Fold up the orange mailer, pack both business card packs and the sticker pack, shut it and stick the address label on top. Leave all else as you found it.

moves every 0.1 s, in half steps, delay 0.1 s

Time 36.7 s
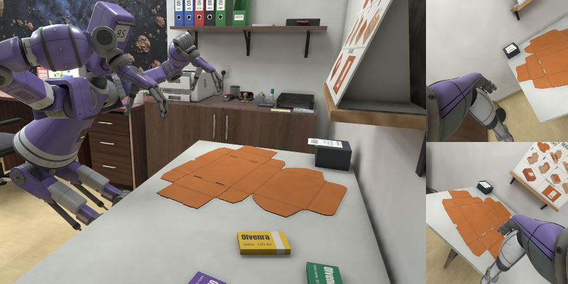C518 R452544464500600500598500482096t515488623i521606624m504606625r487607622e358511443 L494540574500600500402500518096t515512623i521394624m504394625r487393622e449525643

hold
B501498499
B504493496
B508486492
B512479487
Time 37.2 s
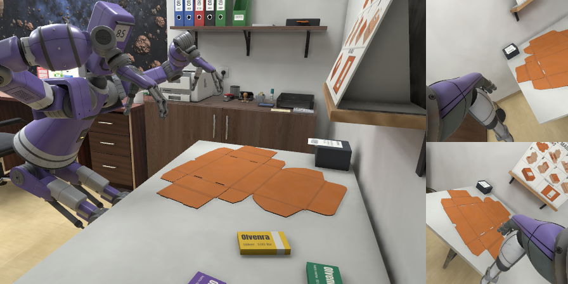C518 R452543460500600500598500481096t515488623i521606624m504606625r487607622e358511440 L495540570500600500402500519096t515512623i521394624m504394625r487393622e451525638

B515474484
B517469481
B519466480
B520464479
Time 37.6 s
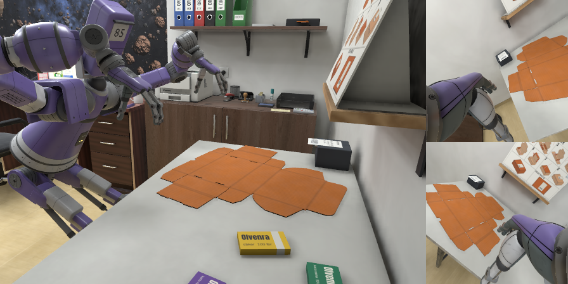C518 R451544444500600500597500477096t515488623i521606624m504606625r487607622e357511431 L500540552500600500403500524096t515512623i521394624m504394625r487393622e457525625

B520465479
B519466480
B517470482
B514474484
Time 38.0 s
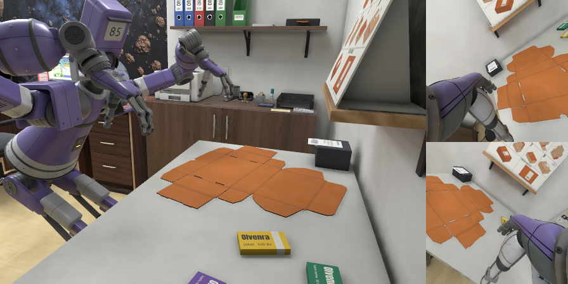C518 R448544420500600500595500470096t515488623i521606624m504606625r487607622e353511410 L504540524500600500405500530096t515512623i521394624m504394625r487393622e467525597

B511479487
B508485491
B505492495
hold
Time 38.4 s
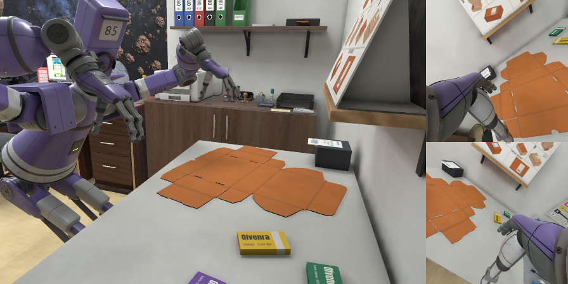C518 R447544410500600500595500468096t515488623i521606624m504606625r487607622e351511404 L505540512500600500405500533096t515512623i521394624m504394625r487393622e470525588

hold
hold
hold
hold
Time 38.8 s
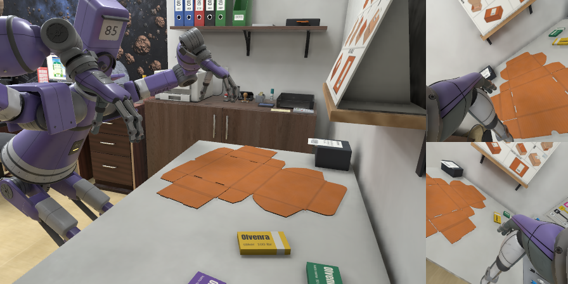C518 R447544410500600500595500468096t515488623i521606624m504606625r487607622e351511403 L505540512500600500405500533096t515512623i521394624m504394625r487393622e471525587

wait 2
R499500497
R497502489503504499500
R491504476505508497500
R485510462506514495500
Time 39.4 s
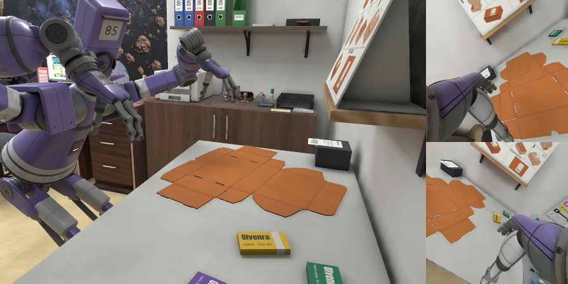C518 R446544409500600501594500467096t515488623i521606624m504606625r487607622e351512403 L506540512500600500405500533096t515512623i521394624m504394625r487393622e471525587

R481518448510518495500
R477526438514522496500
R478538435516524495500e483570480
R484552436518526495500e492582479
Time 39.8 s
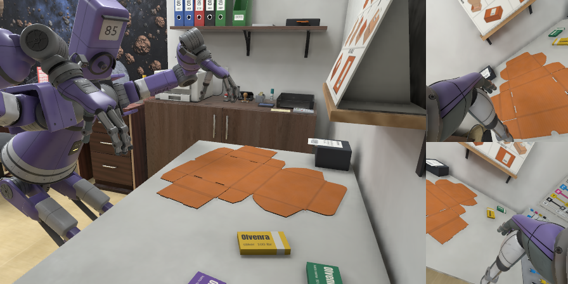C518 R442548397505599509588500453096t515488623i521606624m504606625r487607622e346526398 L505540512500600500406500533096t515512623i521394624m504394625r487393622e471525587

R494564446521524498500e505596476
R508576461523520501500e524598476
R527584479522516503500e542604480
R548586500521512507500e568600483
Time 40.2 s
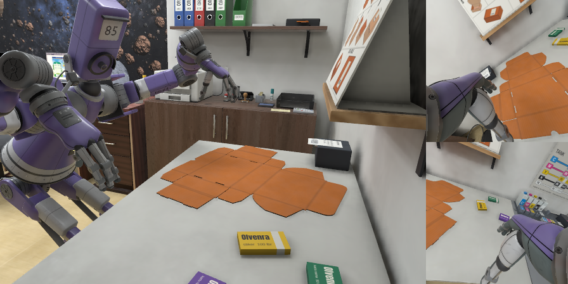C518 R442560388509597522581506441096t515488623i521606624m504606625r487607622e348541394 L505540512500600500406500533096t515512623i521394624m504394625r487393622e471525587

R566580523516506509500e587588489
R584566545512500510500e606574497
R597552564505496510500e618560505
R602532576499494510500e624538513
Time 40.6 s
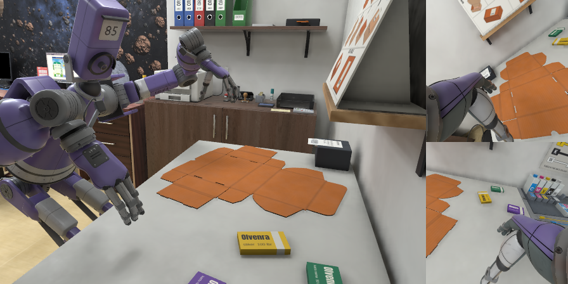C518 R457578394504594535577519439096t515488623i521606624m504606625r487607622e372563393 L505540512500600500405500533096t515512623i521394624m504394625r487393622e471525587

R601516586493492510500e628516521
R592498589485490508500e619496527
R583484589479490506500e611484533
R573476583477492506500e602474536
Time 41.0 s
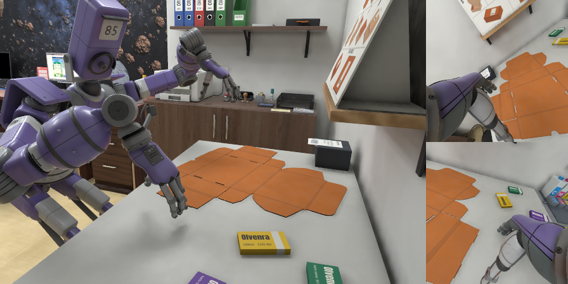C518 R477580412495596528579521443096t515488623i521606624m504606625r487607622e398564398 L506540512500600500405500533096t515512623i521394624m504394625r487393622e471525587

R562470576476492503500e587464536
R549470564477494501500e571466535
R538470552480496498500e554468529
R527478540484498499500
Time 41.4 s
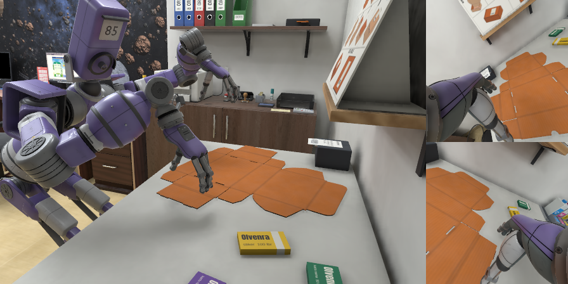C518 R488575425492599513581514443096t515488623i521606624m504606625r487607622e411558404 L506540512500600500405500533096t515512623i521394624m504394625r487393622e471525587

R517484526490498499500
hold
R501498503
hold
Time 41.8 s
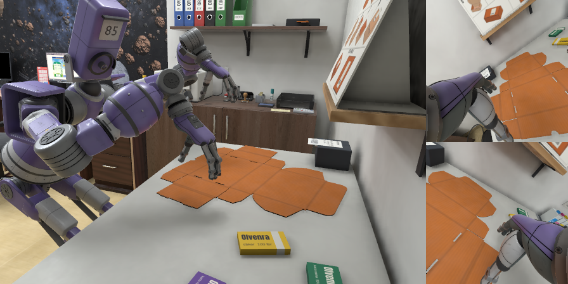C518 R492571431493600505582509444096t515488623i521606624m504606625r487607622e417555408 L506540512500600500405500533096t515512623i521394624m504394625r487393622e471525587

hold
R500518500 L516514501500502500500t500498501i500502501m500503500r500503500
R500534500498500499500 L537530501501506503500t500492501i500508501m500508500r500508500
R500540500 L567552500501510504500t500489501i500511501m500512500r500512500
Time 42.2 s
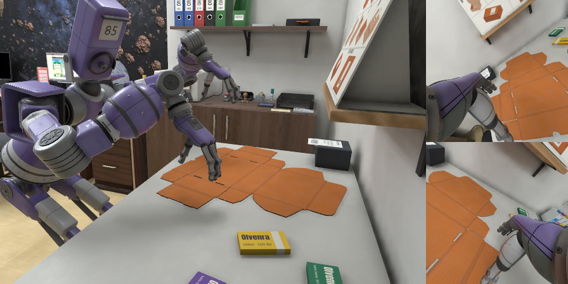C518 R492574431493600505582509444096t515488623i521606624m504606625r487607622e417555408 L508542512500600500406500534096t515511623i521396625m504396625r488395622e471526587

R500530500 L588568500501514504500t500488500i500513500m500512500r500512500
R500518500 L597578503503514503500t500488500i500511500m500512500r500512500
L600580502503514503500t500496500i500502500m500501500r500506500e512534481
L600580502501516503500t500481500i500510500m500506500r500506500
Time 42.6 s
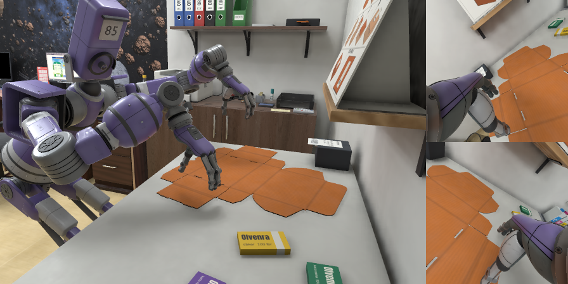C518 R492579431493600504582508444096t515488623i521606624m504606625r487607622e416559407 L526556513496600502410495543069t515496624i521412625m504411625r488411622e474534585

L602578502501516503500t500496500i500504500
L600578502501514503500t500488500i500506500
L594574500501514503500t500505500i500499500m500502500
L575558500502512501500m500501500
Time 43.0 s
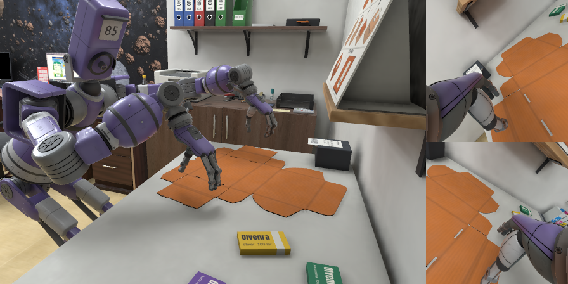C518 R492579431493600504582508444096t515488623i521606624m504606625r487607622e416559407 L547572513493600504415492552054t515485625i521417626m504415625r488415622e477541576

L551538499500508500500
L525518499
hold
hold
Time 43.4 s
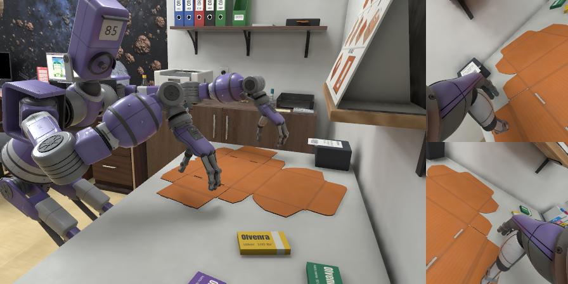C518 R492579431493600504582508444096t515488623i521606624m504606625r487607622e416559407 L556580514492600505418491556060t515491625i521416626m504415625r488415622e479543564

L500498500501500498500
L501500498
R500508500 L500508500
R499516502 L500516500
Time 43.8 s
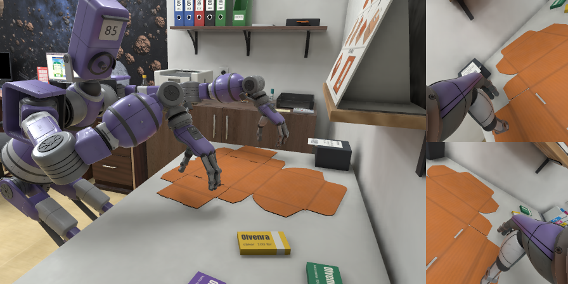C518 R492579431493600504582508444096t515488623i521606624m504606625r487607622e415559407 L556580513493600505418491556060t515491625i521416626m504415625r488415622e479544564

R499528502 L499528502
R499536502 L497536501
R499538502 L497538501
R496536505e489512495 L495534503
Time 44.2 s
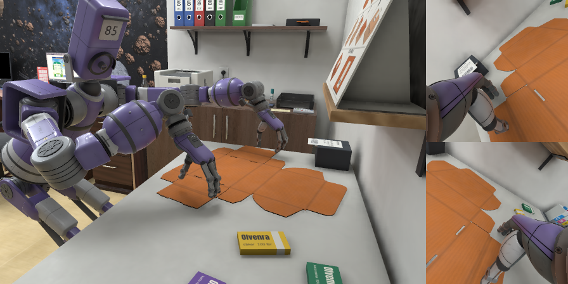C518 R492585431493600504582508444096t515488623i521606624m504606625r487607622e415562407 L556586514493600505418491556060t515491625i521416626m504415625r488415622e479547566

R493524510 L489524503
R489512515 L479514506e498502533
R478506516500498500500 L463506512500498500500e495500551
R469502511500494500500 L447502517500494500500
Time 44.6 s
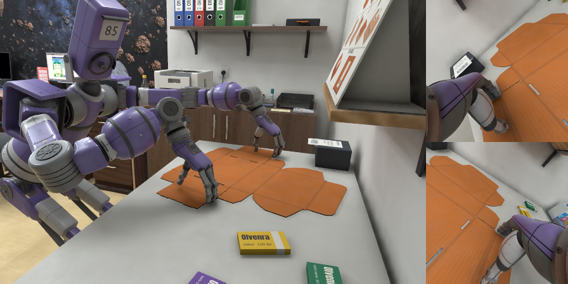C518 R491590434493600504582508444096t515488623i521606624m504606625r487607622e413564407 L552590515493600505418491556060t515491625i521416626m504415625r488415622e478549570

R458500508500490500500 L430500522499490502500
R453500504500488500500 L421502526499488502500
R449502503501488503500 L414502528499488502500
R451500504501488503500 L412502527501488503500
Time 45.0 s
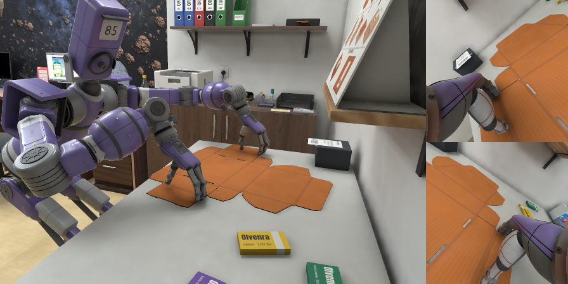C518 R482590435493600503586507450096t515488623i521606624m504607625r487607622e407565403 L537590519494600504414492550060t515491625i521415626m504415625r488415622e475550586

R451500504502488501500 L414502526501490503500e473494561
R451502504500488500500 L414502526501490503500i500501500m500501500
R451502504499488502500m500499500 L413502525501488503500
R453500504499488502500 L415502524499488502500
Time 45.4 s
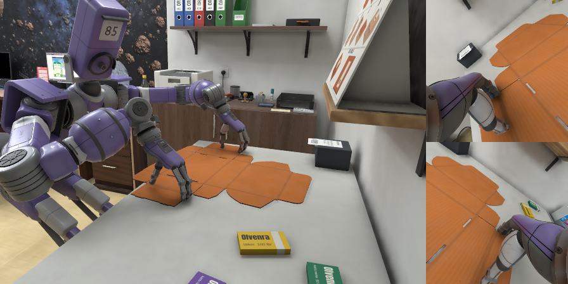C518 R471590436493600503590507458096t515488623i521606624m504607625r487607622e398565399 L519590525493600504410492543060t515491625i521416626m504415625r488415622e468550600

R453500504501488503500 L415502524499488502500
R455500505501490503500e457488484 L418502523501488504500
R463500505502492501500m500499501 L431502518501490504500
R474500504500494500500 L450500514501494503500
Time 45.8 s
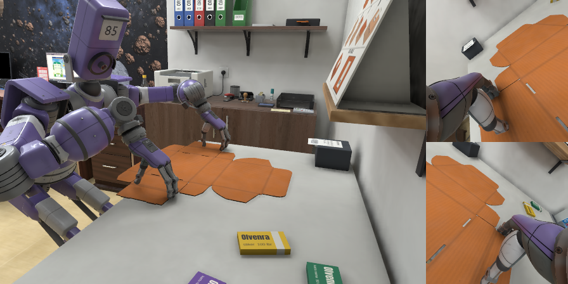C518 R460590437493600503594508466096t515488623i521606624m504607625r487607622e388563395 L500590530493600502406492533060t515491625i521416625m504415625r488415622e461550610

R489492501499496502500 L477492506
R503484497 L498484499
R509482497m500499500 L509482497
R507488498m500500499 L509488497
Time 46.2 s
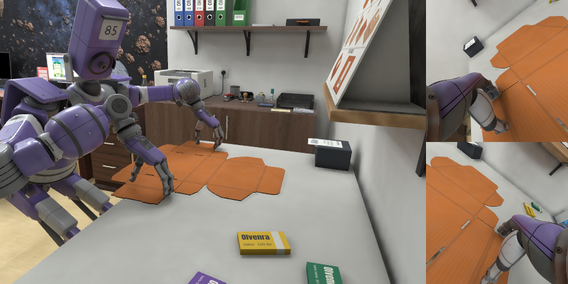C518 R459588437492600502594508467096t515488623i521606624m504606626r487607622e387562395 L497588531492600503406492532060t515491625i521416626m504416625r488415622e461549611

R504494499
R503498499
L500498500
hold
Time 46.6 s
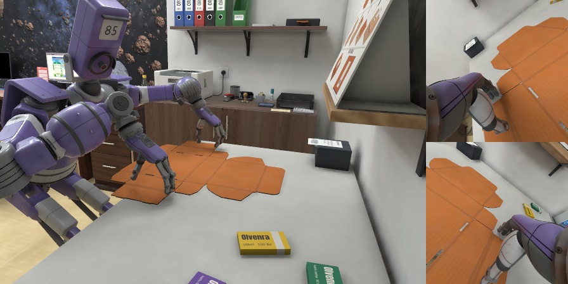C518 R460586436492600502594509467096t515488623i521606624m504606625r487607622e388562395 L498587530492600503406491532060t515491625i521416626m504416625r488415622e461549610

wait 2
R500498500 L500498500
R500490500501500498500e499498502 L500490500e501496498
R500478500e499494504 L500480500e499494497
R499468502e500484508 L500470500e497490495
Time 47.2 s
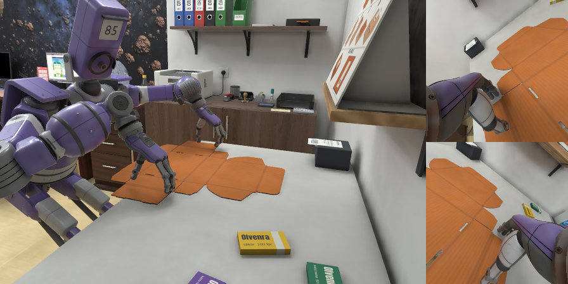C518 R460586436492600502594508467096t515488623i521606624m504606625r487607622e388562395 L498586530492600503406491533060t515491625i521416626m504416625r488415622e461549610

R500462500e500476508 L500462500e495482494
R500454500e501470509 L500454500e495476494
R500448500e503468509 L500448500e498474493
R500444500e503462509 L500444500e498468493
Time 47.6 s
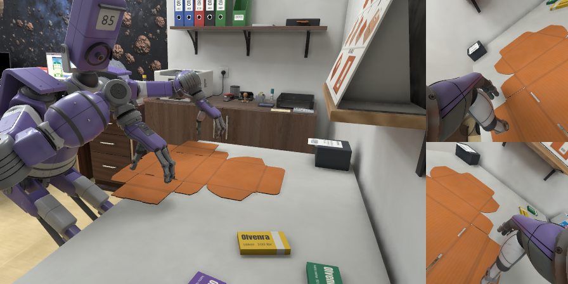C518 R460577436492600502594508467096t515488623i521606624m504606625r487607622e389557397 L498578530492600503406491533060t515491625i521416626m504416625r488415622e461545609

R500452500e500462506 L500452500e497466495
R500456500e500464506 L500454500e497468497
R500458500e500466506 L500458500e497470495
R500456500e500464506 L500456500e497468497
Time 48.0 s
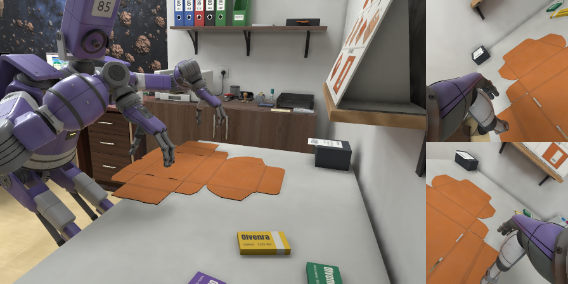C518 R460566436492600502594508467096t515488623i521606624m504606625r487607622e389549398 L498567530492600503406492533060t515491625i521416626m504416625r488415622e460538607

R500458500e498464506 L500458500e497466497
R500458500e498464506 L500458500e497468497
R500456500e500462506 L501456498e497466497
R500452500e501460504 L501454498e497464495
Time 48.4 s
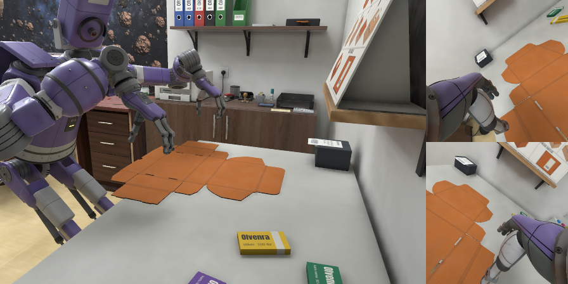C518 R460557436492600502594508467096t515488623i521606624m504606625r487607622e389541400 L498557530492600503406491533060t515491625i521416626m504416625r488415622e460531606

R500454500e501462504 L500454500e497466497
R500456500e501462504 L500454500e497466497
R502458501e498464506 L500458500499500497500e497466497
R500454500e498462506 L500456500e495466496
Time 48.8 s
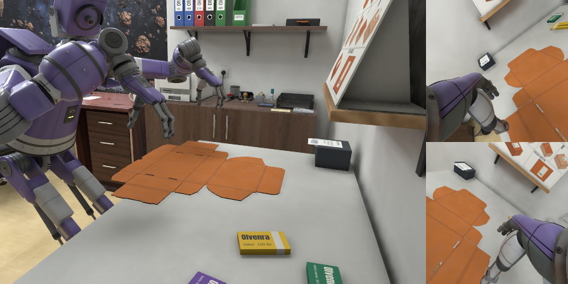C518 R460547436492600502594508467096t515488623i521606624m504606625r487607622e389533401 L498547530492600503406492533060t515491625i521416626m504416625r488415622e459524605

R500452500e498458506 L500452500e495462494
R500452500e496456505 L500452500e495460494
R500454500e496458505 L500454500e495460494
R500458500e496462507 L500458500e495464494
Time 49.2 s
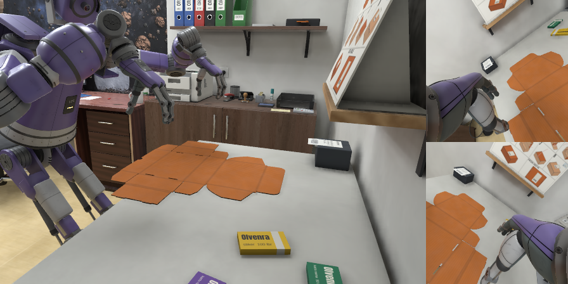C518 R460537436493600502594508467096t515488623i521606624m504606625r487607622e389524402 L498538530493600502406493533060t515491625i521416626m504416625r488415622e458516604

R500456500e496462507 L500456500e494464494
R500460500e493462508 L500460500e492466493
R500468500e489464509 L500468500e489468495
R500480500e489472509 L500480500501500503500e489476495
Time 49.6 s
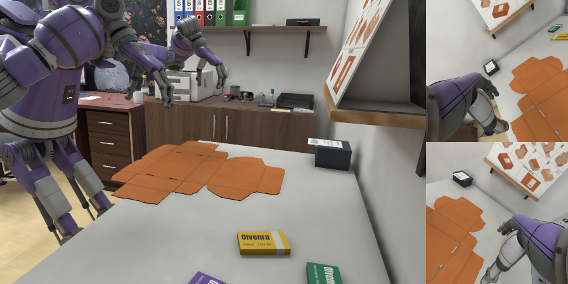C518 R460528436493600503594508467096t515488623i521606624m504606625r487607622e388516404 L498529530493600502406493533060t515491625i521416626m504416625r488415622e457508603

R500490500e493488508 L500492500e494492494
R502500501e501502504 L500500500e497506495
Re503504503 L500500500
hold
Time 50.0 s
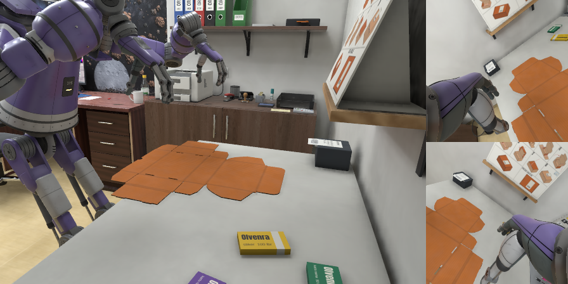C518 R460526436492600503594508467096t515488623i521606624m504606625r487607622e387513405 L498527530491600503406491532060t515491625i521416626m504416625r488415622e455506602

R498496499500500500500
hold
R497502503500496500500 L503500499497498501500
R490514513498488499500 L507506498491490508500
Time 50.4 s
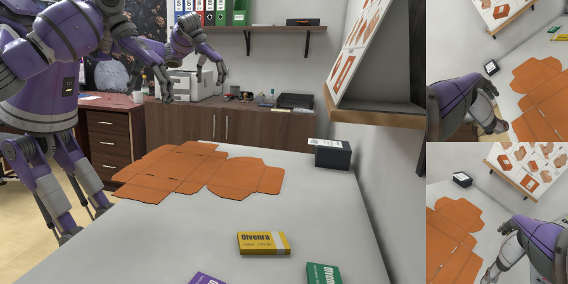C518 R460526436492600503594508468096t515488623i521606624m504606625r487607622e387513405 L498526530492600503406491532060t515491625i521416626m504416625r488415622e455506602

R477534526498478499500 L514518494482480517500
R464558543496466499500 L526530491472466529500
R455574557496456499500 L534538492463456537500
R451584564494448498500 L540544493460452542500
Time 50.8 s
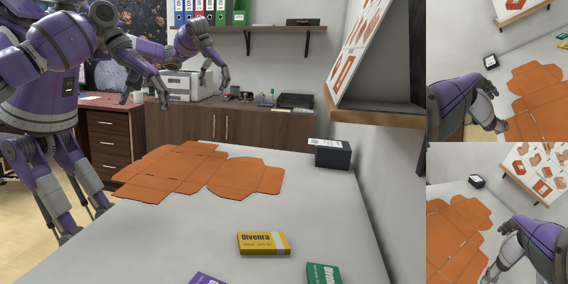C518 R454535443493600499599507486096t515488623i521606624m504606625r487607622e382516405 L502531528477596485404480517060t515491625i521416626m504416625r488415622e455509601

R453584563494448500500 L542546494458452541500
R456582562496450501500 L541548496458452539500
R458584562496448499500 L540550498458450539500
R460582561496448499500 L540550500460452540500
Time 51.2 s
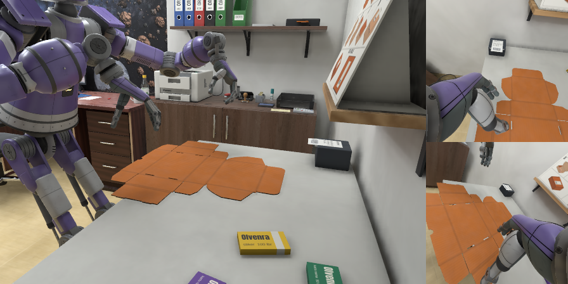C518 R445553456495600492597507524096t515488623i521606624m504606625r487607622e371522405 L510540525462576446412452494060t515491625i521416626m504416625r488415622e453516599

R462580562496450499500 L539550502460452540500
R466582563496450499500 L539554502460452540500
R468580561496450499500 L539556504460452540500
R471580560496452501500 L539558504458450541500
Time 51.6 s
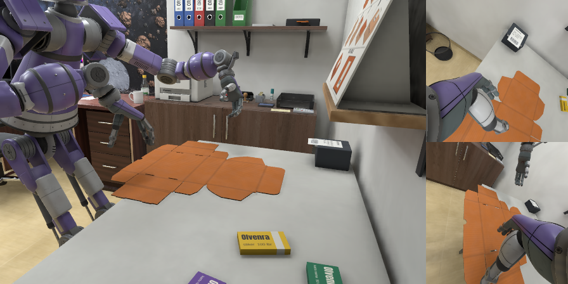C518 R437571469500599487581508558096t515488623i521606624m504606625r487607622e366529407 L518550525469544416435426485060t515491625i521416626m504416625r488415622e451524596

R476570551496460499500 L536558505460450540500
R485558535496472499500 L536562505460452540500
R493546517498486499500 L530566503463456537500
R498536506 L520572496475468526500
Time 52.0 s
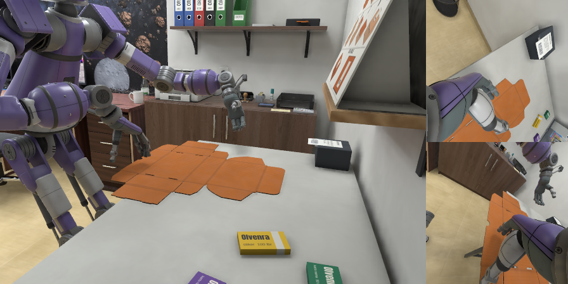C518 R433586479504599484564510576096t515488623i521606624m504606625r487607622e366536412 L528563525497506400468405495060t515491625i521416626m504416625r488415622e447534589

R500532500e497504501 L509574490487482515500
R498530499 L502562488494492506500
R501528498 L500540492
R500520500 L501518496
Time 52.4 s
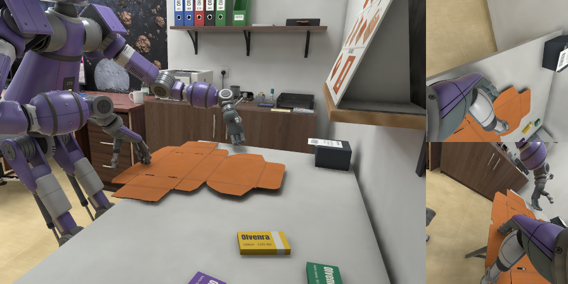C518 R433591479504599485564509577096t515488623i521606624m504606625r487607622e366537413 L529575523505499400475403499060t515491625i521416626m504416625r488415622e447537584

R500512500m500500501 L501506498
hold
hold
hold
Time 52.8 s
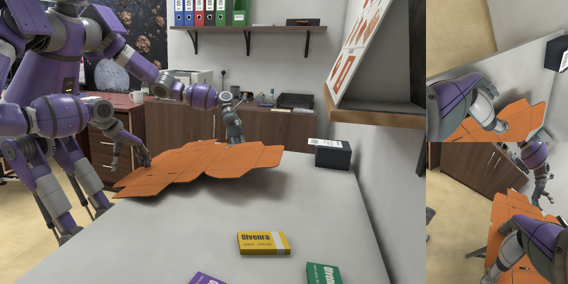C518 R433594479504599485564509576096t515488623i521606624m504606625r487607622e365537413 L529577523505500400475403499060t515491625i521416626m504416625r488415622e447537582

L502500488
L501500471
L502498446
L503498430
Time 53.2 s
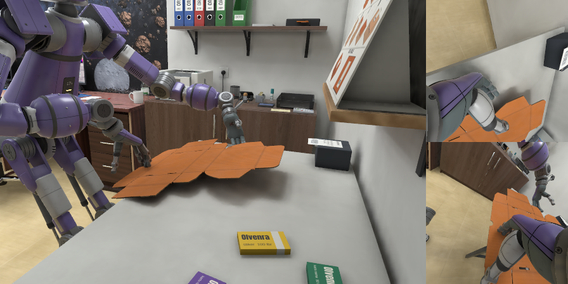C518 R433594479504599485564509576096t515488623i521606624m504606626r487607622e365537413 L529577519505500400475403499060t515491625i521416626m504416625r488415622e447538581

L503498423
R500496500 L502502434e511494466
R500486500 L502500453
R503476499 L501500475
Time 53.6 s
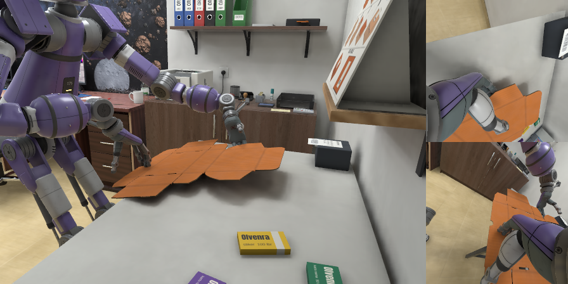C518 R433592479504599485564509577096t515488623i521606624m504606626r487607622e365537413 L530577503505500400475403499060t515491625i521416626m504416625r488415622e450537572

R511464497499498496500
R523460494495494490500
R542468494488484471500
R561486494483476455500 L501500498
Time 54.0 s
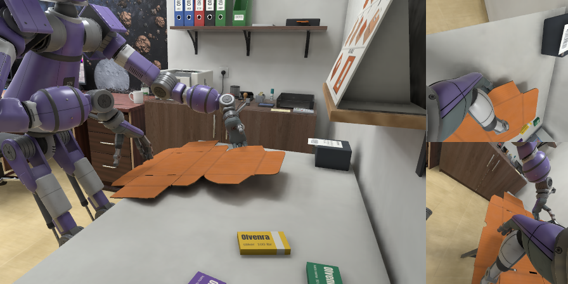C518 R436586478510598482562508578096t515488623i521606624m504606626r487607622e367536412 L530577502505500400475403499060t515491625i521416626m504416625r488415622e450537571

R574496492478470443500
R578500491475468438500
R580502491475468438500 Li500499500
R578504493477468440500
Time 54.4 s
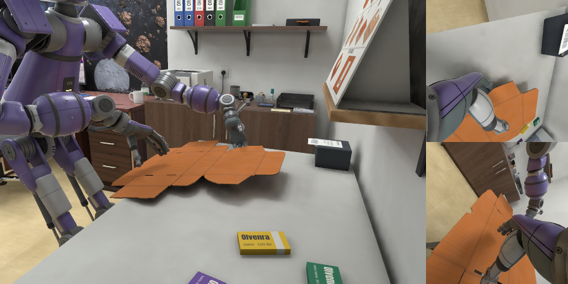C518 R454584476553581475544499590096t515488623i521606624m504606626r487607622e367537413 L530577502505500400475403499060t515491625i521416626m504416625r488415622e450537571

R561512494483476455500
R537522495491484470500 Li500501500
R515532498496494486500
R504538499497498495500
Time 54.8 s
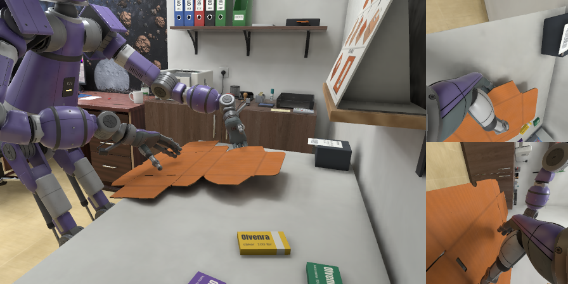C518 R466586475577560477530498595096t515488623i521606624m504606626r487607622e367540416 L530577502505500400475403499060t515491625i521415626m504416625r488415622e450537571

R500538500
R500534500
R498528499 L500500500i500502500
R501524498i503500500 Lm500501500r500501500
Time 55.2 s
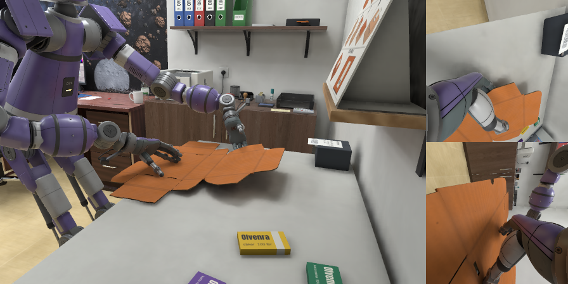C518 R466592475578558478529497596096t512487622i516606624m504606626r487607622e366543418 L530577502505500400474403499061t515491625i521415625m504415625r488414622e450536571

R501520498t505501501i506500501
Rt507501501i508500501 Lr500502500
Rt508501501i509499501 Lm500502500
Rt509502502i510500501 Lr500503500
Rt510502502i510500501 L503496499501500498500
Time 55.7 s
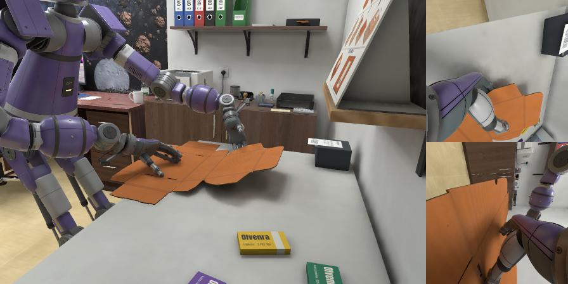C518 R466592475579558478529496596096t511487622i516606624m503606626r487607622e365544419 L530577502505500400474403499060t515491625i521416625m504415625r487414622e450537571

Rt511502502i511500501 L497480497500506494500
L486458498498512485500i501501499m500502500r500504500
Rt511503502 L467428504497522468500
Rt512503502 L448410513496530453500i500499500m500502500
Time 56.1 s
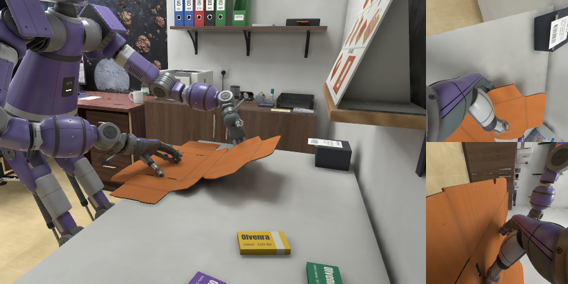C518 R466592475579558478529496596096t512487622i517605624m504606626r487607622e365544419 L528571502500500400466406500060t515491625i521417625m504415625r487413622e449537574

Ri511500501 L430412522492534439500m500502500
Ri511500500 L417432531488534431500m500500499r501506500
Rt512504501i512500500 L409456537485536426500m500499500
L408474539486536424500r501506499
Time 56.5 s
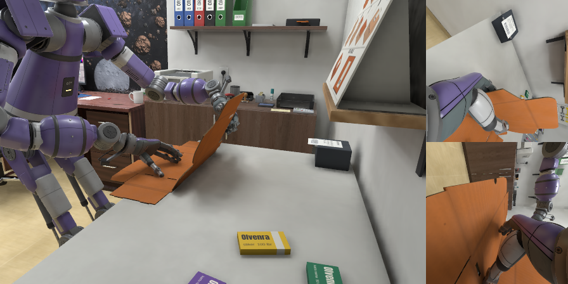C518 R466592475579557478529496596096t513487622i518606624m504606626r487607622e365544419 L511555507476501403430430516059t515491625i521416625m504417625r487414622e439543589

Rt512505502i513499501 L415492538490538426500r500506499
Rt512505502i513498501 L422506536496540425500
Rt512505502i513498501 L431518533504544426500
Rt512505502i513498501 L441526530512544428500
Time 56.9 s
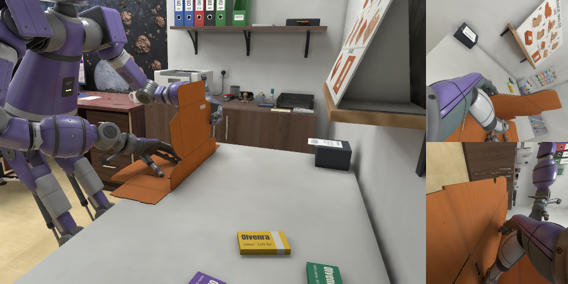C518 R466591475579557478529496596096t515487623i520606624m504606626r487607622e366544419 L492554515455517413412477541060t515491625i521416625m504416625r488417621e426548598

L450534526516544429500
L456540522516546434500r499502500
L467540517519552445500
Ri513497501 L477538514524558457500r499500501
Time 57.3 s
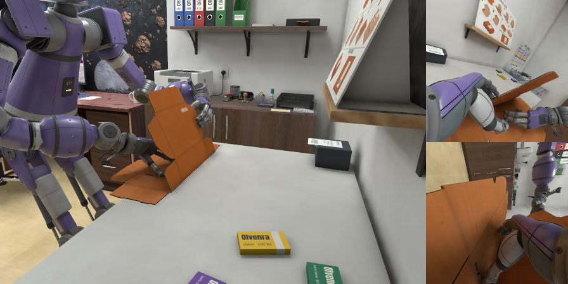C518 R466591475579557478529496596096t515487623i520606624m504606626r487607622e365544419 L481562521446551433427512568060t515491625i521416625m504416625r488418621e423549600

Rt512506502 L486534510525558468500
L491528508524550476500r500499501
L494518505517534486500r501498500
L499508502508516494500
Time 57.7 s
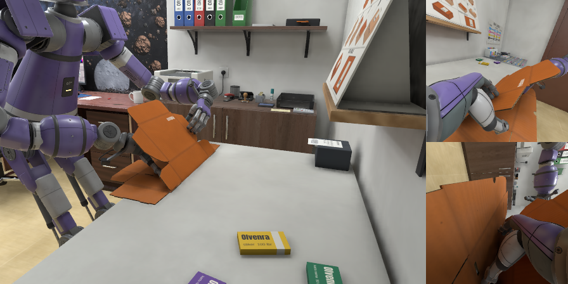C518 R466591475579557478529496596096t515487623i521606624m504606626r487607622e365544419 L478570524440573466461511591060t515491625i521416625m504415625r487417622e433544597

hold
Lr500499500
Rt511507502
Lm500502500
hold
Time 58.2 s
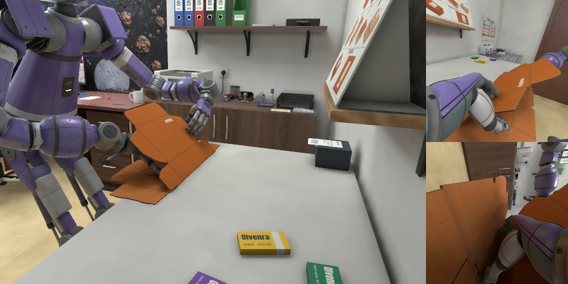C518 R466591475579557478529496595096t515487623i521606624m504606626r487607622e365544419 L477570525440574470465510593060t515491625i521416625m504415625r488415622e435543596

hold
Ri513496501
Rt511508502
hold
Rt510508502
L502498501497494503500
L504494499494486506500m499502499
Rt510509503 L509484497485466516500
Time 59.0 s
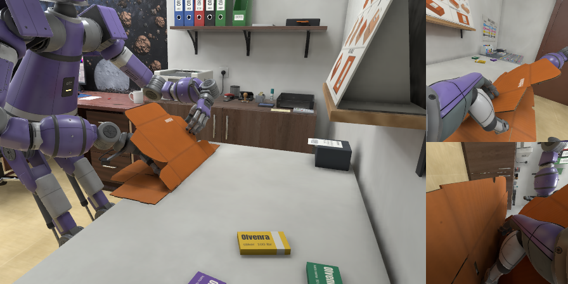C518 R466591475579557478529496595096t516487622i521607624m504606626r487607622e365544419 L477570525440574468463510592060t515491625i521416625m504416625r488415622e435543596

Ri512495501 L515474492477446526500
L523468488475440538500m500501500
L531464482476440549500
L543462478479448561500e483510501
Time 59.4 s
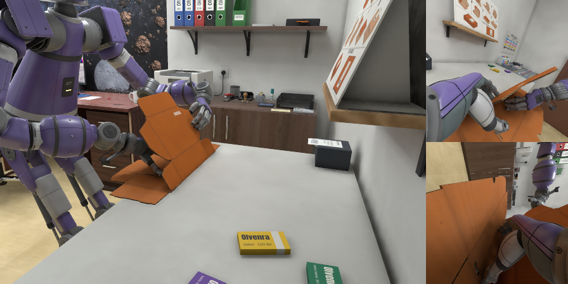C518 R466591475579557478529496595096t515487623i521607624m504606626r487607622e365544419 L480564522444557440434512574060t515491625i521416625m503416625r488415622e426547600

Rt510509503i511493502 L552464474482454570500m501500501
Ri511492502 L561468471487456576500
Ri511490503 L566478468491458575500m500499500
Ri511489503 L575488467498460575500m500499500
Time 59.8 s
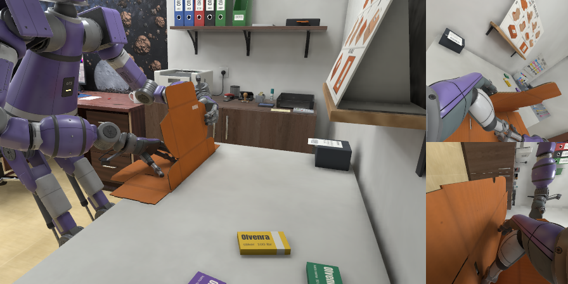C518 R466591475579557479529495596096t515487623i521607624m504606626r487607622e365544419 L492554515453518414413476543060t515491625i521416625m504416626r488415622e427548598

Ri510488503 L583498463502460574500
Rt510510502i510487503 L575506467506468563500
Rt510511503i510486504 L562508475508476549500
Ri510485504 L536506486506486527500
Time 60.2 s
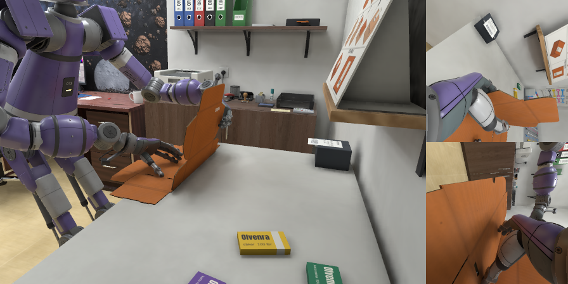C518 R466591475579557479529495596096t515486622i521606624m504606626r487607622e365544419 L507553509470501405424439524060t515491625i521416625m504416625r488415622e435545593

L514502494503494509500
Rt510513503i509485503 L503502499
hold
Rt510514504 L502502501
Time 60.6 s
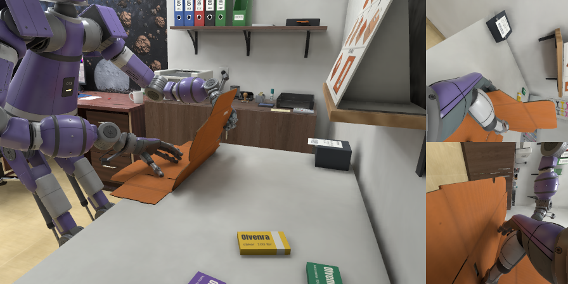C518 R466591475579557479529495596096t515485622i521605624m504606626r487607622e366544419 L512553507476500403431430517060t515491625i521416625m504416625r488415622e438543591

hold
Rt510515504 L504502501
Rt510515504
Rt510516504
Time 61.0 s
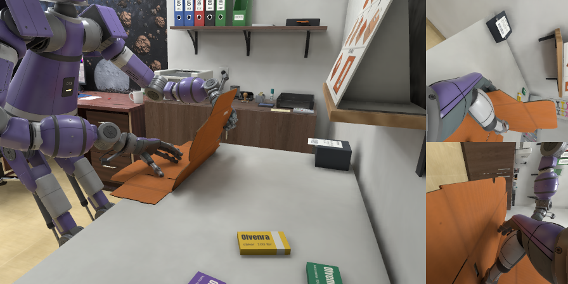C518 R466591475579557479529495596096t515485622i521605624m504606626r487607622e366544419 L512553507476500403431430517060t515491625i521416625m504416625r488415622e438543591

L503502499
Rt510517504
hold
L507502511t500495500i500506500m500506500r500505500
Rt509517505 L516504528t500489500i500511500m500511500r500511500
Rt509518505 L524506551501504496500t500489500i500511500m500511500r500504500
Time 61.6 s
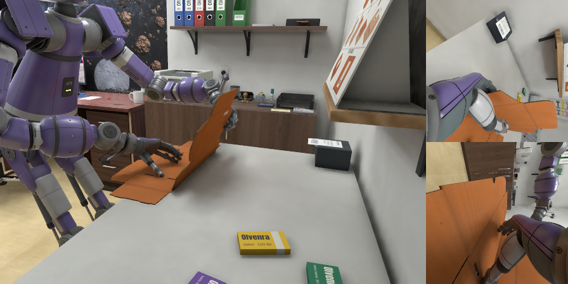C518 R466591475579557479529495596096t515486622i521606624m504606626r487607622e365544419 L512554509476500403431430517055t515488625i521419625m504419626r488417622e438543591

L525508567502508488500t500495500i500503500m500501500r500501499
L515508565502518473500t501482496i500510498m500505498r500503499
R496522499 L491510543505530456500t503468490i499518496m500510497r500505499
R496508499t510518505 L473508527507538444500t500502500i500500501m500502500r500502500
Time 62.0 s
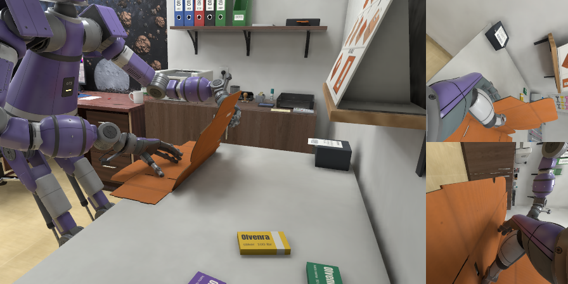C518 R466591475579557479529495596096t515489623i521605624m504606626r487607622e365544419 L514555522464508407421444525018t516465621i521435624m504430624r488424621e440540594

R495488496495502509500 L467510519506540439500t499513503i500493502m500498501r500503501
R497476495500502519500t508509502 L465510518507542437500m500496502
R501474496508500536500t503501500 L466508517507544437500r500503500
R504476499516500551500t494489498i500502500 L469508518506542439500
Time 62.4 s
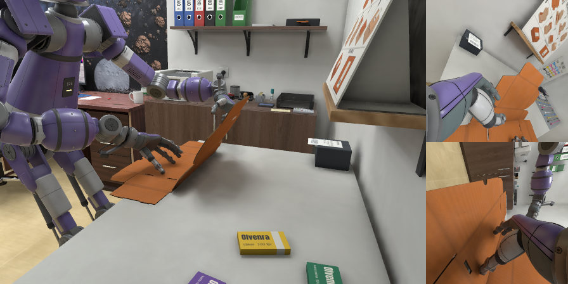C518 R466587475573565479530497595080t524504627i530591627m504606626r487607622e368541416 L507558526449530420414475545034t515477624i521429626m504428625r488427622e439540594

R506484500520502563500t492485497i493512498 L471510518506542439500
R506490500522502570500t493487496i492513497 L471512520508542440500
R509492499522502572500t496493498i494509498 L473510519508540442500
R511494499523502568500i497504499 L473508519506540441500
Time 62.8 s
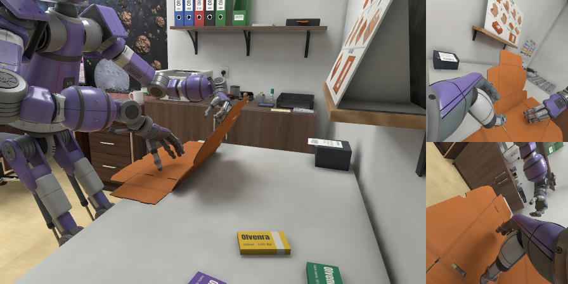C518 R466586475538592489533498595096t516490623i523602626m504606626r487607622e385525410 L501561531447558439429508570035t515478624i521428626m504428626r488428621e439539595

R510502503521502559500 L475508519506542439500
R506512502516502543500 L475508519507542437500
R502524501508500521500 L476506518507542437500
R500534500 L476506518507542437500e490492524
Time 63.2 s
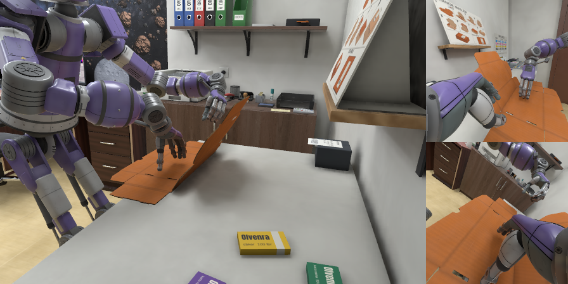C518 R466588476501600501534498594096t515488623i521604625m504606626r487607622e399522416 L496563536466584458466531589035t515478624i521428626m504428626r488428621e437539599

R500536500 L476504518506542439500
R500530500 L469506513508536446500
R496526499499500502500 L446512504511520459500
R496524499 L418516495512502474500
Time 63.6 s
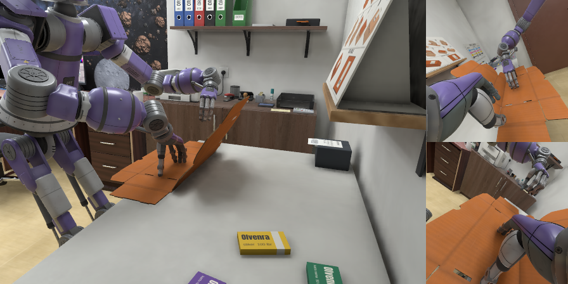C518 R467591476502600503534496594096t515487623i521604625m505605625r487607622e398523417 L491564539491595469500531595035t515478624i521428626m504428626r488428621e434538604

R496524499 L389522486512486489500
Rm498502501 L382520482511476497500
Rt500503501 L395516482510476501500
Rm498503501 L427510486506484502500
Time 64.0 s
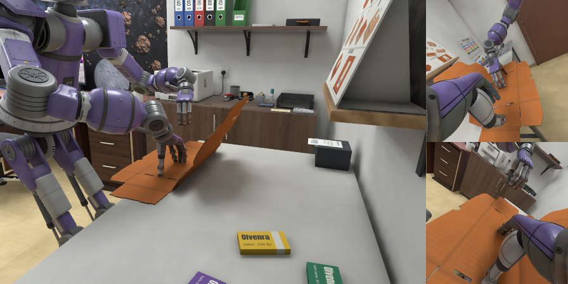C518 R467591476502600503534496594096t515486622i521604625m505605625r487607622e398524417 L469568536502597478492523597035t515478624i521428626m504428626r488428621e416540617

Rt500503501 L467506492
Rm498503501 L493502496500498500500
Rt500504501
Rm498504501
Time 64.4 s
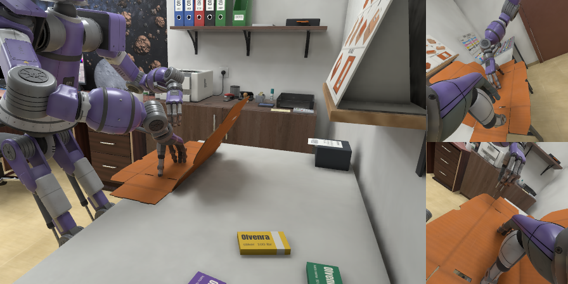C518 R467591476502600503534496594096t515486622i521604625m504605625r487607622e398524417 L462569535503598479487521597035t515478624i521428626m504428626r488428621e409539620

Li500486500m500488500r500488500
Rt500505502m498504501 Li500482500m500483502r500482501
Rm498504501 Li500482500m500482502r500482501
Li501482498m500482500r499482499
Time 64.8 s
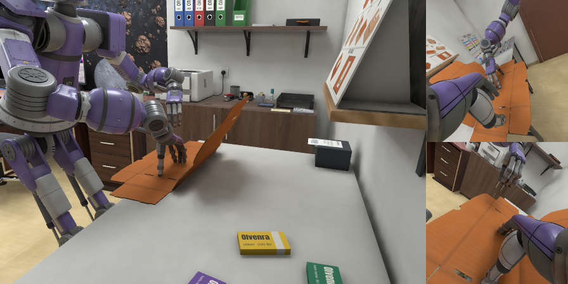C518 R467591476502600503534496594096t515487623i521604625m504605625r487607622e398524417 L462569535503598479487521597049t515478624i521414626m504415627r488414622e409539620

Rm498505501 Li502482497m501481499r498482497
Rt500505502 Li503482495m501481497r498482496
Li502483494m500481496r498483495
Rm497505500 Li502483492m500482494r498483493
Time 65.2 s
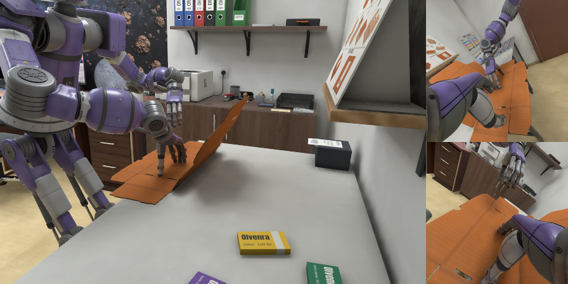C518 R466591476502600504534496594096t515487623i521604625m504606626r487607622e398524417 L462569535503598479487521597072t515478624i523391622m505391626r486391619e409539620

Li501484491m500482493r498483492
Li501486491m500482491r499484490
Rm497505500 Li501487490m500483490r499485490
Li501489490m500487492r499489492
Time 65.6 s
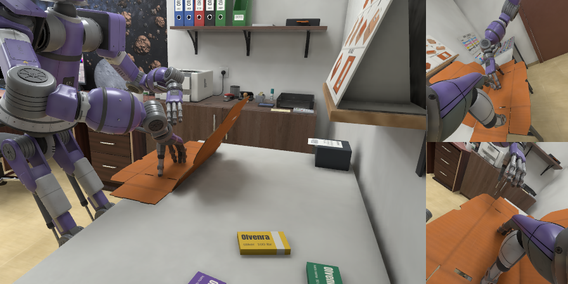C518 R466591476502600503534496594096t515488623i521604625m504606625r487607622e398524417 L462569535503598479487521597094t515478624i525371611m504367616r484370609e409539620

Rm497505500 Li501490490m500491494r499493494
L496506499500498500500i501491491m500494496r499494495
L477518493498492499500m500495497
Rm497505500 L448534484496486501500m500496497r500497497
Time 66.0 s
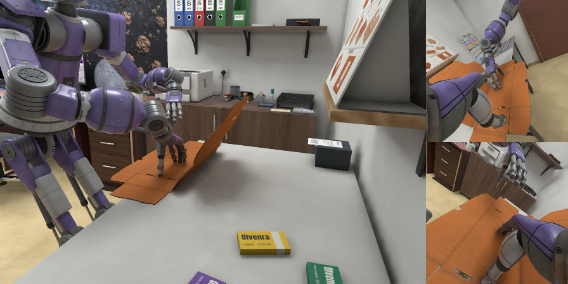C518 R466591476502600503534496594096t515487623i521604625m504607625r487607622e398524417 L461570535504598479486521597096t515479624i526358599m504355608r482358600e409539620

L414554473492476500500m500496497r500498498e389532493
L392566464490470497500m500496497e346538475
L382570461490468497500e319530456
Rt501506501 L385568458491468495500m500497497e319512442
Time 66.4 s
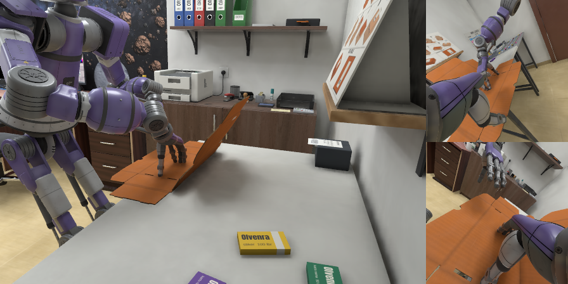C518 R466591476502600503534497594096t515487623i521604625m503608625r487607622e398524417 L442581528509596474469527591096t515478624i526357597m504349604r482356597e387545618

Rm498503500 L392574456493472496500e333496431
Rt501506502 L407578454494478498500
Rm499502500 L431586453
Rt501506502m499501501 L457588457500496500500m500499500
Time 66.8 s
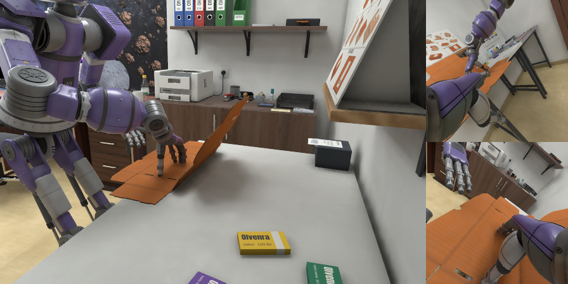C518 R466591476502600503534497594096t515488623i521604625m503609625r487607622e399524417 L419600518516595472453533582096t515479624i526357597m504347602r482356597e351545602

L482582465
Rt501506501m499501501 L506566468
Rm499500501 L532546466
Rt501507501m500500501 L542520467
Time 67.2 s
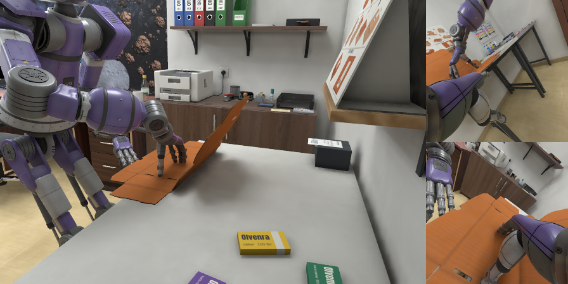C518 R467591476502600503534497594096t515487623i521604625m503608625r487607622e399524417 L418613511516595472453532582096t515479624i526357597m504346602r482356597e352549597

Rt501508502 L536490473
Rt500508502m499499501 L520464481
Rt500507502m499498502 L509442490e491498495
Rt499506501 L509430490r500498498e499498502
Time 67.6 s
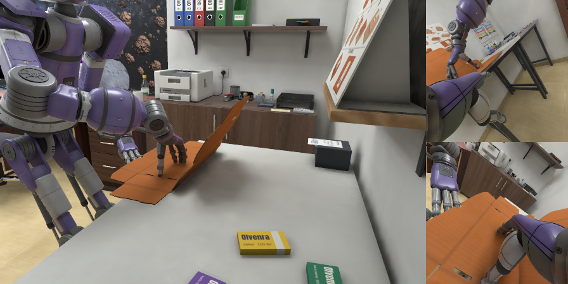C518 R467591476502600503534497594096t516487622i521604625m504609625r487607622e399524417 L423608506516595472452532582096t515478624i526357597m504346602r482358600e355554591

Rt499505501m499497502 L524426484r501496496e516508501
L540434479r501493493
L558452474r501491489
Rm500496502 L568472471m500497496r500488485e572532485
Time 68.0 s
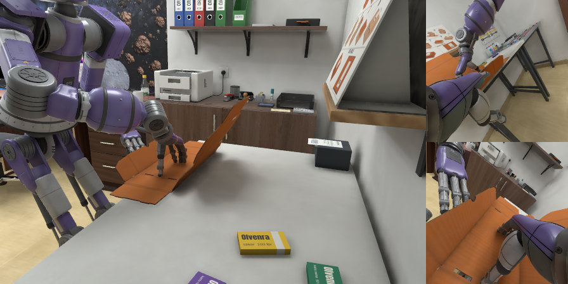C518 R467591476502600503534497594096t514488622i521604625m503609625r487607622e399524417 L428597504515595473452531582096t515478624i526357597m505348604r485361604e358556590

L569494473m499496494r497491490e580528493
Rt502504501 L558512480m500500499r491495494
Rm501495501 L542518486m500501501r486496493
Rm501494501 L525516493m500502503r486497493
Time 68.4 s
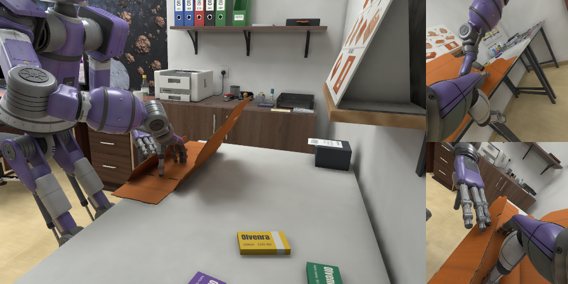C518 R467591476502600503534497594096t514488622i521604625m503609625r487607622e399524417 L440596498516595472453533582096t515479624i526357597m504345600r485353595e372561587

Rt503504501 Lr486497493
Rm502494502 L508506500r490497493
Rm502493502 Lr496496493
Lr504497495
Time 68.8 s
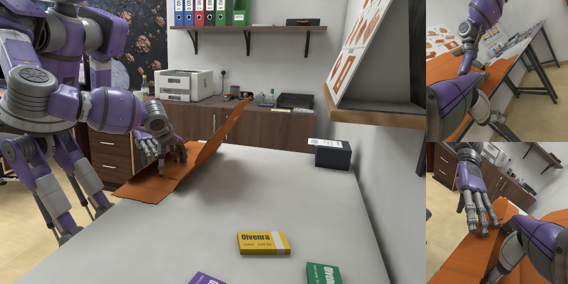C518 R467591476502600502534497594096t514487622i521604625m503608625r487607622e399524417 L442597498517594471453533582096t515478624i526357597m504347602r474349588e374562586

Lr511499499
Rt503505501m502492502 Lr514505507
L502504501m497501500r512511515
Rm502491502 Lm496501501r501508511
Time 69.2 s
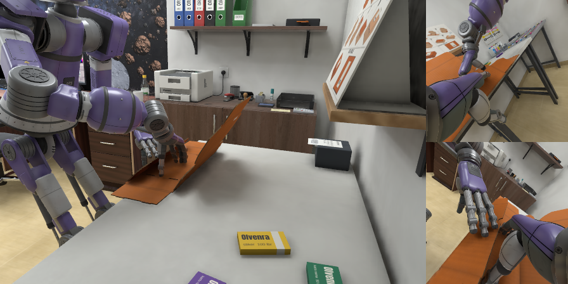C518 R467591476502600502534497594096t514487622i521604625m504608625r487607622e399524417 L442597498517594471453533582096t515478624i526357597m506346602r486350590e375562586

Lm495502501r495504505
Lm494501501r487504504
Rt503505501m502490503 Lm495501501r487505505
L496502505m498501502r487505506
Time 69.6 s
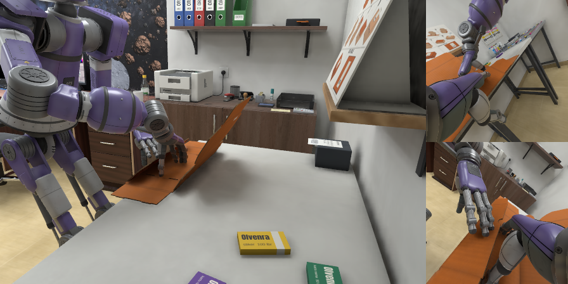C518 R467591476502600502534497594096t514487622i521604625m504608625r487607622e399524417 L442597498517594471454533582096t515478624i526357597m501347602r484355596e374562586

Rt504504501m502489503 L484492512m502501503r488507507
L464488520m504499500r492506506
Rm502489502 L444490531501500503500m504499499r500503503
Rm502489502 L437494547505504504500m502499498r510497497
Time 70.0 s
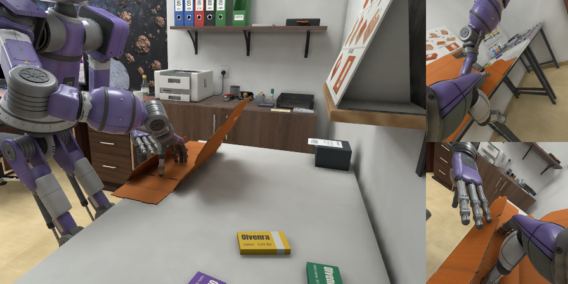C518 R467591476502600503534496594096t515487622i521604625m504608625r487607622e399524417 L437595500517594471453533582096t515478624i526357597m503347603r473359601e370560588

L450496573509512505500m501498497r513493493
L473496580508516507500m500495494r511494493
Rm502489502 L489496562506512506500r502495493
Rm501489502 L498498535505508504500r497499499
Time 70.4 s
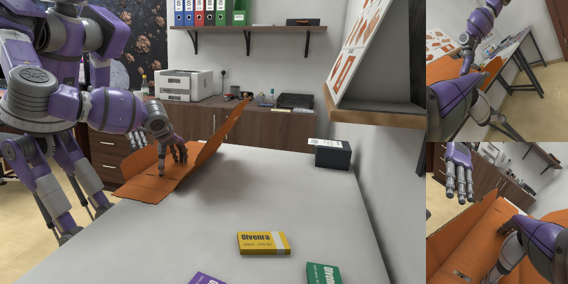C518 R467591476502600503534496594096t515486622i521604625m504607625r487607622e399524417 L427594515512596475459528587096t515478624i526357597m504346602r487355598e367552604

Rm501489502 Lm500500499r496500500
Lm500501501
Lm500502502
Rt503505501m501488502
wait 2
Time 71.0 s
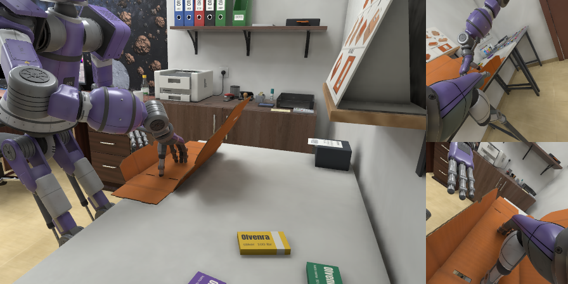C518 R467591476502600503534497594096t515487622i521604625m504607625r487607622e399524417 L427593517510597476461526588096t515478624i526357597m504346601r483355597e370549609

hold
Rt502505501
L502500501
hold
Rm502487502
hold
hold
hold
hold
hold
hold
hold
Rm502487502
hold
Rm502486502
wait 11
Rm501485502
hold
hold
L513496525506506502500e525490520
Rt502506501m502485502 L529492555513516504500e564472551
L553484592523528507500e616440586
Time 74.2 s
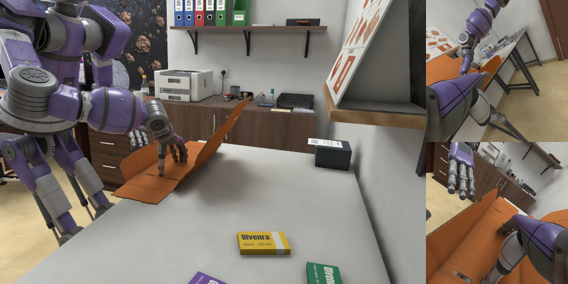C518 R467591476502600503534496594096t515486622i521604625m504607625r487607622e399524417 L428593519510597477462524589096t515478624i526357597m504346601r483355597e371549611

L569480616531538508500e646408596
L578480620537548507500e650396578
Rt501506501 L579486610541552504500e627412542
L582488599542554500500e605442512
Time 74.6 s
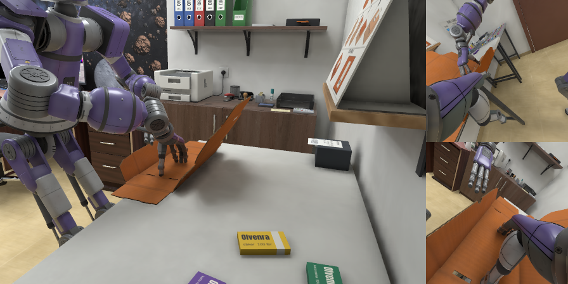C518 R467591476502600503534497594096t515487622i521604625m504606625r487607622e399524418 L440590542502600497487504599096t515478624i526357597m504346601r483355597e398532628

L580494579538550499500
Rt501506502 L581490548527536500500
L581486515515518500500
Rm501486503 L578486478506508500500
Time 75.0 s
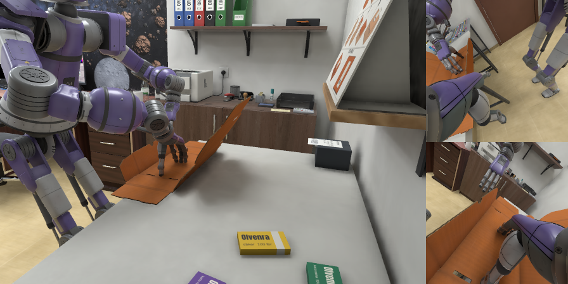C518 R467591476502600503534497594096t515486622i521604625m504605625r487607622e399524417 L459587560505597522522477595096t515478624i526357597m504346601r483355597e419527626

Rm501487503 L573488454
Rt501506501 L569488433r499501501
Rm502488502 L557492424500498500500r497501500
L534498416r495500499
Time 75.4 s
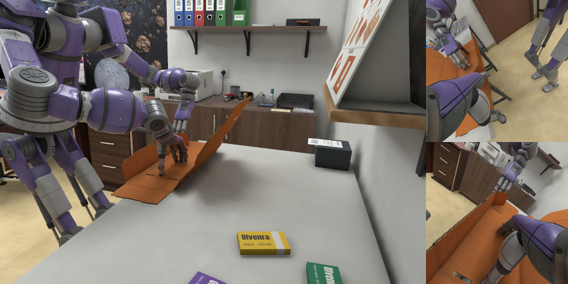C518 R467591476502600503534496594096t515487622i521604625m504605626r487607622e399524417 L472584552506597523524476594096t515478624i526357597m504346601r484356598e428534615

L512502416r498499499
Rt501506501m501488502 L486508424m498497497r501499500
L468512440i501498497m499499499
L471510466i502497495m500501500
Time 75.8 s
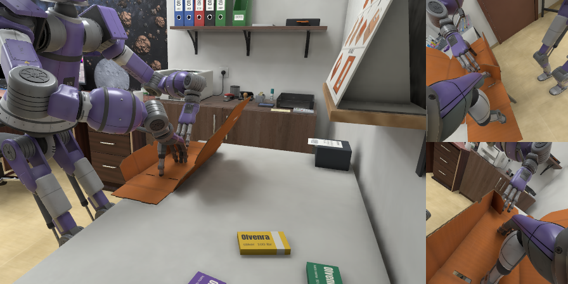C518 R467591476502600503534496594096t515487622i521604625m504606626r487607622e399524417 L474585534505597524523476594096t515478624i526357598m504345601r481355597e435541600

L480508483i503496494m501501501r501500500
hold
L502502501i502500499
L518496516i501503504
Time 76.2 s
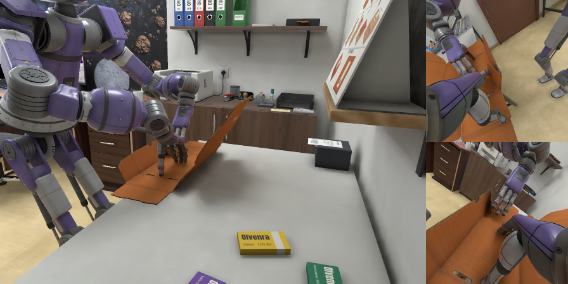C518 R467591476502600503534496594096t515487622i521604625m504606626r487607622e399524417 L471586531506597523523476594096t515478624i528354593m504346601r482355598e434542600

Rm502488501 L533490535i500505507
L545488564i498504506
L553486586i497505506
L564490585500496500500i498501501
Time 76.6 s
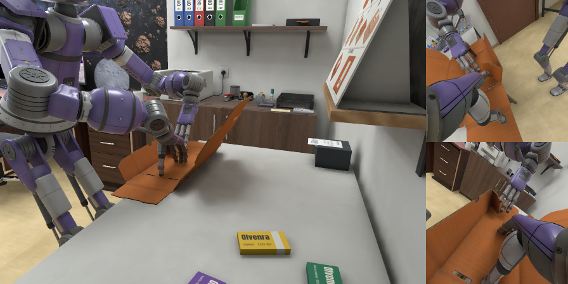C518 R467591476502600503534497594096t515487622i521604625m504606625r487607622e399524417 L476584538506597523523476594096t515478624i528358598m504346602r482355597e435539603

Rm501489502 L575496567500492500500i500498498
L593506539502486501500
L601516512502480501500i501498497
L606518497502478501500
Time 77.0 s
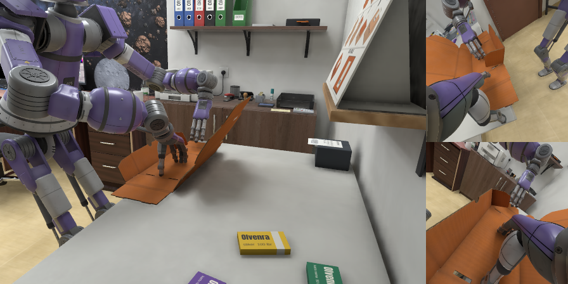C518 R467591476502600503534497594096t515487622i521604625m504606625r487607622e399524417 L492583553504597523518476596096t515478624i526357598m504346602r482355597e438534605

L605518493501478498500
L603518480501482498500
Rm502489503 L588516467501486498500
L551510449
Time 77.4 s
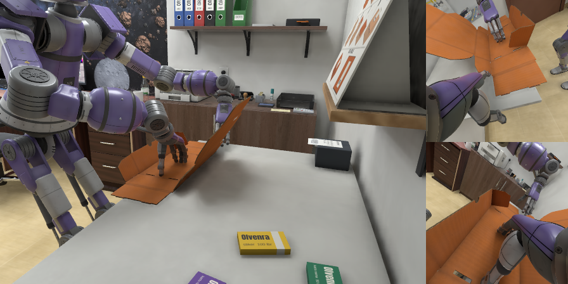C518 R467591476502600503534497594096t515487622i521604625m504606625r487607622e399524417 L513587552499597523503477597096t515479624i527357597m504346602r482355597e450531589

L507504444503502497500
L473492460503512497500
L456480486501522498500
L446480498500528500500
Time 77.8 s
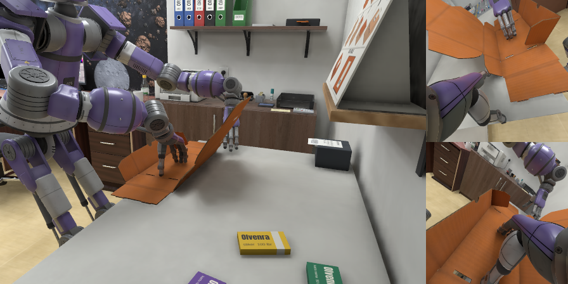C518 R467591476502600503534496594096t515488622i521604625m504606626r487607622e399524417 L517587542501597524504476597096t515478624i527357596m504346602r482355597e454529580

Rm501489502 L440482490499530502500i501501502
L429486478499522502500i502503504
L423490470500512500500i502504505
L429496453i504501501
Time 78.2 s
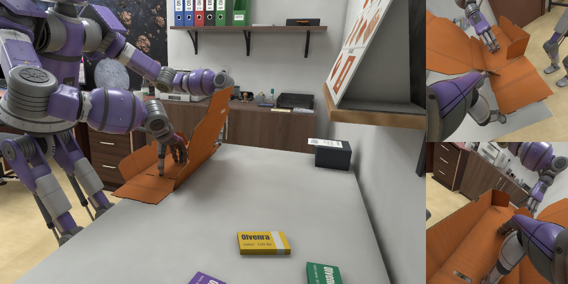C518 R467591476502600503534496594096t515488622i521604625m504606626r487607622e399524417 L505583540505597524521476595096t515478624i526359599m504346602r482355597e449533588

L444502439i501498498
L465512431i499497496m502498496
L487518435i498497497m501499498
L500516454m500500499r499499498
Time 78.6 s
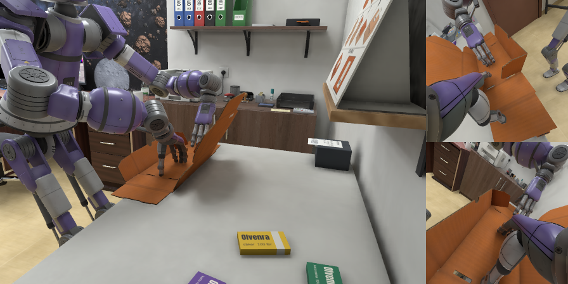C518 R467591476502600503534497594096t515488622i521604625m504606626r487607622e399524417 L492583529506597524523476594096t515478624i528358599m505347602r483356599e445538588

L505508476m499500501r499498497
L505504491r499498497
Rm501490501 Lr499498497
Lr499499499
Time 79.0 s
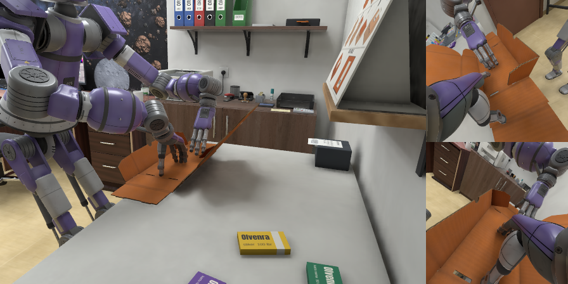C518 R467591476502600503534496594096t515488622i521604625m504606626r487607622e399524417 L492585522506597523523476594096t515479624i527356597m504346601r482354596e446539582

Lr499501501
Lr499503504
Lr499504506
Lr500504506
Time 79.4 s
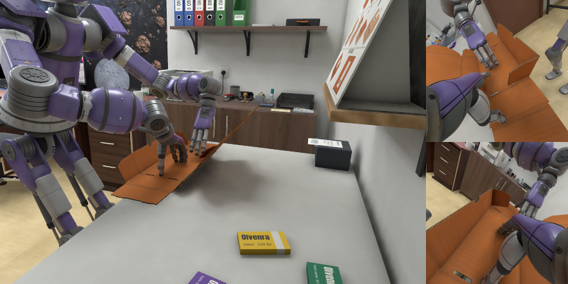C518 R467591476502600503534497594096t515488622i521604625m504606625r487607622e399524417 L492585522506597523523476594096t515478624i527356597m504346602r482354596e446539582

Rm502490502 L501500503
Rt502505501 L502494521r501501501
L502488547r500495493
L508486576r500495493
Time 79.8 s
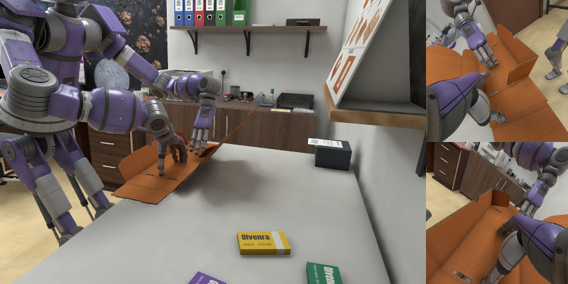C518 R467591476502600503534497594096t515488622i521604625m504606625r487607622e399524417 L492584525506597523523476594096t515478624i527356597m504346602r483359602e445538586

Rm501490502 L517488595
Rm501490503 L515492599r499495493
L509498585
L503502551r499496494
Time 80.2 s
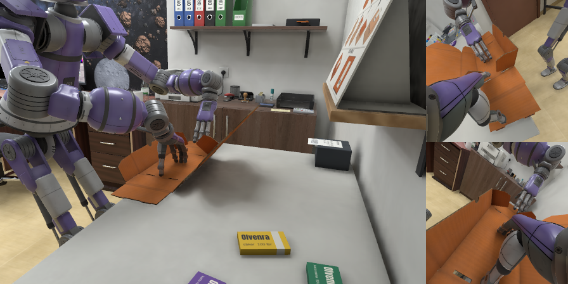C518 R467591476502600503534497594096t515488622i521604625m504606625r487607622e399524417 L494582542506597523523476594096t515478624i527356597m504346602r483356599e443536596

L502502520r500497496
L501502503
Lr500498497
hold
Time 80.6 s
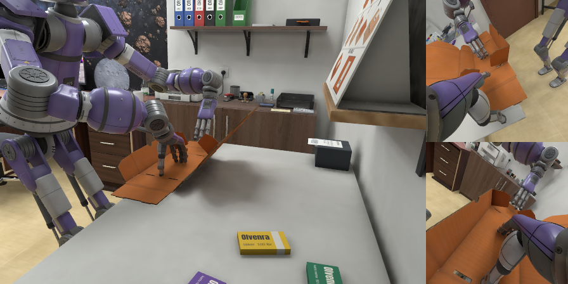C518 R467591476502600503534497594096t515488622i521604625m504606626r487607622e399524417 L494582549506597523523476594096t515479624i527356597m504346602r482354597e441534600

hold
Rt502505501m502490502
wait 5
Rt502505501
hold
hold
Rm501490501
hold
hold
Rt503505501m501490502
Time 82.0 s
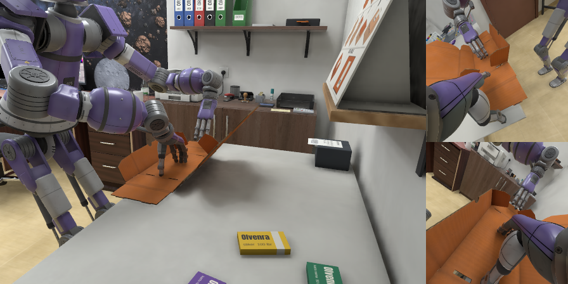C518 R467591476502600503534497594096t515488622i521604625m504606625r487607622e399524417 L494582549506597523523476594096t515478624i527356597m504346602r483355598e441534600

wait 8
Rm501490503
hold
hold
hold
hold
hold
hold
Rm501490502
hold
hold
hold
hold
hold
hold
R492514498 L493504521496500499500
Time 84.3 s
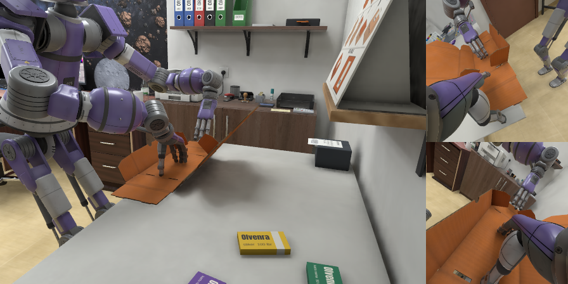C518 R467591476502600503534497594096t515488622i521604625m504606626r487607622e399524417 L494582549506597523523476594096t515478624i527356597m504346602r483355598e441534600

R490498499496502505500 L486510546492502498500
R485468500491512508500t503504501m501490501 L476518583485502493500
R483436501484526510500t500499501e501448475 L469522608480502492500
R479418508476542516500t498497501m500504499e507446479 L466522615480502492500
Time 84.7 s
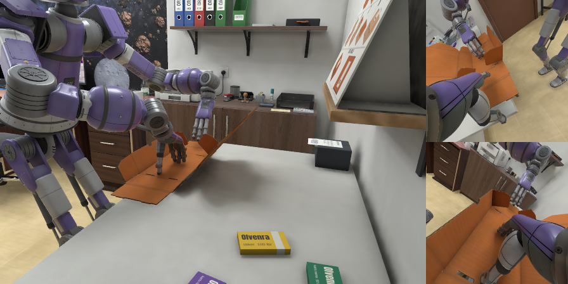C518 R465586476498600499540501592094t518492623i521604625m505597627r487607622e398519414 L491584561509598516523482596096t515478624i527356597m504346602r483355598e430532614

R473418513473554521500m499508499e513462492 L469522606481502492500
R471434518475568521500t498498500m499508499 L473534592482504490500
R471448527480582517500 L476548583481504488500
R470470537488590511500 L481570561481502486500
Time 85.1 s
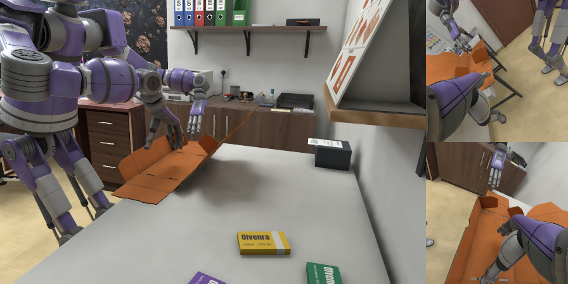C518 R460572477484598486567521571096t516489623i521604625m504604626r487607622e401513413 L486589579516599503525493597096t515478624i527356597m504346602r483355598e420528624

R471486546494594505500 L492588533483502482500
R476504545499590502500 L499582510488502484500
R483518541500580500500 L500552500493502489500
R491538531500558500500 L501524496
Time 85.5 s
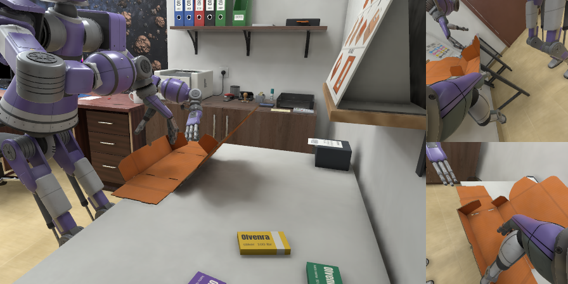C518 R453568486473596496595527514096t515488623i521604625m504606626r488607622e406516418 L484604587527596490526503597096t515478624i527356597m504346602r483355598e413535623

R495562517500530500500e502534526 L499508496
R496572505 L495508482
R497566501 L489512461
R497552501 L486506450
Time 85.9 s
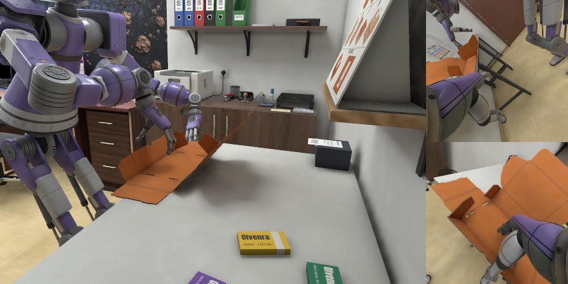C518 R452579491473596503595527487096t515488623i521604625m504606626r488607622e407524424 L484608586529595489527503596096t515478624i527356597m504346602r483355598e412537621

R497540501 L489490455
R497526501500500500500 L492466470
R496518501m500501500 L498438485
Rm501503500 L502424488r499496495
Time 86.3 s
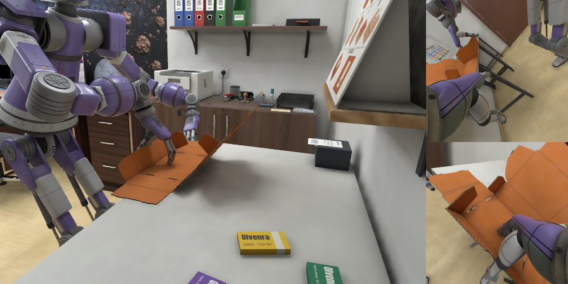C518 R452587491474596503596526487096t515488623i521604625m503604625r487607622e405527426 L481605577529595489526503596096t515478624i527356597m504346602r483355598e410537621

L504422480499500502500r499495493e511462526
Rm501504501 L504428466500500506500
L510432453503500511500r498496493
Rm501505501 L518442443503500516500
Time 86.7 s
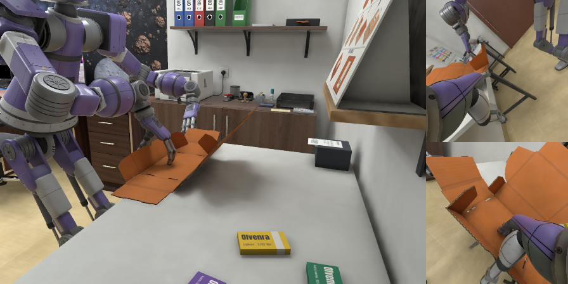C518 R452587491475597503596525487096t515488623i521604625m503604624r487607622e405528425 L482589572527596490526503596096t515478624i527356597m504346602r482352595e412530627

L526452437504500520500r498496493
Rm501506501 L528464436502500520500
Rm502506501 L530474444503500518500r499495493
Rm502507501 L523484459502500513500r500495493
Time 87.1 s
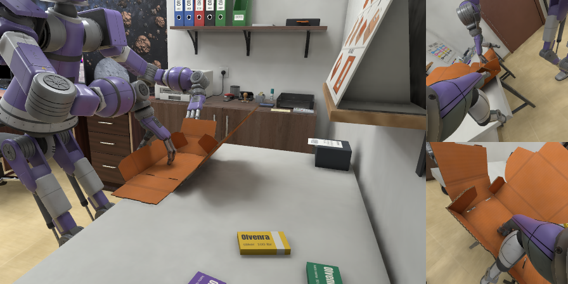C518 R452587491476597503596524487096t515488623i521604625m503604625r487607622e405528425 L486579560515599493526503597096t515478624i527356597m504347602r481352593e424530620

L513492479m500500499r500496493
Rm502508500 L504498493r501497495
L503500499500500500500r501503503
Rm502509499 Lr502510512
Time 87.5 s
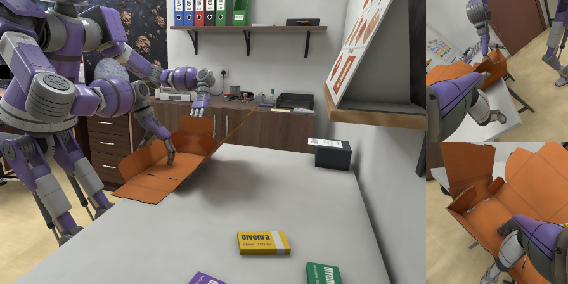C518 R452587491476597503596524487096t515488623i521604625m504604626r487607622e405528425 L488577555509599494526504597096t515478624i527356597m504347602r482348587e430532615

Lr501512515
Rm502510499 Lm500500501
Lm500502503r499500501
R496516499501494509500 L500500492497502501500i495534524m500544522r504540520
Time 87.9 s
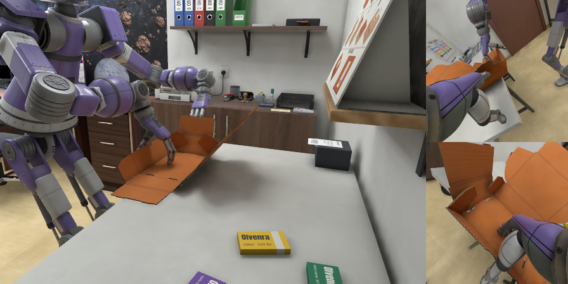C518 R452587491476597503596524486096t515488623i521604625m504604626r487607622e405528425 L488577555509599494526504597096t515478624i527356597m504348603r483359601e430532615

R495516494501488509500m502510499 L500496479494504505500i494554528m500556521r505545520
R493516489502476507500m502511499 L498492458489506509500i495549521m500546512r504539514
R493516483502462507500e489480476 L495486436485508514500i498529506r501517502
R494514479501452509500e490472472 L493482422480508517500i500516501m500509500r500512500
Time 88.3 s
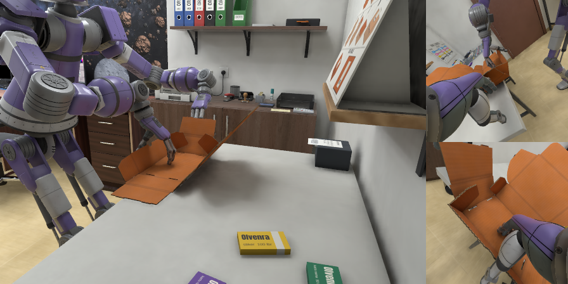C518 R452587490476597500597524494096t515488623i521604625m504605625r488607622e404527424 L488576550506599489528509596061t515478625i521405624m504401625r487401621e432533612

R495514475501450509500m502511499 L492482418478510518500t500511499i500513500m500511500r500512500
R497514476501450509500m501511499 L492486424476508518500t500506499i500512500m500512500r500512500
R497516476501450509500m501511499 L492490437474506515500t500500499i500505500m500512500r500512500
R499516477500450508500t499500500 L493496454471504514500t500498500i500504500m500512500r500511500
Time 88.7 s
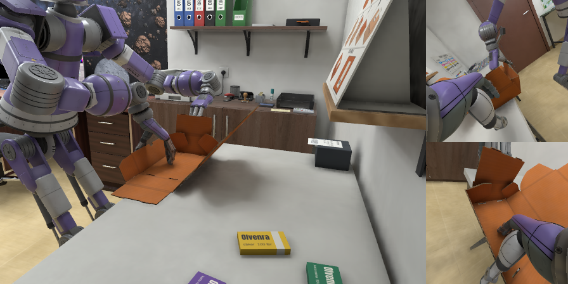C518 R451587485477597492593524527096t516488623i521604625m504606625r487607622e401521418 L485572533492596474532527591050t515484625i521424625m504415625r488416622e437538601

R501516477500450508500 L492500464467502513500t500497500m500505500r500505500
R502516480500456508500 L491504470467500513500t500498500i500502500m499504500r500504500
R503516482499462510500 L492506472469500511500t499500500i501500500m500499500
R502516488497474510500 L492508472476500509500t500492499i500505499m500503500
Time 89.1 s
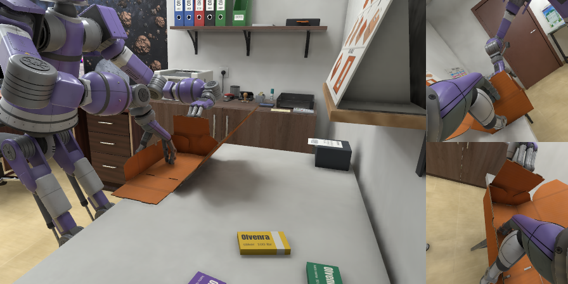C518 R453587480482597484578524558096t516487623i521604625m504608625r487607622e400516414 L483571523482585451529552580038t515481624i521428625m504428625r488427622e436544593

R498516493t498501500 L492508472481500509500t501480496i500512498m500505499
R495516496498496508500 L491508474486500506500t502473492i499516496m500507498
Rm502508499 L493510477491500503500t500506501i500495501m500496501
R497516497t497500500 L493514477495500503500m500492503r500498501
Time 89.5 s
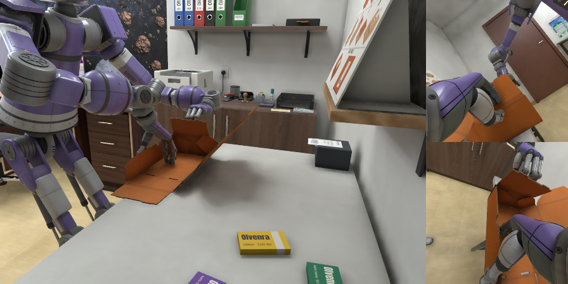C518 R453587479483597483573524564096t517488623i521604625m504608625r487607622e400516414 L481572519478577440526564573012t516463621i521439623m504434623r488429621e434546590

Rt497500500m502507499 L493514477497500503500m500490504r500496501
Rt496500500 L494514479i500488502m499491503r500499500
L497514484505500497500i500492502m499493502
Rm502506499 L497514489509500497500i500498500
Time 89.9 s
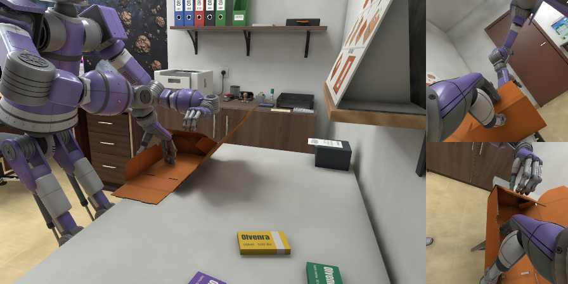C518 R453587479483597483573524564096t516487623i521604625m504608625r487607622e400516414 L480573515477574437525567570034t515478624i521428625m504429625r488427622e434548587

Rt496502500m502505499 L498512493512500495500i500502500
L497512495511500497500
Lm500498501
Rm502504500 L499512496506502500500
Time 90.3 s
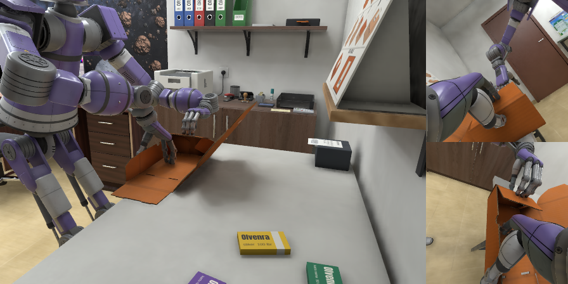C518 R453587479483597483573524564096t515488623i521604625m504608624r487607622e400516414 L479574514480578441527562574038t515479624i521427626m504426625r488427622e433548588

Lm500499501
Rm503504501
Li500502499
Rm503503501 Lm501500501
Lm501500502
Lm501501502
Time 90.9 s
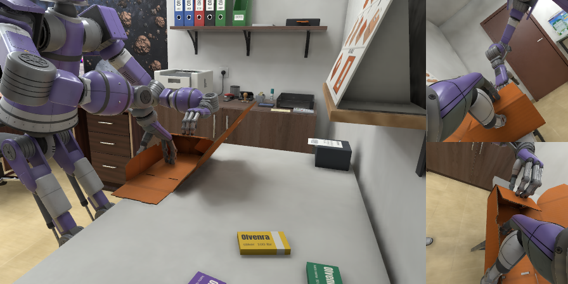C518 R453587479483597483573524564096t515488623i521604625m504608625r487607622e400516414 L479575514479579442527561574037t515479624i521428625m504426625r488427622e434548588

Rt497501499m502503501 Li500501500m500501502
hold
Rt497502499m502502501 Li500499500m500501501
Rt496503500 Lm500501501
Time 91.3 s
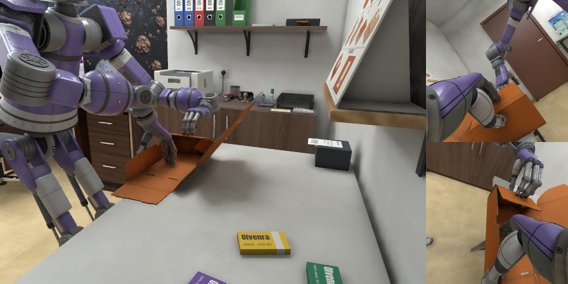C518 R453587479483597483573524564096t514490622i521604625m504607625r487607622e400516414 L480574513479579442527562574036t515479624i521429625m504427626r488427622e434548588

Rt497503501
Rt497503501 Lm500502501
Rt498503501 Li500500501
Rt498503500m502501501
Rt498502500
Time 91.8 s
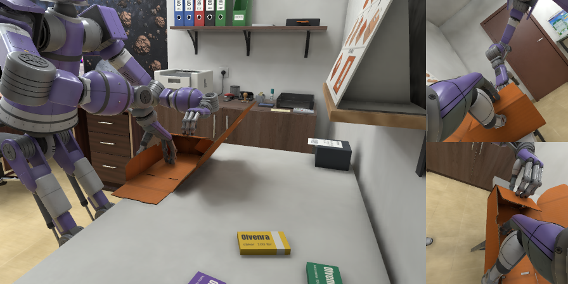C518 R453587479483597483573524564096t515491623i521604625m504608625r487607622e400516414 L479574513480579442527562574037t515479624i521428625m504427626r488427622e434548588

Rt498501500 Lm500503501
Rt498501500m502500501
hold
Rt498502500
hold
Rm502500501 Lm500503500
hold
Rm502499501
hold
Lm500504500
hold
Rm502499502
hold
Rm502498502
hold
hold
Rm502498501
hold
hold
Lm500505500
Rt497501500
hold
hold
Rm502497501
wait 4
Lm501505499
Li500499499m501504499r500499500
Rm502496502 L496512499511494499500t500506500i500494500m501498500r500494500
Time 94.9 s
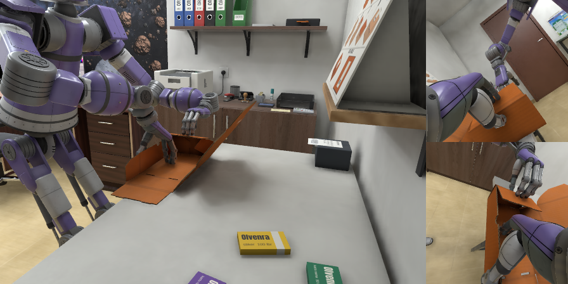C518 R454587479483597483573524564096t516492623i521604625m504607625r487607622e400516414 L479574513479579442527562574036t515479624i521428626m504427625r488427622e434548587

L494508498520486498500t500511500i500488500m500491500r500488500
L488504498532474497500t500516500i500484500m500484501r500484500
L481498494544462495500t500515500i500485500m500479501r500485500
L477494493552454495500m500478501
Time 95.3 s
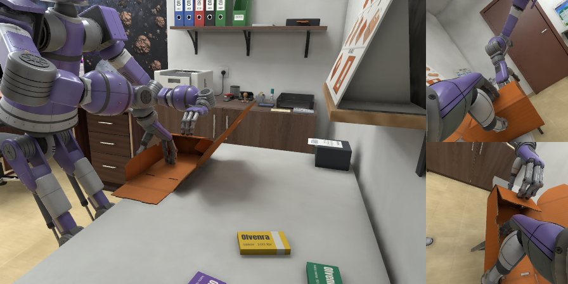C518 R454587479483597483573524564096t516492622i521604625m504607625r487607622e400516414 L479574514486585450520552583055t515489624i521416626m504421624r488416622e431548593

L478490491554452496500t500505500m500483500
L478490489551452499500m500489500
L481490486547452504500m500502500
L481492486544448507500m500508501
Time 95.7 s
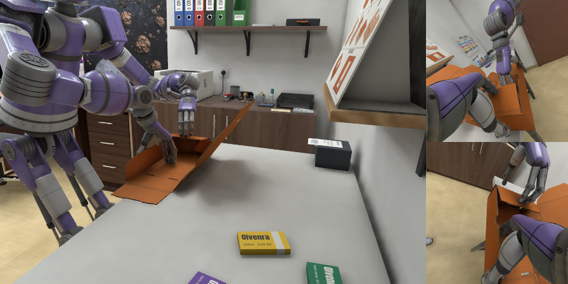C518 R454587479483597483573524564096t516492623i521604625m504607625r487607622e400516414 L474572513500598481490519598081t515499624i521408626m504398625r488407622e429544601

Rm502496502 L483494486539448508500
L483500488527448506500i500497499m499505500
L483504488513444504500i500496499
L484508491504446499500m500501500
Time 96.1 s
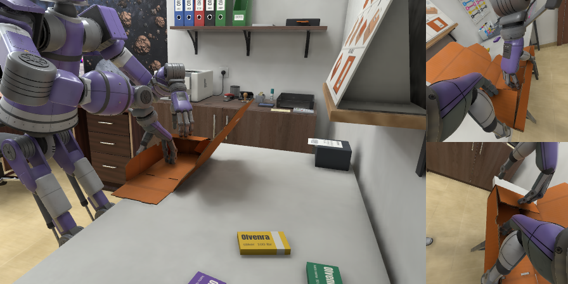C518 R454587479483597483573524564096t516492623i521604625m504607625r487607622e400516414 L470569511496600505454494589076t515499624i521410626m504406625r488406622e434545594

L484510491499450496500i500494500
L487516494489460488500
L492522498479476479500i501493500
L497526501475488471500
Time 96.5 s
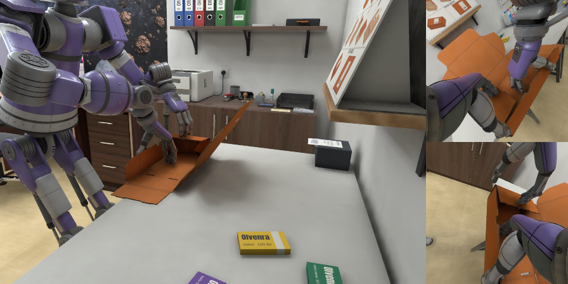C518 R454587479483597483573524564096t516492623i521604625m504607625r487607622e400516414 L467570509501600498425502566076t515499624i520409626m504407625r488406622e424552593

Rm502495502 L504526501476496469500i501494499
L506522500482498476500
L506516500488500484500i500502500
L506512500i500504501
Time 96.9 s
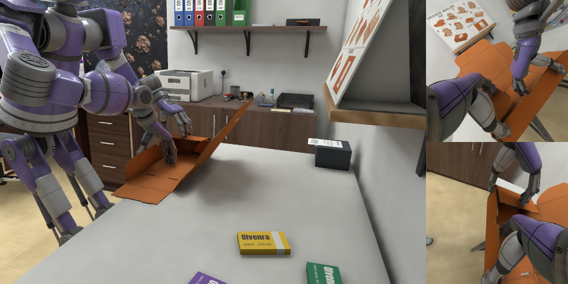C518 R454587479483597483573524564096t516492623i521604625m504607625r487607622e400516414 L468574509519597484425525562079t515499624i522402625m505408625r488406622e414554599

L504508499499500497500m499498501
hold
Li499502500m499498501
Lm500498500
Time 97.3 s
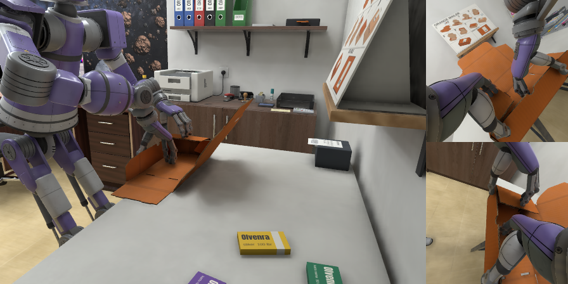C518 R454587479483597483573524564096t516492622i521604625m504607625r487607622e400516414 L468574508523595481427530561078t515499624i521407626m504407625r488406622e412554600

Rm502495501
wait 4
Rm502495502 Lm500501500
Li500502500
hold
hold
Lm500502500
Li501502500
hold
hold
Lm500502501
hold
Li500502501
Rm502494503
Lm500502500
hold
hold
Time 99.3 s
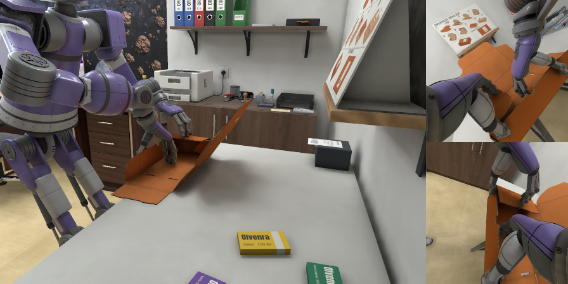C518 R454587479483597483573524564096t516492622i521604625m504606626r487607622e400516414 L468574508523595481427530561077t515499624i521408626m504407626r488406622e412554600

hold
R492506498e511490504 Lm501502500
R490490497m502495501
R492460498 Li499501500
R500424500t500498501m499501499
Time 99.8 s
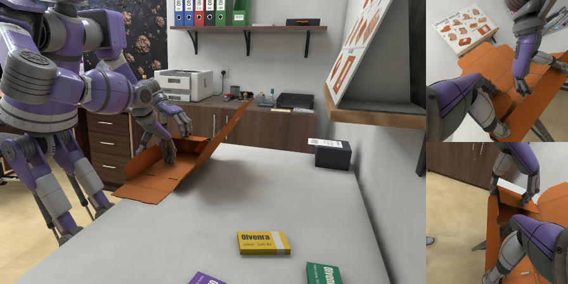C518 R452586479481597482572526564096t514493623i521604625m505603627r488607622e401514414 L468574508523595480427530561077t515499624i521408626m504407625r488406622e412554600

R511406499502500501500t502497501m498504499 Li499500500
R527402494504502495500t502496500m498504498
R556410488510506488500m499503499
R576428484513508485500e508470496
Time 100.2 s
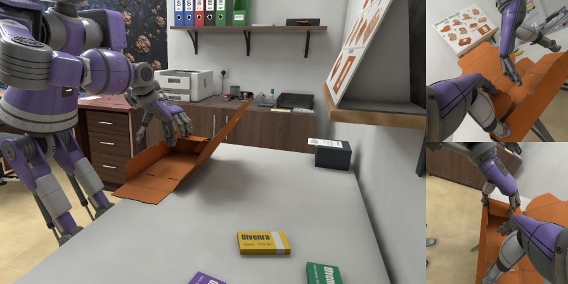C518 R455568478482597483573524564096t515489623i521604625m504605626r487607622e401506411 L468574508523595481427530561077t515500624i521407626m504407625r488406622e412554600

R590434480514510481500t500499500e507474498 Lm500502500
R592436480515510479500e510482503
R594436481515510478500e512488508 Li500500499
R594440481515510478500e514490509
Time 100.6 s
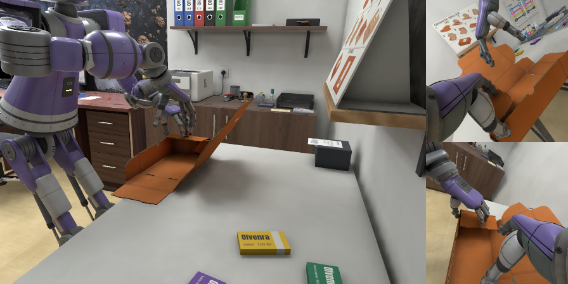C518 R473553475494600494579508561096t515488623i521604625m504606625r487607622e403501411 L468574508523595481427530561077t515500624i521407626m504407625r488406622e412554600

R594440481515510478500 Lm499501500
R594440481515510479500
R595440483515510479500 Li500500501
R599446485513510479500
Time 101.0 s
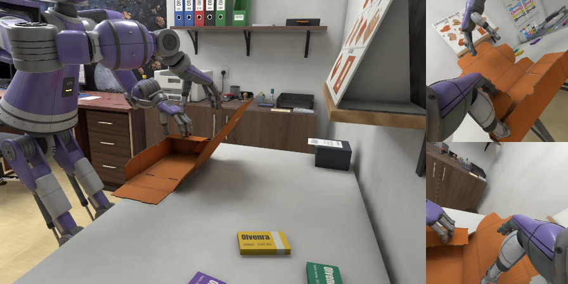C518 R493539472509599505583489555096t515488623i521604625m504606625r487607622e408499414 L468574508523595481427530561077t515500624i521407625m504407625r488406622e412554600

R605462485509506486500
R607482487505504491500 Li501500500
R586512491
R554536494 Lm500501500
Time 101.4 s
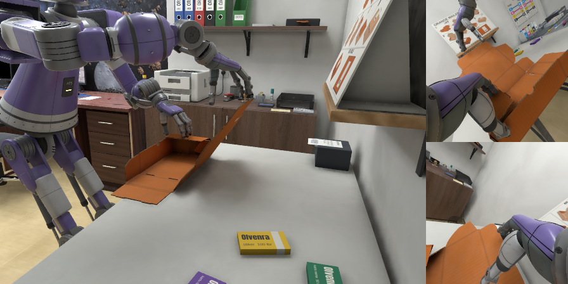C518 R516530469520597512584477550096t515488623i521604625m504606625r487607622e418498425 L468574508523595481427530561078t515500624i521407626m504407625r488406622e412554600

R521552498e512520523
R494552505e493520496
R467528511
R447500517
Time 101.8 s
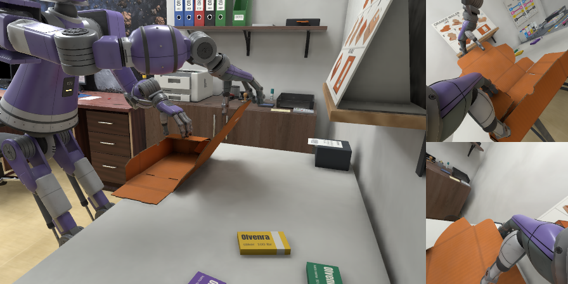C518 R522539469521597512584476549096t515488623i521605624m504606625r488607622e422502431 L468574508523595481427530561078t515500624i521407625m504407625r488406622e412554600

R432488525 Lm501501501
R427482527i503494503
R424486529i503492503
R427476527e466482462
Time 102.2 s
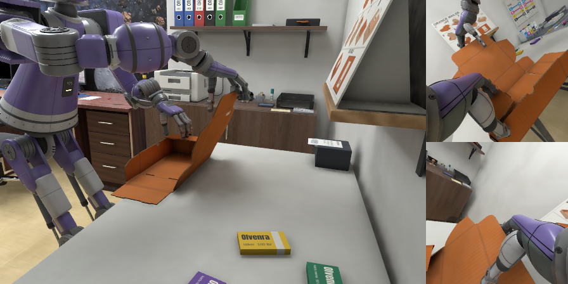C518 R510536473522597512584475549096t515488623i521607624m504606625r487607622e414501421 L468575508523595481427530561078t515500624i521407625m504407625r488406622e412554600

R427480526i501500500
R427482526i500502500
R427488527 Lt499499500
R426494529i499501500 Lm500502500
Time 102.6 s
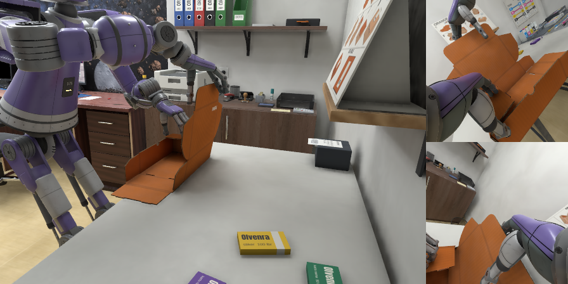C518 R494531478521597512584476549096t515488623i522605624m504606625r487607622e407499413 L468575508523595481427530561078t515500624i521407625m504406626r488406622e412554600

R434498523
R444498518
R467500513
R487500507 Lm499502500
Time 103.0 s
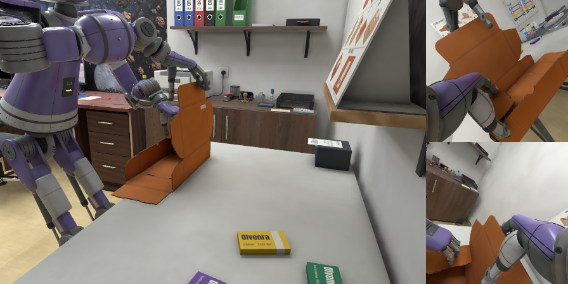C518 R480530483521597512584476549096t515488623i521606624m504606625r487607622e401499409 L468575508523596481427530561078t515500624i521407625m504406626r488406622e412554600

hold
R500500500
hold
Lt499498501
Ri501499500
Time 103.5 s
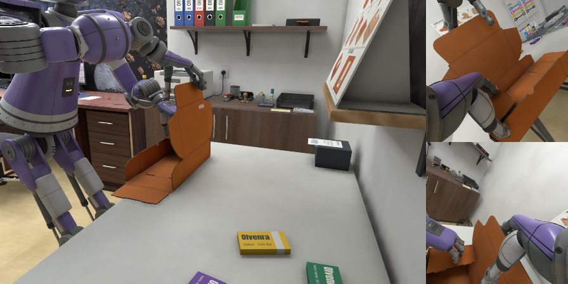C518 R478530484521597512584476549096t515488623i521606624m504606625r487607622e400499409 L468575508523596481427530561078t515500624i521407625m504407625r488406622e412554600

L503504499506500502500
L504508499512500502500t500499500i500501500r500502500
L506512495523500501500t500493501i499505501m500502500r500506500
L508512494529498501500t500485501i499509501m500504500
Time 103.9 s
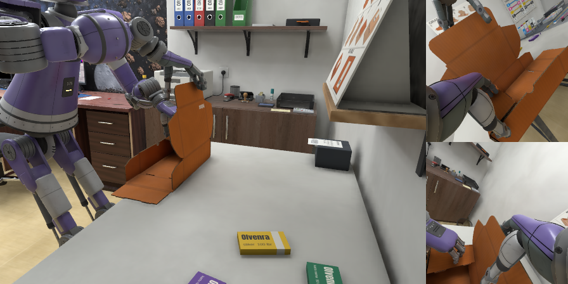C518 R478530484521597512584476549096t515488623i521606624m504606625r487607622e400499409 L469576508522597487426525563078t515500625i521407625m504407625r488408622e413554599

L506510494527498502500t501481500i499510500m500506500
L505510497520500502500t501484500m500505500
R502500501i500498500 L503504499513500504500t501490499m500506500r500502500
R504500499i500497501 L503498499512498510500t500495499i500502500m500508500r500506500
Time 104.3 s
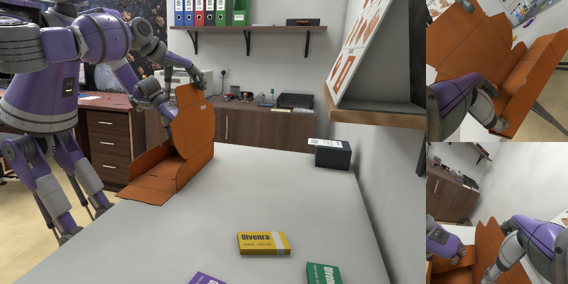C518 R479530484521597512584476549096t515488623i521605624m504606625r487607622e400499409 L470577508521598505426513566059t516487625i520418626m504409625r488413622e419556590

R511500497i500496501e504492501 L502492494522496524500t500498499r500507500
R516500495500502500500i500495502 L503484490531496535500t499498499i501502500m500508500r500508500
R516500495i500494502 L506482495531512535500i501502500m500507500r500506500
R512502495i500494502 L509486505521534527500t499499500r500505500
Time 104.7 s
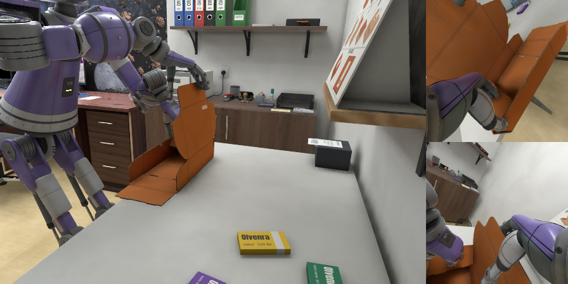C518 R481530483521597512584476548096t515488623i521601625m504606625r487607622e401498409 L470575508504598520425489565053t516486624i521420626m504416625r488421622e427555581

L514492517509556518500i500502500m500504500r500504500
L516500522497568510500t500504500i500497500m500498500r500494500
L520506523485572508500t500509500i500491500m500491500r500487500
L524508522474572509500t500514500i500486500m500482500r500483500
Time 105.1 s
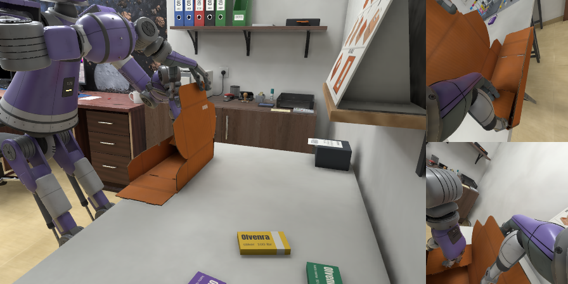C518 R482530483521597512584476548096t515488623i521597627m504606625r487607622e402498410 L472574511502597524459479589052t515487624i521420626m504421625r488421622e435549582

Ri500500499 L527510521469570511500m500482500
Ri500501499 L528512517467566513500t500506500m500486500
L530514511465564512500
L529514507467556511500
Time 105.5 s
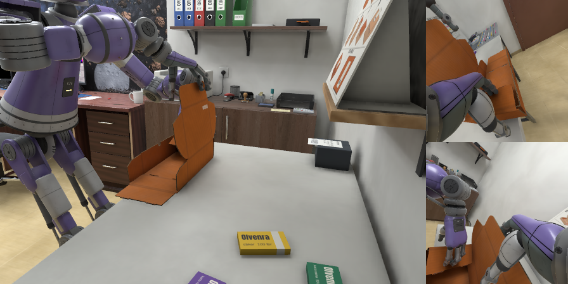C518 R482530483521597512584476548096t515488623i521597626m504606625r487607622e402498410 L478576514501600501509499600080t515499625i521407626m504401625r488407622e437544592

L520510502477540507500m500501501
Ri500499501 L510504501487522502500m500506501
Ri500498501 L504502501496510501500m500507501
Ri500497501 L502502501i499502500
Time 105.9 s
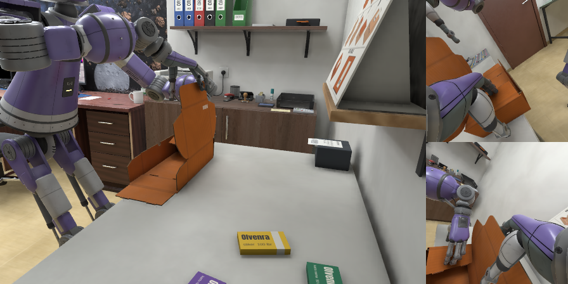C518 R482530483521597512584476548096t515488623i521598626m504606625r487607622e402498410 L481577514495599486534515593080t515499625i521406626m504402626r488407622e440542589

R500500500 Lm500505500
hold
Lm500505500
Lt500498500i500503500m500503500r500502500
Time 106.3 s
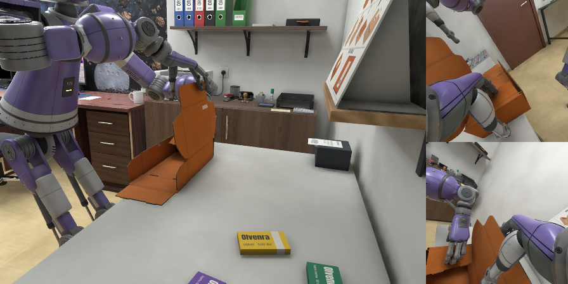C518 R482530483521597512584476548096t515488623i521596627m504606625r487607622e402498410 L481577514495599487534514593078t515499625i521407625m504405625r488407622e440542588

L502504501500500500500t500492500i500508500m500508500r500508500
Ri499500500 L503506499497500501500t500489500i501511500m500512500r500511500
Ri500501500 L504508495496500501500t500489500i501512500m500512500r500511500
L507510492493498502500t500490500i500512500m500512500r500512500
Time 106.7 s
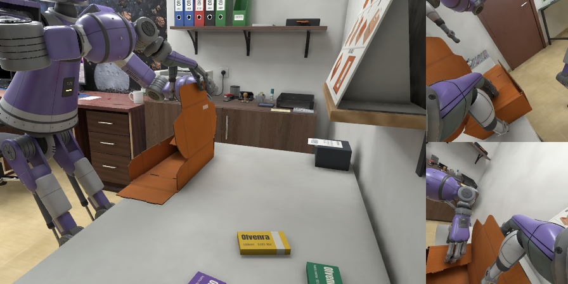C518 R482530483521597512584476548096t515488623i520597626m504606625r487607622e402498410 L481578513494599485534516593058t515489625i521418625m504415626r488417622e440543588

L507510492493498502500t500490500i500510500m500512500r500510500
L506510494495500503500t500502500i499500500m500500499r500504500
L504512495497500501500t500498499i500501499m500498499
Ri501500500 L501514496
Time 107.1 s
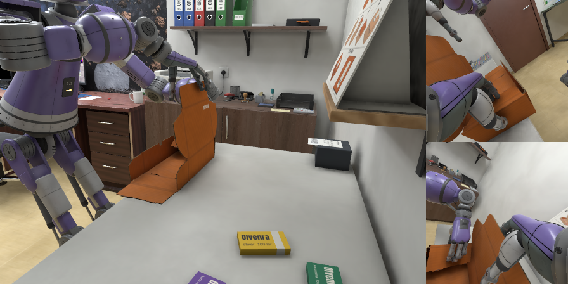C518 R482530483521597512584476548096t515488623i520598626m504606625r487607622e402498410 L482580512493598481533521592048t515485625i521423626m504421625r488426622e440543586

L499514497t500492499i500506499m500504500r500502500
Ri500501499 L499516496r500502500
L497522495507500498500
L497526495514500494500i500504500m500502500r500502500
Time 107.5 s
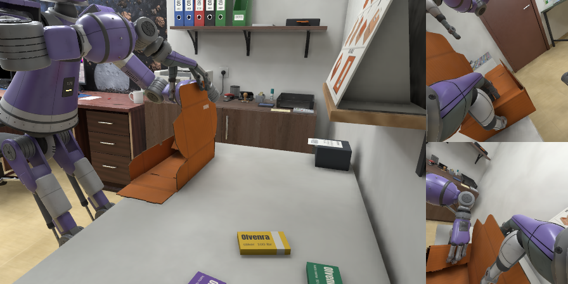C518 R482530483521597512584476548096t515488623i521598626m504606625r487607622e402498410 L482582511493598481533521592042t515482624i521426625m504423625r488426622e440544585

Ri500499501 L497528495519500493500t501494500m500502500
Ri500497501 L497528495519500493500i500503500
Ri500498501 L497520495514500494500t501492499i500504500m500502500r500502500
L499510497t501491499i500505500m500503500
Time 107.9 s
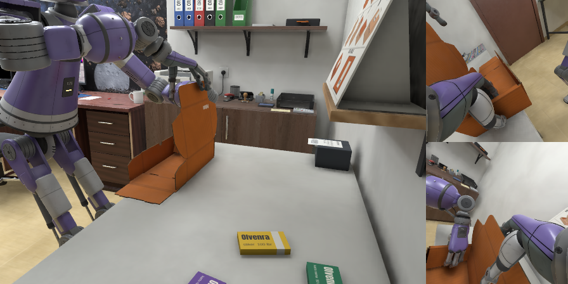C518 R482530483521597512584476548096t515488623i520597626m504606625r487607622e402498410 L482587511497600493534507594038t515480624i521428625m504425625r488428622e440544584

Lt501490499i500506500m500503500
Ri501500500 Lt501490498i499506499m500504499r500503499
Ri501501499 Lt501489498i499508499m500504500
Lt501489497i499508498m500504499
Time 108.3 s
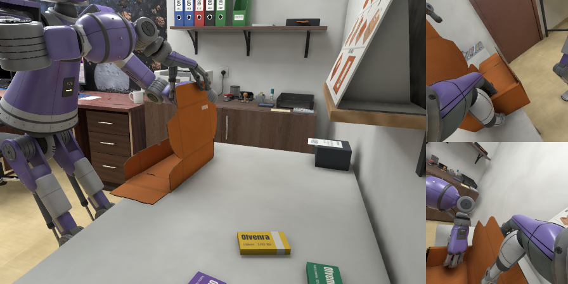C518 R482530483521597512584476548096t515488623i521597626m504606625r487607622e402498410 L482588511498600495534505594029t515474623i521432625m504429624r488430621e440544583

Ri500502499 Lt501490498i500508499m500503500
Ri500500501 Lt501495499i500505499
Ri500503500 Lt501494499i500507499m500502500
Ri500503499 Lt501487497i500510497m500504499r500501500
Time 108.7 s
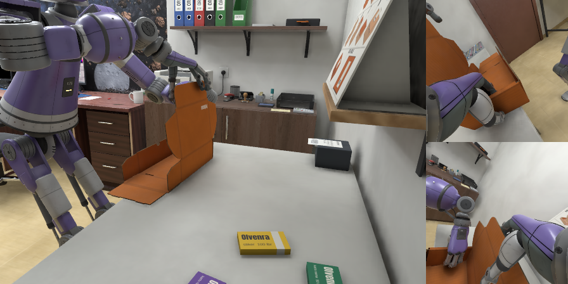C518 R482530483521597512584476548096t515488623i521600626m504606625r487607622e402498410 L482588511498600495534506594024t515472623i521434625m504432625r488431621e440544583

Ri500504499 L501502503t501485496i500511497
Ri500505498 L503502505t502483495i499513496m500505499r500502500
Ri501506498 L502502507t502482495i499514496m500506499
Ri501506498 L502504507499500502500t502481494m500506498
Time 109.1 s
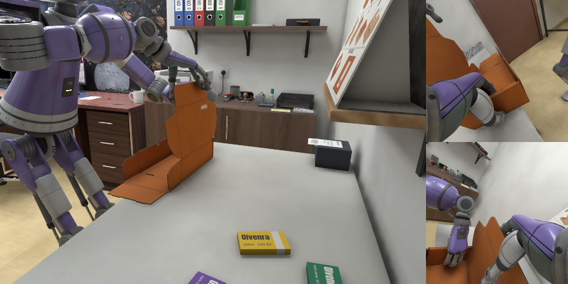C518 R482530483521597512584476548096t515488623i521602625m504606625r487607622e402498410 L482588511498600495534506594022t515471623i521435625m504433625r488432621e440544584

L502504507t502480494i500515496m500507498r500503499
Ri500505498 L502504507t502479493i499516495
L502506507t502478492i499517494m500508497
L504506508498500499500t502477492i499518494
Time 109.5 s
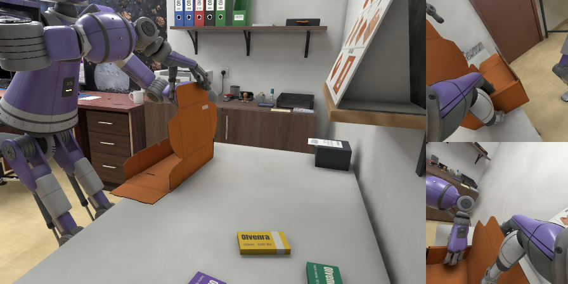C518 R482530483521597512584476548096t515488623i521607624m504606625r487607622e402498410 L483588512497600494534507594021t515470623i521435625m504433625r488433621e440544584

Ri500501500 Lt502476491
Lt502475491i500519493m500508497
Lt502475490i499520493m500509497r500503500
Lt502475490
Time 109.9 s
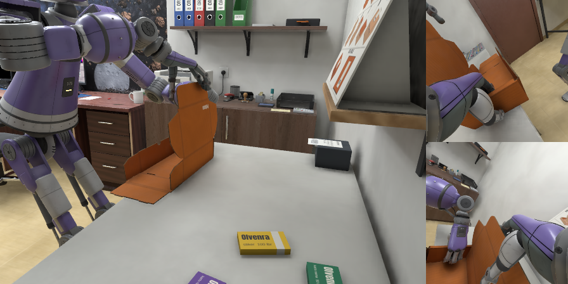C518 R482530483521597512584476548096t515488623i521608623m504606625r487607622e402498410 L483589513498600493534507594016t516467623i521438625m504436624r488434621e440544585

Ri500499500 Lt502474490i499519493m501508498r500502500
Lt503474489i500518493m501507498r500503500
Ri500499500
Lt503477490i498519492m500508497r500503499
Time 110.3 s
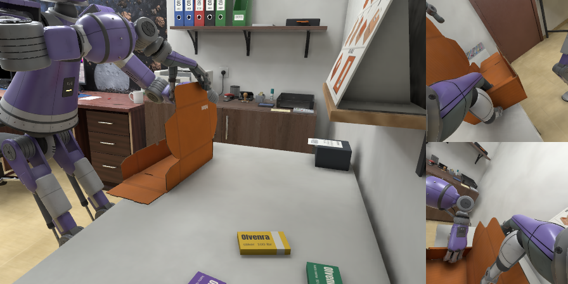C518 R482530483521597512584476548096t515488623i521607623m504606625r487607622e402498410 L483589513498600493534507594004t516461621i522443624m504440623r488437621e440544585

Ri500499501 Lt503476489m500509497r500504499
Lt502481492i500515494m500507498r500503499
Lt503493497i504506498m500501499r500500501
Lt502500500i504499500m500498500r500498500
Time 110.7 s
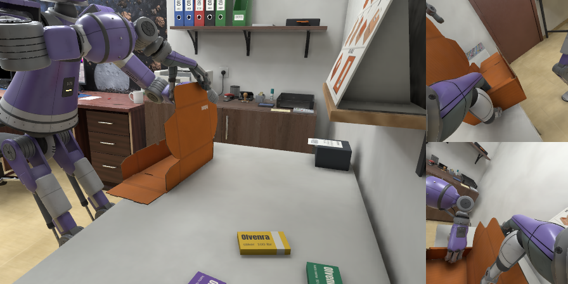C518 R482530483521597512584476548096t515488623i521607624m504606625r487607622e402498410 L483589513498600493534507594004t514461622i518443624m504441624r487439620e440544585

Lt502501500i502498500m500498500r500497500
Lt501501500i501498500m500498500r500497500
Ri501499500 Lt501502500i501498500m501497500r500497500
Lt500506500i500494500m501494500r500495500
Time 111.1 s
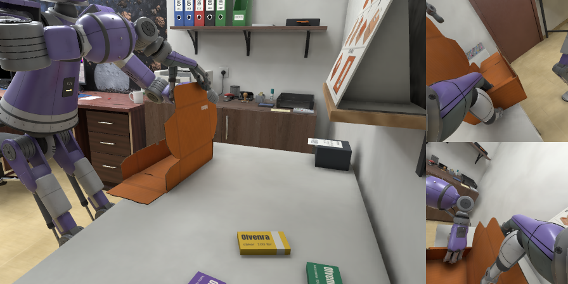C518 R482530483521597512584476548096t515488623i521605624m504606625r487607622e402498410 L483589513498600493534507594010t515464622i521440624m504438624r487435621e440544584

Lt500510502i500493501m500494501
Ri500501500 Li500494501r500497501
Lt500506502i500496501m499498501
Lt500503501
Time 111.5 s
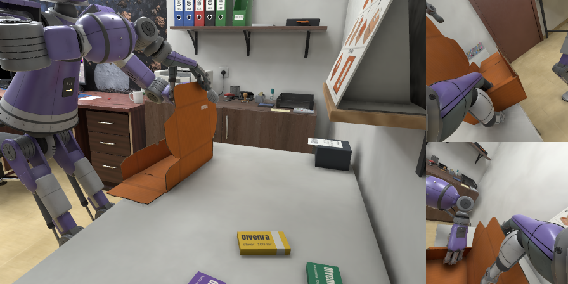C518 R482530483521597512584476548096t515488623i522606624m504606625r487607622e402498410 L483589513498600493534507594025t515473624i521433625m504432624r487431621e440544585

hold
Lt500501500
hold
Ri499499500
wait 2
Ri500501500 L499500502
Ri501501500
hold
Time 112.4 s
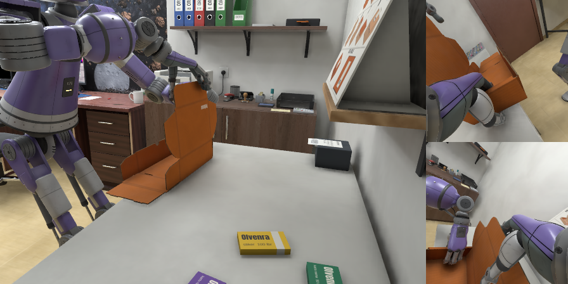C518 R482530483521597512584476548096t515488623i520606624m504606625r487607622e402498410 L483589513498600493534507594029t515475624i521431626m504431625r487431622e440544585

L498500499
hold
hold
Ri500499500 L500482500t500506500i500494500m500494500r500494500
L500460500t500511500i500488500m500488500r500489500
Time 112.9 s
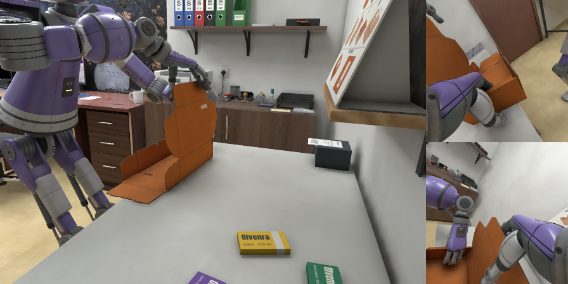C518 R482530483521597512584476548096t515488623i521606624m504606625r487607622e402498410 L483589513498600493534507594029t515475624i521431626m504431625r487430622e440544585

L502432501500498500500t500514500i500486500m500486500r500487500
L497416501500494500500r500490500
L490422505500476500500t500506500
L480450511499456502500
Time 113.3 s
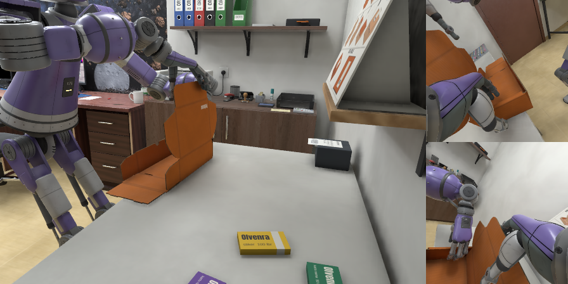C518 R482530483521597512584476548096t515488623i521605624m504606625r487607622e402498410 L483574514498600493531507595057t515489624i521417626m504417625r487416622e442541587

L471476514499432502500
L464492514500416500500e430528558
L461498511500410500500e423536539
L463498505498410499500e427542513
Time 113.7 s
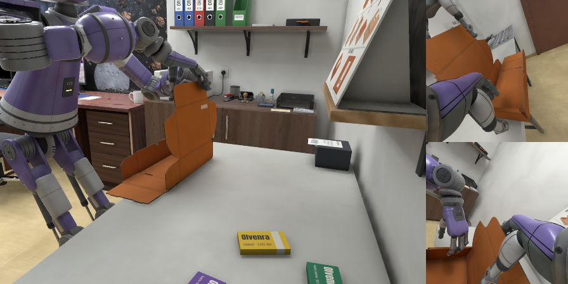C518 R482530483521597512584476548096t515488623i521605624m504606625r487607622e402498410 L476569516502600494480507598059t515491624i521416626m504416625r487415622e433544598

L469498499498410499500e431548485
L474500496496412499500
L480508496490424491500
L487518496485444481500
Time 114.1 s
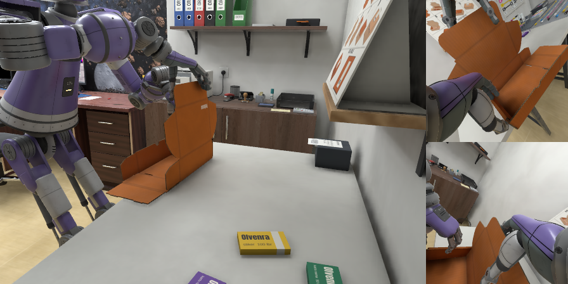C518 R482530483521597512584476548096t515488623i521605624m504606625r487607622e402498410 L470569516507599493426510567059t515491624i521416626m504416625r487415622e418553596

L492522498486468479500
L496520499489490482500
L501512498495500490500
hold
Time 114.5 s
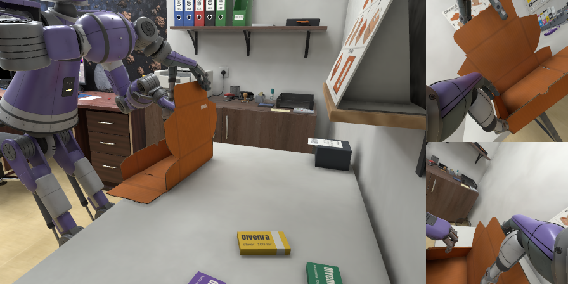C518 R482530483521597512584476548096t515488623i521606624m504606625r487607622e402498410 L470572516523596486417527549059t515491624i521416626m504416625r487415622e402559595

hold
L498502499500500500500
hold
hold
L507502498
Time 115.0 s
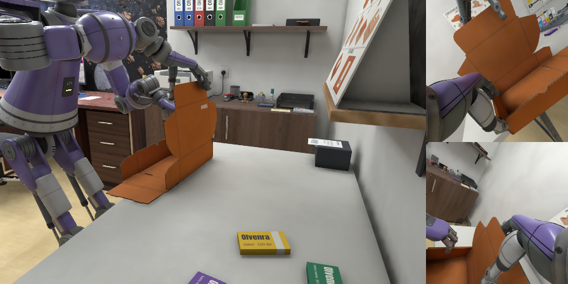C518 R482530483521597512584476548096t515488623i521606624m504606625r487607622e402498410 L470573516523596486417527549059t515491624i521416626m504416625r487415622e402559595

L512506495
L513510493500498500500
L513516493
L508524494t500499500
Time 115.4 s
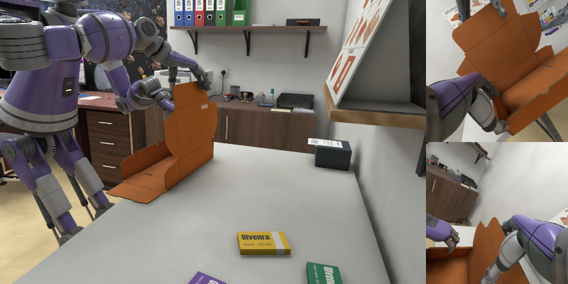C518 R482530483521597512584476548096t515488623i521606624m504606625r487607622e402498410 L471574515523596486417527549060t515491624i521416626m504416625r487415622e402559593

L505530497
L500534500t500497500
L499536502m500499503
L499534502t500497500
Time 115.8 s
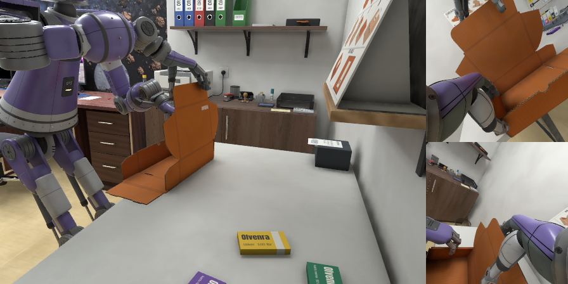C518 R482530483521597512584476548096t515488623i521606624m504606625r487607622e402498410 L473576514526595485418530548061t515492624i521416626m504416622r487415622e401560593

Lt501497500m500499505
Ri500499500
Ri500498501 Lm501499506
Ri500496501
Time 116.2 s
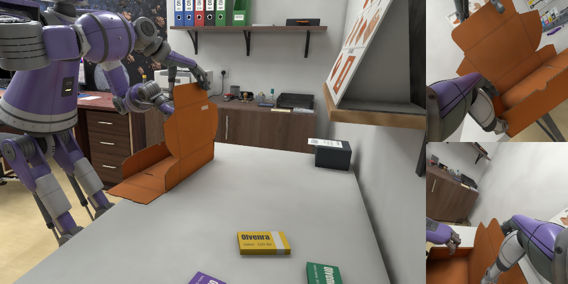C518 R482530483521597512584476548096t515488623i521605624m504606625r487607622e402498410 L473576514528595485418532548059t515490624i521416626m504416623r487415622e400560593

Ri500495501
Ri500495501 Lm500498506
R505500497t500502501i500495502m500497500r500497500 L502532501
R513498493500504500500t500508501i500499501m500492500r500492500 L502522501
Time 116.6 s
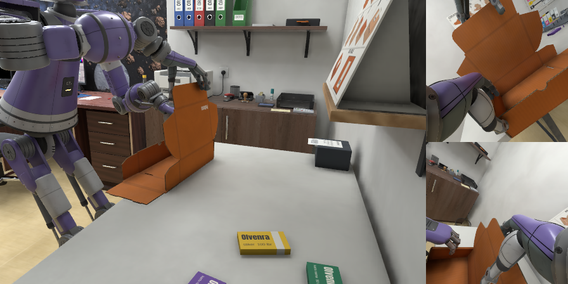C518 R481530483521597512584476548096t515488623i521601625m504606625r488607622e402498410 L473576514529595484418533548059t515490624i521416626m504417625r487415622e400560593

R521496486500508500500t500512501m500488500r500488500 L502510501506500514500t500498501
R532490477500512500500t500513501i500502500m500488500r500488500 L509486499511504524500t500500501m500496504
R536478471500514500500m500488500r500488500 L513464493519510533500t499501500m500496502
R527454479500512500500m500488500r500488500 L510458487522530532500m500498499
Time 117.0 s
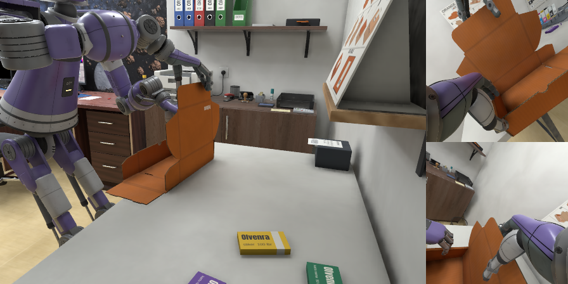C518 R486529479521597510587476543080t515502627i521601626m504593625r488593622e403498410 L473573514519598489417522550060t515490625i521416626m504414629r487415622e404560592

R507436490t500503498i500503499m500488500r500488500 L502466480519552525500m500502497
R470442501500502500500t500508499m500488500r500488500 L499482475512572514500m500502497
R436462505t500510500m500489500r500490500 L497494468506586506500
R411498495497498503500t500511500m500495500r500495500e448490465 L499500462503590503500m500500499
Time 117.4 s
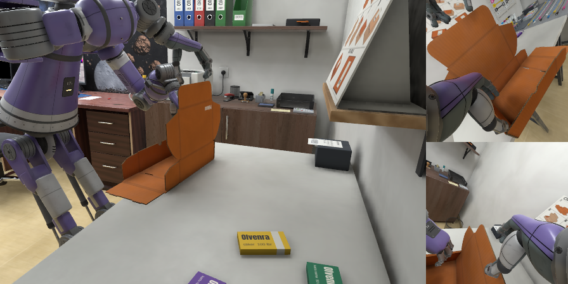C518 R484517478522597510589476539066t515508624i521602625m504577625r488577622e403493410 L473568510503600498442503582060t515490624i521416626m504416626r487415622e424553589

R404526479496494507500t500511500m500496500r500497500e431498460 L502500459503590503500m500500499
R408550459495490511500t500502500i500499501r500509500 L505502456501590503500
R414564446493486515500t501513497i500489502m500494498r500507500 L509510452501586503500
R415574438493484517500t500501500i500497500m500499500r500497500 L509540457499570502500
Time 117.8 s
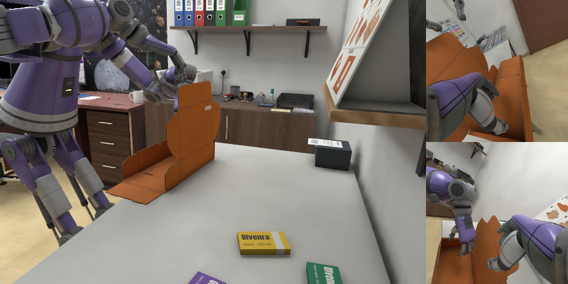C518 R465523472517598507588482544053t515518624i521601626m504572625r488578622e390492402 L474568501500600499504501600059t515490624i521416626m504416625r487415622e438545585

R419572437493486517500t500502500i500495499m500501500r500495500 L508568467497550501500
R419572437493486517500i500493499r500495500 L505586478497532501500
R425570439493486517500i500490499r500497500 L504580487498518499500
R442572432491486516500i500489500 L502568494
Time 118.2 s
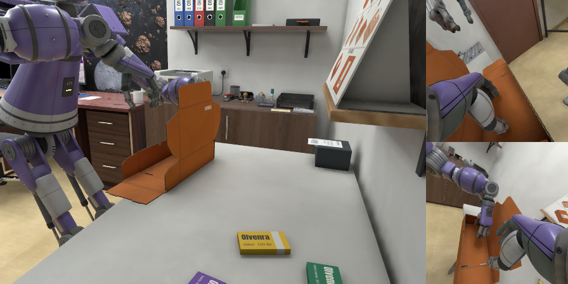C518 R448538459505600503584494554045t515521624i521591626m504572625r488575622e370495397 L475582495499600499536502593059t515490624i521416626m504416625r487415622e443543574

R463574424491488516500i500489500 L501550498
R490576417490490513500i500488500 L502534501
R507580410490490513500t500505500i500497500m500498500 L501526503
R516582407490490513500t501522495i500491499m500494499e518512502 L499522504
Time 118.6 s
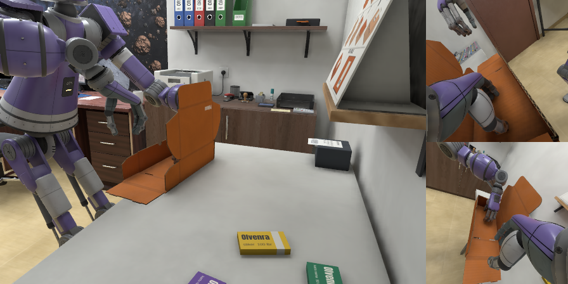C518 R441554442495600496579506561037t515522624i521576625m504572625r488572622e359496396 L476590494499600498538502592060t516491624i521416626m504416625r487415622e442545571

R518580407490490513500t500499500i500496500m500501500 L499522504
R521578406488490513500
R523578411488490513500 Li499499500
R539576422491492510500
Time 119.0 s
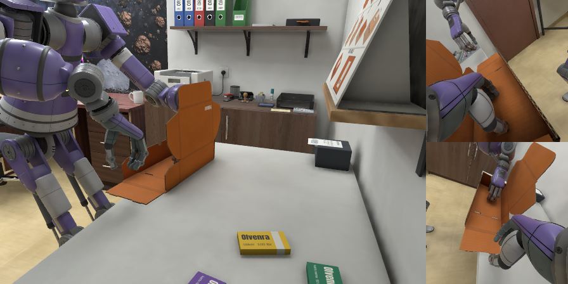C518 R444571422486598488573519565033t515524624i521572625m504572625r488572622e364500396 L476590494500600499538501592060t516491624i521416625m504416625r487415622e442545571

R554566439494496506500
R563550459495498503500
R562530477 Lt498498501
R542512492
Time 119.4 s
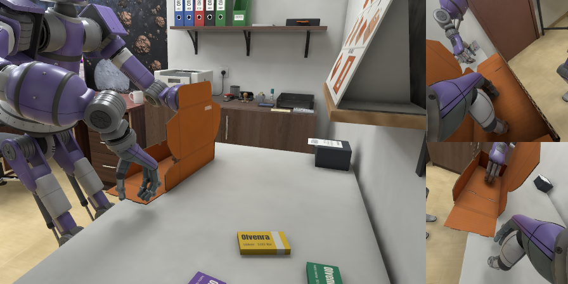C518 R455583410482597484570524567036t515522624i521572625m504572625r488572622e378507400 L476590494500600499538501592060t516491624i521416625m504416625r487415622e442545571

R520502498
Li500499500m500500501
hold
hold
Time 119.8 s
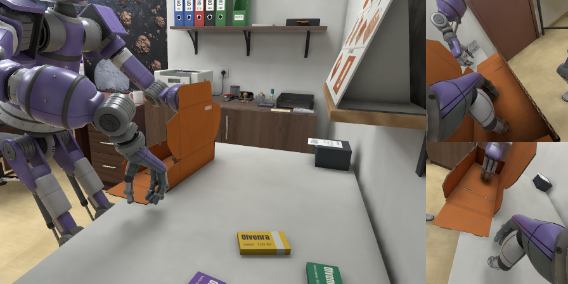C518 R458584410482597484571524567036t515522624i521572625m504572625r488572622e383509402 L476590494500600500538500592060t516491625i521416625m504416625r487415622e442545571

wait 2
R504502499 Li500501500
Lt497497500m500499501
hold
Lm500499500
hold
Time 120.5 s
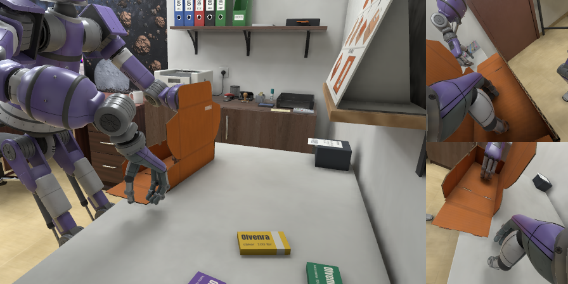C518 R459584410482597483571524567036t515522624i521572625m504572625r488572622e383509402 L476590494500600499538501592060t516491625i521416625m504416626r487415622e442545571

Lt497497499m500499500
Ri500515500m500514500r500514500
Ri500514501m500518502r501518501
Ri501518500m500518502r500518500 Lt496497500
Ri502518498m501518500r499518498
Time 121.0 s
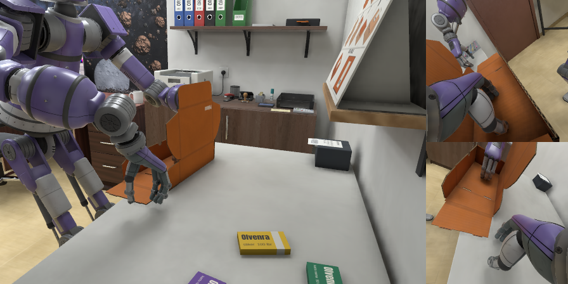C518 R459584410482597483571524567050t515522624i521585626m504587626r488587623e383509402 L476591494500600499538501592060t516491624i521416625m504416625r487415622e442545571

Ri502518497m501518499r498518497
Ri502518495m501519497r498518496 Lt496496501
Ri502517494m500518496r498517494 Li501500500m500499501
Ri502517492m500518494r498517493
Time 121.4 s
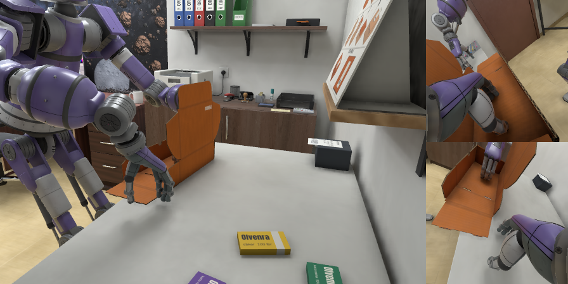C518 R459584410482597483571524567073t515521624i523608622m505610625r486609619e383509402 L476590494500600499538501593060t515491624i521416625m504416625r487415622e442545571

Ri502516492m500518493r498517492
Ri501514491m500517491r498516490
Ri501511491m500516490r499514490 Li499500500
Rm500512492r499510492
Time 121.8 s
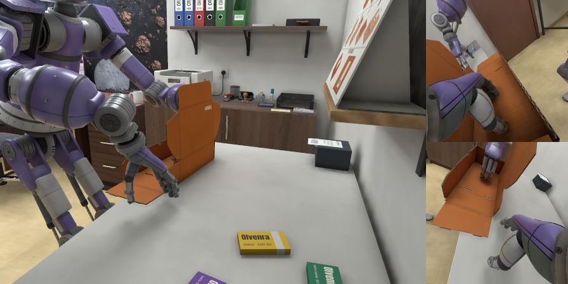C518 R459584410482597483571524567094t515521624i525628612m505633616r484631608e383509402 L476590494500600499538501593060t515491625i522416625m504416625r487415622e442545571

Ri501506495m500508496r500506496
R506504508i501506495m500505498r500504497
R511512520i501506494m500505497r500504498e511498504
R506518535500496500500i500506494m500505496r499504497
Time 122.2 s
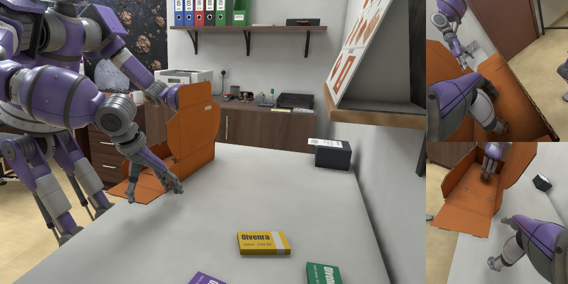C518 R459585411482597483571524567096t515521624i526634608m505644609r483640601e383509403 L476590494500600499538501593060t515491625i521416625m504416625r487415622e442545571

R496520547500492500500i500506494m500505496r499504497 Lt495496500
R481516548500482500500m500504497
R472508544500470500500i501506494m500504497
R468504549500468500500i501505494m500503497
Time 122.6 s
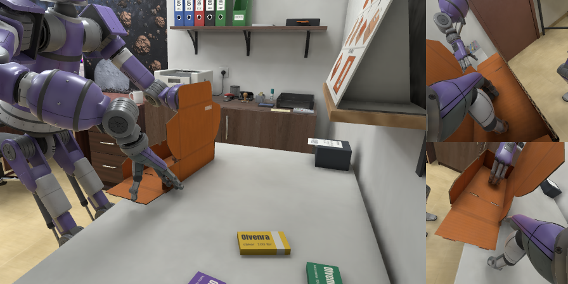C518 R457588420484597481564524573096t515521624i525639603m505650604r482645598e383510403 L476590494500600499538501593060t515491625i521416625m504416625r487415622e442545571

R468502563502476501500i503505494m500502498
R474500576501486503500i504505494r500500499
R489500582i505505494
R512500583i502505493m501502498r500500499e530504511
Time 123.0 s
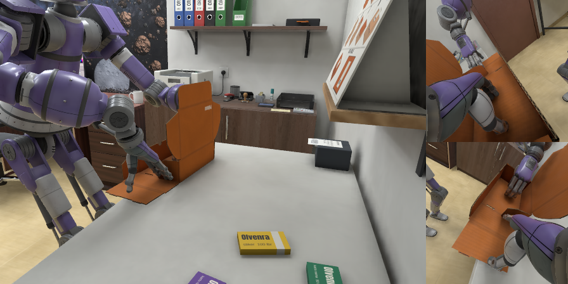C518 R450588434487597479552525582096t515522624i528644597m504652603r482645598e381510402 L476590494500600499538501593060t515491625i521416625m504416625r487415622e442545571

R537502570500498500500i499502498e550506522
R551500551i498500500m500502498
R550500528i498499501m500501500
R537502509i499498503m500499501r500501500
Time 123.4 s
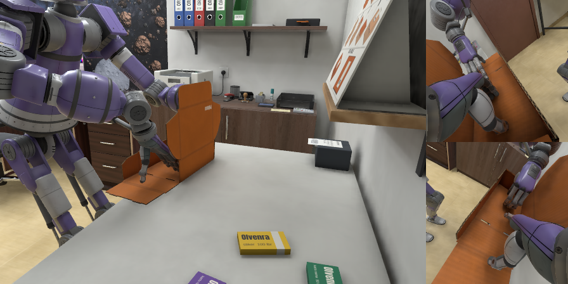C518 R457588447487597479551525582096t515522624i528646594m505655601r483644598e389511406 L476590494500600499538501593060t515491625i521416625m504415625r487415622e442545571

R519502500i499498502r499500501
R501500496 Lt495496499
R489500496r497500500
R469502484r496501498
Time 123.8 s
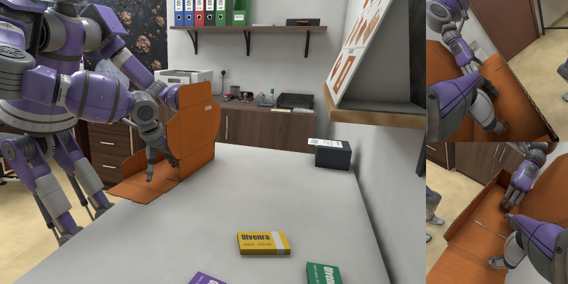C518 R460588447487597479551525582096t515522624i527643597m505653602r483644599e393512408 L476590494500600499538501593060t515491624i521416625m504415625r487415622e442545571

R447502463r497503496 Lt495496500
R438498437r498504493
R441490413r500503494 Lm500500501
R436488415r502499501
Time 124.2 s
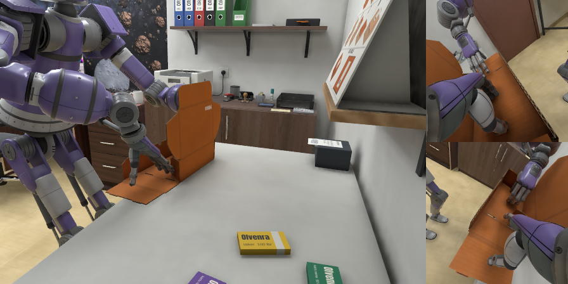C518 R449587438488597479552524582096t515521624i527643597m505653602r480647594e383510403 L476590494500600499538501593060t515491624i521416625m504415625r487415622e442545571

R419492437r502498504
R397498466r502497505
R382504489
R381508507
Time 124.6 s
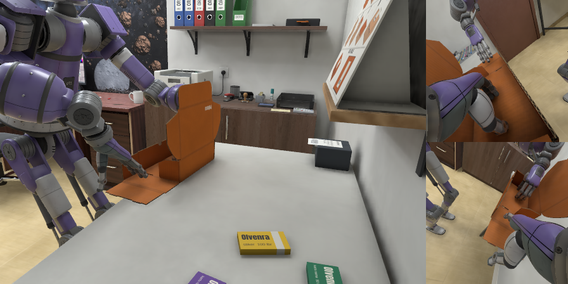C518 R430585426488597479552524582096t515521624i527643597m505653602r482645597e364505397 L476590494500600499538501593060t515491624i521416625m504416625r487415622e442545571

R390508522
R420508540 Lt495495501
R471508558
R518508556e536516499 Lm501500500
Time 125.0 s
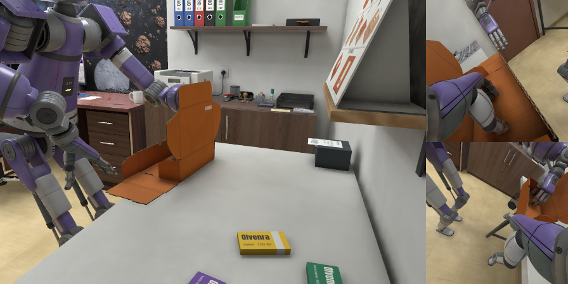C518 R410587433488597479552525582096t515521624i527643597m505653602r482645598e347499397 L476590494500600499538501593060t515491624i521416625m504416626r487415622e442545571

R554506534
R578502512
R589500503 Lt499497500i500502500m500502500
R592500508r499501499 Lt500491499i500506500m500503500
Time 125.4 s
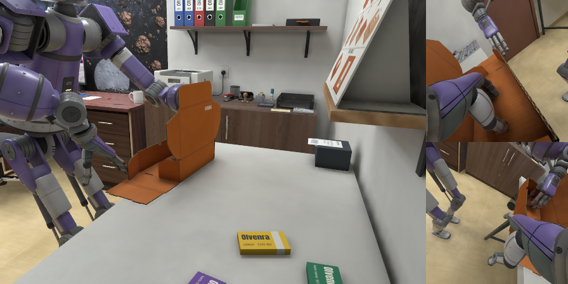C518 R421588439487597479551525582096t515521624i527643597m505653602r484644598e357503397 L476590494500600500538500593060t515490625i521416625m504416625r487415622e442545571

R587500523r497502498 L501522504497502503500t501485498i500509499m500505499
R572500543r495503497 Li500507500
R558502564m498502498r498501499e569520519 Lt500488499i500503500m500502500
R537502570m498502497r501499501 Lt499493500i500499501m500498501
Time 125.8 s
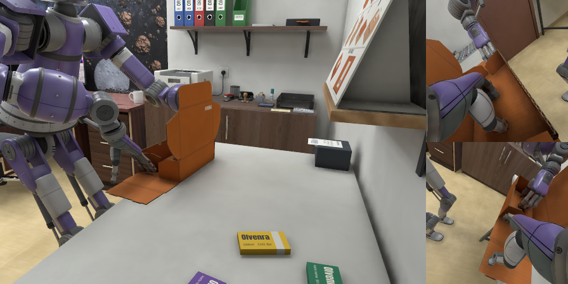C518 R438588445487597479551525582096t515521624i525641600m505653603r480647596e372509400 L476590494500600500538500592053t516489624i521422625m504420624r487415622e442545571

R515502559i503505494m499501499 Lt499496500i500498500
R503502539i504505493 Lt499497500i500497500m500498500
R498502518i505504495m501500501 Lt499498500
R498502508i506502498m501499501 Lt499499500i500496500m500497500
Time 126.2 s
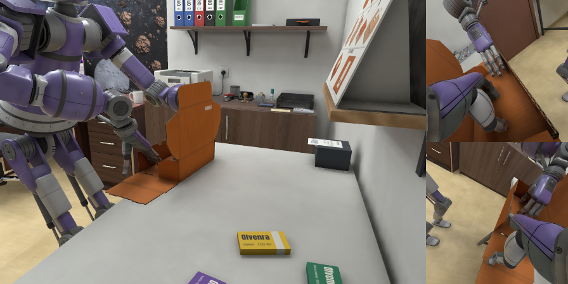C518 R441588456487597479552525582096t515521624i525645594m503654601r482645597e381512403 L476590494500600499539501592054t516489624i521421625m504419625r487415622e442545571

Ri507498502
Ri508496505 Lt499499501
Ri508494506 Lt499500501
Ri507494506
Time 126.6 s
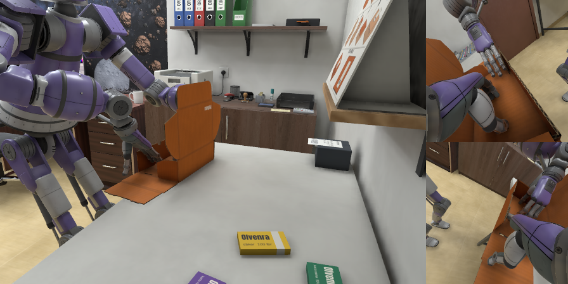C518 R441588457487597480553524582096t515521624i528644596m504653602r482645597e381512403 L476590494500600499539501592056t517489624i521419625m504417625r487415622e442545571

R497502495i505497503 Li500498500
R499502489i503499500 Lt498500500
R494502467i501501498
R485502435i498503495
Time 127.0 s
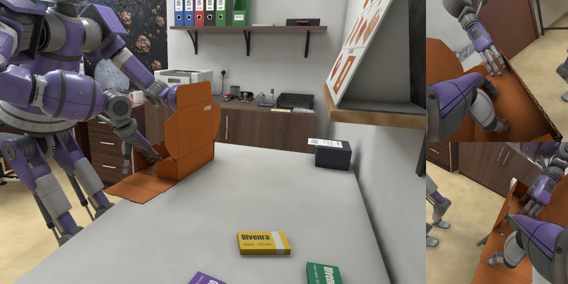C518 R441588455487597480552524582096t515521624i530642599m504653602r482645597e381512403 L476590494500600500539500592057t517489624i521418625m504417625r487415622e442545571

R474496408i494504494
R468488400i494503496
R473486410i498500501
R484488438i501498503
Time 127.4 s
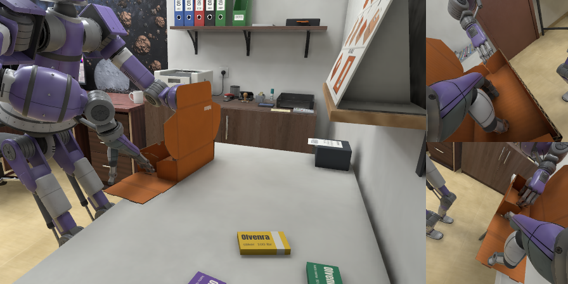C518 R435586437487597479552524582096t515522624i524646593m504653602r482645597e370508399 L476591494500600499538501592057t517490624i521418625m504417625r487415622e442545571

R493494469i502498503
Ri502499502
hold
hold
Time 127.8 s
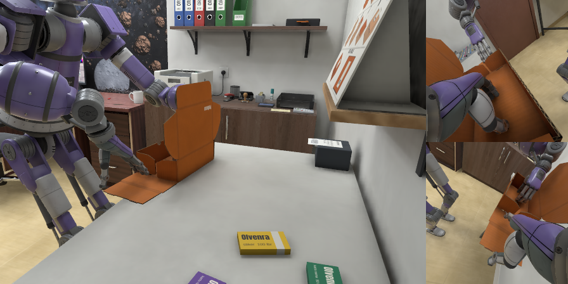C518 R434585431487597479551524582096t515521624i527644597m504653602r482645597e365505398 L476591494500600499538501592057t517490624i521418625m504417625r487415622e442545571

hold
R489504482501500496500
R471508459504500489500
R448514431508500481500
R431520412510500476500
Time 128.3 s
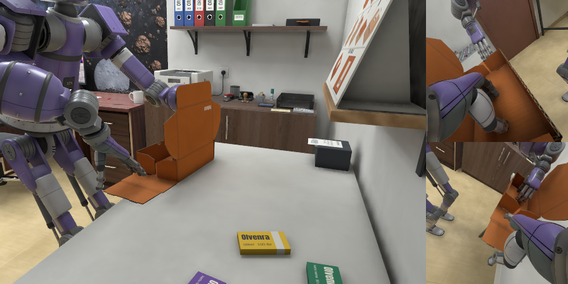C518 R430586426493598481552520583096t515521624i527644597m504653602r482645597e356503397 L476591494500600499539501592057t517490624i521418625m504417625r487415622e442545571

R428526402509500471500
R436536411507500471500
R458562439503498471500
R481586467499498470500
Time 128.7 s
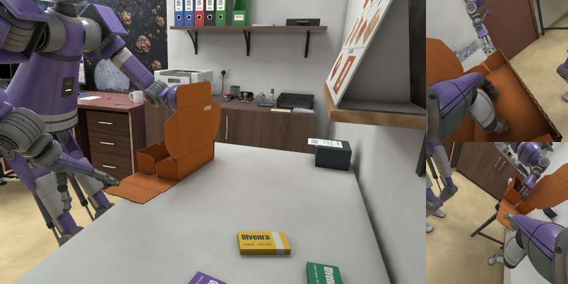C518 R417590409510599487555506583096t515521624i527644597m504653602r482645597e344498397 L476591494500600499538501592057t517490624i521418625m504417625r487415622e442545571

R506588502497498476500e524546503
R520570523497498484500e525548506
R532538539
R529506542
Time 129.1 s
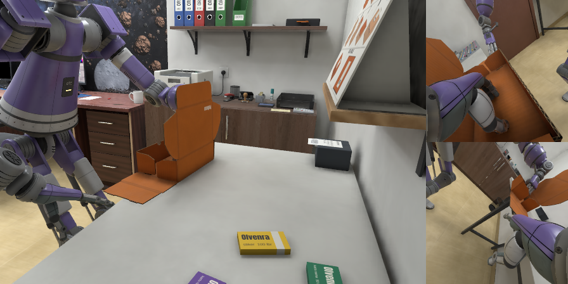C518 R417607407527595486554497584096t515521624i527644597m504653602r482645597e346506398 L476591494500600499538501592057t517490624i521418625m504417625r487415622e442545571

R522466530
R513438512
R512422508
R519422512
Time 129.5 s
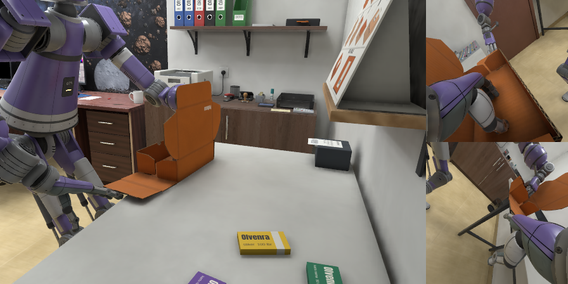C518 R422600413527595486554497584096t515521624i527644597m505653602r482645597e345501397 L476591494500600499538501592057t517490624i521418625m504417625r487415622e442545571

R531426520505500506500m499501500
R542436528507500511500m499500500
R546442535510500514500m499500500
R541450542513500519500r500500499
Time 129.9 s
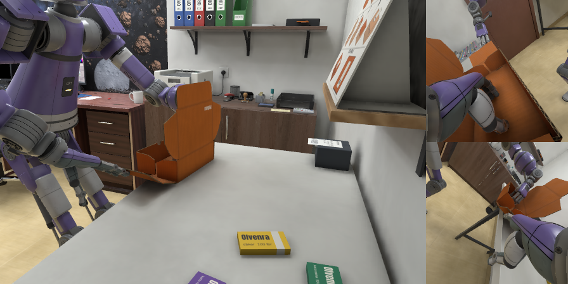C518 R427586417524596488554497584096t515521624i527644597m504654602r482645598e345498397 L476591494500600499538501592057t517490624i521418625m504417625r487415622e442545571

R532460546513500519500m500502497
R519472541512500516500m500504495
R509486526507500511500m500505493
Rm501506492
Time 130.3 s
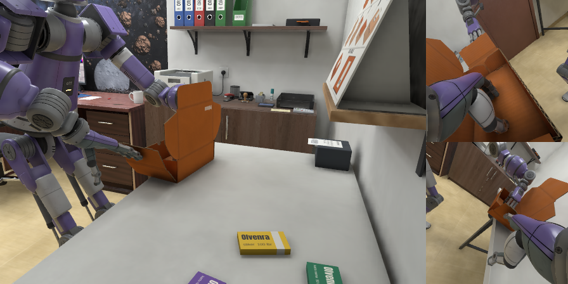C518 R432578426512599496554497584096t515522624i527644597m504652603r482644597e351499396 L476591494500600499538501592057t517490624i521418625m504417625r487415622e442545571

Rm502505494
Rm503501500
Rm502496505
R504500501i497485514m501478520r504477519
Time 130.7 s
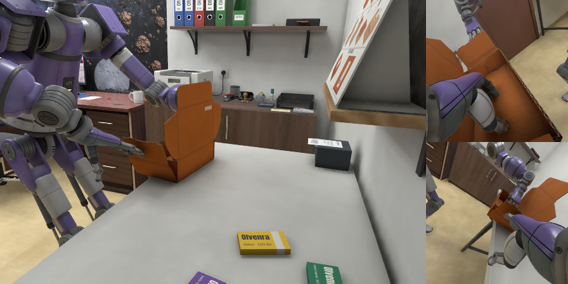C518 R433577427510599497554497584096t515521624i527644597m505656598r482645597e352499396 L476591494500600499538501592057t517490624i521418625m504417625r487415622e442545571

R512498510504498499500i494448529m498443525r505454525
R523494522511496497500i495447525m498446518r504455520
R538490539518494497500i497461512
R551486551524492497500i499482502r501487501
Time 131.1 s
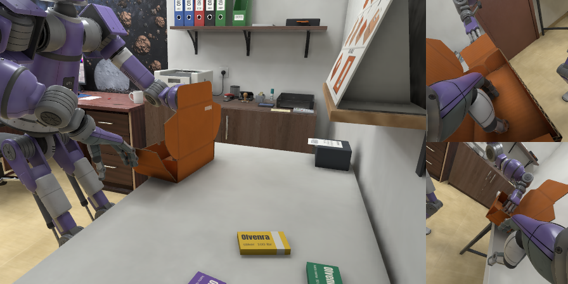C518 R435576430511599501553493584066t515522624i522600624m504605626r487604621e353500396 L476591494500600499538501592057t517490624i521418625m504417625r487415622e442545571

R557484560526490496500i500487500m500492500r500488500e555524505
R556484557527490494500t500493499i500488500m500488500r500489500
R547488550530492492500t500495500i500490500m500488500r500489500
R535494542531496489500t499500500i500495500m500488500r500488500
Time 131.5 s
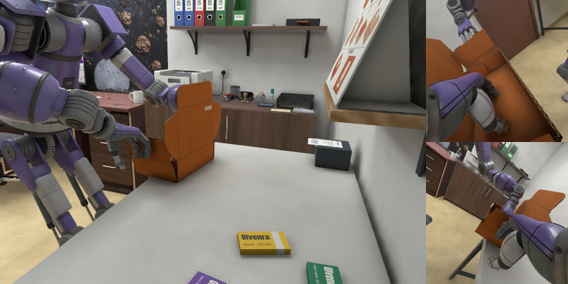C518 R446573442514597520547476585047t515521624i521578625m504588625r487586622e364506397 L476591494500600499538501592057t517490624i521418625m504417625r487415622e442545571

R525500533531498487500t500502500i500497500m500489500r500489500
R520502529532498485500t500503500m500495500r500495500
R517506526528500484500i500497500r500497500
R516508524526502485500t501514497i500492498m500498499
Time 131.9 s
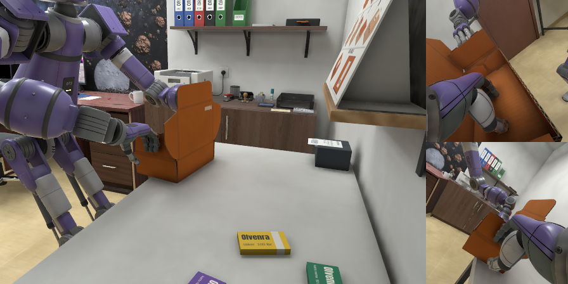C518 R452571451521588542541453578038t515520624i521572625m504572625r487574622e367514400 L476591494500600499538501592057t517490624i521418625m504417625r487415622e442545571

R514508523521502488500t502524494i500487497m500494498e500546521
R514508523516500490500t500499500i500503500m500500501e502542521
R514510523512500495500e507536519
R514512523509500497500m500506502e508530515
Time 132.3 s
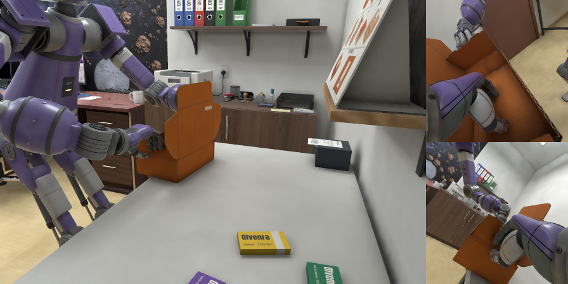C518 R454572456530578555536438569015t516536621i521563624m504567624r487572622e367523404 L476591494500600499538501592057t517490624i521418625m504417625r487415622e442545571

R512512523i500507502m499507502e508524515
R512512523i500508502e508520513
R510512516497500501500i500507502m499506502e507514511
R507514513494500505500m500505501e506510506
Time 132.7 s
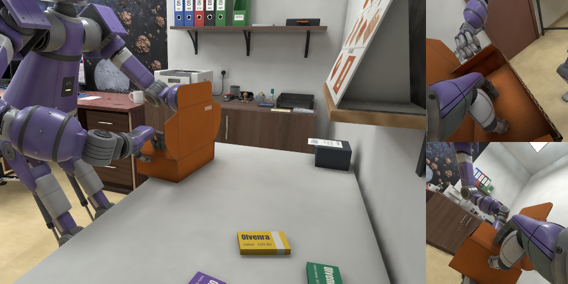C518 R457574461531575558535434566035t515522624i521572626m504572625r487572622e369529408 L476591494500600499538501592058t517490624i521418625m504417625r487415622e442545571

R506512508490500505500i500500499e506502502
R505512506489500507500i500498499e504500499
R503508503492500504500i500498499m500501501e502500501
R504504501495498503500m500500501e501504503
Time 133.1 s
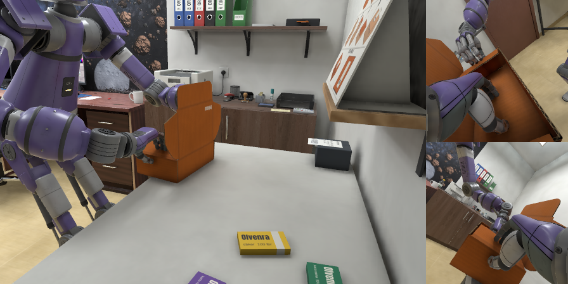C518 R457575462529579555537438569037t515522624i521573625m504575625r487572622e369529408 L476591494500600499538501592058t517490624i521418625m504417625r487415622e442545571

Ri500499500m500499501e501504503
R502504501499500502500m500498500
hold
Rm501498500
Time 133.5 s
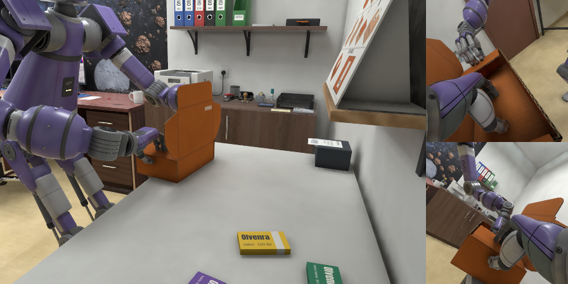C518 R457576462528580553537440571037t515522624i521572625m504575626r487572622e369530408 L476591494500600499538501592058t517490624i521418625m504417625r487415622e442545571

R503504499497500501500m501497500
R504508501490500505500
R503512503482500509500m500496499
R504516508472498516500m500496499
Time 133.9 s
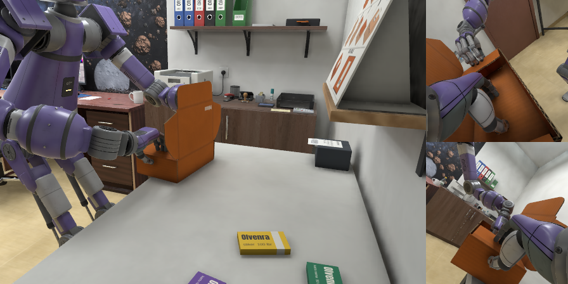C518 R458576462527581551538442572036t515522624i521572625m504575626r487572622e370529408 L476591494500600499538501592058t517490624i521418625m504417625r487415622e442545571

R506522508464498522500m500496499
R506524508459500523500
R506528508460500521500m500497500e546460493
R505532506465500518500e546468500
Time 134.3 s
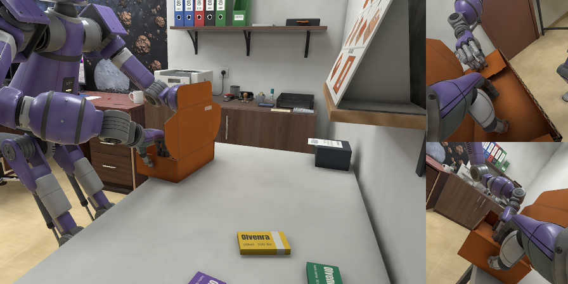C518 R458580463515594530544466583035t515522624i521572625m504572625r487572622e376522406 L476591494500600499538501592058t517490624i521418625m504417625r487415622e442545571

R506534502470500516500
R504530501477500512500m500498500
R502524501482500509500
R502514501m500499500
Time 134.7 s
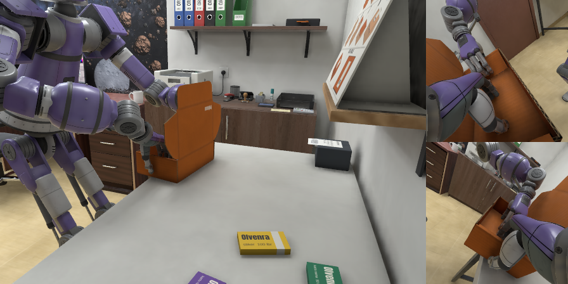C518 R458586463505599509546490588035t515522624i521572625m504571625r487572622e385518406 L476591494500600499538501592058t517490624i521417625m504417625r487415622e442545571

hold
R503502499
R503502499499500502500
hold
Rm500500499
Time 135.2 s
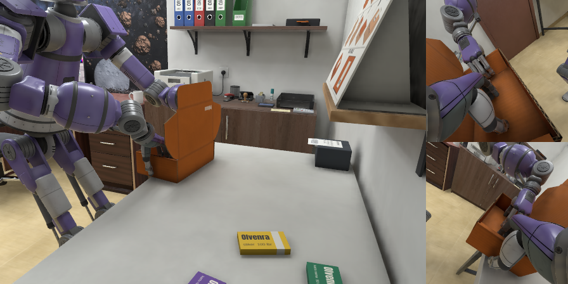C518 R458588463502600505546495588035t515522624i521572625m504571625r487572622e386517407 L476591494500600499538501592058t517490624i521417625m504417625r487415622e442545571

Rt500502500i500497500m500499500r500497500
R501502498t500504500i500495500m500499500r500494500
Ri500501500m500500501
R499504496t500503500i500501500m500501500r500497500
R498504493501500498500t500503501r500500499
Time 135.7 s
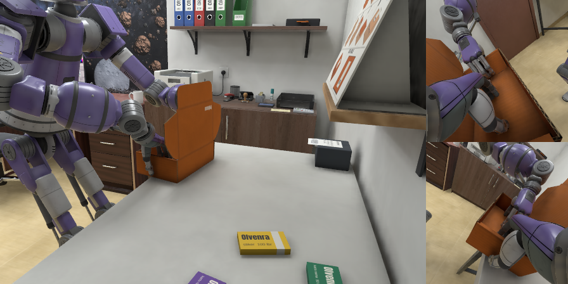C518 R458588463502600505546495589031t515525624i521572626m504571626r487569622e386517407 L476591494500600499538501592058t517490624i521417625m504417625r487415622e442545571

R499504491
R498504493t500504500 L497518503
R500504494502500501500t500506500r500499500 L499508504
R498504493r500499500 L499492504
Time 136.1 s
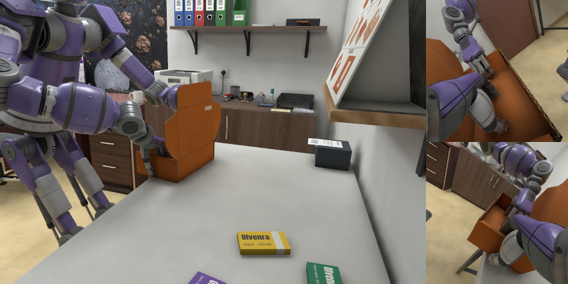C518 R457589462503600505546494589029t515529625i521573626m504573625r487571622e385518407 L476591494500600499538501592058t517490624i521417625m504417625r487415622e442545571

R499504491t499505500 L496462505
R497504495t500507497i500495499m500497499 L494428506495500503500t499501500i500499500
R497504497t502523491i499486497m500493498r501496499 L490408513493502502500
Rt504536482i499477493m500488496r501494498 L490404524493502502500t500501500
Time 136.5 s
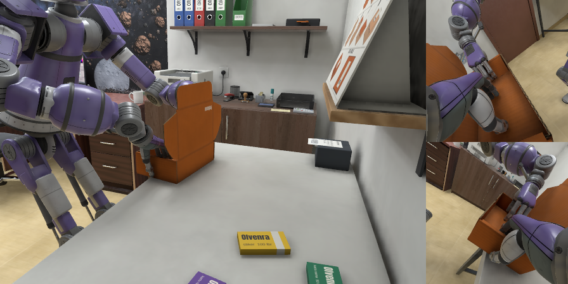C518 R457589461503600506546493589026t515532625i521573626m504573625r487571622e384518406 L475583495499600498539502592058t515490624i521417625m504416625r487415622e443544573

Rt505539479i499475492m500487496r501493498 L509426551
L530456578501498503500
Rt505534481r500495499 L548478601504496501500
Rt503523487i500479493m501492498r500497500 L555488607504494499500
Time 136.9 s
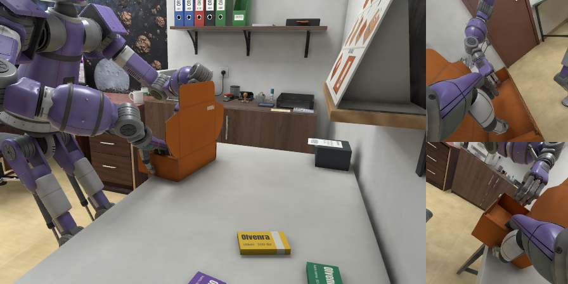C518 R457589461503600506546493589003t516547619i520564624m504565623r488565620e384518406 L477567505498600495539505592059t515490624i521416625m504416625r487415622e445540582

Ri500478492 L557492608506494500500
Rt503524487m500491497 L553494598506494500500
Rt504527485i499478491m500490496r500496499 L538494573504496499500
L522498543503498499500
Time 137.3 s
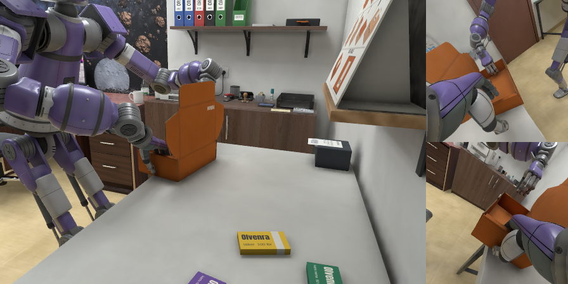C518 R457589461503600506546493588003t516546621i521564624m504564624r488564621e384518406 L489565529499600499534501594059t515490624i521416625m504416625r487415622e445533595

L509500518
L503502505503500499500
hold
L500500500
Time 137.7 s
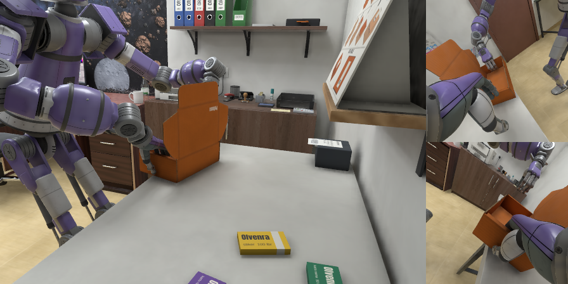C518 R457589461503600506546494589003t516546621i518564624m504563623r488563620e384518406 L491564533500600500534500594059t515490624i521416625m504416625r487415622e445532596

Rt503526485i502477491r500497499
hold
hold
R497500501
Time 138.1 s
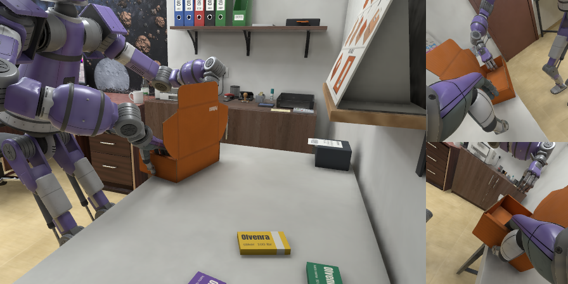C518 R457589461503600506546494588003t517546621i521564624m504563623r488562620e384518406 L491564533500600500534500594059t515490624i521416625m504416625r487415622e445532596

hold
Rt501526486m500491496
hold
hold
B504499500
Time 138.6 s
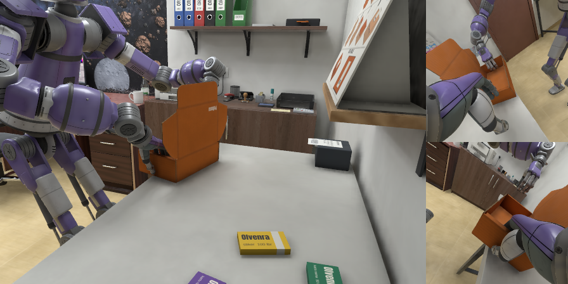C518 R457589461503600506546494588003t517546621i522564624m504563623r487562620e384518406 L491564533500600500534500594059t515490624i521416625m504416625r487415622e445532595

B515495500
Rt500525486i498478491m501490496r501497499 B530491499
B544486498
B551484498
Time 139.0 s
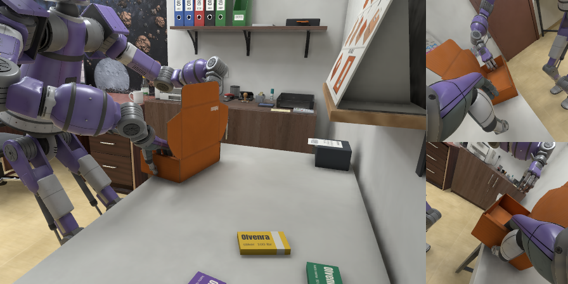C518 R461589458503600506546494588003t517545622i522563624m504563624r488562620e389518403 L495564529500600500534500594059t515490624i521416625m504416625r487415622e450532592

B552484499
B543486499
B531490499
B515495499
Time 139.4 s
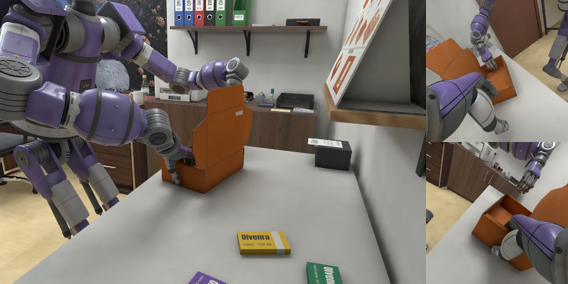C518 R481589442502600506547494588003t517545622i521564624m505563624r488562620e408518387 L516565514500600500535500594059t515490624i521416625m504416625r487415622e471532576

Rt500525486m500490494r500496499
B499500500
B500500500
B503499500
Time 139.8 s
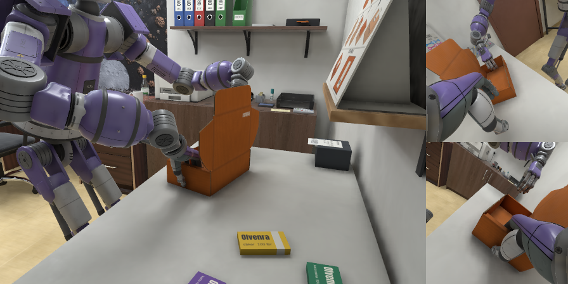C518 R482589441503600506547494588003t517545622i521564624m504563623r488561620e409518387 L517564513500600500535500594059t515490624i521416625m504416625r487415622e472532576

Rt499524487 B505499500
B506499500
B506498500
B506498500
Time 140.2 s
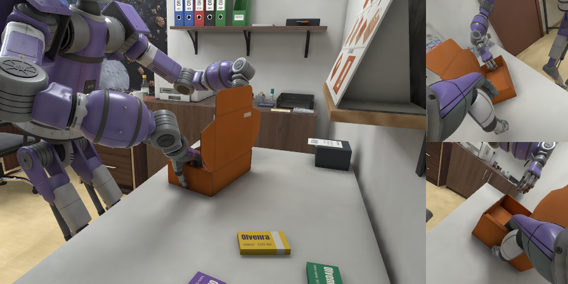C518 R483589440503600506547494588003t517545622i521563624m504563623r488561620e410518386 L518564512500600500535500594059t515490624i521416625m504416625r487415622e473532575

R501500498 B507498500
Rr501495498 B508497500
B508497500
B509497499
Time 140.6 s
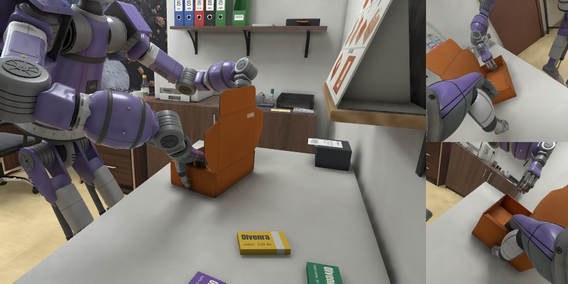C518 R486589438503600506547494588003t516545622i521563624m504563623r488561620e413518384 L521564510500600500535500594059t515490624i521416625m504416625r487415622e475532573

B509497499
B510497500
B510497500
B511497500
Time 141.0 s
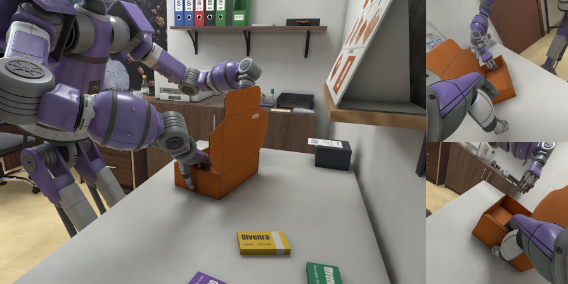C518 R489589436503600506547494588003t517545622i521563624m504562623r488561620e416518382 L524564507500600500535500594059t515490624i521416625m504416625r487415622e479532570

B511497499
B510497500
B510496500
B510496500
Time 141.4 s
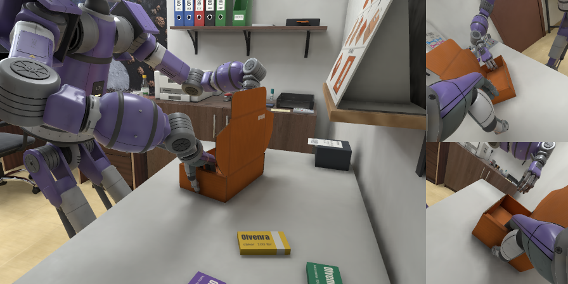C518 R493589433503600506547494588003t517545622i521563624m504562623r488561620e420518379 L528564504500600500535500594059t515490624i521416625m504416625r487415622e483532568

Rm501489494 B511497499
B510497499
B510497500
B509497500
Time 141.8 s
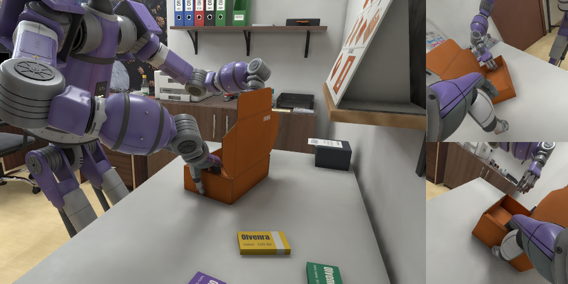C518 R496589430503600506547494588003t517545622i521563624m505562623r488561620e423518376 L531564501500600500535500594059t515490624i521416625m504416625r487415622e486532565

B509497500
B508497500
B508498500
B508498499
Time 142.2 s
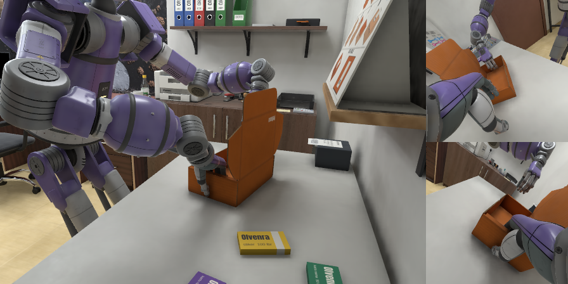C518 R499589427503600506547494588003t517545622i521563624m505562623r488561620e426518374 L534564499500600500535500594059t515490624i521416625m504416625r487415622e489532562

L500500500 B507498499
B506498500
B505498500
B504499500
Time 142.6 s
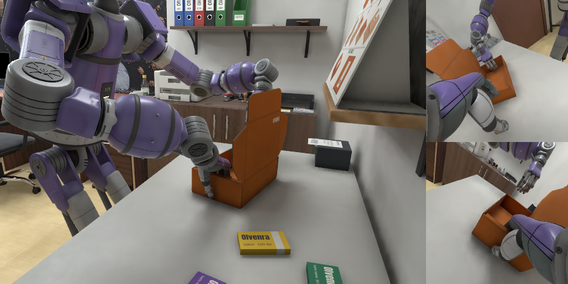C518 R502589425503600506547494588003t517545622i521563624m505562623r488561620e429518372 L537564497500600500535500594059t515490624i521416625m504416625r487415622e492532560

B503499500
hold
Rr500495497 B501500500
hold
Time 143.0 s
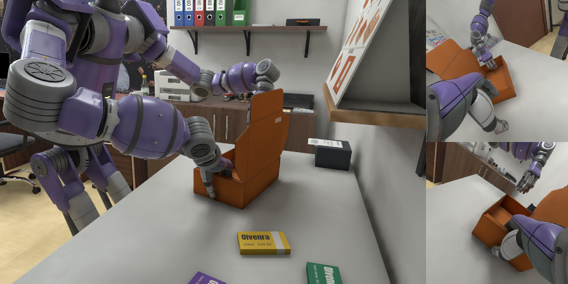C518 R503589425503600506547494588003t517545622i521563624m505562623r488561620e430518371 L538564496500600500535500594059t515490624i521416625m504416625r487415622e493532559

hold
hold
hold
hold
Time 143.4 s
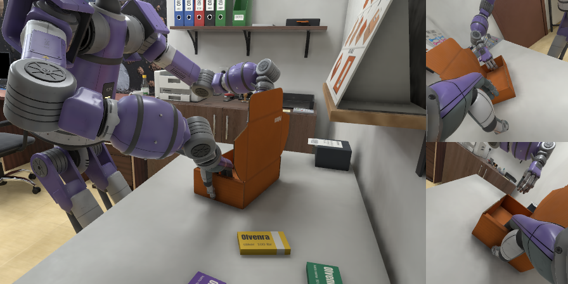C518 R503589425503600506547494588003t517545622i521563624m505562623r488561619e430518371 L538564496500600500535500594059t515490624i521416625m504416625r487415622e493532559

hold
hold
hold
hold
hold
hold
Rm500488494
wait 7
R501500498500496500500 L493500502500498500500
R504500495500490500500 L486500504500494500500
R505500491500482500500 L477500507500488500500
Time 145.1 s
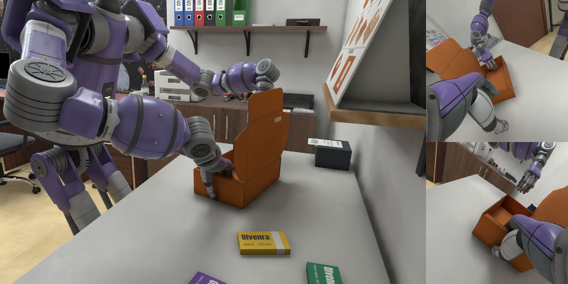C518 R503589424502600506546494588003t517545622i521563624m505562623r488560619e430518371 L538564496500600500535500594059t515490624i521416625m504416625r487415622e493533560

R508500488500474500500 L469502511500484500500
R510498488500472500500 L467502513500482500500
R509498490501472498500 L467502511500484500500
R508498494501478498500 L474500509499488502500
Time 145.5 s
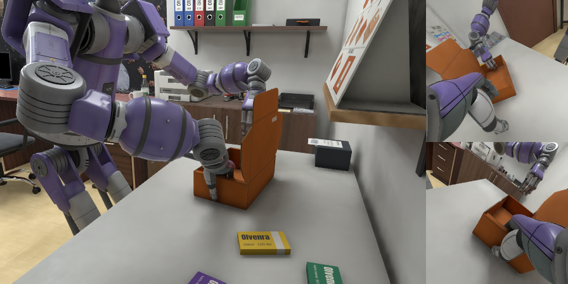C518 R505589422501600506529494595003t517545622i521563624m505562622r488560619e435519374 L531565498500600500523500597059t515490624i521416625m504416625r487415622e486534568

R506500495500486500500 L482502505499492502500
hold
R501500498500498500500 L497500501
hold
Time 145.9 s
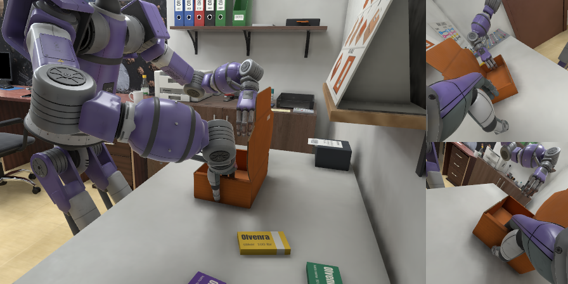C518 R506589421501600506520494598003t517545622i521563624m505562622r488560619e437520375 L528565499500600500519500598059t515490624i521416625m504416625r487415622e484535570

hold
Rt498519490i500484494m500491495r500498499
Rt499507497i500494498m500497498r500499500
Rt500499500i500501500m500501500r500501500
Rt500499500m500501500r500501500
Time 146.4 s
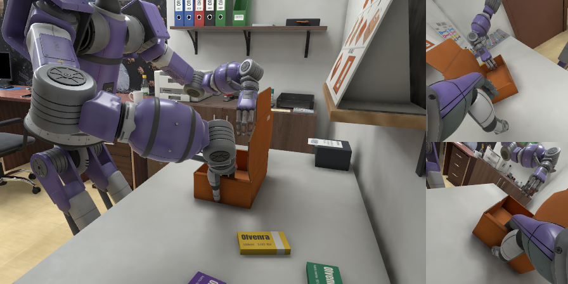C518 R506589421501600506520494598004t517544622i521564624m504562622r488560619e437520375 L528565499500600500519500598059t515490624i521416625m504416625r487415622e484535570

Rt500499500i500502500m500502500r500502500
Rt500498500i500502500m500502500r500503500
Rt499492500i500506500m500506500r500506501
Rt498484501i500507500m500508501r500507502
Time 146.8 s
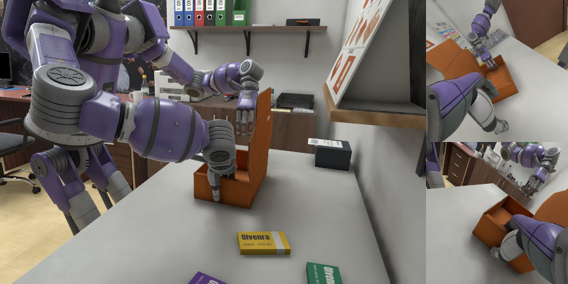C518 R506589421501600506520494598009t517542622i521567625m504565623r488562619e437520375 L528565499500600500519500598059t515490624i521416625m504416625r487415622e484535570

Rt498486502i500505501m500506502
Ri500500501m500502502r500502501
Rt500496501i500497500m500498501
Ri500496500
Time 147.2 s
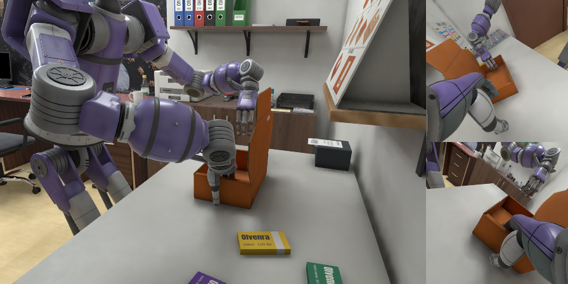C518 R506589421501600506520493598031t515527624i521573626m504572625r488569621e437520375 L528565499500600500519500598059t515490624i521416625m504416625r487415622e484535570

Rt500499500
Rr500501501
hold
R500496500t500496500i500503500m500503501r500503500
R500482500t500491500i500509500m500508501r500508500
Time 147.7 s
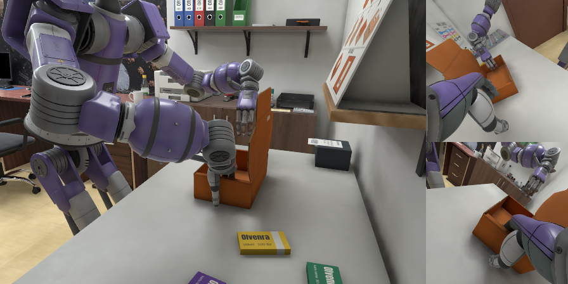C518 R506589421501600506520493598029t515525624i521569625m504569625r488570622e437520375 L528565499500600500519500598059t515490624i521416625m504416625r487415622e484535570

R500462500t500486500i500514500m500513500r500513500
R501434498t500488500i500512500m500512500r500512500
R498418499500504500500e490458478
R494426500503520499500e471460472
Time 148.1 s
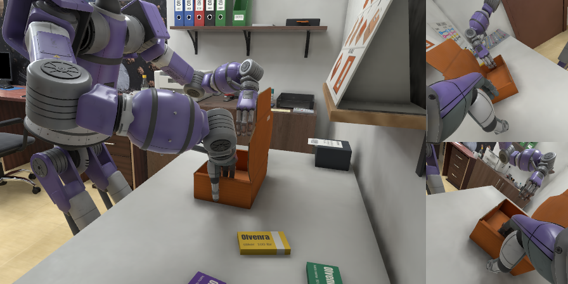C518 R506581421501600506520494598054t515512624i521582626m504582625r488582622e436517373 L528565499500600500519500598059t515490624i521416625m504416625r487415622e484535570

R483454501506538495500e447474469
R477484499509556492500e426484469
R475502501509566490500
R478508504509564490500
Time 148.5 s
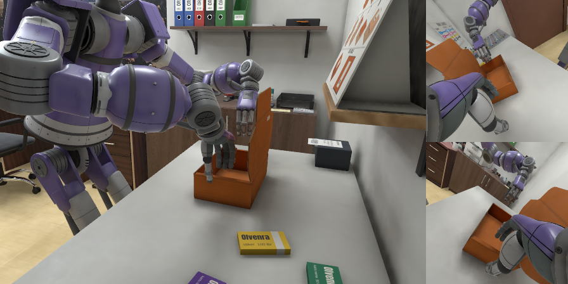C518 R503571421506599508544490589060t515509624i521584626m504585626r488585622e426510367 L528565499499600500519500598059t515490624i521416625m504416625r487415622e484535570

R481508507509558490500
R482506509509552492500
R486506510509552492500e453532504
R488506511509554492500e452552512
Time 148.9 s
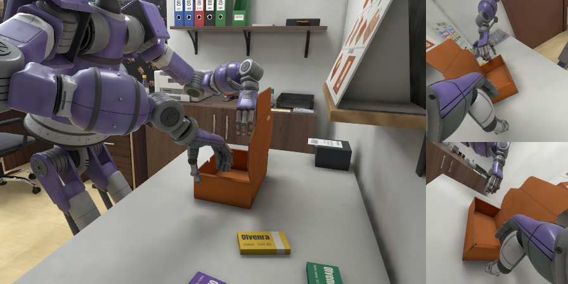C518 R499572422517598509576481562060t515509624i521584626m504585626r488585622e413509364 L528565499500600500519500598059t515490624i521416625m504416625r487415622e484535570

R491506508509552492500
R494504505507544492500
R497502503504532493500
hold
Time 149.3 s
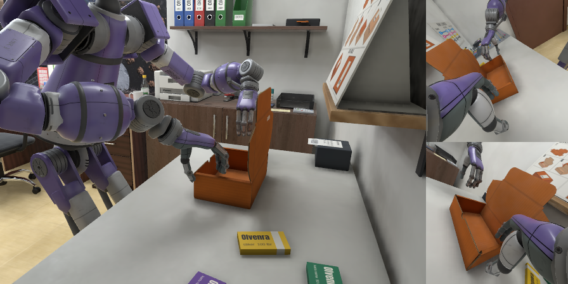C518 R497573424525596508592474530060t515509624i521584626m504585626r488585622e405519367 L528565499500600500519500598059t515490624i521416625m504416625r487415622e484535570

R502500501500504500500
R503502499
hold
R500504500
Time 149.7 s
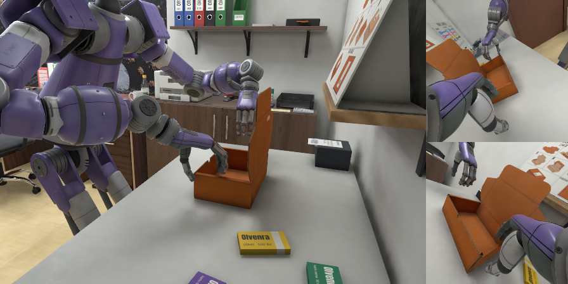C518 R497573424527596507593472523060t515509624i521584626m504585626r488585622e404521368 L528565499500600500519500598059t515490624i521416625m504416625r487415622e484535570

R498508499498500499500
R499514497
R501522498
R500528500
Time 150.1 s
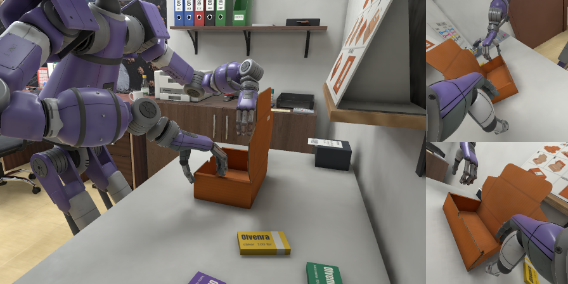C518 R497575424527596506593472524060t515509624i521584626m504585625r488585622e404522368 L528565499500600500519500598059t515490624i521416625m504416625r487415622e484535570

R499534497499500502500
R497538497
R497536495
Rm499499504
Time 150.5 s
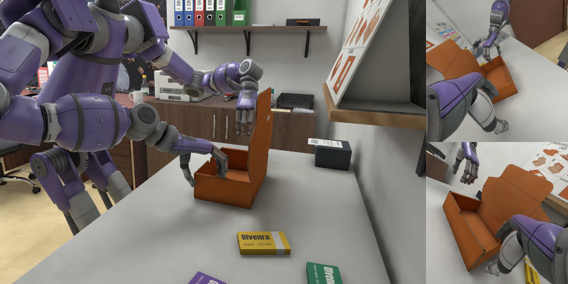C518 R498576424531595506592468525061t515509624i521584626m504586622r488585622e402524369 L527565499500600500519500598059t515490624i521416625m504416625r487415622e484535570

R499532496
Rm500498505
Rm500498506
hold
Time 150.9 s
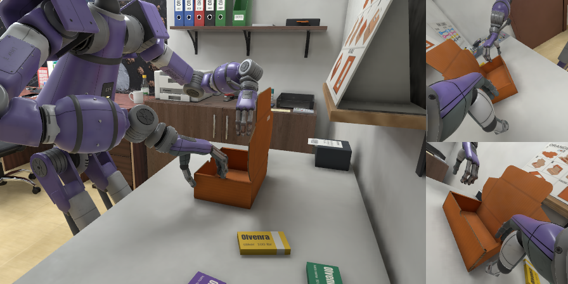C518 R498576424532594506591467525060t515509624i521584626m504585622r488585622e402524369 L527565499500600500519500598059t515490624i521416625m504416625r487415622e484535570

Rm500499506
hold
R497530495t500495500i500505500m500506505r500505500 Lt500505500i500496500m500495500r500496500
R497520495t500489500i500511500m500514505r500511500 Lt500510500i500490500m500490500r500490500
R502500494500500521500t500487500i500513500m500520503r500513500 Lt500514500i500487500m500486500r500487500
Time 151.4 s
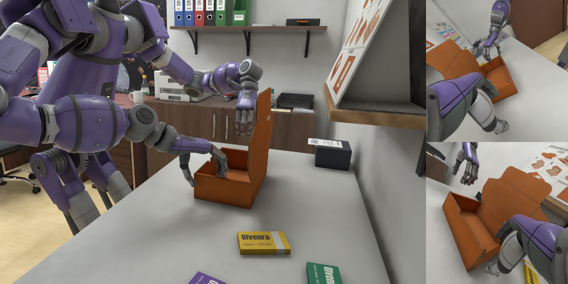C518 R497576424532594506591467525064t515507624i521587626m504585625r488588622e402524369 L527565499500600500519500598064t515493624i521414625m504413625r487413622e484535570

R506474495496500534500m500519501 Li500490500
R505444491491488537500m500506498
R495452475487468534500m500497498
R490470457490450524500m500494498
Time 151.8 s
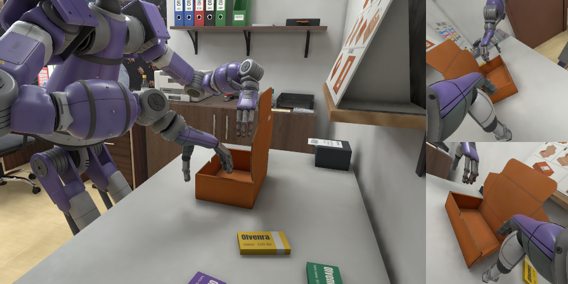C518 R498571423515599503595485528091t515496624i521598626m504605627r488598622e410519367 L528565499500600500519500598088t515505624i521402625m504402625r487402622e484535570

R492480445493438515500e506440481
R494486439498432508500
R496488438499430504500
R498490445499434504500
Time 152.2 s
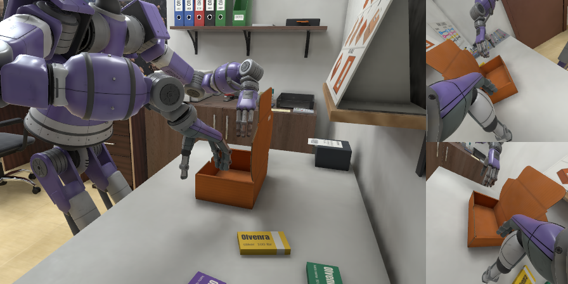C518 R495566412502600500576499565088t515495624i521598626m504599626r488599622e412507363 L528565499500600500519500598089t515505624i521401625m504401625r487401622e484535570

R501492463499452502500
R502496480499472502500
hold
hold
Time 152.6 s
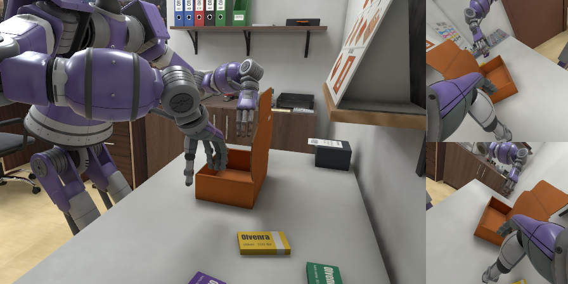C518 R495564404500600500549500587088t515495624i521598626m504599626r488599622e416507363 L528565499500600500519500598089t515505624i521401625m504401625r487401622e484535570

R498502499500500500500
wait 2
R500500500 L500500500
hold
R500498500e501502498 L500498500e501506503
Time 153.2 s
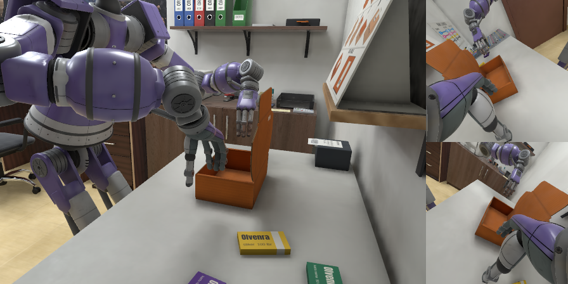C518 R495564404500600500548500588088t515495624i521598626m504599626r488599622e416507363 L528565499500600500519500598089t515505624i521401625m504401625r487401622e484535570

Re499508496 Le505512504
Re500514494 Le507516504
Re500518494 Le510518503
Re500520494 Le511522504
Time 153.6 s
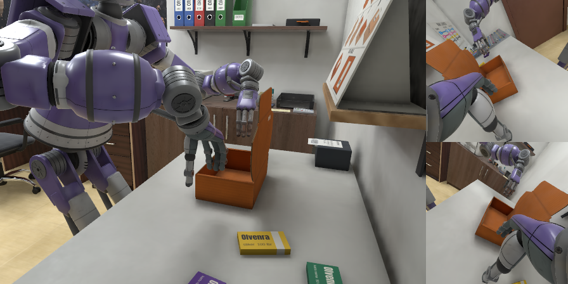C518 R495564404500600499548500588088t515495624i521598626m504599626r488599622e416509363 L528565499500600500519500598089t515505624i521401625m504401625r487401622e485537571

Re500524494 Le514526502
Re500526494 Le515528500
Re502528494 Le516528501
Re502530494 L500498500e516530501
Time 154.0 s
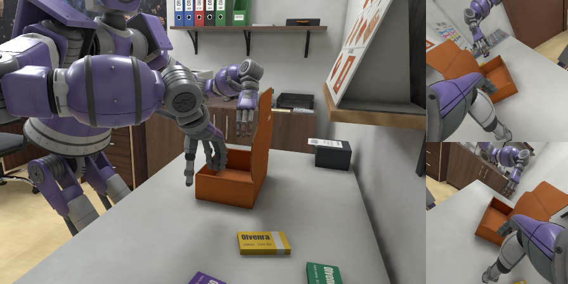C518 R495564404500600500548500588088t515495624i521598626m504599626r488599622e416513361 L528565499500600500519500598089t515505624i521401625m504401625r487401622e488542571

Re502530494 Le517532499
Re504528495 Le518528497
Re504530495 Le518528497
Re504530495 Le518528497
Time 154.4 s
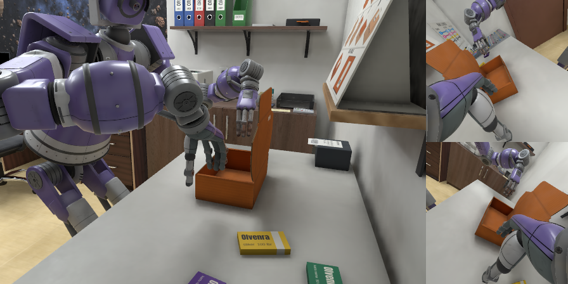C518 R495564404500600500548500588088t515495624i521598626m504599626r488599622e416520360 L528564499500600500519500598089t515505624i521401625m504401625r487401622e492548571

Re506532495 Le518528497
Re506532495 Le518528495
Re508530496 Le518526495
Re508530496 L500502500e518528495
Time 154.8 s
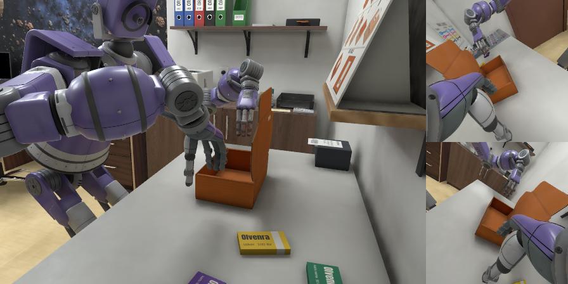C518 R495564404500600500548500588088t515495624i521598626m504599626r488599622e417526359 L528564499500600500519500598089t515505624i521401625m504401625r487401622e495554570

Re508530496 Le518526495
R500502500e507526498 Le514522494
Re507522498 Le512518495
Re505516497 Le509514497
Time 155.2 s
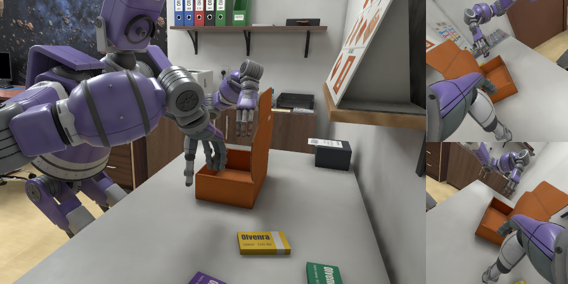C518 R495564404500600500548500588088t515495624i521598626m504599626r488599622e418532359 L528564499500600500519500598089t515505624i521401625m504401625r487401622e499559569

Re504514499 L500504500e507512498
R500502500 Le504508499
hold
hold
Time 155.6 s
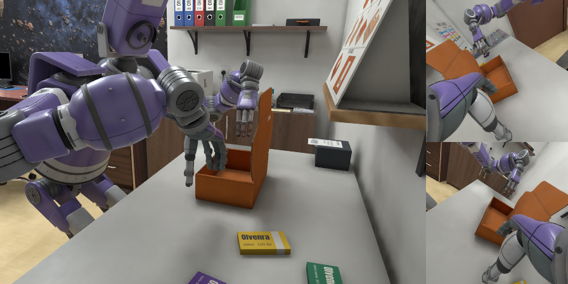C518 R495565404500600500548500588088t515495624i521598626m504599626r488599622e419535358 L528565499500600500519500598089t515505624i521401625m504401625r487401622e501561568

hold
hold
R510506482501512503500
R520512462501526503500
R537518436501544503500
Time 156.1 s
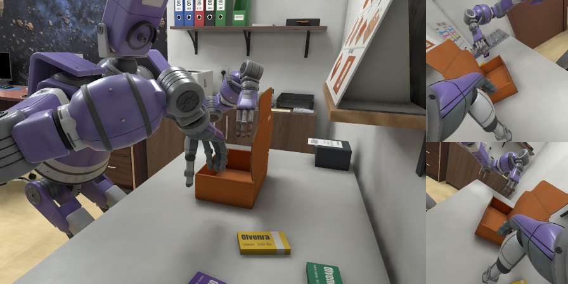C518 R496565403500600500550500586088t515495624i521598626m504599626r488599622e419535358 L528565499500600500519500598089t515505624i521401625m504401625r487401622e501561568

R550522419501556503500
R568524414503562499500
R579522422500560494500
R586520426499560491500
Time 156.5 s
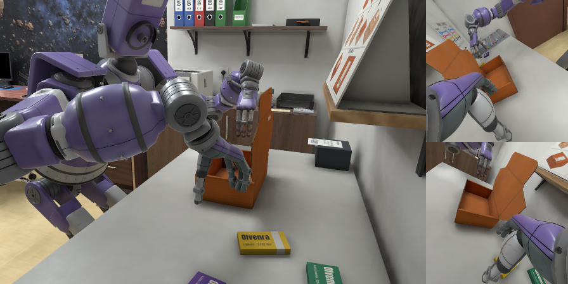C518 R508570386499600502581499558088t515495624i521598626m504599626r488599622e420537359 L528565499500600500519500598089t515505624i521401625m504401625r487401622e501561568

R590518427497562489500e536504505
R589518429497560489500
R589518429497558491500
R589520429497554491500
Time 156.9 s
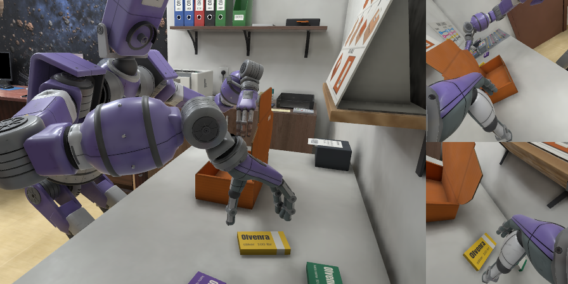C518 R525573372505600501597495523088t515495624i521598626m504599626r488599622e426538360 L528565499500600500519500598089t515505624i521401625m504401625r487401622e501561568

R590522427496548492500
R582522431497540495500
R573518441499534496500
R548512460499522497500
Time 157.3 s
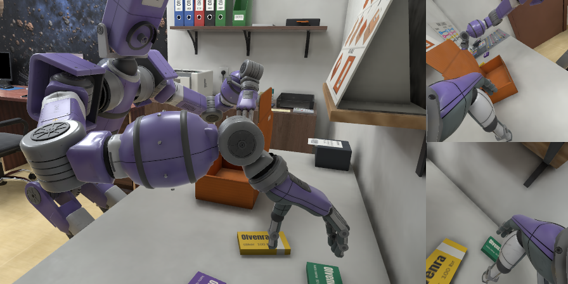C518 R543578357509600498599491489088t515495624i521598626m504599626r488599622e441541364 L528565499500600500519500598089t515505624i521401625m504401625r487401622e501561568

R525506481499512497500
R509502492
L500500500
hold
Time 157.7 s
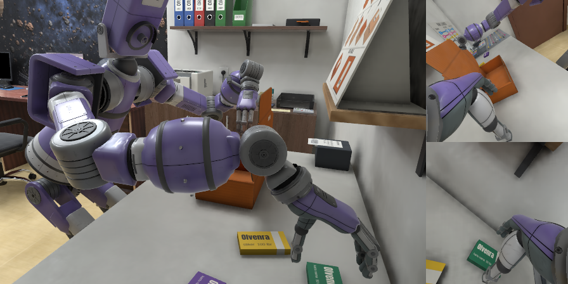C518 R550579352510600497597490478088t515495624i521598626m504599626r488599622e448541368 L528565499500600500519500598089t515505624i521401625m504401625r487401622e501561568

hold
R502510501501500504500t500505500i500496500m500496500r500495500
R503522499502500507500e515496507
R503538499503500511500t500505500i500496500m500495500r500495500
R503546499504500514500t500505500i500496500m500495500r500495500
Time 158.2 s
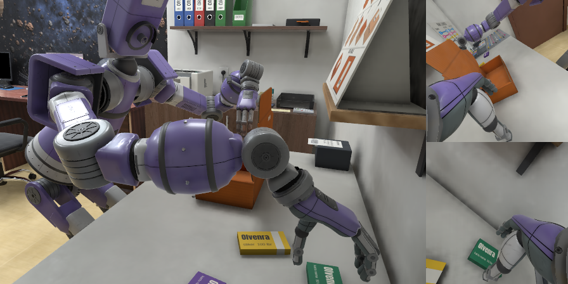C518 R550582352507600498597493478081t515499624i521595626m504596626r488595622e449541369 L528565499500600500519500598089t515505624i521401625m504401625r487401622e501561568

R502542501503500509500t500505500i500496500m500495500r500495500
R502530501501500504500t500505500i500496500m500495500r500495500
R500518500t500505500i500496500m500495500r500495500
R500508500t500505500i500496500m500495500r500495500
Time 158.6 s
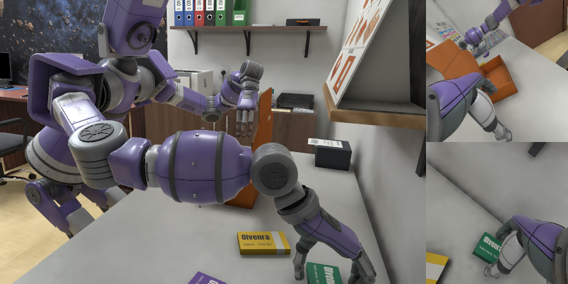C518 R550590351500600500597500478070t515505624i521590626m504590626r488589622e453543371 L528565499500600500519500598089t515505624i521401625m504401625r487401622e501561568

Rt500504500i500496500m500495500r500495500
Rt500504500i500496500m500495500r500495500
Rt500504500i500496500m500495500r500495500
Rt500504500i500496500m500495500r500495500
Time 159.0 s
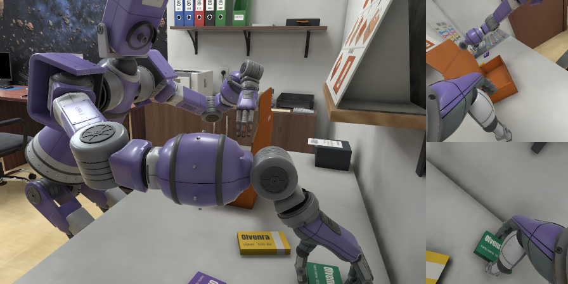C518 R550591351500600499597500478060t515510624i521585626m504584626r488583622e453543372 L528565499500600500519500598089t515505624i521401625m504401625r487401622e501561568

Rt500504500i500496500m500495500r500495500
Rt500499500i500495500m500495500r499500500
Ri500495500m500500499
Ri500495500r500501500
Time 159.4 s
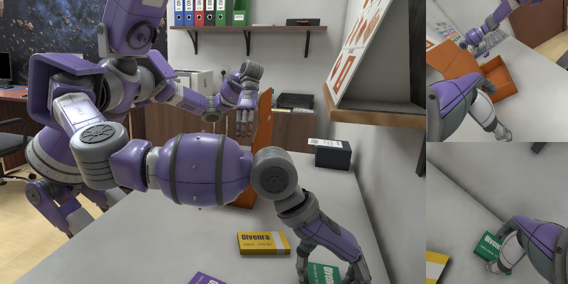C518 R550591351500600499597500478053t515512624i521580626m504579626r488579622e453543372 L528565499500600500519500598089t515505624i521401625m504401625r487401622e501561568

Ri501500500m500499500
Rt501518498i500492498m500494499r500498500
Rt502535493i500483496m500489498r500495499
R500498500t504545486i499475494m500486496r500494499
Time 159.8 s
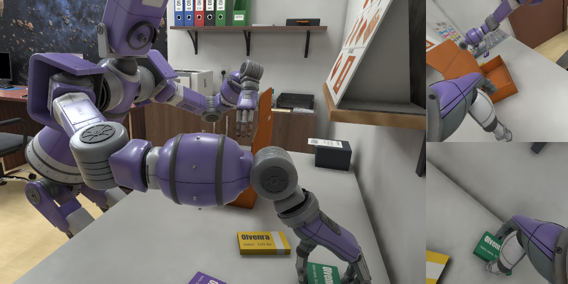C518 R550591351500600499597500478050t515512624i521578625m504578625r487579622e453543372 L528565499500600500519500598089t515505624i521401625m504401625r487401622e501561568

R500488500r500494499
R500476500501500498500t503544486i499473493m501484496
R497456501497500491500r501494499
R497446501494500486500
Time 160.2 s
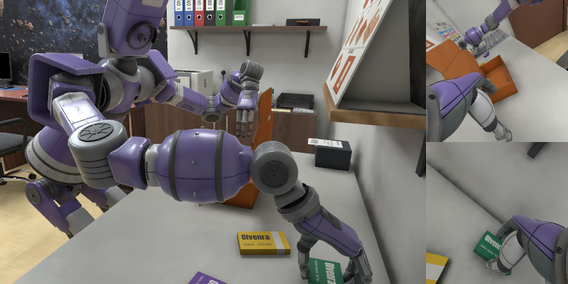C518 R550587351501600499597499478049t517514624i520578625m504577625r487577621e453542371 L528565499500600500519500598089t515505624i521401625m504401625r487401622e501561568

R497454501496500486500
R499474502499500491500
R500490500
hold
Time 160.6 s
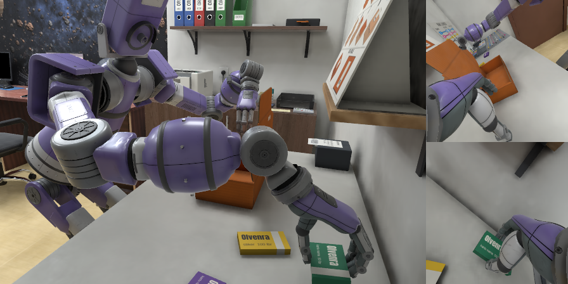C518 R550579352510599496597490478048t517514625i520577625m504577625r488577621e448541368 L528565499500600500519500598089t515505624i521401625m504401625r487401622e501561568

hold
hold
R482494509501498503500
R464488520505496504500t501544485
R437478535508490507500e444488472
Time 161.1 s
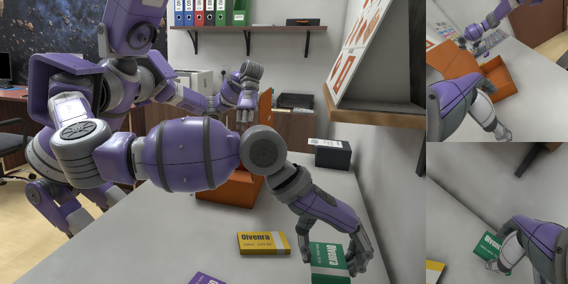C518 R549579352509600497597491478048t517514625i520577625m504577625r488577621e447541367 L528565499499600500519500598089t515505624i521401625m504401625r487401622e501561568

R419474546512484510500e430484470
R414472561510470507500e427486473
R419474571509456505500
R423474579508444502500
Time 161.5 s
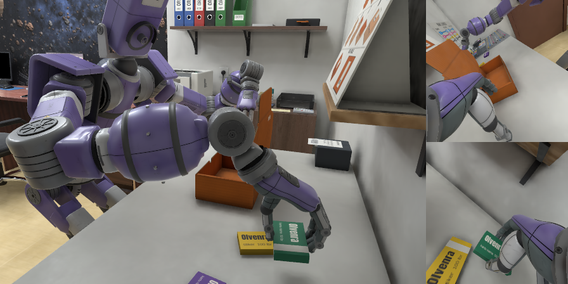C518 R533574362504600504599496490048t516514624i520577625m504577625r488577621e433538361 L528565499500600500519500598089t515505624i521401625m504401625r487401622e501561568

R426474584508438500500
R427476586508436500500
R427476586506434500500
R427476586506434500500
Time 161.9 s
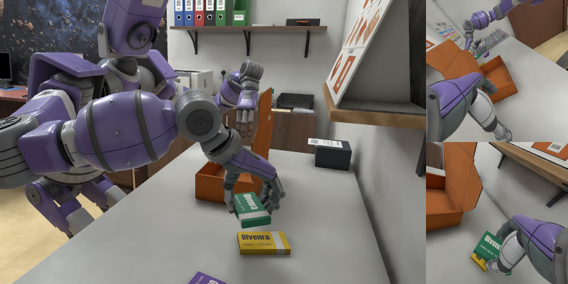C518 R517569379501600509595496532048t516514624i520577625m504577625r488577621e422537359 L528565499499600500519500598089t515505624i521401625m504401625r487401622e501562568

R430476589506434500500e484492497
R447480588506442500500
R466484596503450499500t500544485
R500494602498462499500
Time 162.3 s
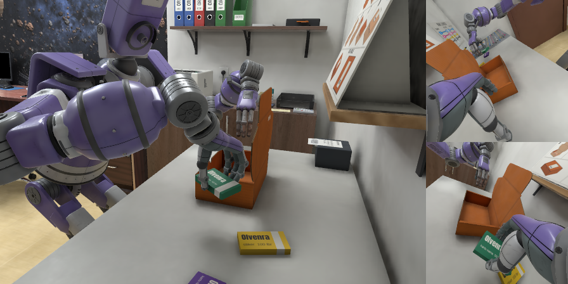C518 R503564398497599512571494570048t516514624i520577625m504577625r488577621e419536358 L528565499500600500519500598089t515505624i521401625m504401625r487401622e501562568

R527498609496472499500
R540502609494478498500
R541502609495480496500e595506532
R541502609495480496500e595500538
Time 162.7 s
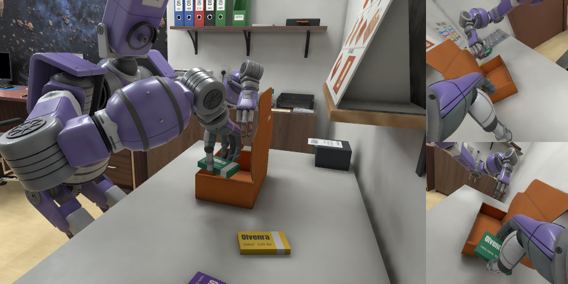C518 R506563419496600508554496584049t515514624i520577625m504577625r488577621e435539362 L528565499500600500519500598089t515505624i521401625m504401625r487401622e501561568

R543502610494482494500
R543504612494480494500
R540506607495482496500
R532520587495486496500
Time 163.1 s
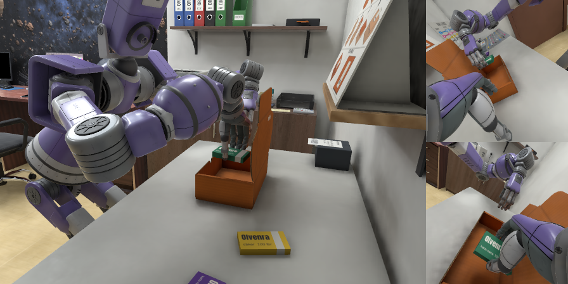C518 R515564443498600503541498591049t515514624i520577625m504577625r488577621e456539372 L528565499500600500519500598089t515505624i521401625m504401625r487401622e501562568

R523542566497490497500
R517566541499494497500e521528527
R509584524e502536513
R505580512
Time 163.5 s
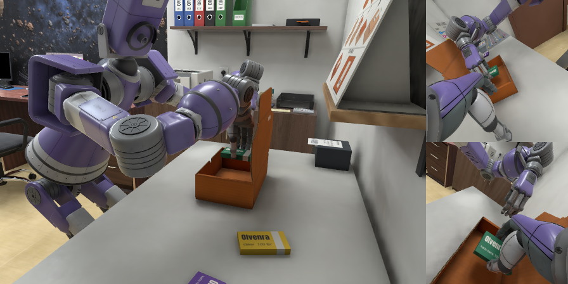C518 R520573457499600499533501594049t515514624i520577625m504577625r488577621e466543382 L528565499500600500519500598089t515505624i521401625m504401625r487401622e501562568

R501570509
R501548504
R499534502
R500520500
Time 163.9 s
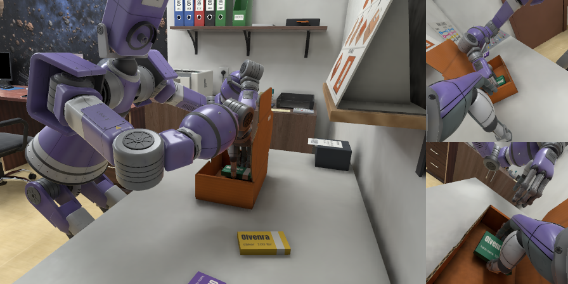C518 R521587460500600500533501594049t515514624i520577625m504577625r488577621e465550384 L528565499500600500519500598089t515505624i521401625m504401625r487401622e501561568

R501510498
hold
R500500500
R500500500
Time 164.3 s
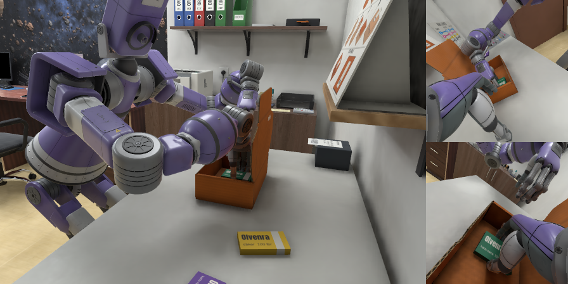C518 R521590459500600500533500594049t515514624i520577625m504577625r488577621e465551384 L528565499500600500519500598089t515505624i521401625m504401625r487401622e501561568

hold
Rt501534491i500480496m500488497r500496500
Rt500512498i500493499m500496499r500499500
Rt500499500i500501500m500501500r500501500
Rt500499500
Rt500499500i500502500m500502500r500502500
Rt500499500i500502500m500502500r500503500
Rt500495500i500506500m500506500r500506500
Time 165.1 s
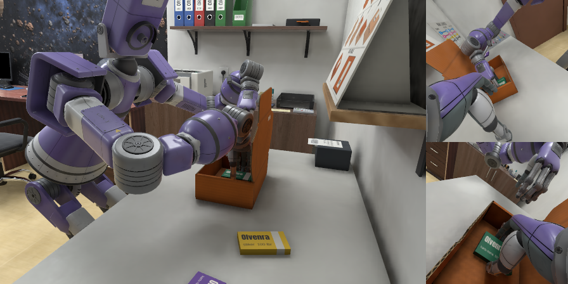C518 R521590459500600500533500594054t515510624i520579625m504579625r487579621e465552384 L528565499500600500519500598089t515505624i521401625m504401625r487401622e501561568

Rt500491500i500511500m500510500r500511500
Rt500489500i500515500m500514500r500514500
Rt500488500i500513501m500516500r500514500
Rt500493500i500509500
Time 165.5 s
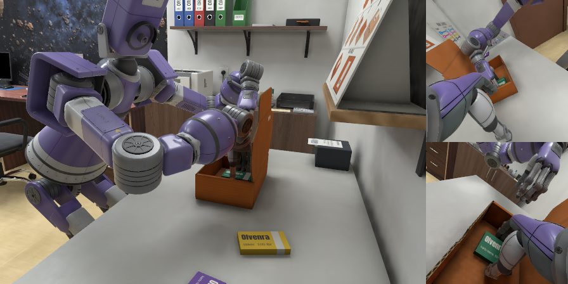C518 R521590459500600500533500594073t515502624i521590625m504589625r487590622e465552384 L528565499500600500519500598089t515505624i521401625m504401625r487401622e501561568

Ri500503500m501509500
Rm501505499
hold
hold
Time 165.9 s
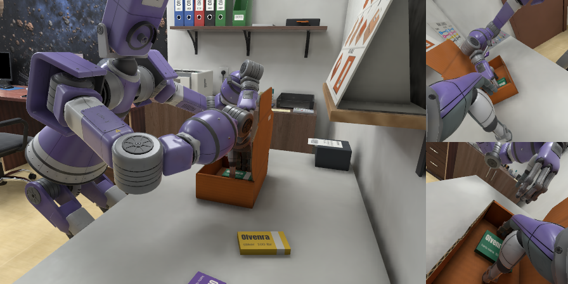C518 R521590459500600500533500594091t514495624i521599626m504602625r487599622e465552384 L528565499500600500519500598089t515505624i521401625m504401625r487401622e501561568

Rm499500500
R500498500m500499500
R500490500
R500480500m500498500
R500458500
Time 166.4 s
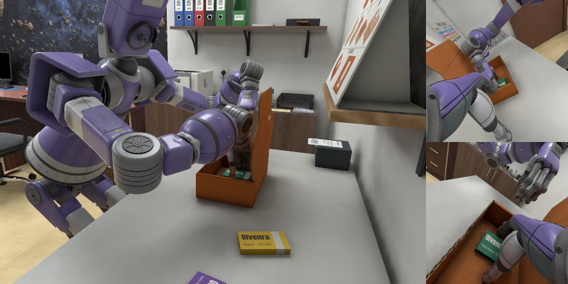C518 R521589459500600500533500594091t514495624i521599626m504602625r487599622e465551384 L528565499500600500519500598089t515505624i521401625m504401625r487401622e501561568

R500436500m500497501
R499416497e512454495
R496410492500502500500m500498500e507450492
R490432472502506501500e489464480
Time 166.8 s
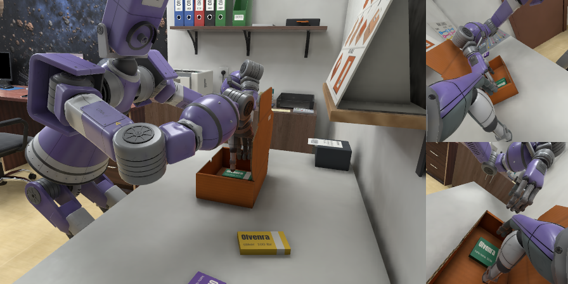C518 R521577459500600500533500594089t514495624i521599626m504599625r487599622e467545383 L528565499500600500519500598089t515505624i521401625m504401625r487401622e501562568

R484462451503508499500
R477486432503510499500
R475496425504512499500
R473502425504512501500
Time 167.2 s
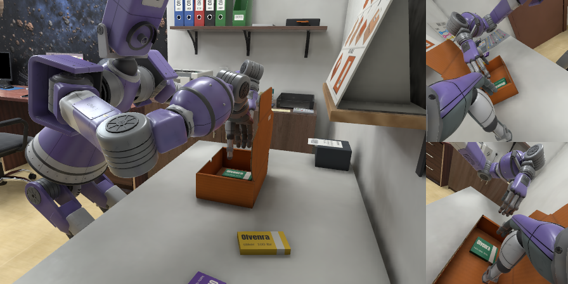C518 R518567450501600501538499592089t514495624i521599626m504598625r487599622e461540376 L528565499499600500519500598089t515505624i521401625m504401625r487401622e501562568

R473502425504512501500
R471502424503514499500
R473502425503514499500e428494463
R474502423502512501500e428490467
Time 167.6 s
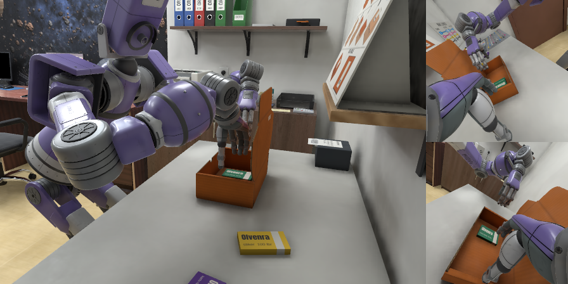C518 R511567432502600504548495588089t514495624i521599626m504598625r487599622e442541365 L528565499500600500519500598089t515505624i521401625m504401625r487401622e501562568

R474502423504512501500
R474502423504512499500
R473502425503512499500
R473500425503514499500
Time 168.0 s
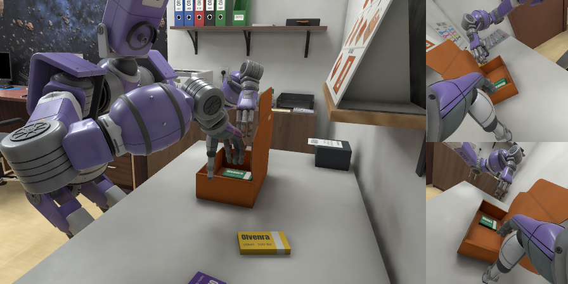C518 R507567418503600507555493583089t514495624i521599626m504598625r487599622e431540361 L528565499500600500519500598089t515505624i521401625m504401625r487401622e501562568

R473500425503514499500
R473502425504512501500
R474504423504516501500
R480506423502526501500
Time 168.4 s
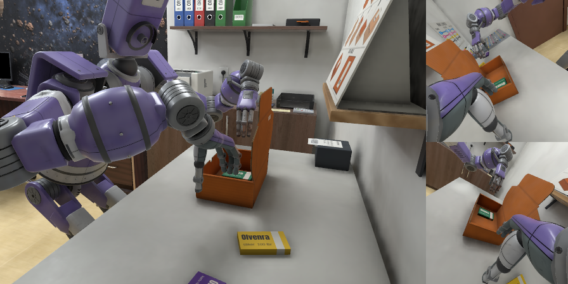C518 R501567402505600509562490578089t514495624i521599626m504598625r487599622e417538358 L528565499500600500519500598089t515505624i521401625m504401625r487401622e501562568

R484510422499538502500
R491514422496548505500
R496518425496556505500
R499520422496562505500
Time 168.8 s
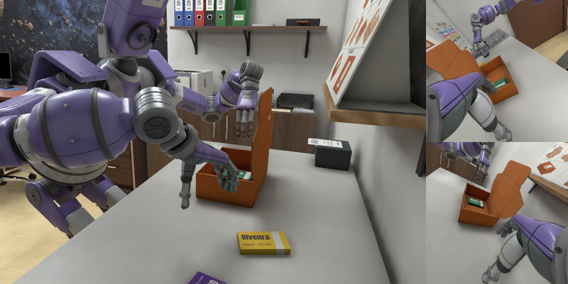C518 R498569386505600508580491559089t514495624i521599626m504598625r487599622e405535358 L528565499500600500519500598089t515505624i521401625m504401625r487401622e501562568

R498520424494560505500
R498518424494560506500
R498518424496560505500
R498520424496562505500
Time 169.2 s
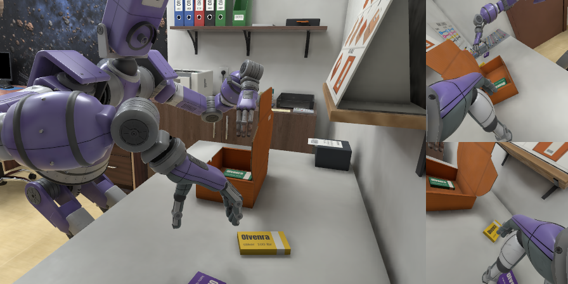C518 R497573369503600503598496519089t514495624i521599626m504598625r487599622e399532359 L528565499500600500519500598089t515505624i521401625m504401625r487401622e501562568

R498520424494562505500
R498516424497560503500
R497516428499558502500
R496512444499546502500
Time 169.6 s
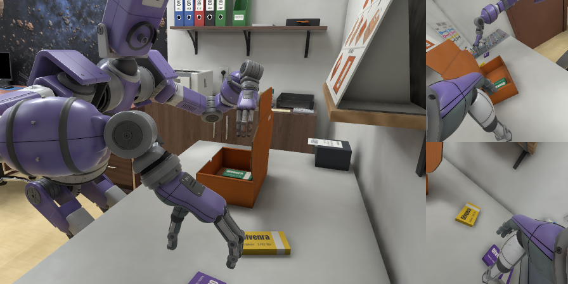C518 R497577352500600500597500474089t514495624i521599626m504598625r487599622e398532359 L528565499500600500519500598089t515505624i521401625m504401625r487401622e501562568

R497508463497530501500
R499504483498514499500
R500502494
hold
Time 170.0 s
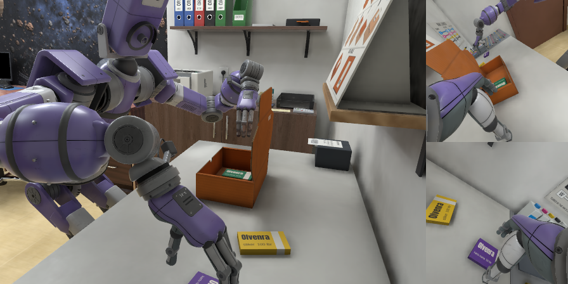C518 R496579344500600500588500452089t514495624i521599626m504598625r487599622e399533359 L528565499500600500519500598089t515505624i521401625m504401625r487401622e501562568

hold
R500510500t501503500i500499500m500497500r500497500
R500522500t501505500i500497500m500495500r500495500
R500538500m500494500r500495500
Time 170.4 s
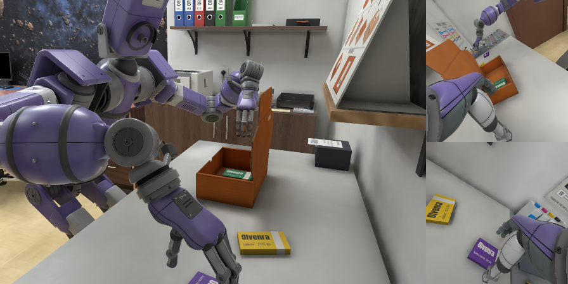C518 R496581344500600500588500452086t515497624i521598626m504597625r487597622e399533359 L528565499500600500519500598089t515505624i521401625m504401625r487401622e501562568

R500548500t500505500i500497499m500495500r500495500e500504500
R500542500t500505500i500497499m500495500r500495500e504500499
R500528500t500505500i500496500m500495500r500495500
R499518502t500505500i501494500m500495500r500495500
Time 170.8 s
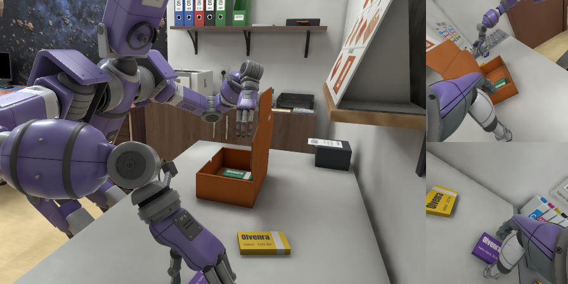C518 R496589343500600500588500452074t515503624i520593625m504590625r487591622e400534359 L528565499500600500519500598089t515505624i521401625m504401625r487401622e501561568

Rt500505500i501494500m500495500r500495500
R502502501t500504500i500495500m500495500r500495500
Rt500504500i500494500m500495500r500495500
R500500500t500504500i500494500m500495500r500495500
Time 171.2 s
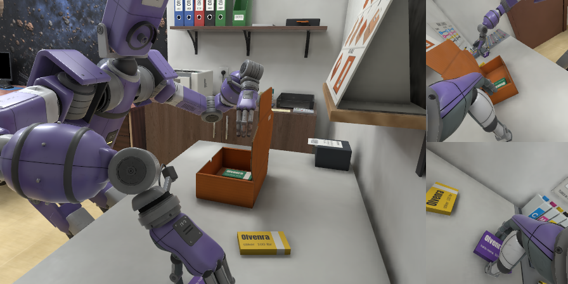C518 R496591344500600500588500452060t515509624i521586625m504583625r488584622e400534359 L528565499500600500519500598089t515505624i521401625m504401625r487401622e501561568

Rt500504500i500495500m500495500r500495500
Rt500504500i500495500m500495500r500495500
Rt500504500i500495500m499500500r500495500
Rt500499500i500495500m500501500r500495500
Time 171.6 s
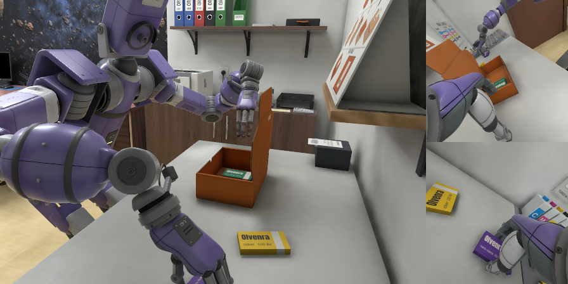C518 R496591344500600500588500452053t515511624i521580625m504579625r488579622e400534359 L528565499500600500519500598089t515505624i521401625m504401625r487401622e501561568

Rt500501500i500499500m500499500r500499500
Rt500518498i500492499m500494499r500498500
Rt502536492i499484497m500489498r500496499
Rt503546486i499477495m500487497r500494499
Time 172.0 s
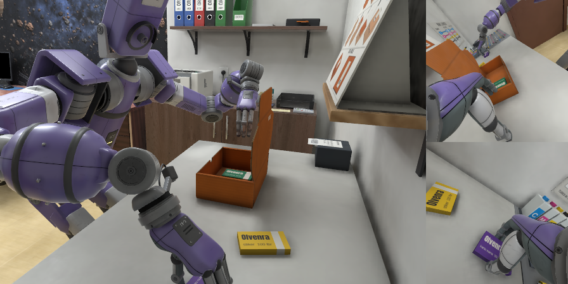C518 R496591344500600500588500452050t516512624i521578625m504578625r487577622e400534359 L528565499500600500519500598089t515505624i521401625m504401625r487401622e501561568

R500498500t503543486i499476494r501493499
R500488500t503544485i500473493m501485496
R500476500
R500456500t502544485
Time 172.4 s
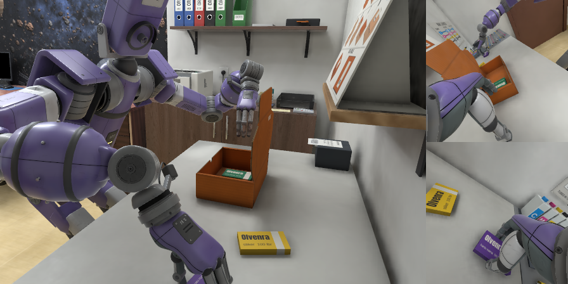C518 R496588344500600500588500452048t517514624i521578625m504577625r488577622e400534359 L528565499500600500519500598089t515505624i521401625m504401625r487401622e501561568

R500444500t501544485
R500454500
R500474500
hold
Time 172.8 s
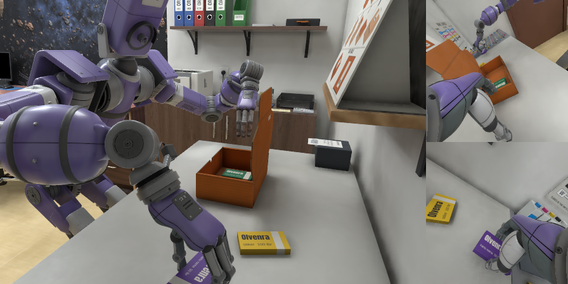C518 R496580344500600500588500452048t517514625i521578625m504577625r488577622e399532359 L528565499500600500519500598089t515505624i521401625m504401625r487401622e501561568

hold
R500500500
hold
R499498502
R500494513502494501500
R502488526502484501500
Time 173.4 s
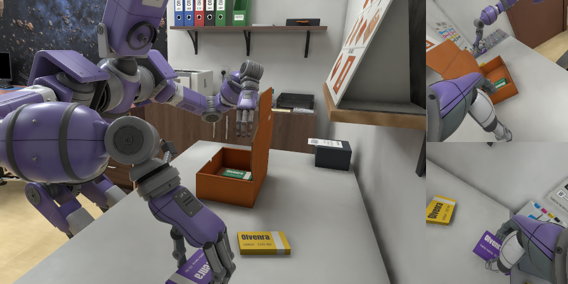C518 R496579344500600500588500452048t517514625i521578625m504577625r488577622e399532359 L528565499500600500519500598089t515505624i521401625m504401625r487401622e501561568

R504482547504472499500
R505478566506462500500
R502476574507456498500
R502476576507452498500
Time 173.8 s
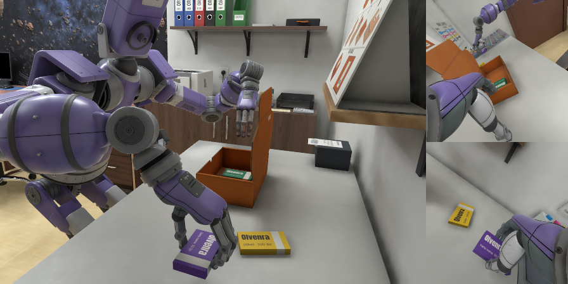C518 R497575355500600503596501472048t517514625i521578625m504577625r488577622e399532359 L528565499500600500519500598089t515505624i521401625m504401625r487401622e501561568

R501478578507448498500
R501480578505448497500t500544485
R499480577506448495500
R498480579506446495500
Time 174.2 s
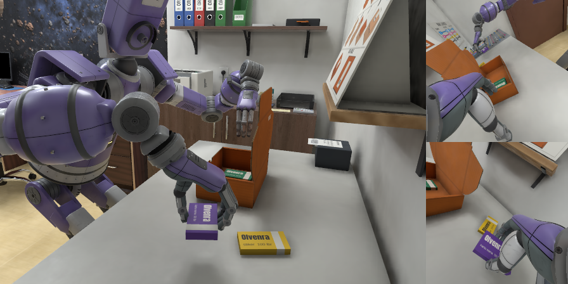C518 R497571371500600507600500509048t516514624i521578625m504577625r488577622e399531359 L528565499500600500519500598089t515505624i521401625m504401625r487401622e501561568

R499480577508446496500
R500480580507446498500
R502482576505450497500e537510497
R503482578505450497500e545508497
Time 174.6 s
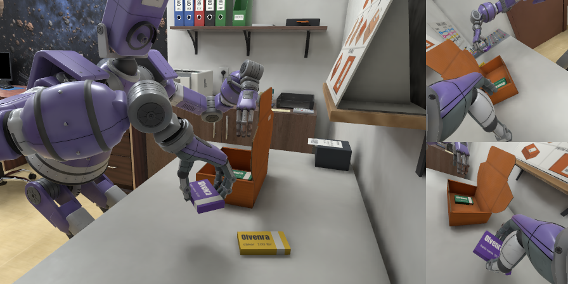C518 R497566390499599511586495550049t516514624i521578625m504577625r488577622e406534358 L528565499500600500519500598089t515505624i521401625m504401625r487401622e501561568

R507486578503454497500
R516490576501458498500
R524494572497466497500
R530500572495472496500
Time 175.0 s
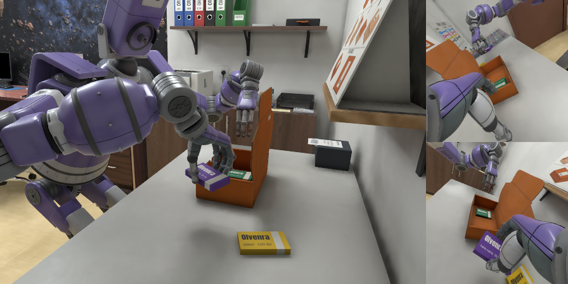C518 R499564404498599511569494572049t516514624i521578625m504577625r488577622e416536358 L528565499500600500519500598089t515505624i521401625m504401625r487401622e501562568

R533502575494472498500
R533500575494472498500
R533500575493474496500
R533502575493474496500e579502529
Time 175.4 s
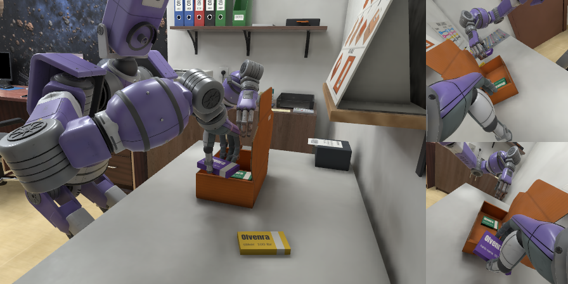C518 R505564420498600506552496585049t516514624i521578625m504577625r488577622e432540361 L528565499500600500519500598089t515505624i521401625m504401625r487401622e501562568

R532504573495474496500
R529508568495476496500
R523532555494482498500
R515556538496490499500
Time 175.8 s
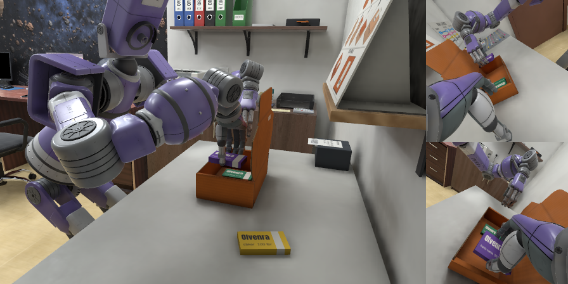C518 R512566435500600501536499593049t516514624i521578625m504577625r488577622e449541368 L528565499500600500519500598089t515505624i521401625m504401625r487401622e501561568

R509576524
R505584516
R503574509e494530505
R502556507e495520503
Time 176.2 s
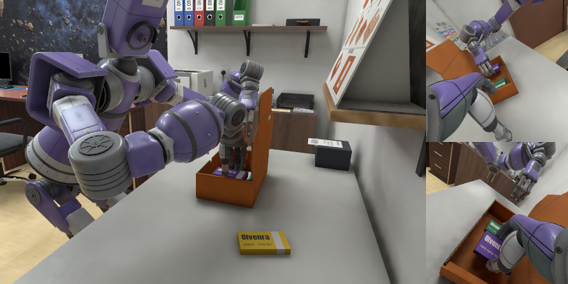C518 R514582439500600500534500594049t516514624i521578625m504577625r488577622e452548372 L528565499500600500519500598089t515505624i521401625m504401625r487401622e501561568

R501538503
R500526500
R500514500
R500506500
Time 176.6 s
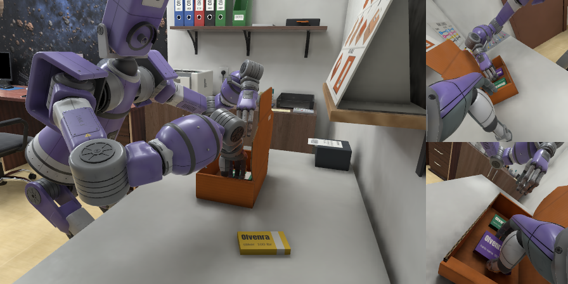C518 R514590440500600500534500594049t516514624i521578625m504577625r488577622e451552372 L528565499500600500519500598089t515505624i521401625m504401625r487401622e501562568

hold
R500500500
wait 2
R500500500500498500500t500524496i500487498m500492499r500496499
Rt500499500i500499500m500499500r500499500
Ri500501500m500501500r500501500
Rt500499500i500502500m500502500r500502500
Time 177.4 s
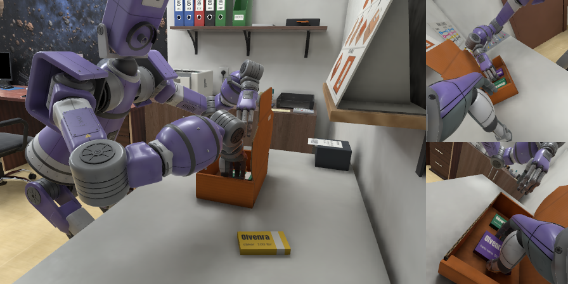C518 R514590440500600500533500594050t516513625i521578625m504578625r488577622e451552373 L528565499500600500519500598089t515505624i521401625m504401625r487401622e501562568

Rt500500499i500502500m500503500r500503500
Rt500499500i500503500m500503500r500503500
Rt500493499i500508500m500508500r500508500
Rt499489500i500513500m500512500r500512500
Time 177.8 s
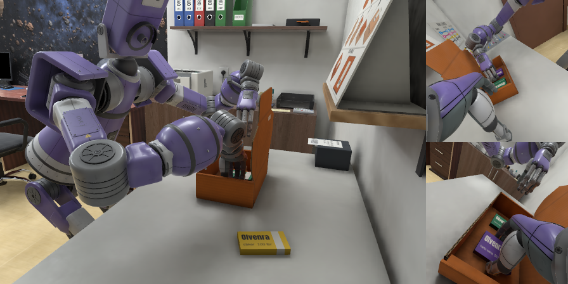C518 R514590440500600500533500594059t516509624i521583625m504583625r488582622e451552373 L528565499500600500519500598089t515505624i521401625m504401625r487401622e501562568

Rt499487500i500516500m500516500r500516500
Rt500490500i500512500m500513500r500512500
Ri500505500m500509500
Rt500498500
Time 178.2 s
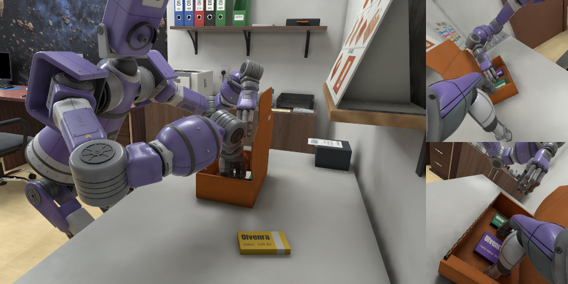C518 R514590440500600500533500594089t515495624i522599626m504599626r488598622e451552373 L528565499500600500519500598089t515505624i521401625m504401625r487401622e501562568

Rm500501500
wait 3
R500496500
R500488500
R500468500m500499500
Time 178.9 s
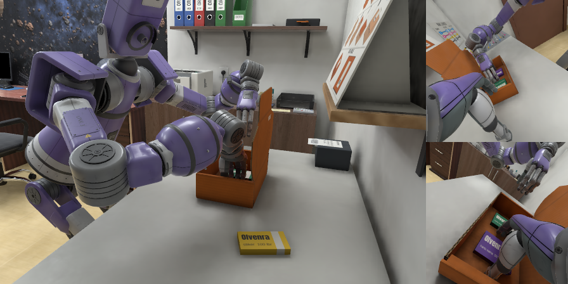C518 R514590440500600500533500594090t515495624i521599626m504600626r488598622e451552372 L528565499500600500519500598089t515505624i521401625m504401625r487401622e501562568

R500446500m500498500
R501424498
R500410494
R494418473501496498500e494458486
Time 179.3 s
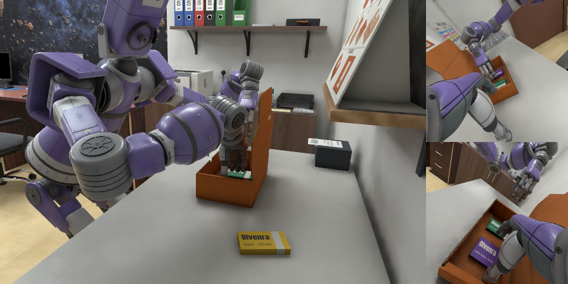C518 R514579440500600500533500594089t515495624i521599626m504599626r488599622e452548372 L528565499500600500519500598089t515505624i521401625m504401625r487401622e501562568

R485442441503492497500
R477474413503488497500
R475490398504486495500
R474496387502484494500
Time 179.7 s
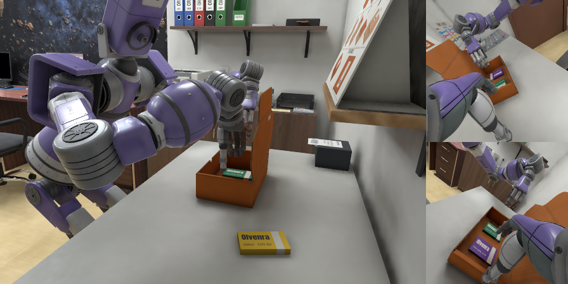C518 R511567429502600501528498596089t515495624i521599626m504599626r488599622e447542368 L528565499500600500519500598089t515505624i521401625m504401625r487401622e501562568

R472498387502484494500
R476502388502484494500e452490481
R484506390499482496500e468490488
R504514394499480497500e500496500
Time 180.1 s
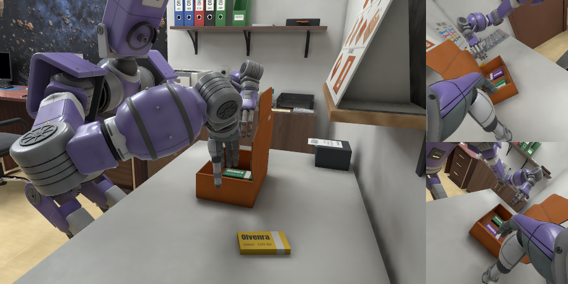C518 R506566405507600504516495598089t515495624i521599626m504599626r488599622e435541362 L528565499500600500519500598089t515505624i521401625m504401625r487401622e501562568

R530528405496480501500e542498513
R558540422494482506500
R582548444493486510500
R587548462493490510500
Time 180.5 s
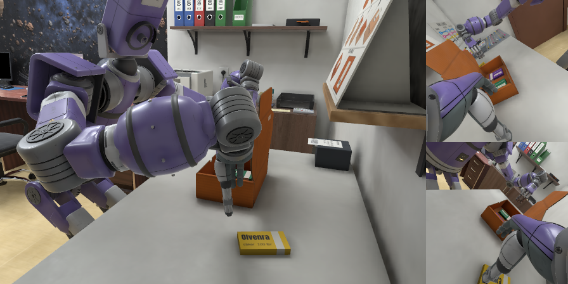C518 R511571385507600504503496600089t515495624i521599626m504598626r488599622e441540365 L528565499500600500519500598089t515505624i521401625m504401625r487401622e501562568

R575540475493494508500
R548526486494496506500
hold
R506504500
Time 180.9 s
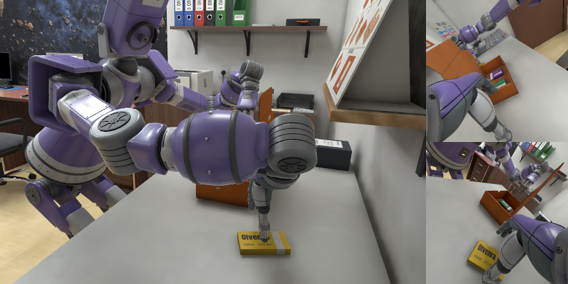C518 R525579379500600502497498600089t515495624i521599626m504598626r488599622e462538377 L528565499500600500519500598089t515505624i521401625m504401625r487401622e501561568

hold
hold
hold
R502510501t500504500i500498500m500498500r500498500
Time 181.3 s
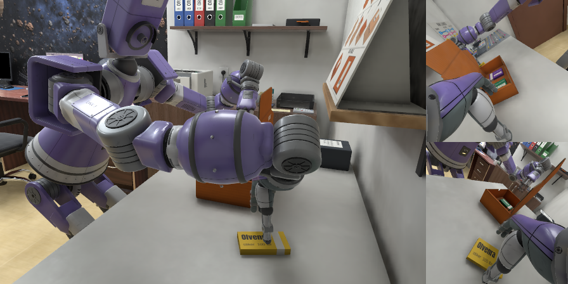C518 R526579379500600500497500600089t515495624i521599626m504598626r488599622e463537378 L528565499500600500519500598089t515505624i521401625m504401625r487401622e501562568

R500522500t500506500i500496500m500496500r500496500
R500538500i500496500m500496500
R500546500t500505500i500496500m500496500r500496500
R500542500t500506500i500496500m500495500r500496500
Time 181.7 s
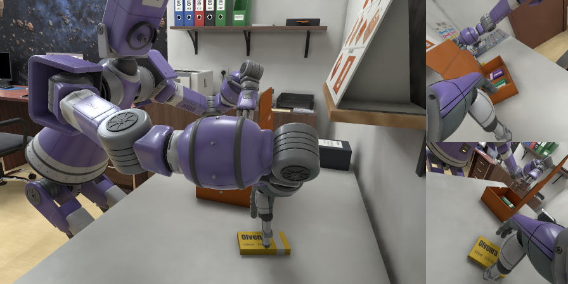C518 R526584379500600500497500600080t515500624i521595626m504595626r488595622e463539378 L528565499500600500519500598089t515505624i521401625m504401625r487401622e501562568

R500530500t500506500i500496500r500496500
R500518500t500505500i500496500m500495500r500496500
Rt500505500i500496500m500495500r500496500
Rt500505500i500496500m500495500r500496500
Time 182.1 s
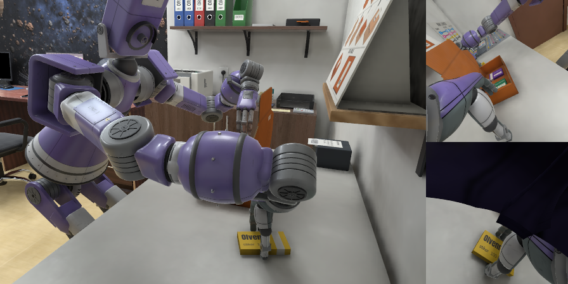C518 R526591379500600500497500600069t515506624i521590626m504590626r488590622e464542379 L528565499500600500519500598089t515505624i521401625m504401625r487401622e501562568

Rt500505500i500496500m500495500r500496500
Rt500504500i500496500m500495500r500496500
Rt500504500i500496500m500495500r500496500
Rt500504500i500496500m500495500r500495500
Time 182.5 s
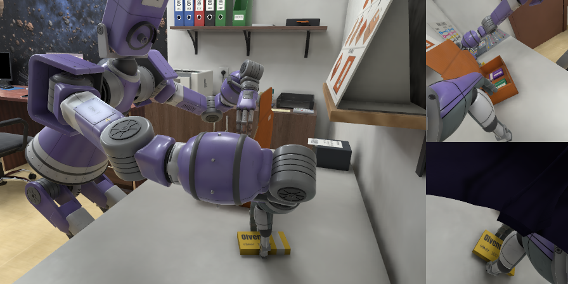C518 R526591379500600500497500600057t515512624i521584626m504583626r488585622e464543379 L528565499500600500519500598089t515505624i521401625m504401625r487401622e501562568

Rt500499500i500495500m500500499r500495500
Rt500501500i499500500m500499500r500494500
Rt501518498i499492499m500495499r500498499
Rt502536492i499484497m500490498r500496499
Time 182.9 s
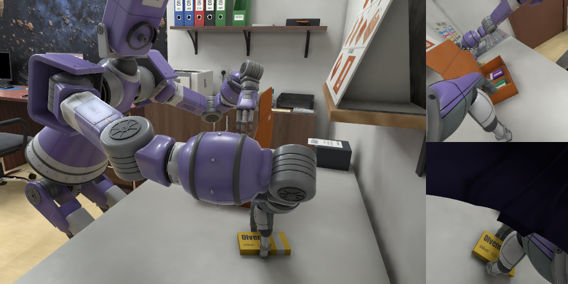C518 R526591379500600500497500600056t515510624i521581626m504582625r488580622e464543379 L528565499500600500519500598089t515505624i521401625m504401625r487401622e501562568

Rt503545486i500476495m500487497r500493499
Rt503542487m500486497
Rt503543486i500473494m500484496
R500490500r501492499
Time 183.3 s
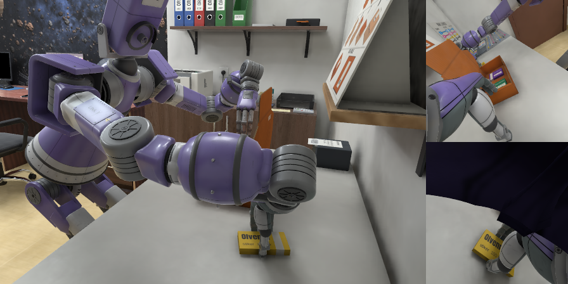C518 R526591379500600500497500600052t516514624i521581625m504581625r487580622e464543379 L528565499500600500519500598089t515505624i521401625m504401625r487401622e501562568

R500476500
R500456500
R500444500t501544485
R502452501
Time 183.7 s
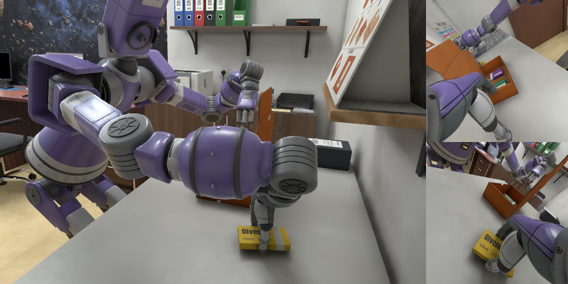C518 R526586379500600500497500600051t517514625i521581625m503580625r488579622e463541379 L528565499500600500519500598089t515505624i521401625m504401625r487401622e501562568

R500472500
hold
R500498500
hold
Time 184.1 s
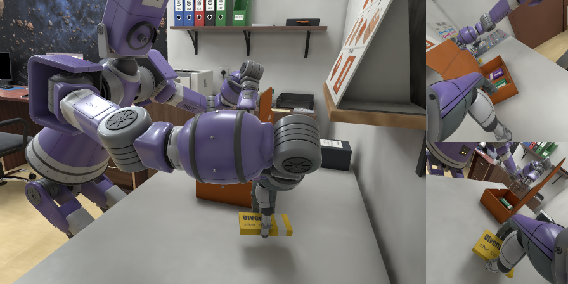C518 R526579379500600500497500600051t517514625i521581625m503580625r488579622e464538378 L528565499500600500519500598089t515505624i521401625m504401625r487401622e501562568

hold
R485492508502506501500t500544485e472502477
R466480517508512500500
R438468525515518500500
R417458537518524502500
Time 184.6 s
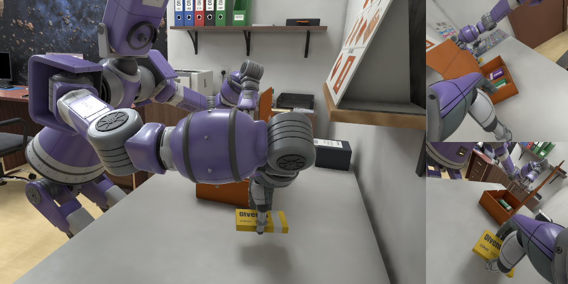C518 R523578381500600502501498600051t516514625i521581625m503580625r488579622e458539374 L528565499499600500519500598089t515505624i521401625m504401625r487401622e501561568

R412454554513526504500
R420456569505526506500e398498458
R433464582496522505500e421488471
R444468592492518506500t499544485i500474495m501485497e449482482
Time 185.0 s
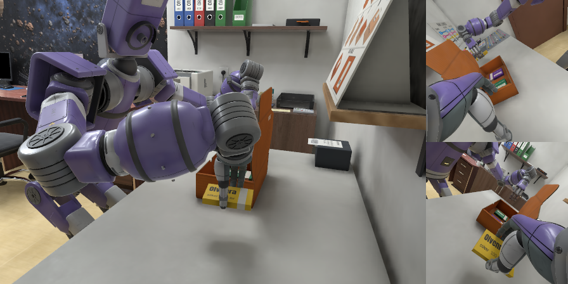C518 R507569391499600509519491598051t516514625i521581625m503580625r488579622e436542363 L528565499500600500519500598089t515505624i521401625m504401625r487401622e501562568

R474478599492514504500
R506488602495510503500
R533496604496506501500
R545500606496504499500
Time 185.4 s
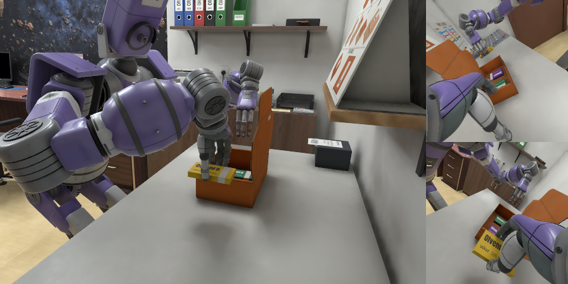C518 R500564411497600503529498596052t514514624i521580625m504580625r488580622e433540362 L528565499500600500519500598089t515505624i521401625m504401625r487401622e501562568

R549500605499504497500
R549502605499502496500e580500539
R546506600499502496500
R540514592499504497500
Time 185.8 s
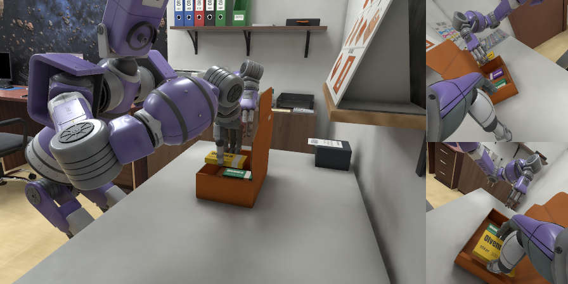C518 R511565436498600501532500595052t514514624i521580625m504580625r488580622e454541371 L528565499500600500519500598089t515505624i521401625m504401625r487401622e501562568

R531538568499502497500t503545485i499475495
R519562541
R510574522
R506574514
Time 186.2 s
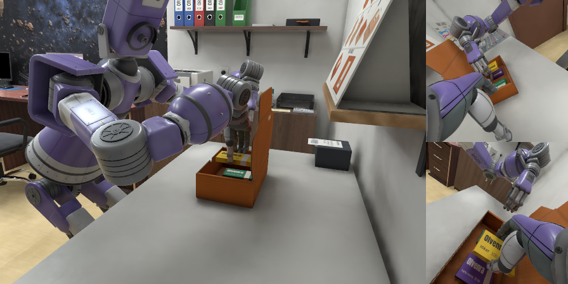C518 R517572448499600500533501594052t514514624i521580625m504580625r488580622e460545377 L528565499500600500519500598089t515505624i521401625m504401625r487401622e501562568

R504558508
R501540503
R500524500e494504498
R500516500t504544485
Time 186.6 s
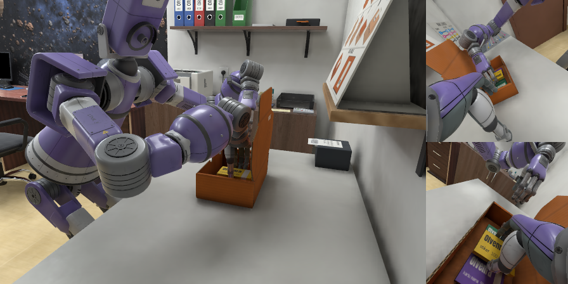C518 R518585450500600500533500594052t514514624i520580625m504580625r488580622e459551378 L528565499500600500519500598089t515505624i521401625m504401625r487401622e501562568

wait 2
Rt503535491i500481496m500489497r500494499
R498504499t500512499i500493500m500496500r500498500
Rt500499500i500501500m500501500r500501500
Rt500499500r500502500
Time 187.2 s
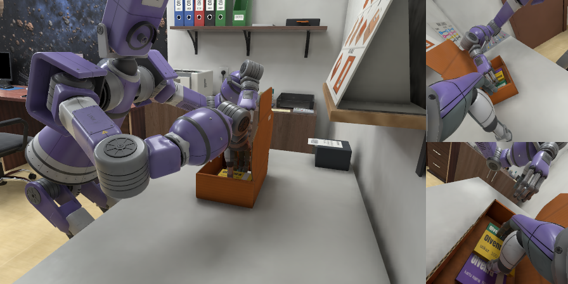C518 R518586450500600500533500595052t514513624i521580625m504580625r487580622e459551378 L528565499500600500519500598089t515505624i521401625m504401625r487401622e501562568

Rt500499500i500502500m500502500r500502500
Rt500499500i500502500m500503500r500503500
R500502500t500495499i500506500m500506500r500505500
Rt500489499i500512500m500513500r500510500
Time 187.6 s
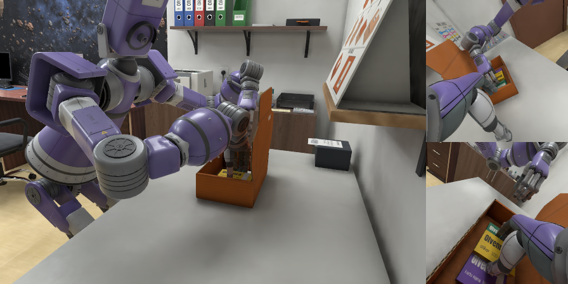C518 R518586450500600500533500594058t514510624i521583625m504583625r487583622e459551378 L528565499500600500519500598089t515505624i521401625m504401625r487401622e501562568

Rt501487500i500518499m500518500r500512500
Rt501493500i500513499m500517499r500508500
Rt501499501i500502500m500513499r500502500
Rt500502500i500494500
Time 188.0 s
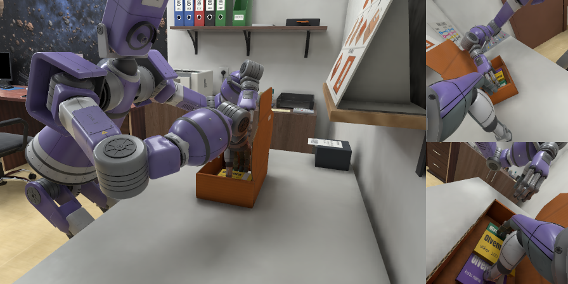C518 R518587450500600500533500594088t515498624i521600625m504601625r487595622e459551378 L528565499500600500519500598089t515505624i521401625m504401625r487401622e501562568

Rm500502500
Rt500501500m500498500
Rm500495501
Rm500494501
Rm500494501
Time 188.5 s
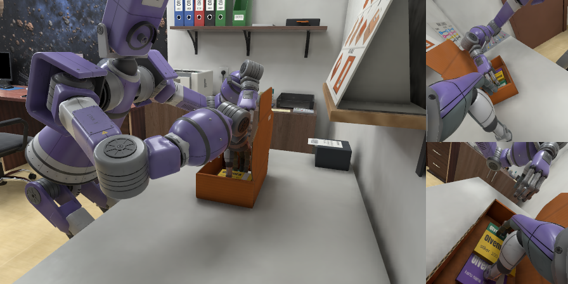C518 R518587450500600500533500594083t515500624i521594625m504603625r487594622e459551378 L528565499500600500519500598089t515505624i521401625m504401625r487401622e501562568

Rm500494501
hold
Rm500495500
R500500500
R500492500
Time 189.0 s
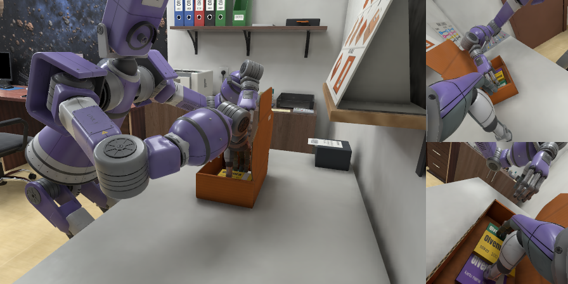C518 R518586451500600500533500594081t515500624i521594625m504598625r487594622e459551378 L528565499500600500519500598089t515505624i521401625m504401625r487401622e501562568

R500480500
R500458500
R500436500
R500422500m500499500
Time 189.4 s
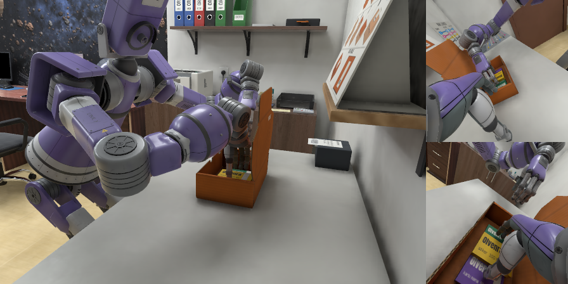C518 R518582450500600500533500594079t515500624i521594625m504594625r487594622e460549378 L528565499500600500519500598089t515505624i521401625m504401625r487401622e501562568

R500422500
R500446500
R500474500
hold
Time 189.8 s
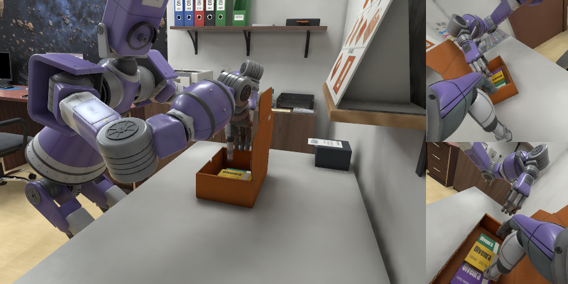C518 R518568451500600500533500594079t515500624i521594625m504594625r487594622e462543378 L528565499500600500519500598089t515505624i521401625m504401625r487401622e501561568

hold
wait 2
Re497492497 L500502500
hold
Re496490501 Le491492503
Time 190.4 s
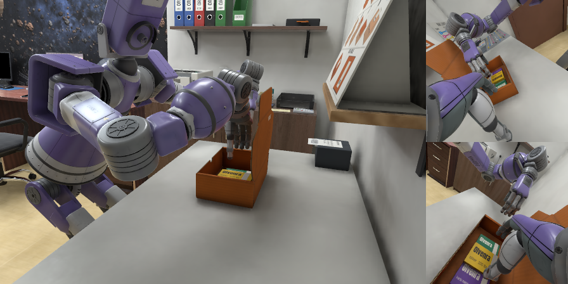C518 R518567451500600500533500594079t515500624i521594625m504594625r487594622e462542378 L528565499500600500519500598089t515505624i521401625m504401625r487401622e501561568

R500502500e493490502 Le488488505
Re491486501 Le486484506
R500504500e491486501 L500504500e486486506
Re491482501 Le484482505
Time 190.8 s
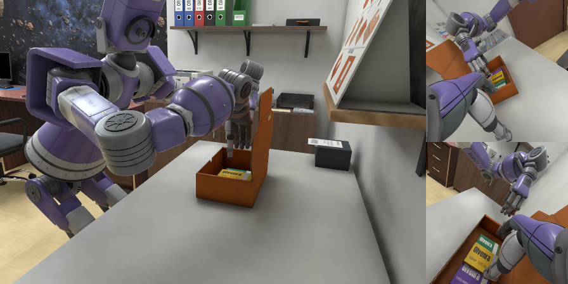C518 R518567451500600500533500594079t515500624i521594625m504594625r487594622e461538378 L528565499500600500519500598089t515505624i521401625m504401625r487401622e498558569

Re489480501 Le481480507
Re489478503 Le481476507
Re489478503 Le479474506
R500502500e488476505 Le479474506
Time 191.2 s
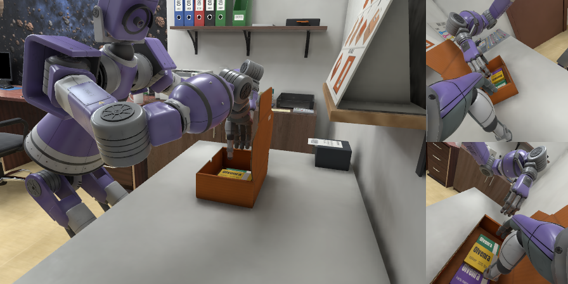C518 R518567451500600500533500594079t515500624i521594625m504594625r487594622e459535379 L528565499500600500519500598089t515505624i521401625m504401625r487401622e496555570

Re488476505 Le480474504
Re488476505 Le480472504
Re490474505 Le480470504
Re489472507 Le480470504
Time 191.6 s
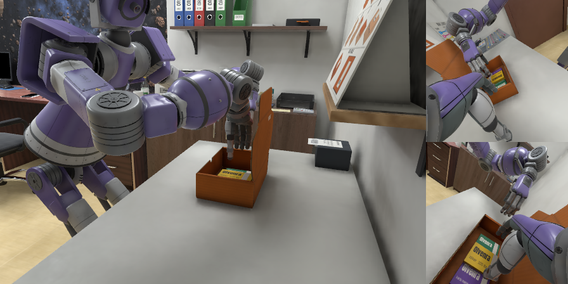C518 R518567451500600500533500594079t515500624i521594625m504594625r487594622e457530380 L528565499499600500519500598089t515505624i521401625m504401625r487401622e492549571

Re489472507 Le480470502
Re489472509 Le481470500
Re489472509 Le483470501
Re491476508 Le485474500
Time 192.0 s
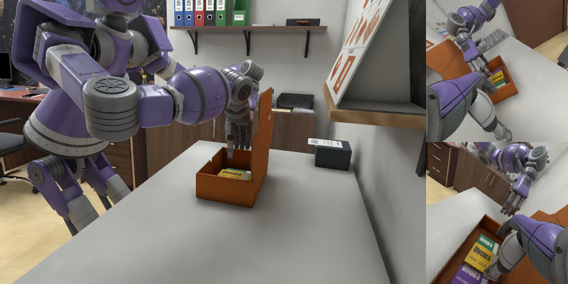C518 R518567450500600500533500594079t515500624i521594625m504594625r487594622e455524382 L528565499500600500519500598089t515505624i521401625m504401625r487401622e488542571

Re491478508 L500500500e487476500
R500498500e493480508 L500498500e488480498
R500496500e494484506 L500496500e490482499
Re494488505 Le494488500
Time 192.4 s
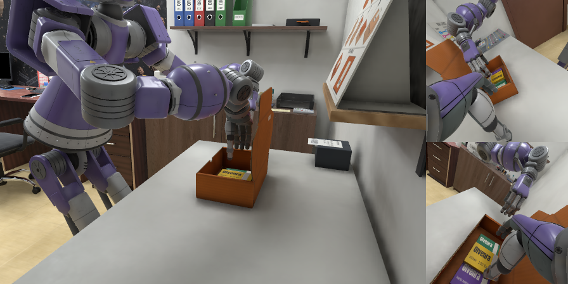C518 R518567451500600500533500594079t515500624i521594625m504594625r487594622e453519384 L528565499500600500519500598089t515505624i521401625m504401625r487401622e485537570

hold
hold
hold
hold
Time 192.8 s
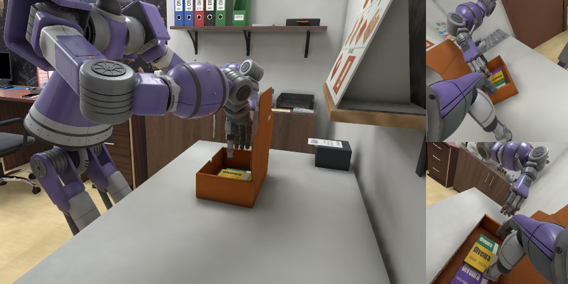C518 R518567451500600500533500594079t515500624i521594625m504594625r487594622e453518384 L528565499499600500519500598089t515505624i521401625m504401625r487401622e484535570

hold
hold
R500486500t500505500i500493500m500495500r500496500 L489496482496492499500t500494500i500506500m500506500r500504500
R496474499500504500500r500490500 L473494458492482500500t500488500i500511500m500511500r500510500
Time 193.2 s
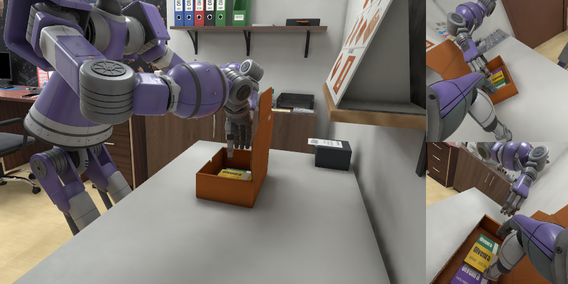C518 R518567450500600500533500594078t515500624i521593625m504594625r487594622e453517384 L528565499500600500518500598089t515505624i521402625m504402625r487401622e484535570

R484468491500514500500t500505500i500493500m500495500r500496500 L455492429485472500500t500487500i500512500m500513500r500511500
R469472480500526500500t500505500i500496500m500495500r500496500 L446490412481466500500t500494500i500503500m500502500
R446490464501546498500t500501500i500498500m500499500r500498500 L454490419485472500500t501480499i500511500m500506500r500505500
R427508450503558497500t500511500i500493500m500497500 L471492437498484499500t500497500i500502500m500501500
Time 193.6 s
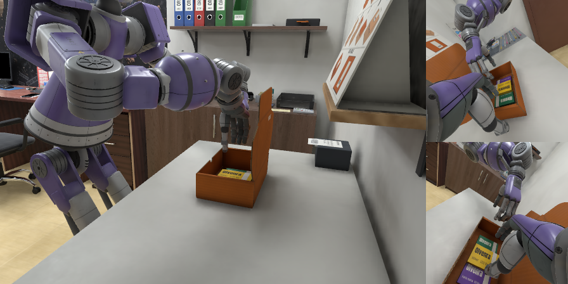C518 R513561448500600500546500589064t515507624i520585625m504587625r487587622e449515380 L518563483501599490498510599065t515492624i521413625m504412625r487413622e480541569

R426510429511548491500t500502500i501499500 L489498434516498501500t501484499i500511500m500507500
R437500407520532483500t500509500i500495500m500496500 L500504420533508502500t499508500i500498500m500501500
R450498392523518480500t500497500i500503500m500499500e352462452 L505512416540512500500
R461498383524512478500e368452467 L505524422538512499500i500495500
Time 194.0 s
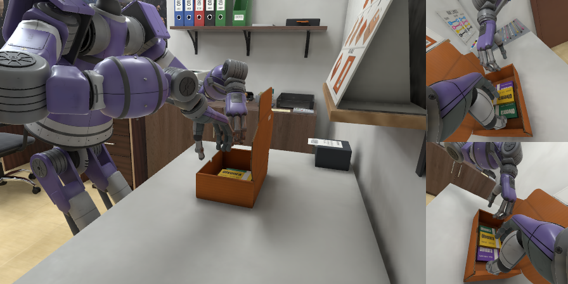C518 R499562432510599509570487570054t515513625i521581625m504584625r487585622e423514367 L517564469500600504497496600051t515484624i521419625m504417625r487415622e487543555

R489500379521508479500 L503548449525508499500t500504500
R518506380516504482500 L500570479513504500500
R546508386513500485500 L502570494
R561510398512496487500 L502560501
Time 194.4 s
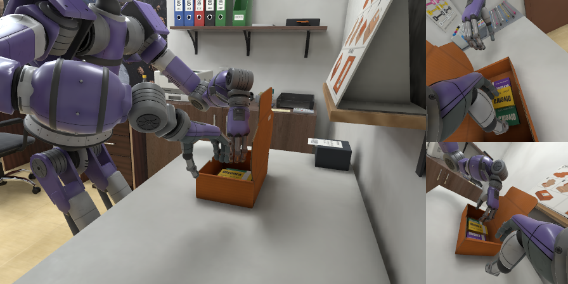C518 R499562407524595521570468564060t515509625i521584625m504584625r487585622e403507362 L517575461501598521502479598060t515491624i521416625m504416625r487415622e493542539

R583510423510490488500 L500546500
R599510451507486490500 L499536502
R597508492504484495500 L501522503
R580506519501486498500e595516532 L500522506i500496500
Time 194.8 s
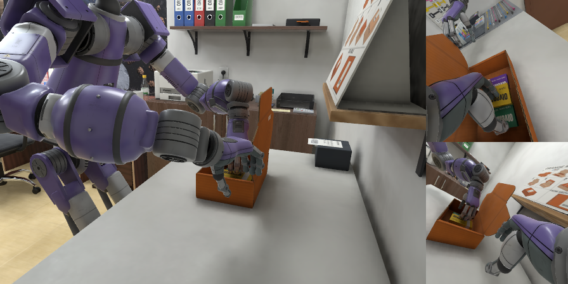C518 R517564393529591531562458566060t515509624i521584625m504584625r487585622e416517367 L517582460501598519502481598058t515491624i521420625m504417625r487415622e490545539

R552502522498490499500 L500522506i500495501m499498501
R526500512 Li500494501m499497501
R509502505 Li500493501
R506500502500500500500 Li500491501m499496501
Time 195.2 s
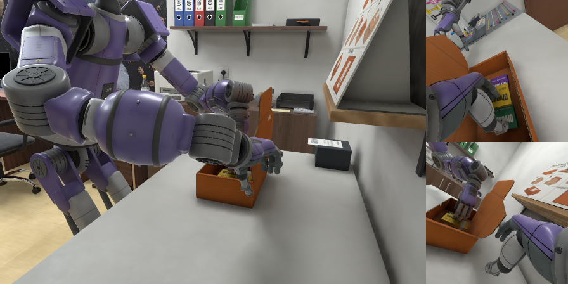C518 R526565397527591532558458570060t515509624i521584625m504584625r487585622e430520372 L517582459501598517502483598057t515491624i521420625m504418625r487415622e489545539

hold
Li500490501m499495501
Li500489500
Li500488500m500495501
R503502497
R504502495 Li500487500
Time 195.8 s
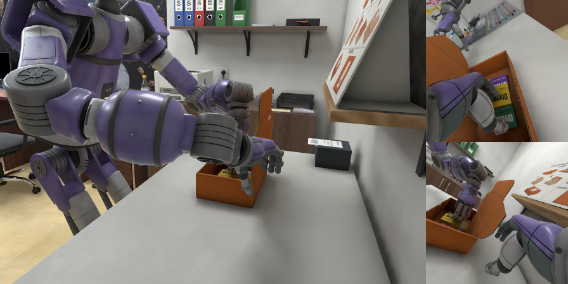C518 R526565397528591532558458570060t515509625i521584625m504584625r487585622e430520372 L517582460501599517502483598058t515491624i521419625m504417625r487415622e489545540

hold
Li500486500m500495502
hold
Li500485500
R496500501
R486500504 Li499485500
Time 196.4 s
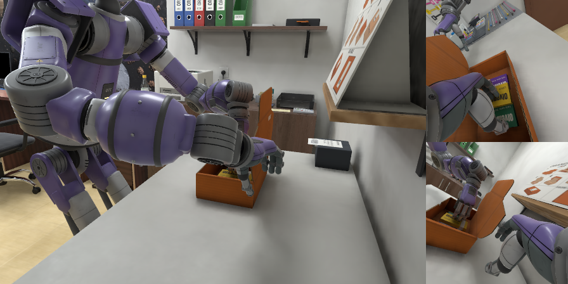C518 R526565397528591532558458570060t515509624i521584625m504584625r487585622e431520372 L517582460501599517502483598059t515491624i521418625m504416625r487415622e489545540

R470502509500498500500 Li499485500
R453504515500496500500 Li499485499
R443508522500494500500 Li499484499
R445508529500492500500
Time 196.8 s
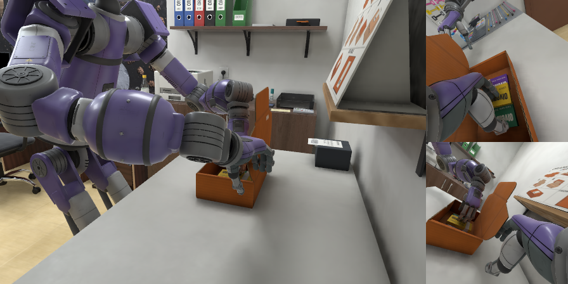C518 R520565399527591532557458571060t515509624i521584625m504584625r487585622e424520370 L517582460501599517502483599060t515491624i521417626m504415626r487415622e489545540

R450508539502490501500i501500501
R457508550502490501500e471494491 Li499484499
R470506558502492501500
R483502562500494500500i502500500 Li499483498
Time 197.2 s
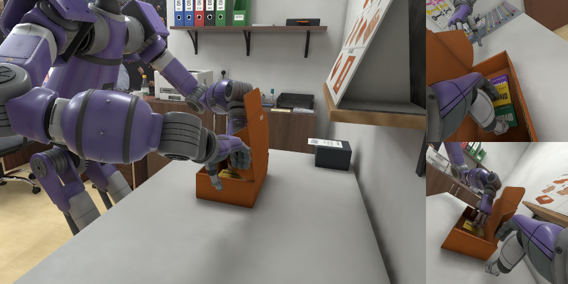C518 R509566407525591534553458573060t515509625i520584626m504584625r487585622e415519367 L517582460501599517502483599060t515491624i521417626m504415626r487415622e489545540

R501498565500498500500
R516496564500504500500
R533494556500512500500i499501500
R549494545500520500500 Li500485499
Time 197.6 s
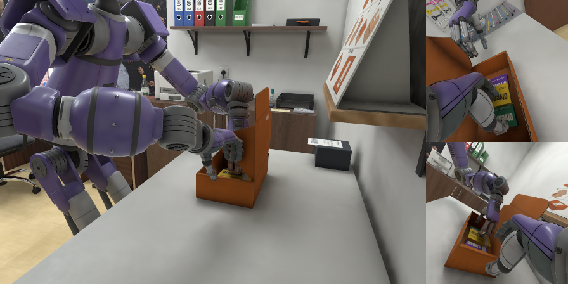C518 R508566420525591534553458574059t515509625i522584626m504583625r487585622e416519367 L517582460501599517502483599061t515491624i521415625m504415626r487415622e489545540

R557498532500524500500e540492506
R557500520500524500500e541488504 Li501487499
R544502507500518500500r500502499e530490505 Lm499497500
R525502501500510500500 Li501489499
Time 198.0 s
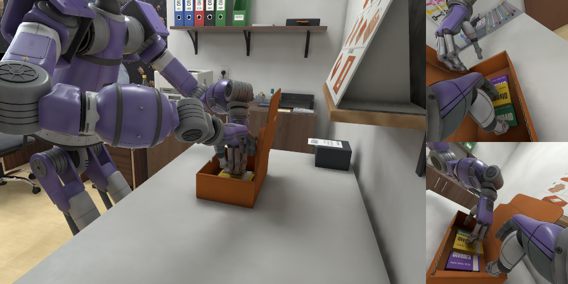C518 R518565428530591530564458564060t515509625i521584626m504584625r488583622e423518369 L517581460501599517502483599062t515491624i521413625m504415626r487415622e489545540

R513500498r500503499 Lm499498500
Rr499503500 Li501490499
R503502497 L499524504i501491499m500499500
Rr499503501 Li501491500
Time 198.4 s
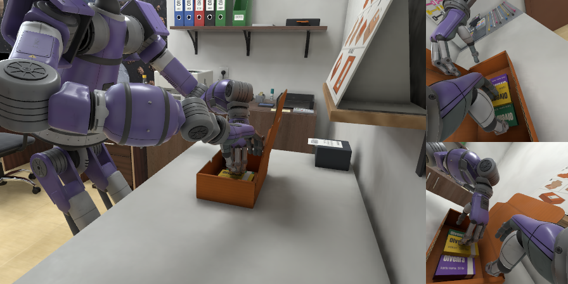C518 R521565428532591528566458562060t515509625i521584626m504584625r488584621e426518369 L518582460501599517502483599063t515491624i521413625m504414625r487415622e489545540

R489502495500496500500 Li501492500m500500501
R470500489500486500500
R448502478499478502500 Li501493500
R435502467501474503500
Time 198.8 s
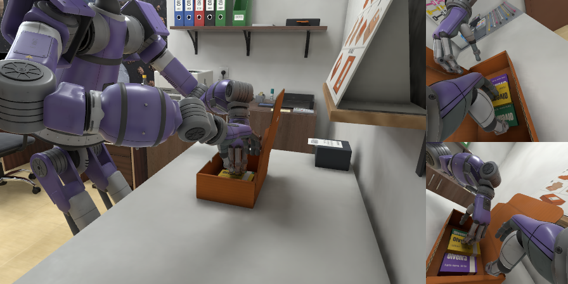C518 R518565427531591529564458565060t515509625i521584626m504584625r488586622e423518369 L518582460501599517502483599062t515491624i521413625m504415625r487415622e489545540

R427498465499484502500
R422492474497504503500 Li500493500m500500501
R432488489496520507500r500499500 Li500494500
R451488502496524507500
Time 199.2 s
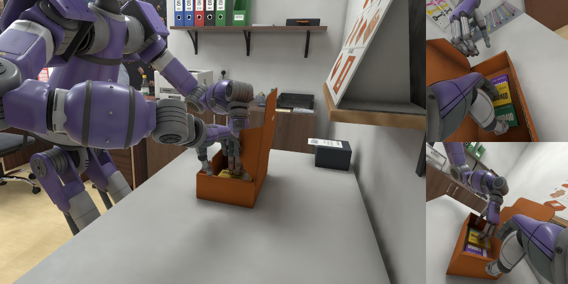C518 R501564421527592530560460569060t515509625i521584626m504584625r487586622e407512364 L518582459501599517502483599061t515491624i521414625m504415625r487415622e489545540

R473490506497520503500r500498500 Li500494501
Li500495501
hold
Lm500501500
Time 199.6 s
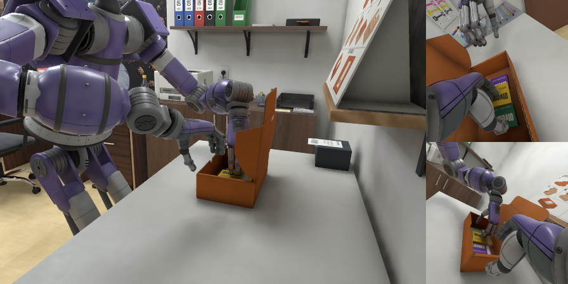C518 R496562421528593525568462563060t515509625i521584626m504584625r487585622e403508363 L518581459501599516502484599061t515491624i521414626m504415626r487415622e489545540

Li500495500
R504500508496498505500 L498518508i500495500m500500499
R509500519490494513500e536496499 L498506508i500496500
R515500532481492521500 L495482511504498499500
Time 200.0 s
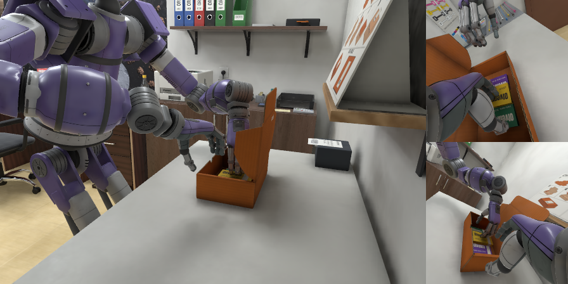C518 R496562422527593524568464563060t515509625i521584626m504584625r487585622e404508363 L517581460501599517502483599061t515491624i521414626m504416626r487415622e489545540

R518500537476490524500 L489450515496494499500i501498500
R520500538476492522500 L485420527482488498500i501503499
R521502534483496516500 L480418544468484501500i500504499
R533506544483500516500 L489434570460484500500i500504500
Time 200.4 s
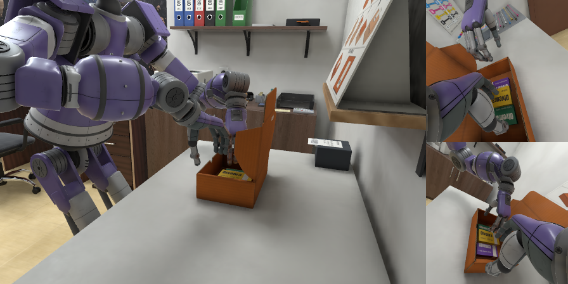C518 R499562428511599511568485572060t515509625i521584626m504584625r487585622e417509364 L516572463501599512497488599062t515491624i521412626m504416625r487415622e489544545

R550510562478500523500 L508460597461486498500e430496625
R558524568476500524500 L530482612463488497500
R544546553480500517500 L547496611465492498500
R524564531489500509500 L567500600470494497500
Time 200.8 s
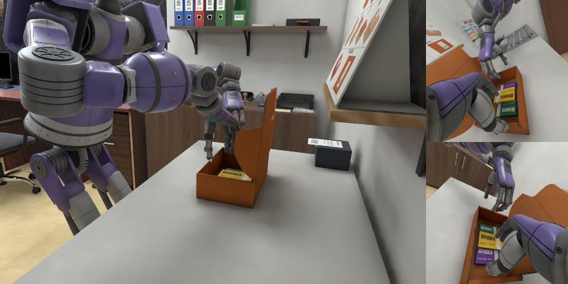C518 R508565439496600496569505573060t515509625i521584626m504584625r487585622e439512373 L516562480503599484487516598060t515491624i521416626m504416625r487415622e476543569

R507572511497500503500 L588504582476496497500
R502568501e502524513 L606510562482500497500
R501558498 L617512541484504497500
R502540501 L615512508486508498500
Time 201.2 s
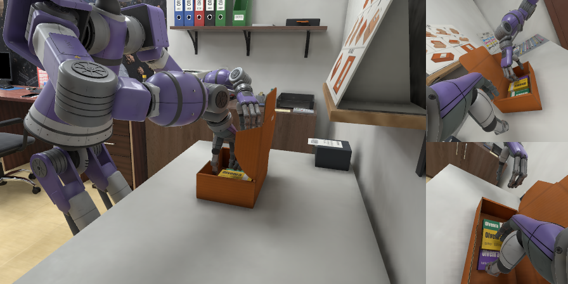C518 R510579443491599491568512572060t515509625i521584626m504584625r487585622e445518379 L534562497506594466486534593060t515491624i521416626m504416625r487415622e472540577

R497528501 L606512474490512499500
R495524496 L587510450494514498500
R495524494497500503500i501504500 L560506435498514499500
L534504444501510498500
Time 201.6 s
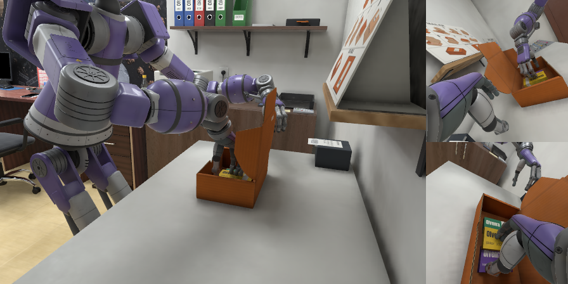C518 R511582444494600493568509572058t515509625i520581625m504583625r487585622e445520380 L555564494503590457494543590060t515491624i521416626m504416625r487415622e488539560

Ri501505501 L516502469
Ri501506501m500502501 L505502489
Ri501507501 L503502497502500501500
Rm499502501
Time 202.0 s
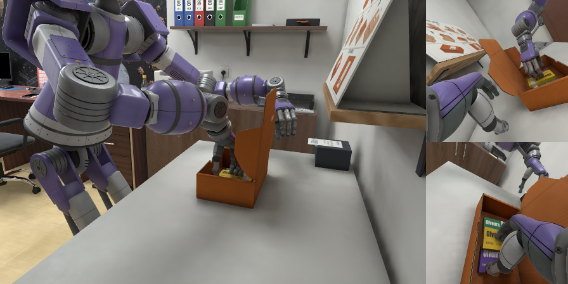C518 R511582444494600493568509572058t515509625i521581625m504583625r487585622e445520380 L560565486502590457498543590060t515491624i521416626m504416625r487415622e493537552

Ri501508501
Rm499503502
Ri501509501
Ri501509500m499503501
Ri501510500 L504502499
hold
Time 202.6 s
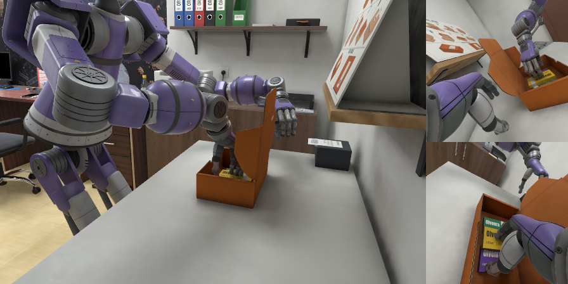C518 R511582444495600493568508572059t515509625i521582626m504584625r487585622e445520379 L560565486502591458498542591060t515491624i521416626m504416625r487415622e494537552

Ri501511500
hold
hold
Ri501512500 L492502504
L478502510
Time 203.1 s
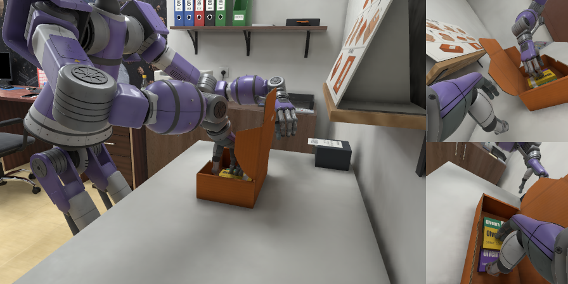C518 R511582444495600493568509572059t515509625i521582625m504584625r487585622e444520379 L560565486502591458498542591060t515491624i521416626m504416625r487415622e494537551

L461502517500502500500
Ri501513499 L447502521498504499500
L440506519497508501500
Ri501513499 L438510512499510502500
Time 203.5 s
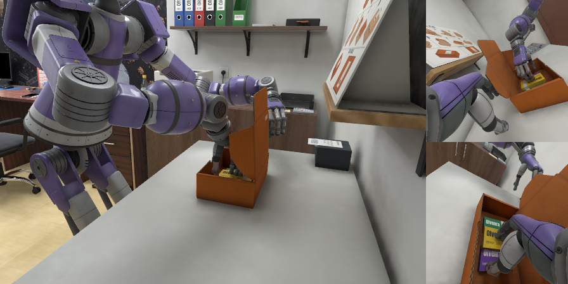C518 R511582444495600493568509572060t515509625i521583625m504585625r487585622e444520379 L550565490501591458500542591060t515491624i521416626m504416625r487415622e488540558

L437510499500510500500
Ri501512500 L437508489500510500500
L439506475
Rm499501502 L449502463499504502500i501499499
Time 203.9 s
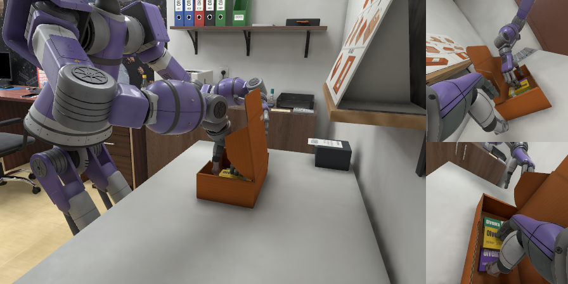C518 R511582444495600493568508572061t515509625i521586625m504585625r487585622e444520379 L535567488499591458506542590060t515491624i520417626m504416625r487415622e478544565

Ri500510500 L461498450499500502500i501499499
Ri500509500 L472496441500496500500
R495524496 L491494434500488500500
Ri500507499 L510494434500480500500i500500501m501497501
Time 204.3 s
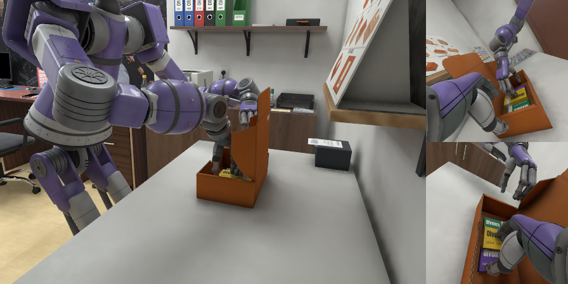C518 R511582444495600493568508573062t515509625i521587626m504584626r487585622e444520379 L529566478499591458504542591060t515491624i521416625m504417625r487416622e476546564

Rm500501501 L523498438500476500500m500499500
Ri500505500 L529502448500476500500r500497500
Ri500504500 L527502467500482500500
Ri500503500 L518502483r500497499
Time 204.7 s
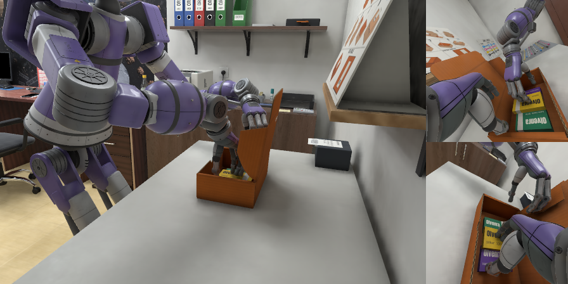C518 R511582444495600493568508572062t515509625i521588625m503584625r487585622e444520379 L533565467506591458489542590060t515491624i521416626m504415625r488417622e478549557

Ri500502500 L511502493500496500500r500497499
Ri500501500m501501501
Lr499496500
Ri500500501 L501500503500502500500r499496500
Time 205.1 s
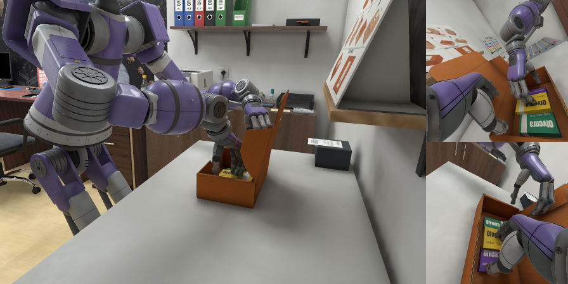C518 R511582444495600493568508572062t515509625i521588625m504584625r487585622e444520379 L535565465507591458486542589060t515491624i521416626m504415625r488417621e478549555

Ri500499501 L494500513500508500500
L485502527500514500500r499496501
Ri500498500 L476502551500522500500
Ri500497500 L469500572500526500500r499499501
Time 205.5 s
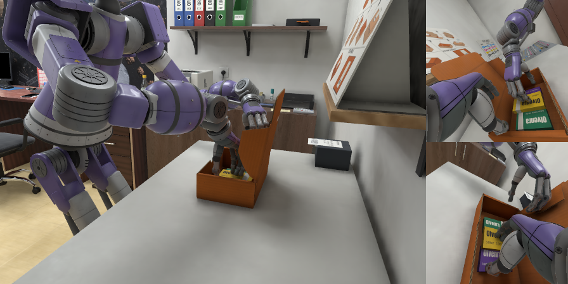C518 R512582444495600494569508572062t515509625i522588626m504584626r487585622e444520379 L532565469505590458493543590060t515491624i521416626m504415625r488412622e478549557

L469492587502514501500r499501500
Ri499496500m500502501 L472484592506498502500
Rm500503501 L474474584508482502500r500502500
Ri499496501 L477468568508472502500r501502500
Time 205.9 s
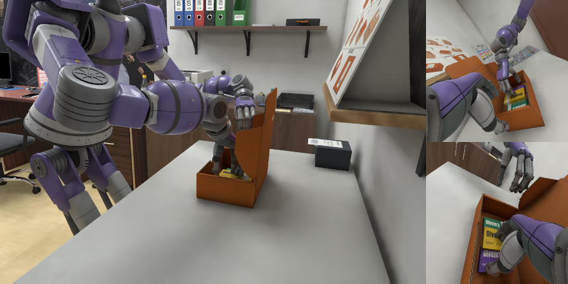C518 R512582444495600494569508572061t515509625i521587625m504583625r487585622e444520379 L526563487503591460497540591060t515491624i521416626m504415625r487413622e472544571

Ri499495501 L486478538506480502500
Rm501504501 L495490515
Ri500494500 L502500501499498502500
Ri500493500
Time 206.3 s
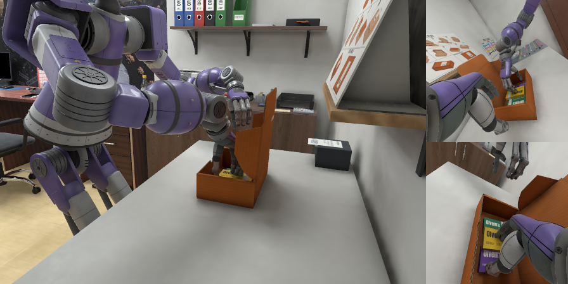C518 R512582444495600494569508572061t515509625i521587625m504584625r487585622e444520379 L523559495507593463487538592060t515491624i521416626m504415625r488415622e465539581

hold
Rm500504501
Ri499492501m500505501 L503498499502498501500t500503500i500497500m500497500r500497500
L511486499502488501500t500508500i500491500m500492500r500492500
Ri499491500 L520470498506474502500t500514500i500486499m500487500r500487500
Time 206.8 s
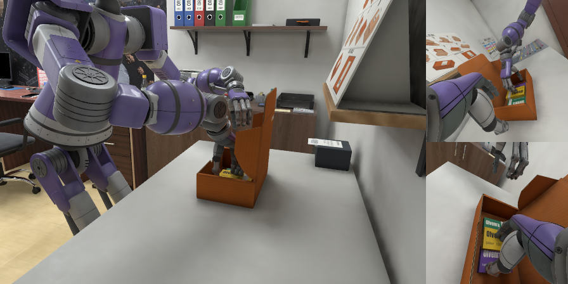C518 R512582444495600494569508572061t515509625i521586625m504583625r487585622e445520379 L523559494506593463485538591061t515491624i521416626m504415625r488414622e465539581

L535452494510454503500t500516499i500484499m500484500r500487500
Ri500491500 L551436484511436505500t500514498i500487498m500486500r500488500e538496480
L569434467507426504500t500508499i500493499r500492500e561518439
Ri500491500 L582440450505424504500r500495499e580530399
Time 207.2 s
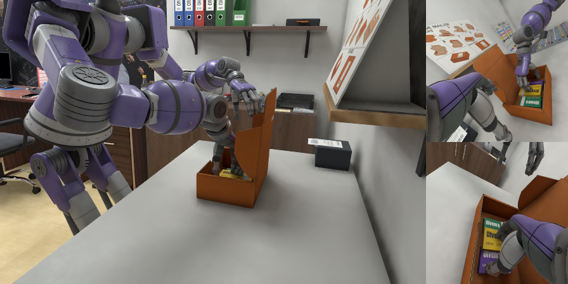C518 R512582444495600494569508572061t515509625i521586625m504584625r487585622e445520380 L530549494514595472457532585096t515509624i521397625m504397625r488398622e470537581

Ri500490500 L587446441503424503500
L583446434503426503500r500499500
L566454422503436503500
Ri500490500m499505501 L541462410504454501500
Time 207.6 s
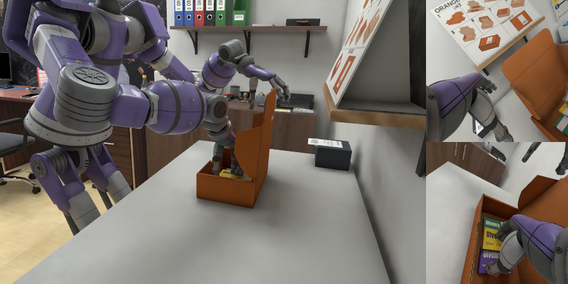C518 R512582444495600494569508572061t515509625i521586625m504584625r487585622e445520380 L548537483523596485418528550096t515512623i521394624m504394625r488393621e488541556

Ri500489500 L512476393502474501500
L491490386
L486510404
Ri500489500m499505501 L492526432
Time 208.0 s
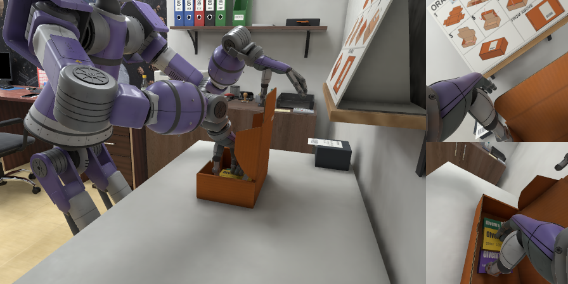C518 R512582444495600494569508572061t515509625i521585625m504584625r487585622e445520380 L552532463525596491409526531096t515512623i521394624m504394625r488393622e497538530

L493534454
Ri500490500 L491534470501500498500
L481524488499500496500
Rm500505501 L472516502497500495500
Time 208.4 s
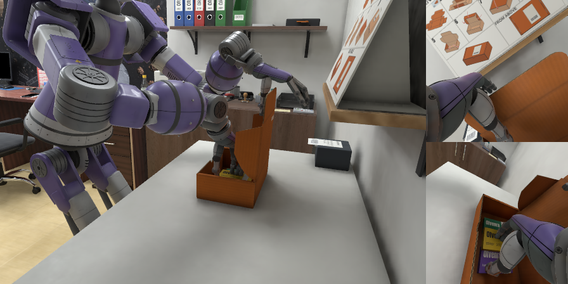C518 R512582444495600494569508572059t515509625i521583625m504584625r487585622e445520380 L550537452525596491409527531096t515512623i521394624m504394625r488393622e495540523

Ri500492500 L465512510497500495500
Ri500493500 L465512512498500493500
Ri500494500 L470514509497500491500
Ri500495500 L474518509495500488500e480520531
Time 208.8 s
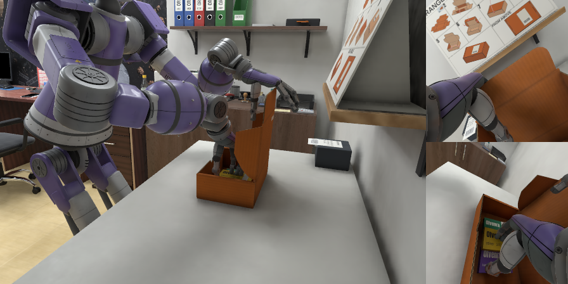C518 R512582444495600494569508572059t515509625i521581625m504585625r487585622e445520380 L543540453530595490410531531096t515512623i521394624m504394625r488393622e491544526

Ri500496500 L481522507495500484500
L486526506493500481500
Ri500497500m500504501 L491534503494500477500
Ri501498500m500503501 L497544501493500475500
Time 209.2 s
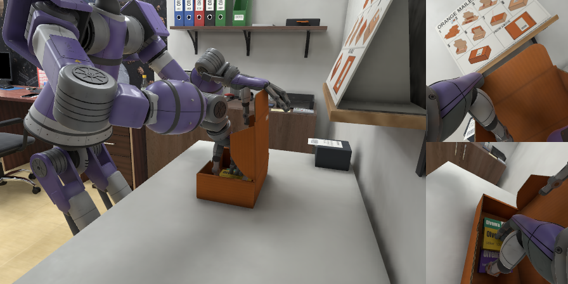C518 R511582444495600493569508572059t515509625i521581625m504586625r487585622e445520380 L538542455543589484416546528096t515512623i521394624m504394625r488393622e485550534

Ri501499500 L507552498492500472500
L516558497491500470500
Ri501500501 L523544493488500465500r500500499
Ri500501501m500502502 L523530493488500465500e471514518
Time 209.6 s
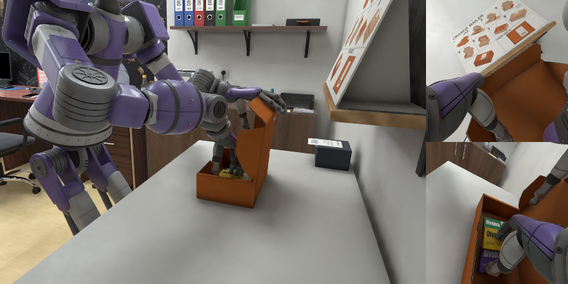C518 R512582444495600493569508572059t515509625i521581625m504585625r487585622e445520379 L539547455559578479426563525096t515512623i521394624m504394625r488393622e479554540

Rm499502502 L521522494491500470500e479508512
Ri500502500 L516518495493500477500i499500500e486506506
Ri500503500
Rm499501501 L507510498499500496500r500500501
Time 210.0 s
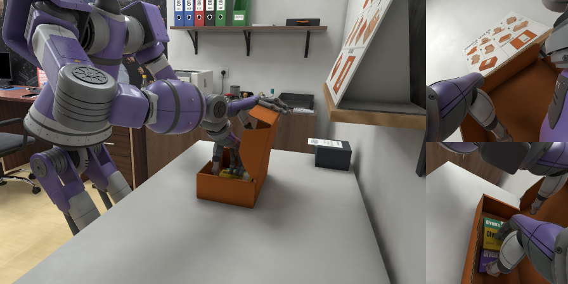C518 R511582444495600493569508572059t515509625i521581625m504586625r487585622e445520379 L543550453575561474442579520096t515512623i521393624m504394625r488393621e474556543

Ri501504501
Ri501505501
Li500502501
Ri501506500m500500502 Li500503501
hold
Ri501507500
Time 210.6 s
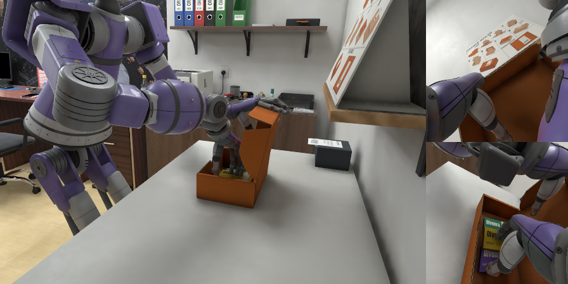C518 R511582444495600493568508572059t515509625i521581626m504586625r487585622e445520379 L543550453576559474444581519096t515513623i521393624m504394625r488393622e474556543

Rm500499502 L504508499501500503500i501503501
Ri500508500m499499501 L502504501504500514500
L501498503511498526500
Rm499498501 L499490502516498543500
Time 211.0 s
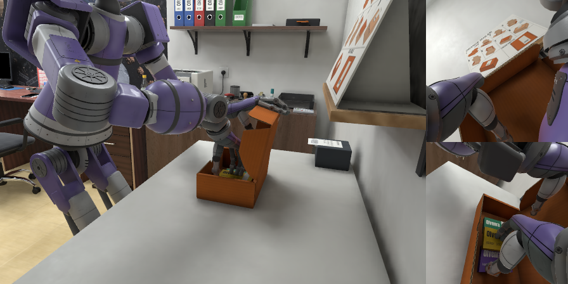C518 R511582444495600493568508572060t515509625i521582625m504586625r487585622e444520379 L543550453574562474442579520096t515513623i521394624m504394625r488393622e474556543

Ri500508500 L500480500519500552500e551474464
L503468499518502550500e560464456
L504454499516502543500
Ri501509500m500497502 L493432502511500526500i499497499
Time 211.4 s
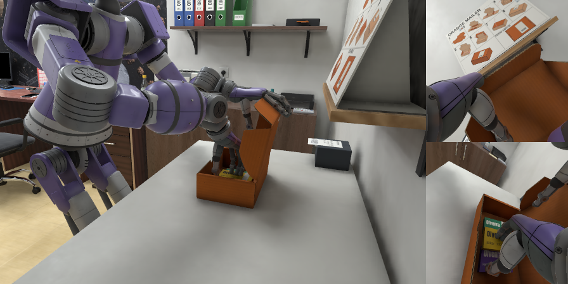C518 R511582444495600493568508573060t515509625i521583625m504586625r487585622e444520379 L541546454550585483420553527096t515513623i522398626m504394625r488393622e483551536

L482416503505500512500i500495498
L484412499502500507500
Ri500508499m500497501 L495414490503500509500i500497499e543452449
Rm500497501 L514420475505500512500e551434443
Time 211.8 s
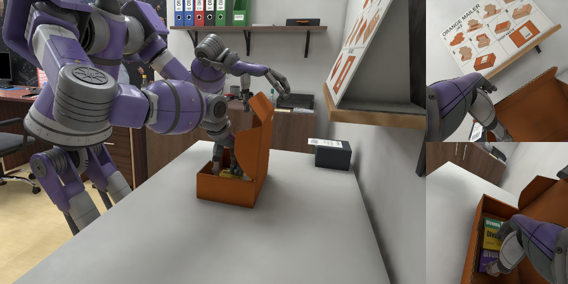C518 R511582444495600493568508573061t515509625i521585626m504585626r487585622e445520379 L538530455539591487414541530096t515512623i521398625m504394625r488393622e492544526

L528430463506500514500e556418448
Ri500503500m500497501 L527446467504500514500e548422467
Ri500502500 L517468478503500509500e531442487
L510486488e516470497
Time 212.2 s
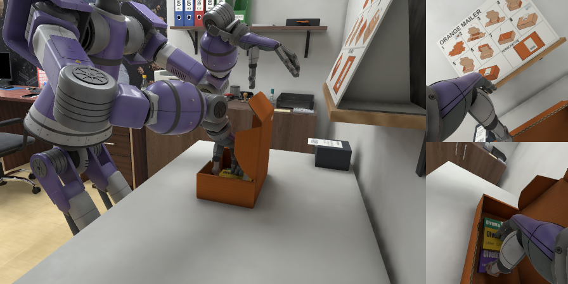C518 R512582444495600493568508573062t515509625i521588625m504585625r487585622e445520379 L542515449530595490410531531096t515512623i521395624m504394625r488393622e503528516

Ri500500501 L506496495
hold
Ri499499501
R494522494i499498500m500497501 Lt500492502i500503501m500503500r500503500
R494514494 Lt500487501i500508501m500509500r500508500e503496505
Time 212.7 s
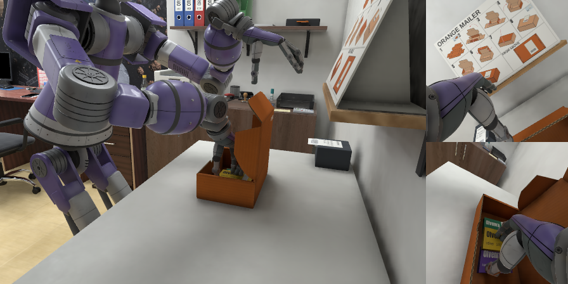C518 R512582444495600494568508573062t515509625i521588625m504584625r487585622e445520379 L542513448528595490410530531096t515512623i521394624m504394625r488393622e505524516

R490500493i500497500 L501504496t500485501i500511501m500512500r500511500
R479470493497506503500 L500504494t500488500i500512500m500512500r500511500e506490508
R464440493503512497500 L499506491t500489500i500511500m500512500r500511500e508488509
R448422484510522488500i500499500m500501499 L498504493t500495500i500511500m500512500r500511500
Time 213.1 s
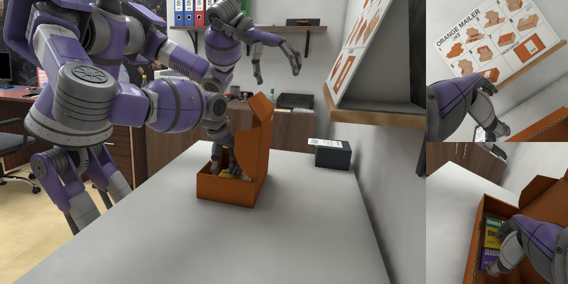C518 R510580443493599492569510571059t515509625i521585625m504582626r487585622e444519378 L543514447528596490410530531075t515497624i521407626m504406625r488405622e505523517

R436430472513528485500m500502499 L496508492499500502500t500495500i500504500m500506500r500510500
R436454442515534484500 L496508492t500496500i500504500m500505500r500504500
R444484418515536486500m500502500 L498508493t500496500m500501500r500503500
R463510409524538489500m500501500 L499508491t501483498i500510499m500505499e503496499
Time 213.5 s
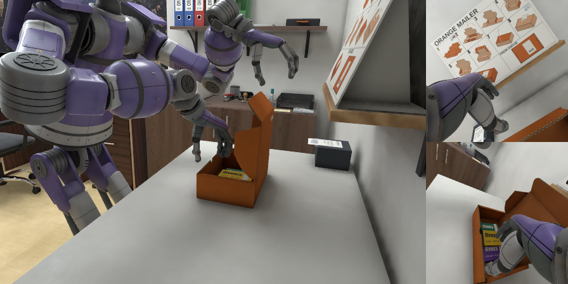C518 R498566437503600501582496557060t515509625i521584625m504583625r487585622e426514368 L542515445528596490410529531058t515489624i521416626m504416625r488417622e506523517

R484526417536538492500 L499508491t501500500i500501500m500501500e506490502
R499536441533528496500 L500508494502500501500t500503500i500499500m500501500e505490504
R505540464526518498500 L500508494i500497500e503490503
R505540485513508498500 L500508494e502496501
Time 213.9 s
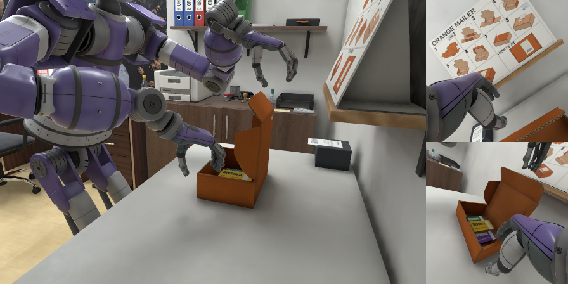C518 R494570421512597520593482532060t515509625i521584625m504584625r487585622e405510363 L542516444527596491410529531050t516484624i521420625m504419625r488418622e507521517

R500536494504504499500 L499512496499500502500e498504499
R498526499 L497526497e494514505
R498520499 L494536498
L489538503
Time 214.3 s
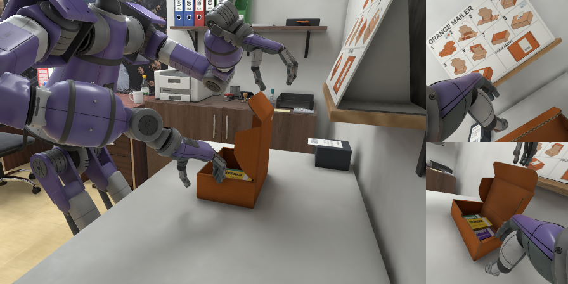C518 R495575420515595527594478527060t515509625i521585625m504584625r487585622e404512364 L541519443527596491409528531053t515487624i521419625m504419625r488418622e506522518

L481532507
Ri499499501 L474524511
L465520512
Ri499499501 L462520513
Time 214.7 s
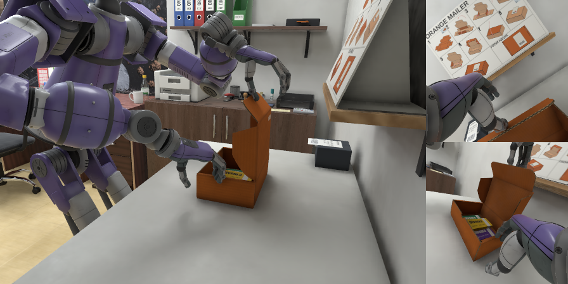C518 R495575420516595527593476527060t515509625i522585625m504584625r487585622e404512364 L537525444527596490409528531053t515487624i521419625m504419625r488418622e504527520

L467524513
L477534507501500503500t500502500
L488542505
L497550501502500507500
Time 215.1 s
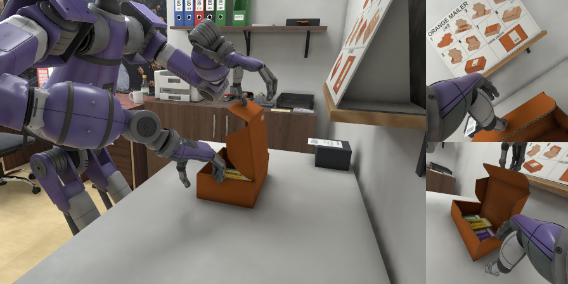C518 R495575420517595527593476527060t515509625i521585625m504584625r487585622e404512364 L530530447526596490409528531052t515486624i521419625m504419625r488418622e502531522

L509552499503500509500e492514512
Ri499498500 L516548495503500509500e496508507
L519540493504500508500t500501501e495506503
L514528494503500505500e496504501
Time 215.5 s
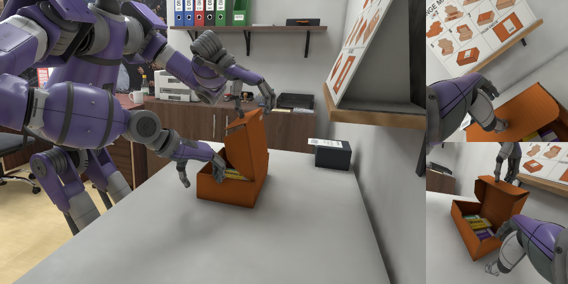C518 R495575420517595527593476527060t515509625i521585625m504584625r487585622e404512364 L530539446521597492408522532054t515488624i521419625m504419625r488418622e500534524

L509516497
hold
L504508499
Lt501500500
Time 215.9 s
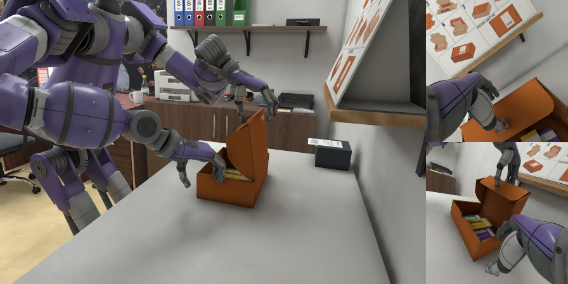C518 R495575420517595527593476527060t515509625i521585625m504584625r487585622e404512364 L531542446519598493407520532054t515488625i521419625m504419625r488418622e500535524

Ri499497501 Lt501499500
hold
Lt500501500i500503500m500502500r500503500
L502506501i500505500m500505500r500505500
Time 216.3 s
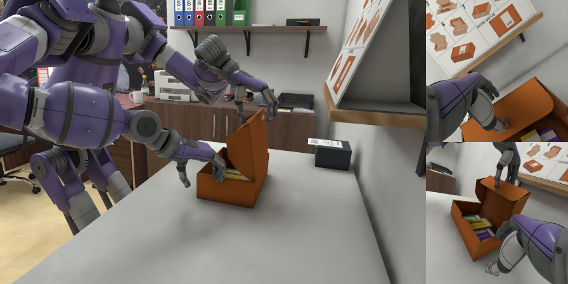C518 R495575420517595527593476527060t515509625i521584625m504584625r487585622e404512364 L531542446519598493407520532054t515488625i521419625m504419625r488418622e499535524

L499508502501500503500i500505500r500505500
L495510503i500505500m500505500r500505500
L491510501501498503500i500505500m500504500r500505500
L489510503501498503500t500496500i500501500m500501500
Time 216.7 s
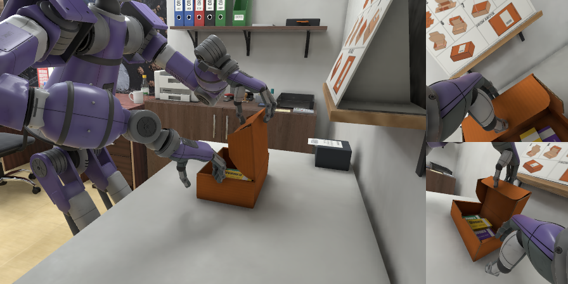C518 R495575420517595527593476527060t515509625i521584626m504584625r487585622e404512364 L530543446518598494407519532049t515489625i521425625m504424625r488423622e499535525

L486510504501500503500t501481497i500508498m500503499
L479518506503500505500t503465492i500517496m500508498r500504500
L472528508502500507500t505457485i499523493m500512496r500507498
L463536512499500497500t503472491i499519495r500507498
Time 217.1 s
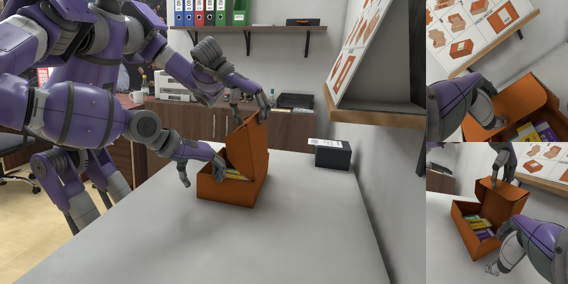C518 R495575420517595527593476527060t515509625i521584626m504584625r487585622e404512364 L526545448515599495406516531024t515470622i521432624m504430624r488429622e497537525

L458544514497500484500t501484495i500517496m500509499
L458548514493500477500t500496500i500510499m500504501r500501500
L465550512491500474500t499503502i500502501m500499503
Ri499497500 L469552511491500474500t499505502i500498502m500496502r500499501e470526541
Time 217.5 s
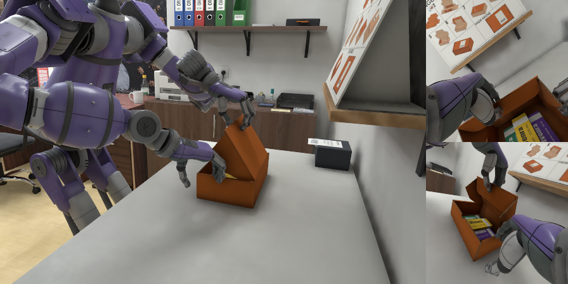C518 R495575420517595527593476527060t515509625i521585626m504584625r487585622e404512364 L518551450525597491408526530008t516463621i521442622m504439622r488434620e493543530

L474550509493500475500t499506501i500496501r500499501
L479548508493500477500t499504501i500497501m500497501r500499501
L481546509493500477500t500503501i500498501
L479546508493500475500i501499501m500498501
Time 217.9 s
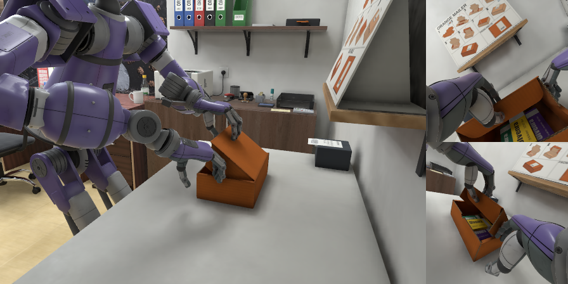C518 R495575420517595527593476527060t515509625i521584625m504584625r487585622e404512364 L512561452544588485416547528024t514475624i521436624m504435625r488433621e485549539

L481542509493500475500t500501500i501499500m500498500
L481538507495500484500
L486528504496500492500
L491518501t500499500i499502500
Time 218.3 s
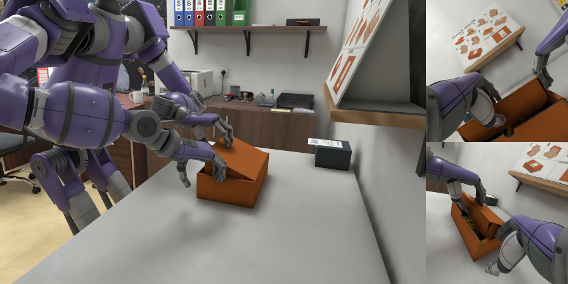C518 R495575420517595527593476527060t515509625i521584625m504584625r487585622e404512364 L508567454556581481423559526032t514479625i522432625m504431625r488432622e481552542

L496512501502500501500
Le506496500
Li500503499
hold
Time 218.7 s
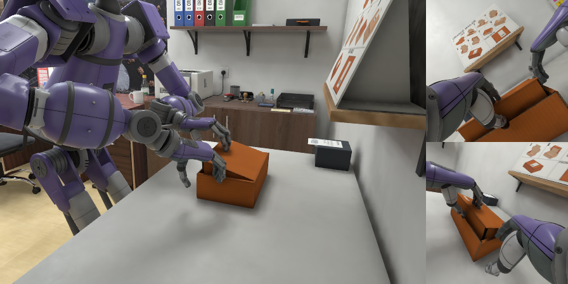C518 R495575420517595527593476527060t515509625i521584625m504584625r487585622e404512364 L506570454556580481424560526036t514481625i521431626m504430625r488432622e480552543

Lt501497499m500502500
L502502501499500502500t501498500i500502500
L502500501501500509500t500499500i500501500m500501500
L502500501505500516500t500501500i500499500m500499500r500499500
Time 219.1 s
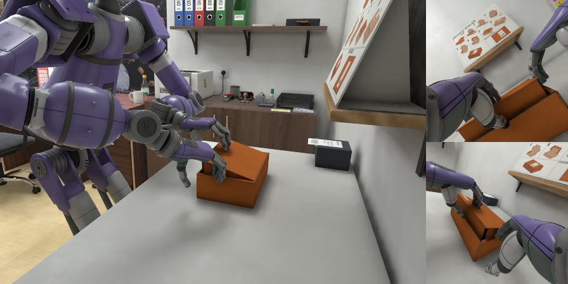C518 R495575420517595527593476527060t515509625i521584625m504584625r487585622e404512364 L506570454556581481424559526036t514481625i521431626m504430626r488432622e480552543

L502500501510500528500t500501500i500499500m500499500r500498500
L502502501515502540500t500501500i500498500m500498500r500497500
L504504501515502545500t500502500i500498500m500498500r500497500
L503506499515500545500t500505500i500493500m500495500r500493500e520490477
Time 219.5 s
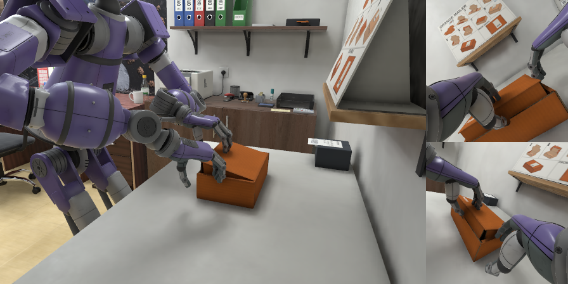C518 R495575420517595527593476527060t515509625i521584625m504584625r487585622e404512364 L506570455539591487414542529040t514483625i521429626m504428626r488431622e481551541

L504510499517500545500t500503500i500493500m500494500r500492500
L505512497515500545500t501501499m500494499
R498508499 L505514497512500535500t501499499
R499496497496498507500 L505516497507500523500t501499500m500497500
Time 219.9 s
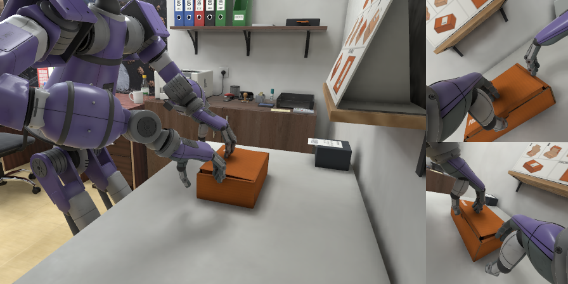C518 R495575420517595527593476527060t515509625i521584625m504584625r487585622e404512364 L505572455509600497406509532049t514486625i521422626m504422625r488422622e485549536

R504474495494492506500 L503512499505500512500t500499500i500501499m500501500
R511454491490482505500 L500502500
R520452481482464505500i501501500 L495486503m500502500
R531460476475448505500i501502500 L495466503
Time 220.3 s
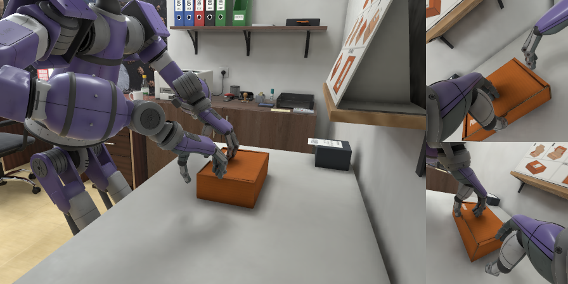C518 R495571418512596524592480533059t515509625i520582626m504584625r487585622e405509363 L505573455498600501405497532049t515485624i521421625m504421625r488422622e486549534

R537464474473438506500 L496456501
R540464473471436506500 L496456501e517486486
R534468479478446504500 L496470501
R523476486485462502500 L499486502
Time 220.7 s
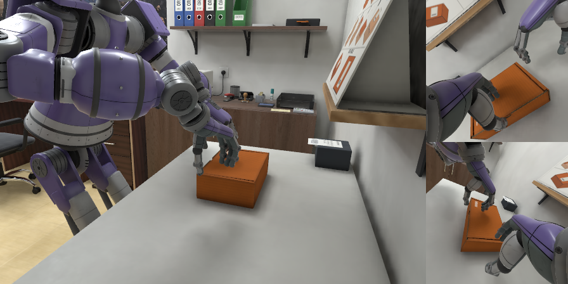C518 R502563412502600507571493570060t515509625i521584626m504584625r487585622e418505363 L504565455498600501405497532048t515485624i521422625m504422625r488422622e488547532

R513488493491480501500
R505496497496492501500
hold
hold
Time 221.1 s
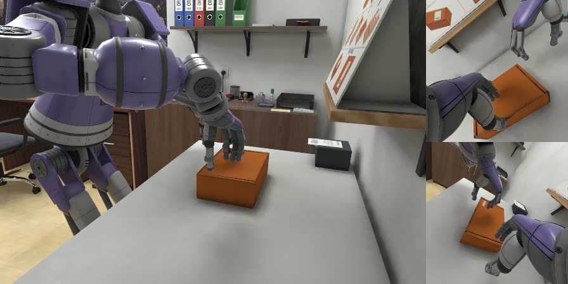C518 R506559410500600500556500583060t515509625i521584626m504584625r487585622e425504365 L504563456498600501405497532048t515485624i521422625m504422625r488422622e489547531

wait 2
R497502501 L498500499
hold
R497502501 L498500499
R500502500
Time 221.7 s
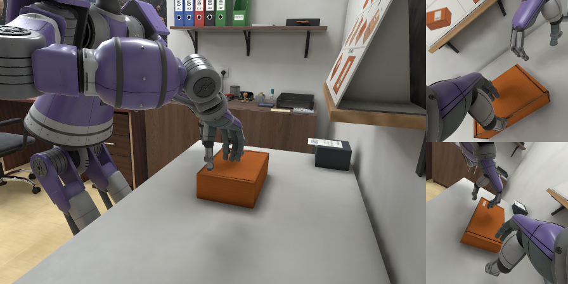C518 R505559410500600500556500583060t515509625i521584626m504584625r487585622e425504365 L503563456498600501405497532048t515485624i521422625m504422625r488422622e489547531

hold
hold
L515500511497500495500t500496500i500504500m500504500r500505500
L534500525497500491500t500490500i500509500m500510500r500510500
L560500544495498484500t500488500i500511500m500511500r500511500
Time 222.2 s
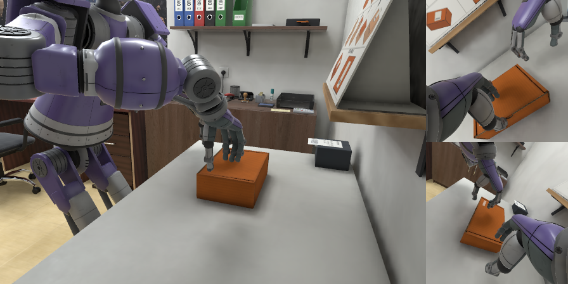C518 R505559410500600500556500583060t515509625i521584626m504584625r487585622e425504365 L504563456499600501405499532046t515484624i521423625m504423625r488423622e489547532

L579500556493498477500t501491499i500504500m500502500r500504500
L589498563492498472500t500501500m500501500r500502500e501474597
L591498566492498472500t500499500i500502500m500502500r500501500e498470596
L592500566492498470500t501487497i500508499m500505499r500502500e490468593
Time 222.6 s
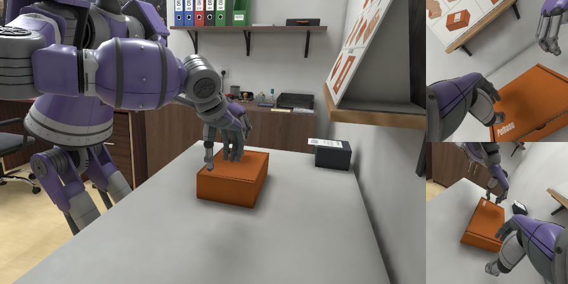C518 R505560410500600500556500583060t515509625i521584626m504584625r487585622e425505365 L523563469517599496406517531029t515475624i521431625m504430625r488432622e489541553

L592502566491500470500t500499500i500500501m500501500
L589502565490500472500t500497500i500501500m500501500
L588504567490500472500t501487496i500508498m500505499
L591502566491500470500t500498500i500503499m500501500
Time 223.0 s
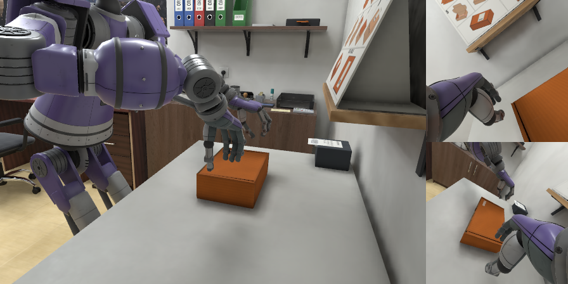C518 R505559410500600500556500583060t515509625i521584626m504584625r487585622e425505365 L543563483536593490412538529020t516469624i521435625m504434625r488433622e485535570

L592504566491500470500t499506502i500497501m500499501e479476548
L592504566488500471500e482482536
L592504568488500471500
L588506567488502471500
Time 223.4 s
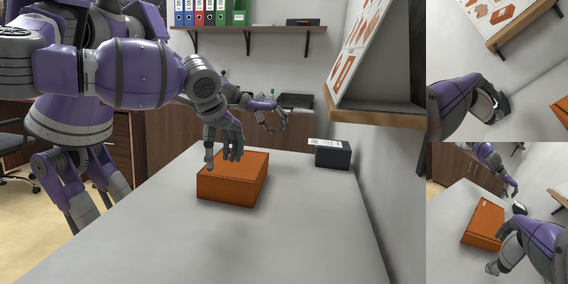C518 R505559410500600500556500583060t515509625i521584626m504584625r487585622e425505365 L560563495553583484421555526021t515470624i521435625m504434625r488433622e482531577

L580508558487502469500t500501500
L558518537488502471500
L529528513489500474500e451584447
L520528504489500474500e432608414
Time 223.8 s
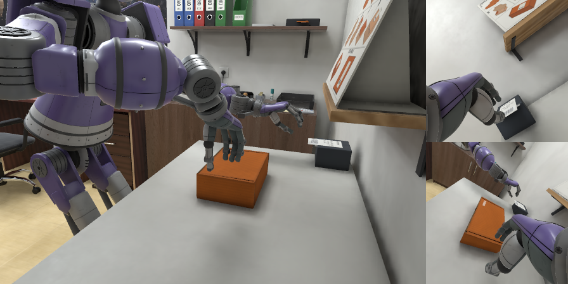C518 R505559410500600500556500583060t515509625i521584626m504584625r487585622e425505365 L577564506569569477435572522023t515472625i521434626m504434626r488433622e476537576

L512542508494496479500e453576429
L506544508495494482500e501514477
L506534502492498479500e526488498
L503522497492502479500
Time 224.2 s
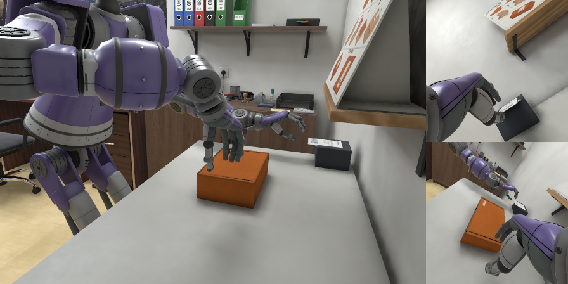C518 R505559410500600500556500583060t515509625i521584626m504584625r487585622e425505365 L580571508579556475447583518024t515472625i521434626m504434626r488434622e469550565

L500514494494502486500
L499506496
L501502498
hold
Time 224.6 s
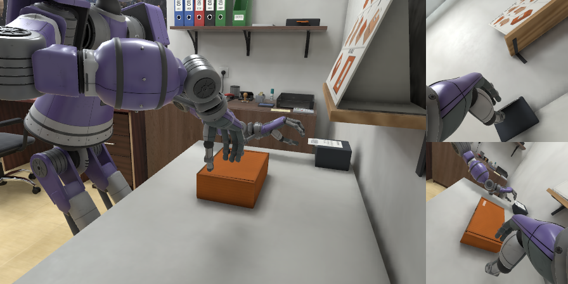C518 R505559410500600500556500583060t515509625i521584626m504584625r487585622e425505365 L581574507584546472456589515024t515472625i521434626m504434626r488433622e473549564

hold
L508500496
L517500493
L528500492
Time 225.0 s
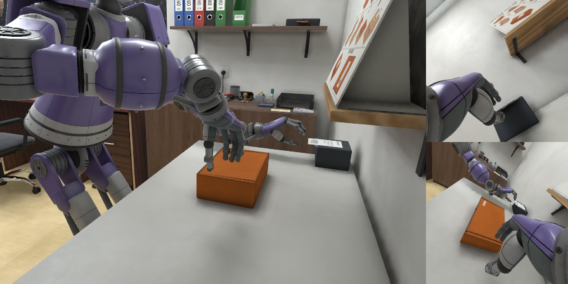C518 R505559410500600500556500583060t515509625i521584626m504584625r487585622e425505365 L582574506584546472456589514024t515472625i521434626m504434626r488433622e473549563

L533500489
L535500490
L531500489
L521500492
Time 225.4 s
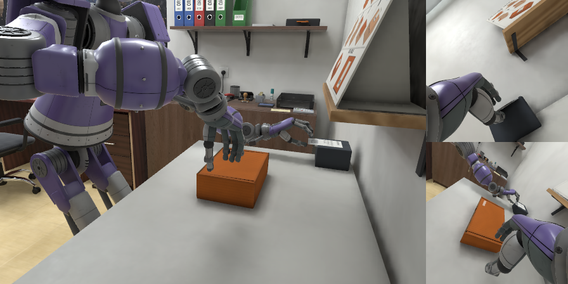C518 R505559410500600500556500583060t515509625i521584626m504584625r487585622e425505365 L589574504584546472456589514024t515472625i521434626m504434626r488433622e479548559

L512500495
hold
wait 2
Lt500494500i500506500m500505500r500505500
hold
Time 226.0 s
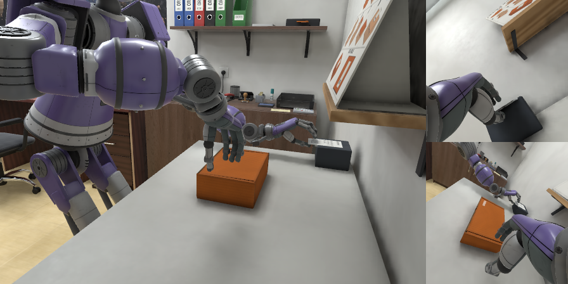C518 R505559410500600500556500583060t515509625i521584626m504584625r487585622e425505365 L591574503584546472456589514024t515472625i521434626m504434626r488434622e481547556

Lt500494500i500506500m500506500r500505500
Lt500494500i500506500m500506500r500505500
Lt500494500i500506500m500506500r500505500
Lt500494500i500506500m500506500r500506500
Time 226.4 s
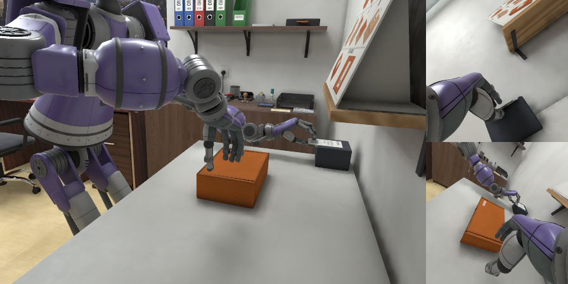C518 R505559410500600500556500583060t515509625i521584626m504584625r487585622e425505365 L591574504584546472456589514010t515465625i521441626m504441626r488440622e481547556

Lt500494500i500507500m500506500r500506500
Lt500497499i500503499m500502499r500506500
Lt501491496i499506497m500503498r500507500
Lt502484493i499508496m501504497
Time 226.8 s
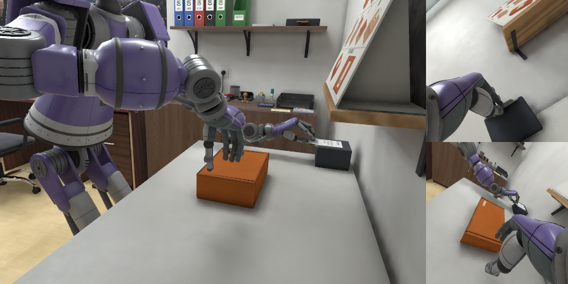C518 R505559410500600500556500583060t515509625i521584626m504584625r487585622e425505365 L591574504584546472456589514000t515461625i521447626m504446626r488447622e481547556

Lt502482493i499510496m501505498r500504498
Lr501505498
Lm500504498
Lr501505498
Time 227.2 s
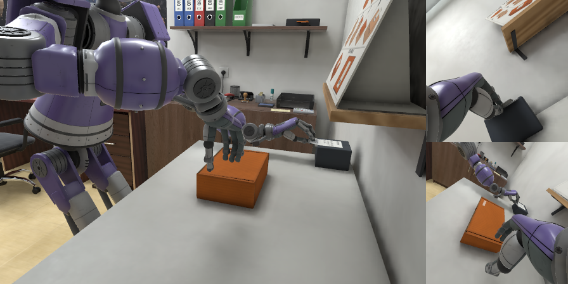C518 R505559410500600500556500583060t515509625i521584626m504584625r487585622e425505365 L591574503584546472456589515000t515459624i521448625m504447625r487449623e481547556

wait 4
L499500502
L499498502
L497490501
L497478501
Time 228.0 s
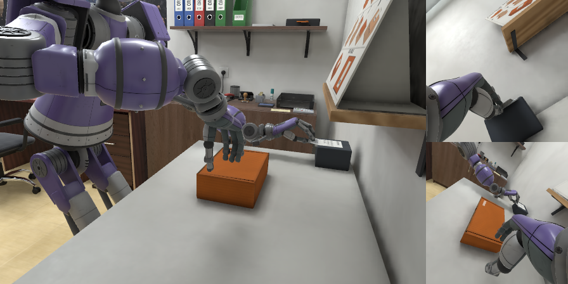C518 R505560410500600500556500583060t515509625i521584626m504584625r487585622e425505365 L591574503584546472456589515000t515459624i521448625m504447625r487449623e481547556

L497466501m500503499r501506497
L497460501
L497458501t502485494r500501500
L497456501
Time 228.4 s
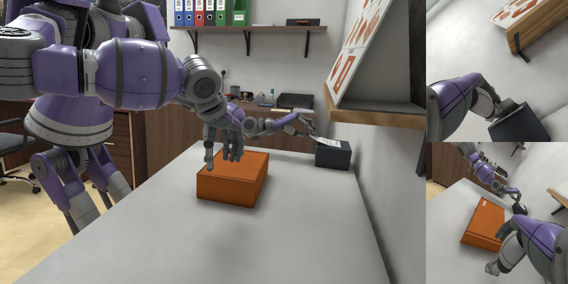C518 R505559410500600500556500583060t515509625i521584626m504584625r487585622e425505365 L591568504584547472456588515000t515458624i521448625m504447625r488454620e480547559

L497456501
L498458499
L498460499
L498464499
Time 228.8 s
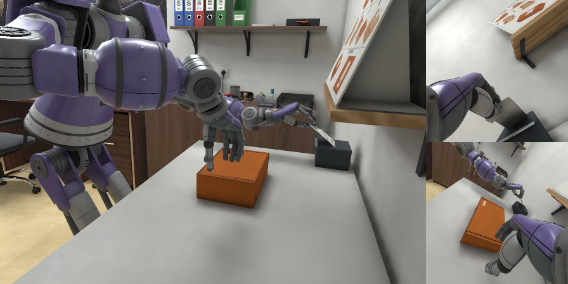C518 R505559410500600500556500583060t515509625i521584626m504584625r487585622e425505365 L590559504584547472456588515000t515458624i521447625m504446625r488453621e477547561

L499476502e494504500
L499488502e497504497
hold
hold
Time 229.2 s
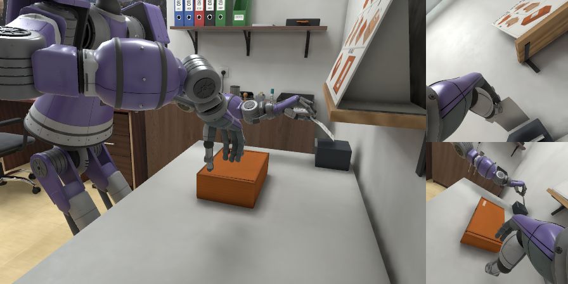C518 R505559410500600500556500583060t515509625i521584626m504584625r487585622e425505365 L590554504584547472456588515000t515458624i521447625m504446625r488453621e476548561

Lt502486494m500505497
hold
hold
Rt500505500i500495500m500494500r500494500 L485498489
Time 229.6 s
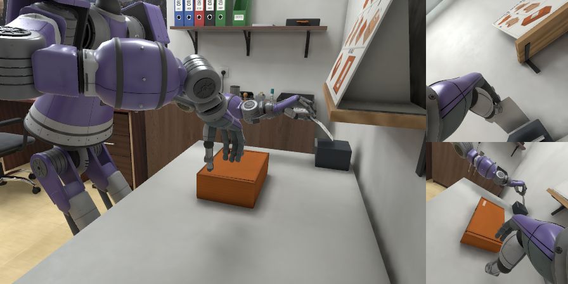C518 R505559410500600500556500583060t515509625i521584626m504584625r487585622e425505365 L590553504584546472456589515000t515458624i521447625m504447625r488453621e476548561

Rt500511500i500489500m500489500r500489500 L466496475499500497500
Rt500512500i500488500m500488500r500488500 L440496456
Rt500504500i500498500m500499500r500494500 L421494444499500496500
Rt501517497i500491498m500495499r500497500 L409494434499502496500e459524498
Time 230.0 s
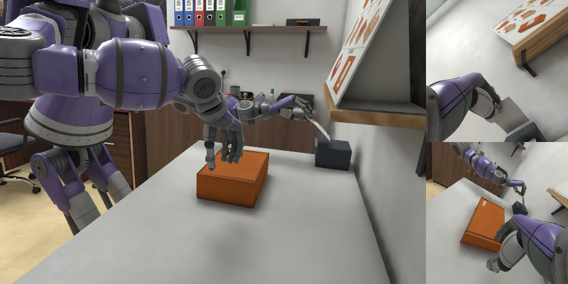C518 R505559410500600500556500583039t515520625i521573626m504573625r487573622e425505365 L581553497585545472457589514000t515458624i521447625m504447625r488453621e470552560

Rt500502500i500498500m500498500 L408492434497500495500e460522494
Rt500508498i500493499m500496499 L409492434497500495500
Rt499495501i500502501m500499500 L408494434499500496500
Ri500502500 L408496434499502496500
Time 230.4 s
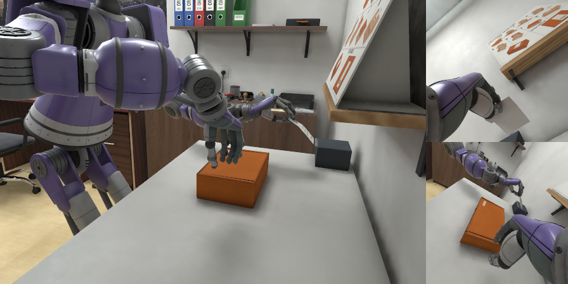C518 R505559410500600500556500583029t515526624i521569625m504571625r487572622e425505365 L564551485586542471460591513000t515458624i521447625m504447625r488453621e463556559

L409496434497502495500
L409500434497500495500e456524465
L409504434499500496500
L409506434499500496500
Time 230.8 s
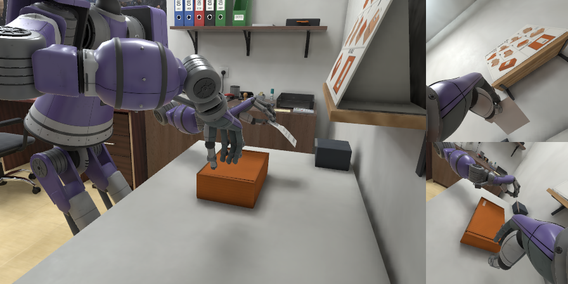C518 R505560410500600500556500583033t515523624i521571625m504571625r487572622e425505365 L544550471587539470463592512000t515458624i521447625m504447625r488453621e453562552

L408508434497500495500
L409506434497502495500
L409508434499502496500
R501500503 L422512442499500496500
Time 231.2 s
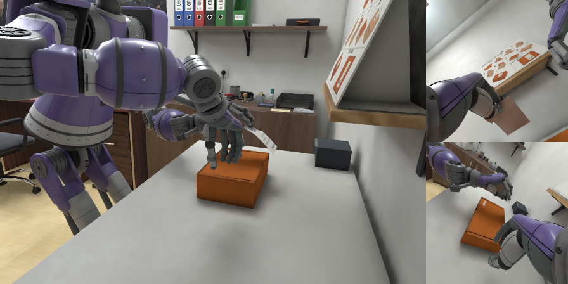C518 R505559410500600500556500583033t515523624i521571625m504571625r487572622e425505365 L523552455588535470466594511000t515458624i521447625m504447625r488453621e441566541

R505500510e510494501 L437518453t501487495m501504498
R518500531500496500500 L464526474
R531498554500492500500 L485534489500502500500
R543498570500488500500 L496536499
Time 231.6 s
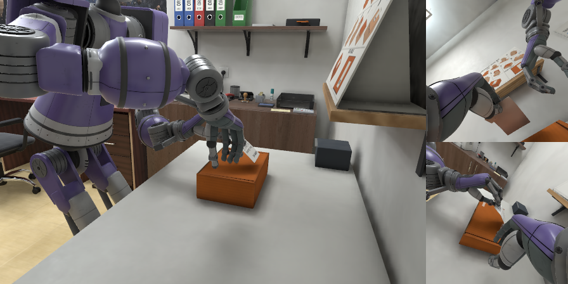C518 R507559413500600500556500583033t515523624i521571625m504571625r487572622e427504365 L512555447589534470468594511000t515458624i521448625m504447625r488453621e437567536

R549498578501488498500 L495536503501502503500
R548498580501488498500 L490534505502500507500
R548498582503488499500e574504544 L486534506501500509500
R545504577503488499500 L484532505503500509500
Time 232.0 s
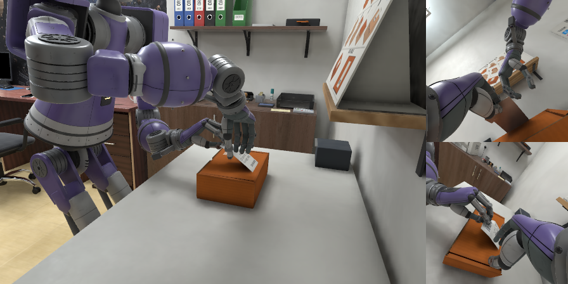C518 R517559429501600500548499588033t515523624i521571625m504571625r487572622e442507372 L510563447588536470466593512000t515458624i521448625m504447625r488453621e437567537

R540514567501490498500 L486530506503500509500
R522538543500494500500 L489524503504500508500
R507554519 L493516502503500505500
R499552504
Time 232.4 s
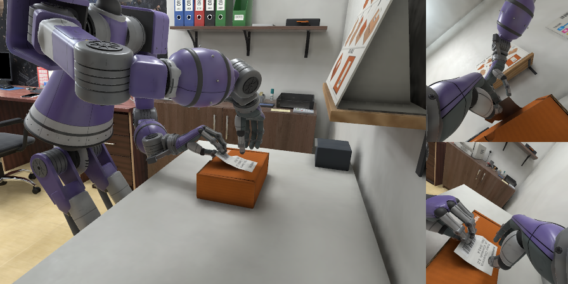C518 R524563442500600501542499591033t515523624i521571625m504571625r487572622e453509381 L507569449586542471461591513000t515458624i521448625m504447625r488453621e434566538

R498542499501500498500 L500502500
R500532500
R500524500
R500514500
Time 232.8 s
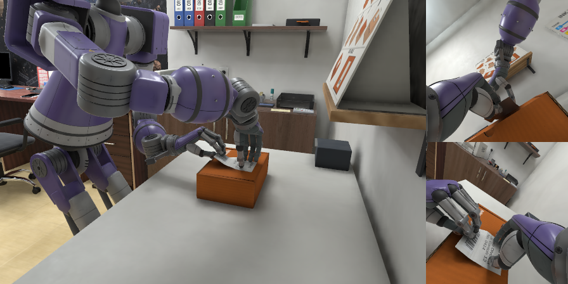C518 R524572443501600502542498591033t515523624i521571625m504571625r487572622e453514383 L507570449586543471460590514000t515458624i521447625m504447625r487453621e434566538

R500512500
L500500500499500502500
R498512499
hold
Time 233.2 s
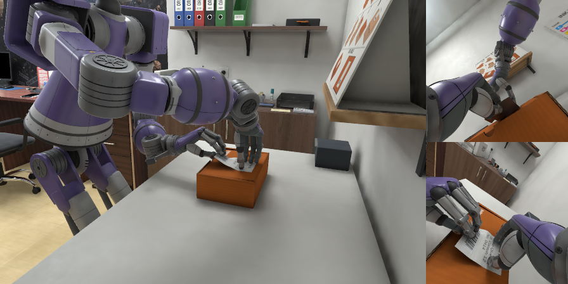C518 R524573443501600501542498591034t516522624i521571625m504571625r487572622e453515384 L507570449585543471459590514000t515458624i521447625m504447625r487453621e434566538

hold
Lt501490497i500507497m500503499
Lt500497499i500503499m500501500
L500498500t500501500i500499500m500499500r500499500
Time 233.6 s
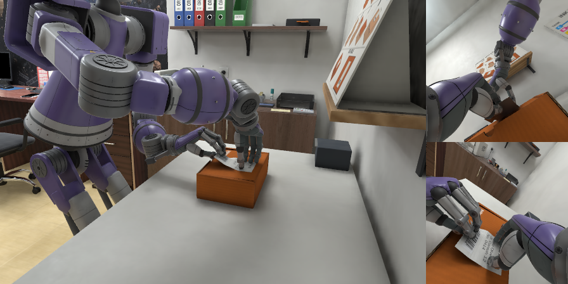C518 R524573443501600501542499591034t515522624i521571625m504571625r487572622e453515384 L507570449585543471459590514000t515458624i521447625m504446625r487453621e434566538

Rt499501500 Lt500501500i499499500m500499500r500498500
Lt500502500i500498500m500498500r500497500
Lt500502500i500497500m500497500r500497500
Lt500506500i500493500m500494500r500493500
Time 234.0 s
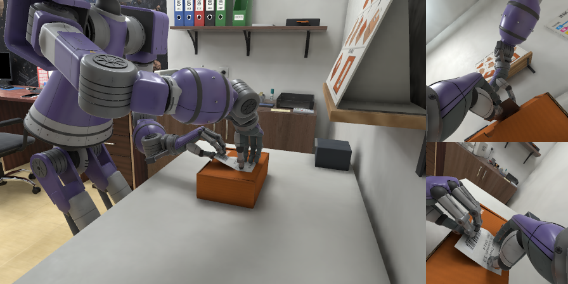C518 R524573443501600501542499591034t515522624i521571625m504571625r487572622e453515384 L507570449585543471459590514000t515460624i521446625m504445625r488451621e433566538

Lt500510500i500492500m500493500r500490500
Lt501510500r500491500
Lt501508499r500491501
hold
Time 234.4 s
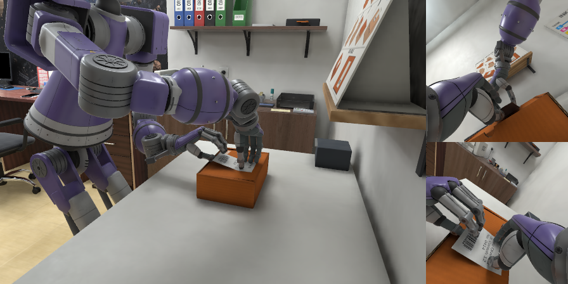C518 R524573443501600501542499591034t515522624i521571625m504571625r487572622e453515384 L507570449585543471459590514018t515471624i521438625m504438625r488441621e433566538

Rt499502500 L500498500t500502500
L500496500
L500496500t500500501
L502496501t500498500
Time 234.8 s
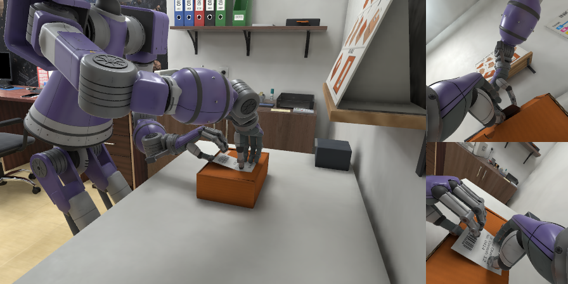C518 R524573443501600501542499591034t515522624i521571625m504571625r487572622e453515384 L507569449585543471459590514022t515474624i521437625m504437625r487436622e433566538

Rt499502501 L503496499
Lt500497500
hold
Lt501498500
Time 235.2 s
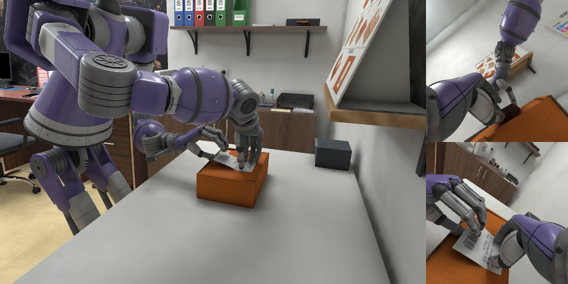C518 R524573443501600501542499591033t515523625i521571625m504571625r487572622e453515384 L507569448585543471459590514019t515471624i521437625m504437625r487436622e433566538

Lt501498500
hold
Rt499502499
hold
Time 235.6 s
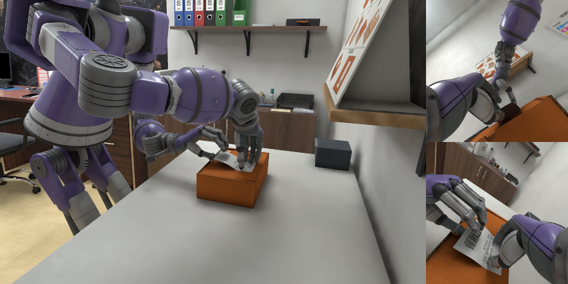C518 R524572443501600501542499591033t515523625i521571625m504571625r487572622e453515384 L507568448585543471459590514017t515469624i521437625m504437625r487436622e433566538

L503500499
hold
hold
hold
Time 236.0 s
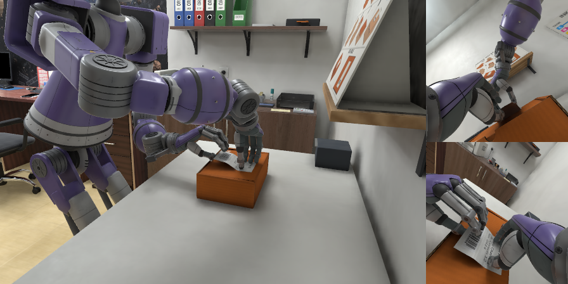C518 R524573443501600501542499591033t515523624i521571625m504571625r487572622e453515384 L507568448585543471459590514017t515469624i521437625m504437625r487436622e433566538

L493500502
L481500507501500503500t500501500
L465500512504500508500
L455500517505500512500
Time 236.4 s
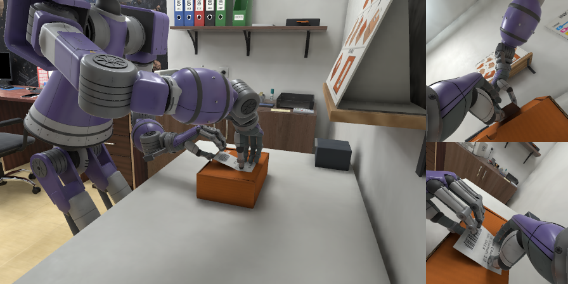C518 R524573443501600501542499591033t515523624i521571625m504571625r487572622e453515384 L503568450584546471457589515017t515470624i521437625m504437625r487436622e430566540

L450506520509500526500e452490521
Rt499501500 L452516521513500540500e462490522
L466532515513500538500e489494515
R498510499 L482548509511500531500e510500509
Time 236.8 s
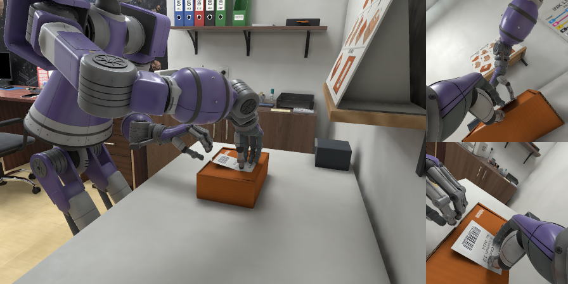C518 R524573443501600501542499591033t515523624i521571625m504571625r487572622e453515384 L494571454573563474440577520018t515470624i521437625m504437625r487436622e423565543

R496510501 L502550501507500517500e518502502
R489508503 L511544497
R479508506 L512528495
R467510511t501500501e484498485 L508514496
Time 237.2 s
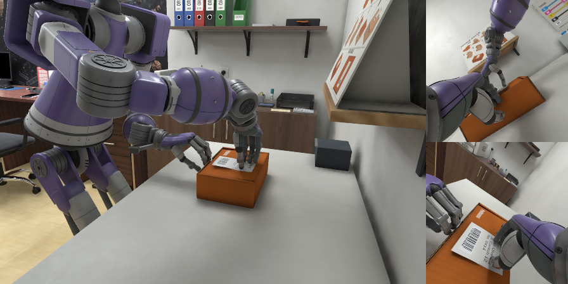C518 R523573444501600501542499591032t512524624i521571625m504571625r487572622e452515383 L494581454566571477433570523017t515470624i521437625m504438625r487436622e426565544

R460510513t503499501
R458510514t505498501 Lm500498501
R459510512t506498501
R459510512t507498501
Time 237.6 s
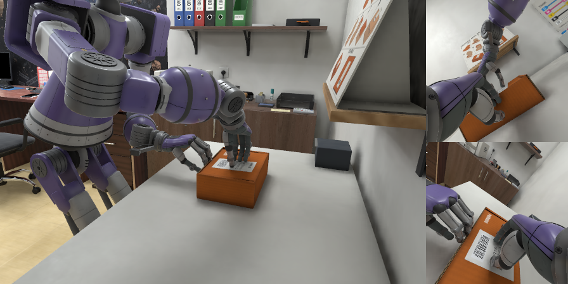C518 R516573446502600501542498591032t511524624i521571625m504571625r487572622e449514380 L494582454567571477433570523017t515470624i521437625m504438625r487436622e426565544

R459510512t507498501
R463510512t506497501
R472504508 Lm500498501
R482498503t505497500 Lm500497502
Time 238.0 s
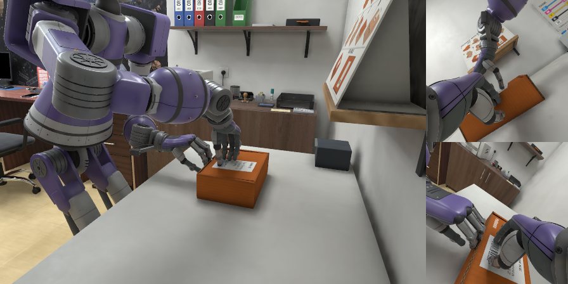C518 R509573449502600501541498591033t515523625i521571625m504571625r487572622e446514377 L494582454567571477433570523017t515470624i521437625m504438625r487436622e426565544

R494486500
R498474499t500500499
R500478500t497501499 L502500501
Rt496501500
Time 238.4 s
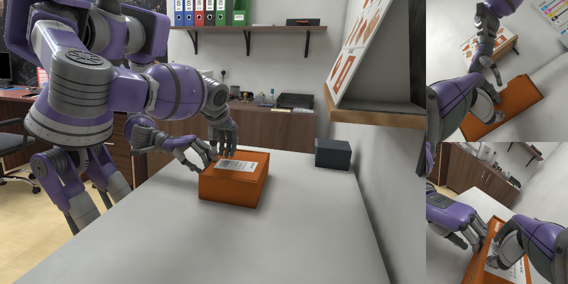C518 R507570449501600501542498591035t519521624i521571625m504571625r487572622e445513376 L494582453566571477433570523018t515470624i521437625m504436626r487436622e427565544

Rt497501500
Lm500500499
hold
Lm500500499
Lm500501500
hold
L497500501
hold
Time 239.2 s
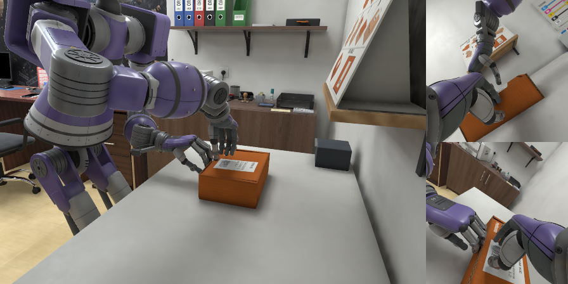C518 R507569449501600502542498591034t515522624i521571625m504571625r487572622e445513376 L494582454566571477433570523018t515470624i521437625m504437625r487436622e427565544

hold
hold
Le522502505
Le557502511
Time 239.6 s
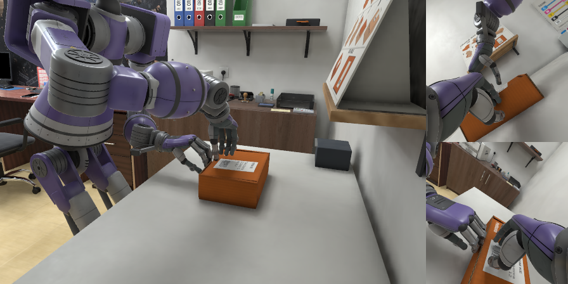C518 R507569449501600502542498591034t515522624i521571625m504571625r487572622e445513376 L494582454566571477433570523018t515470624i521437625m504437625r487436622e426565544

L501500498e582500513
Le591496510
L500502500e591492503
Le590488499
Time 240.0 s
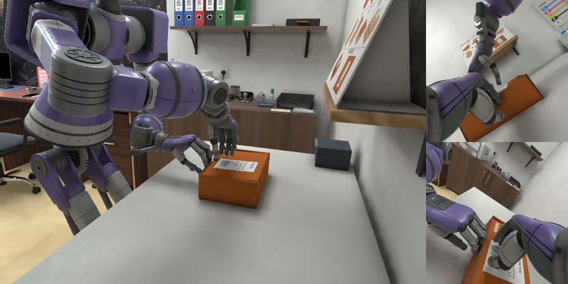C518 R507569449501600502542498591034t515522624i521571625m504571625r487572622e445513376 L494582453566571477433570523018t515470624i521437625m504437625r487436622e441565546

Le588484492
Le586480487
Le579478481
Le577474476
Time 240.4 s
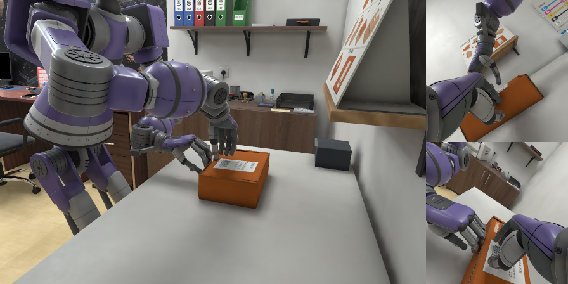C518 R507569449501600502542498591034t515522624i521571625m504571625r487572622e445513376 L494582454567571477433570523018t515470624i521437625m504437625r487436622e464560544

R498496493t500495500i500506500m500506500r500506500 L496498505t500505500i500494500m500495500r500495500e560478481
R494486479500502500500t500489500i500511500m500512500r500511500 L491494514t500511500i500489500m500489500r500489500e532486499
R486478458503506499500t500484500i500516500m500516500r500514500 L492490533501506503500t500515500i500484500m500484500r500485500e515486532
R480474435506514495500t500482500i500517500m500517500r500516500 L499482558501516504500t500517500i500483500m500483500r500484500e521468575
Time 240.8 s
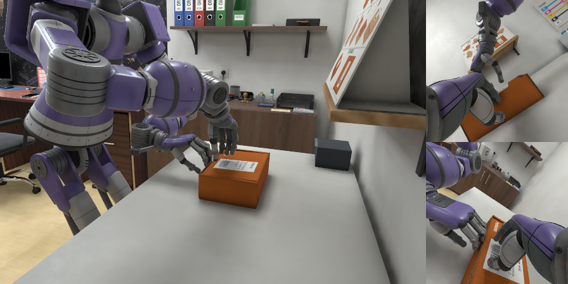C518 R507568447501600502542498591044t515518624i521576625m504577625r487577622e443512375 L493582455566571477433570523028t515474624i521432625m504432625r487431622e472557542

R477478418509520492500t500485500i500514500m500514500r500514499 L511478581505526506500t500518500i500483500m500483500r500485500e536438614
R478480409511524493500 L526474598506534508500t500518500i500483500m500483500r500483500e543400643
R477484411511524493500 L537474604505540510500t500512500i500489500e534368653
R477486411509524492500 L543472603505540510500e517344648
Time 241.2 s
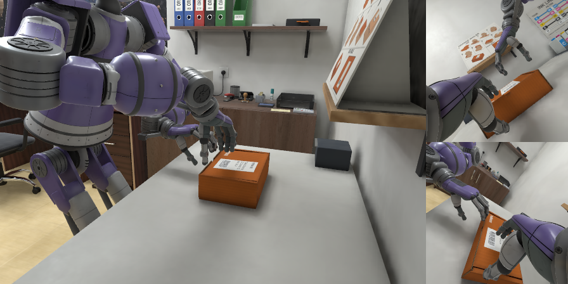C518 R502563431506600507553491584081t515499624i521595625m504595625r487595621e427508366 L495577470559575469435566537071t515496625i521410626m504410626r487411622e478545564

R477488411509524492500 L553468594509540511500
R476484409511524493500 L568460584513540512500
R477486411511524493500 L579458575517540514500
R479486418509524492500 L586456568517538514500
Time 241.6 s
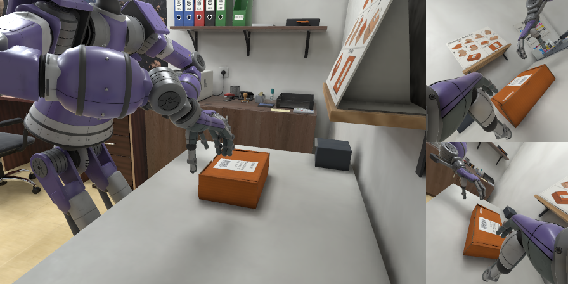C518 R498560412514598512567481572083t515497624i521596625m504596625r487596621e409503362 L505570490541581459444558559083t515503624i521404626m504404626r487404622e478511591

R482490431508520494500 L582458565517534514500
R488494457506512495500 L567464554513528510500
R494498477503506499500 L551470539508524507500
L531484522505514504500
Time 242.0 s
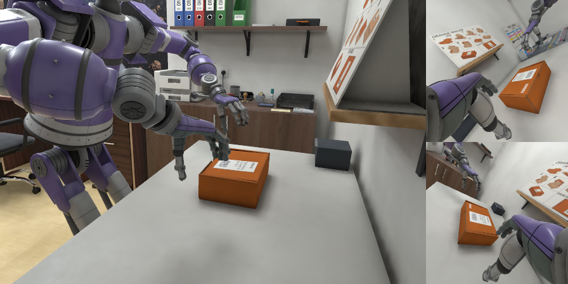C518 R494557398521597516575474561083t515497624i521596625m504596625r487596621e397500361 L522561505522589461458545579083t515502624i521404626m504404626r487404622e470494600

L512494510503506503500
R500500500
L500500500
hold
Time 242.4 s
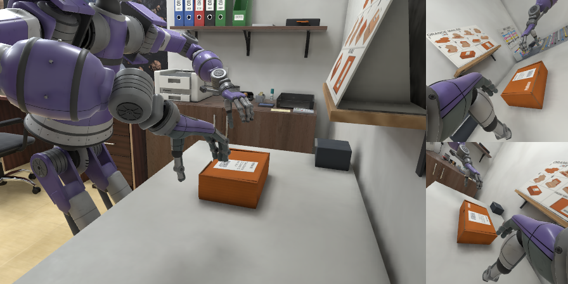C518 R494557398520597516575474560083t515497624i521596625m504596625r487596621e397499361 L524560507519590462461543581083t515502624i521404626m504404626r487404622e470493600

hold
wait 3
R500498500
hold
hold
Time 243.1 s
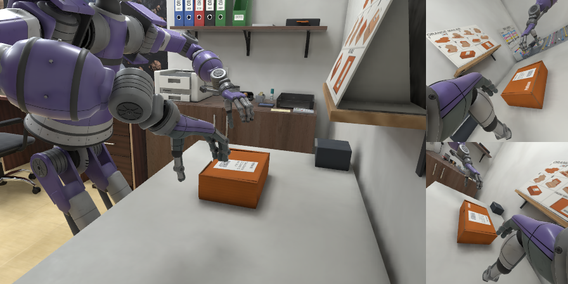C518 R494557398520597516575474560083t515497624i521596625m504596625r487596621e397499361 L524560507519590462461543581083t515502624i521404626m504404626r487404622e470493600

hold
hold
hold
hold
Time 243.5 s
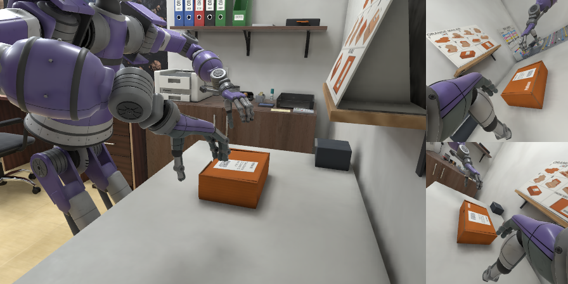C518 R494557398520597516575474560083t515497624i521596625m504596625r487596621e397499361 L524560507519590462461543581083t515502624i521404626m504404626r487404622e470493600

hold
hold
hold
hold
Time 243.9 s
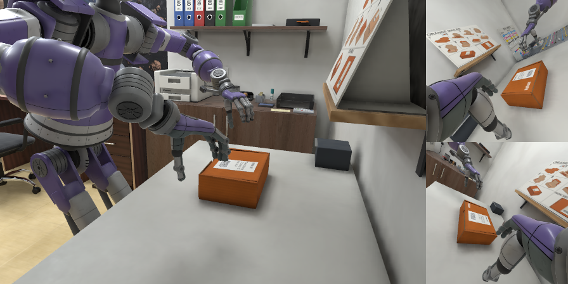C518 R494557398520597516575474560083t515497624i521596625m504596625r487596621e397499361 L524560507519590462461543581083t515502624i521404626m504404626r487404622e470493600

done
